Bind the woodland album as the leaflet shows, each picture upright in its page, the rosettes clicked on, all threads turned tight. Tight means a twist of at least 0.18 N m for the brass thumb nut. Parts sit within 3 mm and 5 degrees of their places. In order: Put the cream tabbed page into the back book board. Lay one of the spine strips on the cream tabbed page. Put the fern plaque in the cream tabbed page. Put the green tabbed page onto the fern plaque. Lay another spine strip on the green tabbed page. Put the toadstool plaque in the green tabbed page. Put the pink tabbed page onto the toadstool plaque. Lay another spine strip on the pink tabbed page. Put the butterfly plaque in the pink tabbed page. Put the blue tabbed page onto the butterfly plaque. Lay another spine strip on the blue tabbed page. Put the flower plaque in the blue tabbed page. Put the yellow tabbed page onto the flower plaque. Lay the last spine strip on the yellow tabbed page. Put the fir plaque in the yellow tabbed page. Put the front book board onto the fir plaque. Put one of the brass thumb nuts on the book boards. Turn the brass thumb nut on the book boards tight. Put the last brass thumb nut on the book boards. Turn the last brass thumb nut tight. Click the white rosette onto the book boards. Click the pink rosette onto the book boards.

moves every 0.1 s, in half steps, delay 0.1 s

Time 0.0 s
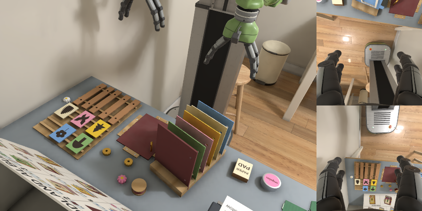C540 R492589466500600500587500451126t518426647i518574647m482574647r482426647e525553530 L565602421500600500413500549126t518574647i518426647m482426647r482574647e611558479

R501500502 L501500502
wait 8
R503502497 L498500499500494500500t500499500i500501500m500501500r500499500
R509526479500504500500 L485502490500466500500t500494500i500506500m500506500r500494500
R515552458500506500500 L468506482500436500500t500488500i500512500m500512500r500488500
R518566445500508500500e484550467 L458510477500418500500t500489500i500512500m500512500r500488500e483512478
R517566443500508500500 L457510475500414500500t500491500i500511500m500511500r500489500
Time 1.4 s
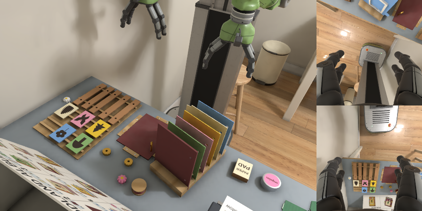C540 R495598459500600500586500448126t518426647i518574647m482574647r482426647e523560525 L559603418500600500401500513110t518563647i518437647m482437647r482563647e607560474

R518566445498508501500 L457508475500414500500t500494500i500511500m500511500r500489500
R520566446498508501500e491534467 L458508477500414500500t500495500i500511500m500511500r500489500e479510477
R520566446498508501500 L459508479498414501500t500495500i500511500m500511500r500489500
R520566446498508499500 L461506480498420501500t500493500i500511500m500511500r500489500
R520568446498508499500 L476504488500448500500t500492500i500511500m500511500r500489500
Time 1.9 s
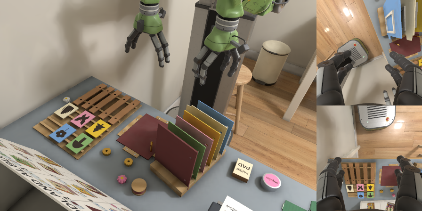C540 R499613446500600501582501443126t518426647i518574647m482574647r482426647e520568518 L549606412501600500415500447088t518555647i518451647m482451647r482549647e601562467

R520566446498510501500e496518478 Lt500491500i500512500m500512500r500488500e488528489
R520566446498508501500 Lt500491500i500512500m500512500r500488500
R519562451498508501500 L502498501499500502500t500491500i500512500m500512500r500488500
R512538468 Lt500492500i500512500m500512500r500488500
Lt500490500i500513500m500513500r500487500
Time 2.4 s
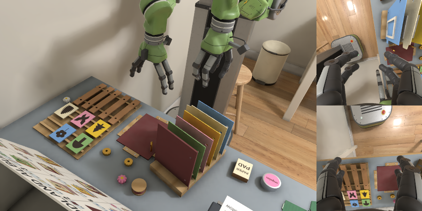C540 R504630431500600501578501437126t518426647i518574647m482574647r482426647e519574506 L547606410500600500424500435054t518540647i518470647m482470647r482530647e598566464

Lt500488500i500513500m500513500r500487500
Lt500488500i500513500m500513500r500487500
R501500502 Lt500487500i500508500m500508500r500492500
Lt500487500i500506500m500506500r500494500
Lt500487500i500504500m500504500r500496500
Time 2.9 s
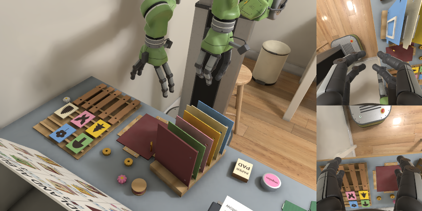C540 R504631431500600500577500437126t518426647i518574647m482574647r482426647e519574507 L547606411500600500424500435020t518521647i518485647m482485647r482515647e598566464

L501498504t500496499i500508498m500508498r500492498
L501498504t500489495i500519492m500519492r500481492
Lt500498499i500502499m500502499r500498499
Lt500491497i500508496m500508496r500492496
R501498502 Lt500503502i500491503m500495502r500505502
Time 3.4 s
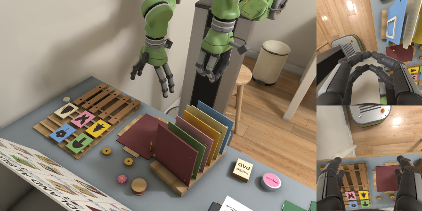C540 R504631431500600500578500437126t518426647i518574647m482574647r482426647e519574507 L547606411500600500424500435000t518511645i518496644m482493645r482507645e598566465

Lt500501501i500497501m500499500r500501500 B503500501
Lt500502502i500493503m500495502r500505502 B512501503
B525501506
B537502509
B545502511
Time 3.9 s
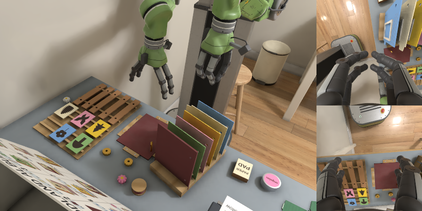C540 R503630426499600499578500438126t518426647i518574647m482574647r482426647e517574502 L546605406499600499425499434007t518512647i518489646m482489646r482511646e596566460

B550503512
B550503512
B545503512
B536502510
B525502507
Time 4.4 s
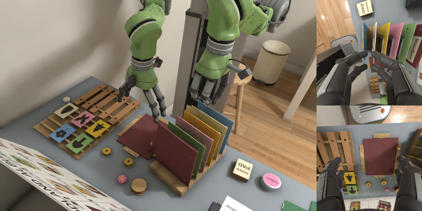C540 R495631397500600501581500441126t518426647i518574647m482574647r482426647e506574475 L539607379500600501428500430007t518512647i518489647m482489647r482511647e587566437

B512501503
hold
hold
hold
hold
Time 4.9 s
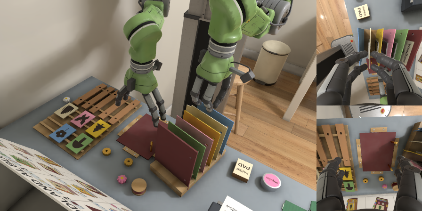C540 R495630396500600500581500442126t518426647i518574647m482574647r482426647e505574472 L540606378500600500428500430007t518512647i518489647m482489647r482511647e587566434

hold
hold
hold
hold
hold
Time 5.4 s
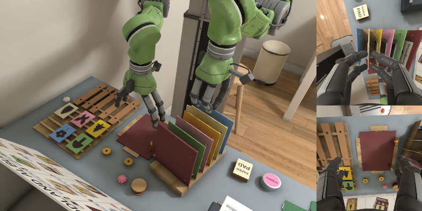C540 R494631395500600500581500442126t518426647i518574647m482574647r482426647e505574471 L539606377500600500429500430007t518512647i518489647m482489647r482511647e586566434

L509510495
L515522485
L515528485
L509526489
L505522496
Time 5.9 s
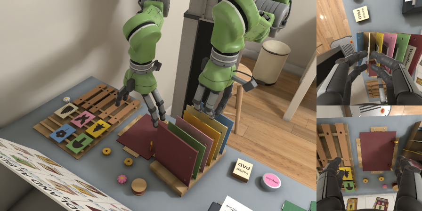C540 R495631395500600500581500442126t518426647i518574647m482574647r482426647e505574471 L542611374500600500429500430007t518512647i518489647m482489647r482511647e587569434

L502516501
L503512503
L501510504
L501508502
L500506500
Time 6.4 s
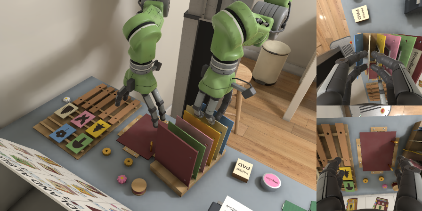C540 R495631395500600500581500442126t518426647i518574647m482574647r482426647e505574471 L542615374500600500428500430007t518512647i518489647m482489647r482511647e587571434

hold
hold
hold
Lt500495500i500505500m500505500r500495500
hold
L501500502t500495500i500505500m500505500r500495500
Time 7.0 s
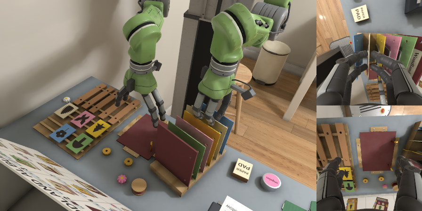C540 R495631395500600500581500442126t518426647i518574647m482574647r482426647e505574471 L542615374500600500429500430003t518509647i518490647m482490647r482510647e587571434

Lt500499499i500502499m500502499r500498499
L501494502t500490495i500516492m500515492r500485492
L501484502t500480488i500529482m500529482r500472482
L501470502t500474483i500536474m500536474r500464474
L501458502t500475484i500535475m500535476r500465476
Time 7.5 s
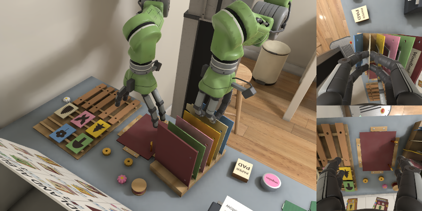C540 R495631395500600500581500442126t518426647i518574647m482574647r482426647e505574471 L542612374500600500428500430000t518506645i518494646m482494645r482506645e587569434

L501448502t500476485m500534476
L501438502
Re499502498 L501446502e497452497
L501470502
hold
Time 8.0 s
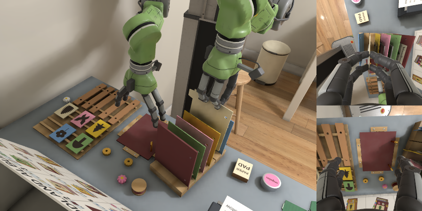C540 R495631395500600500581500442126t518426647i518574647m482574647r482426647e505574471 L542600374500600500429500430000t518506645i518494645m482494645r482506645e586561433

L501500502
R500498500
R513494517496500507500
R535488550488500518500
R553482576483498528500
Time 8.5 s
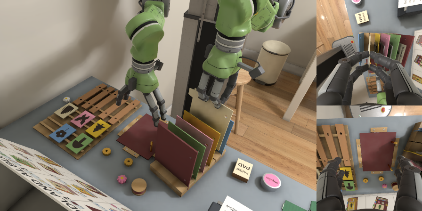C540 R496630397496600498581502442126t518426647i518574647m482574647r482426647e505574473 L542600374500600500429500430000t518506645i518494645m482494645r482506645e586561433

R560480585482498530500
R560480585482498532500 L487498520
R559482583482498532500e486500554 L457498546e495492512
R545486564486498525500 L433498565
R522494533491500511500 L427498571
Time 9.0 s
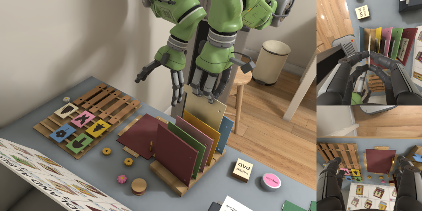C540 R511625418468593481580516442126t518426647i518574647m482574647r482426647e502576500 L535600382500600500429500430000t518506645i518494645m482494645r482506645e586560435

L427498571
R500500500 L427496571502500499500
L425496552510502499500
L423500522524502497500
R496494495496498507500 L426500494532504497500
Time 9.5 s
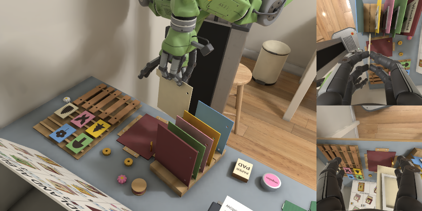C540 R512624419467592480579516441126t518426647i518574647m482574647r482426647e501576501 L517600396502600504428504431000t518506645i518494645m482494645r482506645e580560435

R487484483489498520500 L431498476534506496500
R480476474483498530500 L437498470534506496500
R479472471480498533500 L439498469536506496500
R480472473478498533500 L442498471536504496500
R480472473479498535500 L441498469534504496500
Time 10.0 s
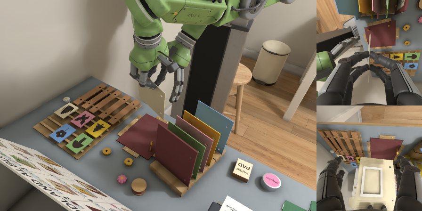C540 R506619413448579468576525440126t518426647i518574647m482574647r482426647e501576499 L498600391509592537426531441000t518506645i518494645m482494645r482506645e554547414

R481476476482500530500e502506491 L448498471530504498500e427436425
R486480481484500525500e502506493 L458498477525504499500e441444438
R489484484487498520500e502488493 L466498483519502501500e470476467
R490484486488498518500e501484498 L470498483516502499500e453468453
R487480483488498522500e501488498 L480496489513502501500e464460462
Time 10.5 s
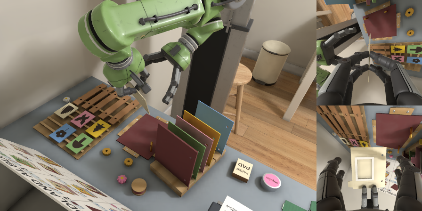C540 R501613407433561458570533436126t518426647i518574647m482574647r482426647e501575497 L487600386513582556425545452000t518506645i518494645m482494645r482506645e538536399

R483478478483498528500 L493496496
R486482481486500523500
R496490493493500512500
R502496499
L504498501
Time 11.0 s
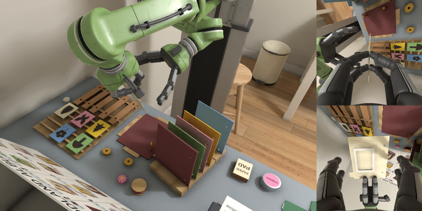C540 R498609403425546453565538434126t518426647i518574647m482574647r482426647e502575496 L486600385513580558425546453000t518506645i518494645m482494645r482506645e536533397

hold
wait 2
L504498501
R505498503
L505498503
hold
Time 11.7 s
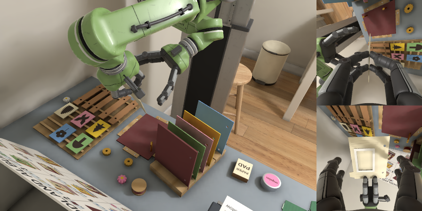C540 R499610403425546453565538434126t518426647i518574647m482574647r482426647e502575496 L486600385513580558425546453000t518506645i518494645m482494645r482506645e536533397

hold
R484510488
R466520476499500502500
R467520478
R477514486
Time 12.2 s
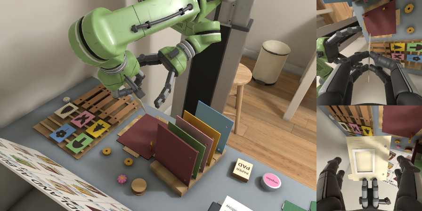C540 R494612400424545453564538434126t518426647i518574647m482574647r482426647e503577496 L486600385513580558425546453000t518506645i518494645m482494645r482506645e536533397

R483510490
R485508492
R490506493
R492504494
hold
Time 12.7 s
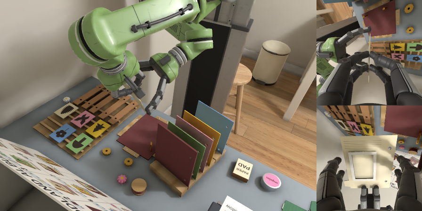C540 R490615398424545453564538434126t518426647i518574647m482574647r482426647e503577496 L486600385513580558425546453000t518506645i518494645m482494645r482506645e536533397

R500500500
hold
Rt500505500i500495500m500495500r500505500
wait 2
Rt500503500i500496500m500496500r500504500
Rt500503500i500496500m500496500r500504500
Rt500503500i500496500m500496500r500504500
Rt500500501i500499500m500499500r500501500
Rt500507502i500488503m500488503r500512503
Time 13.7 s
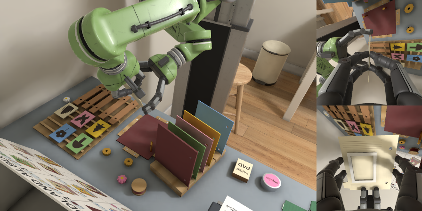C540 R489615397425545453564538434116t518434647i518565647m482566647r482434647e503578496 L486600385513580558425546453000t518506645i518494645m482494645r482506645e536533397

Rt500515503i500476504m500476504r500524504
Rt500521503i500468503m500468503r500533503
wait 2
Lt500487493i500520489m500519490r500482490
Lt500501500i500501500m500501500r500499500
Li500499500m500499500r500501500
Lt500501500i500499500m500499500r500501500
Lt500501499i500499499m500498499r500501499
Lt500502499i500498499m500498499r500502499
Lt500503500i500497500m500497500r500503500
Li500497500
Li500497501m500497501
Lt500502501r500502501
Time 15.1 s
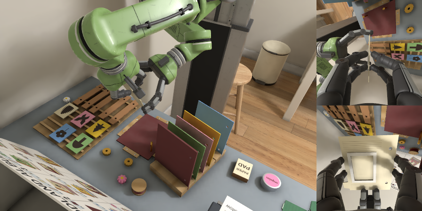C540 R489615397425545453564538434114t518434648i518565647m482565647r482435647e503578496 L486600385513580558425546453006t518511645i518489646m482489646r482511646e536533397

L503490497t500502501i500498501m500497501r500502501
L502478487t500502501r500502501
R504502501504500493500 L518474470496498501500i500498500r500502500e508492485
R510510497513502480500e506502492 L550482455490498501500t500501500e512504492
R517514493518502470500 L572498453482496503500t500498499i500503499m500502499r500497499
R519518493520502467500 L574508462474496505500t500494498i500510497m500509497r500490497
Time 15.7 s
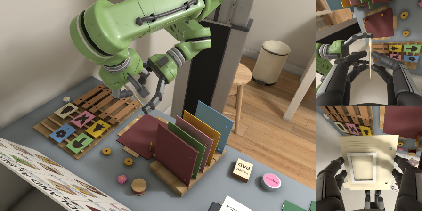C540 R490617397429555456567536435114t518434648i518565647m482565647r482435647e504578494 L491596378513583554425544450011t518513646i518486646m482487647r482513646e542532395

R519516493520502467500 L570514470468496505500t500499499i500502499m500502499r500499499
R517516495520502467500 L565514473464496504500t500494497i500509496m500510496r500491496
R515516494519500465500 L563516474464494504500t500502502i500496502m500497502r500504502
R515518494519502465500 L561516472464494506500t500502502
R514516492520502467500 L561518472466496505500
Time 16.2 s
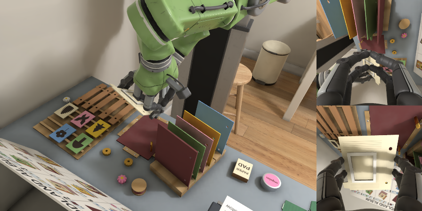C540 R495622395446578467575527439114t518434648i518565647m482565647r482435647e507577490 L507600369506595531426525438000t518508644i518493644m482493644r482507644e557543405

R515518494520502467500 L560518470466496504500
R514518492520502467500 L555522474468496503500
R515520494519502465500 L546528481474496503500
R515520494519502465500 L530526489482496503500
R513520494520502467500 L513514496
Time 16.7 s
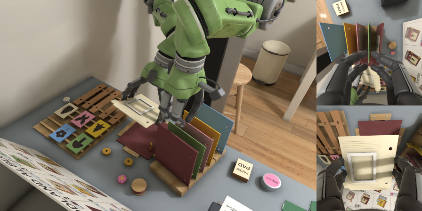C540 R499627393471594483580514442114t518434648i518565647m482565647r482435647e508576480 L521605361500600503428503431007t518511647i518489647m482489647r482511646e570556416

R510522493518500468500
R510526493518500470500
R509528495514502475500
R506528498507502488500
R503528503503500495500
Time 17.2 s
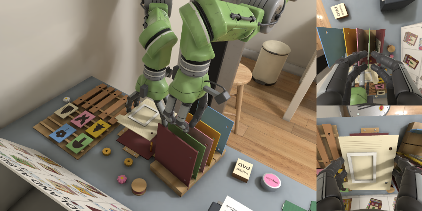C540 R503635392499600500581500442114t518434648i518565647m482565647r482435647e506575469 L522607360500600500429500430007t518511647i518489647m482489647r482511646e572558418

R503528503
R503522503
hold
R500500500
hold
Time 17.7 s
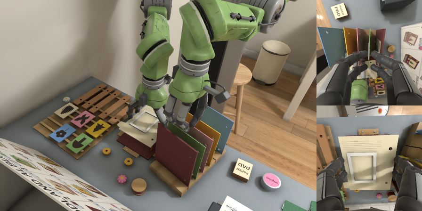C540 R503640392500600500581500442114t518434648i518565647m482565647r482435647e506576469 L522607360500600500429500430007t518511647i518489647m482489647r482511646e572558418

hold
hold
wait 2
R499498502
hold
hold
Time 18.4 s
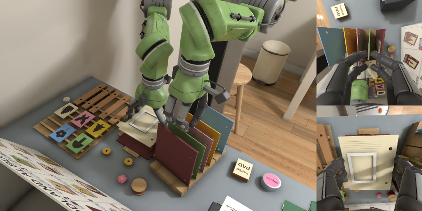C540 R503640392500600500581500442114t518434648i518565647m482565647r482435647e506576469 L522607360500600500429500430007t518511647i518489647m482489647r482511646e572558418

hold
R502502501
R502506499
R502510499
R501510502501502502500
R501510504t500518503r500533503
R501508502500500500500
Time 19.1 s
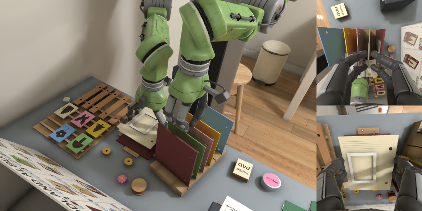C540 R503642392499600501581501441114t518434648i518565647m482565647r482435647e506576468 L522607360500600500429500430007t518511647i518489647m482489647r482511646e572558418

R500508500
R500506500
R501504502
hold
hold
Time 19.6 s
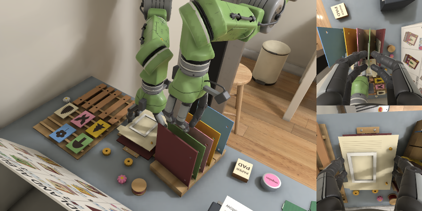C540 R503644391500600501581501442114t518434648i518565647m482565647r482435647e506576468 L522607360500600500429500430007t518511647i518489647m482489647r482511646e572558418

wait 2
R501500502
R499502502
R499504502
R501504502
R502504501
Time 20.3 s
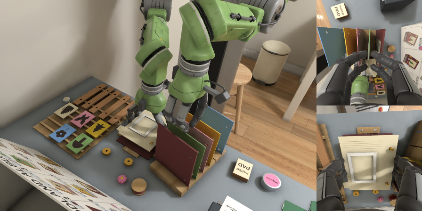C540 R503645392500600501581501442114t518434648i518565647m482565647r482435647e506577468 L522607360500600500429500430007t518511647i518489647m482489647r482511646e572558418

hold
R501500502
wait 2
R501506502
R501514502
R501518502
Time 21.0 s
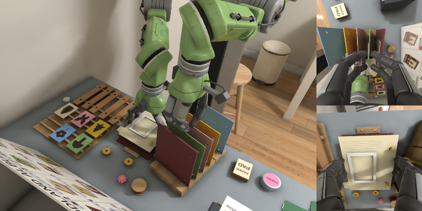C540 R503647392500600501581500441114t518434648i518565647m482565647r482435647e506577468 L522607360500600500429500430007t518511647i518489647m482489647r482511646e572558418

R501516502t500513502i500476503m500476503r500525503 L502500499502500501500
Rt500504501i500492502m500492502r500508502 L513500488512500511500
R500498500t500499500i500501500m500501500r500499500 L526500476521500521500
R502478499t500499500i500501500m500501500r500499500 L535500469527500528500
R502458501t500499500i500502500m500502500r500499500 L535500469529500529500
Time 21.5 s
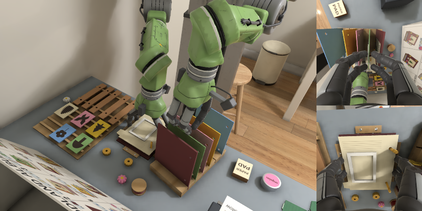C540 R503649392500600501581500442118t518433647i518566647m482566647r482433647e506577468 L525607357490599510429500430007t518511647i518489647m482489647r482511646e575558413

R502446501t500498500i500502500m500502500r500498500 L535500469529500529500
R497446505t500504500i500496501m500496501r500504501 L533500470529500529500
R486460510t500513501i500483503m500483503r500517503 L533500470529500529500
R476476519t500521502i500471503m500471503r500529503 L530504473526500526500
R470486525t500500499i500501499m500501499r500500499 L517514487518500520500
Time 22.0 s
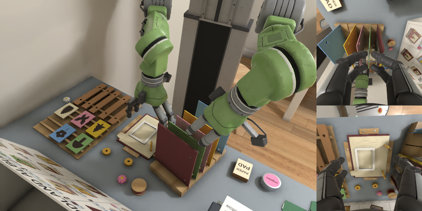C540 R502638392500600500581500442110t518437648i518563648m482563648r482437648e506575469 L532607350468589533429500430007t518511647i518489647m482489647r482511646e579555402

R468488526t500499498i500505497m500505497r500496497 L502522501510500512500
R468494528500500500500t500500498i500504497m500504497r500496497 L494520510
R468498528t500508499i500495498m500495498r500506498 L493514510
R471506531t500512499i500491499m500491499r500510499 L493510510
R473512529t500512496i500489498m500489498r500512497 L496506507
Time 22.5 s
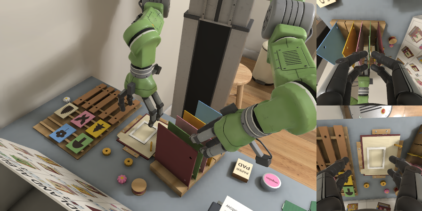C540 R493636399500600500581500442089t518448647i518552647m482552647r482448647e505576476 L533612349460582541428500430007t518511647i518489647m482489647r482511646e581556398

R473516529t500508498i500488494m500488494r500512492 L499502504
R475516528t500504498i500487489m500487489r500513487 L501502502
R475514528t500505495i500487486m500487486r500512487
R475514528t500508490i500489489m500489489r500511491 L499498502
R473516530t500512487i500490494m500490494r500511496
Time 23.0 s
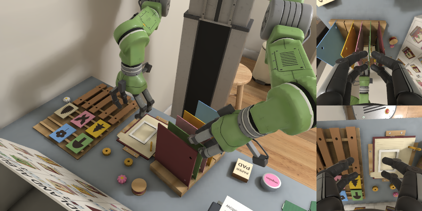C540 R487640406500600500581500442056t518461642i518532634m482532634r482468633e505577482 L533613350460582541428500430007t518511647i518489647m482489647r482511646e581557398

R473514529t500510491i500491498m500491498r500509499
R475514528i500495500m500495500r500505500
R477514527t500505499i500495500m500495500r500503500
R485510519t500506500
Rt500505499i500497499m500497499r500503499
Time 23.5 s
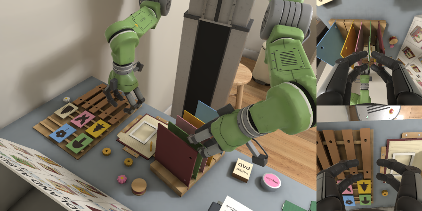C540 R480644413500600500581500442033t518474631i518522631m482522631r482478631e506577486 L532613350460582541428500430007t518511647i518489647m482489647r482511646e581557398

Rt500507497i500492496m500492496r500509496
Rt500502500i500500501m500500501r500501500
Rt500502500i500495499m500495499r500504499
Rt500499502i500504502m500504502r500496502
hold
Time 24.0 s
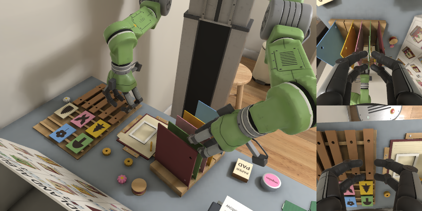C540 R480644413500600500581500442023t518479630i518518630m482518630r482482629e506577486 L532613350460582541428500430007t518511647i518489647m482489647r482511646e581557398

hold
hold
R501512502
R501524502
R500532500
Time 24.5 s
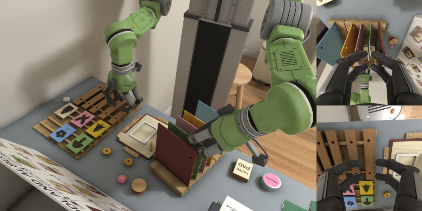C540 R480644413500600500581500442026t518479631i518521630m482521630r482480630e506578486 L532613350460582541428500430007t518511647i518489647m482489647r482511646e581557398

R500530500
R500522500498498501500
R501512502
R501508502
R501506502
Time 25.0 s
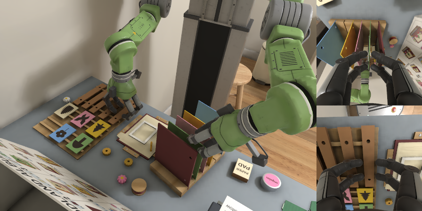C540 R480651413500600500582500442026t518479631i518521631m482521630r482480630e506579485 L532613350460582541428500430007t518511647i518489647m482489647r482511646e581557398

R501504502
hold
hold
Rt500505500i500497500m500497500r500503500
Rt500507500i500495500m500495500r500505500
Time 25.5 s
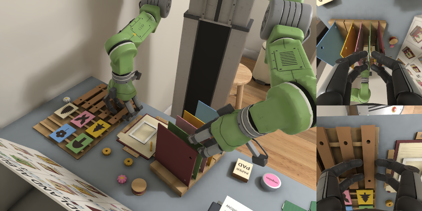C540 R480652413500600500582500442025t518480631i518521631m482521631r482480630e506579485 L532613350460582541428500430007t518511647i518489647m482489647r482511646e581557398

hold
Rt500501500i500495500m500495500r500505500
Rt500498499i500500499m500501500r500502500
Rt500500498i500496498m500497498r500503498 L499500502
Rt500501498i500496497m500496497r500504497
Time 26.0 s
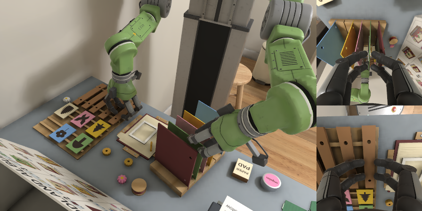C540 R480652413500600500582500442019t518483630i518518630m482518631r482484631e506579485 L532613350460582541428500430007t518511647i518489647m482489647r482511646e581557398

Rt500502499i500496498m500495498r500504498
hold
hold
R499492502
R499482502
R500470500
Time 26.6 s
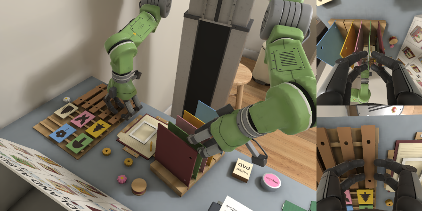C540 R479650413500600500582500442018t518483630i518517630m482517630r482483631e506579485 L532613350460582541428500430007t518511647i518489647m482489647r482511646e581557398

R505462496
R531466470
R558476442
R576482424
R578482422
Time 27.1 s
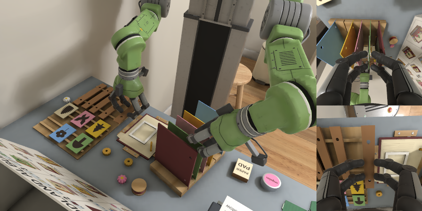C540 R489643403499600500582500442018t518483630i518517630m482517630r482483631e505578479 L532613350460582541428500430007t518511647i518489647m482489647r482511646e581557398

R576482422
R576482424e503496458 Le499482496
R573484427
R565488436
R540500459 L501498504
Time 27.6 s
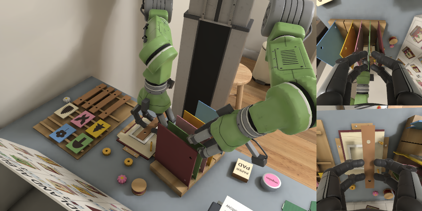C540 R506640385499600500582501442018t518483630i518517630m482517630r482483631e507576465 L532613350460582541428500430007t518511647i518489647m482489647r482511646e581555398

R517512485
R502512501
hold
hold
hold
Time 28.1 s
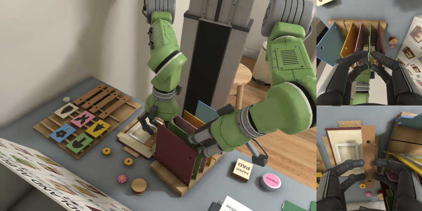C540 R510642381500600500582500442018t518483630i518517630m482517630r482483631e508575459 L532613350460582541428500430007t518511647i518489647m482489647r482511646e581555398

R498500501
hold
hold
R499498502
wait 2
R501502504
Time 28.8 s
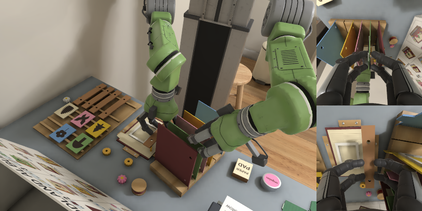C540 R510642381500600500582500442018t518483630i518517630m482517630r482483631e508575459 L532613350460582541428500430007t518511647i518489647m482489647r482511646e581555398

R501506504
R501508504 Li500499500
R501508502
R501508502
R501508502
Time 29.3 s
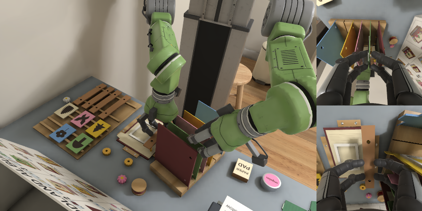C540 R510644381500600500582500442018t518483630i518517630m482517630r482483631e508576459 L532613350460582541428500430007t518512647i518489646m482489647r482511646e581555398

R499508502
R499508502
hold
hold
hold
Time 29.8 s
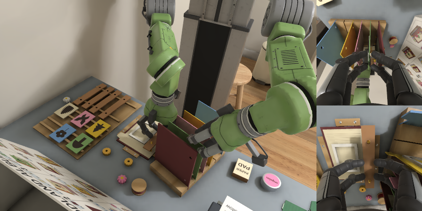C540 R510646381500600500582500442018t518483630i518517630m482517630r482483631e508576459 L532613350460582541428500430007t518512647i518489646m482489647r482511646e581555398

R501500502498502501500
R501502504
R501504504
hold
R499502502
R499504502
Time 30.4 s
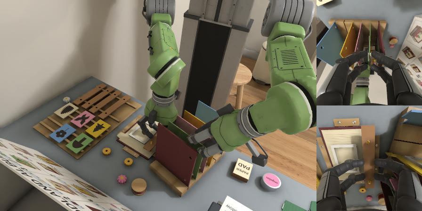C540 R510646382499600499581500441018t518483630i518517630m482517630r482483631e508576459 L532613350460582541428500430007t518512647i518489646m482489647r482511646e581555398

hold
hold
hold
R501506502
R501514502
R501518502
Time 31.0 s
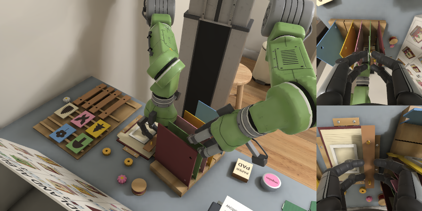C540 R510648382499600499581500442018t518483630i518517630m482517630r482483631e508577459 L532613350460582541428500430007t518512647i518489646m482489647r482511646e581555398

R501518502
R501518502
R499518502i500497500m500496499
R499512502 Li500499501
hold
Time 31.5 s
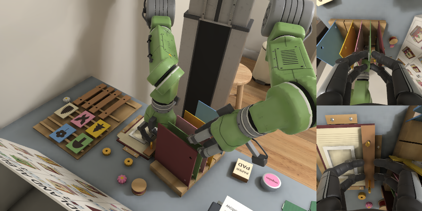C540 R510653382500600499581500441018t518483630i518517631m482517631r482483631e508577459 L532613350460582541428500430007t518512647i518488646m482489647r482511646e581555398

R501500502
Ri500498499m500497499r500504498 Lt500497500i500503500m500503500r500498500
Rt500501499i500499499m500499499r500501499 Lt500495500i500506500m500505500r500495500
Rt500499500i500501500m500501500r500499500 Lt500495500m500505500
Rt500498500i500502500m500502500r500498500 Lt500495500i500506499m500505500r500495500
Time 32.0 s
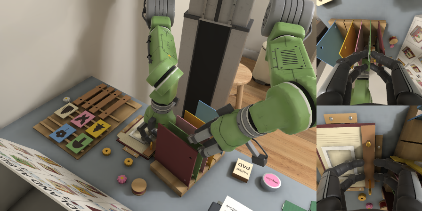C540 R510653382500600499581499441018t518483630i518517631m482517631r482483631e508577459 L532613350460582541428500430001t518508647i518491647m482492647r482509647e581555398

Rt500497500i500503500m500503500r500498500 Lt500495498i500508496m500507497r500494497
Rt500498500r500498500 Lt500485492i500523487m500521488r500480489
Rm500504500 Lt500476485i500535476m500533477r500468478
Lt500474483i500537473m500535474r500465475
R499496502m500503501 L501496502i500538473
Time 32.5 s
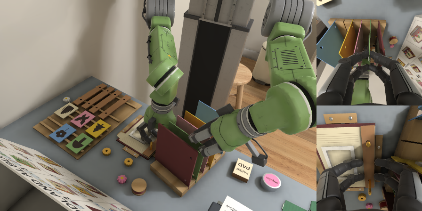C540 R510653382500600499581500441024t518480630i518520631m482518630r482480631e508577459 L532613350460582541428500430000t518505646i518494646m482496645r482505645e581555398

R493486506m500503501 L501486502m500535475
R488470510t500498500i500502500m500504501r500497500 L501476502
R488446510t500492501i500508500m500508500r500492500 L499464502
R487430512t500488501i500512500m500511500r500488500 L499454504
R464446535502500499500 L499440502500500500500
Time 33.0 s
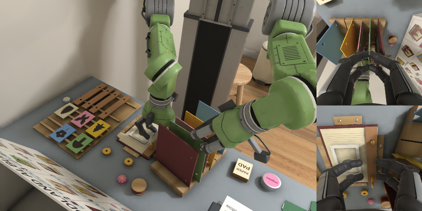C540 R508647383500600499581500442029t518477630i518522631m482523631r482478631e507577461 L532609350460582541429500430000t518505646i518494646m482496645r482505645e581553398

R438478559 L501438502
R421498574 L501456502
R419500575 L499482504
R419500575
R421502574
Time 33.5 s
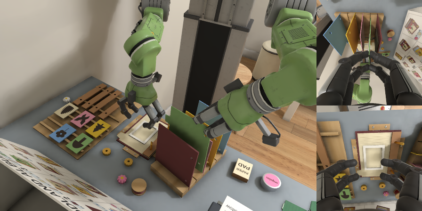C540 R491640398500600499581499442049t518468631i518532631m482532631r482468631e504578476 L532598350460582541429500430000t518505646i518494646m482496645r482505645e581549398

R421502574
R421500574
R419500573
R419500573
R419500575
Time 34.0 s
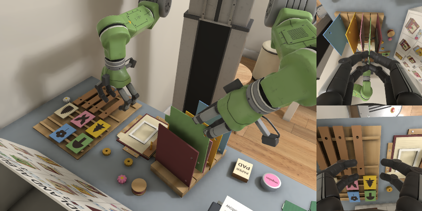C540 R473641415501600499581499442049t518468631i518532631m482532631r482468631e505578485 L532598350460582541429500430000t518505646i518494646m482496645r482505645e581549398

R418500569
R413504537
R407506502
R405510467
R408510447
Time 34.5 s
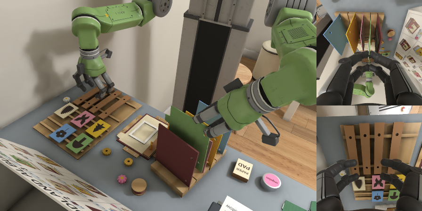C540 R451641427500600499581499442049t518468631i518532631m482532631r482468631e503578484 L532598350460582541429500430000t518505646i518494646m482496645r482505645e581549398

R412510440
R420508444
R449504467
R480498489
R501498502
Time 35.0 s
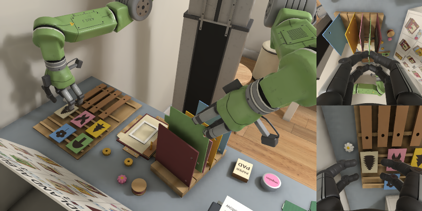C540 R430644413501600500581500442049t518468631i518532631m482532631r482468631e485575468 L532598350460582541429500430000t518505646i518494646m482496645r482505645e581549398

hold
R504500501500500500500
R502500499
L500500500
L502500499
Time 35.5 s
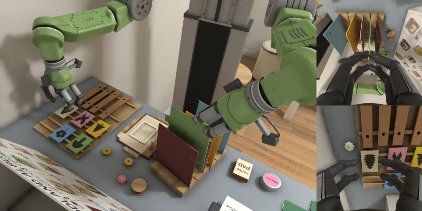C540 R431644414500600500581500441049t518468631i518532631m482532631r482468631e485575468 L532598350460582541429500430000t518505646i518494646m482496645r482505645e581549398

hold
hold
hold
R503512503 L501498502
R503526503
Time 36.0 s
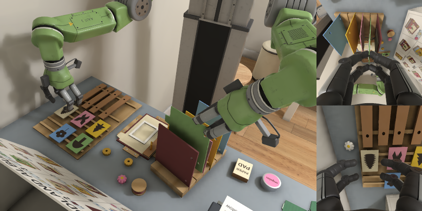C540 R431644413500600500581500441049t518468631i518532631m482532631r482468631e485575468 L532598350460582541429500430000t518505646i518494646m482496645r482505645e581549398

R502532501
R502528499
R502520501
R503512503
R501506502
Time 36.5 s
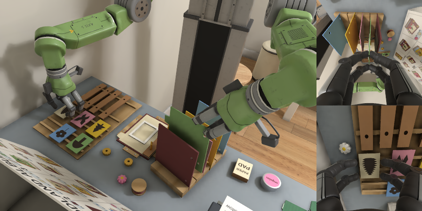C540 R431651413500600500581500442049t518468631i518532631m482532631r482468631e485576467 L532598350460582541429500430000t518505646i518494646m482496645r482505645e581549398

R502506501
hold
R501500502
Rt500503500i500497500m500497500r500503500
Rt500505500i500495500m500495500r500505500
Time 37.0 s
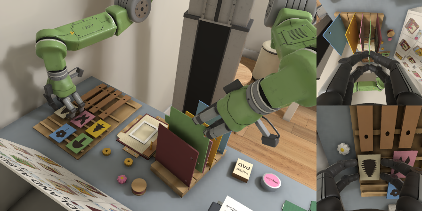C540 R431652414500600500581500441048t518468631i518532631m482532631r482468631e485576467 L532598350460582541429500430000t518505646i518494646m482496645r482505645e581549398

hold
Rt500504500i500495500m500494500r500505500
Rt500502499i500498499m500497499r500502499
Ri500498499
hold
Rt500502499m500499499
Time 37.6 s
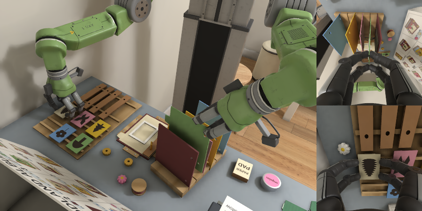C540 R431652414500600500581500441041t518471631i518529630m482528631r482472630e485576467 L532598350460582541429500430000t518505646i518494646m482496645r482505645e581549398

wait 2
R502494501
R502484501
R500470500
R508464498
R543476490
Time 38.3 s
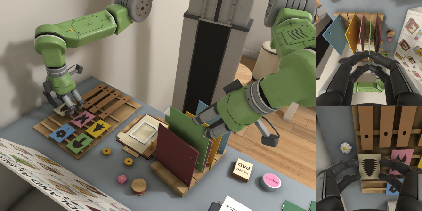C540 R431648413500600500581500441041t518472631i518529630m482528630r482472630e486576468 L532598350460582541429500430000t518505646i518494646m482496645r482505645e581549398

R581490479
R604498472
R607498467
R608500469
R606500470
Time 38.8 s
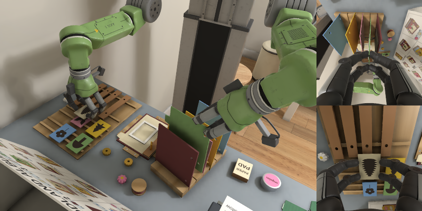C540 R453646407499600500581501442041t518472631i518529630m482529630r482472630e495578471 L532598350460582541429500430000t518505646i518494646m482496645r482505645e581549398

R606500470
R606500470
R606500470
R606498470
R605498468e517496487
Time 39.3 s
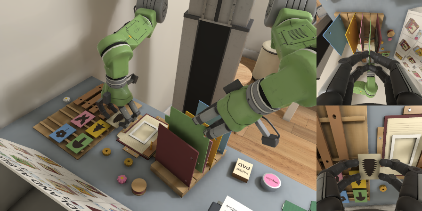C540 R482646398499600500581501441041t518472631i518529630m482529630r482472630e503579473 L532598350460582541429500430000t518505646i518494646m482496645r482505645e581549398

R600500472e516494483
R575510479
R544522487
R517524495
R504518501
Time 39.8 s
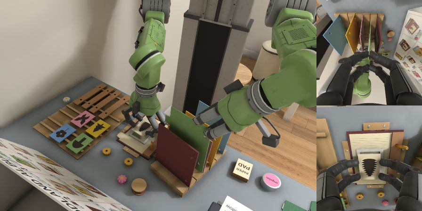C540 R499649393500600500581500441041t518472631i518529630m482529630r482472630e505579470 L532598350460582541429500430000t518505646i518494646m482496645r482505645e581548398

R499510502
hold
hold
R501498502
hold
R501502502500498500500
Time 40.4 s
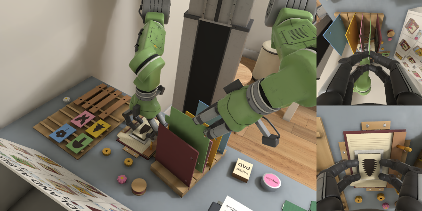C540 R499651393500600500581500441041t518472631i518529630m482529630r482472630e505579470 L532598350460582541429500430000t518505646i518494646m482496645r482505645e581548398

R499504502500496500500
R498504501
R498504501
R501504502
R501504504
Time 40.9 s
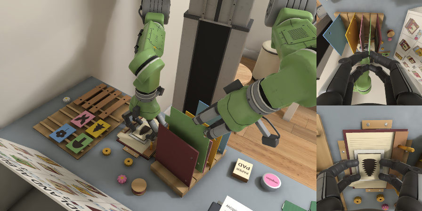C540 R499652393500600500582500443041t518472631i518529630m482529630r482472630e505579469 L532598350460582541429500430000t518505646i518494646m482496645r482505645e581548398

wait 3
Rt500501500i500499500m500499500
Rt500500499i500499500m500499500r500501500
Rt500499500i500501500m500501500r500499500
Rt500498500i500502500m500502500r500498500
Rt500497500i500503500m500503500r500497500
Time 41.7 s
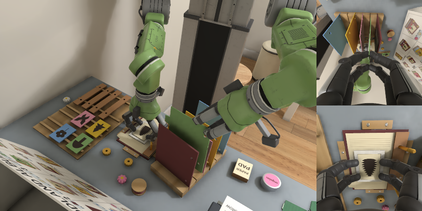C540 R499653393500600500582500443042t518471631i518529631m482529631r482472630e505579469 L532598350460582541429500430000t518505646i518494646m482496645r482505645e581548398

Ri500502500
hold
hold
R501492502
R501480502
R499458502
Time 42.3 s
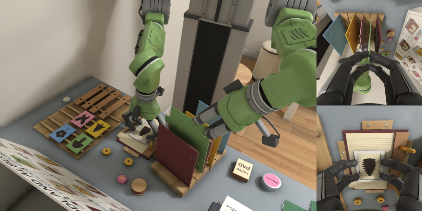C540 R499652393500600500582500443047t518468630i518531630m482531630r482469630e505579470 L532598350460582541429500430000t518505646i518494646m482496645r482505645e581548398

R498432501
R500432500
R501462502
R501490504
hold
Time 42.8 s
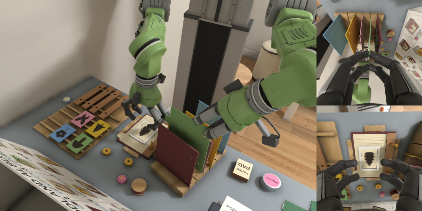C540 R499640393500600500582500443047t518468630i518531630m482531631r482469630e505578470 L532598350460582541429500430000t518505646i518494646m482496645r482505645e581548398

hold
R510488526488502510500t500496506i500506508m500506508r500493508 L468488534
R519474551477506521500t500492512i500512515m500512515r500488515 L436478568
R522466562472506527500t500484515i500515514m500515514r500485514 L419474589
R518464555470506525500t500481510i500517508m500517508r500483508 L419472588
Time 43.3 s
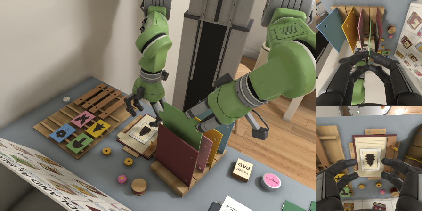C540 R501637398491599490581502441062t518462639i518540641m482541641r482459641e507579485 L524596358460582541429500430000t518505646i518494646m482496645r482505645e578551406

R511466540472506525500t500480504i500517503m500517503r500483503 L416476578505500496500
R505466524472508525500t500482501i500518501m500518501r500482501 L414480564510500493500
R498462507472506525500t500482499i500518500m500518500r500482500 L415488539518502484500
R491460498472506525500t500487500i500515500m500515500r500485500 L419494517526502476500
R488460495472506525500t500492500 L422496503530502473500
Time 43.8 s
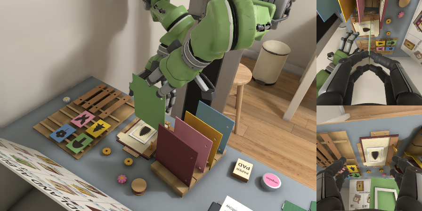C540 R502627405468589467577503436119t518432647i518568647m482568647r482433647e504579501 L503591374468581548428512431000t518505646i518494646m482496645r482505645e565548404

R488462495472506525500t500496500r500496500 L428496504528502473500
R491466496475506522500 L441496504523502479500
R493472498480504518500e493498506 L454494505518502482500e435454454
R495474497483504515500e490494503 L461496501515502485500
R495472495482504518500 L471496502511500488500
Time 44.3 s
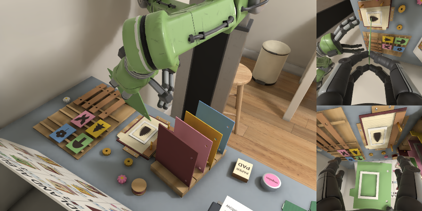C540 R498618403451573452573503431126t518426646i518574647m482574647r482426646e500578505 L487590375486574566433542439000t518505646i518494646m482496645r482505645e545533390

R491466492477506521500
R490462493472506525500
R490460493470506527500
R492468494477506521500
hold
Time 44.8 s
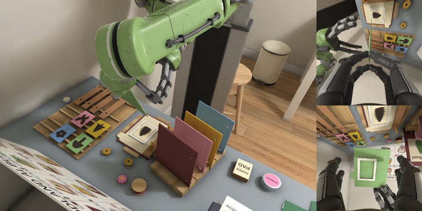C540 R495609401436550441569502427126t518426646i518574647m482574647r482426646e498578505 L484590375488572569434546441000t518505646i518494646m482496645r482505645e543530388

R500496500497500503500
hold
hold
L503498503
hold
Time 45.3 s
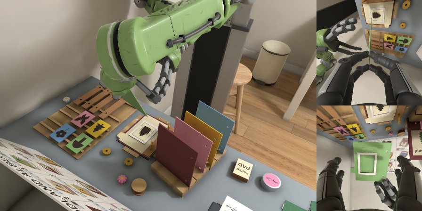C540 R494608400435546440568501427126t518426646i518574647m482574647r482426646e497578505 L484590375488572569434546440000t518505646i518494646m482496645r482505645e543530388

R505498503 L505496505
hold
hold
L503498503
hold
R499502498
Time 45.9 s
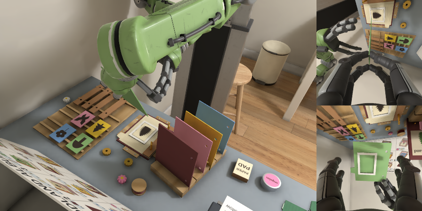C540 R495608400435546440568502427126t518426646i518574647m482574647r482426646e497578505 L484590376488572569434546440000t518505646i518494646m482496645r482505645e543531388

R491514484493500498500
R482524468489500497500
R479524469489500497500
R483516476
R485514483
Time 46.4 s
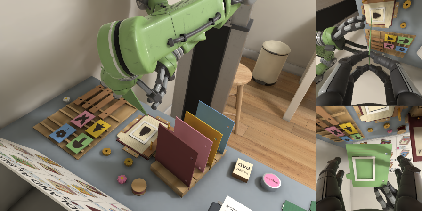C540 R491612395435544438568496427126t518426646i518574647m482574647r482426646e500580504 L484590376488572569434546440000t518505646i518494646m482496645r482505645e543531389

R487508485
R489506491
R492504494
R497502497
R499500498498500501500
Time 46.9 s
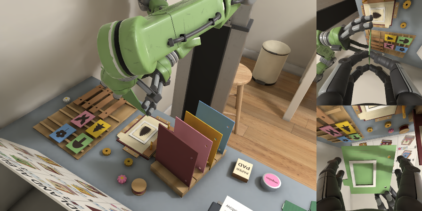C540 R488614391436544437568496427126t518426646i518574647m482574647r482426646e501581503 L484590376488572569434546440000t518505646i518494646m482496645r482505645e543531389

hold
Rt500503500i500497500m500497500r500503500
Rt500506500i500495500m500495500r500506500
hold
Rt500504500i500496500m500496500r500505500
Rt500503500i500496500m500496500r500505500
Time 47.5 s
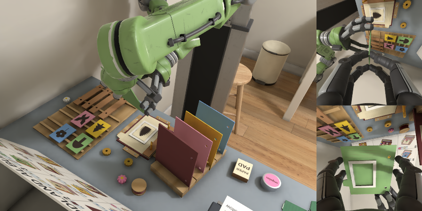C540 R488614391435543437568495427121t518432647i518569647m482569647r482432647e502581503 L484590376488572569434546440000t518505646i518494646m482496645r482505645e543531389

Rt500503500i500496500m500496500r500505500
Rt500503500i500501500m500501500r500500501
Rt500503501i500493502m500494502r500508502
Rt500510503i500481504m500481504r500520504
Rt500518503i500468503m500468503r500531502
Rt500520503i500467503m500468503r500533502
Ri500469502
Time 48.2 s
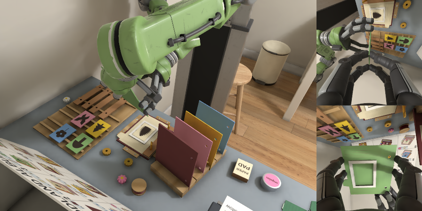C540 R488614391435543437568495427114t518435647i518565647m482565648r482435647e502581503 L484590376488572569434546440000t518505646i518494646m482496645r482505645e543531389

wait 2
Lt500487493i500521489m500519490r500481490
Lt501500500i500501500m500501500r500499500
Lt500501500i500499500m500499500r500501500
Lt500501500i500499500m500499500r500501500
Lt500501499i500499499m500499499r500501499
Lt500502499i500498499m500498499r500502499
Lt500506500i500494499m500495500r500504500
Li500494500m500494501r500505501
Li500496500
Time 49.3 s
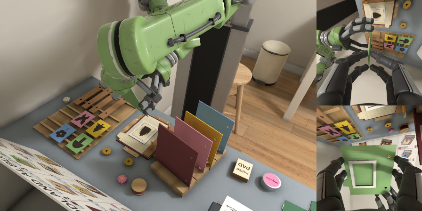C540 R488614391435543437568495427114t518435647i518565647m482565648r482435647e502581503 L484590376488572569434546441007t519511646i518488646m482490646r482510645e543531389

Li500499501r500503501
L505492496m500498500
Re501498498 L508480485e498484486
R507502502507498496500 L529478477496502499500e513504488
R514510504517496487500e505500495 L560488477491502498500
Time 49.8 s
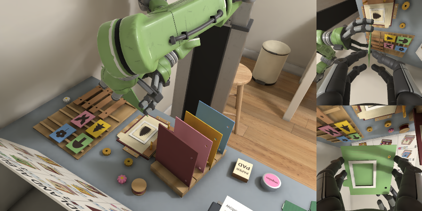C540 R488614391436544437568495427114t518435647i518565647m482565648r482435647e502581503 L485588373488572569434546441012t519513646i518486647m482486646r482513646e543529387

R521516507525494478500 L579504484483502499500i500502499m500501500r500499500
R524518506530492475500 L576516491474504497500t500495498i500509496m500508497r500492497
R524516506530492475500 L566522498468506497500t500499500i500502499m500501500r500499500
R521518507530494475500 L561526501465506495500t500497499i500505498m500505498r500495498
R518518505532494474500e510500483 L558528500463506494500t500491496i500513494m500513494r500487494e543530556
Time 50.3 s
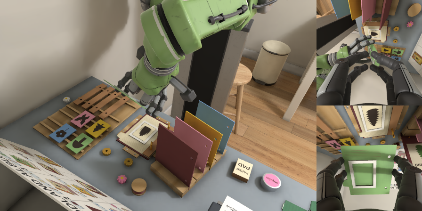C540 R493619392450568447572498430114t518435647i518565647m482565648r482435647e503580501 L502591369491585553433534434005t519511645i518491645m482490645r482510645e555537395

R520518505532492474500 L556528499463508494500t500501501i500498501m500499501r500500501
R520520505533492476500 L558530498465508495500t500497499i500505498m500506498r500494498
R520520505531494477500 L558530498465506495500t500504503i500494504m500495503r500505503
R520518503530494475500 L558528500465506495500t500502502i500495503
R520518505530494475500 L558528500465506495500r500505502
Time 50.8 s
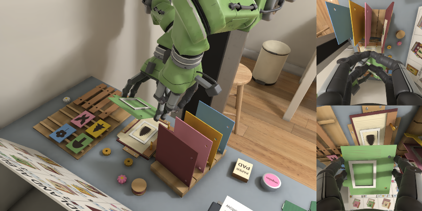C540 R498625394470589466576501435114t518435647i518565647m482565648r482435647e506580492 L517599367497597523431514429001t519510646i518493645m482492645r482508645e567547410

R520518505530492475500 L554530499467506495500t500501500
R520520505530492475500 L544536500472504496500i500499500
R520522503531494477500 L527534501480502497500
R518528503529494477500 L513520502
R513530502524494481500 L504506501
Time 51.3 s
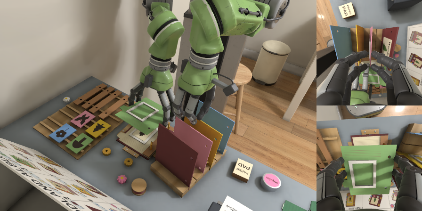C540 R504631395492599491580501440114t518435647i518565647m482565648r482435647e507578479 L528607366500600500429500430007t519512647i518489647m482489647r482511647e577557424

R507530502513496488500
R505530503505500496500
R504530505502500499500
R501522504
R501512502
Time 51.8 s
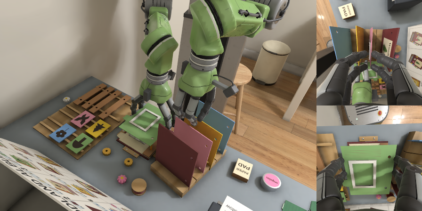C540 R506639396500600501581500442114t518435647i518565647m482565648r482435647e507578473 L528607366500600500429500430007t519512647i518489647m482489647r482511647e577558424

hold
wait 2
L501498502
hold
R499498502 L498498501
L498500501
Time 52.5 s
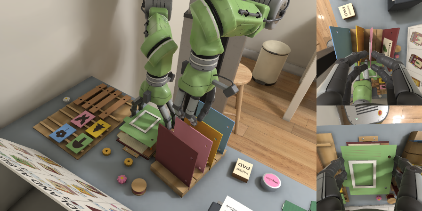C540 R506640396500600500581500442114t518435647i518565647m482565648r482435647e507578473 L528607366500600500429500430007t519512647i518489647m482489647r482511647e577558424

hold
hold
hold
R501502502502500499500
R500506500
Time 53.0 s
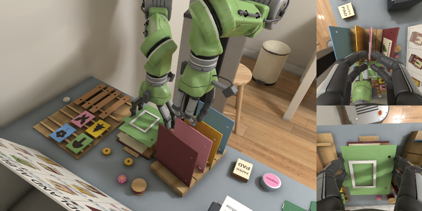C540 R506641396500600501581500442114t518435647i518565647m482565648r482435647e507578473 L527607366500600500429500430007t519512647i518489647m482489647r482511647e577558424

R500508500502500499500
R501508502
R501508502
R501508502
R501508502
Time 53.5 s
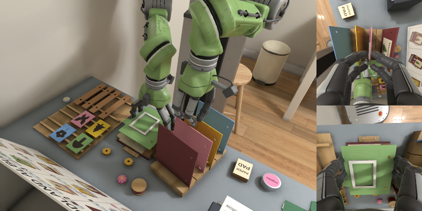C540 R506643396500600502581501442114t518435647i518565647m482565648r482435647e507578472 L527607366500600500429500430007t519512647i518489647m482489647r482511647e577558424

R501506502
R501504502
hold
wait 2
R502500499
hold
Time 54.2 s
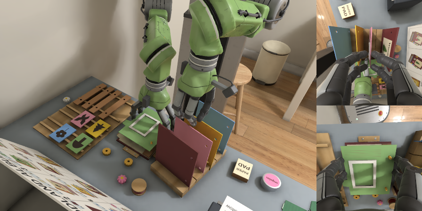C540 R506644396500600502581501442114t518435647i518565647m482565648r482435647e507579472 L527607366500600500429500430007t519512647i518489647m482489647r482511647e577558424

R500502500
R501502502
R501504502
hold
R501502502
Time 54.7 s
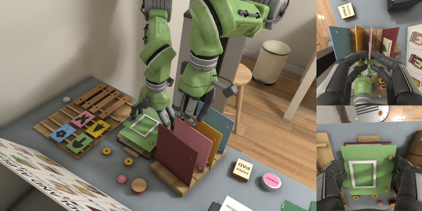C540 R506645395500600502581501442114t518435647i518565647m482565648r482435647e507579472 L527607366500600500429500430007t519512647i518489647m482489647r482511647e577558424

hold
hold
hold
R501506502
R501512502
R501516502
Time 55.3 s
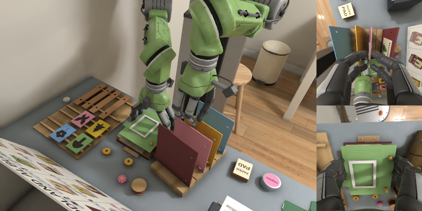C540 R506646395500600502581501442114t518435647i518565647m482565648r482435647e507579472 L528607366500600500429500430007t519512647i518489647m482489647r482511647e577558424

R500516500t500514502i500477503m500477503r500525503 L502500499
Rt500505501i500492502m500492502r500508502 L509510489
R501500502t500499500i500501500m500501500r500499500 L514520477
R501478502t500499500i500501500m500501500r500499500 L513526480500498500500
R501458502t500498500i500502500m500502500r500499500 L507524490
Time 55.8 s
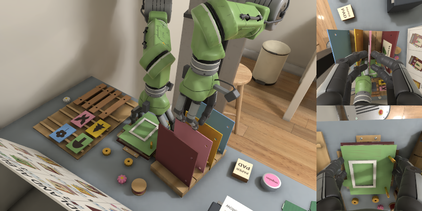C540 R506649395500600502581501442117t518433647i518567647m482566647r482433647e507579471 L529610363500600500429500430007t519512647i518489647m482489647r482511647e577559422

R501446502t500498500i500502500m500502500r500498500 L504520499
R497448505t500504500i500496501m500497501r500505501 L501512502
R483462513t500513502i500483503m500484503r500517503 L501510504
R467478522t500521502i500471503m500472503r500529503 L501508502
R458488529500500500500t500501499i500501498m500501498r500500499
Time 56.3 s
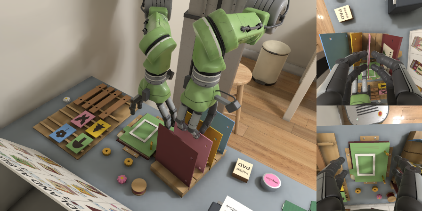C540 R503637397500600501582500442103t518440648i518559649m482560649r482442649e506578474 L530615362500600500429500429007t519512647i518489647m482489647r482511647e577561422

R456488529498500501500t500499498i500505497m500505497r500496498
R456490527t500500498i500504497m500504497r500496497
R456496529t500507499i500493498m500494498r500506498
R457502531t500512499i500490499m500491499r500509499
R456508529t500512496i500489497m500489499r500511496
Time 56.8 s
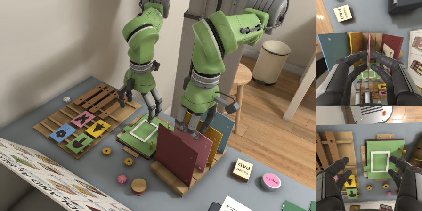C540 R493635403501600500581500442091t518446647i518553647m482554647r482447647e505578479 L530615362500600500429500429007t519512647i518489647m482489647r482511647e577561422

R458514529t500508498i500488492m500488494r500512492
R458516529t500504498i500487487m500488490r500513487
R459516530t500504495i500487487m500487485r500512487
R459516530t500508490i500489491m500489489r500511491
R458516529t500512488i500489496m500489494r500511496
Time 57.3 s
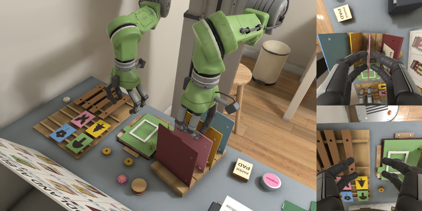C540 R481639411501600500581500442056t518460641i518532633m482533634r482468633e505579484 L530615362500600500429500429007t519512647i518489647m482489647r482511647e577561422

R460516528t500510491i500491499m500490498r500506499
R460516528t500507496i500495500m500494500r500505500
R462516527t500505499i500496500m500495500r500504500
R474510518t500504500i500498500
Rt500505500
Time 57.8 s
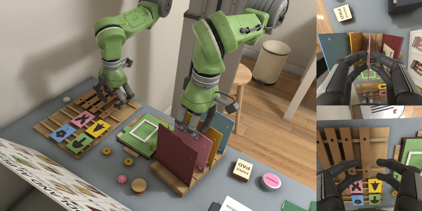C540 R470644418501600500581500442032t518473631i518522631m482522631r482478631e506579486 L530615362500600500429500429007t519512647i518489647m482489647r482511647e577561422

Rt500505499i500498499m500498499r500502499e501488502
Rt500508497i500492497m500492496r500507497
Rt500501500i500501500m500500499r500500501
R502500501t500500501i500502501m500502501r500498501
R502512501m500504502
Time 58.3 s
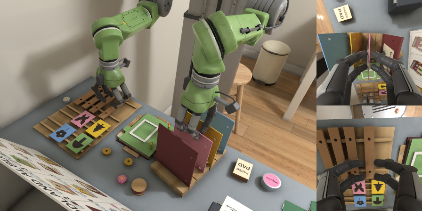C540 R470644418500600500581500442022t518480630i518518629m482518629r482482630e506578486 L530615362500600500429500429007t519512647i518489647m482489647r482511647e577561422

R502524501
R501530502498500501500
R502530501
R503522503
R502512501
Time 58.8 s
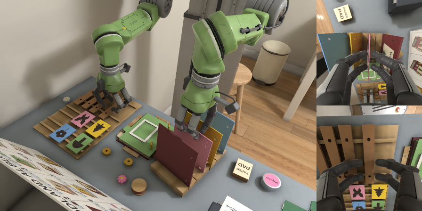C540 R470650418500600500581500442025t518479631i518521631m482521631r482479631e506580486 L530615362500600500429500429007t519512647i518489647m482489647r482511647e577561422

R501508502
R501506502
R501504502
hold
hold
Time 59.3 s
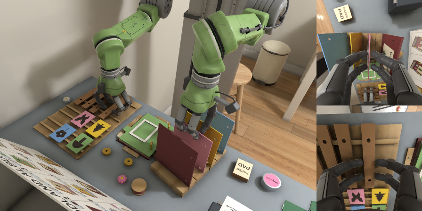C540 R470652418500600500581500442025t518479631i518521631m482521631r482479631e506580486 L530615362500600500429500429007t519512647i518489647m482489647r482511647e577561422

Rt500504500i500497500m500497500r500503500
Rt500507500i500495500m500495500r500505500
Ri500495500
Rt500499500i500499500m500495500r500505500
Rm500501500r500505500
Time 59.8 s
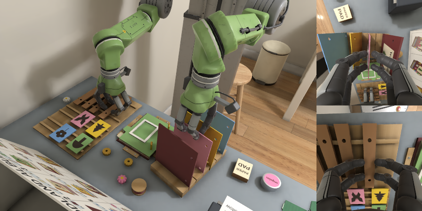C540 R470652418500600500581500442019t518484632i518519631m482518631r482483631e506580486 L530615362500600500429500429007t519512647i518489647m482489647r482511647e577561422

Rt500500499i500497499m500498499r500502499 L501500502
Rt500502498i500495497m500496497r500504497
Ri500495498m500495498r500504498
hold
hold
R501492502
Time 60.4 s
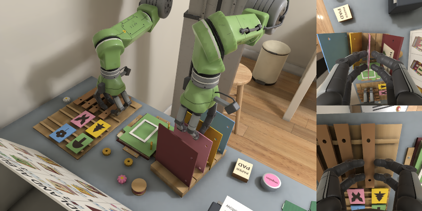C540 R470652418500600500581500442018t518483630i518517630m482517630r482483630e506580486 L530615362500600500429500429007t519512647i518489647m482489647r482511647e577561422

R501482502
R500470500
R507464496
R534468472
R561478445
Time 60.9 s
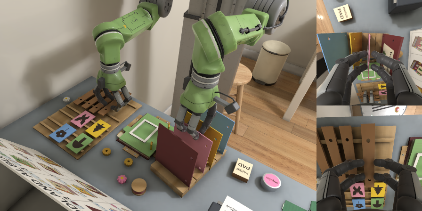C540 R471646417500600500581500442018t518483630i518517630m482517631r482483631e506579487 L530615362500600500429500429007t519512647i518489647m482489647r482511647e577561422

R577484428
R579486426
R579484426
R579484428
R581484427
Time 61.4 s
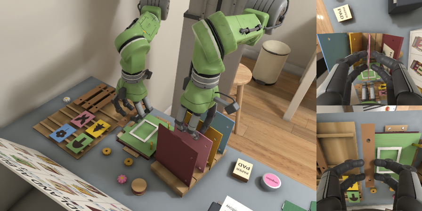C540 R492642397499600500581501442018t518483630i518517630m482517631r482483631e505578474 L530615362500600500429500429007t519512647i518489647m482489647r482511647e577561422

R579486428
R574488431
R566492440
R542504463
R517512485
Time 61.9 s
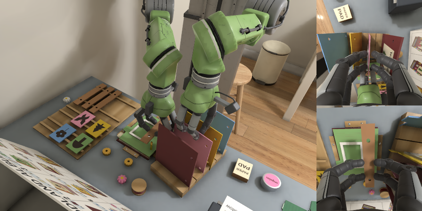C540 R509640382500600500581501442018t518483630i518517630m482517631r482483631e507576460 L530615362500600500429500429007t519512647i518489647m482489647r482511647e577561422

R502512501
hold
hold
R499500502500502500500
hold
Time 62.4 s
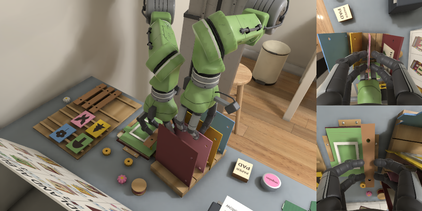C540 R509642381500600500581500442018t518483630i518517630m482517631r482483631e508575458 L530615362500600500429500429007t519512647i518489647m482489647r482511647e577561422

hold
R501502502498500501500
R503504503496500501500
R503508503
R501508502
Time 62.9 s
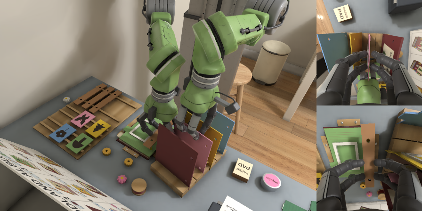C540 R510643381499600499581500441018t518483630i518517630m482517631r482483631e508576459 L530615362500600500429500429007t519512647i518489647m482489647r482511647e577561422

R501508502
R501506502
R501508502
R499508502
hold
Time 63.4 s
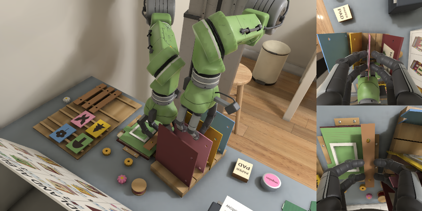C540 R510645381499600499581500441018t518483630i518517630m482517631r482483631e508576459 L530615362500600500429500429007t519512647i518489647m482489647r482511647e577561422

R501500502
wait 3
R500502500
hold
R499504502
R499504502t500501500r500505497
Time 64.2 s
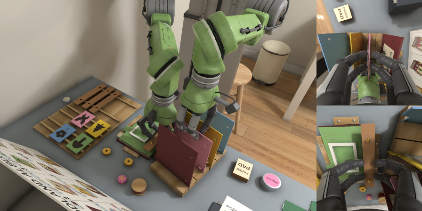C540 R510646381499600499581500441018t518483630i518517630m482517631r482483631e508576459 L530615362500600500429500429007t519512647i518489647m482489647r482511647e577561422

R501506502
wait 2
Ri500497499
hold
R501500502
R501508502
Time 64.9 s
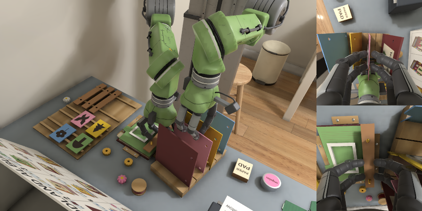C540 R510647381499600498581500441018t518483631i518517631m482517631r482483631e508577459 L530615362500600500429500429007t519512647i518489647m482489647r482511647e577561422

R501516502
R499520502m500496497
R501518502
R501512502
hold
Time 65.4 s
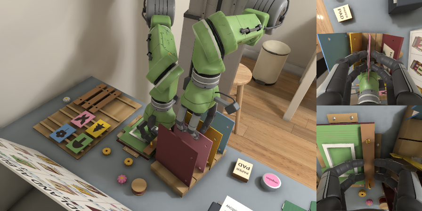C540 R510651381499600499581500441018t518483631i518517631m482517630r482483630e508577458 L530615362500600500429500429007t519512647i518489647m482489647r482511647e577561422

hold
Ri500498499m500497499r500504498 Lt500497500i500503500m500503500r500497500
Ri500499500m500499500r500501500 Lt500495500i500505500m500505500r500494500
Rt500499500i500501500m500501500r500499500 Li500505500m500505500
Rt500498500i500502500r500498500 Lt500495500i500506500m500505500r500495500
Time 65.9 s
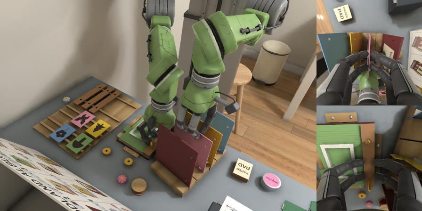C540 R510652381499600499581500441018t518483631i518517631m482517630r482483631e508577458 L530615362500600500429500429001t519508647i518491647m482491647r482508647e577561422

Rt500497500i500503500m500503500r500497500 Lt500495498i500508496m500508496r500492496
Rm500502500 Lt500485492i500522487m500523487r500477487
Rt500499500 Lt500476485i500534476m500534476r500466476
Lt500475483i500536474m500536474r500464473
R499496502 L501496502i500535475r500465474
R495488505 L501486502t500476484r500465475
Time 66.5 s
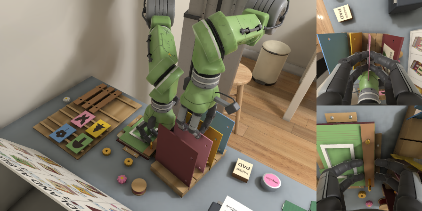C540 R510652381499600499581500441024t518480631i518520631m482520630r482480631e508577458 L530615362500600500429500429000t519505646i518494646m482494646r482505646e577561422

R490474509t500498500i500502500m500503501r500498500 L501474502
R489452512t500492500i500508500m500508501r500492500 L501462502
R484436511t500488502i500512500m500512501r500488500 L499454502
R454454521502500499500m500510500 L499442502
R417482530504500499500 L501438502
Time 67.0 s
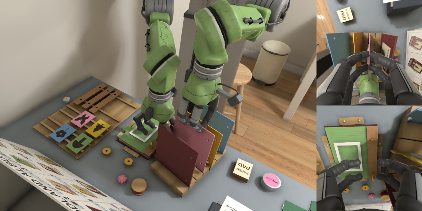C540 R507643383500600498581499441037t518473631i518526631m482526631r482474631e507577461 L530609362500600500429500429000t519505645i518494646m482494646r482505646e577558422

R393502518t500498500 L501458502
R386506495t500500499 L501484502
R386508480t500501498
R387508476
R387506476t500500499
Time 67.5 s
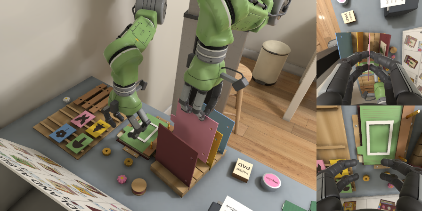C540 R479642384501600500581499441048t518468631i518532631m482532631r482468631e498574457 L530600362500600500429500429000t519505645i518494646m482494646r482505646e577554421

R388504478
R388504480 L501498504
R396504480
R432502488
R474500495
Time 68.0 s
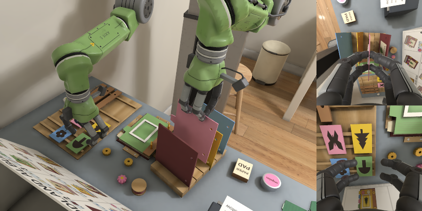C540 R453644378501600500581499441048t518468631i518532631m482532631r482468631e486569447 L530600362500600500429500429000t519505645i518494646m482494646r482505646e577554421

hold
hold
R505496503
hold
R502506501500498500500
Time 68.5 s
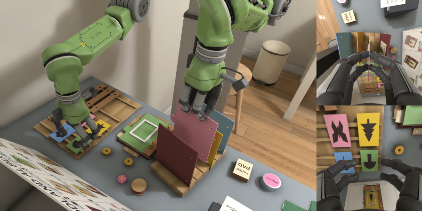C540 R450644377500600500581500441048t518468631i518532631m482532631r482468631e485568445 L530600362500600500429500429000t519505645i518494646m482494646r482505646e577554421

R502520501
R503528503
R503530503
R503524503
R505516503
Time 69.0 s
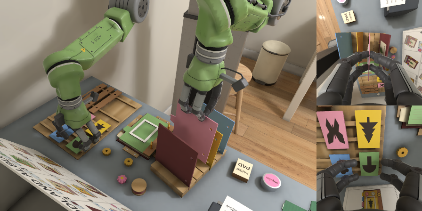C540 R450649378500600500582500442048t518468631i518532631m482532631r482468631e484568445 L530600362500600500429500429000t519505645i518494646m482494646r482505646e577554421

R502506499
R501506502
R501504502
hold
hold
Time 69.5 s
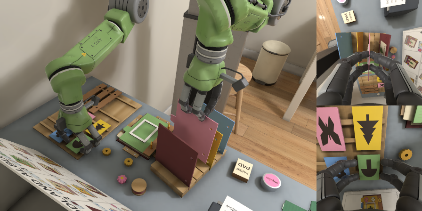C540 R450652378500600500581500442048t518468631i518532631m482532631r482468631e484568444 L530600362500600500429500429000t519505645i518494646m482494646r482505646e577554421

Rt500502500i500497500m500497500r500503500
Rt500504500i500495500m500495500r500505500
Rt500504500i500495500m500495500r500505500
Rt500504500i500495500m500495500r500505500
Ri500498499m500498499r500502499
Rt500502499
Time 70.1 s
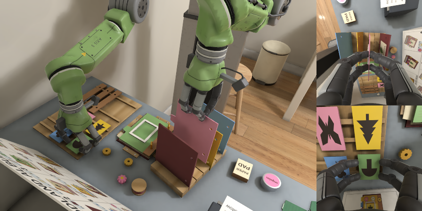C540 R450652377500600500581500442041t518471631i518528631m482528631r482472631e484568444 L530600362500600500429500429000t519505645i518494646m482494646r482505646e577554421

hold
Ri500498499
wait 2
R503494503
R503484503
R501470502
R507464502
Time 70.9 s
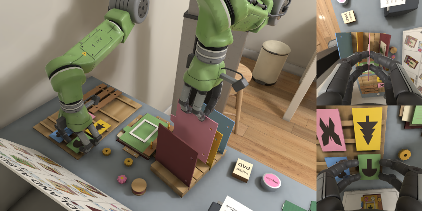C540 R450650378500600500582500442041t518471631i518529630m482528630r482472630e485568445 L530600362500600500429500429000t519505645i518494646m482494646r482505646e577554421

R541476513
R580490525
R604500535
R605498534
R605500534
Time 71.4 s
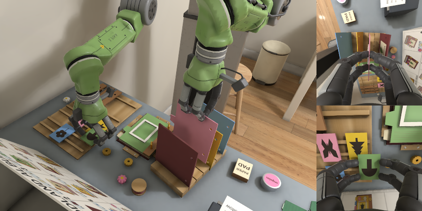C540 R466646383500600500582500442041t518471631i518529630m482528630r482472630e495575456 L530600362500600500429500429000t519505645i518494646m482494646r482505646e577554421

R605500533
R605502534
R601502534
R585506530
R564508521
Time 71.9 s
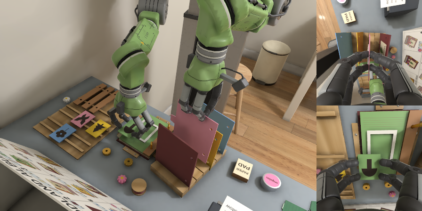C540 R493647391499600500581500442041t518471631i518529630m482528630r482472630e504579468 L530600362500600500429500429000t519505645i518494646m482494646r482505646e577554421

R537514512 L501498502
R514514504
R502510501
hold
hold
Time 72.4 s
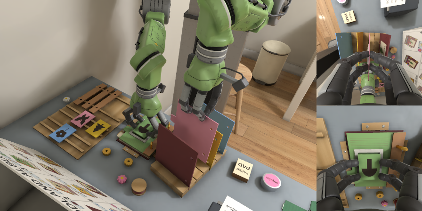C540 R499650393500600500581500442041t518471631i518529630m482528630r482472630e505580470 L530600362500600500429500429000t519505645i518494646m482494646r482505646e576554421

hold
R501502504
R501504504
R501506502
R500504500
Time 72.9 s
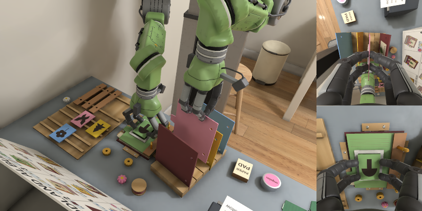C540 R499650393500600500581500442041t518471631i518529630m482528630r482472630e505580470 L530600362500600500429500429000t519505645i518494646m482494646r482505646e576554421

R501504502
R501502502
hold
hold
hold
Rt500501500i500499500m500499500r500501500
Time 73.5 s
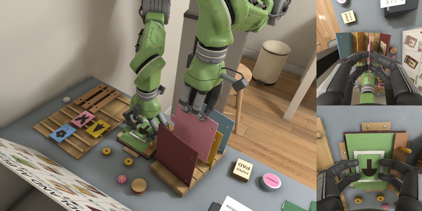C540 R499651393500600500582500442041t518471631i518529630m482528630r482472630e505580470 L530600362500600500429500429000t519505645i518494646m482494646r482505646e577554421

Rt500499500i500501500m500501500r500499500
Rt500498500i500502500m500502500r500498500
Rt500497500i500503500m500503500r500497500
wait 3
R501498502
R501490502
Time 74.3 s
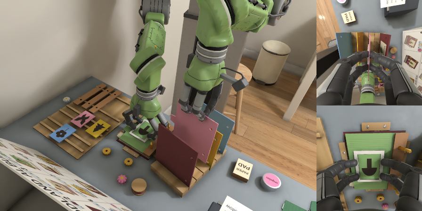C540 R499651393500600500581500442047t518468631i518531630m482531630r482469630e505580470 L530600362500600500429500429000t519505645i518494646m482494646r482505646e577554421

R501476502
R501450502
R501434502
R500450500
R501480502 Li500536474r500466476
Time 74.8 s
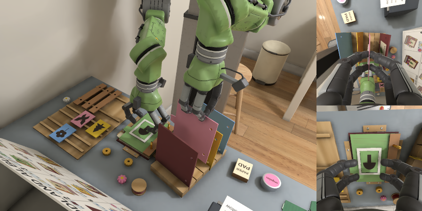C540 R499641393500600499582499442047t518468631i518531630m482531630r482469630e505578471 L530600362500600500429500429000t519505645i518494646m482494646r482505646e577554421

hold
hold
hold
hold
R515484523494500514500t500496506i500506508m500506508r500493508
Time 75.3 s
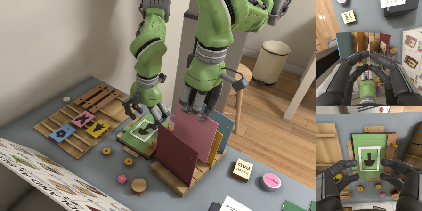C540 R499640393500600500581500442047t518468631i518531630m482531630r482469630e505578470 L530600362500600500429500429000t519505645i518494646m482494646r482505646e576554421

R529470544485500527500t500492512i500512515m500512515r500488515 L496498507
R535462557480498533500t500484515i500515515m500516515r500484515 L469496536
R532460555480498533500t500481510i500517509m500517509r500483509 L438496568
R526464547480498533500t500480504i500517503m500517503r500483503 L420496583
R517468539480498533500t500483500i500517500m500517500r500483500 L417496582
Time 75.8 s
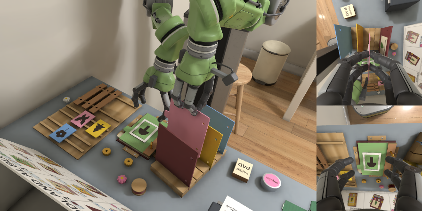C540 R505632403477596486581511442085t518449647i518551647m482551647r482449647e507579489 L522600371500600500429500429000t519505645i518494646m482494646r482505646e574555424

R508472529480498533500t500482500i500518500m500518500r500482500 L415496574508502500500
R504474522480500533500t500486500i500515500m500515500r500485500 L419498560518504497500
R498478515480500533500 L431498534528504496500
R495480512480498533500t500496500 L443500512534506496500
R491482507482498532500 L454500499539506497500
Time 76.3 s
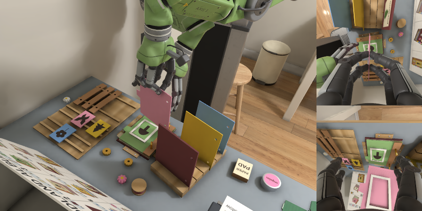C540 R506625409451582470576524440126t518427647i518574647m482574647r482426647e502579497 L502600386504599513428512432000t519505645i518494646m482494646r482505646e560550420

R488482503480498533500 L457498496540506495500
R487482504480500533500 L459498495540506495500
R487484504482498532500 L459498495538506495500
R488486503485498527500 L465498495532506497500
R492488502488500522500 L474498495525504499500
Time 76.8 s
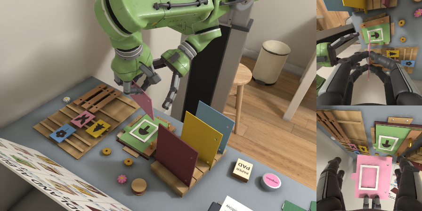C540 R502620409431559457569534436126t518426647i518574647m482574647r482426647e499579498 L490600386511588546426538445000t519505645i518494646m482494646r482505646e542537403

R492490502489500520500 L478500496521504500500
R497492503490500515500 L485498498516502499500
L494496500508500500500
hold
hold
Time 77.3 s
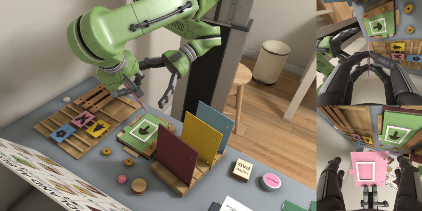C540 R500618409425546453565537433126t518426647i518574647m482574647r482426647e499580498 L486600385514580558425547453000t519505645i518494646m482494646r482505646e535530396

hold
hold
hold
R502500499
L504498501
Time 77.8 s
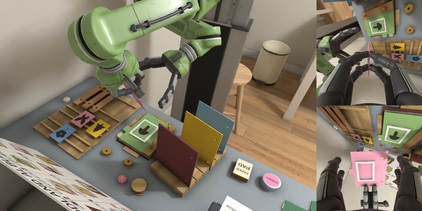C540 R500618409425547453565537433126t518426647i518574647m482574647r482426647e499580498 L486600385513581558425546453000t519505645i518494646m482494646r482505646e536531397

hold
hold
hold
R485508490
R469516478499498498500
R467518478
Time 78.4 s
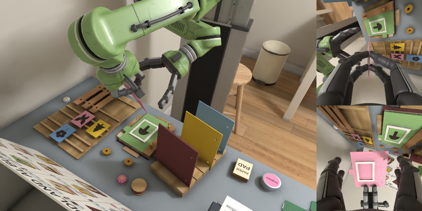C540 R499619408425547453565537433126t518426647i518574647m482574647r482426647e499580498 L486600385513581558425546453000t519505645i518494646m482494646r482505646e536531397

R477512486
R485510490
R487508491
R490506493
R492504494
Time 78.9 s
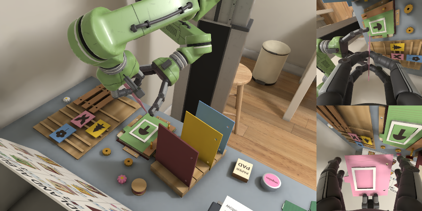C540 R492623404426547453565537434126t518426647i518574647m482574647r482426647e501581499 L486600385513581558425546453000t519505645i518494646m482494646r482505646e536531397

R497502497
hold
hold
Rt500505500i500495500m500495500r500505500
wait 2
Rt500503499i500497499m500497499r500504499
Rt500503500i500497500m500496500r500504500
Rt500503500i500496500m500496500r500504500
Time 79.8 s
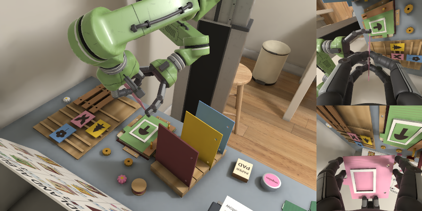C540 R491623403426547452566536434118t518433647i518567647m482567647r482433646e501581499 L486600385513581558425546453000t519505645i518494646m482494646r482505646e536531397

Rt500504500i500501500m500501500r500499500
Rt500503501i500494502m500494502r500507502
Rt500510502i500482503m500481503r500520503
Rt500518503i500468503m500468503r500531503
Rt500520503i500468502m500467502r500533502
Rt500520503
Rm500469502
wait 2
Lt500488493i500520489m500520489r500481490
Lt501500500i500501500m500501500r500499500
Lt500501500i500499500m500499500r500501500
Lt500501500i500499500m500499500r500501500
Lt500501499i500499499m500499499r500501499
Lt500502499i500498499m500498499r500502499
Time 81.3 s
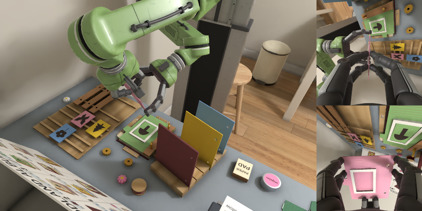C540 R491623403426547453566537434114t518434647i518564647m482564647r482435647e501581499 L486600385513581558425546453001t519508646i518491646m482491646r482508646e536531396

Lt500505500i500495500m500495500r500506500
Li500494501m500495501
Li500496501
Lt499502501
L503490497
L504476486e497484490
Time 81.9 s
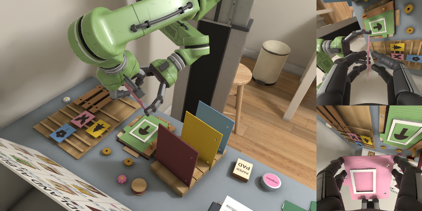C540 R491623403426547452566536434114t518434647i518564647m482564647r482435647e501581499 L486600385513581558425546453011t519514646i518486647m482486647r482514646e536530396

R504500501503500497500 L516474483e510500491
R508502500507502490500e503498497 L537484490496500501500e531524508
R512502499508502485500 L553494497494500502500
R515504500510502485500 L563498501492500502500t500499500i500501500m500501500r500499500
R516502499512500482500 L570504503488498501500t500497499i500504499m500504499r500496499
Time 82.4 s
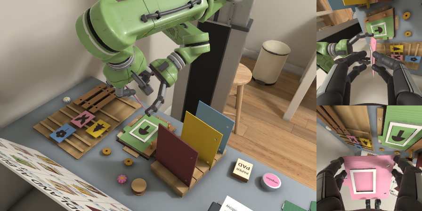C540 R492624403429555455568535435114t518434647i518564647m482564647r482435647e502581498 L493596382512582555425544451012t518514647i518486647m482486647r482514646e544534399

R516502498514500477500 L578508505480496502500t500499500i500501500m500501500r500500501
R516506498515502473500 L585512507474496503500t500497499i500505498m500505498r500496498
R518506497517502470500e507502490 L591512507468496505500t500491497i500513495m500513495r500487495e591532572
R520506496518502470500e508504491 L598514508466496505500t501500500i500501500m500501500r500499500e593530578
R522508496520502469500 L602514506466496504500t500497499i500505498m500506498r500494498e594538581
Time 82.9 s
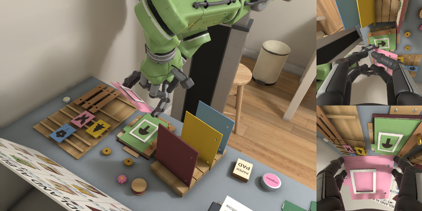C540 R497626402443574464574527439114t518434647i518564647m482564647r482435647e504581496 L514599382507593536425529440000t518508645i518494644m482494644r482507644e567543416

R521508494520502469500 L604516506466494504500t500503502i500494503m500495502r500504502e592554584
R519508495520502467500 L604518506466494504500t500502501i500495502
R519508495520502467500 L600520507466496504500r500504502
R519508495520502467500 L583524506471496502500
R520510496520502467500 L562532505480496502500
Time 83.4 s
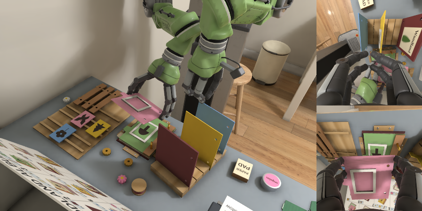C540 R503629401467592480579516441114t518434647i518564647m482564647r482435647e507582487 L539603383501600507428505431006t518511646i518489646m482489646r482511646e589555438

R518510497520502467500 L532522503488498501500
R517510495518502468500
R517516495518500470500e500496479 Le497514497
R515520496515500473500 L498500501
R510524499510500483500
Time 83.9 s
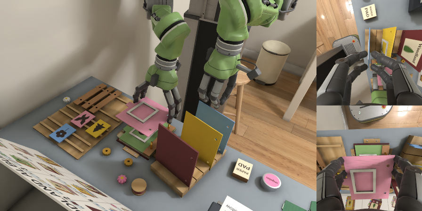C540 R508633400492600495581504442114t518434647i518564647m482564647r482435647e507581480 L545607383500600500428500430007t518511646i518489647m482489646r482511647e593559442

R504526501504502493500
R501528504
R501526502500500500500
R501516502
hold
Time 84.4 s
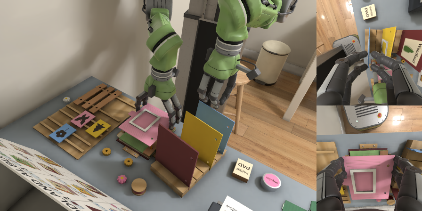C540 R509640400500600500581500442114t518434647i518564647m482564647r482435647e507581477 L545607383500600500429500430007t518511646i518489647m482489646r482511647e593560442

hold
hold
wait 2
L501500502
R499498502 L499500502
hold
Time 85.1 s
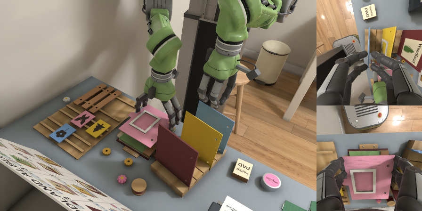C540 R509640400500600500581500442114t518434647i518564647m482564647r482435647e507581477 L545607383500600500429500430007t518511646i518489647m482489646r482511647e593560442

hold
L501500502
R502502501
R502506499499502498500
R502508499
R500508500
R501508502
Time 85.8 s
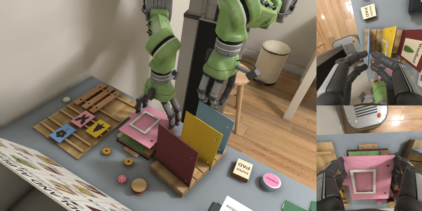C540 R509642400501600500581499441114t518434647i518564647m482564647r482435647e507582477 L545607383500600500429500430007t518511646i518489647m482489646r482511647e593560442

R501508502
R501510502
R501510502
hold
hold
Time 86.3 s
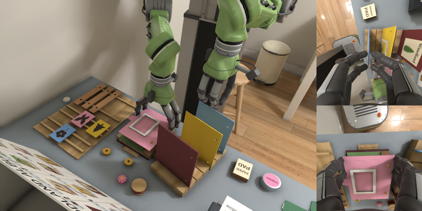C540 R509644400501600500581499441114t518434647i518564647m482564647r482435647e507582477 L545607383500600500429500430007t518511646i518489647m482489646r482511647e593560442

Re501478496
Re501480498
hold
R500498500500500500500
hold
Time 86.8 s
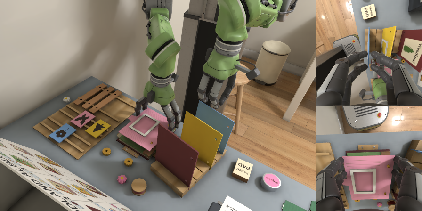C540 R509644400501600500581500441114t518434647i518564647m482564647r482435647e507579477 L545607383500600500428500430007t518511646i518489647m482489646r482511647e593559442

hold
hold
R499500502
R499502502
R500504500
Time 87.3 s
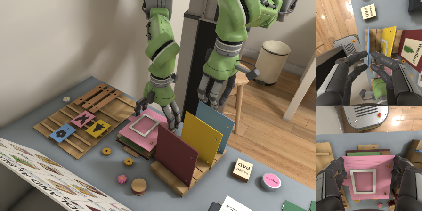C540 R509644400501600500581500441114t518434647i518564647m482564647r482435647e507580477 L545607383500600500428500430007t518511646i518489647m482489646r482511647e593559442

R500504500
R501506502
hold
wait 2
R501500502
R501498502502500501500
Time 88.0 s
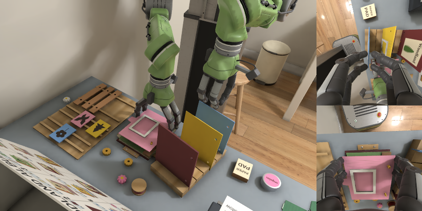C540 R509645400501600500581499441114t518434647i518564647m482564647r482435647e507580477 L545607383500600500428500430007t518511646i518489647m482489646r482511647e593559442

R501496504
R501496504502500501500
hold
R502496501501500502500
R501498502
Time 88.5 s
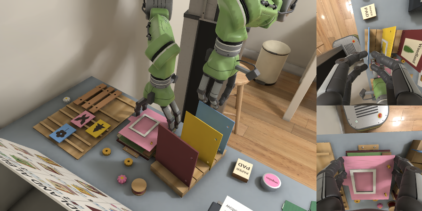C540 R509645400500600501581500441114t518434647i518564647m482564647r482434647e507579476 L545608383500600500429500430007t518511646i518489647m482489646r482511647e593559442

hold
hold
hold
R500500500
hold
R501502502
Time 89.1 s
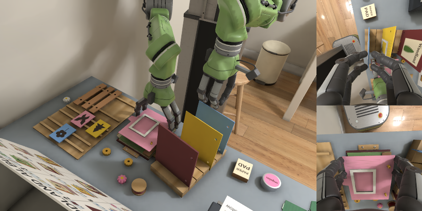C540 R509645400500600502581501441114t518434647i518564647m482564647r482434647e507579476 L545607383500600500429500430007t518511646i518489647m482489646r482511647e593559442

R501504502
R501506502
R501506502
hold
hold
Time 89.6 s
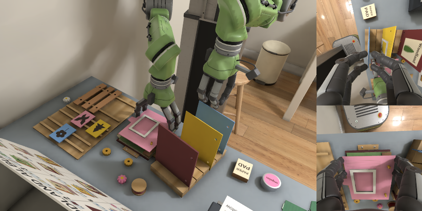C540 R509645400500600501581500441114t518434647i518564647m482564647r482435647e507580476 L545607383500600500428500430007t518511646i518489647m482489646r482511647e593559442

hold
R501500504
R501498504501500502500
R501496504501500504500
R501494502
hold
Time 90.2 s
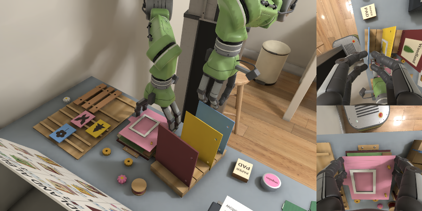C540 R509645400499600502581502441114t518434647i518564647m482564647r482434647e507580476 L545608383500600500429500430007t518511646i518489647m482489646r482511647e593559442

hold
R501498502
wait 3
R500500500i500471503r500534503
R500502500
hold
R499502502
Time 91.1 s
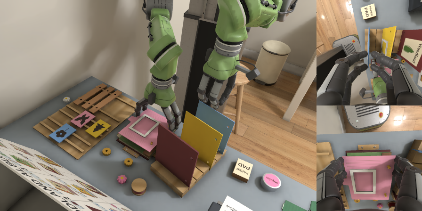C540 R509645400499600502581502441114t518434647i518564647m482564647r482434647e507579476 L545607383500600500429500430007t518511646i518489647m482489646r482511647e593559442

hold
R501500502
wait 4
R502498501
hold
R501498502
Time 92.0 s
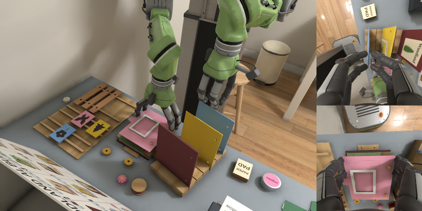C540 R509645400499600502581502441114t518434647i518564647m482564647r482434647e507579476 L545607383500600500429500430007t518511646i518489647m482489646r482511647e593559442

R499500502
hold
R501502502
R501502502
R501502502
hold
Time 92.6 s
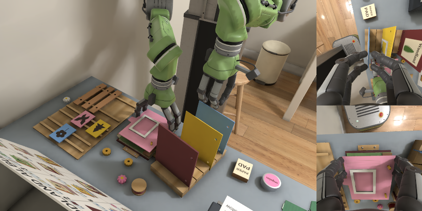C540 R509646400499600502581502441114t518434647i518564647m482564647r482434647e507580476 L545607383500600500429500430007t518511646i518489647m482489646r482511647e593559442

hold
hold
R500506500
R500512500
R501516502
R501514502t500515503i500478503m500478503r500526503 L502500499
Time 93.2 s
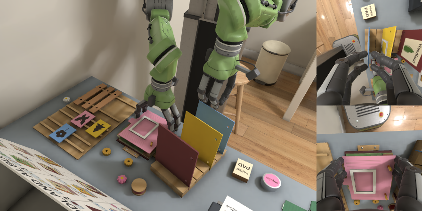C540 R509647400499600502581502441114t518434647i518564647m482564647r482434647e507580475 L545607383500600500429500430007t518511646i518489647m482489646r482511647e593559442

R501510502t500505501i500493502m500492502r500509502 L509508495
R501500502t500499500i500501500m500501500r500499500 L518518489
R501478502t500499500i500501500m500501500 L520524488500498500500
R501456502t500498500i500501500m500501500r500498500 L514526490
R501446502t500498500i500502500m500502500r500498500 L507522496
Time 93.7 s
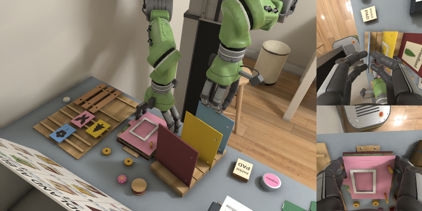C540 R509648400499600502581502441118t518432647i518566647m482566647r482433647e507580476 L547611381500600500429500430007t518511646i518489647m482489646r482511647e593560442

R497446503t500505500i500496501m500496501r500505501 L502516501
R476458511t500514502i500484503m500483503r500518503 L499512502
R453472518499500498500t500521502i500472503m500471503r500530503 L499510502
R438484524498500499500t500501499i500501499m500500499r500500499 L501508502
R437488526498500499500t500499498i500504497m500504497r500496497 L501506502
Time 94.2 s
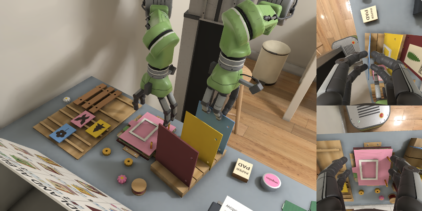C540 R503636402500600501581501441086t518447649i518549650m482548650r482452649e506578479 L548616380500600500429500430007t518511646i518489647m482489646r482511647e593562442

R439496528t500500498i500504497m500504497r500496497
R440504532t500508499i500495498m500494498r500507498
R443512533t500512499i500491499m500490499r500511499
R443514535t500513496i500489498m500489496r500512495
R443514535t500508497i500488493m500488491r500513490
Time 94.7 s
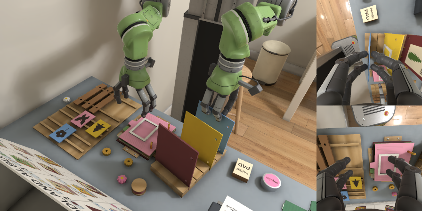C540 R487637409500600500581500441081t518452646i518549647m482548646r482453646e506578485 L548616380500600500429500429007t518511646i518489647m482489646r482511647e593562442

R443514535t500504497i500487488m500487486r500514485
R443514533t500504495i500488486m500488488r500512489
R443514535501498502500t500508490i500489490m500489492r500511493
R443514535t500512488i500490495m500490497r500510498
R445514534i500490499m500494499r500506500
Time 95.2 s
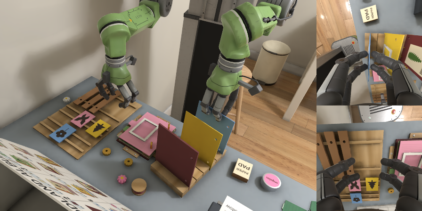C540 R474640417500600500581500442052t518463639i518531632m482530632r482471631e506579487 L548616380500600500429500429007t518511646i518489647m482489646r482511647e593562442

R445514534t500507496i500495500m500495500r500505500
R447512534t500504499i500496500m500496500
R467506522t500505500m500497500
R488502508t500505500
Rt500505500i500497499m500497499r500503499
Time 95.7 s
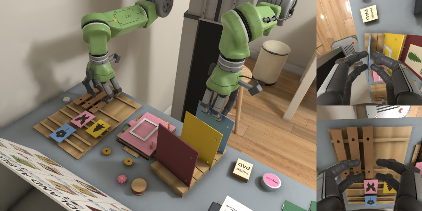C540 R461644425500600500581500442032t518474630i518522631m482521631r482479631e506579487 L548616380500600500429500429007t518511646i518489647m482489646r482511647e593562442

Rt500507498i500491496m500492496r500509496
Rt500500499i500498499m500499499r500502499
Rt500500501i500502501m500502501r500497501
R501504502r500495502
R501518502t500500501
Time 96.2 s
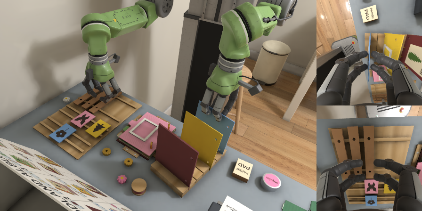C540 R461644425500600500581500442023t518479630i518518629m482518629r482482629e506579487 L548616380500600500429500429007t518511646i518489647m482489646r482511647e593562442

R502528501
R502532501m500501500
R502526501
R502516501
R501508502
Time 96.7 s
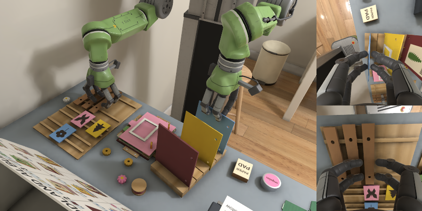C540 R461650425500600500581500442026t518479631i518521631m482521630r482479630e506580487 L548616380500600500429500429007t518511646i518489647m482489646r482511647e593562442

R501506502
R501506502
hold
hold
Rt500502501i500497500m500497500r500502501
Rt500505501i500495500m500495500r500504501
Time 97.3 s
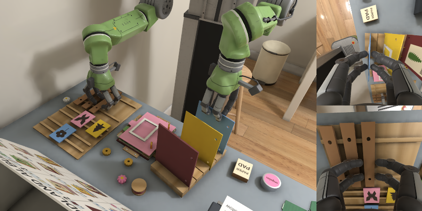C540 R461652425499600500581501442025t518480630i518521631m482521630r482480630e506580487 L548616380500600500429500429007t518511646i518489647m482489646r482511647e593562442

hold
Ri500495500m500495500r500505500
Rt500498500i500499500m500499500r500505500
Rt500499499i500498499r500501499
Rt500501498i500495497m500496497r500505497
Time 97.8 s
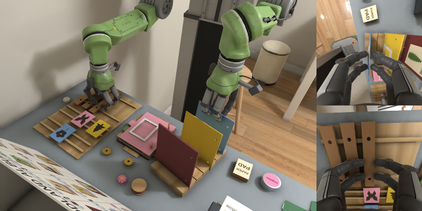C540 R461652424499600500581501442019t518483631i518517631m482517631r482483631e506580487 L548616380500600500429500429007t518511646i518489647m482489646r482511647e593562442

hold
Rm500495498
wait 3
R503492503
R503484503
R500470500
R505462495
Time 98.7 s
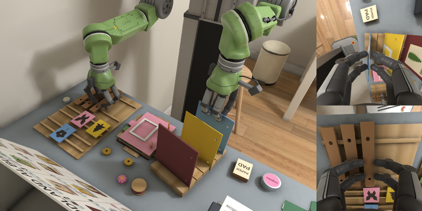C540 R461650425500600500581500442018t518482630i518517630m482517631r482483631e506580487 L548616380500600500429500429007t518511646i518489647m482489646r482511647e593562442

R532466472
R561478445
R578486430
R583486426499500498500
R583486426
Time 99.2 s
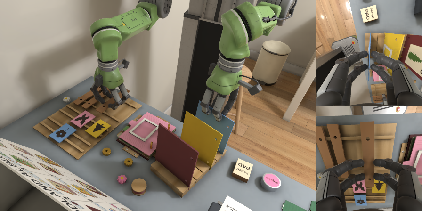C540 R471644415499600500581501442018t518482630i518517630m482517631r482483631e505580484 L548616380500600500429500429007t518511646i518489647m482489646r482511647e593562442

R581486425
R581486427
R581484427
R582486429
R582488429
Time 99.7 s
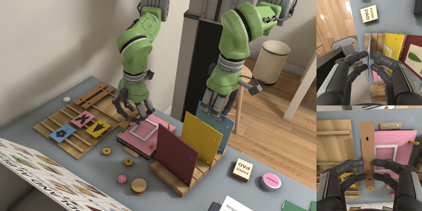C540 R494640394499600501581501442018t518482630i518517630m482517631r482483631e505578469 L548616380500600500429500429007t518511646i518489647m482489646r482511647e593562442

R578492432
R569500443
R544510465
R517514487
R502512501
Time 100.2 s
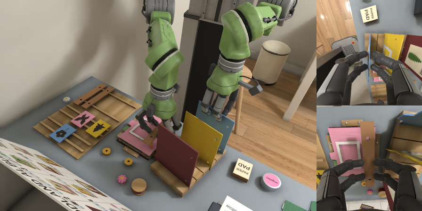C540 R509640381500600501581501442018t518482630i518517630m482517631r482483631e508575457 L548616380500600500429500429007t518511646i518489647m482489646r482511647e593562442

hold
hold
hold
R498502501498502501500
R498506499498504501500
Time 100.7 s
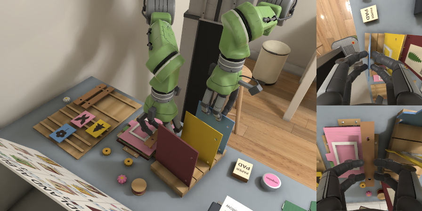C540 R510642381500600500581500442018t518482630i518517630m482517631r482483631e508576457 L548616380500600500429500429007t518511646i518489647m482489646r482511647e593562442

R500508500
R501508502
R501508502
R501508502
R501506502
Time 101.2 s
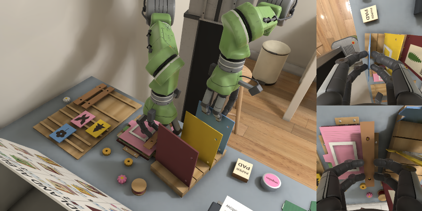C540 R509644380500600500580500440018t518482630i518517630m482517631r482483631e508576457 L548616380500600500429500429007t518511646i518489647m482489646r482511647e593562442

R501506502
hold
hold
R499500502
hold
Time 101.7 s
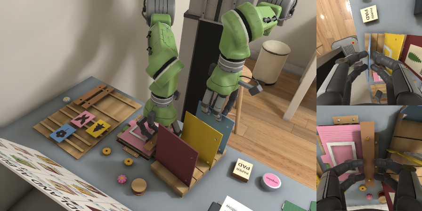C540 R509646380500600499580500440018t518482630i518517630m482517631r482483631e508576457 L548616380500600500429500429007t518511646i518489647m482489646r482511647e593562442

hold
R501500502
R501502502
R501504502
R499504502
R499504502
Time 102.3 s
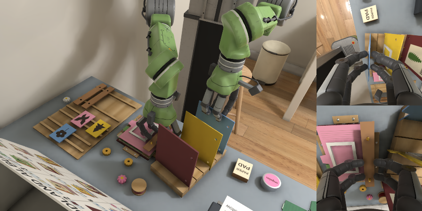C540 R509646380500600499580500440018t518482630i518517630m482517631r482483631e508576457 L548616380500600500429500429007t518511646i518489647m482489646r482511647e593562442

R501504502
hold
hold
hold
R499504502
R499512502
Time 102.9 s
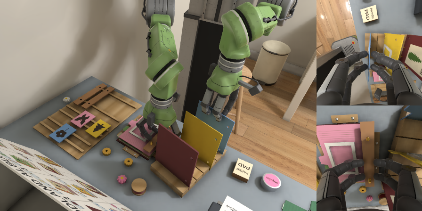C540 R509647380500600499580500440018t518482630i518517630m482517631r482483631e508576457 L548616380500600500429500429007t518511646i518489647m482489646r482511647e593562442

R501514502
R500514500
hold
hold
hold
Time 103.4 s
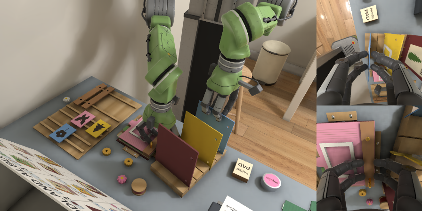C540 R509650380500600500580500440018t518482630i518517630m482517631r482483631e508577457 L548616380500600500429500429007t518511646i518489647m482489646r482511647e593562442

Rt500501500i500498499m500498499r500503499 Lt500495500i500505500m500505500r500495500
Rt500500499i500499500m500499500r500501500
Rt500499500i500501500m500501500r500499500 Li500505500m500505500r500494500
Rt500498500i500502500m500502500r500498500 Lt500499499i500502499m500502499r500498499
Rt500498500i500503500m500503500 Lt500490495i500515492m500516492r500484492
Rr500498500 Lt500480489i500528482m500529482r500471482
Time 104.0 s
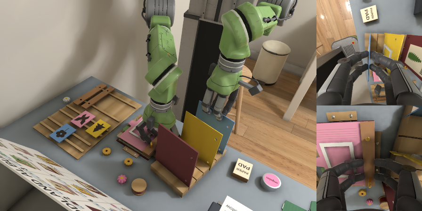C540 R509650380500600499580500440021t518481630i518518631m482518631r482482631e508577457 L548616380500600500429500430000t518508646i518492647m482492647r482507647e593562442

Rt500499500 Lt500474484i500536475m500536474r500464474
hold
R497494505t500500501 L501492502t500476485i500534476
R494482508 L501482502
R490466509t500495501i500505500m500505500r500494500 L501470502
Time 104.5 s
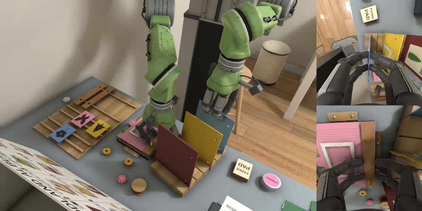C540 R509649381500600499580500440024t518480631i518520631m482520631r482480631e507577458 L548615380500600500429500430000t518505645i518494645m482494645r482505646e593562442

R488448510t500489501i500511500m500511500r500489500 L499460502
R471448515t500488501i500512500m500511500r500488500 L499448502
R439462526 L501436502
R412478533i500504500 L501446502e493484491
R402484536502498499500 L499472502
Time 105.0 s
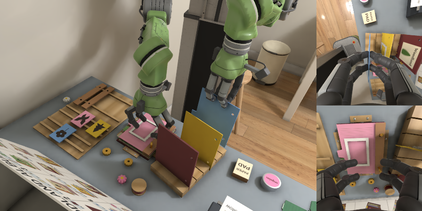C540 R497639385500600499580499440048t518467632i518532631m482531631r482468631e504577463 L548602380500600500429500429000t518505645i518494645m482494645r482505646e593557441

R400490537t500501499 L499492502
R402502536t500501499
R405512538
R405514538
R403514538
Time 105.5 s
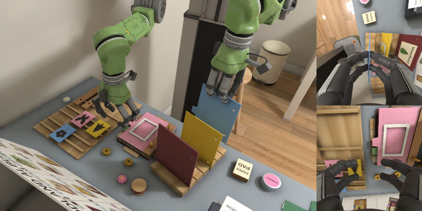C540 R474639393501600500581499441048t518468631i518532631m482532631r482468631e500577466 L548601380500600500429500429000t518505645i518494645m482494645r482505646e592557441

R402516536
R404516536
R404516536501498502500
R425512530
R463506517
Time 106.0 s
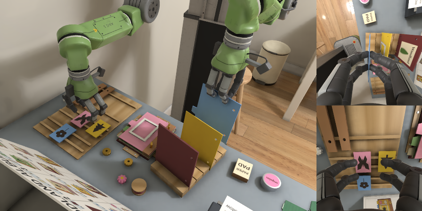C540 R448644403501600500581499442048t518468631i518532631m482532631r482468631e491576466 L548601380500600500429500429000t518505645i518494645m482494645r482505646e592557441

hold
hold
hold
hold
hold
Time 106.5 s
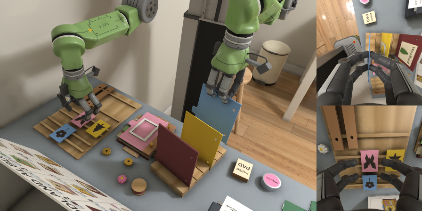C540 R447644404500600500581500442048t518468631i518532631m482532631r482468631e491576466 L548601380500600500429500429000t518505645i518494645m482494645r482505646e592557441

R502500499
hold
R502498499
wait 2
R502512501
R503526503
R503532503
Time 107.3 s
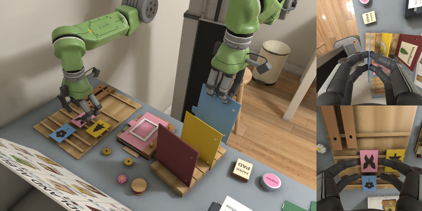C540 R447647403500600500581500442048t518468631i518532631m482532631r482468631e491577466 L548601380500600500429500429000t518505645i518494645m482494645r482505646e592557441

R502528501
R502520501
R502512501
R501506502
R501506502
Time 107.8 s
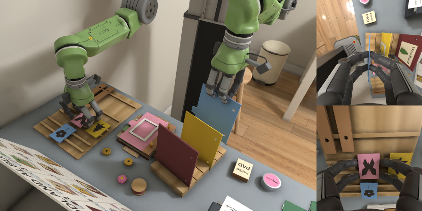C540 R447651403500600500581500442048t518468631i518532631m482532631r482468631e491577466 L548601380500600500429500429000t518505645i518494645m482494645r482505646e592557441

hold
hold
Rt500502500i500497500m500497500r500503500
Rt500504500i500495500m500495500r500505500
R502500501i500495500m500495500
Rt500504500i500495500m500495500r500505500
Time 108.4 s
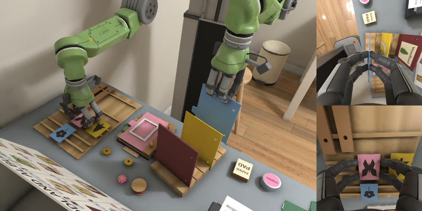C540 R447652403500600500581500442043t518470631i518529631m482529631r482471631e491577466 L548601380500600500429500429000t518505645i518494645m482494645r482505646e592557441

Rt500503499i500498499m500498499r500502499
hold
hold
Ri500498499
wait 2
R502494501
R502484501
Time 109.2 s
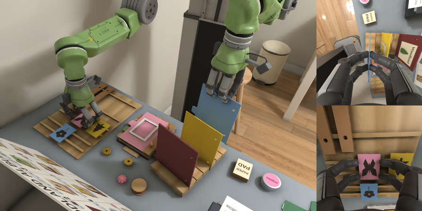C540 R447652403500600500581500442041t518471631i518529630m482528630r482472630e491577466 L548601380500600500429500429000t518505645i518494645m482494645r482505646e592557441

R500472500
R506466500
R541470492
R581482485
R605492481
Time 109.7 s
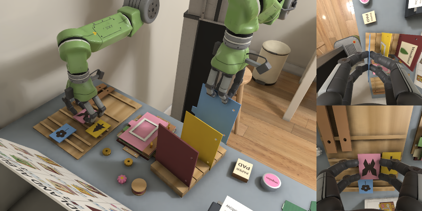C540 R455646402500600500581500442041t518471631i518529630m482528630r482472630e495578468 L548601380500600500429500429000t518505645i518494645m482494645r482505646e592557441

R610496479
R612498478
R612500478
R610500479
R606500478
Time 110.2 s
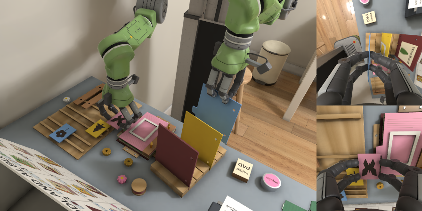C540 R481645397499600500581501442041t518471631i518529630m482528630r482472630e501579471 L548601380500600500429500429000t518505645i518494645m482494645r482505646e592557441

R595504481
R575508485
R543512492
R516514499
hold
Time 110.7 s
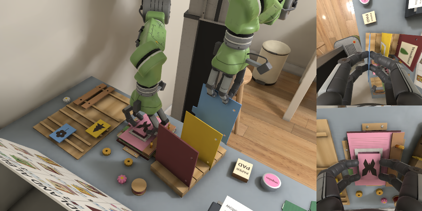C540 R499648393500600500581500442041t518471631i518529630m482528630r482472630e505579469 L548601380500600500429500429000t518505645i518494645m482494645r482505646e592557441

R499504502
hold
hold
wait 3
R499498502
Lt500476484i500534477r500466476
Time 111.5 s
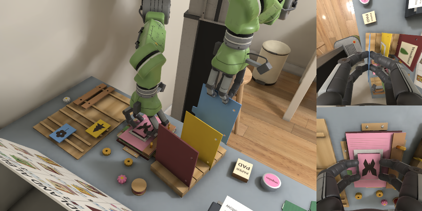C540 R499648393500600500581500442041t518471631i518529630m482528630r482472630e505580469 L548601380500600500429500429000t518505645i518494645m482494645r482505646e592557441

hold
hold
R501502502
R499504502
R498504501
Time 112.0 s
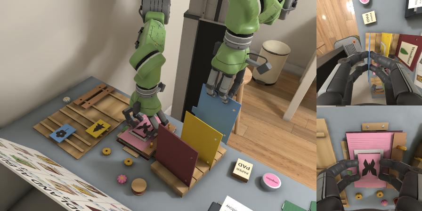C540 R499649393500600500581500442041t518471631i518529630m482528630r482472630e505580469 L548601380500600500429500429000t518505645i518494645m482494645r482505646e592557441

R500504500
R500504500
R501504502
hold
hold
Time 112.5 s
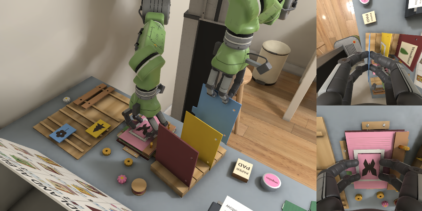C540 R499650393500600500581500442041t518471631i518529630m482528630r482472630e505580469 L548601380500600500429500429000t518505645i518494645m482494645r482505646e592557441

hold
hold
R501496502
hold
hold
R501500502
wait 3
R501500502t500501499i500499500m500499500
Rt500501500i500499500m500499500r500501500
Rt500499500i500501500m500501500r500499500
Rt500498500i500502500m500502500r500498500
Rt500497500i500503500m500503500r500497500
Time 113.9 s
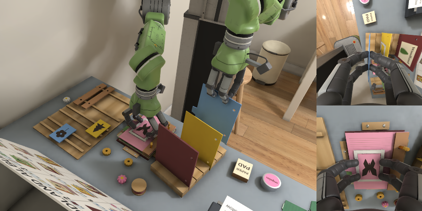C540 R499650393500600500581500442042t518471631i518529630m482528630r482471630e505580469 L548601380500600500429500429000t518505645i518494645m482494645r482505646e592557441

Ri500502500
hold
hold
R501494502m500501500
R501488502
R501470502
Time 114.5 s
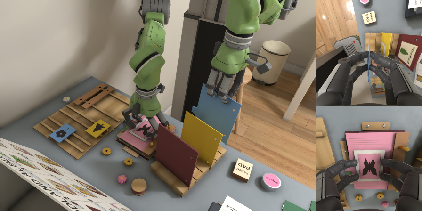C540 R499649393500600500581500442047t518468631i518531630m482531630r482469630e505580469 L548601380500600500429500429000t518505645i518494645m482494645r482505646e592557441

R501446502
R501446502
R501470502
R501492502
hold
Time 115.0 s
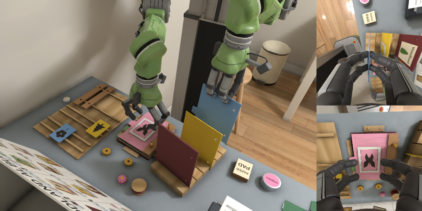C540 R499640393500600500581500442047t518468631i518531630m482531630r482469630e505579470 L548601380500600500429500429000t518505645i518494645m482494645r482505646e592557441

hold
R527492530493498512500t500496505i500507508m500506508r500494508
R554482559486498523500t500492511i500512515m500512515r500488515
R570478578482498530500t500484514i500515514m500515514r500485514
R570478578482500530500t500481511i500517509m500517509r500483509
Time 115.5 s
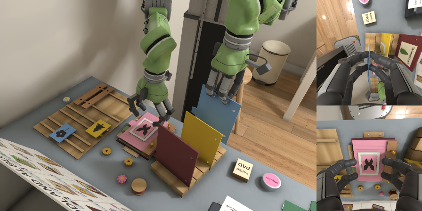C540 R506638400490599494582505442062t518462639i518541641m482541641r482460641e507580483 L548602380500600500429500429000t518505645i518494645m482494645r482505646e592557441

R567480576483500528500t500481505i500517503m500517503r500483503
R566482573483498528500t500482501i500518501m500518501r500482501 L495500504
R566482571483498528500t500482500i500518500m500518500r500482500 L470500527
R563482567485500527500t500486500i500515500m500515500r500485500 L443498556
R540488545490500517500t500491500 L429496572
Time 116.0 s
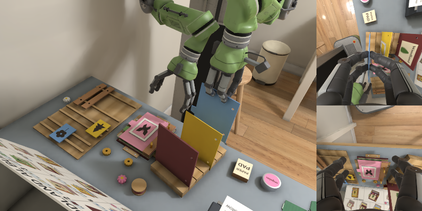C540 R521633416467592480580516442114t518435647i518565647m482565647r482435647e503580496 L546601382500600500429500429000t518505645i518494645m482494645r482505646e592557441

R516496520 L426496575
L425496571502500499500
L422496564506502500500
L418498534516502499500
R497498497500500500500 L415500499526504497500
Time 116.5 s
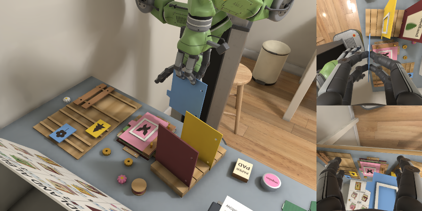C540 R526632422460588476578519441126t518426647i518574647m482574647r482426647e501579496 L527601400501600501429501430000t518505645i518494645m482494645r482505646e588558441

R481480483494500510500 L418498474534506496500
R460460468488500522500 L423498462536506496500
R451450460483498530500 L426498459536506496500
R451448460482498530500 L426498461534506496500
R452450462481500528500 L431498461532506497500
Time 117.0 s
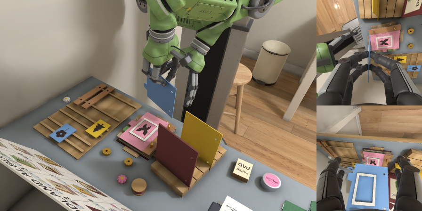C540 R517624415448579468576526440126t518426647i518574647m482574647r482426647e502579495 L505601395508595531426527438000t518505645i518494645m482494645r482505646e560548419

R454452463483500528500 L434498465530506498500
R462460469486498525500 L446496470527504499500
R471468477489498520500 L457496475521502500500
R478474481490500515500 L467498478516502499500
R481476483491500513500 L468498482515502500500
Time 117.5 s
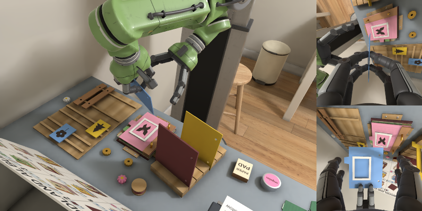C540 R507614407434564459571533437126t518426647i518574647m482574647r482426647e503578494 L491601389513585551425542449000t518505645i518494645m482494645r482505646e543539404

R473470477490500517500 L475496486511500501500
R460460468486500525500
R465462471486498523500
R484478486
hold
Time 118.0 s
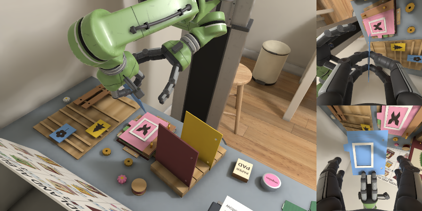C540 R498605400425548454565537434126t518426647i518574647m482574647r482426647e504579494 L486601386514580558425547453000t518505645i518494645m482494645r482505646e536532397

hold
Lt500477485m500536474
hold
hold
R502500501 L504498501
R502500501
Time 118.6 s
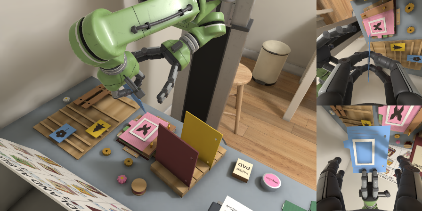C540 R498604399425546453565537434126t518426647i518574647m482574647r482426647e503579494 L486601386513581558425546453000t518505645i518494645m482494645r482505646e536533397

hold
hold
R485510490498500501500
R467520478496498501500
R465520479
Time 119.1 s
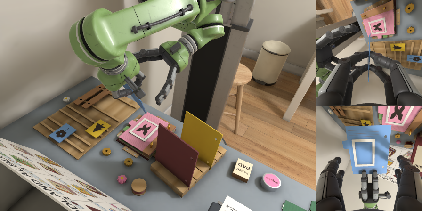C540 R496606398425546453565537433126t518426647i518574647m482574647r482426647e504579494 L486601386513581558425546453000t518505645i518494645m482494645r482505646e536533397

R477514486
R485510490501498502500
R485508492
R488506493
R492504494
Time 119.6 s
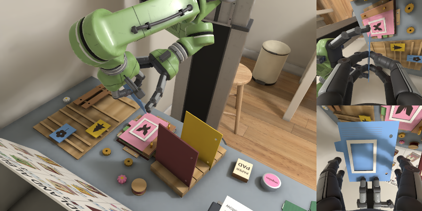C540 R489610394425545451565537434126t518426647i518574647m482574647r482426647e504580494 L486601386513581558425546453000t518505645i518494645m482494645r482505646e536533397

R497502497
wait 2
Rt500503500i500497500m500497500r500503500
Rt500505500i500495500m500495500r500505500
hold
Rt500504500i500496500m500496500r500504500
Rt500503500i500496500m500496500r500504500
Rt500503500r500504500
Rt500503500i500501500m500496500r500499500
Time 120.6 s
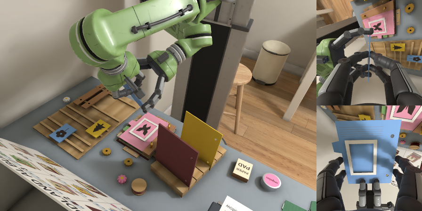C540 R488610393425545451565537434118t518433647i518567647m482567647r482433647e504580494 L486601386513581558425546453000t518505645i518494645m482494645r482505646e536533397

Rt500502501i500495502m500495502r500506502
Rt500510502i500482503m500483503r500519503
Rt500518503i500470503m500471503r500530503
Rt500520503i500469503m500468503r500532503
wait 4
R503498503
hold
hold
hold
Lt500488494i500519491m500520489r500481490
Lt500499500i500501500m500501500r500499500
Lt500501500i500499500m500499500r500501500
Lt500501500i500499500m500499500r500501500
R502496501 Lt500502499i500499499m500499499r500501499
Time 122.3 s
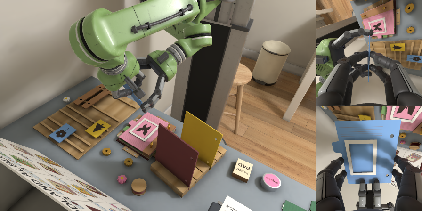C540 R488610393425545451565537434114t518435647i518565648m482564647r482435647e504580494 L486601386513581558425546453000t518507646i518492646m482492646r482507646e536533397

Lt500502499i500499499m500499499r500502499
Lt500503499i500497499m500497499r500504499
Lt500502500r500503500
hold
Lr500502500
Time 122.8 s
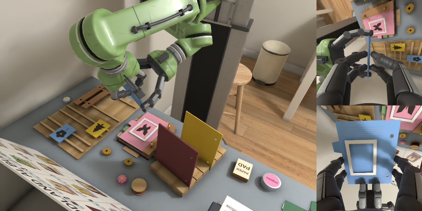C540 R489610393425545451565537434114t518434647i518565648m482564648r482435647e504580494 L486601386513581558425546453006t518510645i518488645m482488645r482511645e536533397

L503490497t500502501i500499501m500499501r500502501
L502476487t500503501i500499501m500498501r500503501
R504502499503500495500 L515474479t500503501i500498501
R506508498507500488500e503502495 L538484479496500501500t500502501e529512500
R509512495510502483500e503504495 L558494484492500500500e548536514
R511514495513502480500 L567498485488498501500i500501500
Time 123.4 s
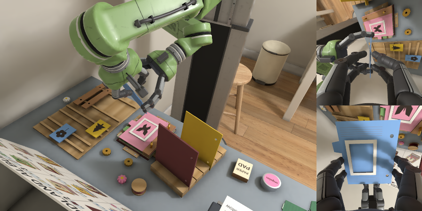C540 R489611393427549452567536435114t518434647i518565648m482564648r482435647e504580494 L489597382513581557425545452011t518513646i518487646m482487646r482513646e538531396

R513516494516502475500 L573504487480496504500t500494498i500509497m500508497r500491497
R512520492518502470500 L580512490472496504500t500498500i500502500m500502500r500498500
R512522492520502467500 L581514492466496505500t500494498i500508497m500508497r500492497
R512524492522502467500 L580514490464496504500t500489495i500515493m500515493r500485493
R512524490522502467500 L582514487466494504500t500501501i500497502m500498502r500502502
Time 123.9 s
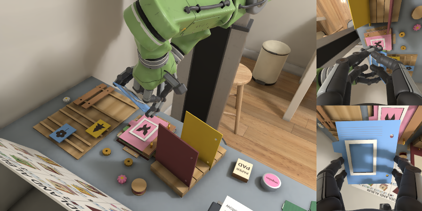C540 R492617391440571462573529438114t518434647i518565648m482564648r482435647e507580489 L507599377508592540425531442003t518510646i518491645m482491645r482509645e557543407

R510524491520502467500 L582514487466494504500i500494503m500495503r500505503
R512522490519502465500 L582516487466494505500
R512524490519502465500 L578518488466496504500
R510524491520502467500 L566526490471496502500t500501500
R510526491520502467500 L546530495478496502500r500501500
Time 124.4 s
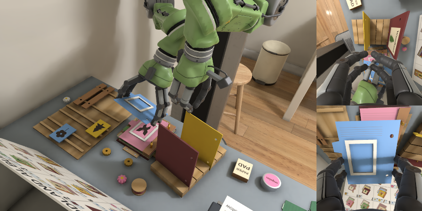C540 R495624389464591478579517441114t518434647i518565648m482564648r482435647e508579479 L527603373501600510427508432006t518511647i518489646m482489646r482511647e576556424

R510526491522502467500 L524522497
R508526491520502467500 L508508500
R508530491518502470500
R507534494515502473500
R505530496510500483500
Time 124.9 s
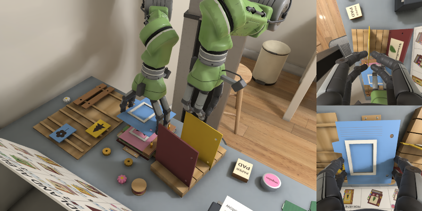C540 R499633387494600497581503441114t518434647i518565648m482564648r482435647e506577465 L534607371500600500429500430007t518511647i518489647m482489647r482511647e582561429

R504528501504500493500
R503528503
R501526504
R501514502
R500504500
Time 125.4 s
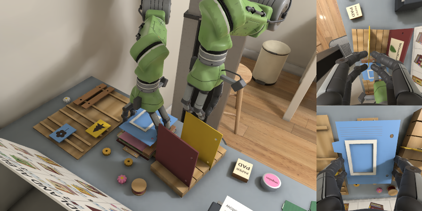C540 R500640387500600500581500441114t518434647i518565648m482564648r482435647e505577464 L534607372500600500429500430007t518511647i518489647m482489647r482511647e582561429

hold
hold
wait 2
R499498502
L499498502
hold
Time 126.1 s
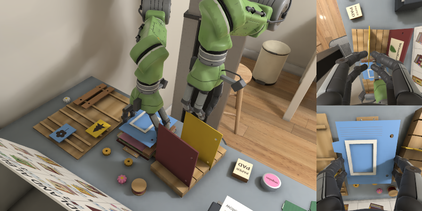C540 R499640386499600500581500441114t518434647i518565648m482564648r482435647e505577463 L534607372500600500429500430007t518511647i518489647m482489647r482511647e582561429

hold
R501500502
R501502502504500499500
R502506501506500498500
R502508501
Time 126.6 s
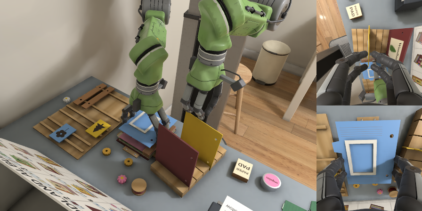C540 R499641386500600502581501441114t518434647i518565648m482564648r482435647e505577463 L533607372500600500429500430007t518511647i518489647m482489647r482511647e582561429

R502510501
R501508502i500472503
R501508502
R501508502
R501508502
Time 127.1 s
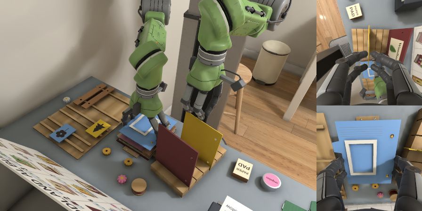C540 R499643386500600503581501441114t518434647i518565648m482564648r482435647e505577462 L533607372500600500429500430007t518511647i518489647m482489647r482511647e582561429

hold
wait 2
R501500502
R498500501
R498502501
R498504501
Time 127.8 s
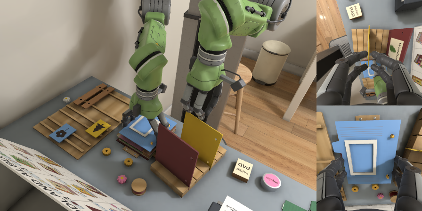C540 R499644386500600502581501441114t518434647i518565648m482564648r482435647e505577462 L533607372500600500429500430007t518511647i518489647m482489647r482511647e582561429

R501504502
R501504502
hold
hold
hold
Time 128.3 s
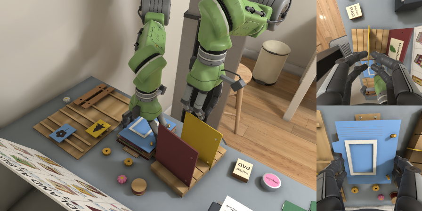C540 R499646386500600503581501441114t518434647i518565648m482564648r482435647e505577462 L533607372500600500429500430007t518511647i518489647m482489647r482511647e582561429

R501502502
R501506502t500515503i500479503m500477503r500524503 L502500501
Rt500505501i500493502m500492502r500508502 L511508495
R501498502t500499500i500501500m500501500r500499500 L519518486
R501482502t500499500i500501500m500501500r500499500 L521524486
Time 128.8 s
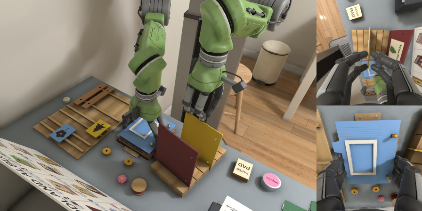C540 R499646386500600503581501441117t518434647i518566648m482566647r482434647e505577462 L535609370500600500429501430007t518511647i518489647m482489647r482511647e582562429

R501468502t500498500i500501500m500501500r500498500 L518524489498498501500
R500458500t500498500i500502500m500502500r500498500 L511520495
R499460504t500504500i500497501m500497501r500504501 L504518499
R484464523t500513501i500484503m500484503r500517503 L501514502
R468474542498498501500t500521502i500472503m500472503r500529503 L499510502
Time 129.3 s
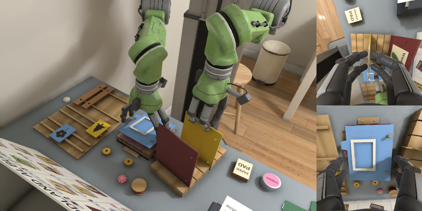C540 R499638387500600502581501441117t518434647i518566648m482566648r482433647e505577462 L538614368500600500429500429007t518511647i518489647m482489647r482511647e583564429

R457484554496500501500t500501499i500501498m500501498r500499498 L499506502
R455490554t500499498i500505497m500505497r500496497 L501506502
R452500551t500500498i500505497m500504497r500496497 L501504502
R451506547500500500500t500507499i500494498m500493498r500508498
R449512546t500512499i500491499m500490499r500511499
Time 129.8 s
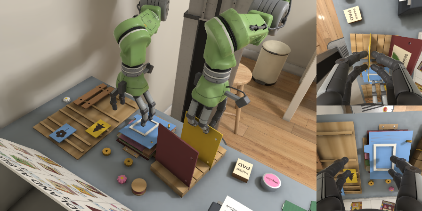C540 R486636401500600500581500441092t518446647i518555647m482554647r482447647e504578475 L537616368500600500429500429007t518511647i518489647m482489647r482511647e583565429

R449512548t500512497i500490500m500489498r500512497
R449512548t500508498i500488494m500488492r500513491
R451512547t500504498i500488491m500487488r500514486
R451510547t500503496i500488486m500487486r500512487
R449510548t500507492i500489489m500489491r500511493
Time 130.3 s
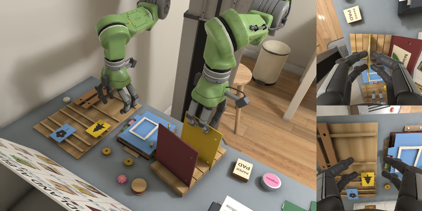C540 R473639412501600500581499441062t518459643i518536638m482534635r482468633e504579483 L537616368500600500429500429007t518511647i518489647m482489647r482511647e583565429

R449512546t500512487i500489492m500489495r500510497
R451512547t500511490i500490497m500490499r500506499
R451512547t500508494i500494499m500495500r500506500
R451510547t500505498i500495500m500496500r500503500
R449510548t500504500i500497500
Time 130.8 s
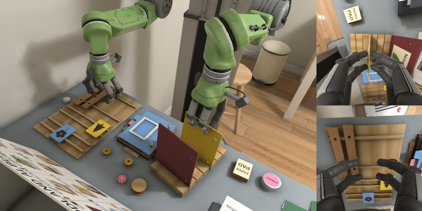C540 R460642424501600500581499441035t518473631i518524631m482522631r482478631e505580486 L537616368500600500429500429007t518511647i518489647m482489647r482511647e583565429

R452510545t500504500
R470506527t500505499i500498499m500498499r500502499
R491502511t500508497i500493496m500492496r500508496
Rt500502500i500499500m500501500r500501500
Rt500501500i500497499m500497499r500503499
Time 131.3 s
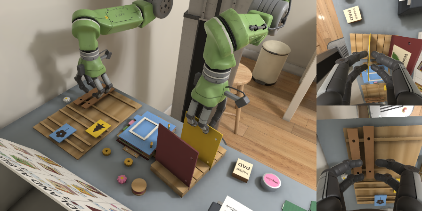C540 R453644430500600500581500441021t518481629i518518628m482517629r482483629e505580487 L537616368500600500429500429007t518511647i518489647m482489647r482511647e583565429

Rt500498502i500503502m500504502r500496502
hold
hold
hold
R502500499
hold
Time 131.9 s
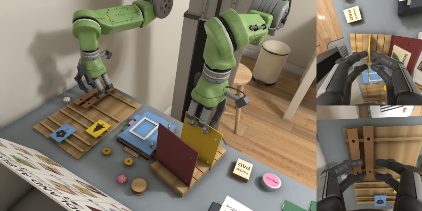C540 R453644430500600500581500441026t518479631i518521630m482521630r482479631e505580487 L537616368500600500429500429007t518511647i518489647m482489647r482511647e583565429

hold
hold
R501510502500498500500
R501524502
R501532502
R500530500
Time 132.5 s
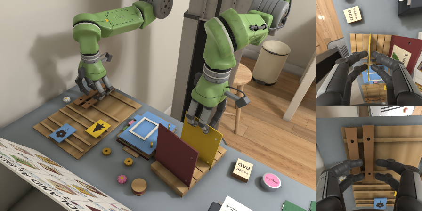C540 R453647430500600500582500442026t518479631i518521630m482521630r482479631e505580487 L537616368500600500429500429007t518511647i518489647m482489647r482511647e583565429

R502522501
R502512501
R502506501
R502506501
hold
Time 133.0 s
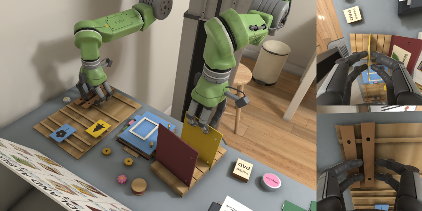C540 R453652430500600500581500442026t518479631i518521630m482521630r482479631e505581486 L537616368500600500429500429007t518511647i518489647m482489647r482511647e583565429

R501502502
Rt500504500i500498500m500497500r500503500
Rt500506500i500495500m500495500r500505500
hold
Rt500503500i500495500m500495500r500505500
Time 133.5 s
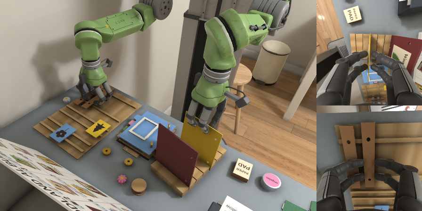C540 R453652430500600500582500442019t518484631i518518631m482518631r482483630e505581486 L537616368500600500429500429007t518511647i518489647m482489647r482511647e583565429

Rt500498500i500499500m500499500r500500501
Rt500500498i500496498m500496498r500503498
Rt500501498r500504497
Ri500496498m500496498r500504498
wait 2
R501492502
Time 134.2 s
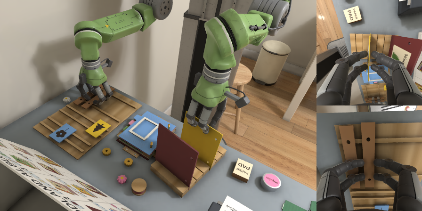C540 R453652430500600500582500442018t518483630i518517630m482517630r482483630e505581486 L537616368500600500429500429007t518511647i518489647m482489647r482511647e583565429

R501482502
R500470500
R507462496
R534468474
R562480447
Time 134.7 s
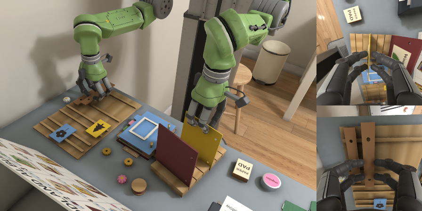C540 R456645428500600500582500442018t518483630i518517630m482517630r482483630e506580487 L537616368500600500429500429007t518511647i518489647m482489647r482511647e583565429

R578488432 L502500501
R582488429
R580488429
R580488429
R580488431
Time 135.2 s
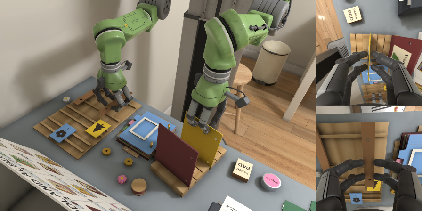C540 R473643412499600501582501442018t518483630i518517630m482517630r482483630e504580483 L537616368500600500429500429007t518511647i518489647m482489647r482511647e583565429

R582488431
R582486429
R580486429
R580488429
R578490432
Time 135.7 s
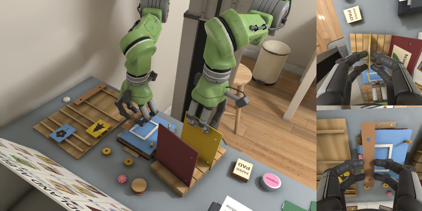C540 R496640392499600501582501442018t518483630i518517630m482517630r482483630e505578468 L537616368500600500429500429007t518511647i518489647m482489647r482511647e583565429

R576496437498502499500
R566502448
R543510469
R516514489
R502512501
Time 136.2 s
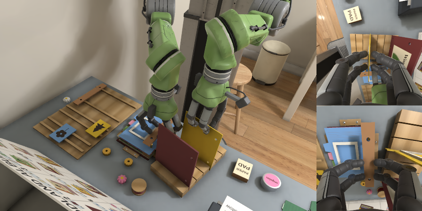C540 R510641380500600500581501441018t518483630i518517630m482517630r482483630e508576457 L538616368500600500429500429007t518511647i518489647m482489647r482511647e583565429

hold
hold
hold
hold
hold
R501502502
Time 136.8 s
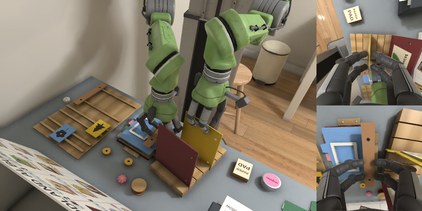C540 R509642380500600500581500441018t518483630i518517630m482517630r482483630e508576458 L537616368500600500429500429007t518511647i518489647m482489647r482511647e583565429

R501506502
R501508502
R501508502
R501508502
R501508502
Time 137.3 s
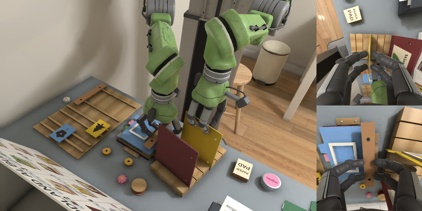C540 R509643380500600500581500441018t518483630i518517630m482517630r482483630e508576458 L537616368500600500429500429007t518511647i518489647m482489647r482511647e583565429

R501508502
R501506502
R499504502
hold
hold
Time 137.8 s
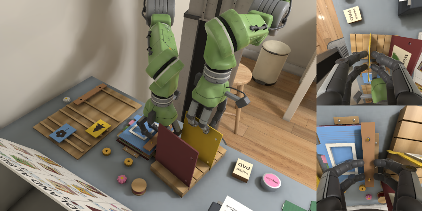C540 R509646380500600500581500441018t518483630i518517630m482517630r482483630e508576457 L537616368500600500429500429007t518511647i518489647m482489647r482511647e583565429

R501498502
hold
R501500502
R501502502
R501502502
R501504502
R501504502
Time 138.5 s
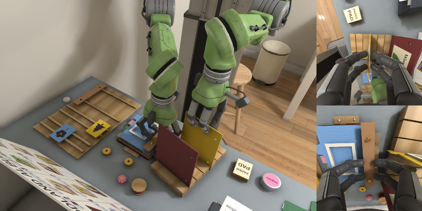C540 R509646380500600500581500441018t518483630i518517630m482517630r482483630e508576457 L537616368500600500429500429007t518511647i518489647m482489647r482511647e583565429

R501504502
R501502502
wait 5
R499500502
hold
hold
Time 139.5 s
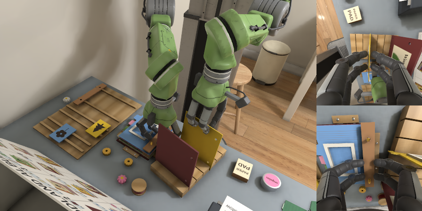C540 R509647380500600500581500441018t518483630i518517630m482517630r482483630e508577457 L537616368500600500429500429007t518511647i518489647m482489647r482511647e583565429

hold
R501504502
R501510502i500498499m500497499r500503499 Lt500497500i500503500m500503500r500497500
Rt500501500i500499500m500499500r500501500 Lt500495500i500505500m500505500r500495500
R501502502t500499500i500501500m500501500r500499500 Li500505500r500495500
Rt500498500i500502500m500502500r500498500 Lt500495500i500505500m500505500r500494500
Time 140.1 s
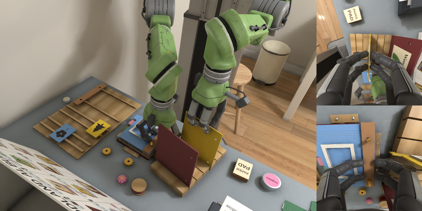C540 R509649380500600500581500441019t518483630i518517630m482517631r482483631e508577457 L537616368500600500429500429000t518508647i518492647m482492647r482508647e583565429

Lt500495497i500508496m500508496r500492496
Rt500498500i500502500m500502500r500498500 Lt500485491i500522487m500523487r500478487
Rm500502500 Lt500476485i500534476m500535476r500466476
Ri500501500 Lt500475484i500535475m500536474r500464474
R499496502 L501496502m500535475r500465475
R497488505 L501486502
R493478506t500498501i500503500m500502500r500497500 L501476502
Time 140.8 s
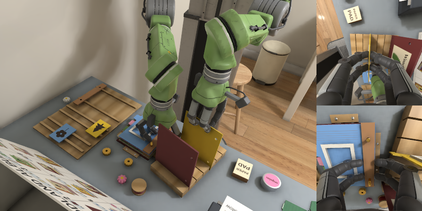C540 R509648381500600500581500441024t518480630i518520630m482520631r482480631e507577458 L537616368500600500429500429000t518506645i518494646m482494646r482506646e583565429

R490464509t500492501i500508500m500508500r500492500 L501464502
R482454511t500488501i500512500m500512500r500488500 L499454502
R453460509m500510500 L499442502
R421474506t500495500 L501438504
R401484503 L501456502
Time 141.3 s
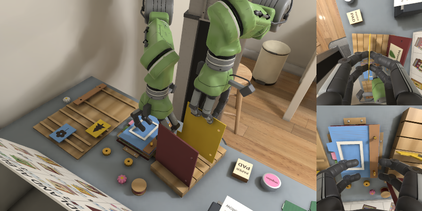C540 R504640382500600499581500441044t518469631i518530631m482530631r482470631e506576460 L537607368500600499429500429000t518506645i518494646m482494646r482506646e583561429

R397486504
R398494506
R398500508
R401508509
R401510509501498502500
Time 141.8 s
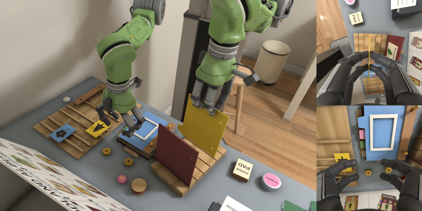C540 R478638383501600500581499441048t518468631i518532631m482532631r482468631e498575458 L537601368500600500429500429000t518506645i518494646m482494646r482506646e582558428

R401512511
R401512509 L501498502
R401514511
R401512509
R401512511
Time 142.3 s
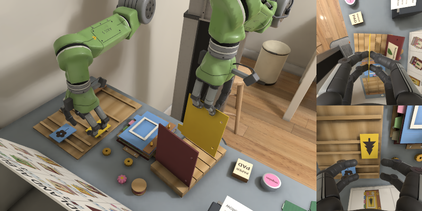C540 R452642386501600500582500442048t518468631i518532631m482532631r482468631e488572453 L537601368500600500429500429000t518506645i518494646m482494646r482506646e582558428

R407510510
R442504508
R478500504
hold
hold
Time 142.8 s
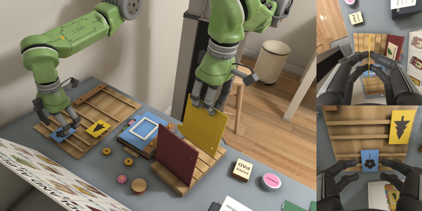C540 R434644387501600500582500442048t518468631i518532631m482532631r482468631e478568449 L537601368500600500429500429000t518506645i518494646m482494646r482506646e583558428

hold
hold
R502498499
L502500499
hold
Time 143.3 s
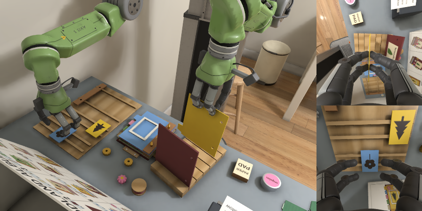C540 R434644387500600500582500442048t518468631i518532631m482532631r482468631e479568449 L537601368500600500429500429000t518506645i518494646m482494646r482506646e582558428

hold
hold
R504510501
R505524503
R505532503
R503530503
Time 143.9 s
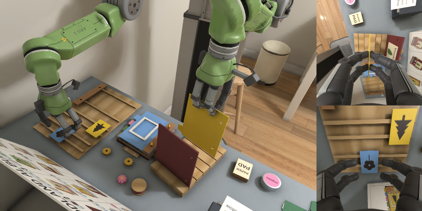C540 R435647387500600500582500442048t518468631i518532631m482532631r482468631e478568449 L537601368500600500429500429000t518506645i518494646m482494646r482506646e583558428

R502520501
R503512503
R502506501
R502504501
R502502501
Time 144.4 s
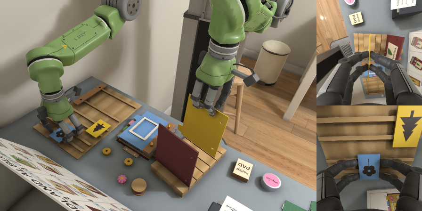C540 R435652387500600500582500442048t518468631i518532631m482532631r482468631e478568448 L537601368500600500429500429000t518506645i518494646m482494646r482506646e583558428

R501500502
hold
Rt500505500i500495500m500495500r500505500
hold
Ri500495500m500495500r500505500
Rt500501499i500499500m500499500r500501500
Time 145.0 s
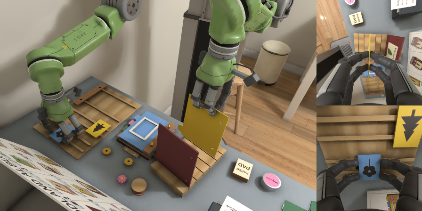C540 R435652387500600500582500442042t518471631i518529631m482529631r482471631e478568448 L537601368500600500429500429000t518506645i518494646m482494646r482506646e583558428

Rt500502499i500497499m500498499r500502499
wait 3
R502494501
R502484501
R501470502
R507464502
R539464506
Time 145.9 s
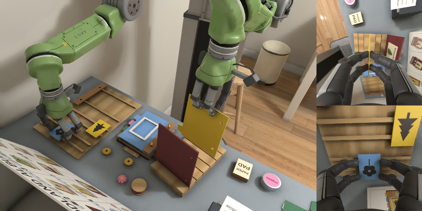C540 R435648387500600500581500442041t518471631i518529630m482528630r482472630e479568449 L537601368500600500429500429000t518506645i518494646m482494646r482506646e583558428

R575470508
R603482510
R613492511
R618500512
R615500511
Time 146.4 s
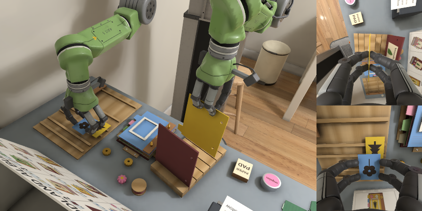C540 R456643389499600500581500442041t518471631i518529630m482528630r482472630e490574457 L538601368500600500429500429000t518506645i518494646m482494646r482506646e583558428

R615500511
R613500511499502498500
R615500511
R611500510
R598504509 Lt500477486i500535475m500535474r500466476
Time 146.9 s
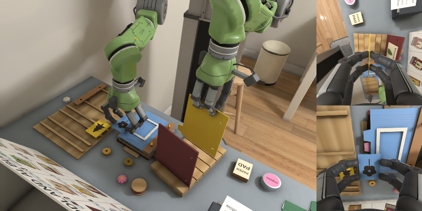C540 R486644392499600500581501441041t518471631i518529630m482528630r482472630e502578467 L537601368500600500429500429000t518506645i518494646m482494646r482506646e582558428

R577508509
R545514506
R518516503
hold
hold
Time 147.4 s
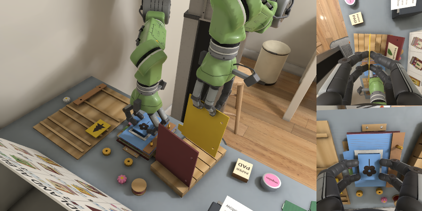C540 R499646393500600500581500441041t518471631i518529630m482528630r482472630e505580470 L538601368500600500429500429000t518506645i518494646m482494645r482506646e582558428

hold
R501500502
hold
R501502502
R500504500500498500500
R500506500
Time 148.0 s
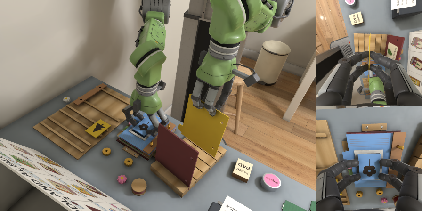C540 R499647393500600500581500441041t518471631i518529630m482528630r482472630e505580470 L538601368500600500429500429000t518506645i518494646m482494645r482506646e582558428

R500504500
R501504502
hold
hold
hold
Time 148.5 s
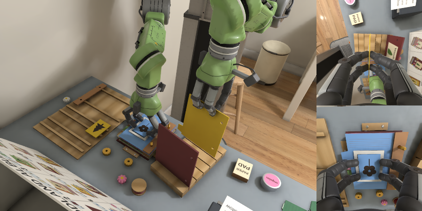C540 R499648393500600500581500442041t518471631i518529630m482528630r482472630e505580469 L538601368500600500429500429000t518506645i518494646m482494645r482506646e582558428

hold
R498500501
R499500502
R499500502
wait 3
Rt500501500i500499500m500499500r500501500
Rt500499500i500499500m500499500r500501500
Ri500501500m500501500r500499500
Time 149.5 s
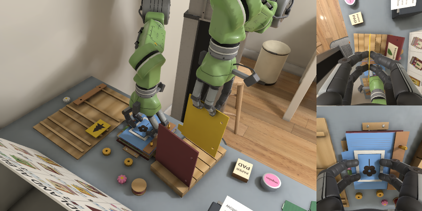C540 R499648393500600500581500442041t518471631i518529630m482529630r482472630e505580469 L538601368500600500429500429000t518506645i518494646m482494645r482506646e582558428

Rt500498500i500502500m500502500r500498500
Rt500498500i500503500m500503500r500497500
Ri500502500m500502500
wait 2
R501496502
R501488502
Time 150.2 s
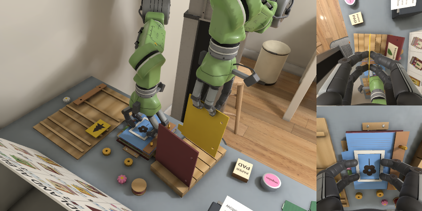C540 R499648393500600500581500442046t518469631i518531630m482531630r482469630e505580469 L538601368500600500429500429000t518506645i518494646m482494645r482506646e582558428

R501474502
R501454502
R501454502
R501474502
R501494502
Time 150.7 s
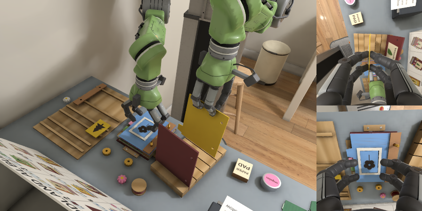C540 R499641393500600500581500442046t518469631i518531630m482531630r482469630e505579470 L538601368500600500429500429000t518506645i518494646m482494645r482506646e582558428

hold
hold
R524488524493500512500t500495505i500507508m500507508r500494508
R547476549485500527500t500491511i500512515m500512515r500488515
R560468564481498535500t500483514i500515514m500515514r500485514
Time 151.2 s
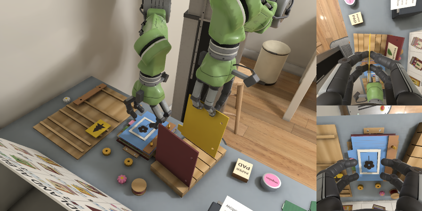C540 R501639395495600497581503442053t518466634i518535635m482535635r482466635e506579472 L537602368500600500429500429000t518506645i518494646m482494645r482506646e582558428

R555468561480498531500t500481511i500517509m500517509r500483509
R534480540487498520500t500481505i500517503m500517503r500483503e496504545 Le500492500
R513494515496500507500t500483501i500518501m500518501r500482501e498498515
R505498505499500502500t500483499i500518500m500518500r500482500e499498498 L491500507e501482504
R523488523491500513500t500485500i500515500m500515500r500484500 L462498536
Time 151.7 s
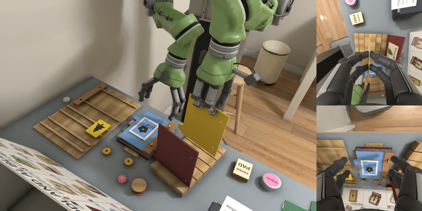C540 R510634405476596486581511442107t518438647i518562647m482562647r482439647e507581488 L538601368500600500429500429000t518506645i518494646m482494645r482506646e582557428

R541476542484498525500t500489500 L434498569
R542466546482498532500t500496500r500496500 L420494585
R528462532480500533500 L418494586502500501500
R510460507480500533500 L416496570510502499500
R496458487480498533500 L418498548518504497500
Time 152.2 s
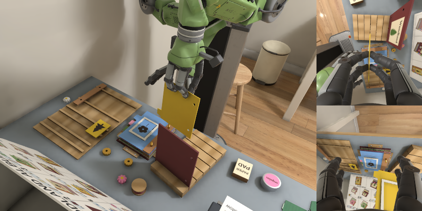C540 R517626412455585473577522440126t518426647i518574647m482574647r482425647e504580493 L520601385501600500429501430000t518506645i518494646m482494645r482506646e579556432

R482454468482498532500 L429500514528506496500
R471452458482500532500 L443500489536506496500
R468450453480500533500 L453498474541506497500
R468448453480498533500 L456498471541506497500
R467450455481498535500 L459498472540506495500
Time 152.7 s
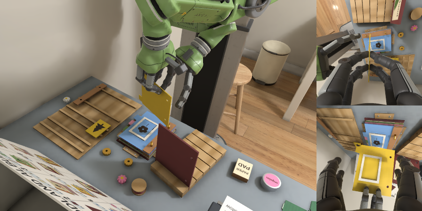C540 R510614402434563460570532436126t518426647i518574647m482574647r482425647e506580490 L504601387506596528426524437000t518506645i518494646m482494645r482506646e562548419

R470454461482498530500 L459498474538506495500
R483470476487500518500 L462498477532506497500
R493488491494500508500 L469498480527506499500
L475498484522504498500
L487498491
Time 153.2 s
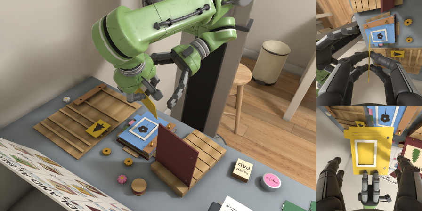C540 R505606395424546453564538433126t518426647i518574647m482574647r482425647e508580487 L494601381514581556425546453000t518506645i518494646m482494645r482506646e541533397

L497496497504500501500
hold
hold
hold
hold
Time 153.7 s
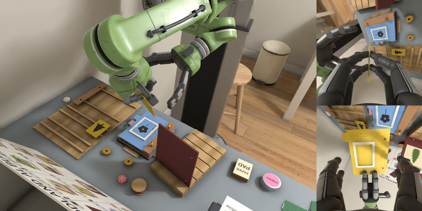C540 R505606395425546453564537433126t518426647i518574647m482574647r482425647e508580487 L493600381514580558424546454000t518506645i518494646m482494645r482506646e540531395

R483510490
R467518480502498499500
R467518480
R477512486
R483510490
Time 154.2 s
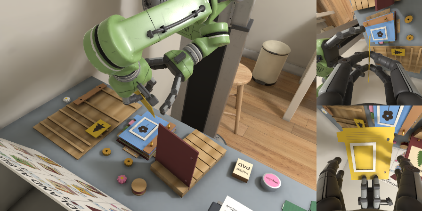C540 R499609391425547453565538434126t518426647i518574647m482574647r482425647e507580487 L493601381514580558424546454000t518506645i518494646m482494645r482506646e540531395

R486508494
R490506494
R492504494
R495502497
hold
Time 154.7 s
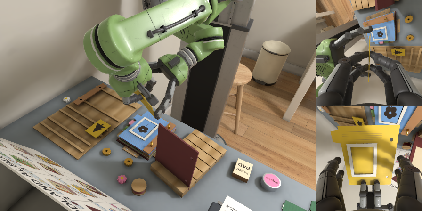C540 R496611390425547453565538434126t518426647i518574647m482574647r482425647e507581487 L493601381514580558424546454000t518506645i518494646m482494645r482506646e540531395

hold
Rt500503500i500497500m500497500r500503500
Rt500505500i500495500m500495500r500506500
Rt500505500r500505500
Rt500504500i500496500m500496500r500504500
Rt500503500i500496500m500496500r500504500
Rt500503500m500496500r500504500
Rt500503500i500501500m500501500r500504500
Rt500502501i500495501m500495501r500504501
Rt500509502i500482503m500482503r500516503
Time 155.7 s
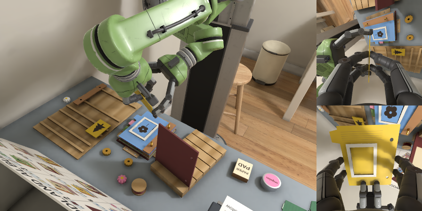C540 R496611390425547453565538434118t518434647i518568647m482568646r482434647e507581487 L493601381514580558425546454000t518506645i518494646m482494645r482506646e540531395

Rt500517503i500469503m500469503r500527503
Rt500520503i500467503m500467503r500532503
Ri500469503
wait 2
Lt500488494i500520489m500519489r500481490
Lt500501500i500501500m500501500r500499500
Li500499500m500499500r500501500
Lt500501500i500499500m500499500r500501500
L503500503t500501499i500499499m500499499r500501499
Lt500502499i500498499m500498499r500502499
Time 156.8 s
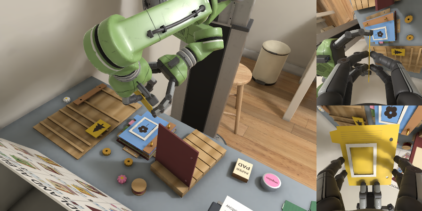C540 R496611390425547453565538434114t518435648i518565647m482565647r482435647e507581487 L493600381514580558425546454000t518508646i518492646m482492646r482508646e540531395

Lt500504500i500496500m500496500r500504500
Lt500503500m500497500r500503500
Lm500497500r500503500
Lt500501501i500498501m500498501
L501490498t500502501m500498501r500502501
L500478485i500498500
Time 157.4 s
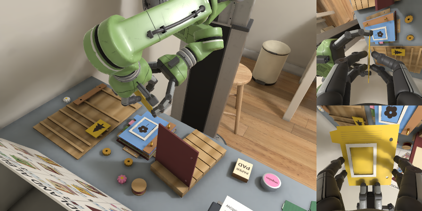C540 R496611390425547453565538434114t518435648i518565647m482565647r482435647e507581488 L493601381514580558425546454009t518512646i518488646m482488646r482512646e540531395

R502504501505500495500 L514474467496500501500m500499500e505492482
R504512499512502482500e501502498 L537482448490498501500i500499500e525508487
R506520498517502470500e504504493 L553498445482496503500e542524501
R507520496520502467500e502504493 L552506456473496506500e549532519
R506522498520502467500e503504489 L545512468466496505500e550542538
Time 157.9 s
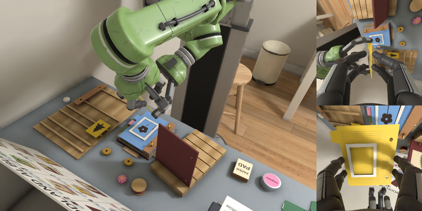C540 R496615389433561458570534437114t518435648i518565647m482565647r482435647e508581486 L500598369511585551425541448012t518514646i518486647m482486646r482514647e547534394

R504522499520502467500 L540512474464494506500
R504522499519502465500 L538512474464494506500
R503522497519502465500 L538514474466494504500
R503524497520502467500 L538514473466494504500
R503524497520502467500 L537516471466494505500
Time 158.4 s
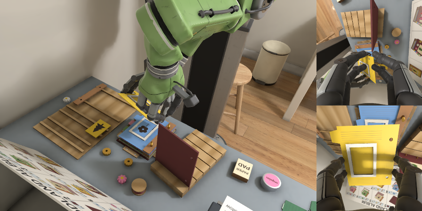C540 R498621389451582470576523440114t518435648i518565647m482565647r482435647e509581481 L509601362505597525426520436012t518514646i518486647m482486646r482514647e557544403

R503524497520502467500 L535520476468496505500
R501522498520502467500 L528528482474496503500
R502522499519502465500 L520526488482496503500
R501524498519502465500 L509514495
R501528498520502467500
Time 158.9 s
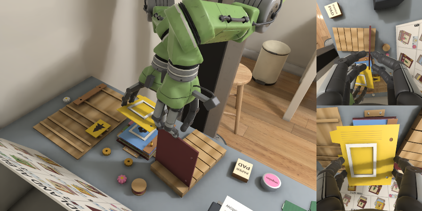C540 R499628388478597487581511442114t518435648i518565647m482565647r482435647e508580473 L516607355500600501428501430012t518514646i518486647m482486646r482514647e566556412

R501530498517502470500
R502532499512502478500
R502532501507502488500
R501528502503500495500
R501528504
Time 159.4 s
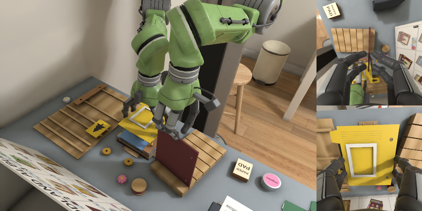C540 R500636388500600500581500441114t518435648i518565647m482565647r482435647e505578465 L516607355500600500429500430012t518514646i518486647m482486646r482514647e567556412

R501520502
R501510502
hold
hold
hold
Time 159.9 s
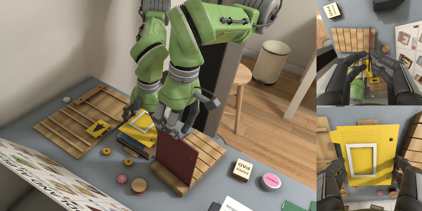C540 R500640388500600500581500441114t518435648i518565647m482565647r482435647e505579465 L516607355500600500429500430012t518514646i518486647m482486646r482514647e567556412

R502504501502500499500
R502508501504502499500
R502510501
R500510500
R501510502
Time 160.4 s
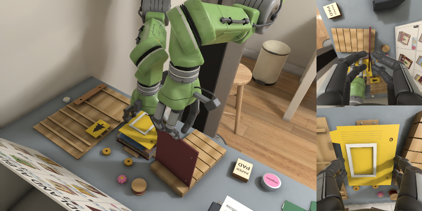C540 R500642388501600502580500441114t518435648i518565647m482565647r482435647e505579464 L516607355500600500429500430012t518514646i518486647m482486646r482514647e567556412

R501508502
R501506502t500518502r500533503
hold
hold
hold
R501500502
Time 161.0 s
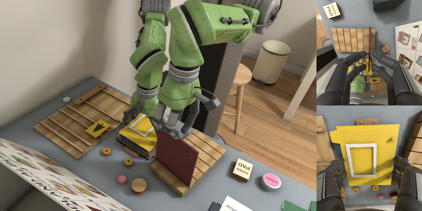C540 R500644388501600502580500441114t518435647i518565647m482565647r482435647e505579464 L516607355500600500429500430012t518514646i518486647m482486646r482514647e567556412

R501502502
R501504502
R501504502500498500500
hold
R501500502
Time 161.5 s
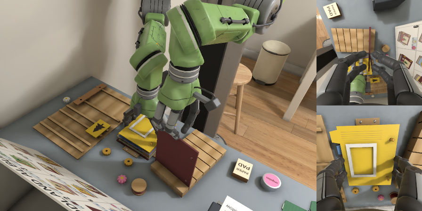C540 R500645388501600502581500441114t518435647i518565647m482565647r482435647e505579464 L516607355500600500429500430012t518514646i518486647m482486646r482514647e567556412

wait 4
R501502502
R501504502t500514502i500477503m500476503r500525503 L502500501
R501504502t500505501i500492502m500492502r500508502 L510508491
R501498502t500499500i500501500m500501500r500499500 L518516484
R501484502t500499500i500501500m500501500r500499500 L515520487
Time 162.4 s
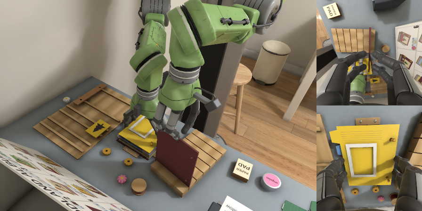C540 R500646388501600502581500441116t518434647i518566647m482566647r482434647e505579464 L517608353500600500429500430012t518514646i518486647m482486646r482514647e567557412

R502470501t500498500i500502500m500502500r500498500 L507520496
R502462501t500498500i500502500m500502500r500498500 L502514499
R497462505t500504500i500496501m500495501r500504501 L501510502
R474470520t500513502i500483503m500482503r500517503 L501508502
R451480539498500501500t500521502i500471503m500471503r500529503 L501508504
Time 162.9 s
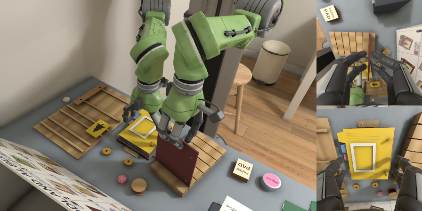C540 R500639388501600502581500441120t518432647i518568647m482568647r482432647e505578464 L519613352500600500429500430012t518514646i518486647m482486646r482514647e568558411

R439486549t500501499i500500499m500501499r500500499
R438486551t500499498i500504497m500504497r500496497
R439490550499500502500t500500498i500504497m500504497r500496497 L501500502
R443498554t500507499i500494498m500494498r500506498
R443506556t500512499i500490499m500490499r500510499
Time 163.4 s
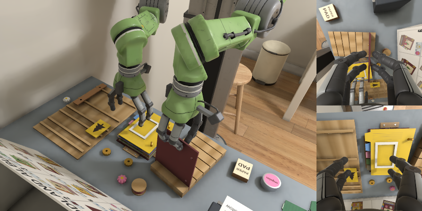C540 R484635400501600500581499441094t518445647i518555647m482554647r482445647e503580476 L519614352500600500429500430012t518514646i518486647m482486646r482514647e568559411

R446510557t500512496i500489497m500488496r500511497
R446512557t500508497i500488492m500487491r500512492
R446514557t500504498i500487487m500487486r500513487
R446514557t500505495i500488487m500488488r500512487 L501498502
R447514557t500509490i500489491m500489492r500511491
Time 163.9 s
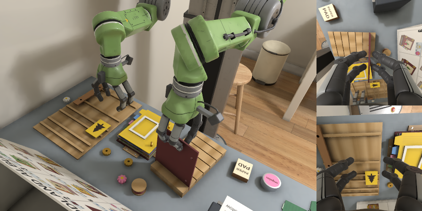C540 R470638415501600500581499441061t518458644i518535637m482535636r482464637e505581484 L519614352500600500429500430012t518514646i518486647m482486646r482514647e568559411

R447512557t500512488i500489496m500489497r500511496
R446512557t500509491i500491499m500494499r500510499
R448512558t500506496i500495500m500495500r500505500
R448514558501498502500t500505499i500497500m500497500r500503500
R447512557t500505500i500498500
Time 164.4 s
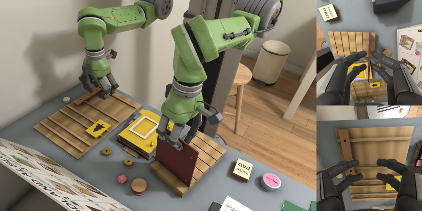C540 R456642429501600500581499441035t518472631i518523631m482523631r482478631e506581488 L519614352500600500429500430012t518514646i518486647m482486646r482514647e568559411

R448512552t500505500
R468506534t500505499i500497499m500497499r500503499
R487502514t500508497i500492496m500492496r500509496
R501498502t500500499i500498499m500498499r500502499
Rt500499501i500502501m500502501r500498501
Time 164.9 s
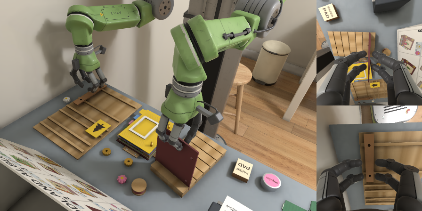C540 R447644438500600500581500442020t518481629i518517629m482517629r482483629e506581488 L519614352500600500429500430012t518514646i518486647m482486646r482514647e568559411

hold
hold
R501512502
R502526501
R502532501
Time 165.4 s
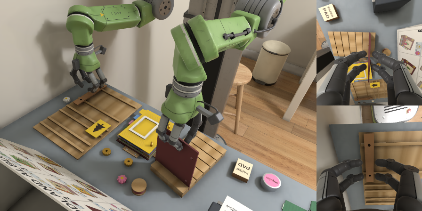C540 R447645438500600500582500442026t518479631i518520630m482520630r482479630e506581488 L519614352500600500429500430012t518514646i518486647m482486646r482514647e568559411

R502530501
R502520499500500500500
R502512501
R502506501
R502506501
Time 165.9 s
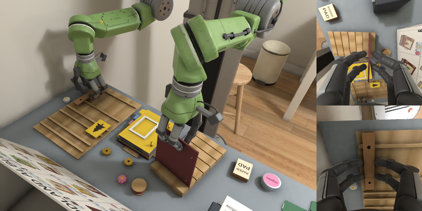C540 R447651438500600500581500442026t518479631i518521630m482521630r482479630e506582488 L519614352500600500429500430012t518514646i518486647m482486646r482514647e568559411

hold
hold
R501500502
Rt500506500i500495500m500495500r500505500
hold
Ri500495500r500505500
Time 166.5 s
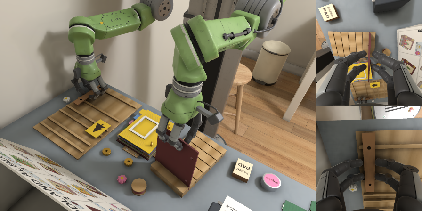C540 R447652438500600500581500442021t518482631i518519631m482519630r482481631e506582488 L519614352500600500429500430012t518514646i518486647m482486646r482514647e568559411

R502498501t500499500i500499500m500499500r500501500
Rt500500498i500496498m500497498r500503498
Rt500501498m500496498
Rr500504498
hold
hold
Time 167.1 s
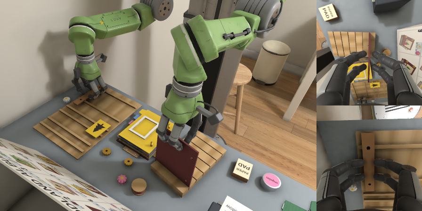C540 R447652438500600500581500442019t518482630i518517630m482517630r482483630e506582488 L519614352500600500429500430012t518514646i518486647m482486646r482514647e568559411

R502492501
R502482501
R500468500
R505462496
R532470474
R562482449
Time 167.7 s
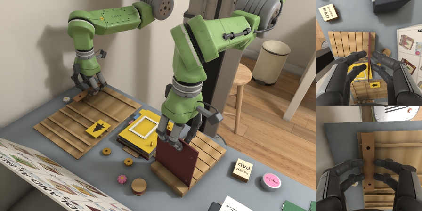C540 R448646437500600500581500442019t518482630i518517630m482517630r482483630e507581488 L519614352500600500429500430012t518514646i518486647m482486646r482514647e568559411

R579488434
R580488431
R581488433
R583490433
R583490433
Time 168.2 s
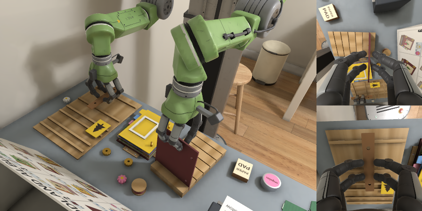C540 R468643421499600501581501442019t518482630i518517630m482517630r482483630e506581487 L519614352500600500429500430012t518514646i518486647m482486646r482514647e568559411

R581490433
R580488431
R580488431499502498500
R581488433
R581490433
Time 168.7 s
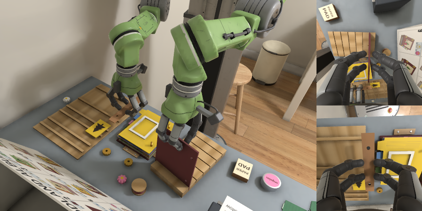C540 R488641403499600501581501441019t518482630i518517630m482517630r482483630e505581477 L519614352500600500429500430012t518514646i518486647m482486646r482514647e568559411

R583490433
R581490433
R577496441
R567502450
R542512471
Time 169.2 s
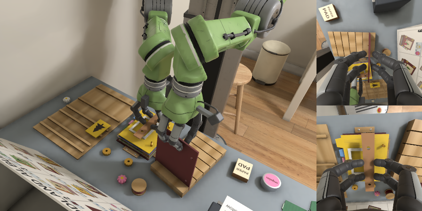C540 R506639388500600501581501441019t518482630i518517630m482517630r482483630e507578464 L519614352500600500429500430012t518514646i518486647m482486646r482514647e568559411

R516516489
R502512501
hold
hold
hold
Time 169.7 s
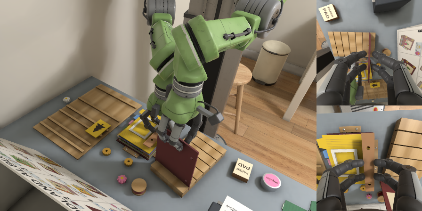C540 R512642384500600501581500441019t518482630i518517630m482517630r482483630e508578461 L519614352500600500429500430012t518514646i518486647m482486646r482514647e568559412

R500502500
R500506500
R501508502
R501508502
R501508502
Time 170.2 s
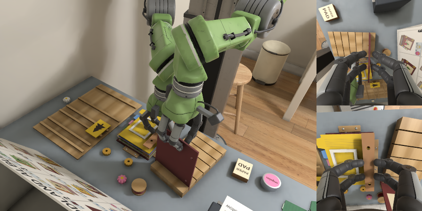C540 R512643384500600501581500441019t518482630i518517630m482517630r482483630e508578461 L519614352500600500429500430012t518514646i518486647m482486646r482514647e568559411

R501508502
R501508502
R501506502
R501504502
hold
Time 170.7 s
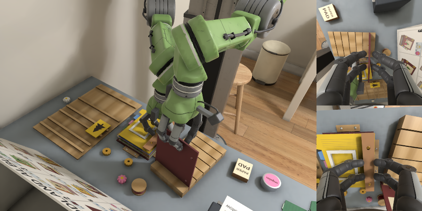C540 R512645384500600500581500441019t518482630i518517630m482517630r482483630e508578460 L519614352500600500429500430012t518514646i518486647m482486646r482514647e568559411

hold
hold
R501500502500502500500
hold
R501502502
R501504502
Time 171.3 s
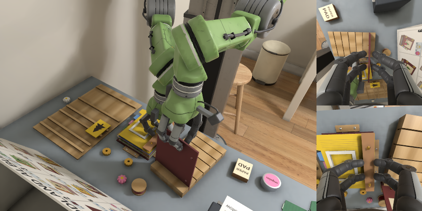C540 R512646384500600501580500441019t518482630i518517630m482517630r482483630e508578460 L519614352500600500429500430012t518514646i518486647m482486646r482514647e568559411

R501506502
R501504502
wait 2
R501500502
Rt500501500m500497499r500503499 Lt500498500i500503500m500502500r500497500
Ri500499500m500499500r500501500 Lt500496500i500505500m500504500r500495500
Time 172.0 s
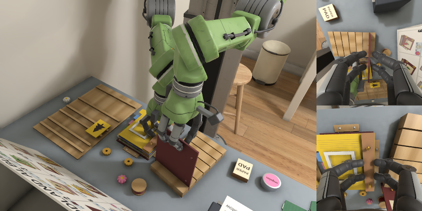C540 R512647384500600501580500441019t518482630i518517630m482517630r482483630e508578460 L519614352500600500429500430012t518514646i518486647m482486646r482514647e568559411

Rt500499500i500501500m500501500r500499500 Lt500496500i500505500m500504500r500495500
Rt500498500i500502500m500502500 Lt500496500i500505500m500504500r500494500
Rr500498500 Lt500496500i500505500m500504500r500494500
Ri500502500m500502500r500498500 Lt500496500i500501499m500505500r500499499
Ri500502500 Lt500496498i500508496m500507497r500492496
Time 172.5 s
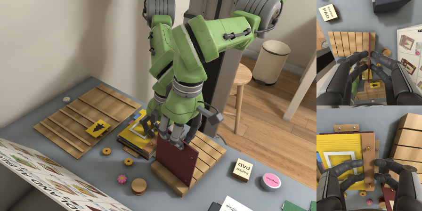C540 R512647384500600501580500441022t518481630i518518630m482518630r482481630e508578460 L519614352500600500429500430002t518508647i518491648m482491647r482508648e568559411

Rm500501500 Lt500486492i500523487m500521488r500477487
Lt500477486i500535478m500533478r500465477
Lt500475484i500537474m500535475r500462473
L501496502i500536475r500463474
R497490505 L501486502
R494480508t500497500i500503500m500503500r500497500 L501474502
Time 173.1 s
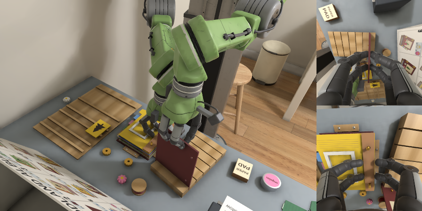C540 R512647384500600501580500441024t518480630i518520630m482519630r482480630e508578460 L519614352500600500429500430000t518506645i518493646m482493646r482506646e568559411

R491468511t500492501i500508500m500509500r500492500 L501462502
R482462511t500488501i500512500m500512500r500488500 L501454502
R454464515 L501442504
R426472517 L501438504
R410484519500500500500i500502500 L501456502
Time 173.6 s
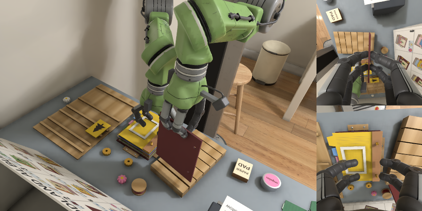C540 R502639387500600500581500441047t518468631i518532631m482531631r482469631e506578464 L519601352500600500429499430000t518506645i518493646m482493646r482506646e567554411

R405494517
R405506517
R406514514501498502500
R407518516 L501498502
R407518516
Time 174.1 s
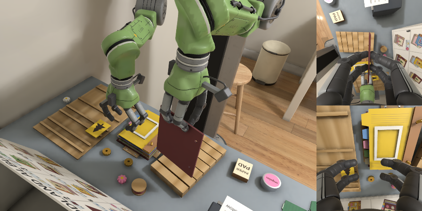C540 R478641391501600500581499441048t518468631i518532631m482532630r482468631e500578465 L519599352500600500429500430000t518506645i518493646m482493646r482506646e567552410

R407518518
R413516514
R445510511
R480502504
R501498502499498502500
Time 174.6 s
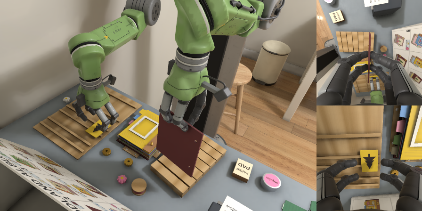C540 R461644393501600500581499441048t518468631i518532631m482532630r482468631e494577463 L518599352500600500429500430000t518506645i518493646m482493646r482506646e567552410

hold
hold
hold
hold
R502512501501500498500
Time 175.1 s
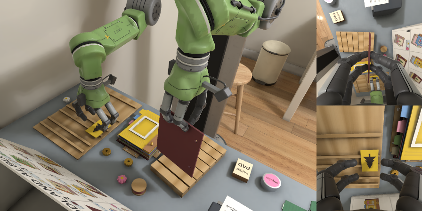C540 R461644393500600500582500442048t518468631i518532631m482532630r482468631e495577463 L519599352500600500429500430000t518506645i518493646m482493646r482506646e567552410

R503524503
R503530503501500498500
R503528503501500498500
R503520503
R502512501
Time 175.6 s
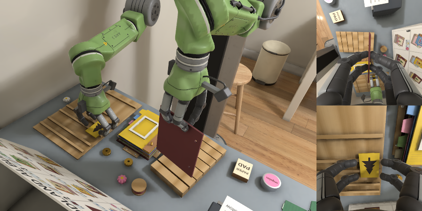C540 R461651394502600501582499442048t518468631i518532631m482532630r482468631e494577462 L519599352500600500429500430000t518506645i518493646m482493646r482506646e567552410

R502506501
R502506501
R501504502
hold
hold
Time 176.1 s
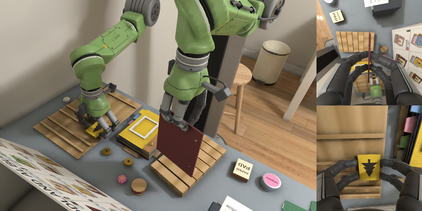C540 R461652394502600501582499442048t518468631i518532631m482532630r482468630e494577462 L519599352500600500429500430000t518506645i518493646m482493646r482506646e567552410

Rt500503499i500497500m500497500r500503500
Rt500505499i500495500m500495500r500505500
Ri500495500
Rt500506500i500495500m500495500r500505500
Rt500501500i500498500m500498500r500501500
Rt500502499i500498499m500498499
hold
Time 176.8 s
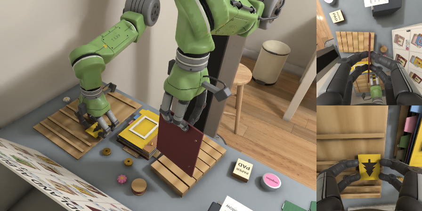C540 R461652394502600501582499442041t518471631i518529631m482529630r482472630e494577462 L519599352500600500429500430000t518506645i518493646m482493646r482506646e567552410

Rr500501500
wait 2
R502492501
R502484501
R501472502
R507464502
R533458499499500502500
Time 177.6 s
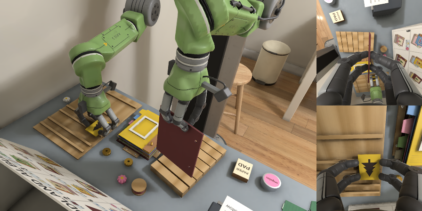C540 R461648394502600501582499442041t518471631i518529631m482529630r482472630e494577463 L519599352500600500429500430000t518506645i518493646m482493646r482506646e567552410

R565464500499500504500
R591476499
R606490499
R612498499500502500500
R608500498
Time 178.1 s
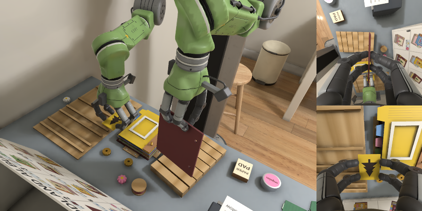C540 R478642393500600501582501442041t518471631i518529631m482529630r482472630e501579467 L519599352500600500429500430000t518506645i518493646m482493646r482506646e567552410

R591504499
R570508499
R540514501 Li500536476m500535475r500464475
R515514502
R502510501
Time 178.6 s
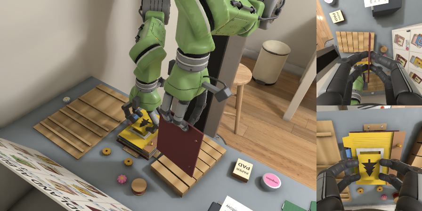C540 R499644393499600501581501441041t518471631i518529631m482529630r482472630e505580470 L519599352500600500429500430000t518506645i518493646m482493646r482506646e567552410

hold
hold
hold
R501500502
R501504504
hold
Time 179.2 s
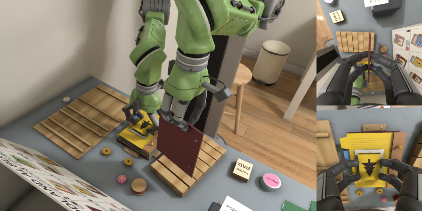C540 R499645393500600500581500441041t518471631i518529631m482529630r482472630e505580469 L519599352500600500429500430000t518506645i518493646m482493646r482506646e567552410

R501504502
R500504500
R501504502
hold
hold
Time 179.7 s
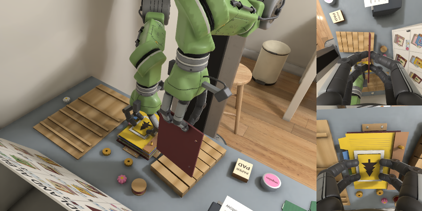C540 R499647393500600500581500441041t518471631i518529631m482529630r482472630e505580470 L519599352500600500429500430000t518506645i518493646m482493646r482506646e567552410

hold
Rt500501500i500499500m500499500
Rt500499500i500499500m500499500r500501500
Ri500501500m500501500r500499500
Rt500498500i500502500m500502500r500498500
Rt500498500i500503500m500503500r500497500
Rt500498500
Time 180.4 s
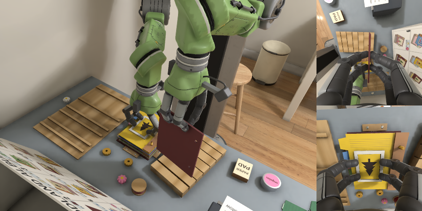C540 R499647393500600500581500441043t518470631i518529631m482529630r482471630e505580470 L519599352500600500429500430000t518506645i518493646m482493646r482506646e567552410

Rr500498500
hold
R501496502
R501490502
R500478500
R500462500
R502462501
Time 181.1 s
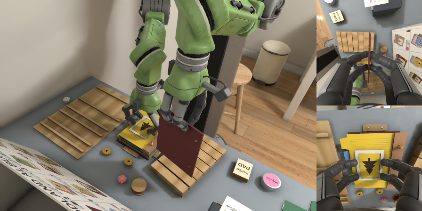C540 R499644393500600500581500441047t518469631i518531631m482531630r482469630e505580470 L519599352500600500429500430000t518506645i518493646m482493646r482506646e567552410

hold
R501494502
hold
hold
R501518504m500501500
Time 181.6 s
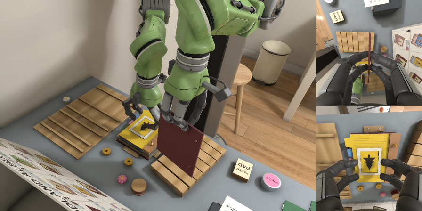C540 R499640393500600500581500441047t518469631i518531631m482531630r482469630e505580470 L519599352500600500429500430000t518506645i518493646m482493646r482506646e567552410

R501532504
R501530504
R501516502
R502510501
R502508501
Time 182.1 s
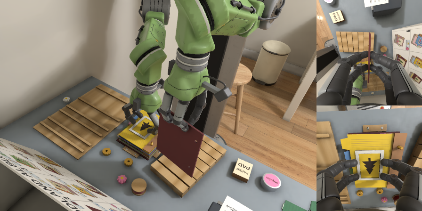C540 R499646393500600501581501441047t518469631i518531631m482532630r482469630e505580470 L519599352500600500429500430000t518506645i518493646m482493646r482506646e567552410

hold
hold
hold
Rt500504500i500496500m500495500r500504500
Rt500501500i500496499m500496499r500503499
Ri500498500m500498500r500502500 Li500535477m500536474
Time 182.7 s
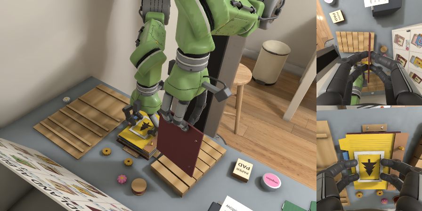C540 R499647393500600500581500441044t518470631i518530631m482530630r482470630e505580470 L519599352500600500429500430000t518506645i518493646m482493646r482506646e567552410

Rt500501500i500499500m500499500r500501500
Rt500504499i500497499m500497499r500503499
Rt500502500i500499500m500499500r500501500
Rt500502499i500497499m500497499r500503499
Rt500500501i500501501m500500501r500500501
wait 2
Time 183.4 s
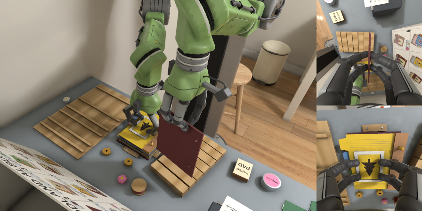C540 R499647393500600500581500441039t518473631i518527631m482527630r482473630e505580470 L519599352500600500429500430000t518506645i518493646m482493645r482506646e567552410

R500498500
hold
R498498499
Rt500496500i500504500m500504500r500496500
hold
hold
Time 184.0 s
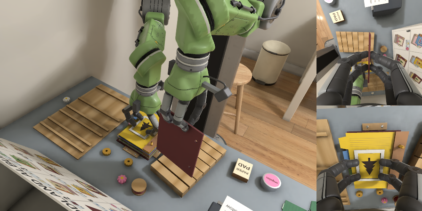C540 R499647393500600500581500441042t518471631i518529631m482529631r482471631e505580469 L519599352500600500429500430000t518506645i518493646m482493646r482506646e567552410

hold
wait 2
R501496502
R501490502
R501478502
R502464501
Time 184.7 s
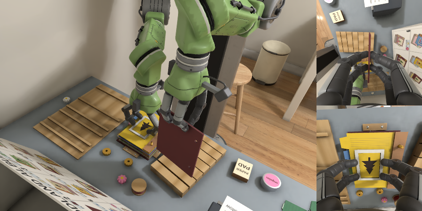C540 R499645393500600500581500441047t518469631i518531631m482531631r482469631e505580470 L519599352500600500429500430000t518506645i518493646m482493645r482506646e567552410

R502464501
R501480502500502500500
hold
hold
hold
R503516503t500499500m500501500r500499500
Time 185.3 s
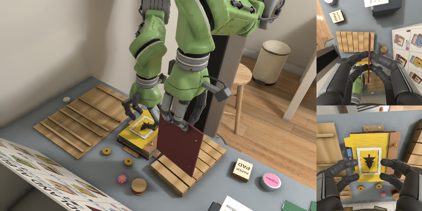C540 R499640393500600500581500441047t518469631i518531631m482531631r482469631e505580470 L519599352500600500429500430000t518506645i518493646m482493645r482506646e567552410

R503532503
R503530503
R501518502
R501510502
R501506502
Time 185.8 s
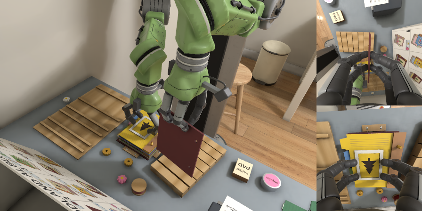C540 R499646393500600500581500441047t518468631i518531631m482532631r482468631e505580470 L519599352500600500429500430000t518506645i518493646m482493645r482506646e567552410

R501502502
R501500502
hold
Rt500504500i500496500m500496500r500504500
Rt500502500i500496499m500496499r500504499
Ri500498500m500498500r500502500
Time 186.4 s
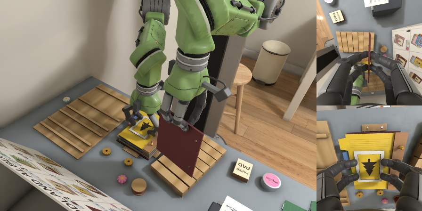C540 R499647393500600500581500441044t518470631i518530631m482531631r482470631e505580470 L519599352500600500429500430000t518506645i518493646m482493645r482506646e567552410

Rt500502500i500499500m500499500r500501500
Rt500504499i500497499m500497499r500503499
Rt500502499i500499500m500499500r500501500
Rt500502499i500497499m500497499r500503499
Rt500499500i500501501m500500501r500500501
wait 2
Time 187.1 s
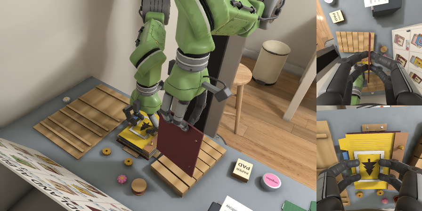C540 R499647393500600500581500441038t518473630i518527631m482527630r482473630e505580470 L519599352500600500429500430000t518506645i518493646m482493645r482506646e567552410

R500500500
hold
R499498498
Rt500496500i500504500m500504500r500496500
hold
hold
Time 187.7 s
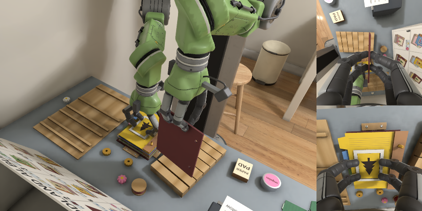C540 R499647392500600500581500441041t518472630i518528631m482528631r482472631e505580469 L519599352500600500429500430000t518506645i518493646m482493645r482506646e567552410

hold
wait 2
R501496502
R501490502
R501478502
R501464502
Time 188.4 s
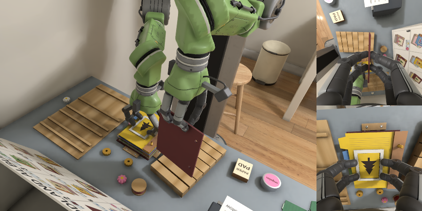C540 R499646392500600500581500441047t518468630i518531631m482531631r482469631e505580469 L519599352500600500429500430000t518506645i518493646m482493645r482506646e567552410

R501464502
R501480502
hold
hold
R509488504491496513500t500498503i500503504m500504504r500496504 L468498534
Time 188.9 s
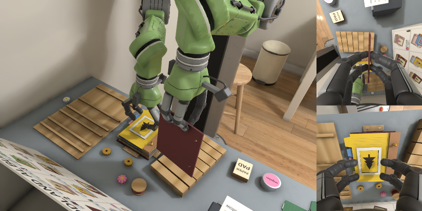C540 R499640393500600500581500441047t518468630i518531631m482531631r482469631e505580469 L519599352500600500429500430000t518506645i518493646m482493645r482506646e567552410

R519476507482494524500t500494508i500509511m500509511r500491511 L436498566
R524470512477492529500t500488516i500513515m500513515r500487515 L420498585
R522470512478492531500t500482513i500517511m500516511r500484511 L422498585
R521468507478492531500t500481508i500517506m500517506r500483506 L429498572508498500500
R521466500478494531500t500481502i500517502m500517502r500483502 L443500554518498499500
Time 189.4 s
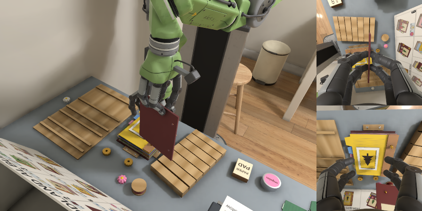C540 R502635394481597486583508444074t518456645i518546645m482546645r482454645e508581479 L504599367500600500429500430000t518506645i518493646m482493645r482506646e561553416

R519466495478494531500t500482499i500518500m500518500r500482500 L469500521529498498500
R518464491478492531500t500482499i500518500m500518500r500482500 L496500493535496498500
R518462489478492531500t500487499i500512499 L512500478539496499500
R518460489478492531500t500494500 L518500476539496499500
R518460489478492531500r500499500 L518500476539496497500m500536473
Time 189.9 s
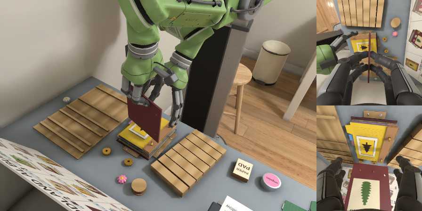C540 R506625391457584466582520447126t518427647i518573647m482573647r482427647e508581485 L497599372502597524431519431000t518506645i518493646m482493645r482506646e553546408

R516460489478492531500 L518500476539496497500
R514464490479494529500 L516500477537496498500
R514466490479494527500 L514500477535496498500
R514464490479494529500 L510498485525498499500
R514464490479494529500
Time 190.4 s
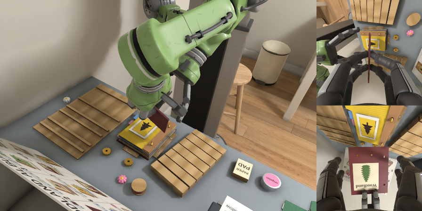C540 R510614387439559447578533447126t518426647i518574646m482574647r482426647e508582486 L502600366504581558434546440000t518506645i518493646m482493645r482506646e547531387

R510472493485494521500
R508486498493496510500
hold
R501500502
hold
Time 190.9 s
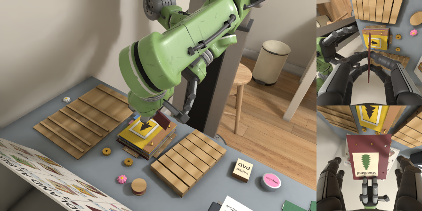C540 R511609386434546441575538446126t518426647i518574646m482574647r482426647e508582486 L502599366503580559434546441000t518506645i518493646m482493645r482506646e547531387

hold
R486508487
R472516475499500498500
R470518475
R479514483 L503498503
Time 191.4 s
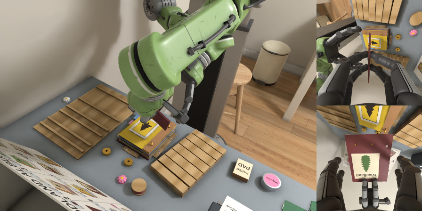C540 R508611383435547441576537446126t518426647i518574646m482574647r482426647e509582486 L502600365503580559434546441000t518506645i518493646m482493645r482506646e547531387

R486510487
R488508489
R489506491
R492504494
R498502499
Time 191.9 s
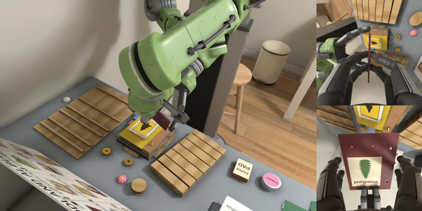C540 R504614379435547441576537446126t518426647i518574646m482574647r482426647e509582484 L502600365503580559434546441000t518506645i518493646m482493645r482506646e547531387

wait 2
R501498502t500503500i500497500m500497500r500503500
Rt500505500i500494500m500495500r500505500
hold
Rt500504499i500498500m500496499r500504499
Rt500502501i500494502m500495502r500505502
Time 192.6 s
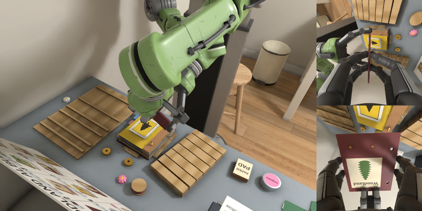C540 R503615378435547441576537446124t518430647i518570646m482570647r482430647e509582484 L502600365503580559434546441000t518506645i518493646m482493645r482506646e547531387

Rt500510503i500481504m500483504r500516504
Rt500518505i500469505m500471506r500528506
Rt500521504i500467504m500468505r500532505
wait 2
Lt500487494i500519491m500520489r500480490
Lt500501500i500501500m500501500r500499500
Li500499500m500499500r500501500
Lt500501500i500499500m500499500r500501500
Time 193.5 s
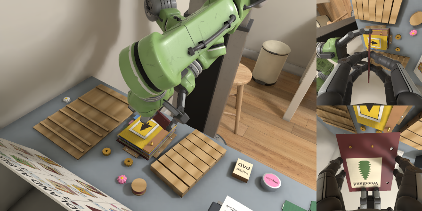C540 R503615378435547441576537446120t518432648i518568647m482568648r482432648e509582484 L502599365503580559434546441002t518509646i518491647m482491646r482509647e547531387

Lt500501499i500499499m500499499r500501499
Lt500502499i500498499m500498499r500502499
Lt500503499i500497499m500497499r500503499
Lt500502500m500498500
Lr500503501
Lt500501501i500498501m500499501
L504490499t500502501m500498501r500502501
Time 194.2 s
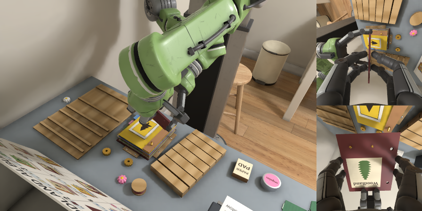C540 R503615378435547441576537446120t518432648i518568647m482568648r482432648e509582484 L502600365503580559434546441008t518512645i518488646m482488645r482512646e547531387

L505478488
R499502504503502495500 L519472480498500501500r500501500e510492491
R498508509509504487500e501496498 L545478481492498500500e533514507
R499510511515506479500e500504494 L567488487489498499500t500502500i500498500m500498500r500502500e550522523
R502512514518506476500e502508493 L576492495481498499500t500506500i500494500m500494500r500505500e557522540
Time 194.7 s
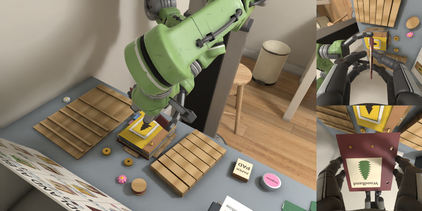C540 R503616379436551443577535446120t518432648i518568647m482568648r482432648e509582484 L505595361503582558434545440011t518513646i518487646m482487646r482514647e550531386

R501514516521506471500 L576490497473496499500i500495500r500505500
R499516517522506469500 L573490500466496499500
R497518518522508469500e502500491 L571490501465496500500e559524568
R497518518522508469500 L568492499464496498500
R496518516522508469500 L568492499464494498500
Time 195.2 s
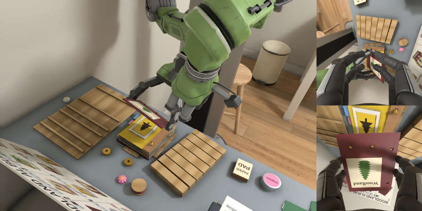C540 R503621383451577459582524447120t518432648i518568647m482568648r482432648e509583481 L526593359500594533437526427022t518519646i518481647m482481646r482519647e569539405

R496518514522508469500 L568494497466494497500
R496520516525506470500 L570494499466494499500
R496518516523506471500 L560504500470496498500
R497518518522508469500 L548514501475496499500
R496518516522508469500 L527516501485498498500
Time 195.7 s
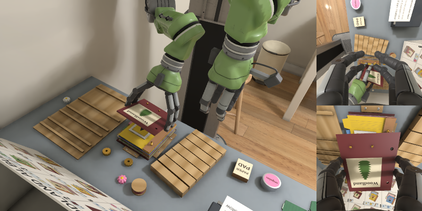C540 R503627388473594479583512446120t518432648i518568647m482568648r482432648e508581475 L542593358500600504441503420022t518519646i518481647m482481646r482519647e581549421

R494520514522508469500
R494524514521506471500
R496526514520506474500
R499530511513504482500
R500530508507502490500
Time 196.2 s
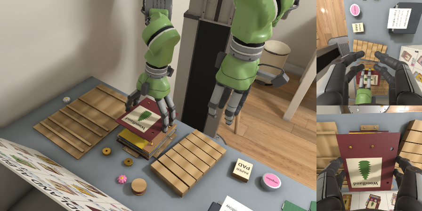C540 R502633391496600496582502442120t518432648i518568647m482568648r482432648e507580470 L544595357500600500441500419022t518519646i518481647m482481646r482519647e582550422

R500528506
R501526504
R501518502
R500508500
hold
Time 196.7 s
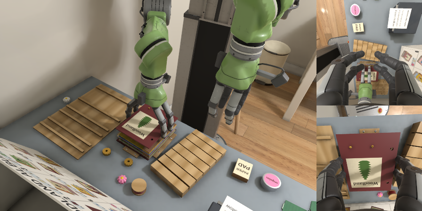C540 R502640392500600500581500442120t518432648i518568647m482568648r482432648e506581469 L545595357500600500441500419022t518519646i518481647m482481646r482519647e582550422

hold
hold
hold
L501498504
hold
hold
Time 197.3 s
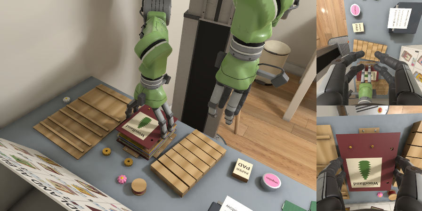C540 R502640392500600500581500442120t518432648i518568647m482568648r482432648e506581469 L545595357500600500441500419022t518519646i518481647m482481646r482519647e582550422

hold
R501502502
R501508502500502500500
R501510502
R501510502
R501510502
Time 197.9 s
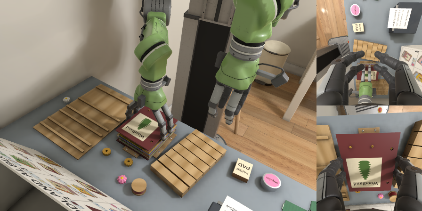C540 R502642392500600500581500441120t518432648i518568647m482568648r482432648e506581469 L544595357500600500441500419022t518519646i518481647m482481646r482519647e582550422

R501510502
hold
hold
hold
R501502502
R501504502
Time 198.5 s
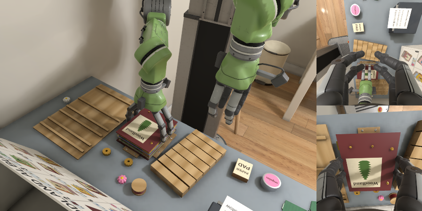C540 R502644392500600500581500441120t518432648i518568647m482568648r482432648e506581469 L544595357500600500441500419022t518519646i518481647m482481646r482519647e582550422

hold
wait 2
Rt500510502i500484503m500485503r500516503
Rt500501500i500500501m500500501r500500501
Rt500499500i500501500m500501500r500499500
Rt500499500i500501500m500501500r500499500
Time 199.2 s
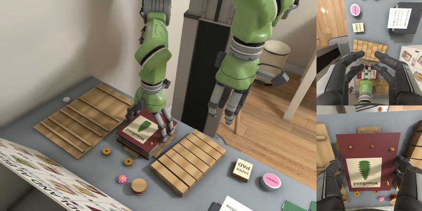C540 R502644392500600500581500441123t518431647i518570647m482570647r482430647e506581469 L544595357500600500441500419022t518519646i518481647m482481646r482519647e582550422

Rt500498500i500501500m500501500r500498500
Rt500498500i500502500
hold
Rt500498500i500502500m500501500
Ri500502500m500502500r500499500
hold
R501486502r500499499
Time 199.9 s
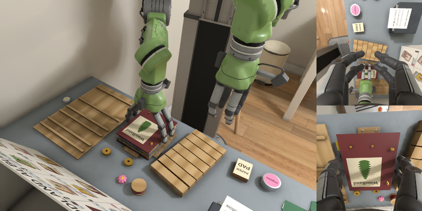C540 R502644392500600500581500441126t518426647i518574646m482573647r482427647e506581469 L545595357500600500441500419022t518519646i518481647m482481646r482519647e582550422

R501464502
R501458502m500500499
R501476502r500499500
hold
Rm500501500
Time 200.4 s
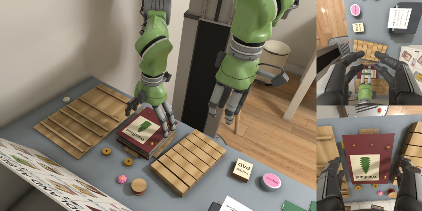C540 R502638392500600500581500441126t518426647i518574646m482573646r482426647e506581469 L545595357500600500441500419022t518519646i518481647m482481646r482519647e582550422

hold
R501488502
R501470502
R501466502
R501480502
hold
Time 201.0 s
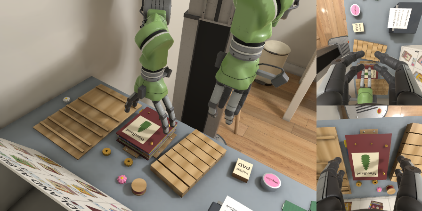C540 R502633392500600500581500441126t518426647i518574646m482574647r482426647e506580469 L545595357500600500441500419022t518519646i518481647m482481646r482519647e582550422

hold
hold
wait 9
R487498499t500505500i500494500m500494500r500505500
R474498497t500511500i500488500m500489500r500511500
R468498497t500511500i500488500m500489500r500511500
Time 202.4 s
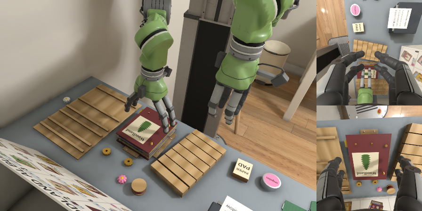C540 R502633392500600500581500441126t518427647i518573647m482573647r482427647e506580468 L545595357500600500441500419022t518519646i518481647m482481646r482519647e582550422

R470498496498502501500t500509499i500489499m500489499r500510499 L499498502
R470496496t500506500i500488500m500489500r500510500
R470496496500502500500t500506500i500488500m500489500r500511500
R470498496t500506500i500487500m500488500r500512500
R472500496500502500500t500507500i500488500m500489500r500511500
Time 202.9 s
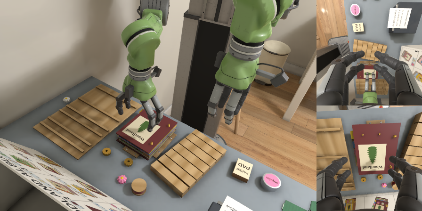C540 R493633390501600500580499440092t518443647i518551647m482553647r482447647e503579466 L544595357500600500441500419022t518519646i518481647m482481646r482519647e582550422

R470498496t500507500i500488500m500489500r500511500
R470496496500502500500t500508500i500488500m500488500r500512500
R470498496t500509500i500488500m500488500r500512500
R472498496501502502500t500509500i500488500m500488500r500512500
R470498496t500509500i500488500m500488500r500512500
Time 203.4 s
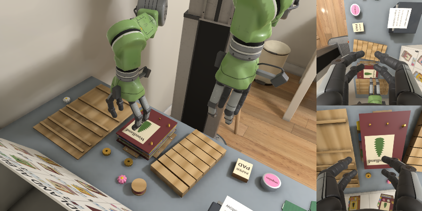C540 R486633389501600500579499439066t518454647i518535646m482537647r482462647e502579464 L544595357500600500441500419022t518519646i518481647m482481646r482519647e582550422

R470498496500502500500t500510500i500488500m500488500r500512500
R470498498500502500500t500512500i500495500m500489500r500512500
R470498498t500512500i500495500m500494500r500506500
R470498496498502501500t500513500i500496500m500495500r500505500
R470498496t500503499i500496499m500496499r500504499
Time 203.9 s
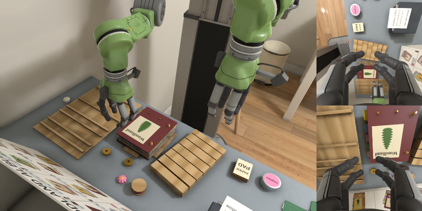C540 R477633387500600500578500438034t518472647i518522647m482521647r482479647e498577461 L544595357500600500441500419022t518519646i518481647m482481646r482519647e582550422

R472496496500502500500t500507497i500487496m500487496r500514496
R472496496501502502500t500505500i500499500m500499500r500501500
R472498496501502502500t500507499i500494498m500494498r500506498
R472498497t500498501i500506502m500506502r500494502
R481496499t500501500i500501501m500502500r500499500
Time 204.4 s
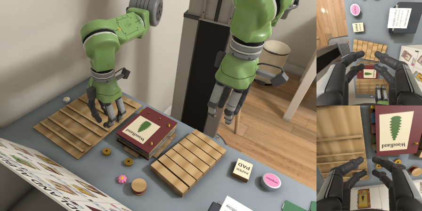C540 R470632386500600500577500436018t518481646i518515645m482514645r482485646e496576459 L544595357500600500441500419022t518519646i518481647m482481646r482519647e582550422

R494498500t500500501i500505502m500505502r500495502
Rm500503501r500497501
hold
Rr500499500
hold
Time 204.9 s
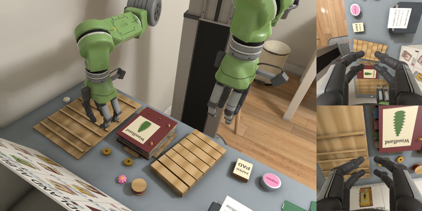C540 R468632386500600500577500436022t518481647i518519647m482519647r482481647e495576458 L544595357500600500441500419022t518519646i518481647m482481646r482519647e582550422

B503499505
B511498517
B518497530
B520497533
B513498522
hold
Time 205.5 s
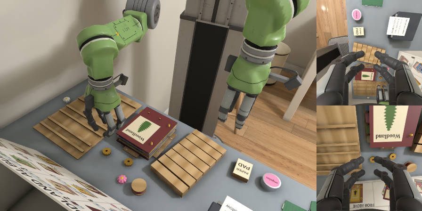C540 R472632373500600500582500442022t518481647i518519647m482519647r482481647e493576446 L550595351501600500448500415022t518519646i518481647m482481646r482519647e583550418

hold
hold
hold
hold
L498504492
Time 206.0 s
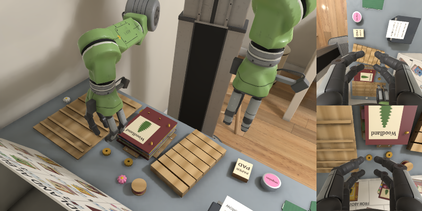C540 R473632374500600499582500443022t518481647i518519647m482519647r482481647e494576447 L551594352500600499448500415022t518519646i518481647m482481646r482519647e583550419

hold
hold
hold
hold
R501520504
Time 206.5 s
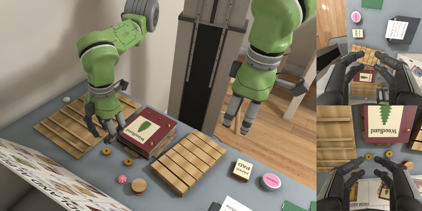C540 R472633372500600500582500443022t518481647i518519647m482519647r482481647e494576447 L551595350501600500448500415022t518519646i518481647m482481646r482519647e583550419

R500548500
R498562501
R498556501
R501534502
R501512502
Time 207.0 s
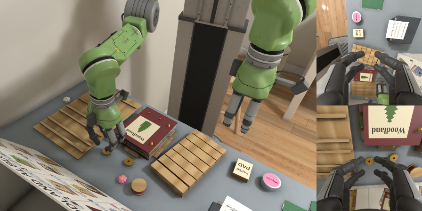C540 R472643372500600500582500443022t518481647i518519647m482519647r482481647e494577446 L551595351500600500448500415022t518519646i518481647m482481646r482519647e583550418

hold
R501498504
hold
hold
R498510499 L500500500
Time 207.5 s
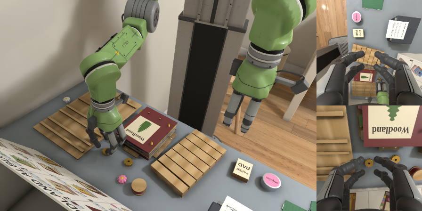C540 R472645373500600500582500443022t518481647i518519647m482519647r482481647e494577447 L551595351500600500448500415022t518519646i518481647m482481646r482519647e583550419

R495520497
R496522499
R498516501
R500510500
R501508502
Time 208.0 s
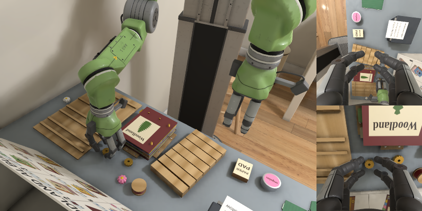C540 R471649372500600500582500443022t518481647i518519647m482519647r482481647e493576445 L551595351500600500448500415022t518519646i518481647m482481646r482519647e583550418

R501508502
R501508502
hold
hold
Rt500503500i500497500m500497500r500503500
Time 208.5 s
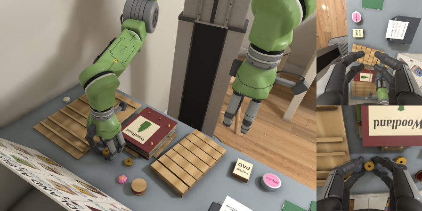C540 R471651372500600500582500443022t518481647i518519647m482519647r482481647e493576445 L551595351500600500448500415022t518519646i518481647m482481646r482519647e583550418

Rt500505500i500495500m500495500r500505500
Rt500505500i500495500m500495500r500505500
Rt500505500i500495500m500495500r500505500
Rt500505500i500495500m500495500r500505500
Rt500505500i500495500m500495500r500505500
Rt500505500i500495500m500494500r500506500
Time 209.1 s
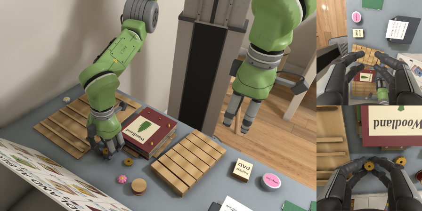C540 R471651372500600500582500443008t518488647i518513647m482513647r482488647e493576445 L551595351500600500448500415022t518519646i518481647m482481646r482519647e583550418

Rt500505500i500495500m500494500r500506500
Rt500505500i500495500m500494500r500505500
R501500502t500503499i500495498m500495498r500505498
Rt500508496i500488494m500488494r500512494
Rt500513494i500482491m500482491r500518491
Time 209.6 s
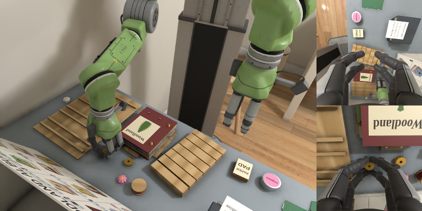C540 R471651372500600500582500443000t519494647i518507647m482507647r482493647e493576445 L551595351500600500448500415022t518519646i518481647m482481646r482519647e583550418

Rt500513494i500482491m500482491r500518491
R501498502
R501492502
R501482502
R501468502
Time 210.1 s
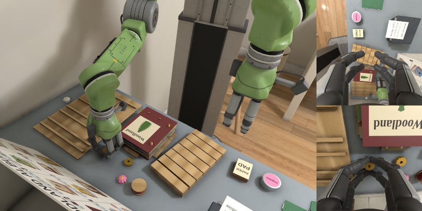C540 R471650372500600500582500443000t519496646i518506646m482506646r482495646e493576445 L551595351500600500448500415022t518519646i518481647m482481646r482519647e583550418

R502460501500494500500
R510462499500460500500
R518470497500422500500
R522476498502400499500
R524474495502394499500
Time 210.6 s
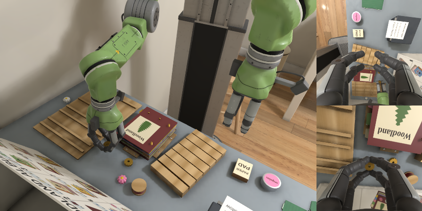C540 R473642371500600500597500475000t519496646i518506646m482506646r482495646e494576446 L551595351500600500448500415022t518519646i518481647m482481646r482519647e583550418

R524476497500394500500
R524476497500394500500
R522476498500396500500
R522474498500394500500
R523478500500394500500
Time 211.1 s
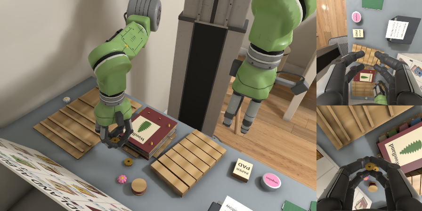C540 R479636370500600500578500563000t519496646i518506646m482506646r482495646e496575446 L551595351500600500448500415022t518519646i518481647m482481646r482519647e583550418

R523480500500394500500
R523490506502396499500
R523496508502396499500
R522502512500396500500
R522502512499394498500
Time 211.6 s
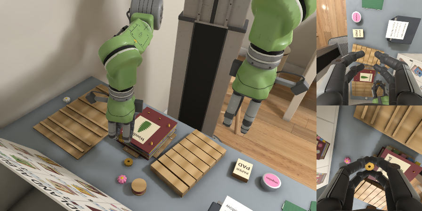C540 R484633371500600501505499600000t519496646i518506646m482506646r482495646e497574446 L551595351500600500448500415022t518519646i518481647m482481646r482519647e583550418

R523504514499394498500
R523502514500396500500
R523504516500396500500
R523502514500396500500
R525502514499394498500
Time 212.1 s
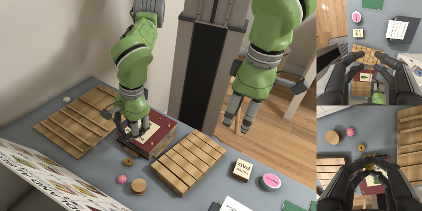C540 R491635374500600500417500556000t519496646i518506646m482506646r482495646e500574451 L551595351500600500448500415022t518519646i518481647m482481646r482519647e583550418

R529504515500400500500
R551508527500426500500
R571512538500454500500
R554508530499480498500
R523502514
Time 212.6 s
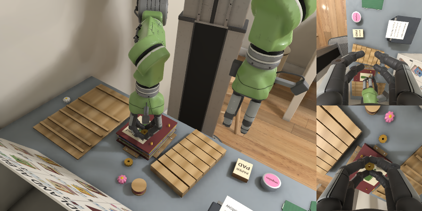C540 R503637380499600500400499494000t519496646i518506646m482506646r482495646e503576458 L551595351500600500448500415022t518519646i518481647m482481646r482519647e583550418

hold
hold
R498500501500500500500
hold
R501500496
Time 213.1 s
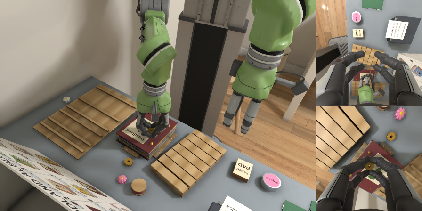C540 R504637380500600500400500493000t519496646i518506646m482506646r482495646e503576458 L551595350500600500448500415022t518519646i518481647m482481646r482519647e583550418

R502502485
R503504474
R502504470
R501506475
R500508485
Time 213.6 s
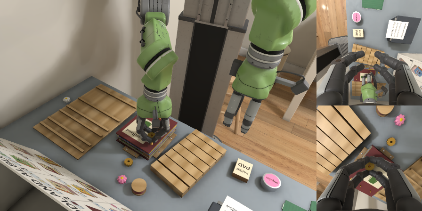C540 R504638375500600500400500493000t519496646i518506646m482506646r482495646e503575452 L551595351500600500448500415022t518519646i518481647m482481646r482519647e583550418

R501506496
R501504502
R501506502
R501508502
hold
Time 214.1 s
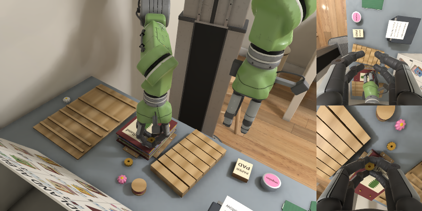C540 R505640374500600500400500493000t519496646i518506646m482506646r482495646e503575451 L551595351500600500448500415022t518519646i518481647m482481646r482519647e583550418

R499502502
hold
Rt500508496i500487494m500488494r500512494
hold
R499500502500526500500
R501500502500572500500
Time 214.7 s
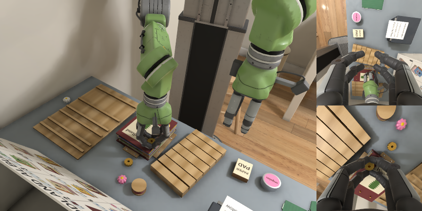C540 R505641374500600500400500499000t519495646i518506646m482506646r482494646e503575451 L551595351500600500448500415022t518519646i518481647m482481646r482519647e583550418

R501500502500608500500
R501500502500620500500t499509496i500486494m500486494r500514494
R499500502500622500500t499510495i500485493m500485493r500515493
R501500502500622500500t500512494i500483492m500483492r500517492
R501500502500622500500t500512494m500482491
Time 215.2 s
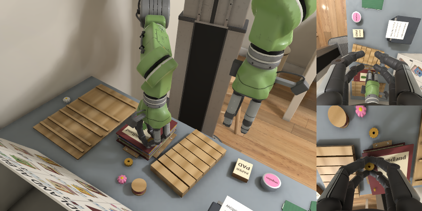C540 R505641374500600500447500585000t519495646i518506646m482506647r482495646e503576451 L551595351500600500448500415022t518519646i518481647m482481646r482519647e583550418

R501500502500624500500
R499500502500624500500
R499500502500622500500
R501500502500622500500
R501500502500622500500
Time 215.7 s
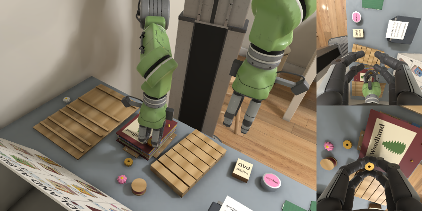C540 R504641374500600500550500587000t519495646i518506646m482506647r482495646e503577451 L551595351500600500448500415022t518519646i518481647m482481646r482519647e583550418

R501500502500624500500
R501500502500624500500
R501500502500622500500
R501500502500622500500
R501500502500622500500
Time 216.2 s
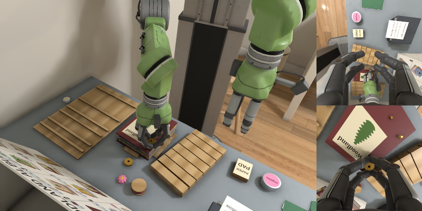C540 R505641374500600500600500496000t519495646i518506646m482506646r482495646e503578451 L551595351500600500448500415022t518519646i518481647m482481646r482519647e583550418

R501500502500624500500
R499500502500624500500
R501498502500622500500
R501498502500622500500
R501500502498624501500
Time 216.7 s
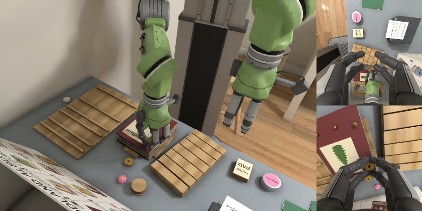C540 R505641374500600500553500415000t519495646i518506646m482506647r482495646e503578451 L551595351500600500448500415022t518519646i518481647m482481646r482519647e583550418

R501500502498624501500t500510495i500485493m500485493r500515493
R501498502500622500500t500502497i500495496m500494496r500505496
R500498500499596498500t500493499i500505499m500505499r500494499
R500500500500552500500t499491500i500509500m500509500r500490500
hold
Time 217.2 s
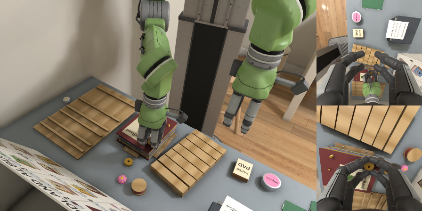C540 R504641374500600500460500408000t519491645i518507645m482508646r482493645e503579451 L551595351500600500448500415022t518519646i518481647m482481646r482519647e583550418

Rt500495501i500507502r500492502
Ri500503501r500497501
R499496502498474501500t500499500
R499494502499426498500
R499496502500390500500
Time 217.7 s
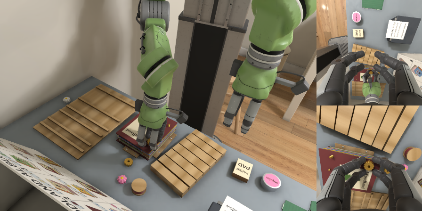C540 R504641374500600500479500402014t518485646i518515647m482515647r482485647e503579451 L551595351500600500448500415022t518519646i518481647m482481646r482519647e583550418

R500496500500378500500
R501498502500376500500
R501498502500376500500
R501500502500374500500
R501498502500374500500
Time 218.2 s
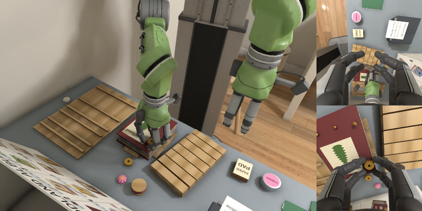C540 R504640374500600500570500428014t518485646i518515647m482515647r482485647e503578451 L551595351500600500448500415022t518519646i518481647m482481646r482519647e583550418

R501498502500374500500
R501500502500376500500
R500500500500374500500
R499498502500374500500
R499498502500376500500
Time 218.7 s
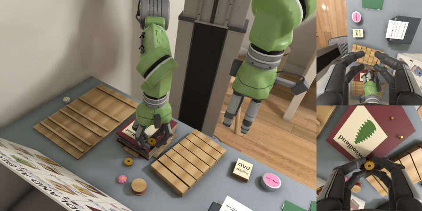C540 R504641374500600500595500531014t518485646i518515647m482515647r482485647e503577451 L551595351500600500448500415022t518519646i518481647m482481646r482519647e583550418

R501498502500376500500
R501500502500376500500e499502498
R501500502500376500500
R501498502500374500500
R501496502500374500500
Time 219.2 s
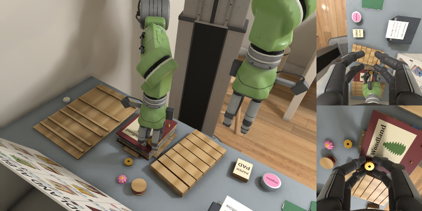C540 R504640374500600501505499600014t518485646i518515647m482515647r482485647e503577451 L551595351500600500448500415022t518519646i518481647m482481646r482519647e583550418

R501498502500374500500
R501500502500376500500
R501500502499376498500t500504500i500495500m500495500r500506500
R499500502499376498500
R499500502500376500500t500504500i500494500m500495500r500506500
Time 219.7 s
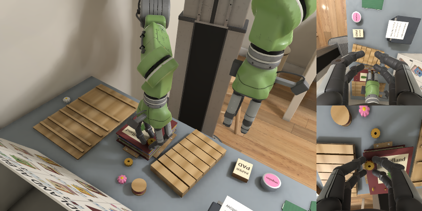C540 R504640374500600500413500549009t518488646i518512647m482512647r482488647e503575451 L551595351500600500448500415022t518519646i518481647m482481646r482519647e583550418

R501500502500376500500t500504501i500494500m500495500r500506500
R501500502500376500500t500504501i500494500m500495500r500501500
R500500500499376498500t500505500i500495500m500495500r500500499
Rt500502499i500497499m500497499r500505498
R499500502498520501500t500506497i500491496m500492497r500512496
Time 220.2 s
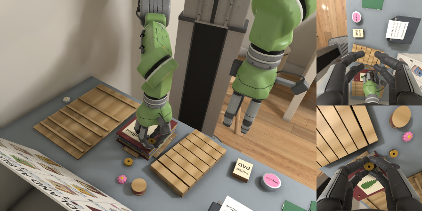C540 R504641374500600500411500454000t518493647i518507647m482506647r482491647e503574451 L551595351500600500448500415022t518519646i518481647m482481646r482519647e583550418

R501500502498594501500t500510495i500485492m500487493r500518493
R501500502500622500500i500487493m500488494
R501500502500626500500i500486493m500486493r500515493
R500498500500626500500t500511495i500485492m500485492r500516492
R500498500500626500500i500484492m500484492r500517492
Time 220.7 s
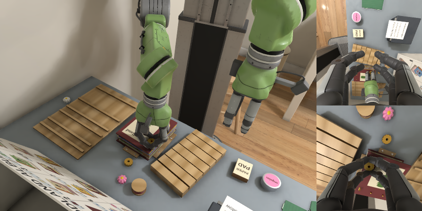C540 R504641374500600500407500537000t518493646i518504646m482506646r482495646e503575451 L551595351500600500448500415022t518519646i518481647m482481646r482519647e583550418

R500498500500624500500
R500498500500624500500
R500498500500624500500
R501498502500624500500
R499498502501624502500
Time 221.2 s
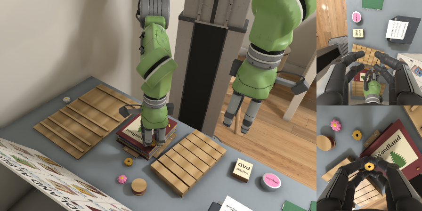C540 R505641374500600500502500600000t519494646i518505646m482506646r482495646e503576451 L551595351500600500448500415022t518519646i518481647m482481646r482519647e583550418

R499498502501626502500
R500498500500626500500
R500498500500624500500
R501498502500624500500
R501498502500626500500
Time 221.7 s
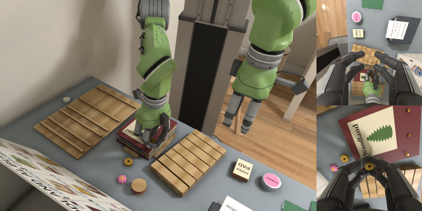C540 R504641374500600500590499543000t519494646i518504646m482506646r482496646e503578451 L551595351500600500448500415022t518519646i518481647m482481646r482519647e583550418

R501498502500626500500
R500498500500624500500
R500498500500624500500
R501498502500624500500
R501498502500624500500
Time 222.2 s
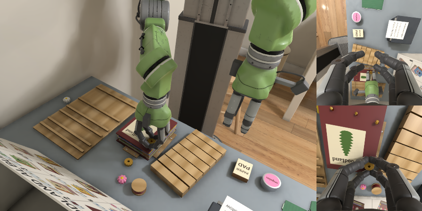C540 R504641374501600500579500439000t519493646i518504646m482506646r482495646e503578451 L551595351500600500448500415022t518519646i518481647m482481646r482519647e583550418

R500498500500624500500
R500498500500626500500
R501498502500626500500t500510495i500487493m500486493r500514492
R499498502500624500500t500503498i500496497m500495497r500505497
R501498502500598500500t500495500i500507500m500505500r500494500
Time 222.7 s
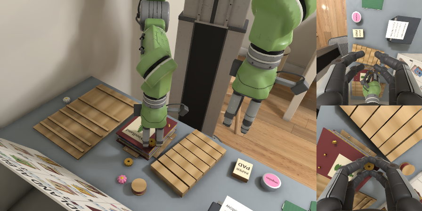C540 R504641374500600500492500400000t519493646i518504646m482506646r482495646e503579451 L551595351500600500448500415022t518519646i518481647m482481646r482519647e583550418

R501498502500552500500t500492500i500510500m500508500r500490500
Ri500510501
Rr500491501
Rr500496500
R501498502500474500500m500501500r500499500
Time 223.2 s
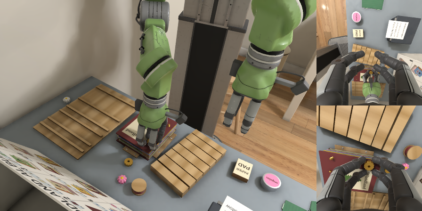C540 R505641374500600500460500408014t519485646i518515646m482514646r482484647e503579451 L551595351500600500448500415022t518519646i518481647m482481646r482519647e583550418

R501496502500428500500
R499496502500392500500
R499498502500376500500
R501498502500374500500
R501500502500376500500
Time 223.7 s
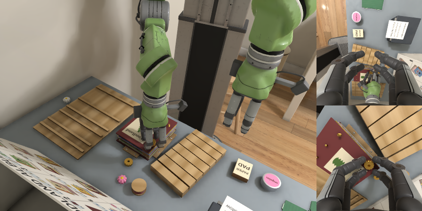C540 R504640374500600500534500406014t519485646i518515646m482515646r482485646e503579451 L551595351500600500448500415022t518519646i518481647m482481646r482519647e583550418

R501498502498376501500
R501500502500376500500
R501498502500376500500
R499498502500376500500
R499498502500376500500
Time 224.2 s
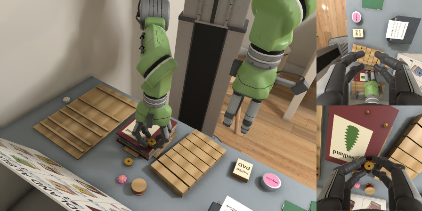C540 R504640374500600500600500499014t519485646i518515646m482515646r482485646e503578451 L551595351500600500448500415022t518519646i518481647m482481646r482519647e583550418

R501500502500376500500
R500498500500376500500
R501500502500376500500
R501498502500376500500
R501500502500376500500
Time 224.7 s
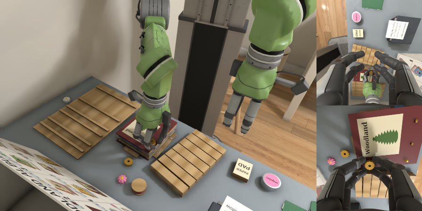C540 R504641374500600501547499588014t519485646i518515646m482515646r482485646e503576451 L551595351500600500448500415022t518519646i518481647m482481646r482519647e583550418

R501498502500376500500
R501498502500376500500
R501498502499374498500
R501498502499374498500
R499500502500376500500t500505500i500495500m500496500r500504500
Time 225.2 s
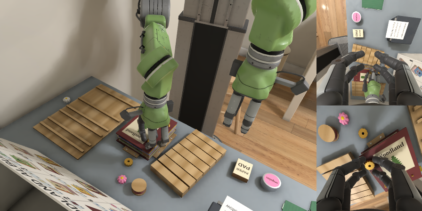C540 R505640374500600501442499582014t519485646i518515646m482515646r482485646e503575450 L551595351500600500448500415022t518519646i518481647m482481646r482519647e583550418

R499500502498376501500
R501500502500376500500i500495500m500496500r500504500
R501500502500376500500t500505500i500495500m500495500r500505500
R501500502500376500500i500495500m500495500
R499502502499376498500t500505500i500495500m500495500r500505500
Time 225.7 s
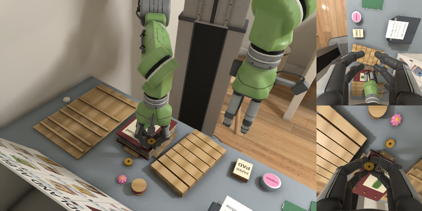C540 R504641374499600500401499485000t519493646i518508647m482509647r482491647e503573451 L551595351500600500448500415022t518519646i518481647m482481646r482519647e583550418

R499502502499428498500i500496500m500495500r500505500
R501500502500522500500t500502499i500496498m500498499r500503499
R501500502500594500500t500507497i500489495m500491496r500511495
R500500500500622500500t499512494i500483491m500484492r500516492
R500498500500626500500t500513494i500482491m500483491r500517491
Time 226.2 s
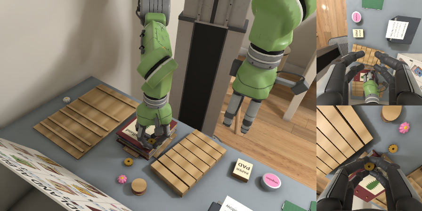C540 R504641374500600500400500506000t519494647i518506646m482506646r482494646e503574451 L551595351500600500448500415022t518519646i518481647m482481646r482519647e583550418

R501498502500624500500r500516492
R501498502498624501500t500512494
R500498500501626502500
R500498500501624502500
R500498500500624500500
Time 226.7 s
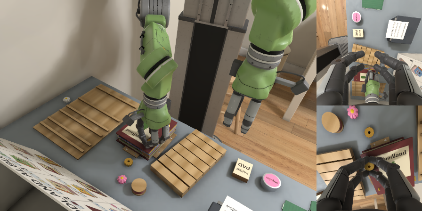C540 R504641374500600501460499592000t519495646i518505646m482505646r482494646e503575451 L551595351500600500448500415022t518519646i518481647m482481646r482519647e583550418

R500498500498624501500
R498498501500624500500
R501498502500626500500
R501498502500626500500
R501498502500624500500
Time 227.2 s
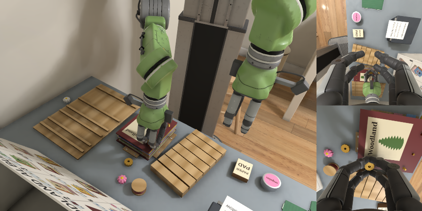C540 R505641374500600500564500577000t519495646i518505646m482505646r482494646e503577451 L551595351500600500448500415022t518519646i518481647m482481646r482519647e583550418

R500498500500624500500
R501498502500624500500
R501496502500624500500
R501498502500624500500
R500498500500626500500
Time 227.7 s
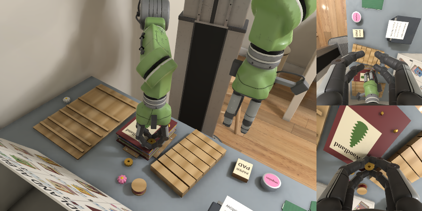C540 R505641374500600500599500489000t519495646i518505646m482505646r482494646e503578451 L551595351500600500448500415022t518519646i518481647m482481646r482519647e583550418

R500498500500626500500
R499498502500626500500
R499498502500624500500
R500498500500624500500
R500498500500624500500t499510495i500485493m500486493r500513493
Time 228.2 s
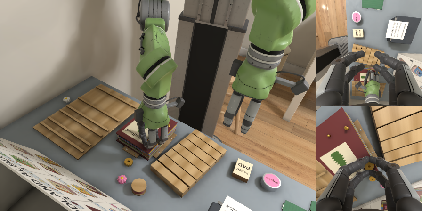C540 R504641374500600500525500403000t519495646i518505646m482505646r482494646e503579451 L551595351500600500448500415022t518519646i518481647m482481646r482519647e583550418

R501498502500626500500t499502498i500495497m500495497r500505497
R499498502500598500500t499492500i500507500m500506500r500494500
R501498502500552500500t500490501i500512501m500509501r500491501
Rt500490501i500513502m500508501r500491501
R501500504r500492501
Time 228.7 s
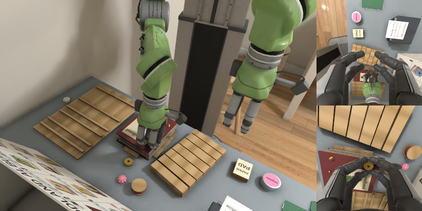C540 R504641373500600500459500409007t518488646i518510646m482511646r482489646e503579451 L551595351500600500448500415022t518519646i518481647m482481646r482519647e583550418

Rt500498500r500497500
Ri500501500
R501498502500492500500t500501500r500501500
R501496502500450500500i500499500
R501496502500406500500
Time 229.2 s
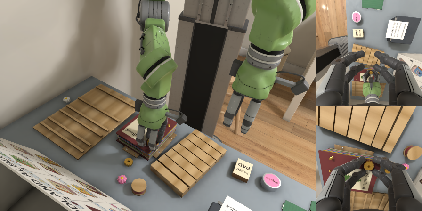C540 R504641374500600500463500407015t518485647i518516646m482515647r482485646e503579451 L551595351500600500448500415022t518519646i518481647m482481646r482519647e583550418

R499496502498382501500
R499498502500376500500
R501498502500376500500
R501498502500374500500
R501498502500374500500
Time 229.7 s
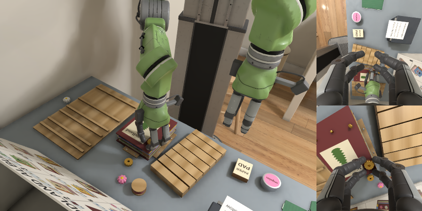C540 R504641374500600500562500421014t518485647i518515646m482515647r482485647e503578451 L551595351500600500448500415022t518519646i518481647m482481646r482519647e583550418

R501500502500374500500
R501500502500376500500
R501498502500376500500
R500498500500376500500
R499500502500376500500
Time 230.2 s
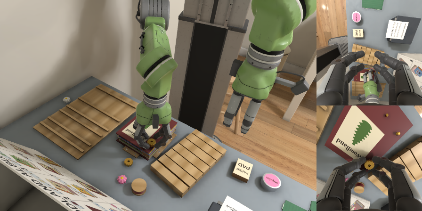C540 R504641374500600501595500531014t518485647i518515646m482515647r482485647e503577451 L551595351500600500448500415022t518519646i518481647m482481646r482519647e583550418

R501498502500376500500
R501498502500376500500
R501498502500376500500
R499500502500376500500
R501500502499376498500
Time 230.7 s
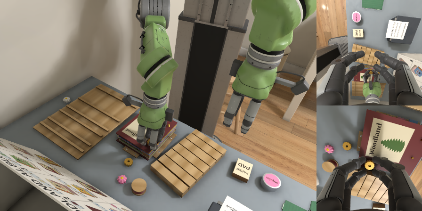C540 R504641374500600501516499599013t518485647i518515646m482515647r482485647e503576450 L551595351500600500448500415022t518519646i518481647m482481646r482519647e583550418

R501498502499374498500
R501498502500376500500
R501498502498376501500t500503500i500498500m500497500r500503500
R501500502500376500500t500505500i500495500m500494500r500505500
R499500502500374500500
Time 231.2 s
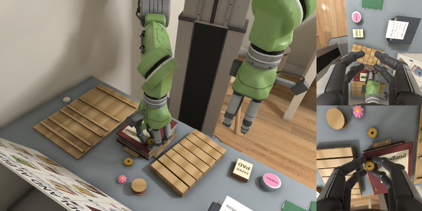C540 R505641374500600500426500567011t518487647i518514647m482514647r482486647e503574451 L551595351500600500448500415022t518519646i518481647m482481646r482519647e583550418

R499500502500374500500t500505500i500495500m500494500r500505500
R499500502500376500500t500505500i500495500m500494500r500505500
R501500502500376500500t500505500i500495500r500505500
R501500502499392498500t500502500i500497500m500499500r500503500
R501502502499472498500t500505498i500493497m500492497r500508497
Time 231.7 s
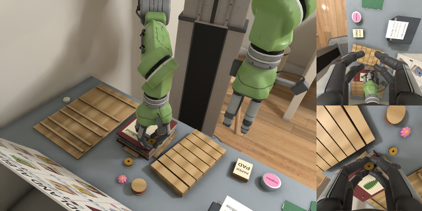C540 R504641374500600500410500457000t519494647i518508647m482506647r482492647e503572451 L551595351500600500448500415022t518519646i518481647m482481646r482519647e583550418

R500500500500562500500t500509496i500486493m500486493r500515493
R500500500500614500500t500512494i500482491m500481491r500518491
R501500502500624500500t500511495i500485493m500483492r500516492
R501498502500626500500t500511494i500484492m500482491r500517491
R500498500500624500500
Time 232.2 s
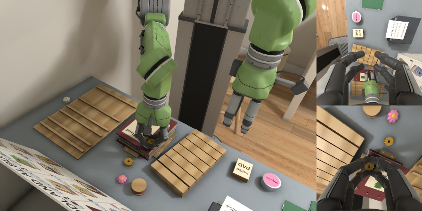C540 R504641374500600500407500538000t519495646i518506646m482505647r482494647e503574451 L551595351500600500448500415022t518519646i518481647m482481646r482519647e583550418

R500498500500624500500
R500498500501624502500
R500498500501626502500
R500498500498624501500
R500498500498624501500
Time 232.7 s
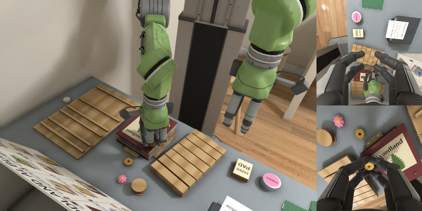C540 R505641374500600500492500600000t519495646i518506646m482505647r482494646e503575451 L551595351500600500448500415022t518519646i518481647m482481646r482519647e583550418

R500498500500624500500
R498498501500626500500
R498498501500626500500
R501500502500624500500
R501500502500624500500
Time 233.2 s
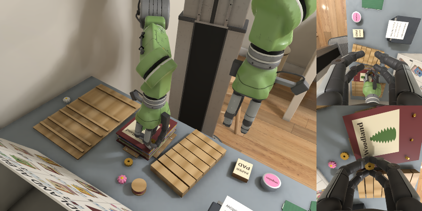C540 R504641374500600500585500553000t519495646i518506646m482505647r482494646e503577451 L551595351500600500448500415022t518519646i518481647m482481646r482519647e583550418

R501498502500624500500
R501498502500624500500
R501500502500626500500
R501500502500626500500
R501498502500626500500
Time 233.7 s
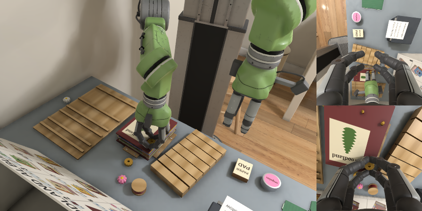C540 R504641374500600500585500448000t519495646i518506646m482505647r482494646e503578451 L551595351500600500448500415022t518519646i518481647m482481646r482519647e583550418

R500500500500624500500
R500500500500624500500
R501498502500624500500r500516492
R501498502500626500500t499506497i500490495m500489494r500510495
R501500502500616500500t499497499i500501499m500501498r500500498
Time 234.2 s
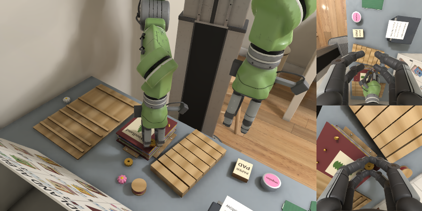C540 R504641374500600500503500400000t519495646i518506646m482505647r482494646e503578451 L551595351500600500448500415022t518519646i518481647m482481646r482519647e583550418

R501500502498576501500t500491500i500508500m500509499r500492500
Ri500509501m500509500r500491501
R501500504500506500500t500494501r500492501
R499498502m500504501
hold
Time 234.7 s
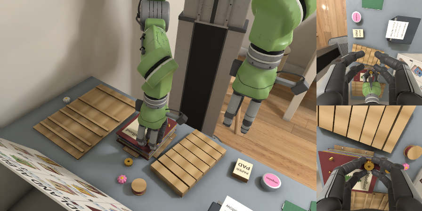C540 R505641374500600500459500409012t519486646i518514647m482514646r482486647e503579451 L551595351500600500448500415022t518519646i518481647m482481646r482519647e583550418

R501498502500492500500i500501500
R501498502500450500500
R501496502500406500500
R501496502500382500500
R501496502500376500500
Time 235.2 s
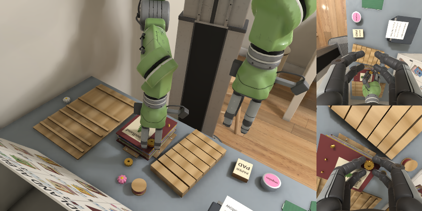C540 R504641374500600500501500400014t518485647i518515647m482514647r482485646e503579451 L551595351500600500448500415022t518519646i518481647m482481646r482519647e583550418

R501498502500374500500
R499500502500376500500
R499500502500376500500
R500498500500376500500
R501498502500376500500
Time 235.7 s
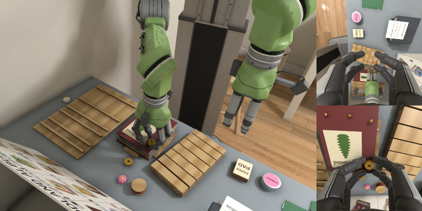C540 R504641374500600500594500466014t518485647i518515647m482515647r482485646e503578451 L551595351500600500448500415022t518519646i518481647m482481646r482519647e583550418

R501498502500374500500
R501500502500376500500
R500498500500376500500
R501498502500376500500
R501498502500374500500
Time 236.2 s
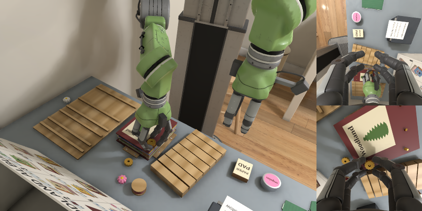C540 R504641373500600500580500560014t518485647i518515647m482515647r482485646e503577451 L551595351500600500448500415022t518519646i518481647m482481646r482519647e583550418

R501500502500374500500
R501500502500376500500
R501498502500376500500
R499498504500376500500
R499498502500374500500
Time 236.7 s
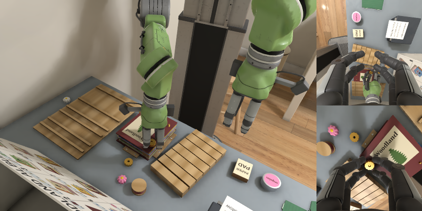C540 R504641374500600501471499596014t518485647i518515647m482515647r482485646e503575450 L551595351500600500448500415022t518519646i518481647m482481646r482519647e583550418

R501500502500376500500t500503500i500497500m500497500r500502500
R500498500500376500500t500505500i500495500m500495500r500505500
R501500502500376500500t500505500i500495500m500495500
R499502502499376498500t500505500i500495500m500495500r500505500
R501502502499376498500t500505500i500495500m500495500r500505500
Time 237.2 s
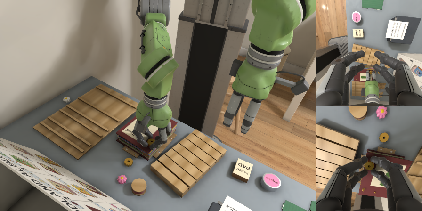C540 R504641374500600501402500518003t518491647i518510647m482510647r482489647e503573450 L551595351500600500448500415022t518519646i518481647m482481646r482519647e583550418

R501500502500376500500t500505500i500495500m500495500r500505500
R501500502500390500500i500495500m500496500r500505500
R501500502500472500500t500502499i500496499m500497499r500503499
R499500502500564500500t500508496i500488494m500490495r500511495
R501500502498614501500t500512494i500483491m500484492r500517492
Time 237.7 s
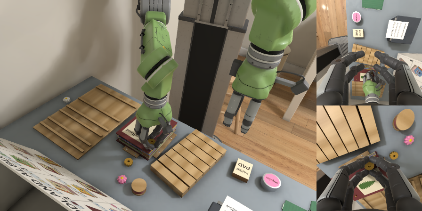C540 R504641374500600500407500463000t519494647i518507647m482506647r482492647e503572450 L551595351500600500448500415022t518519646i518481647m482481646r482519647e583550418

R501500502498624501500
R501498502500624500500t500513494i500483491m500483491r500517492
R500498500500624500500r500516492
R500500500500626500500
R500498500498626501500
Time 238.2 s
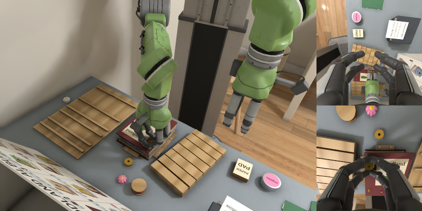C540 R505641374500600501424499565000t519495646i518506646m482505646r482494646e503574451 L551595351500600500448500415022t518519646i518481647m482481646r482519647e583550418

R498498501500624500500
R500498500500624500500
R500498500500624500500
R501498502501624502500
R499498502500624500500
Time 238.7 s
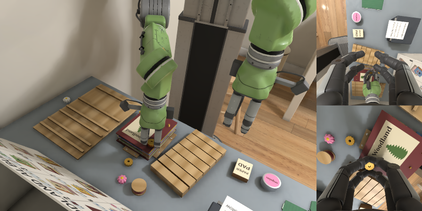C540 R504641374500600501534499594000t519495646i518506646m482505646r482494646e503576451 L551595351500600500448500415022t518519646i518481647m482481646r482519647e583550418

R501500502500624500500
R501500502500626500500
R501500502500626500500
R501500502500624500500
R501500502500624500500
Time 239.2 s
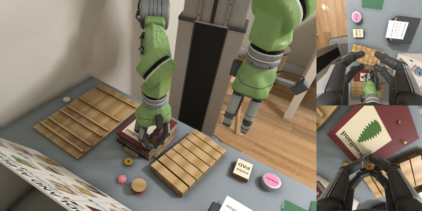C540 R504641374501600500597499522000t519495646i518506646m482505646r482494646e503577451 L551595351500600500448500415022t518519646i518481647m482481646r482519647e583550418

R501500502500624500500
R501500502500626500500
R501500502500626500500
R500500500500624500500
R500500500500624500500
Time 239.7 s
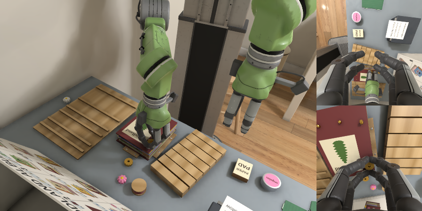C540 R504641374500600500555500417000t519495647i518506646m482505646r482494646e503578451 L551595351500600500448500415022t518519646i518481647m482481646r482519647e583550418

R501500502500624500500i500483492m500483492
R499500502500624500500t500507496i500489494m500489494r500510494
R499500502500616500500t500497498i500500498m500501498r500499498
R501500502500576500500t500491500i500508500m500509500r500491500
R501498502500532500500t499491500i500509501m500509501r500491501
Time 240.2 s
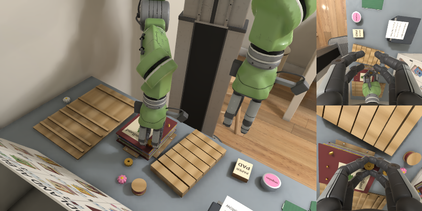C540 R504641374500600500466500406000t519492646i518506645m482507646r482493645e503579451 L551595351500600500448500415022t518519646i518481647m482481646r482519647e583550418

Ri500509501m500508501
Rm500504501
R501498502498492501500t500498500i500504500m500503500r500497500
R501496502498452501500t500493500i500507500m500507500r500492500
R501494502500408500500m500507500r500493500
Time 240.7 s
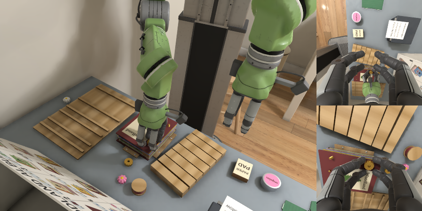C540 R505641374500600500464500407016t518484646i518516646m482516647r482484646e503579451 L551595351500600500448500415022t518519646i518481647m482481646r482519647e583550418

R498496501500382500500i500505500
R498498501500378500500
R501500502500378500500
R501498502500378500500
R501498502500376500500
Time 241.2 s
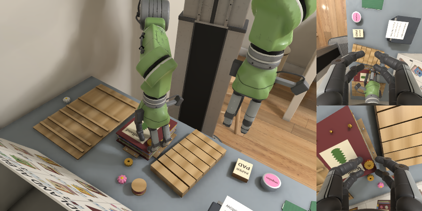C540 R504641374500600500561500421028t518478646i518522646m482522647r482478646e503578451 L551595351500600500448500415022t518519646i518481647m482481646r482519647e583550418

R501498502500378500500
R501500502500378500500
R501500502500378500500
R501500502500378500500
R501498502500378500500
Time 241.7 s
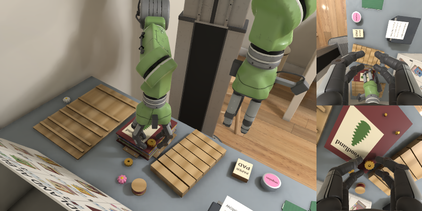C540 R504641374500600500599500517028t518478646i518522646m482522647r482478646e503577451 L551595351500600500448500415022t518519646i518481647m482481646r482519647e583550418

R501498502500378500500
R501498502500378500500
R501498502500378500500
R501500502500378500500
R501498502498378501500
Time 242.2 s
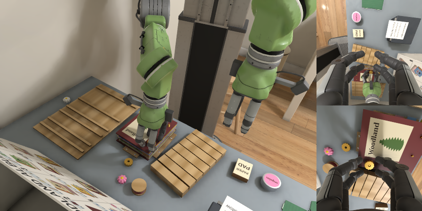C540 R504641374500600501532499595028t518478646i518522646m482522647r482478646e503576450 L551595351500600500448500415022t518519646i518481647m482481646r482519647e583550418

R499498502500378500500
R499498502500378500500
R501500502500378500500
R501500502500378500500
R501498502500378500500
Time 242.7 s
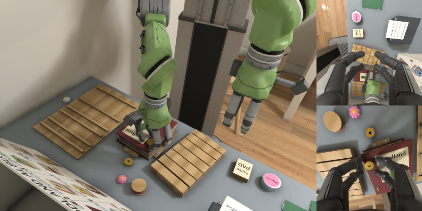C540 R505641374499600500423499564028t518478646i518522646m482522647r482478646e503574451 L551595351500600500448500415022t518519646i518481647m482481646r482519647e583550418

R499498502499378498500
R499498502499378498500
R501498502500378500500
R501500504501386502500
R498498507505426503500
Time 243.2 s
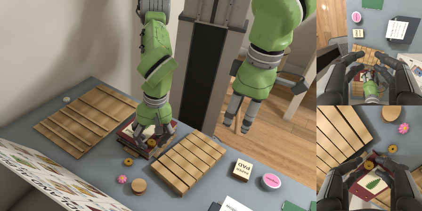C540 R504641374499600500404500473028t518478646i518522646m482522647r482478646e503572451 L551595351500600500448500415022t518519646i518481647m482481646r482519647e583550418

R493498512509470504500
R492498517512496505500
R492498517512502507500
R493500512510500506500
R496504507t500502500i500498500m500497500r500502500
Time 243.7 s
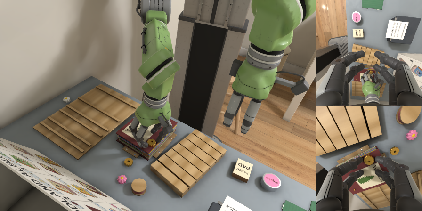C540 R503641377495599509412500452028t518478646i518522646m482522647r482478646e504570448 L551595351500600500448500415022t518519646i518481647m482481646r482519647e583550418

Rt500504500i500495500m500495500r500505500
Rt500504500m500495500
Rt500499500i500495500m500495500r500505500
Ri500501500m500495500r500505500
Rm500495500r500505500
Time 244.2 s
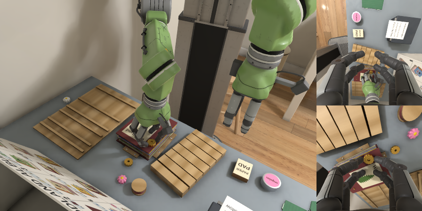C540 R502641377494599509412500452024t518479647i518519647m482516647r482484647e504570448 L551595351500600500448500415022t518519646i518481647m482481646r482519647e583550418

Ri500501500m500495500r500505500
Rm500495500r500505500
Rm500495500r500505500
Rm500495500r500505500
Rm500494500r500505500
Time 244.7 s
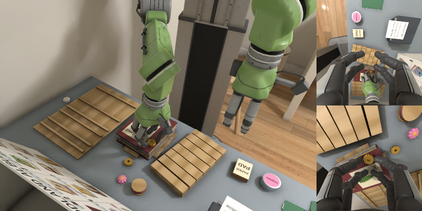C540 R502641377495599510412500452025t518478646i518519646m482509647r482491647e504570448 L551595351500600500448500415022t518519646i518481647m482481646r482519647e583550418

Rm500498500r500503500
Rt500510497i500485495m500486493r500514493
Rt500521492i500471487m500473483r500527483
R501500502t500527487i500462478m500464473r500535474
hold
Rt500526487i500463479m500465475r500534476
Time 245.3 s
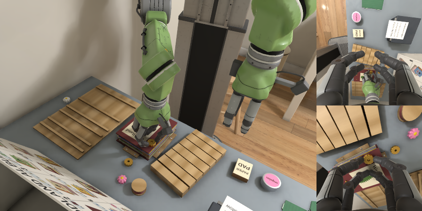C540 R502641377495599510412500452019t518481646i518517646m482505646r482495645e504570448 L551595351500600500448500415022t518519646i518481647m482481646r482519647e583550418

hold
Rt501519491i500469482m500467477r500532478
Rt501520490i500468481m500466476r500533477
Rt501521490i500467481m500465475r500534476
R502506506502506501500
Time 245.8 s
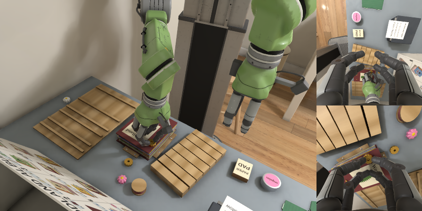C540 R502640377495599509412500452011t518486644i518513644m482505645r482495645e504570448 L551595351500600500448500415022t518519646i518481647m482481646r482519647e583550418

R506506507502532501500
R508508506502560499500
R510508506500576500500
R512508505500580500500
R513508502502580501500
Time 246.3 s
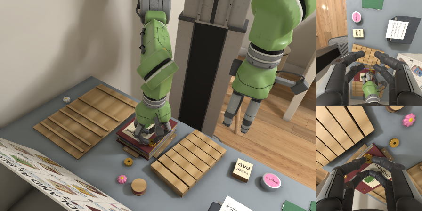C540 R504640378499599510401500485010t519487644i518513645m482505645r482495645e503571448 L551595351500600500448500415022t518519646i518481647m482481646r482519647e583550418

R513508501502578499500
R512508499502578499500
R512508497502580499500
R511508495502580499500
R509508495502574499500
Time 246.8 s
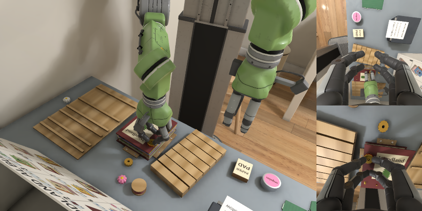C540 R507640377506599509418500558010t519487644i518513645m482505645r482495645e503573448 L551595351500600500448500415022t518519646i518481647m482481646r482519647e583550418

R507508496500548500500
R504508499500520500500
hold
hold
R504506499501518498500
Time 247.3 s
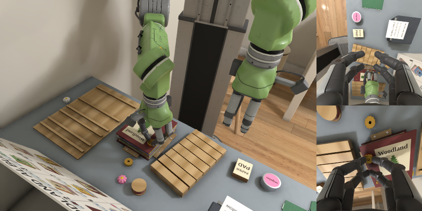C540 R508640376508599507438500579010t519487644i518513645m482505645r482495645e503574449 L551595351500600500448500415022t518519646i518481647m482481646r482519647e583550418

R505506496501538498500
R505508495501548498500
R505508495500546500500
R503508497500530500500
hold
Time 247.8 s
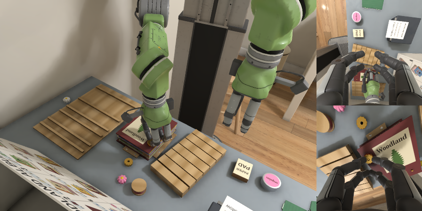C540 R508640375510599504466500594010t518487644i518513645m482505645r482495645e503575450 L551595351500600500448500415022t518519646i518481647m482481646r482519647e583550418

hold
R501508498499520498500
R503508495499540498500
R502508493499550498500
R502508493500550500500
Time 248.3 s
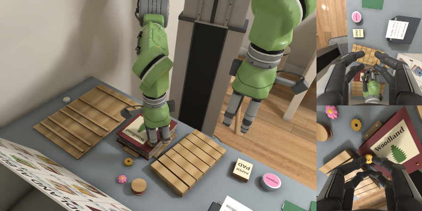C540 R509640375511599502485500599010t519487644i518513645m482505645r482495645e503575450 L551595351500600500448500415022t518519646i518481647m482481646r482519647e583550418

R500508492500548500500
R500508492499548498500
R500506492499550498500
R498506492499548498500
R498508494499530498500
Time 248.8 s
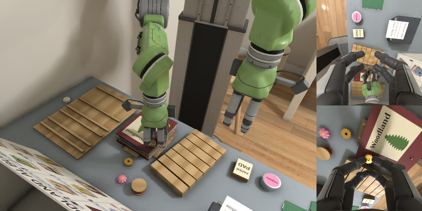C540 R509640373511599498524500597010t518487644i518513645m482505645r482495645e503576451 L551595351500600500448500415022t518519646i518481647m482481646r482519647e583550418

hold
hold
R499508496498520501500
R498508494498540501500
R496508493500550500500
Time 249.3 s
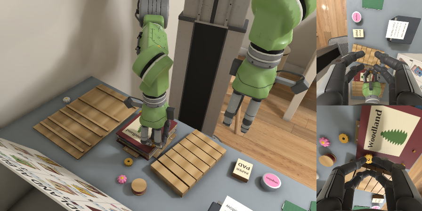C540 R508640372510599496544500590010t518487644i518514645m482505645r482495645e503577452 L551595351500600500448500415022t518519646i518481647m482481646r482519647e583550418

R496506493499550498500
R494506493498550499500
R494506493498550499500
R494508493498550501500
R492506494498550501500
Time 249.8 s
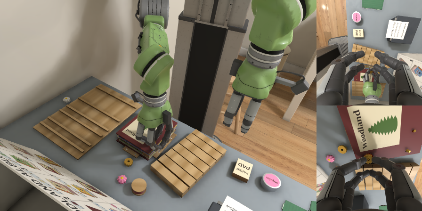C540 R507640371508599492575499566010t518487644i518513645m482505645r482495645e503577453 L551595351500600500448500415022t518519646i518481647m482481646r482519647e583550418

R492506494498552501500
R492506494498548501500
R495506495498532501500
R495506497
hold
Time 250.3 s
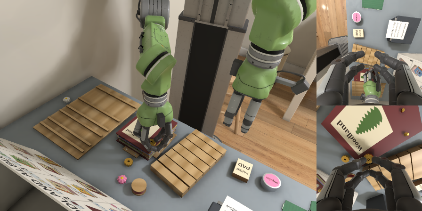C540 R506640370504599490595500532011t518487644i518513645m482505645r482495645e503578453 L551595351500600500448500415022t518519646i518481647m482481646r482519647e583550418

hold
R500500500500500500500
hold
hold
hold
R501498502500500500500
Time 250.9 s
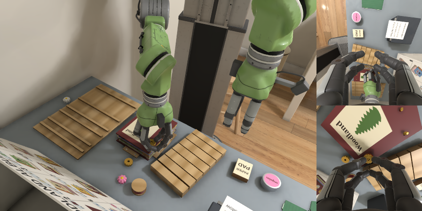C540 R506640370504599491595499533010t518487644i518513645m482505645r482495645e503578453 L551595350500600500448500415022t518519646i518481647m482481646r482519647e583550418

hold
Rm500466475r500533476
Rm500467475r500532476
Rt501520489i500468480m500468476r500531477
Rt501513494i500477488m500481486r500519487
Rt501501500i500496498m500504498r500496498
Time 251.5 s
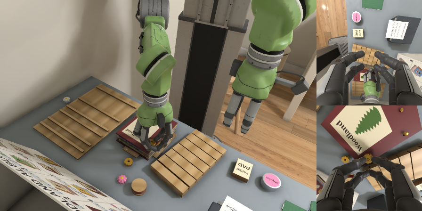C540 R506640370504600491594499533010t518486644i518513645m482505645r482495645e503578453 L551595351500600500448500415022t518519646i518481647m482481646r482519647e583550418

Rt501492502i500508502m500520502r500480502
Rt500491502i500510502m500521503r500479503
Rt500490502i500512502m500516503r500484503
Rt500493502i500506501
Rt500499500i500502500m500501500r500499500
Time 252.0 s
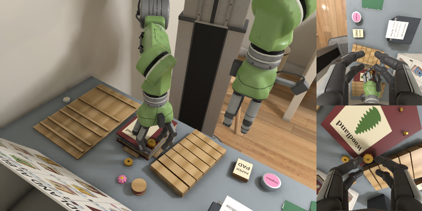C540 R506640370504600491595499533029t518477647i518522647m482524647r482476646e503578453 L551595351500600500448500415022t518519646i518481647m482481646r482519647e583550418

Ri500499500
Rt500502500m500499500r500501500
hold
Rt500501500m500499500r500501500
Rm500499500r500501500
Rm500499500r500501500
R498496501498502501500m500498500r500502500
R496490499501502502500
R497478497512502505500m500499500r500501500
R499472496519492507500t500503500i500497500m500497500r500503500
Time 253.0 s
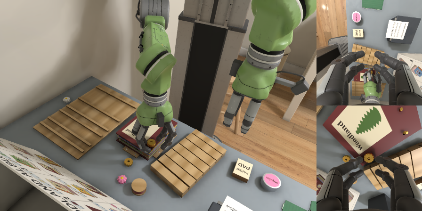C540 R506639370503600492595500532028t518478647i518522647m482522647r482478646e503577453 L551595351500600500448500415022t518519646i518481647m482481646r482519647e583550418

R492480494514456506500t500504499i500494499m500495499r500505499
R483492492507420502500t500511496i500484494m500484495r500515495
R479498491502402501500t500503499i500496499m500496499r500504499
R479498491500400500500t500498501i500503501m500503501r500497501
R479498493500400500500i500508503r500493503
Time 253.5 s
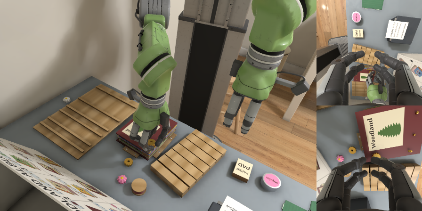C540 R502636367500600501557499582014t518484645i518514645m482514645r482486645e503573444 L551595350500600500448500415022t518519646i518481647m482481646r482519647e583550418

R479498491500400500500
R478500490498398501500
R478500490498398501500
R476498488500398500500
R471498487500400500500
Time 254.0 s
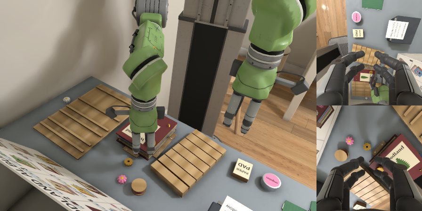C540 R496636364500600501472499596022t518481646i518519646m482519646r482481647e501570441 L551595351500600500448500415022t518519646i518481647m482481646r482519647e583550418

R471498487500400500500
R473506491500408500500
R473536501498436501500
R476560511498468501500
R487546512500490500500
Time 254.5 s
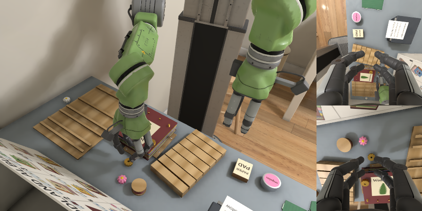C540 R490641363500600501420499560022t518481646i518519646m482519646r482481647e499569439 L551595351500600500448500415022t518519646i518481647m482481646r482519647e583550418

R495516505
hold
R501498502498500501500
hold
hold
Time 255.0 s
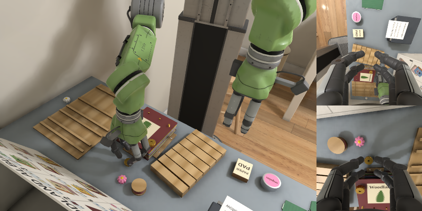C540 R488645363500600500419499559022t518481646i518519646m482519646r482481647e498570439 L551595351500600500448500415022t518519646i518481647m482481646r482519647e583550418

R502510499
R501522498499500498500
R499524498
R499516498
R500510500
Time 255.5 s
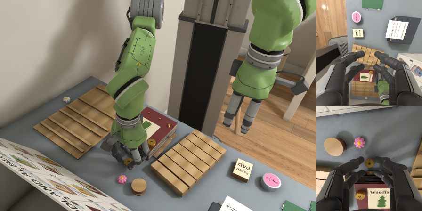C540 R489649363500600500419500559022t518481646i518519646m482519646r482481647e498570438 L551595350500600500448500415022t518519646i518481647m482481646r482519647e583550418

R501508502
R499510504
R501508502
hold
hold
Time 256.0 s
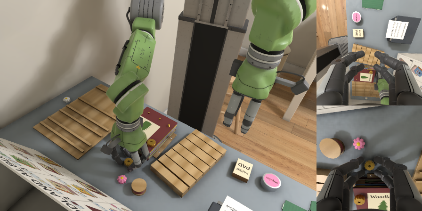C540 R489651363500600500419500559022t518481646i518519646m482519646r482481647e498570437 L551595351500600500448500415022t518519646i518481647m482481646r482519647e583550418

Rt500502500i500498500m500498500r500503500
Rt500505500i500495500m500496500r500505500
hold
Rt500505500i500495500m500496500r500505500
Rt500505500i500495500m500496500r500505500
Ri500495500m500496500r500505500
Rt500505500i500495500m500496500r500505500
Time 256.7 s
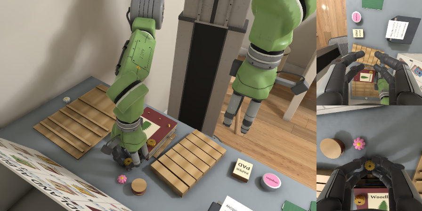C540 R489651363500600500419500559008t518489646i518513646m482514646r482488647e498570437 L551595351500600500448500415022t518519646i518481647m482481646r482519647e583550418

Rt500505500i500495500m500496500r500505500
Ri500495500m500495500r500505500
Rt500504500i500495500m500495500r500505500
Rm500495500
Rt500502499i500496499m500497499r500504499
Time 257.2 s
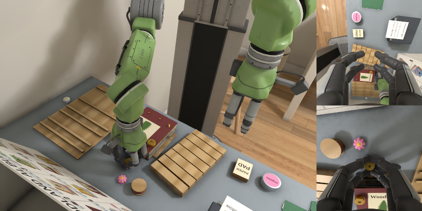C540 R489651362500600500419500559000t518494647i518508647m482509647r482493647e498570437 L551595351500600500448500415022t518519646i518481647m482481646r482519647e583550418

Rt500507497i500489495m500490496r500511495
Rt500512494i500483491m500484492r500517491
Rt500513494i500481491m500482491r500518491
hold
Rr500517491
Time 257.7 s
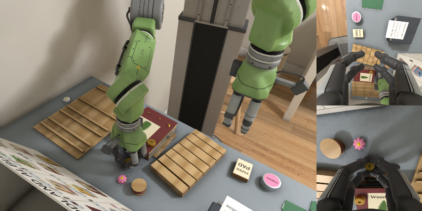C540 R489651363500600500419500559000t519495646i518506647m482507646r482495646e498570437 L551595351500600500448500415022t518519646i518481647m482481646r482519647e583550418

Rm500484492
hold
hold
R501492502
R501484502
R501470502
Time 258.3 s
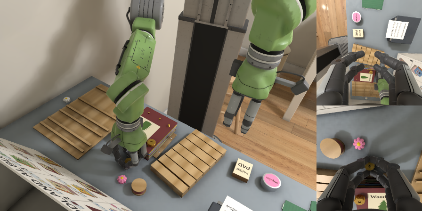C540 R489650363500600500419500559000t519495646i518506647m482507646r482495646e498570438 L551595351500600500448500415022t518519646i518481647m482481646r482519647e583550418

R501456504500498500500
R510434512500488500500
R523424529500474500500
R545434550500462500500
R561454568500452500500
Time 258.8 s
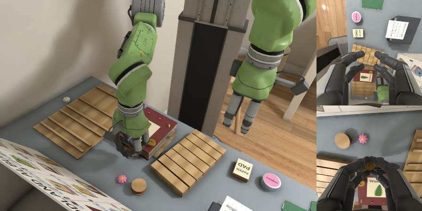C540 R492636366500600499413501549000t519495646i518506647m482507646r482495646e500570445 L551595350500600500448500415022t518519646i518481647m482481646r482519647e583550418

R569470580502448499500
R570482584502446499500
R566502585502446499500
R559522589502446499500
R555532590502446499500
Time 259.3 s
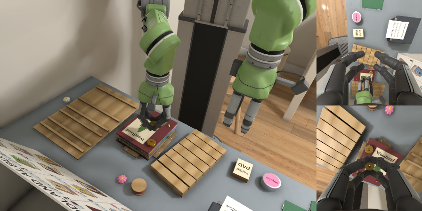C540 R507631384500600499400500509000t519495646i518506647m482507646r482495646e504572462 L551595351500600500448500415022t518519646i518481647m482481646r482519647e583550418

R551530583502450499500
R534520555502468499500
hold
R501500504
hold
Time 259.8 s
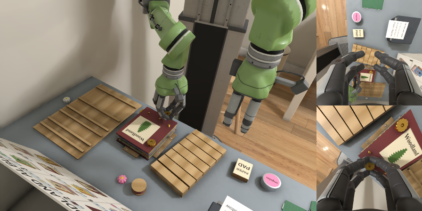C540 R517637400500600500403500476000t519495646i518506647m482507646r482495646e503574476 L551595351500600500448500415022t518519646i518481647m482481646r482519647e583550418

R500500500
R503502489
R507504479
R509504473
R509506473
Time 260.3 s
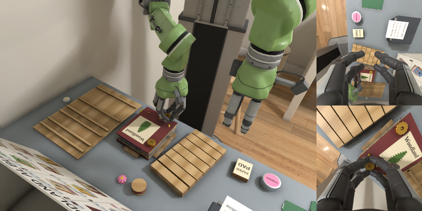C540 R518638397500600501403501476000t519495646i518506647m482507646r482495646e504574472 L551595351500600500448500415022t518519646i518481647m482481646r482519647e583550418

R505506482
R502508493
R502506499
R501506502
R501506502
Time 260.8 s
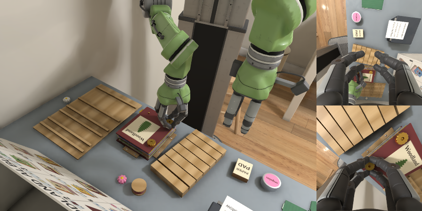C540 R519640393500600501403501476000t519495646i518506647m482507646r482495646e505574469 L551595351500600500448500415022t518519646i518481647m482481646r482519647e583550418

R501508502
hold
hold
hold
R501500502498508501500
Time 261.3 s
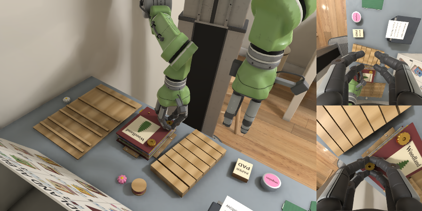C540 R519641393500600501403501476000t519495646i518506647m482507646r482496646e505575469 L551595351500600500448500415022t518519646i518481647m482481646r482519647e583550418

R501500502498548501500
R501500502500592500500
R501500502500616500500
R501500502500620500500
R501500502500622500500
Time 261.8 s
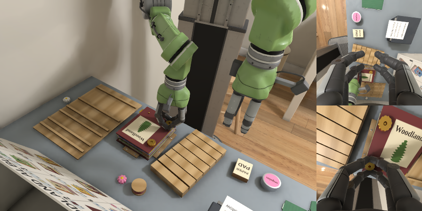C540 R519641393500600500408500539000t519495646i518506647m482507646r482496646e505576469 L551595351500600500448500415022t518519646i518481647m482481646r482519647e583550418

R501500502500624500500
R501500502500622500500
R501500504500622500500
R501500504500622500500
R501500502500622500500
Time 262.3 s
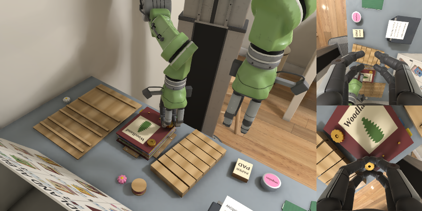C540 R519641393500600500502500600000t519495647i518506647m482507646r482496646e505578469 L551595351500600500448500415022t518519646i518481647m482481646r482519647e583550418

R501500502500624500500
R501500502500624500500
R501500502500622500500
R501500502500622500500
R502500501500622500500
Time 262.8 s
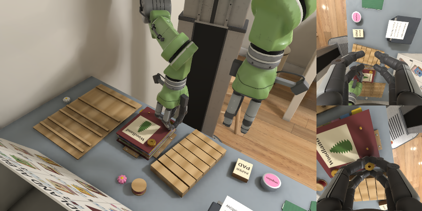C540 R519641393500600500589500545000t519495647i518506647m482507646r482496646e505580469 L551595351500600500448500415022t518519646i518481647m482481646r482519647e583550418

R502500501500622500500
R501500502500624500500
R501500502500624500500
R501500502500622500500
R501498502500622500500
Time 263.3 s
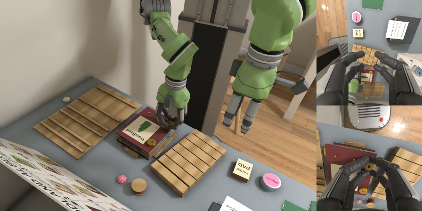C540 R519641393500600500587500451000t519495647i518506647m482507646r482496646e505581469 L551595351500600500448500415022t518519646i518481647m482481646r482519647e583550418

R501498502500622500500
R501500502500622500500i500483491
R501500502500622500500t500507496i500489494m500489495r500510495
R501500502500614500500t500497499i500500498m500500499r500498499
R501498502500576500500t500491500i500508500m500507500r500490500
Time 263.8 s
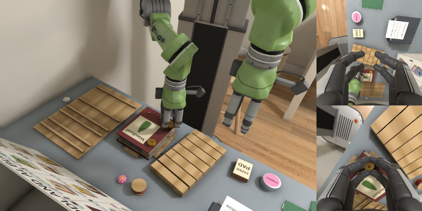C540 R519641393500600501489501401000t519494646i518506646m482507646r482495646e505582469 L551595351500600500448500415022t518519646i518481647m482481646r482519647e583550418

Rt499491500i500509500m500508500r500490500
R500498500498506501500i500509501r500490501
Rt500497500r500495500
R501500502i500502500r500498500
R501500502500492500500
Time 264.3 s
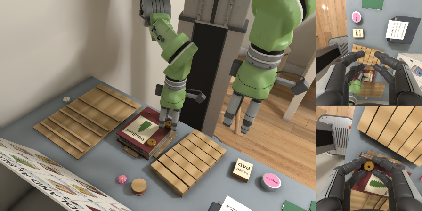C540 R519641393500600500475500403014t518485646i518515647m482515646r482484646e505582469 L551595351500600500448500415022t518519646i518481647m482481646r482519647e583550418

R501496502500450500500r500501500
R500494500500406500500
R500496500500382500500
R499498502500378500500
R499498502500376500500
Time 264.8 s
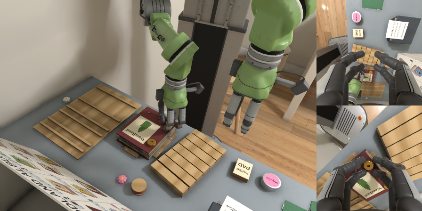C540 R519640393500600500539500408015t519485646i518515646m482515646r482485646e505582469 L551595351500600500448500415022t518519646i518481647m482481646r482519647e583550418

R501500502500376500500
R501500502500376500500
R501500502500376500500
R501498502500378500500
R500498500500378500500
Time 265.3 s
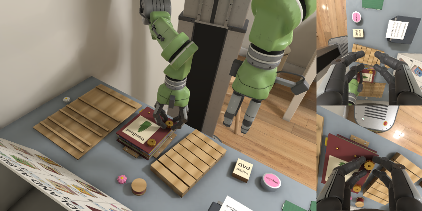C540 R519640393500600500600500503015t519485646i518515646m482515646r482485646e505580469 L551595351500600500448500415022t518519646i518481647m482481646r482519647e583550418

R501500502500376500500
R501498502500376500500
R501498502500376500500
R501498502500376500500
R499500502500376500500
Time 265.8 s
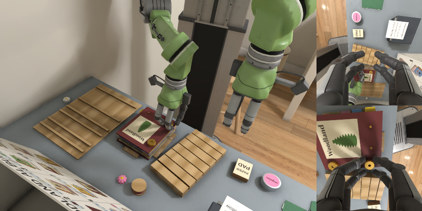C540 R519640393500600500543500590015t519485646i518515646m482515646r482485646e505579469 L551595351500600500448500415022t518519646i518481647m482481646r482519647e583550418

R499500502500378500500
R501498502498378501500
R501498502498376501500
R501500502500376500500
R501500502500376500500t500502500i500498500m500498500r500502500
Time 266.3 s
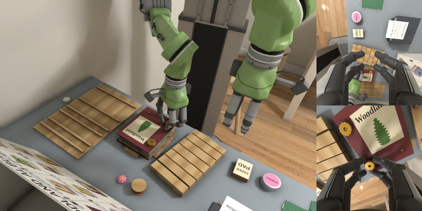C540 R519640393500600500439500580015t519485646i518515646m482515646r482485646e505577469 L551595351500600500448500415022t518519646i518481647m482481646r482519647e583550418

R501500502500376500500t500504500i500496500m500495500r500504500
R499500502500376500500t500504500i500496500
R500500500500378500500t500504500i500495500m500495500r500504500
R501500502500378500500t500504500i500495500m500495500r500504500
R501502502500376500500t500504500i500495500m500495500r500504500
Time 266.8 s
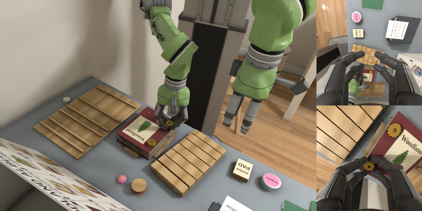C540 R519641393500600500401500483004t519490646i518510646m482509647r482490646e505575469 L551595351500600500448500415022t518519646i518481647m482481646r482519647e583550418

R501500502500392500500t500504500i500495500m500501500r500504500
R500500500500474500500t500504500i500495500r500505500
R500500500500564500500t500501499i500497499m500498499r500503499
R500500500500614500500t500506497i500490495m500489496r500509496
R500500500500624500500t500511495i500484492m500482493r500514493
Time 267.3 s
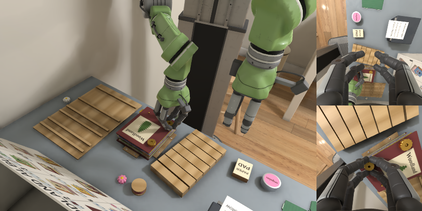C540 R519641393500600500404500471000t519493647i518506647m482508646r482494646e505575469 L551595351500600500448500415022t518519646i518481647m482481646r482519647e583550418

R500498500498624501500t500512494i500484491m500481491r500515492
R501498502498624501500i500484492m500482492
R502498499498624501500
R502498499500624500500
R502498499500624500500t499508496
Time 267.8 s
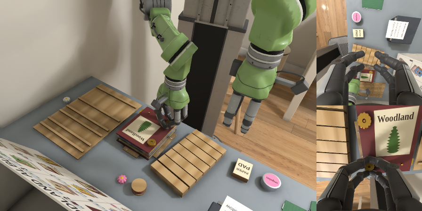C540 R519641393500600500439500579000t519497645i518503645m482504646r482497645e505577469 L551595351500600500448500415022t518519646i518481647m482481646r482519647e583550418

R500498500500626500500
R500498500500626500500
R501498502500624500500
R501498502498624501500
R500498500500624500500t500509496r500512494
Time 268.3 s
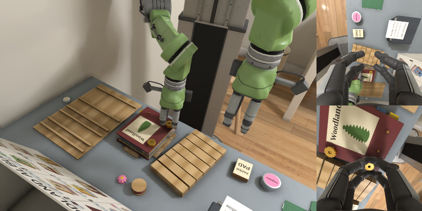C540 R519641393500600500533500594000t519496645i518503645m482504646r482497644e505579469 L551595351500600500448500415022t518519646i518481647m482481646r482519647e583550418

R500498500500624500500
R500498500500624500500
R502498501500626500500
R501498502500626500500
R501498502500624500500
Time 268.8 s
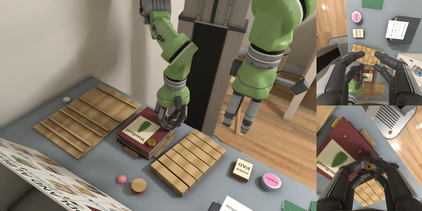C540 R519641393500600500600500502000t519496646i518503645m482504646r482497645e505580469 L551595351500600500448500415022t518519646i518481647m482481646r482519647e583550418

R501498502500624500500r500513494
R501498502500624500500
R501498502500624500500
R501498502500624500500
R501498502500626500500
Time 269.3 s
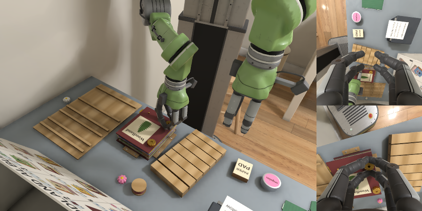C540 R519641393500600500557500418000t519495646i518503645m482504646r482497645e505581469 L551595351500600500448500415022t518519646i518481647m482481646r482519647e583550418

R501498502500626500500t499506496i500492495m500490494r500507496
R501498502500616500500t499497499i500503499m500502498r500496500
R501498502500576500500t499491500i500511501m500510500r500489501
Rt500490501i500512502m500511501r500488502
R501500504500506500500i500512503m500510502r500488503
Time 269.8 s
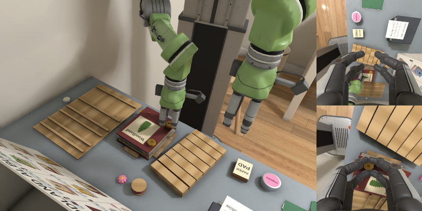C540 R519641393500600501472501404007t518488646i518510645m482511646r482490645e505582468 L551595351500600500448500415022t518519646i518481647m482481646r482519647e583550418

Ri500505501m500504501
Rr500498500
R501500502500490500500
R501498502500450500500r500501500
R501496502500406500500
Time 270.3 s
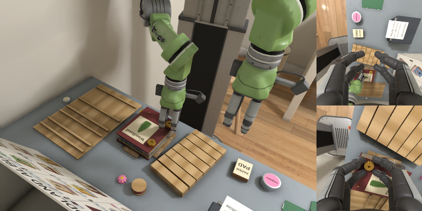C540 R519641393500600501485501401015t519485646i518515647m482515647r482485646e505582469 L551595351500600500448500415022t518519646i518481647m482481646r482519647e583550418

R501496502500382500500
R500496500500376500500
R501498502500376500500
R499500502500376500500
R501500502500376500500
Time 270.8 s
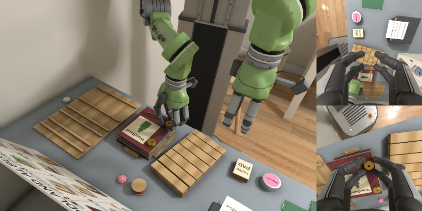C540 R519641393499600500579501439015t519485646i518515646m482515647r482485647e505581469 L551595351500600500448500415022t518519646i518481647m482481646r482519647e583550418

R501498502500376500500
R501498502500376500500
R501500502500376500500
R500498500500376500500
R499500502500376500500
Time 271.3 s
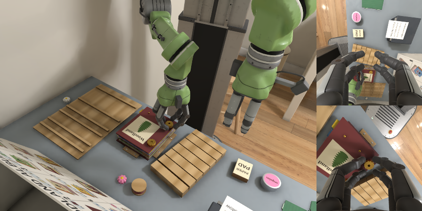C540 R519641393500600500590500543015t519485646i518515646m482515647r482485647e505580469 L551595351500600500448500415022t518519646i518481647m482481646r482519647e583550418

R499498502500376500500
R501500502500376500500
R501498502500376500500
R501500502500374500500
R501498502500374500500
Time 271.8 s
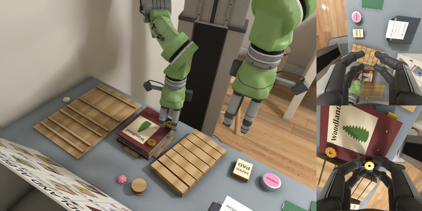C540 R519640393500600500502500600015t519485646i518515646m482515647r482485647e505578469 L551595351500600500448500415022t518519646i518481647m482481646r482519647e583550418

R501500502500376500500
R501498502500376500500
R501498502500376500500t500502500i500497500m500497500r500503500
R501498502500376500500t500505500i500495500m500494500r500505500
R499500502500376500500r500505500
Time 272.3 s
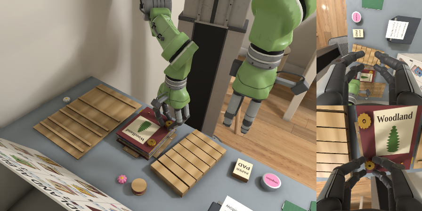C540 R519640393500600500412500547011t519486646i518513647m482513647r482487647e505576469 L551595351500600500448500415022t518519646i518481647m482481646r482519647e583550418

R499502502499376498500t500505500i500495500m500494500r500506500
R501502502499376498500t500505500i500495500m500494500r500506500
R501502502500376500500t500505500i500495500m500494500r500506500
R500500500500392500500t500505500i500495500
R500500500500472500500t500504498i500493497m500493497r500508496
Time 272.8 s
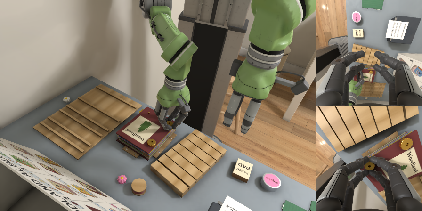C540 R519641393500600501416500446000t519494647i518508647m482506648r482492648e505575469 L551595351500600500448500415022t518519646i518481647m482481646r482519647e583550418

R500500500498562501500t500508496i500486494m500486493r500515493
R500500500498614501500t500510495i500483492m500484491r500518491
R501498502500624500500t500509496i500486494m500485493r500515493
R501498502500624500500t500510495i500485493m500484492r500516492
R501498502500624500500t500511495i500484492m500482491r500518491
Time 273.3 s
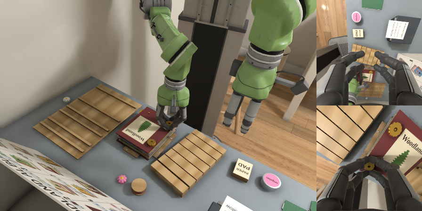C540 R519641393500600500403500526000t519494646i518505647m482505647r482494647e505576469 L551595351500600500448500415022t518519646i518481647m482481646r482519647e583550418

R502498501498626501500t500512495i500483492
R500498500498626501500
R501498502500624500500i500483491r500518491
R501498502500624500500
R501498502500624500500
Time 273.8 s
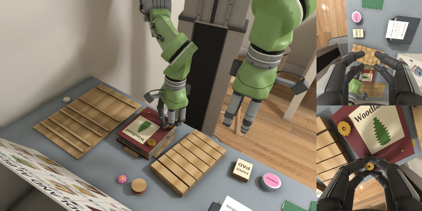C540 R519641393500600500479500598000t519495647i518505647m482505647r482495647e505578469 L551595351500600500448500415022t518519646i518481647m482481646r482519647e583550418

R501498502500624500500
R501500502500626500500
R501498502500626500500
R501498502500624500500
R501498502500624500500
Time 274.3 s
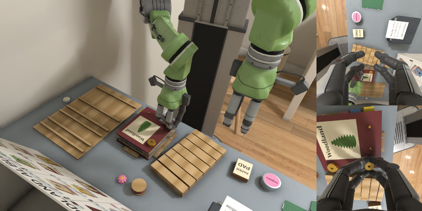C540 R519641393500600500578500563000t519495647i518505647m482505647r482495647e505580469 L551595351500600500448500415022t518519646i518481647m482481646r482519647e583550418

R500498500500624500500
R501498502500624500500
R501498502500624500500
R501498502500626500500
R501498502500626500500
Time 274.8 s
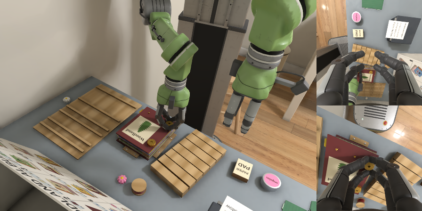C540 R519641393500600500595500470000t519495647i518505647m482505647r482495647e505581469 L551595351500600500448500415022t518519646i518481647m482481646r482519647e583550418

R501498502500624500500
R501498502500624500500
R501498502500624500500t499511494
R501498502500624500500t499506496i500490494m500488494r500512494
R501498502498616501500t499497499i500501498m500500498r500500498
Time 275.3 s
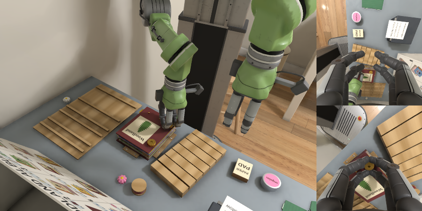C540 R519641393500600501505501400000t519494646i518505646m482506647r482495647e505582469 L551595351500600500448500415022t518519646i518481647m482481646r482519647e583550418

R501498502498576501500t500491500i500509500m500508500r500491500
R501498502500532500500i500509501m500509500r500491500
Rt500493501i500508501r500491501
R501500502t500497500m500504500
R501500502500492500500t500499500r500498500
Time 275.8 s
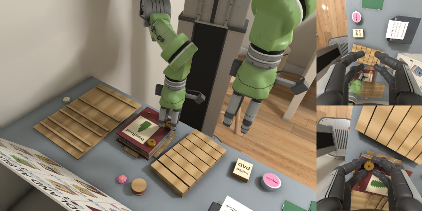C540 R519641393500600500471500404014t519485647i518514646m482515647r482485647e505582469 L551595351500600500448500415022t518519646i518481647m482481646r482519647e583550418

R501498502500450500500
R501496502500406500500
R501496502500380500500
R501498502500376500500
R501498502500376500500
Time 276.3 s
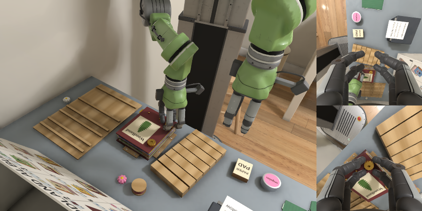C540 R519641393500600500546500411015t519485646i518515646m482515647r482485647e505582469 L551595351500600500448500415022t518519646i518481647m482481646r482519647e583550418

R501498502500376500500
R499500502500374500500
R501500502500376500500
R501500502500376500500
R501498502500376500500
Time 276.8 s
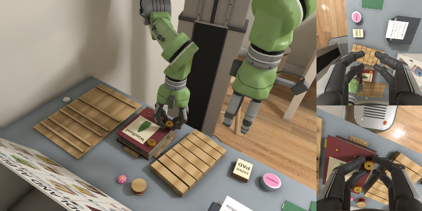C540 R519641393500600500599500489015t519485646i518515646m482515647r482485647e505581469 L551595351500600500448500415022t518519646i518481647m482481646r482519647e583550418

R499498502500376500500
R499498502500376500500
R501498502500376500500
R501500502500376500500
R501500502500376500500
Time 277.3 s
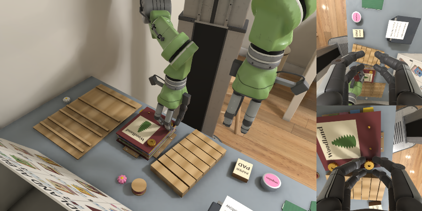C540 R519641393500600500555500584015t519485646i518515646m482515647r482485647e505579469 L551595351500600500448500415022t518519646i518481647m482481646r482519647e583550418

R501498502500376500500
R501498502500376500500
R500498500499374498500
R501500502500374500500
R499500502500376500500t500502500i500498500m500497500r500503500
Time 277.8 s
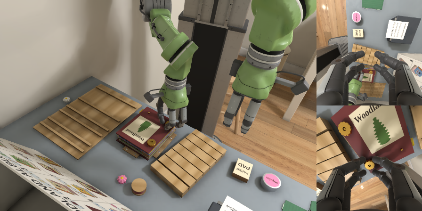C540 R519641393500600500440500580015t519485646i518515646m482515647r482485647e505577469 L551595351500600500448500415022t518519646i518481647m482481646r482519647e583550418

R499500502500376500500t500505500i500495500m500495500r500505500
R501500502499376498500m500495500
R501500502499376498500t500505500i500495500m500495500r500505500
R500500500500376500500t500505500i500495500m500495500r500505500
R501502502498376501500t500505500i500495500m500495500r500505500
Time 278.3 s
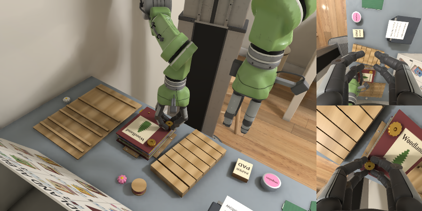C540 R519641393500600500401500484002t519491646i518509647m482508647r482491647e505575469 L551595351500600500448500415022t518519646i518481647m482481646r482519647e583550418

R501502502500392500500t500505500i500495500m500496500r500505500
R500500500500472500500t500503499i500495498m500496498r500506498e499492498
R500500500500562500500t500507496i500487494m500489494r500513494
R500500500498614501500t500512494i500482491m500482491r500519491
R501498502500624500500i500482491r500518491
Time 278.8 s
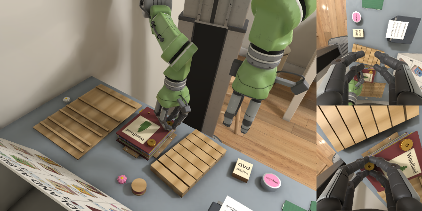C540 R519641393500600500404500471000t519494646i518506646m482506646r482494647e505574469 L551595351500600500448500415022t518519646i518481647m482481646r482519647e583550418

R501498502500626500500
R501498502500626500500
R501498502498626501500
R501500502498624501500
R501500502500624500500
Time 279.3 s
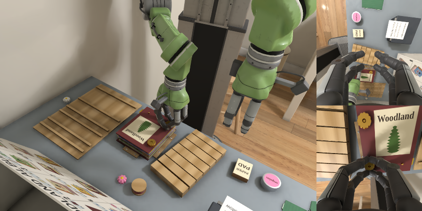C540 R519641393500600500431500573000t519495646i518505646m482506646r482495646e505576469 L551595351500600500448500415022t518519646i518481647m482481646r482519647e583550418

R501498502500624500500
R501498502500624500500
R501498502500626500500
R501498502500624500500
R501498502500624500500
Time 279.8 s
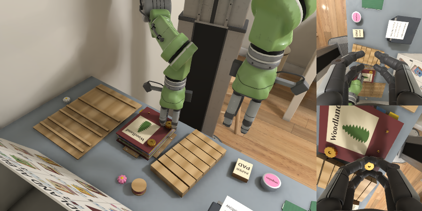C540 R519641393500600500544500590000t519495646i518505646m482506646r482495646e504579469 L551595351500600500448500415022t518519646i518481647m482481646r482519647e583550418

R501500502500624500500
R501500502500624500500
R500498500500624500500
R501498502500624500500
R501498502500626500500
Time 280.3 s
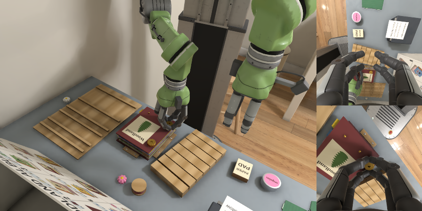C540 R519641393500600500600500502000t519495646i518505646m482506646r482495646e505580469 L551595351500600500448500415022t518519646i518481647m482481646r482519647e583550418

R501500502500626500500
R501500502500624500500i500486493
R501500502500624500500
R501500502500624500500
R501500502500624500500r500514493
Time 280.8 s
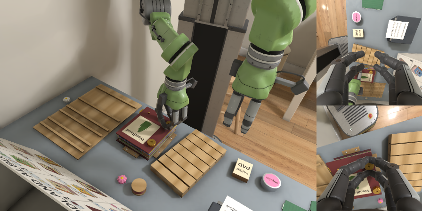C540 R519641393500600500556500417000t519495646i518503645m482504646r482497646e505581469 L551595351500600500448500415022t518519646i518481647m482481646r482519647e583550418

R501500502500624500500t500506496i500492496m500491495r500509495
R501500502500618500500t500497499i500503500m500502499r500497499
R501500502500576500500t500491500i500511501m500510500r500489500
R501498502498532501500t499489501i500513502m500511501r500488502
Ri500513502m500512501r500487502
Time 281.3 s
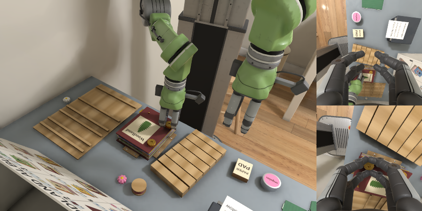C540 R519641393500600501472501404002t519490646i518508645m482508645r482493645e505582469 L551595351500600500448500415022t518519646i518481647m482481646r482519647e583550418

R501500502500500500500t500497501i500506501m500505501r500493502
R501500502i500501500r500498500
R501498502500490500500r500501500
R501496502500450500500m500499500
R501496502500406500500
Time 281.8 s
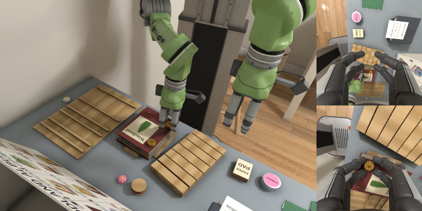C540 R519641393500600500484500401015t519485647i518515647m482516647r482484646e505582469 L551595351500600500448500415022t518519646i518481647m482481646r482519647e583550418

R501496502500382500500
R501498502500376500500
R501500502500376500500
R501500502500376500500
R500498500500376500500
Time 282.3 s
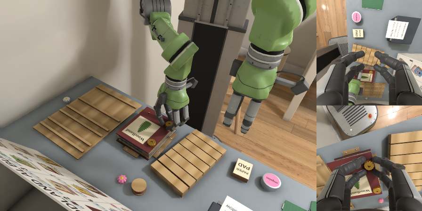C540 R519641393500600500579500439015t519485647i518515647m482515647r482485646e505581469 L551595351500600500448500415022t518519646i518481647m482481646r482519647e583550418

R500498500500374500500
R499498502500376500500
R499500502500376500500
R501500502500376500500
R501498502500374500500
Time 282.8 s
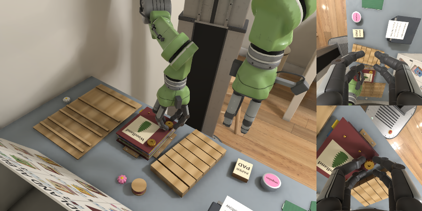C540 R519641393500600500590500543015t519485647i518515647m482515647r482485646e505579469 L551595351500600500448500415022t518519646i518481647m482481646r482519647e583550418

R501498502500374500500
R501498502500376500500
R501500502500376500500
R501500502500374500500
R501498502500376500500
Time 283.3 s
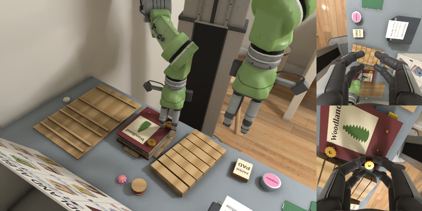C540 R519641393500600500513500599015t519485647i518515647m482515647r482485646e505578469 L551595351500600500448500415022t518519646i518481647m482481646r482519647e583550418

R499498502500376500500
R499498502500376500500
R499500502500376500500t500504500i500497500m500497500r500502500
R501500502499376498500t500506500i500495500m500495500r500505500
R501500502499376498500t500506500
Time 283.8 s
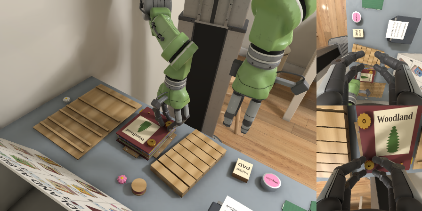C540 R519641393500600500412500547009t519488647i518513647m482513647r482486646e505576469 L551595351500600500448500415022t518519646i518481647m482481646r482519647e583550418

R501500502500376500500t500506500i500495500m500495500r500505500
R500502500500376500500t500506500i500495500m500495500r500505500
R500502500500374500500i500495500m500495500r500505500
R501502502500392500500i500495500m500495500r500505500
R501500502498472501500t500505498i500494498m500496498r500505498
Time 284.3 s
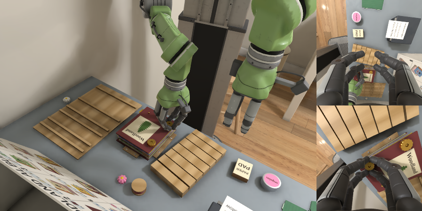C540 R519641393500600501416500445000t519495647i518508647m482506647r482492647e505574469 L551595351500600500448500415022t518519646i518481647m482481646r482519647e583550418

R500498500498562499500t500509496i500488495m500490496r500511495
R500500500499614498500t500511495i500485493m500487494r500515493
R501500502500624500500t500512494i500482491m500484492r500516492
R501498502500624500500i500484492m500485493r500515493
R501498502500624500500t499511494i500485492m500486493r500514493
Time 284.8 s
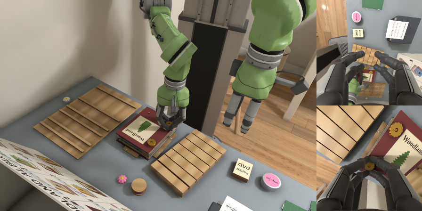C540 R519641393500600500401500514000t519496647i518507647m482506646r482495646e505575469 L551595351500600500448500415022t518519646i518481647m482481646r482519647e583550418

R501498502500626500500m500485493
R501498502500626500500i500484492m500485492r500515492
R501498502500624500500t500512494i500483492m500483492r500516492
R501498502500624500500
R501498502500624500500i500483491
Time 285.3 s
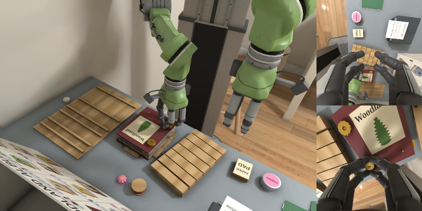C540 R519641393500600500478500598000t519496647i518506647m482506646r482495646e504578469 L551595351500600500448500415022t518519646i518481647m482481646r482519647e583550418

R501500502500624500500
R501500502500626500500
R501500502501626502500
R501500502500624500500
R501500502500624500500
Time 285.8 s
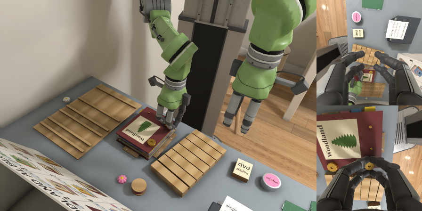C540 R519641393499600500570501572000t519496647i518506646m482505646r482495646e505579469 L551595351500600500448500415022t518519646i518481647m482481646r482519647e583550418

R501500502500624500500
R501500502500624500500
R501500502500624500500
R500500500500624500500
R501500502500624500500
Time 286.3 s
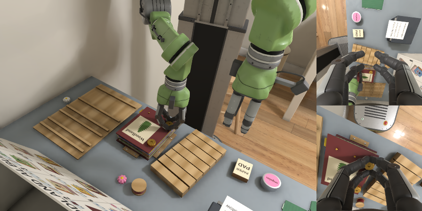C540 R519641393500600500596501471000t519496647i518506646m482505646r482495646e505580469 L551595351500600500448500415022t518519646i518481647m482481646r482519647e583550418

R501500502500626500500
R501500502500626500500
R501500502500624500500m500484492r500515492
R501500502500624500500t499507496i500489495m500490495r500510495
R501500502500618500500t499497498i500500498m500501498r500499498
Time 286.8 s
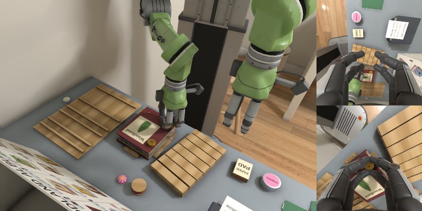C540 R519641393500600501506501400000t519495647i518506646m482506646r482495646e505581468 L551595351500600500448500415022t518519646i518481647m482481646r482519647e583550418

R501498502498576501500t500490500i500508500m500508500r500491500
R501498502498530501500t500491500i500509500m500509500r500491501
Rm500507501r500492502
R501500502r500496501
R501500502500492500500t500497500i500503500m500503500r500497500
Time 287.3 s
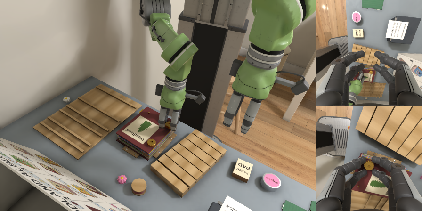C540 R519641393500600500472500404013t519485646i518515646m482514646r482486647e505582469 L551595351500600500448500415022t518519646i518481647m482481646r482519647e583550418

R501498502500452500500t500493500i500507500m500508500r500492500
R501494502500408500500t500493500r500493500
R501496502500382500500
R501496502500378500500
R501498502500378500500
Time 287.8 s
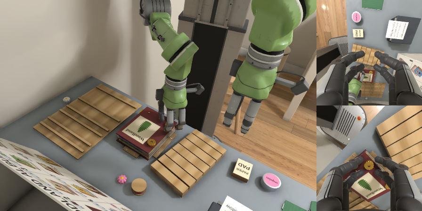C540 R519641393500600500536500407027t519478646i518521646m482522646r482479647e505581469 L551595351500600500448500415022t518519646i518481647m482481646r482519647e583550418

R501498502500378500500
R499500502500378500500
R498498501500378500500
R499500502500378500500
R501500502500378500500
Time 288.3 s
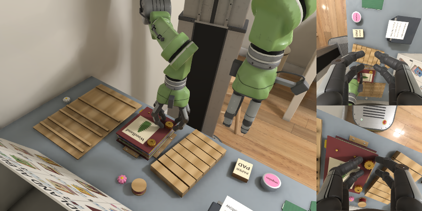C540 R519641393500600500600500498028t519478646i518522646m482522646r482478647e505580469 L551595351500600500448500415022t518519646i518481647m482481646r482519647e583550418

R501500502500378500500
R501498502500378500500
R501498502500378500500
R501500502500378500500
R500498500500378500500
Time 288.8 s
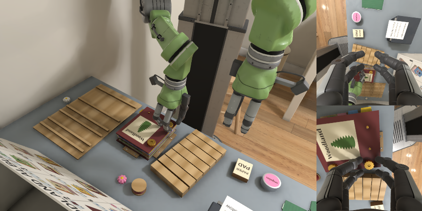C540 R519641393500600500558500582028t519478646i518522646m482522646r482478647e505579469 L551595351500600500448500415022t518519646i518481647m482481646r482519647e583550418

R501498502500378500500
R501500502498378501500
R501500502498378501500
R499498502500378500500
R501498502500378500500
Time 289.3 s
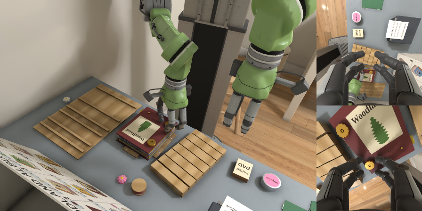C540 R519641393500600500455500589028t519478646i518522646m482522646r482478647e505578469 L551595351500600500448500415022t518519646i518481647m482481646r482519647e583550418

R501500502500380500500
R501500502500378500500
R501498502500378500500
R501498502500378500500
R501500502500378500500
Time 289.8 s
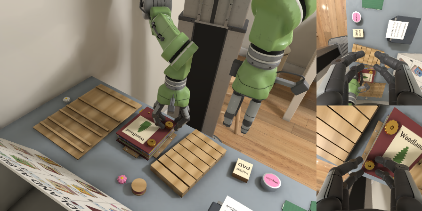C540 R519641393500600500400500502028t519478646i518522646m482522646r482478647e505576469 L551595351500600500448500415022t518519646i518481647m482481646r482519647e583550418

R499500502502386499500
R494498508504426501500
R491498513508470506500
R490498515510496507500
R492498515513500509500
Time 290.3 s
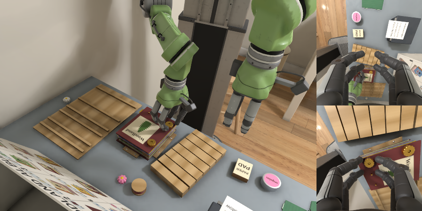C540 R518641395497600504419500441028t519478646i518522646m482522646r482478647e505574468 L551595351500600500448500415022t518519646i518481647m482481646r482519647e583550418

R494500510
R497504505505500503500t500503500i500498500m500498500r500503500
Rt500505500i500496500m500496500r500505500
Rm500496500r500505500
Rt500499500i500496500m500496500r500506500
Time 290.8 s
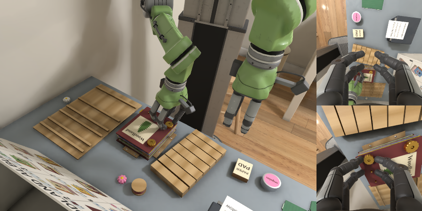C540 R516641396494599510419501441024t519480647i518520646m482520646r482481647e505573466 L551595351500600500448500415022t518519646i518481647m482481646r482519647e583550418

Rt500499500i500501500m500496500r500506500
Rm500496500r500506500
Ri500501500m500496500r500506500
Rm500496500r500506500
Rm500496500r500506500
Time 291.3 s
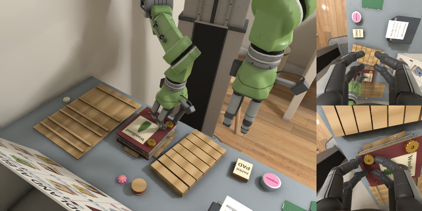C540 R516641396494599510419501441025t519480647i518520646m482514646r482490647e505573466 L551595351500600500448500415022t518519646i518481647m482481646r482519647e583550418

Rm500496500r500506500
Rm500495500
Rm500495500
Rm500495500
Rm500495500
Rt500507498i500491498m500491496r500511495
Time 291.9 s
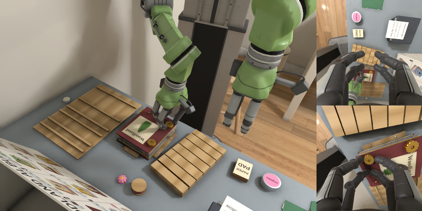C540 R516641396494599510419501441023t519480647i518519646m482508647r482495647e505573466 L551595351500600500448500415022t518519646i518481647m482481646r482519647e583550418

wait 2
Ri500492497m500491495r500510495
Rt500507498i500491497m500489495r500511495
Rt500508497i500489496m500488494r500512494
Rt500510497i500487496m500486494r500514493
Rt500510496i500486495m500485493r500516492
Rt500511496i500484494m500484492r500517491
Rt500512496i500483494m500482492r500518491
Rt500512495i500482493m500481491r500519490
Rt500513495i500480492m500480490r500520489
Rt500514494i500479491m500479489r500521488
Rt500515494i500478491m500478488r500522487
Rt500516493i500477490m500476487r500523486
Rt500517493i500476489m500475486r500525485
R501500504500506500500i500475489m500474486r500526484
R504500505500532500500t500518492i500473488m500473485r500527483
R506500507500560500500t500519492i500472487m500472484r500528482
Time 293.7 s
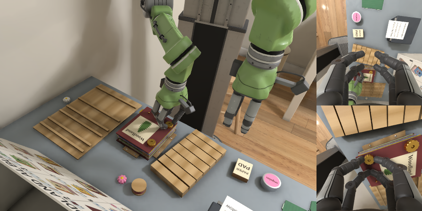C540 R517641397495599510414501448019t519483646i518518646m482508646r482498646e505573466 L551595351500600500448500415022t518519646i518481647m482481646r482519647e583550418

R510500506500574500500t500520491i500471486m500471483r500529481
R510500506501578502500i500470486m500470482r500530480
R511500503500578500500t500521490i500469485m500469481r500531479
R511500503500578500500t500522490i500468484m500468480r500532478
R511500501500578500500t500523489i500467483m500467479r500533477
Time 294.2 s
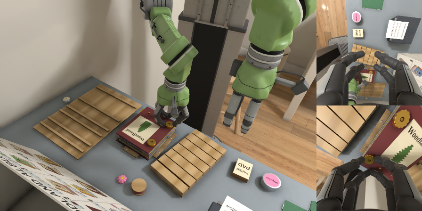C540 R519641397502599511401500513019t519483646i518518646m482507646r482498646e505575466 L551595351500600500448500415022t518519646i518481647m482481646r482519647e583550418

R510502499500580500500i500466482m500466478r500534476
R510502497500580500500
R510502497500574500500
R506502498500546500500
R502502499500518500500t500521490i500469484m500468480r500532478
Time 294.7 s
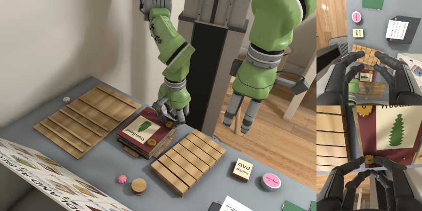C540 R522640396508599508426500567012t519487644i518515645m482507646r482498646e505577467 L551595351500600500448500415022t518519646i518481647m482481646r482519647e583550418

Rt500514493i500473487m500470482r500530480
Rt500515493i500472486m500469481r500531479
R502506501502502499500t500516492i500471485m500468480r500532478
R502506501502518499500t500517491i500470484m500467478r500533476
R504506499500536500500
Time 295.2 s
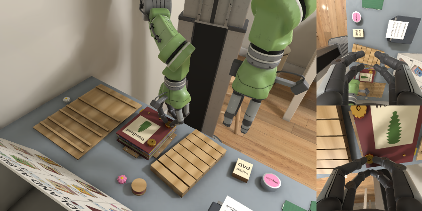C540 R522640396508599507430500572011t518489644i518515645m482507646r482498646e505577467 L551595351500600500448500415022t518519646i518481647m482481646r482519647e583550418

R505506496500546500500t500518490i500468482m500465476r500535474
R505506496500548500500
R505506496501548498500t500520489i500466480m500463474r500536472
R505506495501548498500
R505506495499548498500
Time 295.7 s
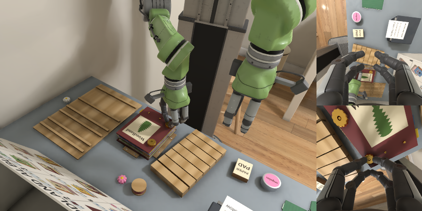C540 R523640395511599503469500595011t518489644i518515645m482507646r482498646e504578469 L551595351500600500448500415022t518519646i518481647m482481646r482519647e583550418

R505506495500548500500
R503506495500548500500
R503506495499544498500
R503506497499530498500
hold
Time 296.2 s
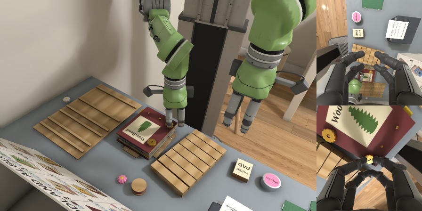C540 R523640393511599499505501600011t518489644i518515645m482507646r482498646e504579470 L551595351500600500448500415022t518519646i518481647m482481646r482519647e583550418

hold
hold
R503506497499518498500
R503506495499538498500
R502506493499548498500
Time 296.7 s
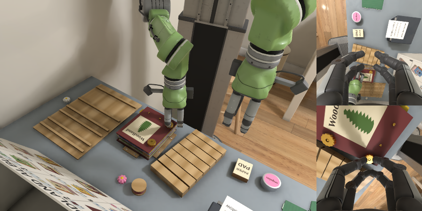C540 R523640393511599498520500598011t518489644i518515645m482507646r482498646e504579470 L551595351500600500448500415022t518519646i518481647m482481646r482519647e583550418

R500506494499548498500
R500506494500548500500
R500506494500550500500
R500506494498550499500
R500506494498546499500
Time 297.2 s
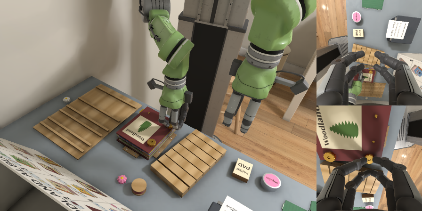C540 R522640391508599494556500583011t518489644i518515645m482507646r482498646e504579470 L551595351500600500448500415022t518519646i518481647m482481646r482519647e583550418

R501506496499530498500
hold
hold
hold
R502500499500500500500
hold
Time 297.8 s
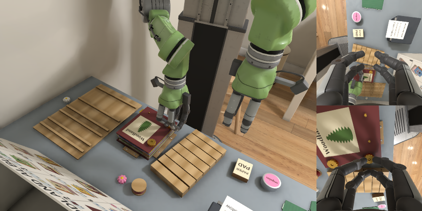C540 R522640391508599493569500572011t517488644i518515645m482507646r482498646e504580471 L551595351500600500448500415022t518519646i518481647m482481646r482519647e583550418

hold
hold
R501498502500500500500
hold
Rm500464474r500535472
Rm500465474r500534472
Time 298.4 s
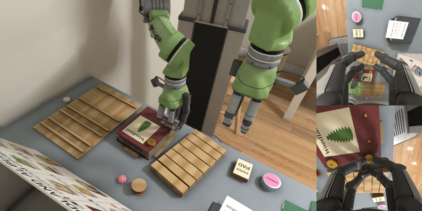C540 R522640391507600494569499572011t517488644i518515645m482507646r482498646e504580471 L551595351500600500448500415022t518519646i518481647m482481646r482519647e583550418

Rt501520489i500467481m500466475r500533473
Rt501512494i500476488m500479485r500520484
Rt501499500i500494498m500502497r500495497
Rt501491502i500506501m500518501r500478501
Rt501489503i500508502m500519503r500477503
Rt501489503i500510502m500515503r500482503
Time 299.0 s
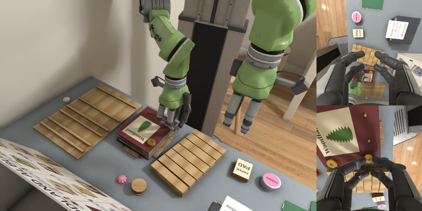C540 R522640391507600494569500572016t518484645i518516645m482515644r482487645e504580471 L551595351500600500448500415022t518519646i518481647m482481646r482519647e583550418

Ri500506501r500493501
R501500502t500499500i500502500m500501500
Rt500501500i500499500m500499500r500501500
Ri500499500
Rt500501500
Rm500499500r500501500
hold
R501500502498492501500r500501500
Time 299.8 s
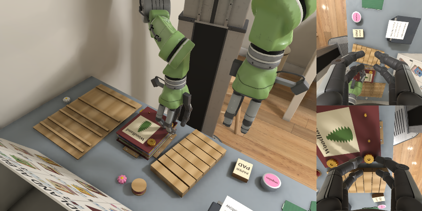C540 R522640391507600494569499572029t519477647i518522646m482523646r482477646e504580471 L551595351500600500448500415022t518519646i518481647m482481646r482519647e583550418

R500500500498458499500m500499500r500501500
R499502498498424499500r500501500
R499500498499406498500
R499500498500402500500
R499498498498402501500
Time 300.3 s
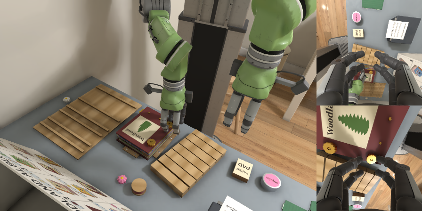C540 R522641391511599499515499599033t519477647i518527647m482523646r482478646e504579468 L551595351500600500448500415022t518519646i518481647m482481646r482519647e583550418

R499498498498410501500i500494499
R500498506498444501500i500491498
R503498512500478500500i500489498
R505498517i500488498
R505498517i500490498
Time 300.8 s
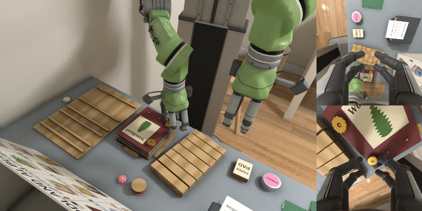C540 R522641392511599503472500596032t519477647i518525647m482522646r482478646e505578466 L551595351500600500448500415022t518519646i518481647m482481646r482519647e583550418

R504502513i500491498
R504504507t500504500i500497499m500498500r500503500
R503502503t500506500i500502500m500496500r500505500
Ri500503501
Rt500500499m500496500r500505500
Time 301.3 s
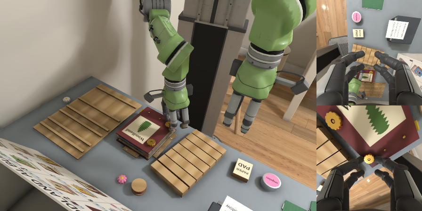C540 R523641394511599503473500596024t519481647i518520646m482520646r482481646e504578469 L551595351500600500448500415022t518519646i518481647m482481646r482519647e583550418

Rt500499499m500496500r500505500
Rm500496500
Rm500496500r500505500
Rm500496500r500505500
Rm500496500r500505500
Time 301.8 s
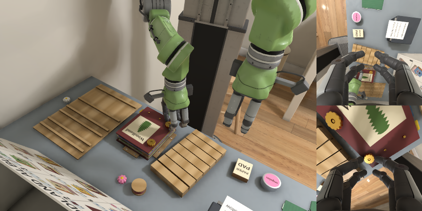C540 R523641394511599503473500596026t519480646i518521647m482515646r482487647e504578469 L551595351500600500448500415022t518519646i518481647m482481646r482519647e583550418

Rm500496500r500505500
Rm500496500r500505500
Rm500496500r500505500
Rm500496500r500504500
Rm500496500
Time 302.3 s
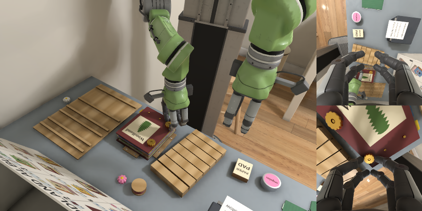C540 R523641394511599503473500596026t519480646i518521647m482509646r482494647e504578469 L551595351500600500448500415022t518519646i518481647m482481646r482519647e583550418

Rm500495500
Rt500506498i500490497m500491496r500510495
Rt500517494i500475490m500477487r500525486
Rt500526488i500463481m500466476r500537474
Rt500526487i500463479m500465474r500537472
Rt500526486i500463479m500464474r500537472
Rt500517491i500469483m500467478r500534476
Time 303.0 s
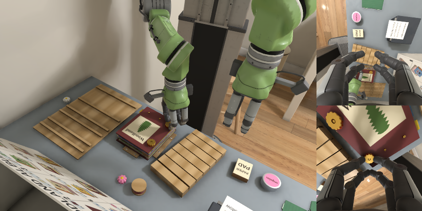C540 R523640394511599503473500596011t519488644i518515645m482506646r482497646e504578469 L551595351500600500448500415022t518519646i518481647m482481646r482519647e583550418

Rt500519491i500468483m500466477r500535475
Rt500519490i500467482m500465476r500536474
R501506502499504498500t500520490i500466481m500464475r500537473
R500506500499520498500
R501506498500536500500
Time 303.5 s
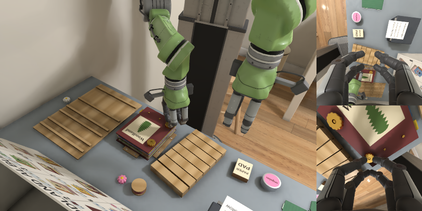C540 R523640394511599502475500597011t519488644i518515645m482506646r482497646e504578469 L551595351500600500448500415022t518519646i518481647m482481646r482519647e583550418

R501506496500546500500
R500506494500550500500
R500506494499552498500
R500506494499552498500
R498506494499552498500
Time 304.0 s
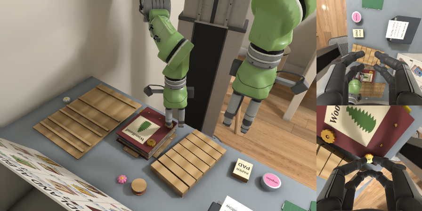C540 R523640393511599498511501599010t517488644i518515645m482506646r482497646e504579470 L551595351500600500448500415022t518519646i518481647m482481646r482519647e583550418

R499508496502548499500
R499508498500530500500
R498508501500512500500
hold
hold
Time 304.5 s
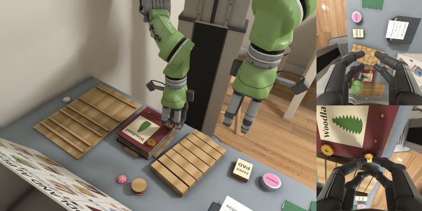C540 R523640391510599495540500592010t517488644i518514645m482506646r482497646e504579470 L551595351500600500448500415022t518519646i518481647m482481646r482519647e583550418

R500500500500500500500
hold
hold
hold
R501498502500500500500
hold
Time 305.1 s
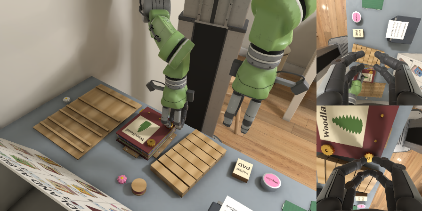C540 R523640391510599496539500592010t517488645i518514645m482506646r482497646e504579470 L551595351500600500448500415022t518519646i518481647m482481646r482519647e583550418

Rm500465475r500536473
Rm500466475r500535473
R501498502500500500500t501521488
Rm500467475r500534473
Rm500468475r500533473
Rm500469475
Rr500531474
Rt501519490i500471483m500474480r500527479
Rt501508496i500484493m500491493r500507492
Rt501496501i500502500m500514502r500483502
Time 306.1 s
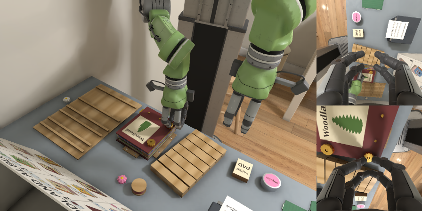C540 R523640392510599496539499592010t517487645i518513645m482507643r482497643e504579470 L551595351500600500448500415022t518519646i518481647m482481646r482519647e583550418

Rt501491502i500508502m500523504r500474504
Rt501489502i500510502
Rt501490502m500512502r500486502
Rt500497500i500503500m500503500r500497500
Rt500501500m500498500r500501500
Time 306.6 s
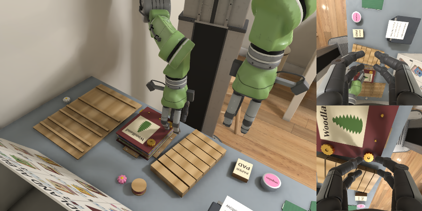C540 R523640391510599496539500592030t519476647i518522647m482528646r482472647e504579470 L551595351500600500448500415022t518519646i518481647m482481646r482519647e583550418

Rr500503500
Rm500497500
Rr500502500
Rm500498500r500502500
hold
Rm500499500
Rm500499500r500501500
Rr500501500
Rm500499500
Rm500499500r500501500
R498496501498502501500
R498488501502504506500
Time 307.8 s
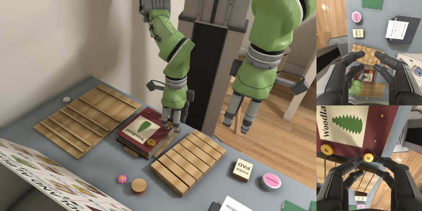C540 R523640392510599496539500592028t519478647i518522646m482523646r482477647e504579470 L551595351500600500448500415022t518519646i518481647m482481646r482519647e583550418

R500476500507502517500
R502474499507500519500
hold
R501494502501500504500
R501498502
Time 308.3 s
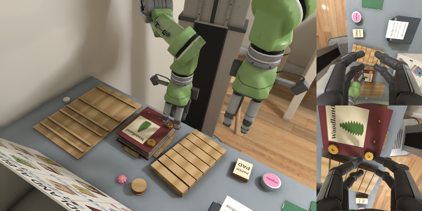C540 R523636391500600500540500591028t519478647i518522646m482522646r482478647e505578467 L551595351500600500448500415022t518519646i518481647m482481646r482519647e583550418

hold
Rt500497501i500503501m500502501r500498501
Rt500485504i500515504m500515504r500485504
Rt500467504i500534504m500533504r500467504
Rt500459500i500544500m500544500r500456500
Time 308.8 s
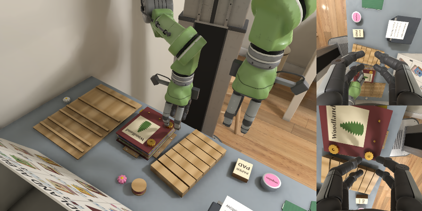C540 R523636391500600500540500591045t519469649i518530649m482530649r482470649e506578467 L551595351500600500448500415022t518519646i518481647m482481646r482519647e583550418

Rt500465496i500538496m500538496r500462496
Rt500480496
Rt500489497
hold
hold
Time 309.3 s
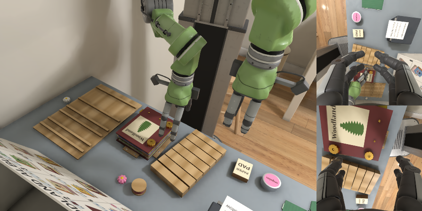C540 R523636391500600500540500592126t519427647i518573647m482573647r482427647e506578467 L551595351500600500448500415022t518519646i518481647m482481646r482519647e583550418

Rt499500500
R499500502500502500500t500504500i500498500m500498500r500501500
R478500510500524500500t500511500i500492500m500492500r500507500
R452498522500552500500t500513500i500488500m500488500r500512500
R435498529500568500500t500511500i500488500m500488500r500511500
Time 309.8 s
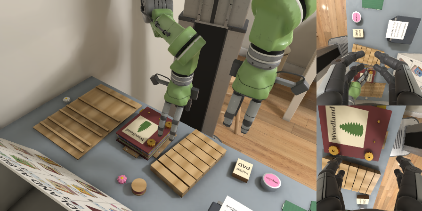C540 R521636392500600500546500589124t518430647i518570647m482571647r482429647e505578467 L551595350500600500448500415022t518519646i518481647m482481646r482519647e583550418

R432500530500572500500t500507500i500489500m500489500r500510499
R432500530500572500500t500505500i500488500m500488500r500511500
R431500528500572500500t500504500i500488500m500488500r500511500
R433500529501572502500t500505500i500488500m500488500r500512500
R433500529501572502500t500507500i500488494m500488495r500511497
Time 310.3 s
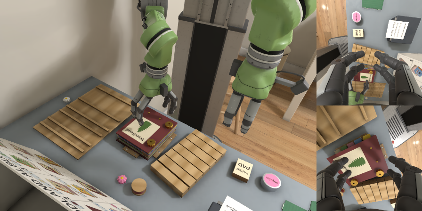C540 R504636399501600500589499545092t518444647i518551647m482552647r482447647e503579476 L551595351500600500448500415022t518519646i518481647m482481646r482519647e583550418

R433498529501572502500t500508500i500488490m500488490r500511493
R433498527500570500500t500509500i500488485m500488485r500513487
R433500527501570502500t500509496i500489489m500489488r500512487
R433500529501572502500t500509492i500490493m500490493r500511490
R433500529501572502500t500509489i500497498m500497498r500505496
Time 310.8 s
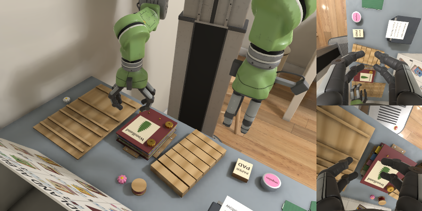C540 R485636407500600500597500476057t518457645i518530632m482531632r482468633e504580482 L551595351500600500448500415022t518519646i518481647m482481646r482519647e583550418

R433500527500572500500t500512487i500496499m500496499
R433502527500572500500t500511491i500498500m500498500r500503500
R433504527501572502500t500509495
R433506527502570501500t500499503i500495498m500495498r500506498
R433506527502570501500t500493504i500499500m500499500r500501500
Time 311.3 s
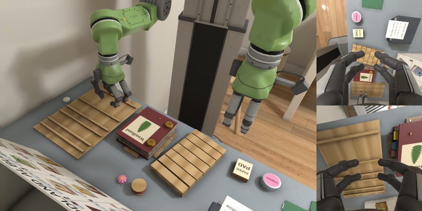C540 R467637414501600500563499422037t518473631i518526631m482526631r482474631e504580481 L551595351500600500448500415022t518519646i518481647m482481646r482519647e583550418

R432506525501570502500t500499499
R433506527501572502500i500502501
R435506527501572502500
R435506527501572502500t500502499m500501500
R432506525501570502500t500503500
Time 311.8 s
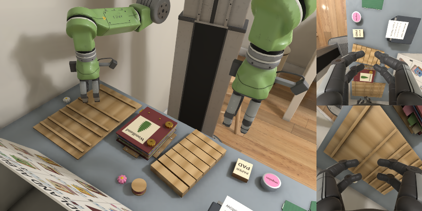C540 R452638420501600500510500401038t518471631i518525630m482525631r482475631e502581477 L551595351500600500448500415022t518519646i518481647m482481646r482519647e583550418

R433506527501570502500
R435506527501568502500
R437508528501564504500
R447512525504546505500
R464516521505524509500
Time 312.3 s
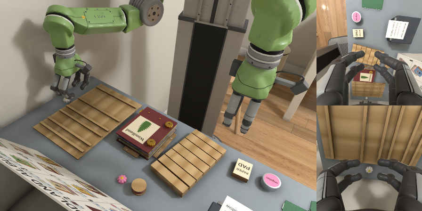C540 R433641427499600500447500415035t518474631i518525631m482526631r482475631e495581472 L551595351500600500448500415022t518519646i518481647m482481646r482519647e583550418

R474516518505508511500
R478518519507502510500
R478518519507500510500
R478518517508498512500
R485512513
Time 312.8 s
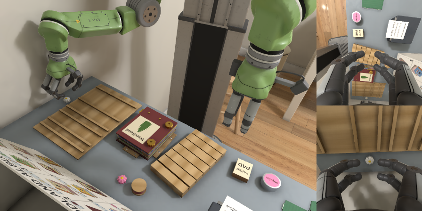C540 R426645431493600506441500419035t518474631i518525631m482526631r482475631e494582472 L551595351500600500448500415022t518519646i518481647m482481646r482519647e583550418

R495504505503500503500
R501498502
hold
hold
hold
hold
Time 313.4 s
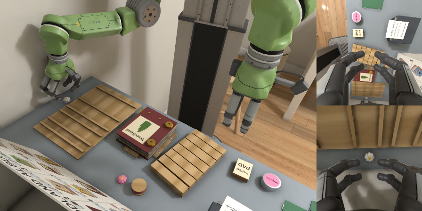C540 R424647433489599508441500419035t518474631i518525631m482526631r482475631e494582472 L551595351501600500448500415022t518519646i518481647m482481646r482519647e583550418

R502498501
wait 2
R499510502
R497520505
R497522505
R499516502
R499512502
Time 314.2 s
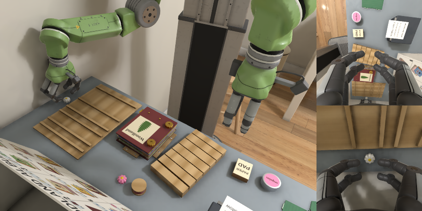C540 R423651433489599508441501419035t518474631i518525631m482526631r482475631e493582472 L551595351500600500448500415022t518519646i518481647m482481646r482519647e583550418

R501510502
R502510501
R502508501
hold
hold
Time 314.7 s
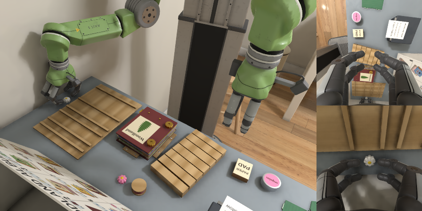C540 R423653433489599508441500419035t518474631i518525631m482526631r482475631e493582472 L551595351501600500448500415022t518519646i518481647m482481646r482519647e583550418

hold
Rt500505500i500494500m500494500r500506500
Rt500511500i500489500m500489500r500511500
Rt500501499i500497499m500498499r500503499
Rt500502498i500495497m500495497r500505497
Rt500499500i500497500m500497500r500504500
Rt500502501r500504501
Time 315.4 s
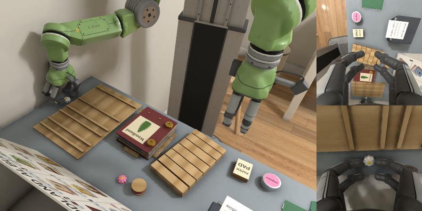C540 R423653433489599508441500419024t518479630i518519630m482519630r482481630e493582472 L551595351500600500448500415022t518519646i518481647m482481646r482519647e583550418

Rt500503501i500497501m500497501
Rt500501500i500500501m500500501r500500501
Rt500502499i500497499m500498499r500503499
Rt500503498i500495497m500496498r500504497
hold
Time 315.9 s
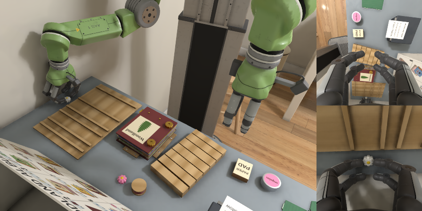C540 R423653433489599508441500419020t518481631i518516630m482515630r482486630e493582472 L551595351500600500448500415022t518519646i518481647m482481646r482519647e583550418

Rt500505498i500494498m500496498r500504498
hold
Rt500505498i500497500m500498500
hold
R501498502
R501490502
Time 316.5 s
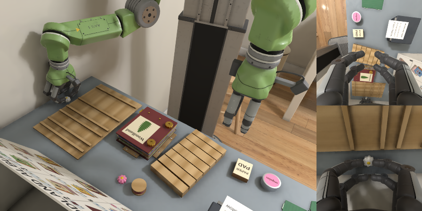C540 R423653433489599508441500419017t518482631i518514629m482510628r482490628e493582472 L551595351500600500448500415022t518519646i518481647m482481646r482519647e583550418

R504478499
R507468496t500505498i500495499m500498500r500502500
R516462489498500499500t500500502i500502502m500504502r500495503
R528460482494500493500
R525474485493500491500
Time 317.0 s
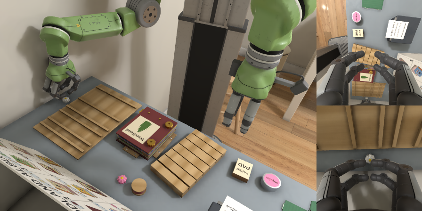C540 R425646432490599507442500419009t518486630i518512629m482511629r482489629e495582472 L551595351501600500448500415022t518519646i518481647m482481646r482519647e583550418

hold
R502498499
hold
Ri500501500m500501501
R497502505t500494500i500507500m500507501r500494500
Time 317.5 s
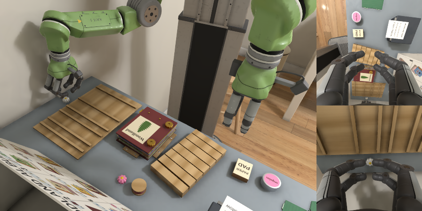C540 R428644430493600505442500419012t518485631i518514631m482514630r482486631e494582472 L551595351501600500448500415022t518519646i518481647m482481646r482519647e583550418

R493508506501500502500t500490501i500511500m500511500r500490500
R490512507i500509500m500509500
R490512507t500495500r500494500
R490512509501500502500
R490512509
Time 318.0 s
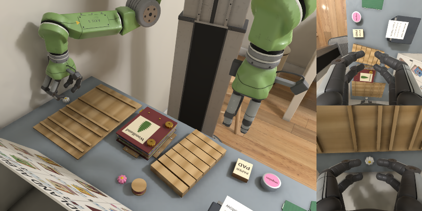C540 R425647431493600505442500419032t518476631i518524631m482524631r482476631e493582472 L551595351500600500448500415022t518519646i518481647m482481646r482519647e583550418

R490512509502500501500t500500499
R490512507
R490512507501500502500
R493512506
R497512505
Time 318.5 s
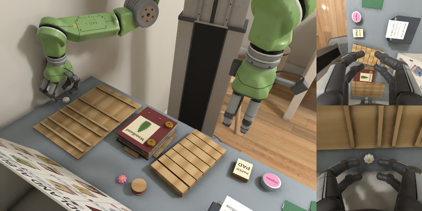C540 R422650433492599506442500419033t518476630i518524631m482524631r482476631e492582471 L551595351500600500448500415022t518519646i518481647m482481646r482519647e583550418

R501510502
R501508502
R502510499
hold
hold
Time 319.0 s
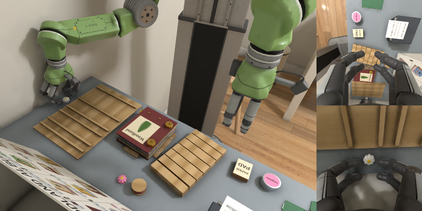C540 R422653433491599506441500419033t518476630i518524631m482524631r482476631e492582471 L551595351500600500448500415022t518519646i518481647m482481646r482519647e583550418

R502500501
hold
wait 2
R503500503
hold
Rt500501500i500499500m500499500r500501500
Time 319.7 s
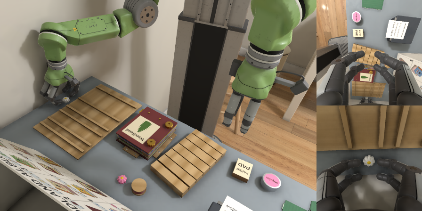C540 R422654433491599506442500419033t518476630i518524631m482524631r482476631e492582471 L551595351501600500448500415022t518519646i518481647m482481646r482519647e583550418

R501498502t500505500i500495500m500495500r500505500
hold
Ri500495500m500495500r500505500
Rt500502500i500495500m500495500r500505500
Rt500502500i500495500m500495500r500505500
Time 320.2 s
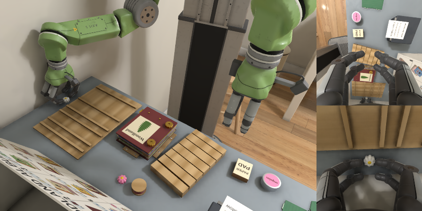C540 R422654434491599506442500419023t518480630i518519631m482519631r482481631e492582471 L551595351501600500448500415022t518519646i518481647m482481646r482519647e583550418

Rt500503500i500496500r500504500
Rt500499500i500498499m500498499r500502499
Rt500502498i500495497m500496497r500504497
hold
Rt500504498i500494497m500495498r500504498
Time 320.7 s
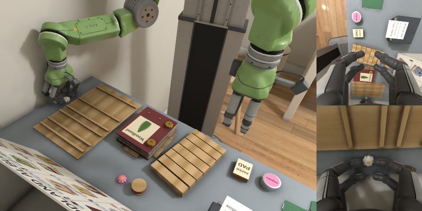C540 R422654434491599506442500419020t518481630i518516630m482513629r482486629e492582471 L551595351500600500448500415022t518519646i518481647m482481646r482519647e583550418

Rt500505498i500493497r500504499
Rt500506498i500492497m500496499r500504499
Ri500491497m500496499r500504499
R502496501
R502490501t500507497i500490495
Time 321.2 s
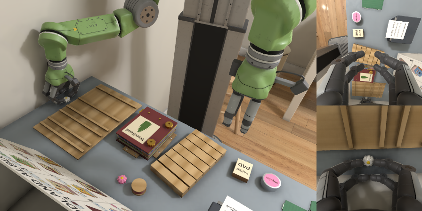C540 R422654434491599506442500419020t518481630i518516631m482508627r482492627e492582471 L551595351500600500448500415022t518519646i518481647m482481646r482519647e583550418

R502484499t500506497i500491496
R502480499t500505498i500492497m500501501r500499501
R506478498t500504498i500494497m500503501r500497501
R509474495t500503499i500495498m500504502r500496502
R521470488499500496500i500496498m500504502
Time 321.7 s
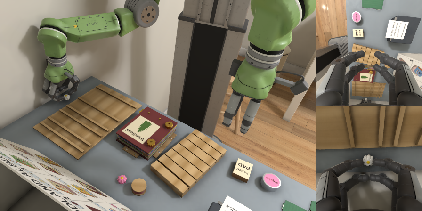C540 R423650433491599506442500419019t518481631i518516631m482509628r482491628e493582472 L551595351501600500448500415022t518519646i518481647m482481646r482519647e583550418

R533468478495500491500
R542466471492500488500
R546466470490498488500
R542474478493468491500t500503498i500495498
R540488487498428494500m500499500
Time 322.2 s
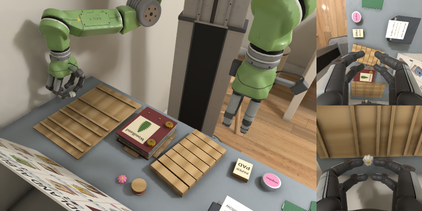C540 R432641427498600501443500418019t518481631i518516631m482512630r482489629e495581473 L551595351501600500448500415022t518519646i518481647m482481646r482519647e583550418

R537496492499400498500t500504498i500495497m500499499r500501500
R536498494499390498500i500494497m500498499
R536496494500390500500r500502499
R536498494500390500500
R538498493500390500500
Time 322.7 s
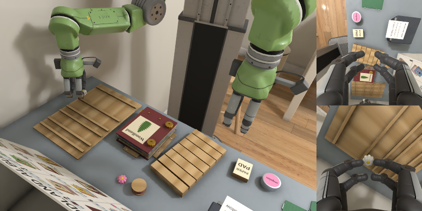C540 R441640424499600500528500404019t518481631i518516631m482510629r482490629e500581476 L551595351501600500448500415022t518519646i518481647m482481646r482519647e583550418

R536496494499390498500
R536496494499390498500r500499500
R536496494500390500500i500495497m500501500
R536498494500390500500
R536496494500390500500
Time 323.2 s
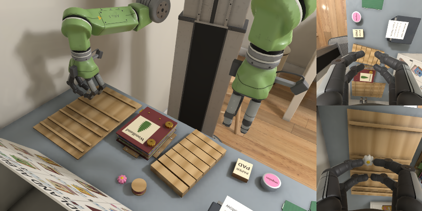C540 R450640422500600500592500461019t518481631i518516631m482510629r482490628e503580478 L551595351501600500448500415022t518519646i518481647m482481646r482519647e583550418

R538498495500390500500
R538496493498390501500i500494497m500499499r500501500
R536496494499392498500t500505497
R536496494499390498500
R536498494500390500500m500499500
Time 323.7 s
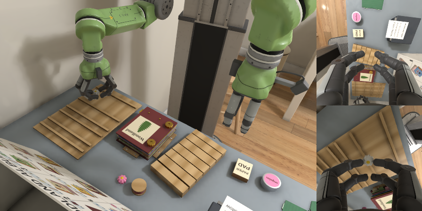C540 R459639420500600500584500554019t518481631i518516631m482510628r482490628e506579482 L551595351500600500448500415022t518519646i518481647m482481646r482519647e583550418

R536498494500390500500
R536496494500390500500t500504498
R536496494499390498500
R538498495499390498500i500494498m500501501
R536498494498390499500r500499501
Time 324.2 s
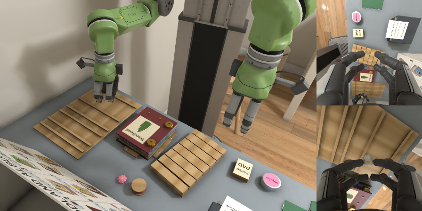C540 R469639418500600500492500600019t518481631i518516631m482509628r482490628e507576485 L551595351500600500448500415022t518519646i518481647m482481646r482519647e583550418

R536498494498390499500i500495498
R536496494500390500500t500503498m500501500
R536496494500390500500r500499500
R536496494500392500500i500496498m500501500
R540496493499392498500i500495498
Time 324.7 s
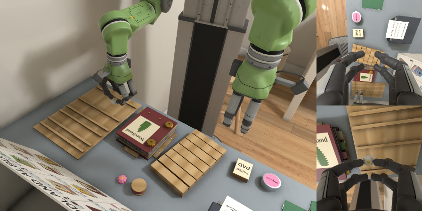C540 R477638416500600501418500557019t518481631i518516631m482510629r482489629e507575487 L551595351500600500448500415022t518519646i518481647m482481646r482519647e583550418

R548496493499392498500t500504498
R569500487499408498500i500494497m500499499r500501499
R593506482500432500500i500493497m500498499r500502499
R606514478500460500500
R606520478t500505498
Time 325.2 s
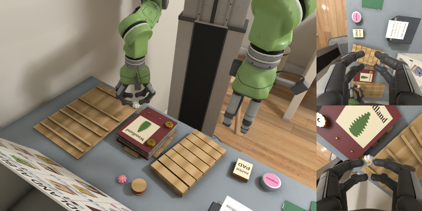C540 R495639413499600501404500473019t518481631i518516632m482510628r482490628e503574488 L551595351501600500448500415022t518519646i518481647m482481646r482519647e583550418

R579516484t500504498
R538508495
Ri500494497m500501501r500499501
Rt500503498i500495497r500498501
R499498502498500499500m500502501
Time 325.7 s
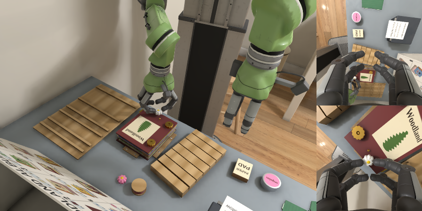C540 R508641410500600501405500470019t518481631i518516632m482509628r482490628e502575486 L551595350500600500448500415022t518519646i518481647m482481646r482519647e583550418

hold
R501500498
R504502491500498500500m500499500
R505504482500496500500t500504498i500494497m500499499r500501499
R507504479t500505498i500493497m500498499r500502499
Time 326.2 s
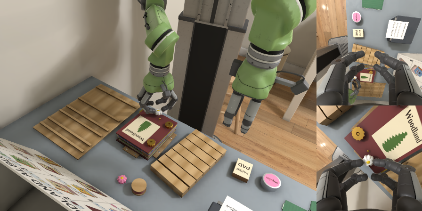C540 R508642408500600500405500469019t518481631i518516631m482511629r482489629e502575484 L551595351500600500448500415022t518519646i518481647m482481646r482519647e583550418

R505506482498496499500
R503506489
R501506498t500504498
R501506502
R501506502i500494497m500501500r500499500
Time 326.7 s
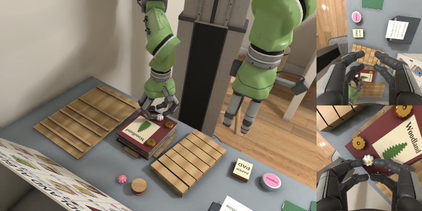C540 R509643405501600499406500467019t518481631i518516631m482509628r482491628e502576482 L551595351500600500448500415022t518519646i518481647m482481646r482519647e583550418

R501504502t500503498m500502501r500498501
R501504502i500495498
hold
Rt500504498
Ri500494497m500499499r500501499
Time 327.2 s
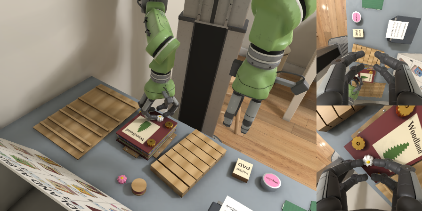C540 R509644405501600499406500467019t518481631i518516631m482510629r482489629e503576482 L551595351500600500448500415022t518519646i518481647m482481646r482519647e583550418

Rt500505498i500493497m500498499r500502499
Rt500503499i500496498m500499500r500501500
Rt500501500i500499500m500500501r500500501
Rt500499500i500501500m500502501r500498501
Rt500498500i500502500m500503500r500497500
Rt500497500i500503500m500504500r500496500
Rt500497500i500504500m500504500r500496500
Rt500496500i500505500m500509501r500491501
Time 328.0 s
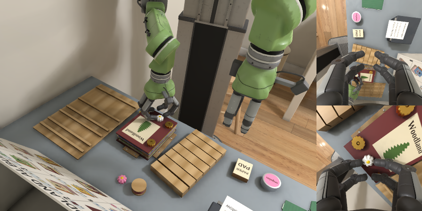C540 R509645405501600499406500467023t518479631i518518631m482512629r482488629e502576482 L551595351500600500448500415022t518519646i518481647m482481646r482519647e583550418

Rt500498500m500508501
Rt500500499m500507501r500493501
Rt500501500
hold
hold
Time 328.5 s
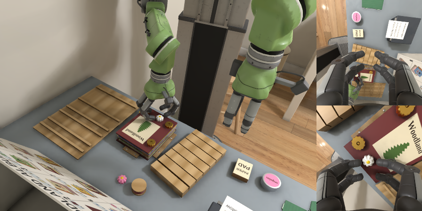C540 R509645405501600499406500467030t518477631i518523631m482522630r482478630e502576482 L551595351500600500448500415022t518519646i518481647m482481646r482519647e583550418

R501498502
R502490501
R504484501
R502484499
R501488502
hold
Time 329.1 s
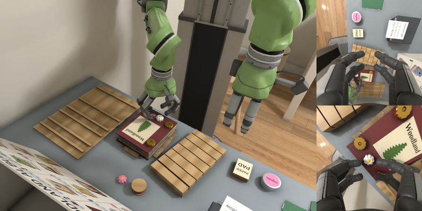C540 R510642405501600499406500467030t518477631i518523631m482522630r482478630e502575482 L551595351500600500448500415022t518519646i518481647m482481646r482519647e583550418

hold
Rt500503500i500498500m500499501r500501501
Rt500507500i500494500m500496501r500504501
Ri500494499m500495500r500505500
Ri500494500m500495500r500505500
Rt500502500i500494500m500495500r500505500
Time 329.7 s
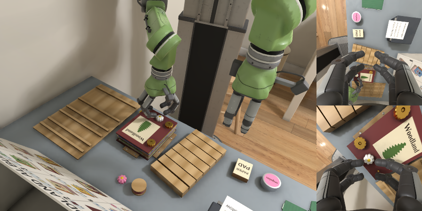C540 R510642405501600499406500467020t518483631i518518631m482519631r482480631e502575482 L551595351500600500448500415022t518519646i518481647m482481646r482519647e583550418

Rt500502500i500495500m500495500r500505500
Rt500502500i500494500m500495500r500505500
Rt500503500i500494500m500495500r500505500
Rt500504500i500495500m500495500r500505500
Rt500504500i500494500m500495500r500505500
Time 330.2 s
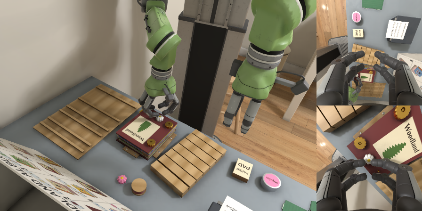C540 R510642405501600499406500467009t518486631i518511631m482512631r482487631e502575482 L551595351500600500448500415022t518519646i518481647m482481646r482519647e583550418

Rt500504500m500495500r500505500
Rt500504500m500495500r500505500
Rt500505500r500504500
R501504502t500505499i500499499
R501510502t500502499i500496498m500496498r500504498
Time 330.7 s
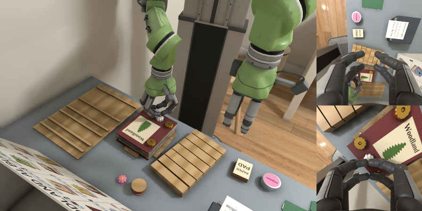C540 R510642405501600499406500467000t518492631i518506632m482507632r482493632e502575482 L551595351500600500448500415022t518519646i518481647m482481646r482519647e583550418

R501512502t500502498i500495497m500494497r500505497
R500508500
R501508502t500504497i500492496m500491495r500509495
R501510502t500508495i500487492m500486491r500514491
R499510504t500510493i500483489m500482487r500518487
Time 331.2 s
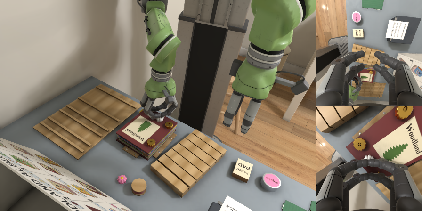C540 R510643405501600499406500467000t518493630i518505630m482505631r482494631e502576482 L551595351500600500448500415022t518519646i518481647m482481646r482519647e583550418

R499512504502500501500
Ri500484490m500483488r500517488
hold
R499510504
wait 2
R499502504t500510495
R499492504
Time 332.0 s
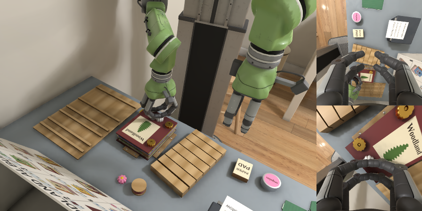C540 R510644404500600499406500467000t518494629i518504629m482505631r482494631e503576482 L551595351500600500448500415022t518519646i518481647m482481646r482519647e583550418

R501472504
R501448502500502500500
R491452482500530500500t500506496i500489493m500488491r500512491
R476476453500570500500t500494499i500504498m500502496r500498496
R465494429500598500500t500484501i500518500m500517499r500484499
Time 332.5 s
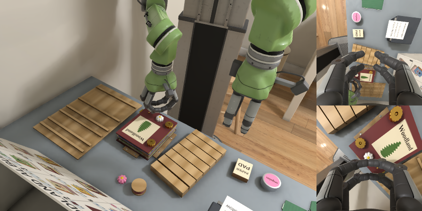C540 R508636402500600499402500481000t518493630i518504630m482505631r482494631e503575478 L551595351500600500448500415022t518519646i518481647m482481646r482519647e583550418

R462500424500604500500t500482502i500521501m500520500r500481500
R462500424500606500500i500518502m500517502r500483502
R463498427500606500500r500491501
R463496429501606502500
R463498429499604502500
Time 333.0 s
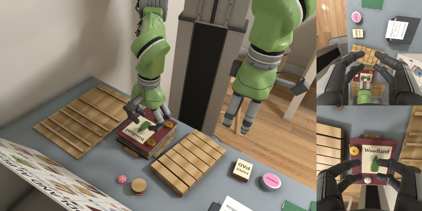C540 R499636384500600500420500560033t518475632i518524631m482524630r482476630e502575462 L551595350500600500448500415022t518519646i518481647m482481646r482519647e583550418

R463506429499604502500t500500499
R463518427498606501500
R461528428498606501500
R459538430498606501500
R459542430498606501500
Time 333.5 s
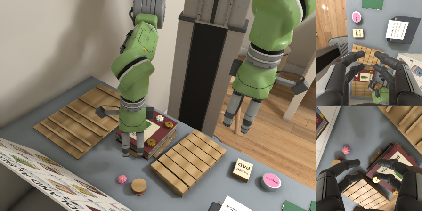C540 R488640364500600501510499599035t518474631i518526631m482525631r482475630e498570438 L551595351500600500448500415022t518519646i518481647m482481646r482519647e583550418

R460542432498604501500
R472528452499576502500
R488512480498536501500
hold
hold
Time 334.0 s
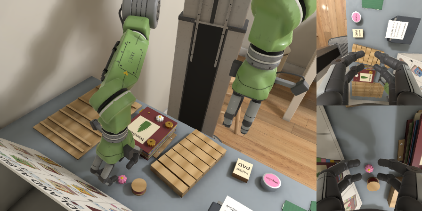C540 R482648351500600502567499575035t518474631i518526631m482525631r482475630e494563424 L551595350500600500448500415022t518519646i518481647m482481646r482519647e583550419

R501498504
hold
R500502500499496502500
R498514499498484501500
R498522499500476500500
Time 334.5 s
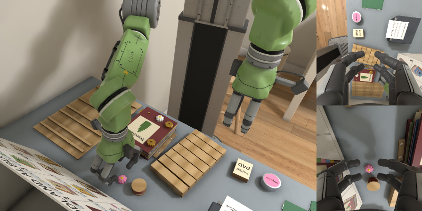C540 R482648352499600500565500576035t518474631i518526631m482525631r482475630e494564425 L551595351500600500448500415022t518519646i518481647m482481646r482519647e583550419

R498520499500480500500
R498512501
R499510502500496500500
R501508502
R501508502
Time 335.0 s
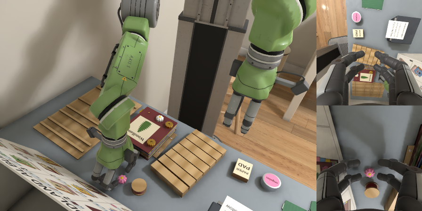C540 R481653351499600501555500583035t518474631i518526631m482525631r482475630e493561421 L551595351500600500448500415022t518519646i518481647m482481646r482519647e583550419

R501506502
hold
hold
Rt500502500i500499500m500499500r500501500
Rt500507500i500493500m500493500r500507500
Rt500509500i500491500m500492500r500508500
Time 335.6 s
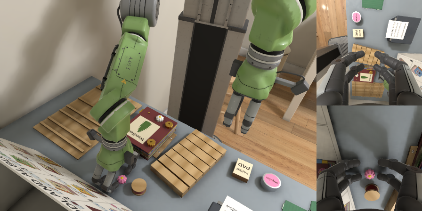C540 R481654351500600501555500583035t518475631i518526631m482525631r482475630e493561421 L551595351500600500448500415022t518519646i518481647m482481646r482519647e583550419

Rt500501499i500497499m500497499r500503499
Rt500499500i500498500m500498500r500502500
Rt500501500i500495500m500495500r500505500
Ri500496501m500496501r500504501
Rt500504500i500496500m500500501r500500501
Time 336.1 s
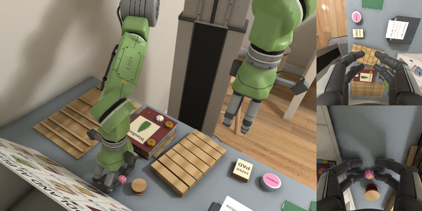C540 R481654351500600500555500583021t518481631i518517631m482518631r482482631e493561421 L551595351500600500448500415022t518519646i518481647m482481646r482519647e583550419

Rt500504500i500498500m500500499r500499499
Rt500501499i500497498m500496498r500504498
Rt500501498i500495497m500493497r500507497
hold
hold
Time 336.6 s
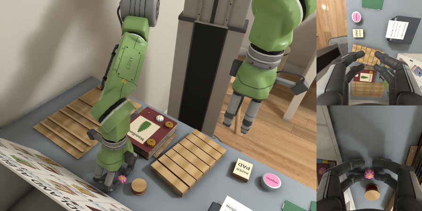C540 R481654351500600500555500583012t518484629i518512629m482518631r482482630e493561421 L551595351500600500448500415022t518519646i518481647m482481646r482519647e583550419

R501500504m500493497r500507497
Rt500501500i500498500m500492497r500508497
Ri500498499m500491496r500509496
Rt500502500i500497499m500490496r500510496
Rt500501499i500498499
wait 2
R501492504
R501484504
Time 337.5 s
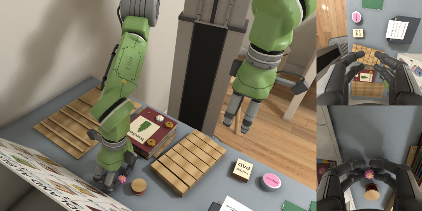C540 R481654351500600500555500583005t518486628i518508627m482518631r482482631e493561421 L551595351500600500448500415022t518519646i518481647m482481646r482519647e583550419

R501468502
R502458508
R509454539
R519456574500502500500
R525456595
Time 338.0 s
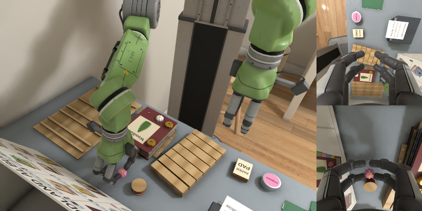C540 R482646355499600500555500583005t518486628i518508627m482518631r482482631e496569434 L551595350500600500448500415022t518519646i518481647m482481646r482519647e583550419

R525454597500502500500
R525456595
R525460595
R529474596502502499500
R534492596
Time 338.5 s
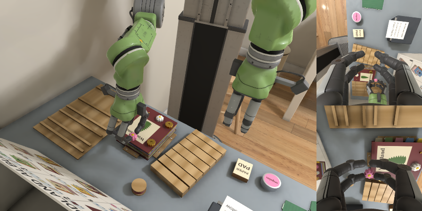C540 R489635379499600499557501582005t518486628i518508627m482518631r482482631e500577459 L551595351500600500448500415022t518519646i518481647m482481646r482519647e583550418

R538510597
R540522597502502499500
R540528597
R536526590502502499500
R523516558
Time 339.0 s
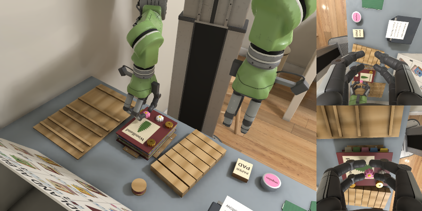C540 R497638401499600499558501581005t518486628i518508627m482518631r482482631e503579479 L551595351500600500448500415022t518519646i518481647m482481646r482519647e583550418

hold
hold
hold
hold
hold
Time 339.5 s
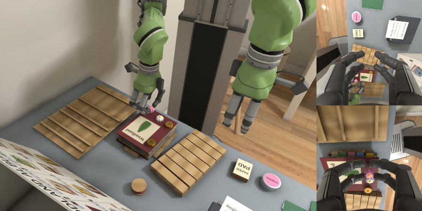C540 R500640408500600500558500581005t518486628i518508627m482518631r482482631e503579486 L551595350500600500448500415022t518519646i518481647m482481646r482519647e583550418

R496506509
R493514512
R493516510
R495512504
R498508501
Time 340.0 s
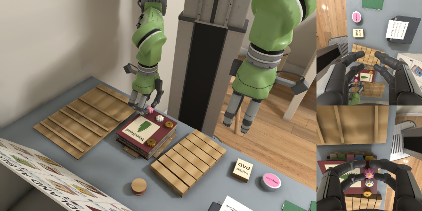C540 R499642410500600500559500581005t518486628i518508627m482518631r482482631e503579487 L551595351500600500448500415022t518519646i518481647m482481646r482519647e583550418

R501506502
R501506502
R501506502
hold
hold
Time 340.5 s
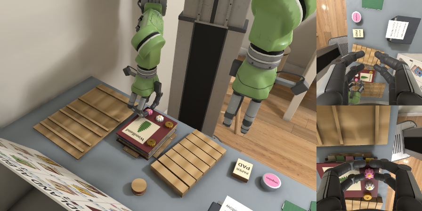C540 R499644410500600500559500581005t518486628i518508627m482518631r482482631e503579487 L551595351500600500448500415022t518519646i518481647m482481646r482519647e583550418

hold
hold
hold
Rt500499501i500502501m500492496r500508496
Rt500496502i500507502m500497498r500503498
Rt500493502i500513503m500503499r500498499
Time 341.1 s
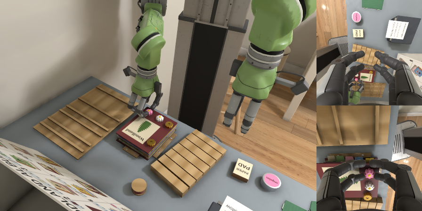C540 R499644410500600500558500581008t518485629i518509628m482518631r482482631e503579487 L551595351500600500448500415022t518519646i518481647m482481646r482519647e583550418

Rt500492502i500513503m500505500r500495500
Rt500495501m500505500
hold
Rm500501500
hold
R501496502
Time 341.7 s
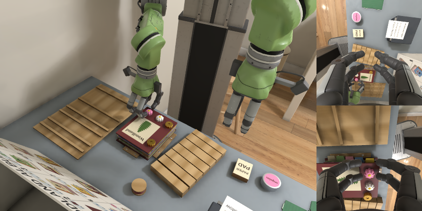C540 R499644410500600500559500581029t518478630i518522631m482523631r482477631e503579487 L551595351500600500448500415022t518519646i518481647m482481646r482519647e583550418

R501490502
R501486502
R499486502
R499490502
hold
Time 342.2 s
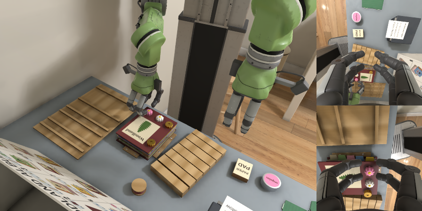C540 R498642410500600500559500581029t518478630i518522631m482523631r482477631e503579487 L551595351500600500448500415022t518519646i518481647m482481646r482519647e583550418

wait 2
Rt500506500i500495500m500495500r500505500
hold
Ri500495500m500495500r500505500
Rt500502500i500495500m500495500r500505500
Rt500502500i500495500m500495500r500505500
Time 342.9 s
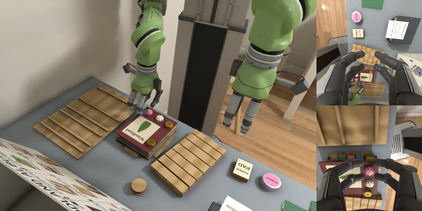C540 R498642410500600500559500581019t518483630i518518631m482518631r482482631e503579487 L551595351500600500448500415022t518519646i518481647m482481646r482519647e583550418

Rt500502500i500495500m500495500r500505500
Rt500503500i500495500m500495500r500505500
Rt500503500i500495500m500495500r500505500
Rt500504500i500495500m500495500r500505500
Rt500504500i500495500m500495500r500505500
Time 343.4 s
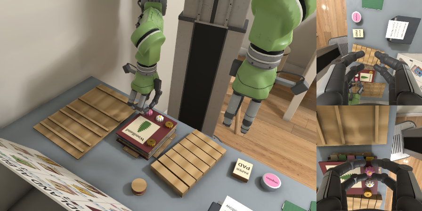C540 R498642410500600500558500581009t518486631i518511631m482511631r482489631e503579487 L551595351500600500448500415022t518519646i518481647m482481646r482519647e583550418

Rt500504500i500495500m500495500r500505500
Rt500504500i500496500m500496500r500505500
R501502502t500504500
R501508502t500505500r500503499
R501512502t500501499i500497498m500496497r500504497
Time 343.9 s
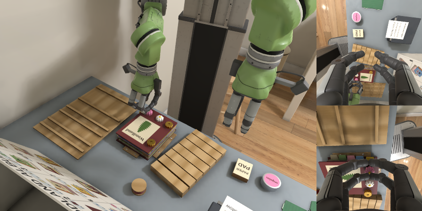C540 R498642410500600500558500581000t518492631i518506631m482507632r482494632e503579487 L551595351500600500448500415022t518519646i518481647m482481646r482519647e583550418

R501510502t500502498i500495497m500494497r500506497
R501508502r500505497
R501510502r500505498
R501512502m500495498r500504498
R501512502
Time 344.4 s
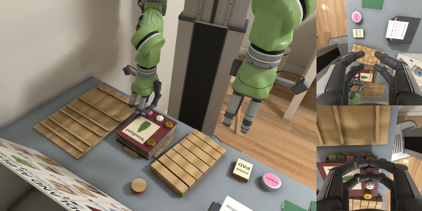C540 R499643410500600500559500581000t518493631i518505631m482506630r482495630e503579487 L551595351500600500448500415022t518519646i518481647m482481646r482519647e583550418

R501512502m500496499
Ri500496498m500496499
Rr500503499
Rt500501499
Ri500497498m500496500
R501506502
R501496502m500497500
R501476502t500497503i500502503m500502505r500498505
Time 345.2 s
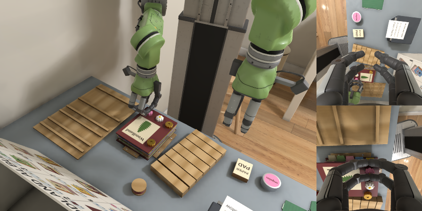C540 R499644410500600499558500581000t518492631i518505631m482506629r482494629e503579487 L551595351500600500448500415022t518519646i518481647m482481646r482519647e583550418

R501452502t500477515i500526517m500526518r500474518
R501434502t500446518i500558518m500558518r500442518
R501428504t500440511i500564511m500564511r500436511
R501428502t500458501m500545500r500455500
R501428502t500481497i500522496m500521496r500479496
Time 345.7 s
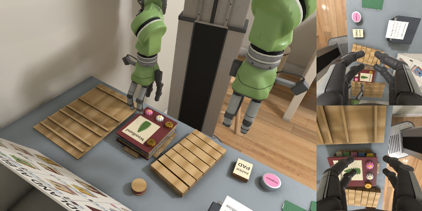C540 R499630410500600500558501581109t518436649i518562650m482564650r482436650e503577486 L551595351500600500448500415022t518519646i518481647m482481646r482519647e583550418

R500444500m500506497
R500472500m500502499r500498499
hold
R501500502
Rm500499500r500501500
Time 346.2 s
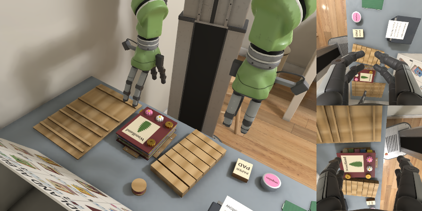C540 R499621410500600500558500581126t518426647i518574647m482575647r482425647e503575485 L551595351500600500448500415022t518519646i518481647m482481646r482519647e583550418

hold
hold
hold
hold
hold
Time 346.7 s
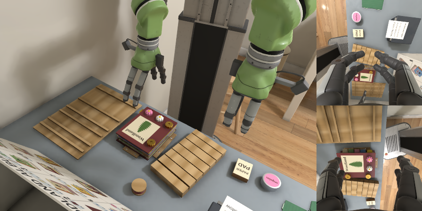C540 R498621410500600500558500581126t518426647i518574647m482574647r482426647e503575485 L551595351500600500448500415022t518519646i518481647m482481646r482519647e583550418

hold
hold
hold
hold
hold
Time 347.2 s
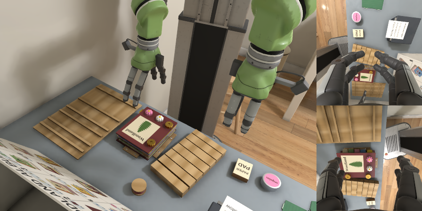C540 R498621410500600500558500581126t518426647i518574647m482574647r482426647e503575485 L551595351500600500448500415022t518519646i518481647m482481646r482519647e583550418

done
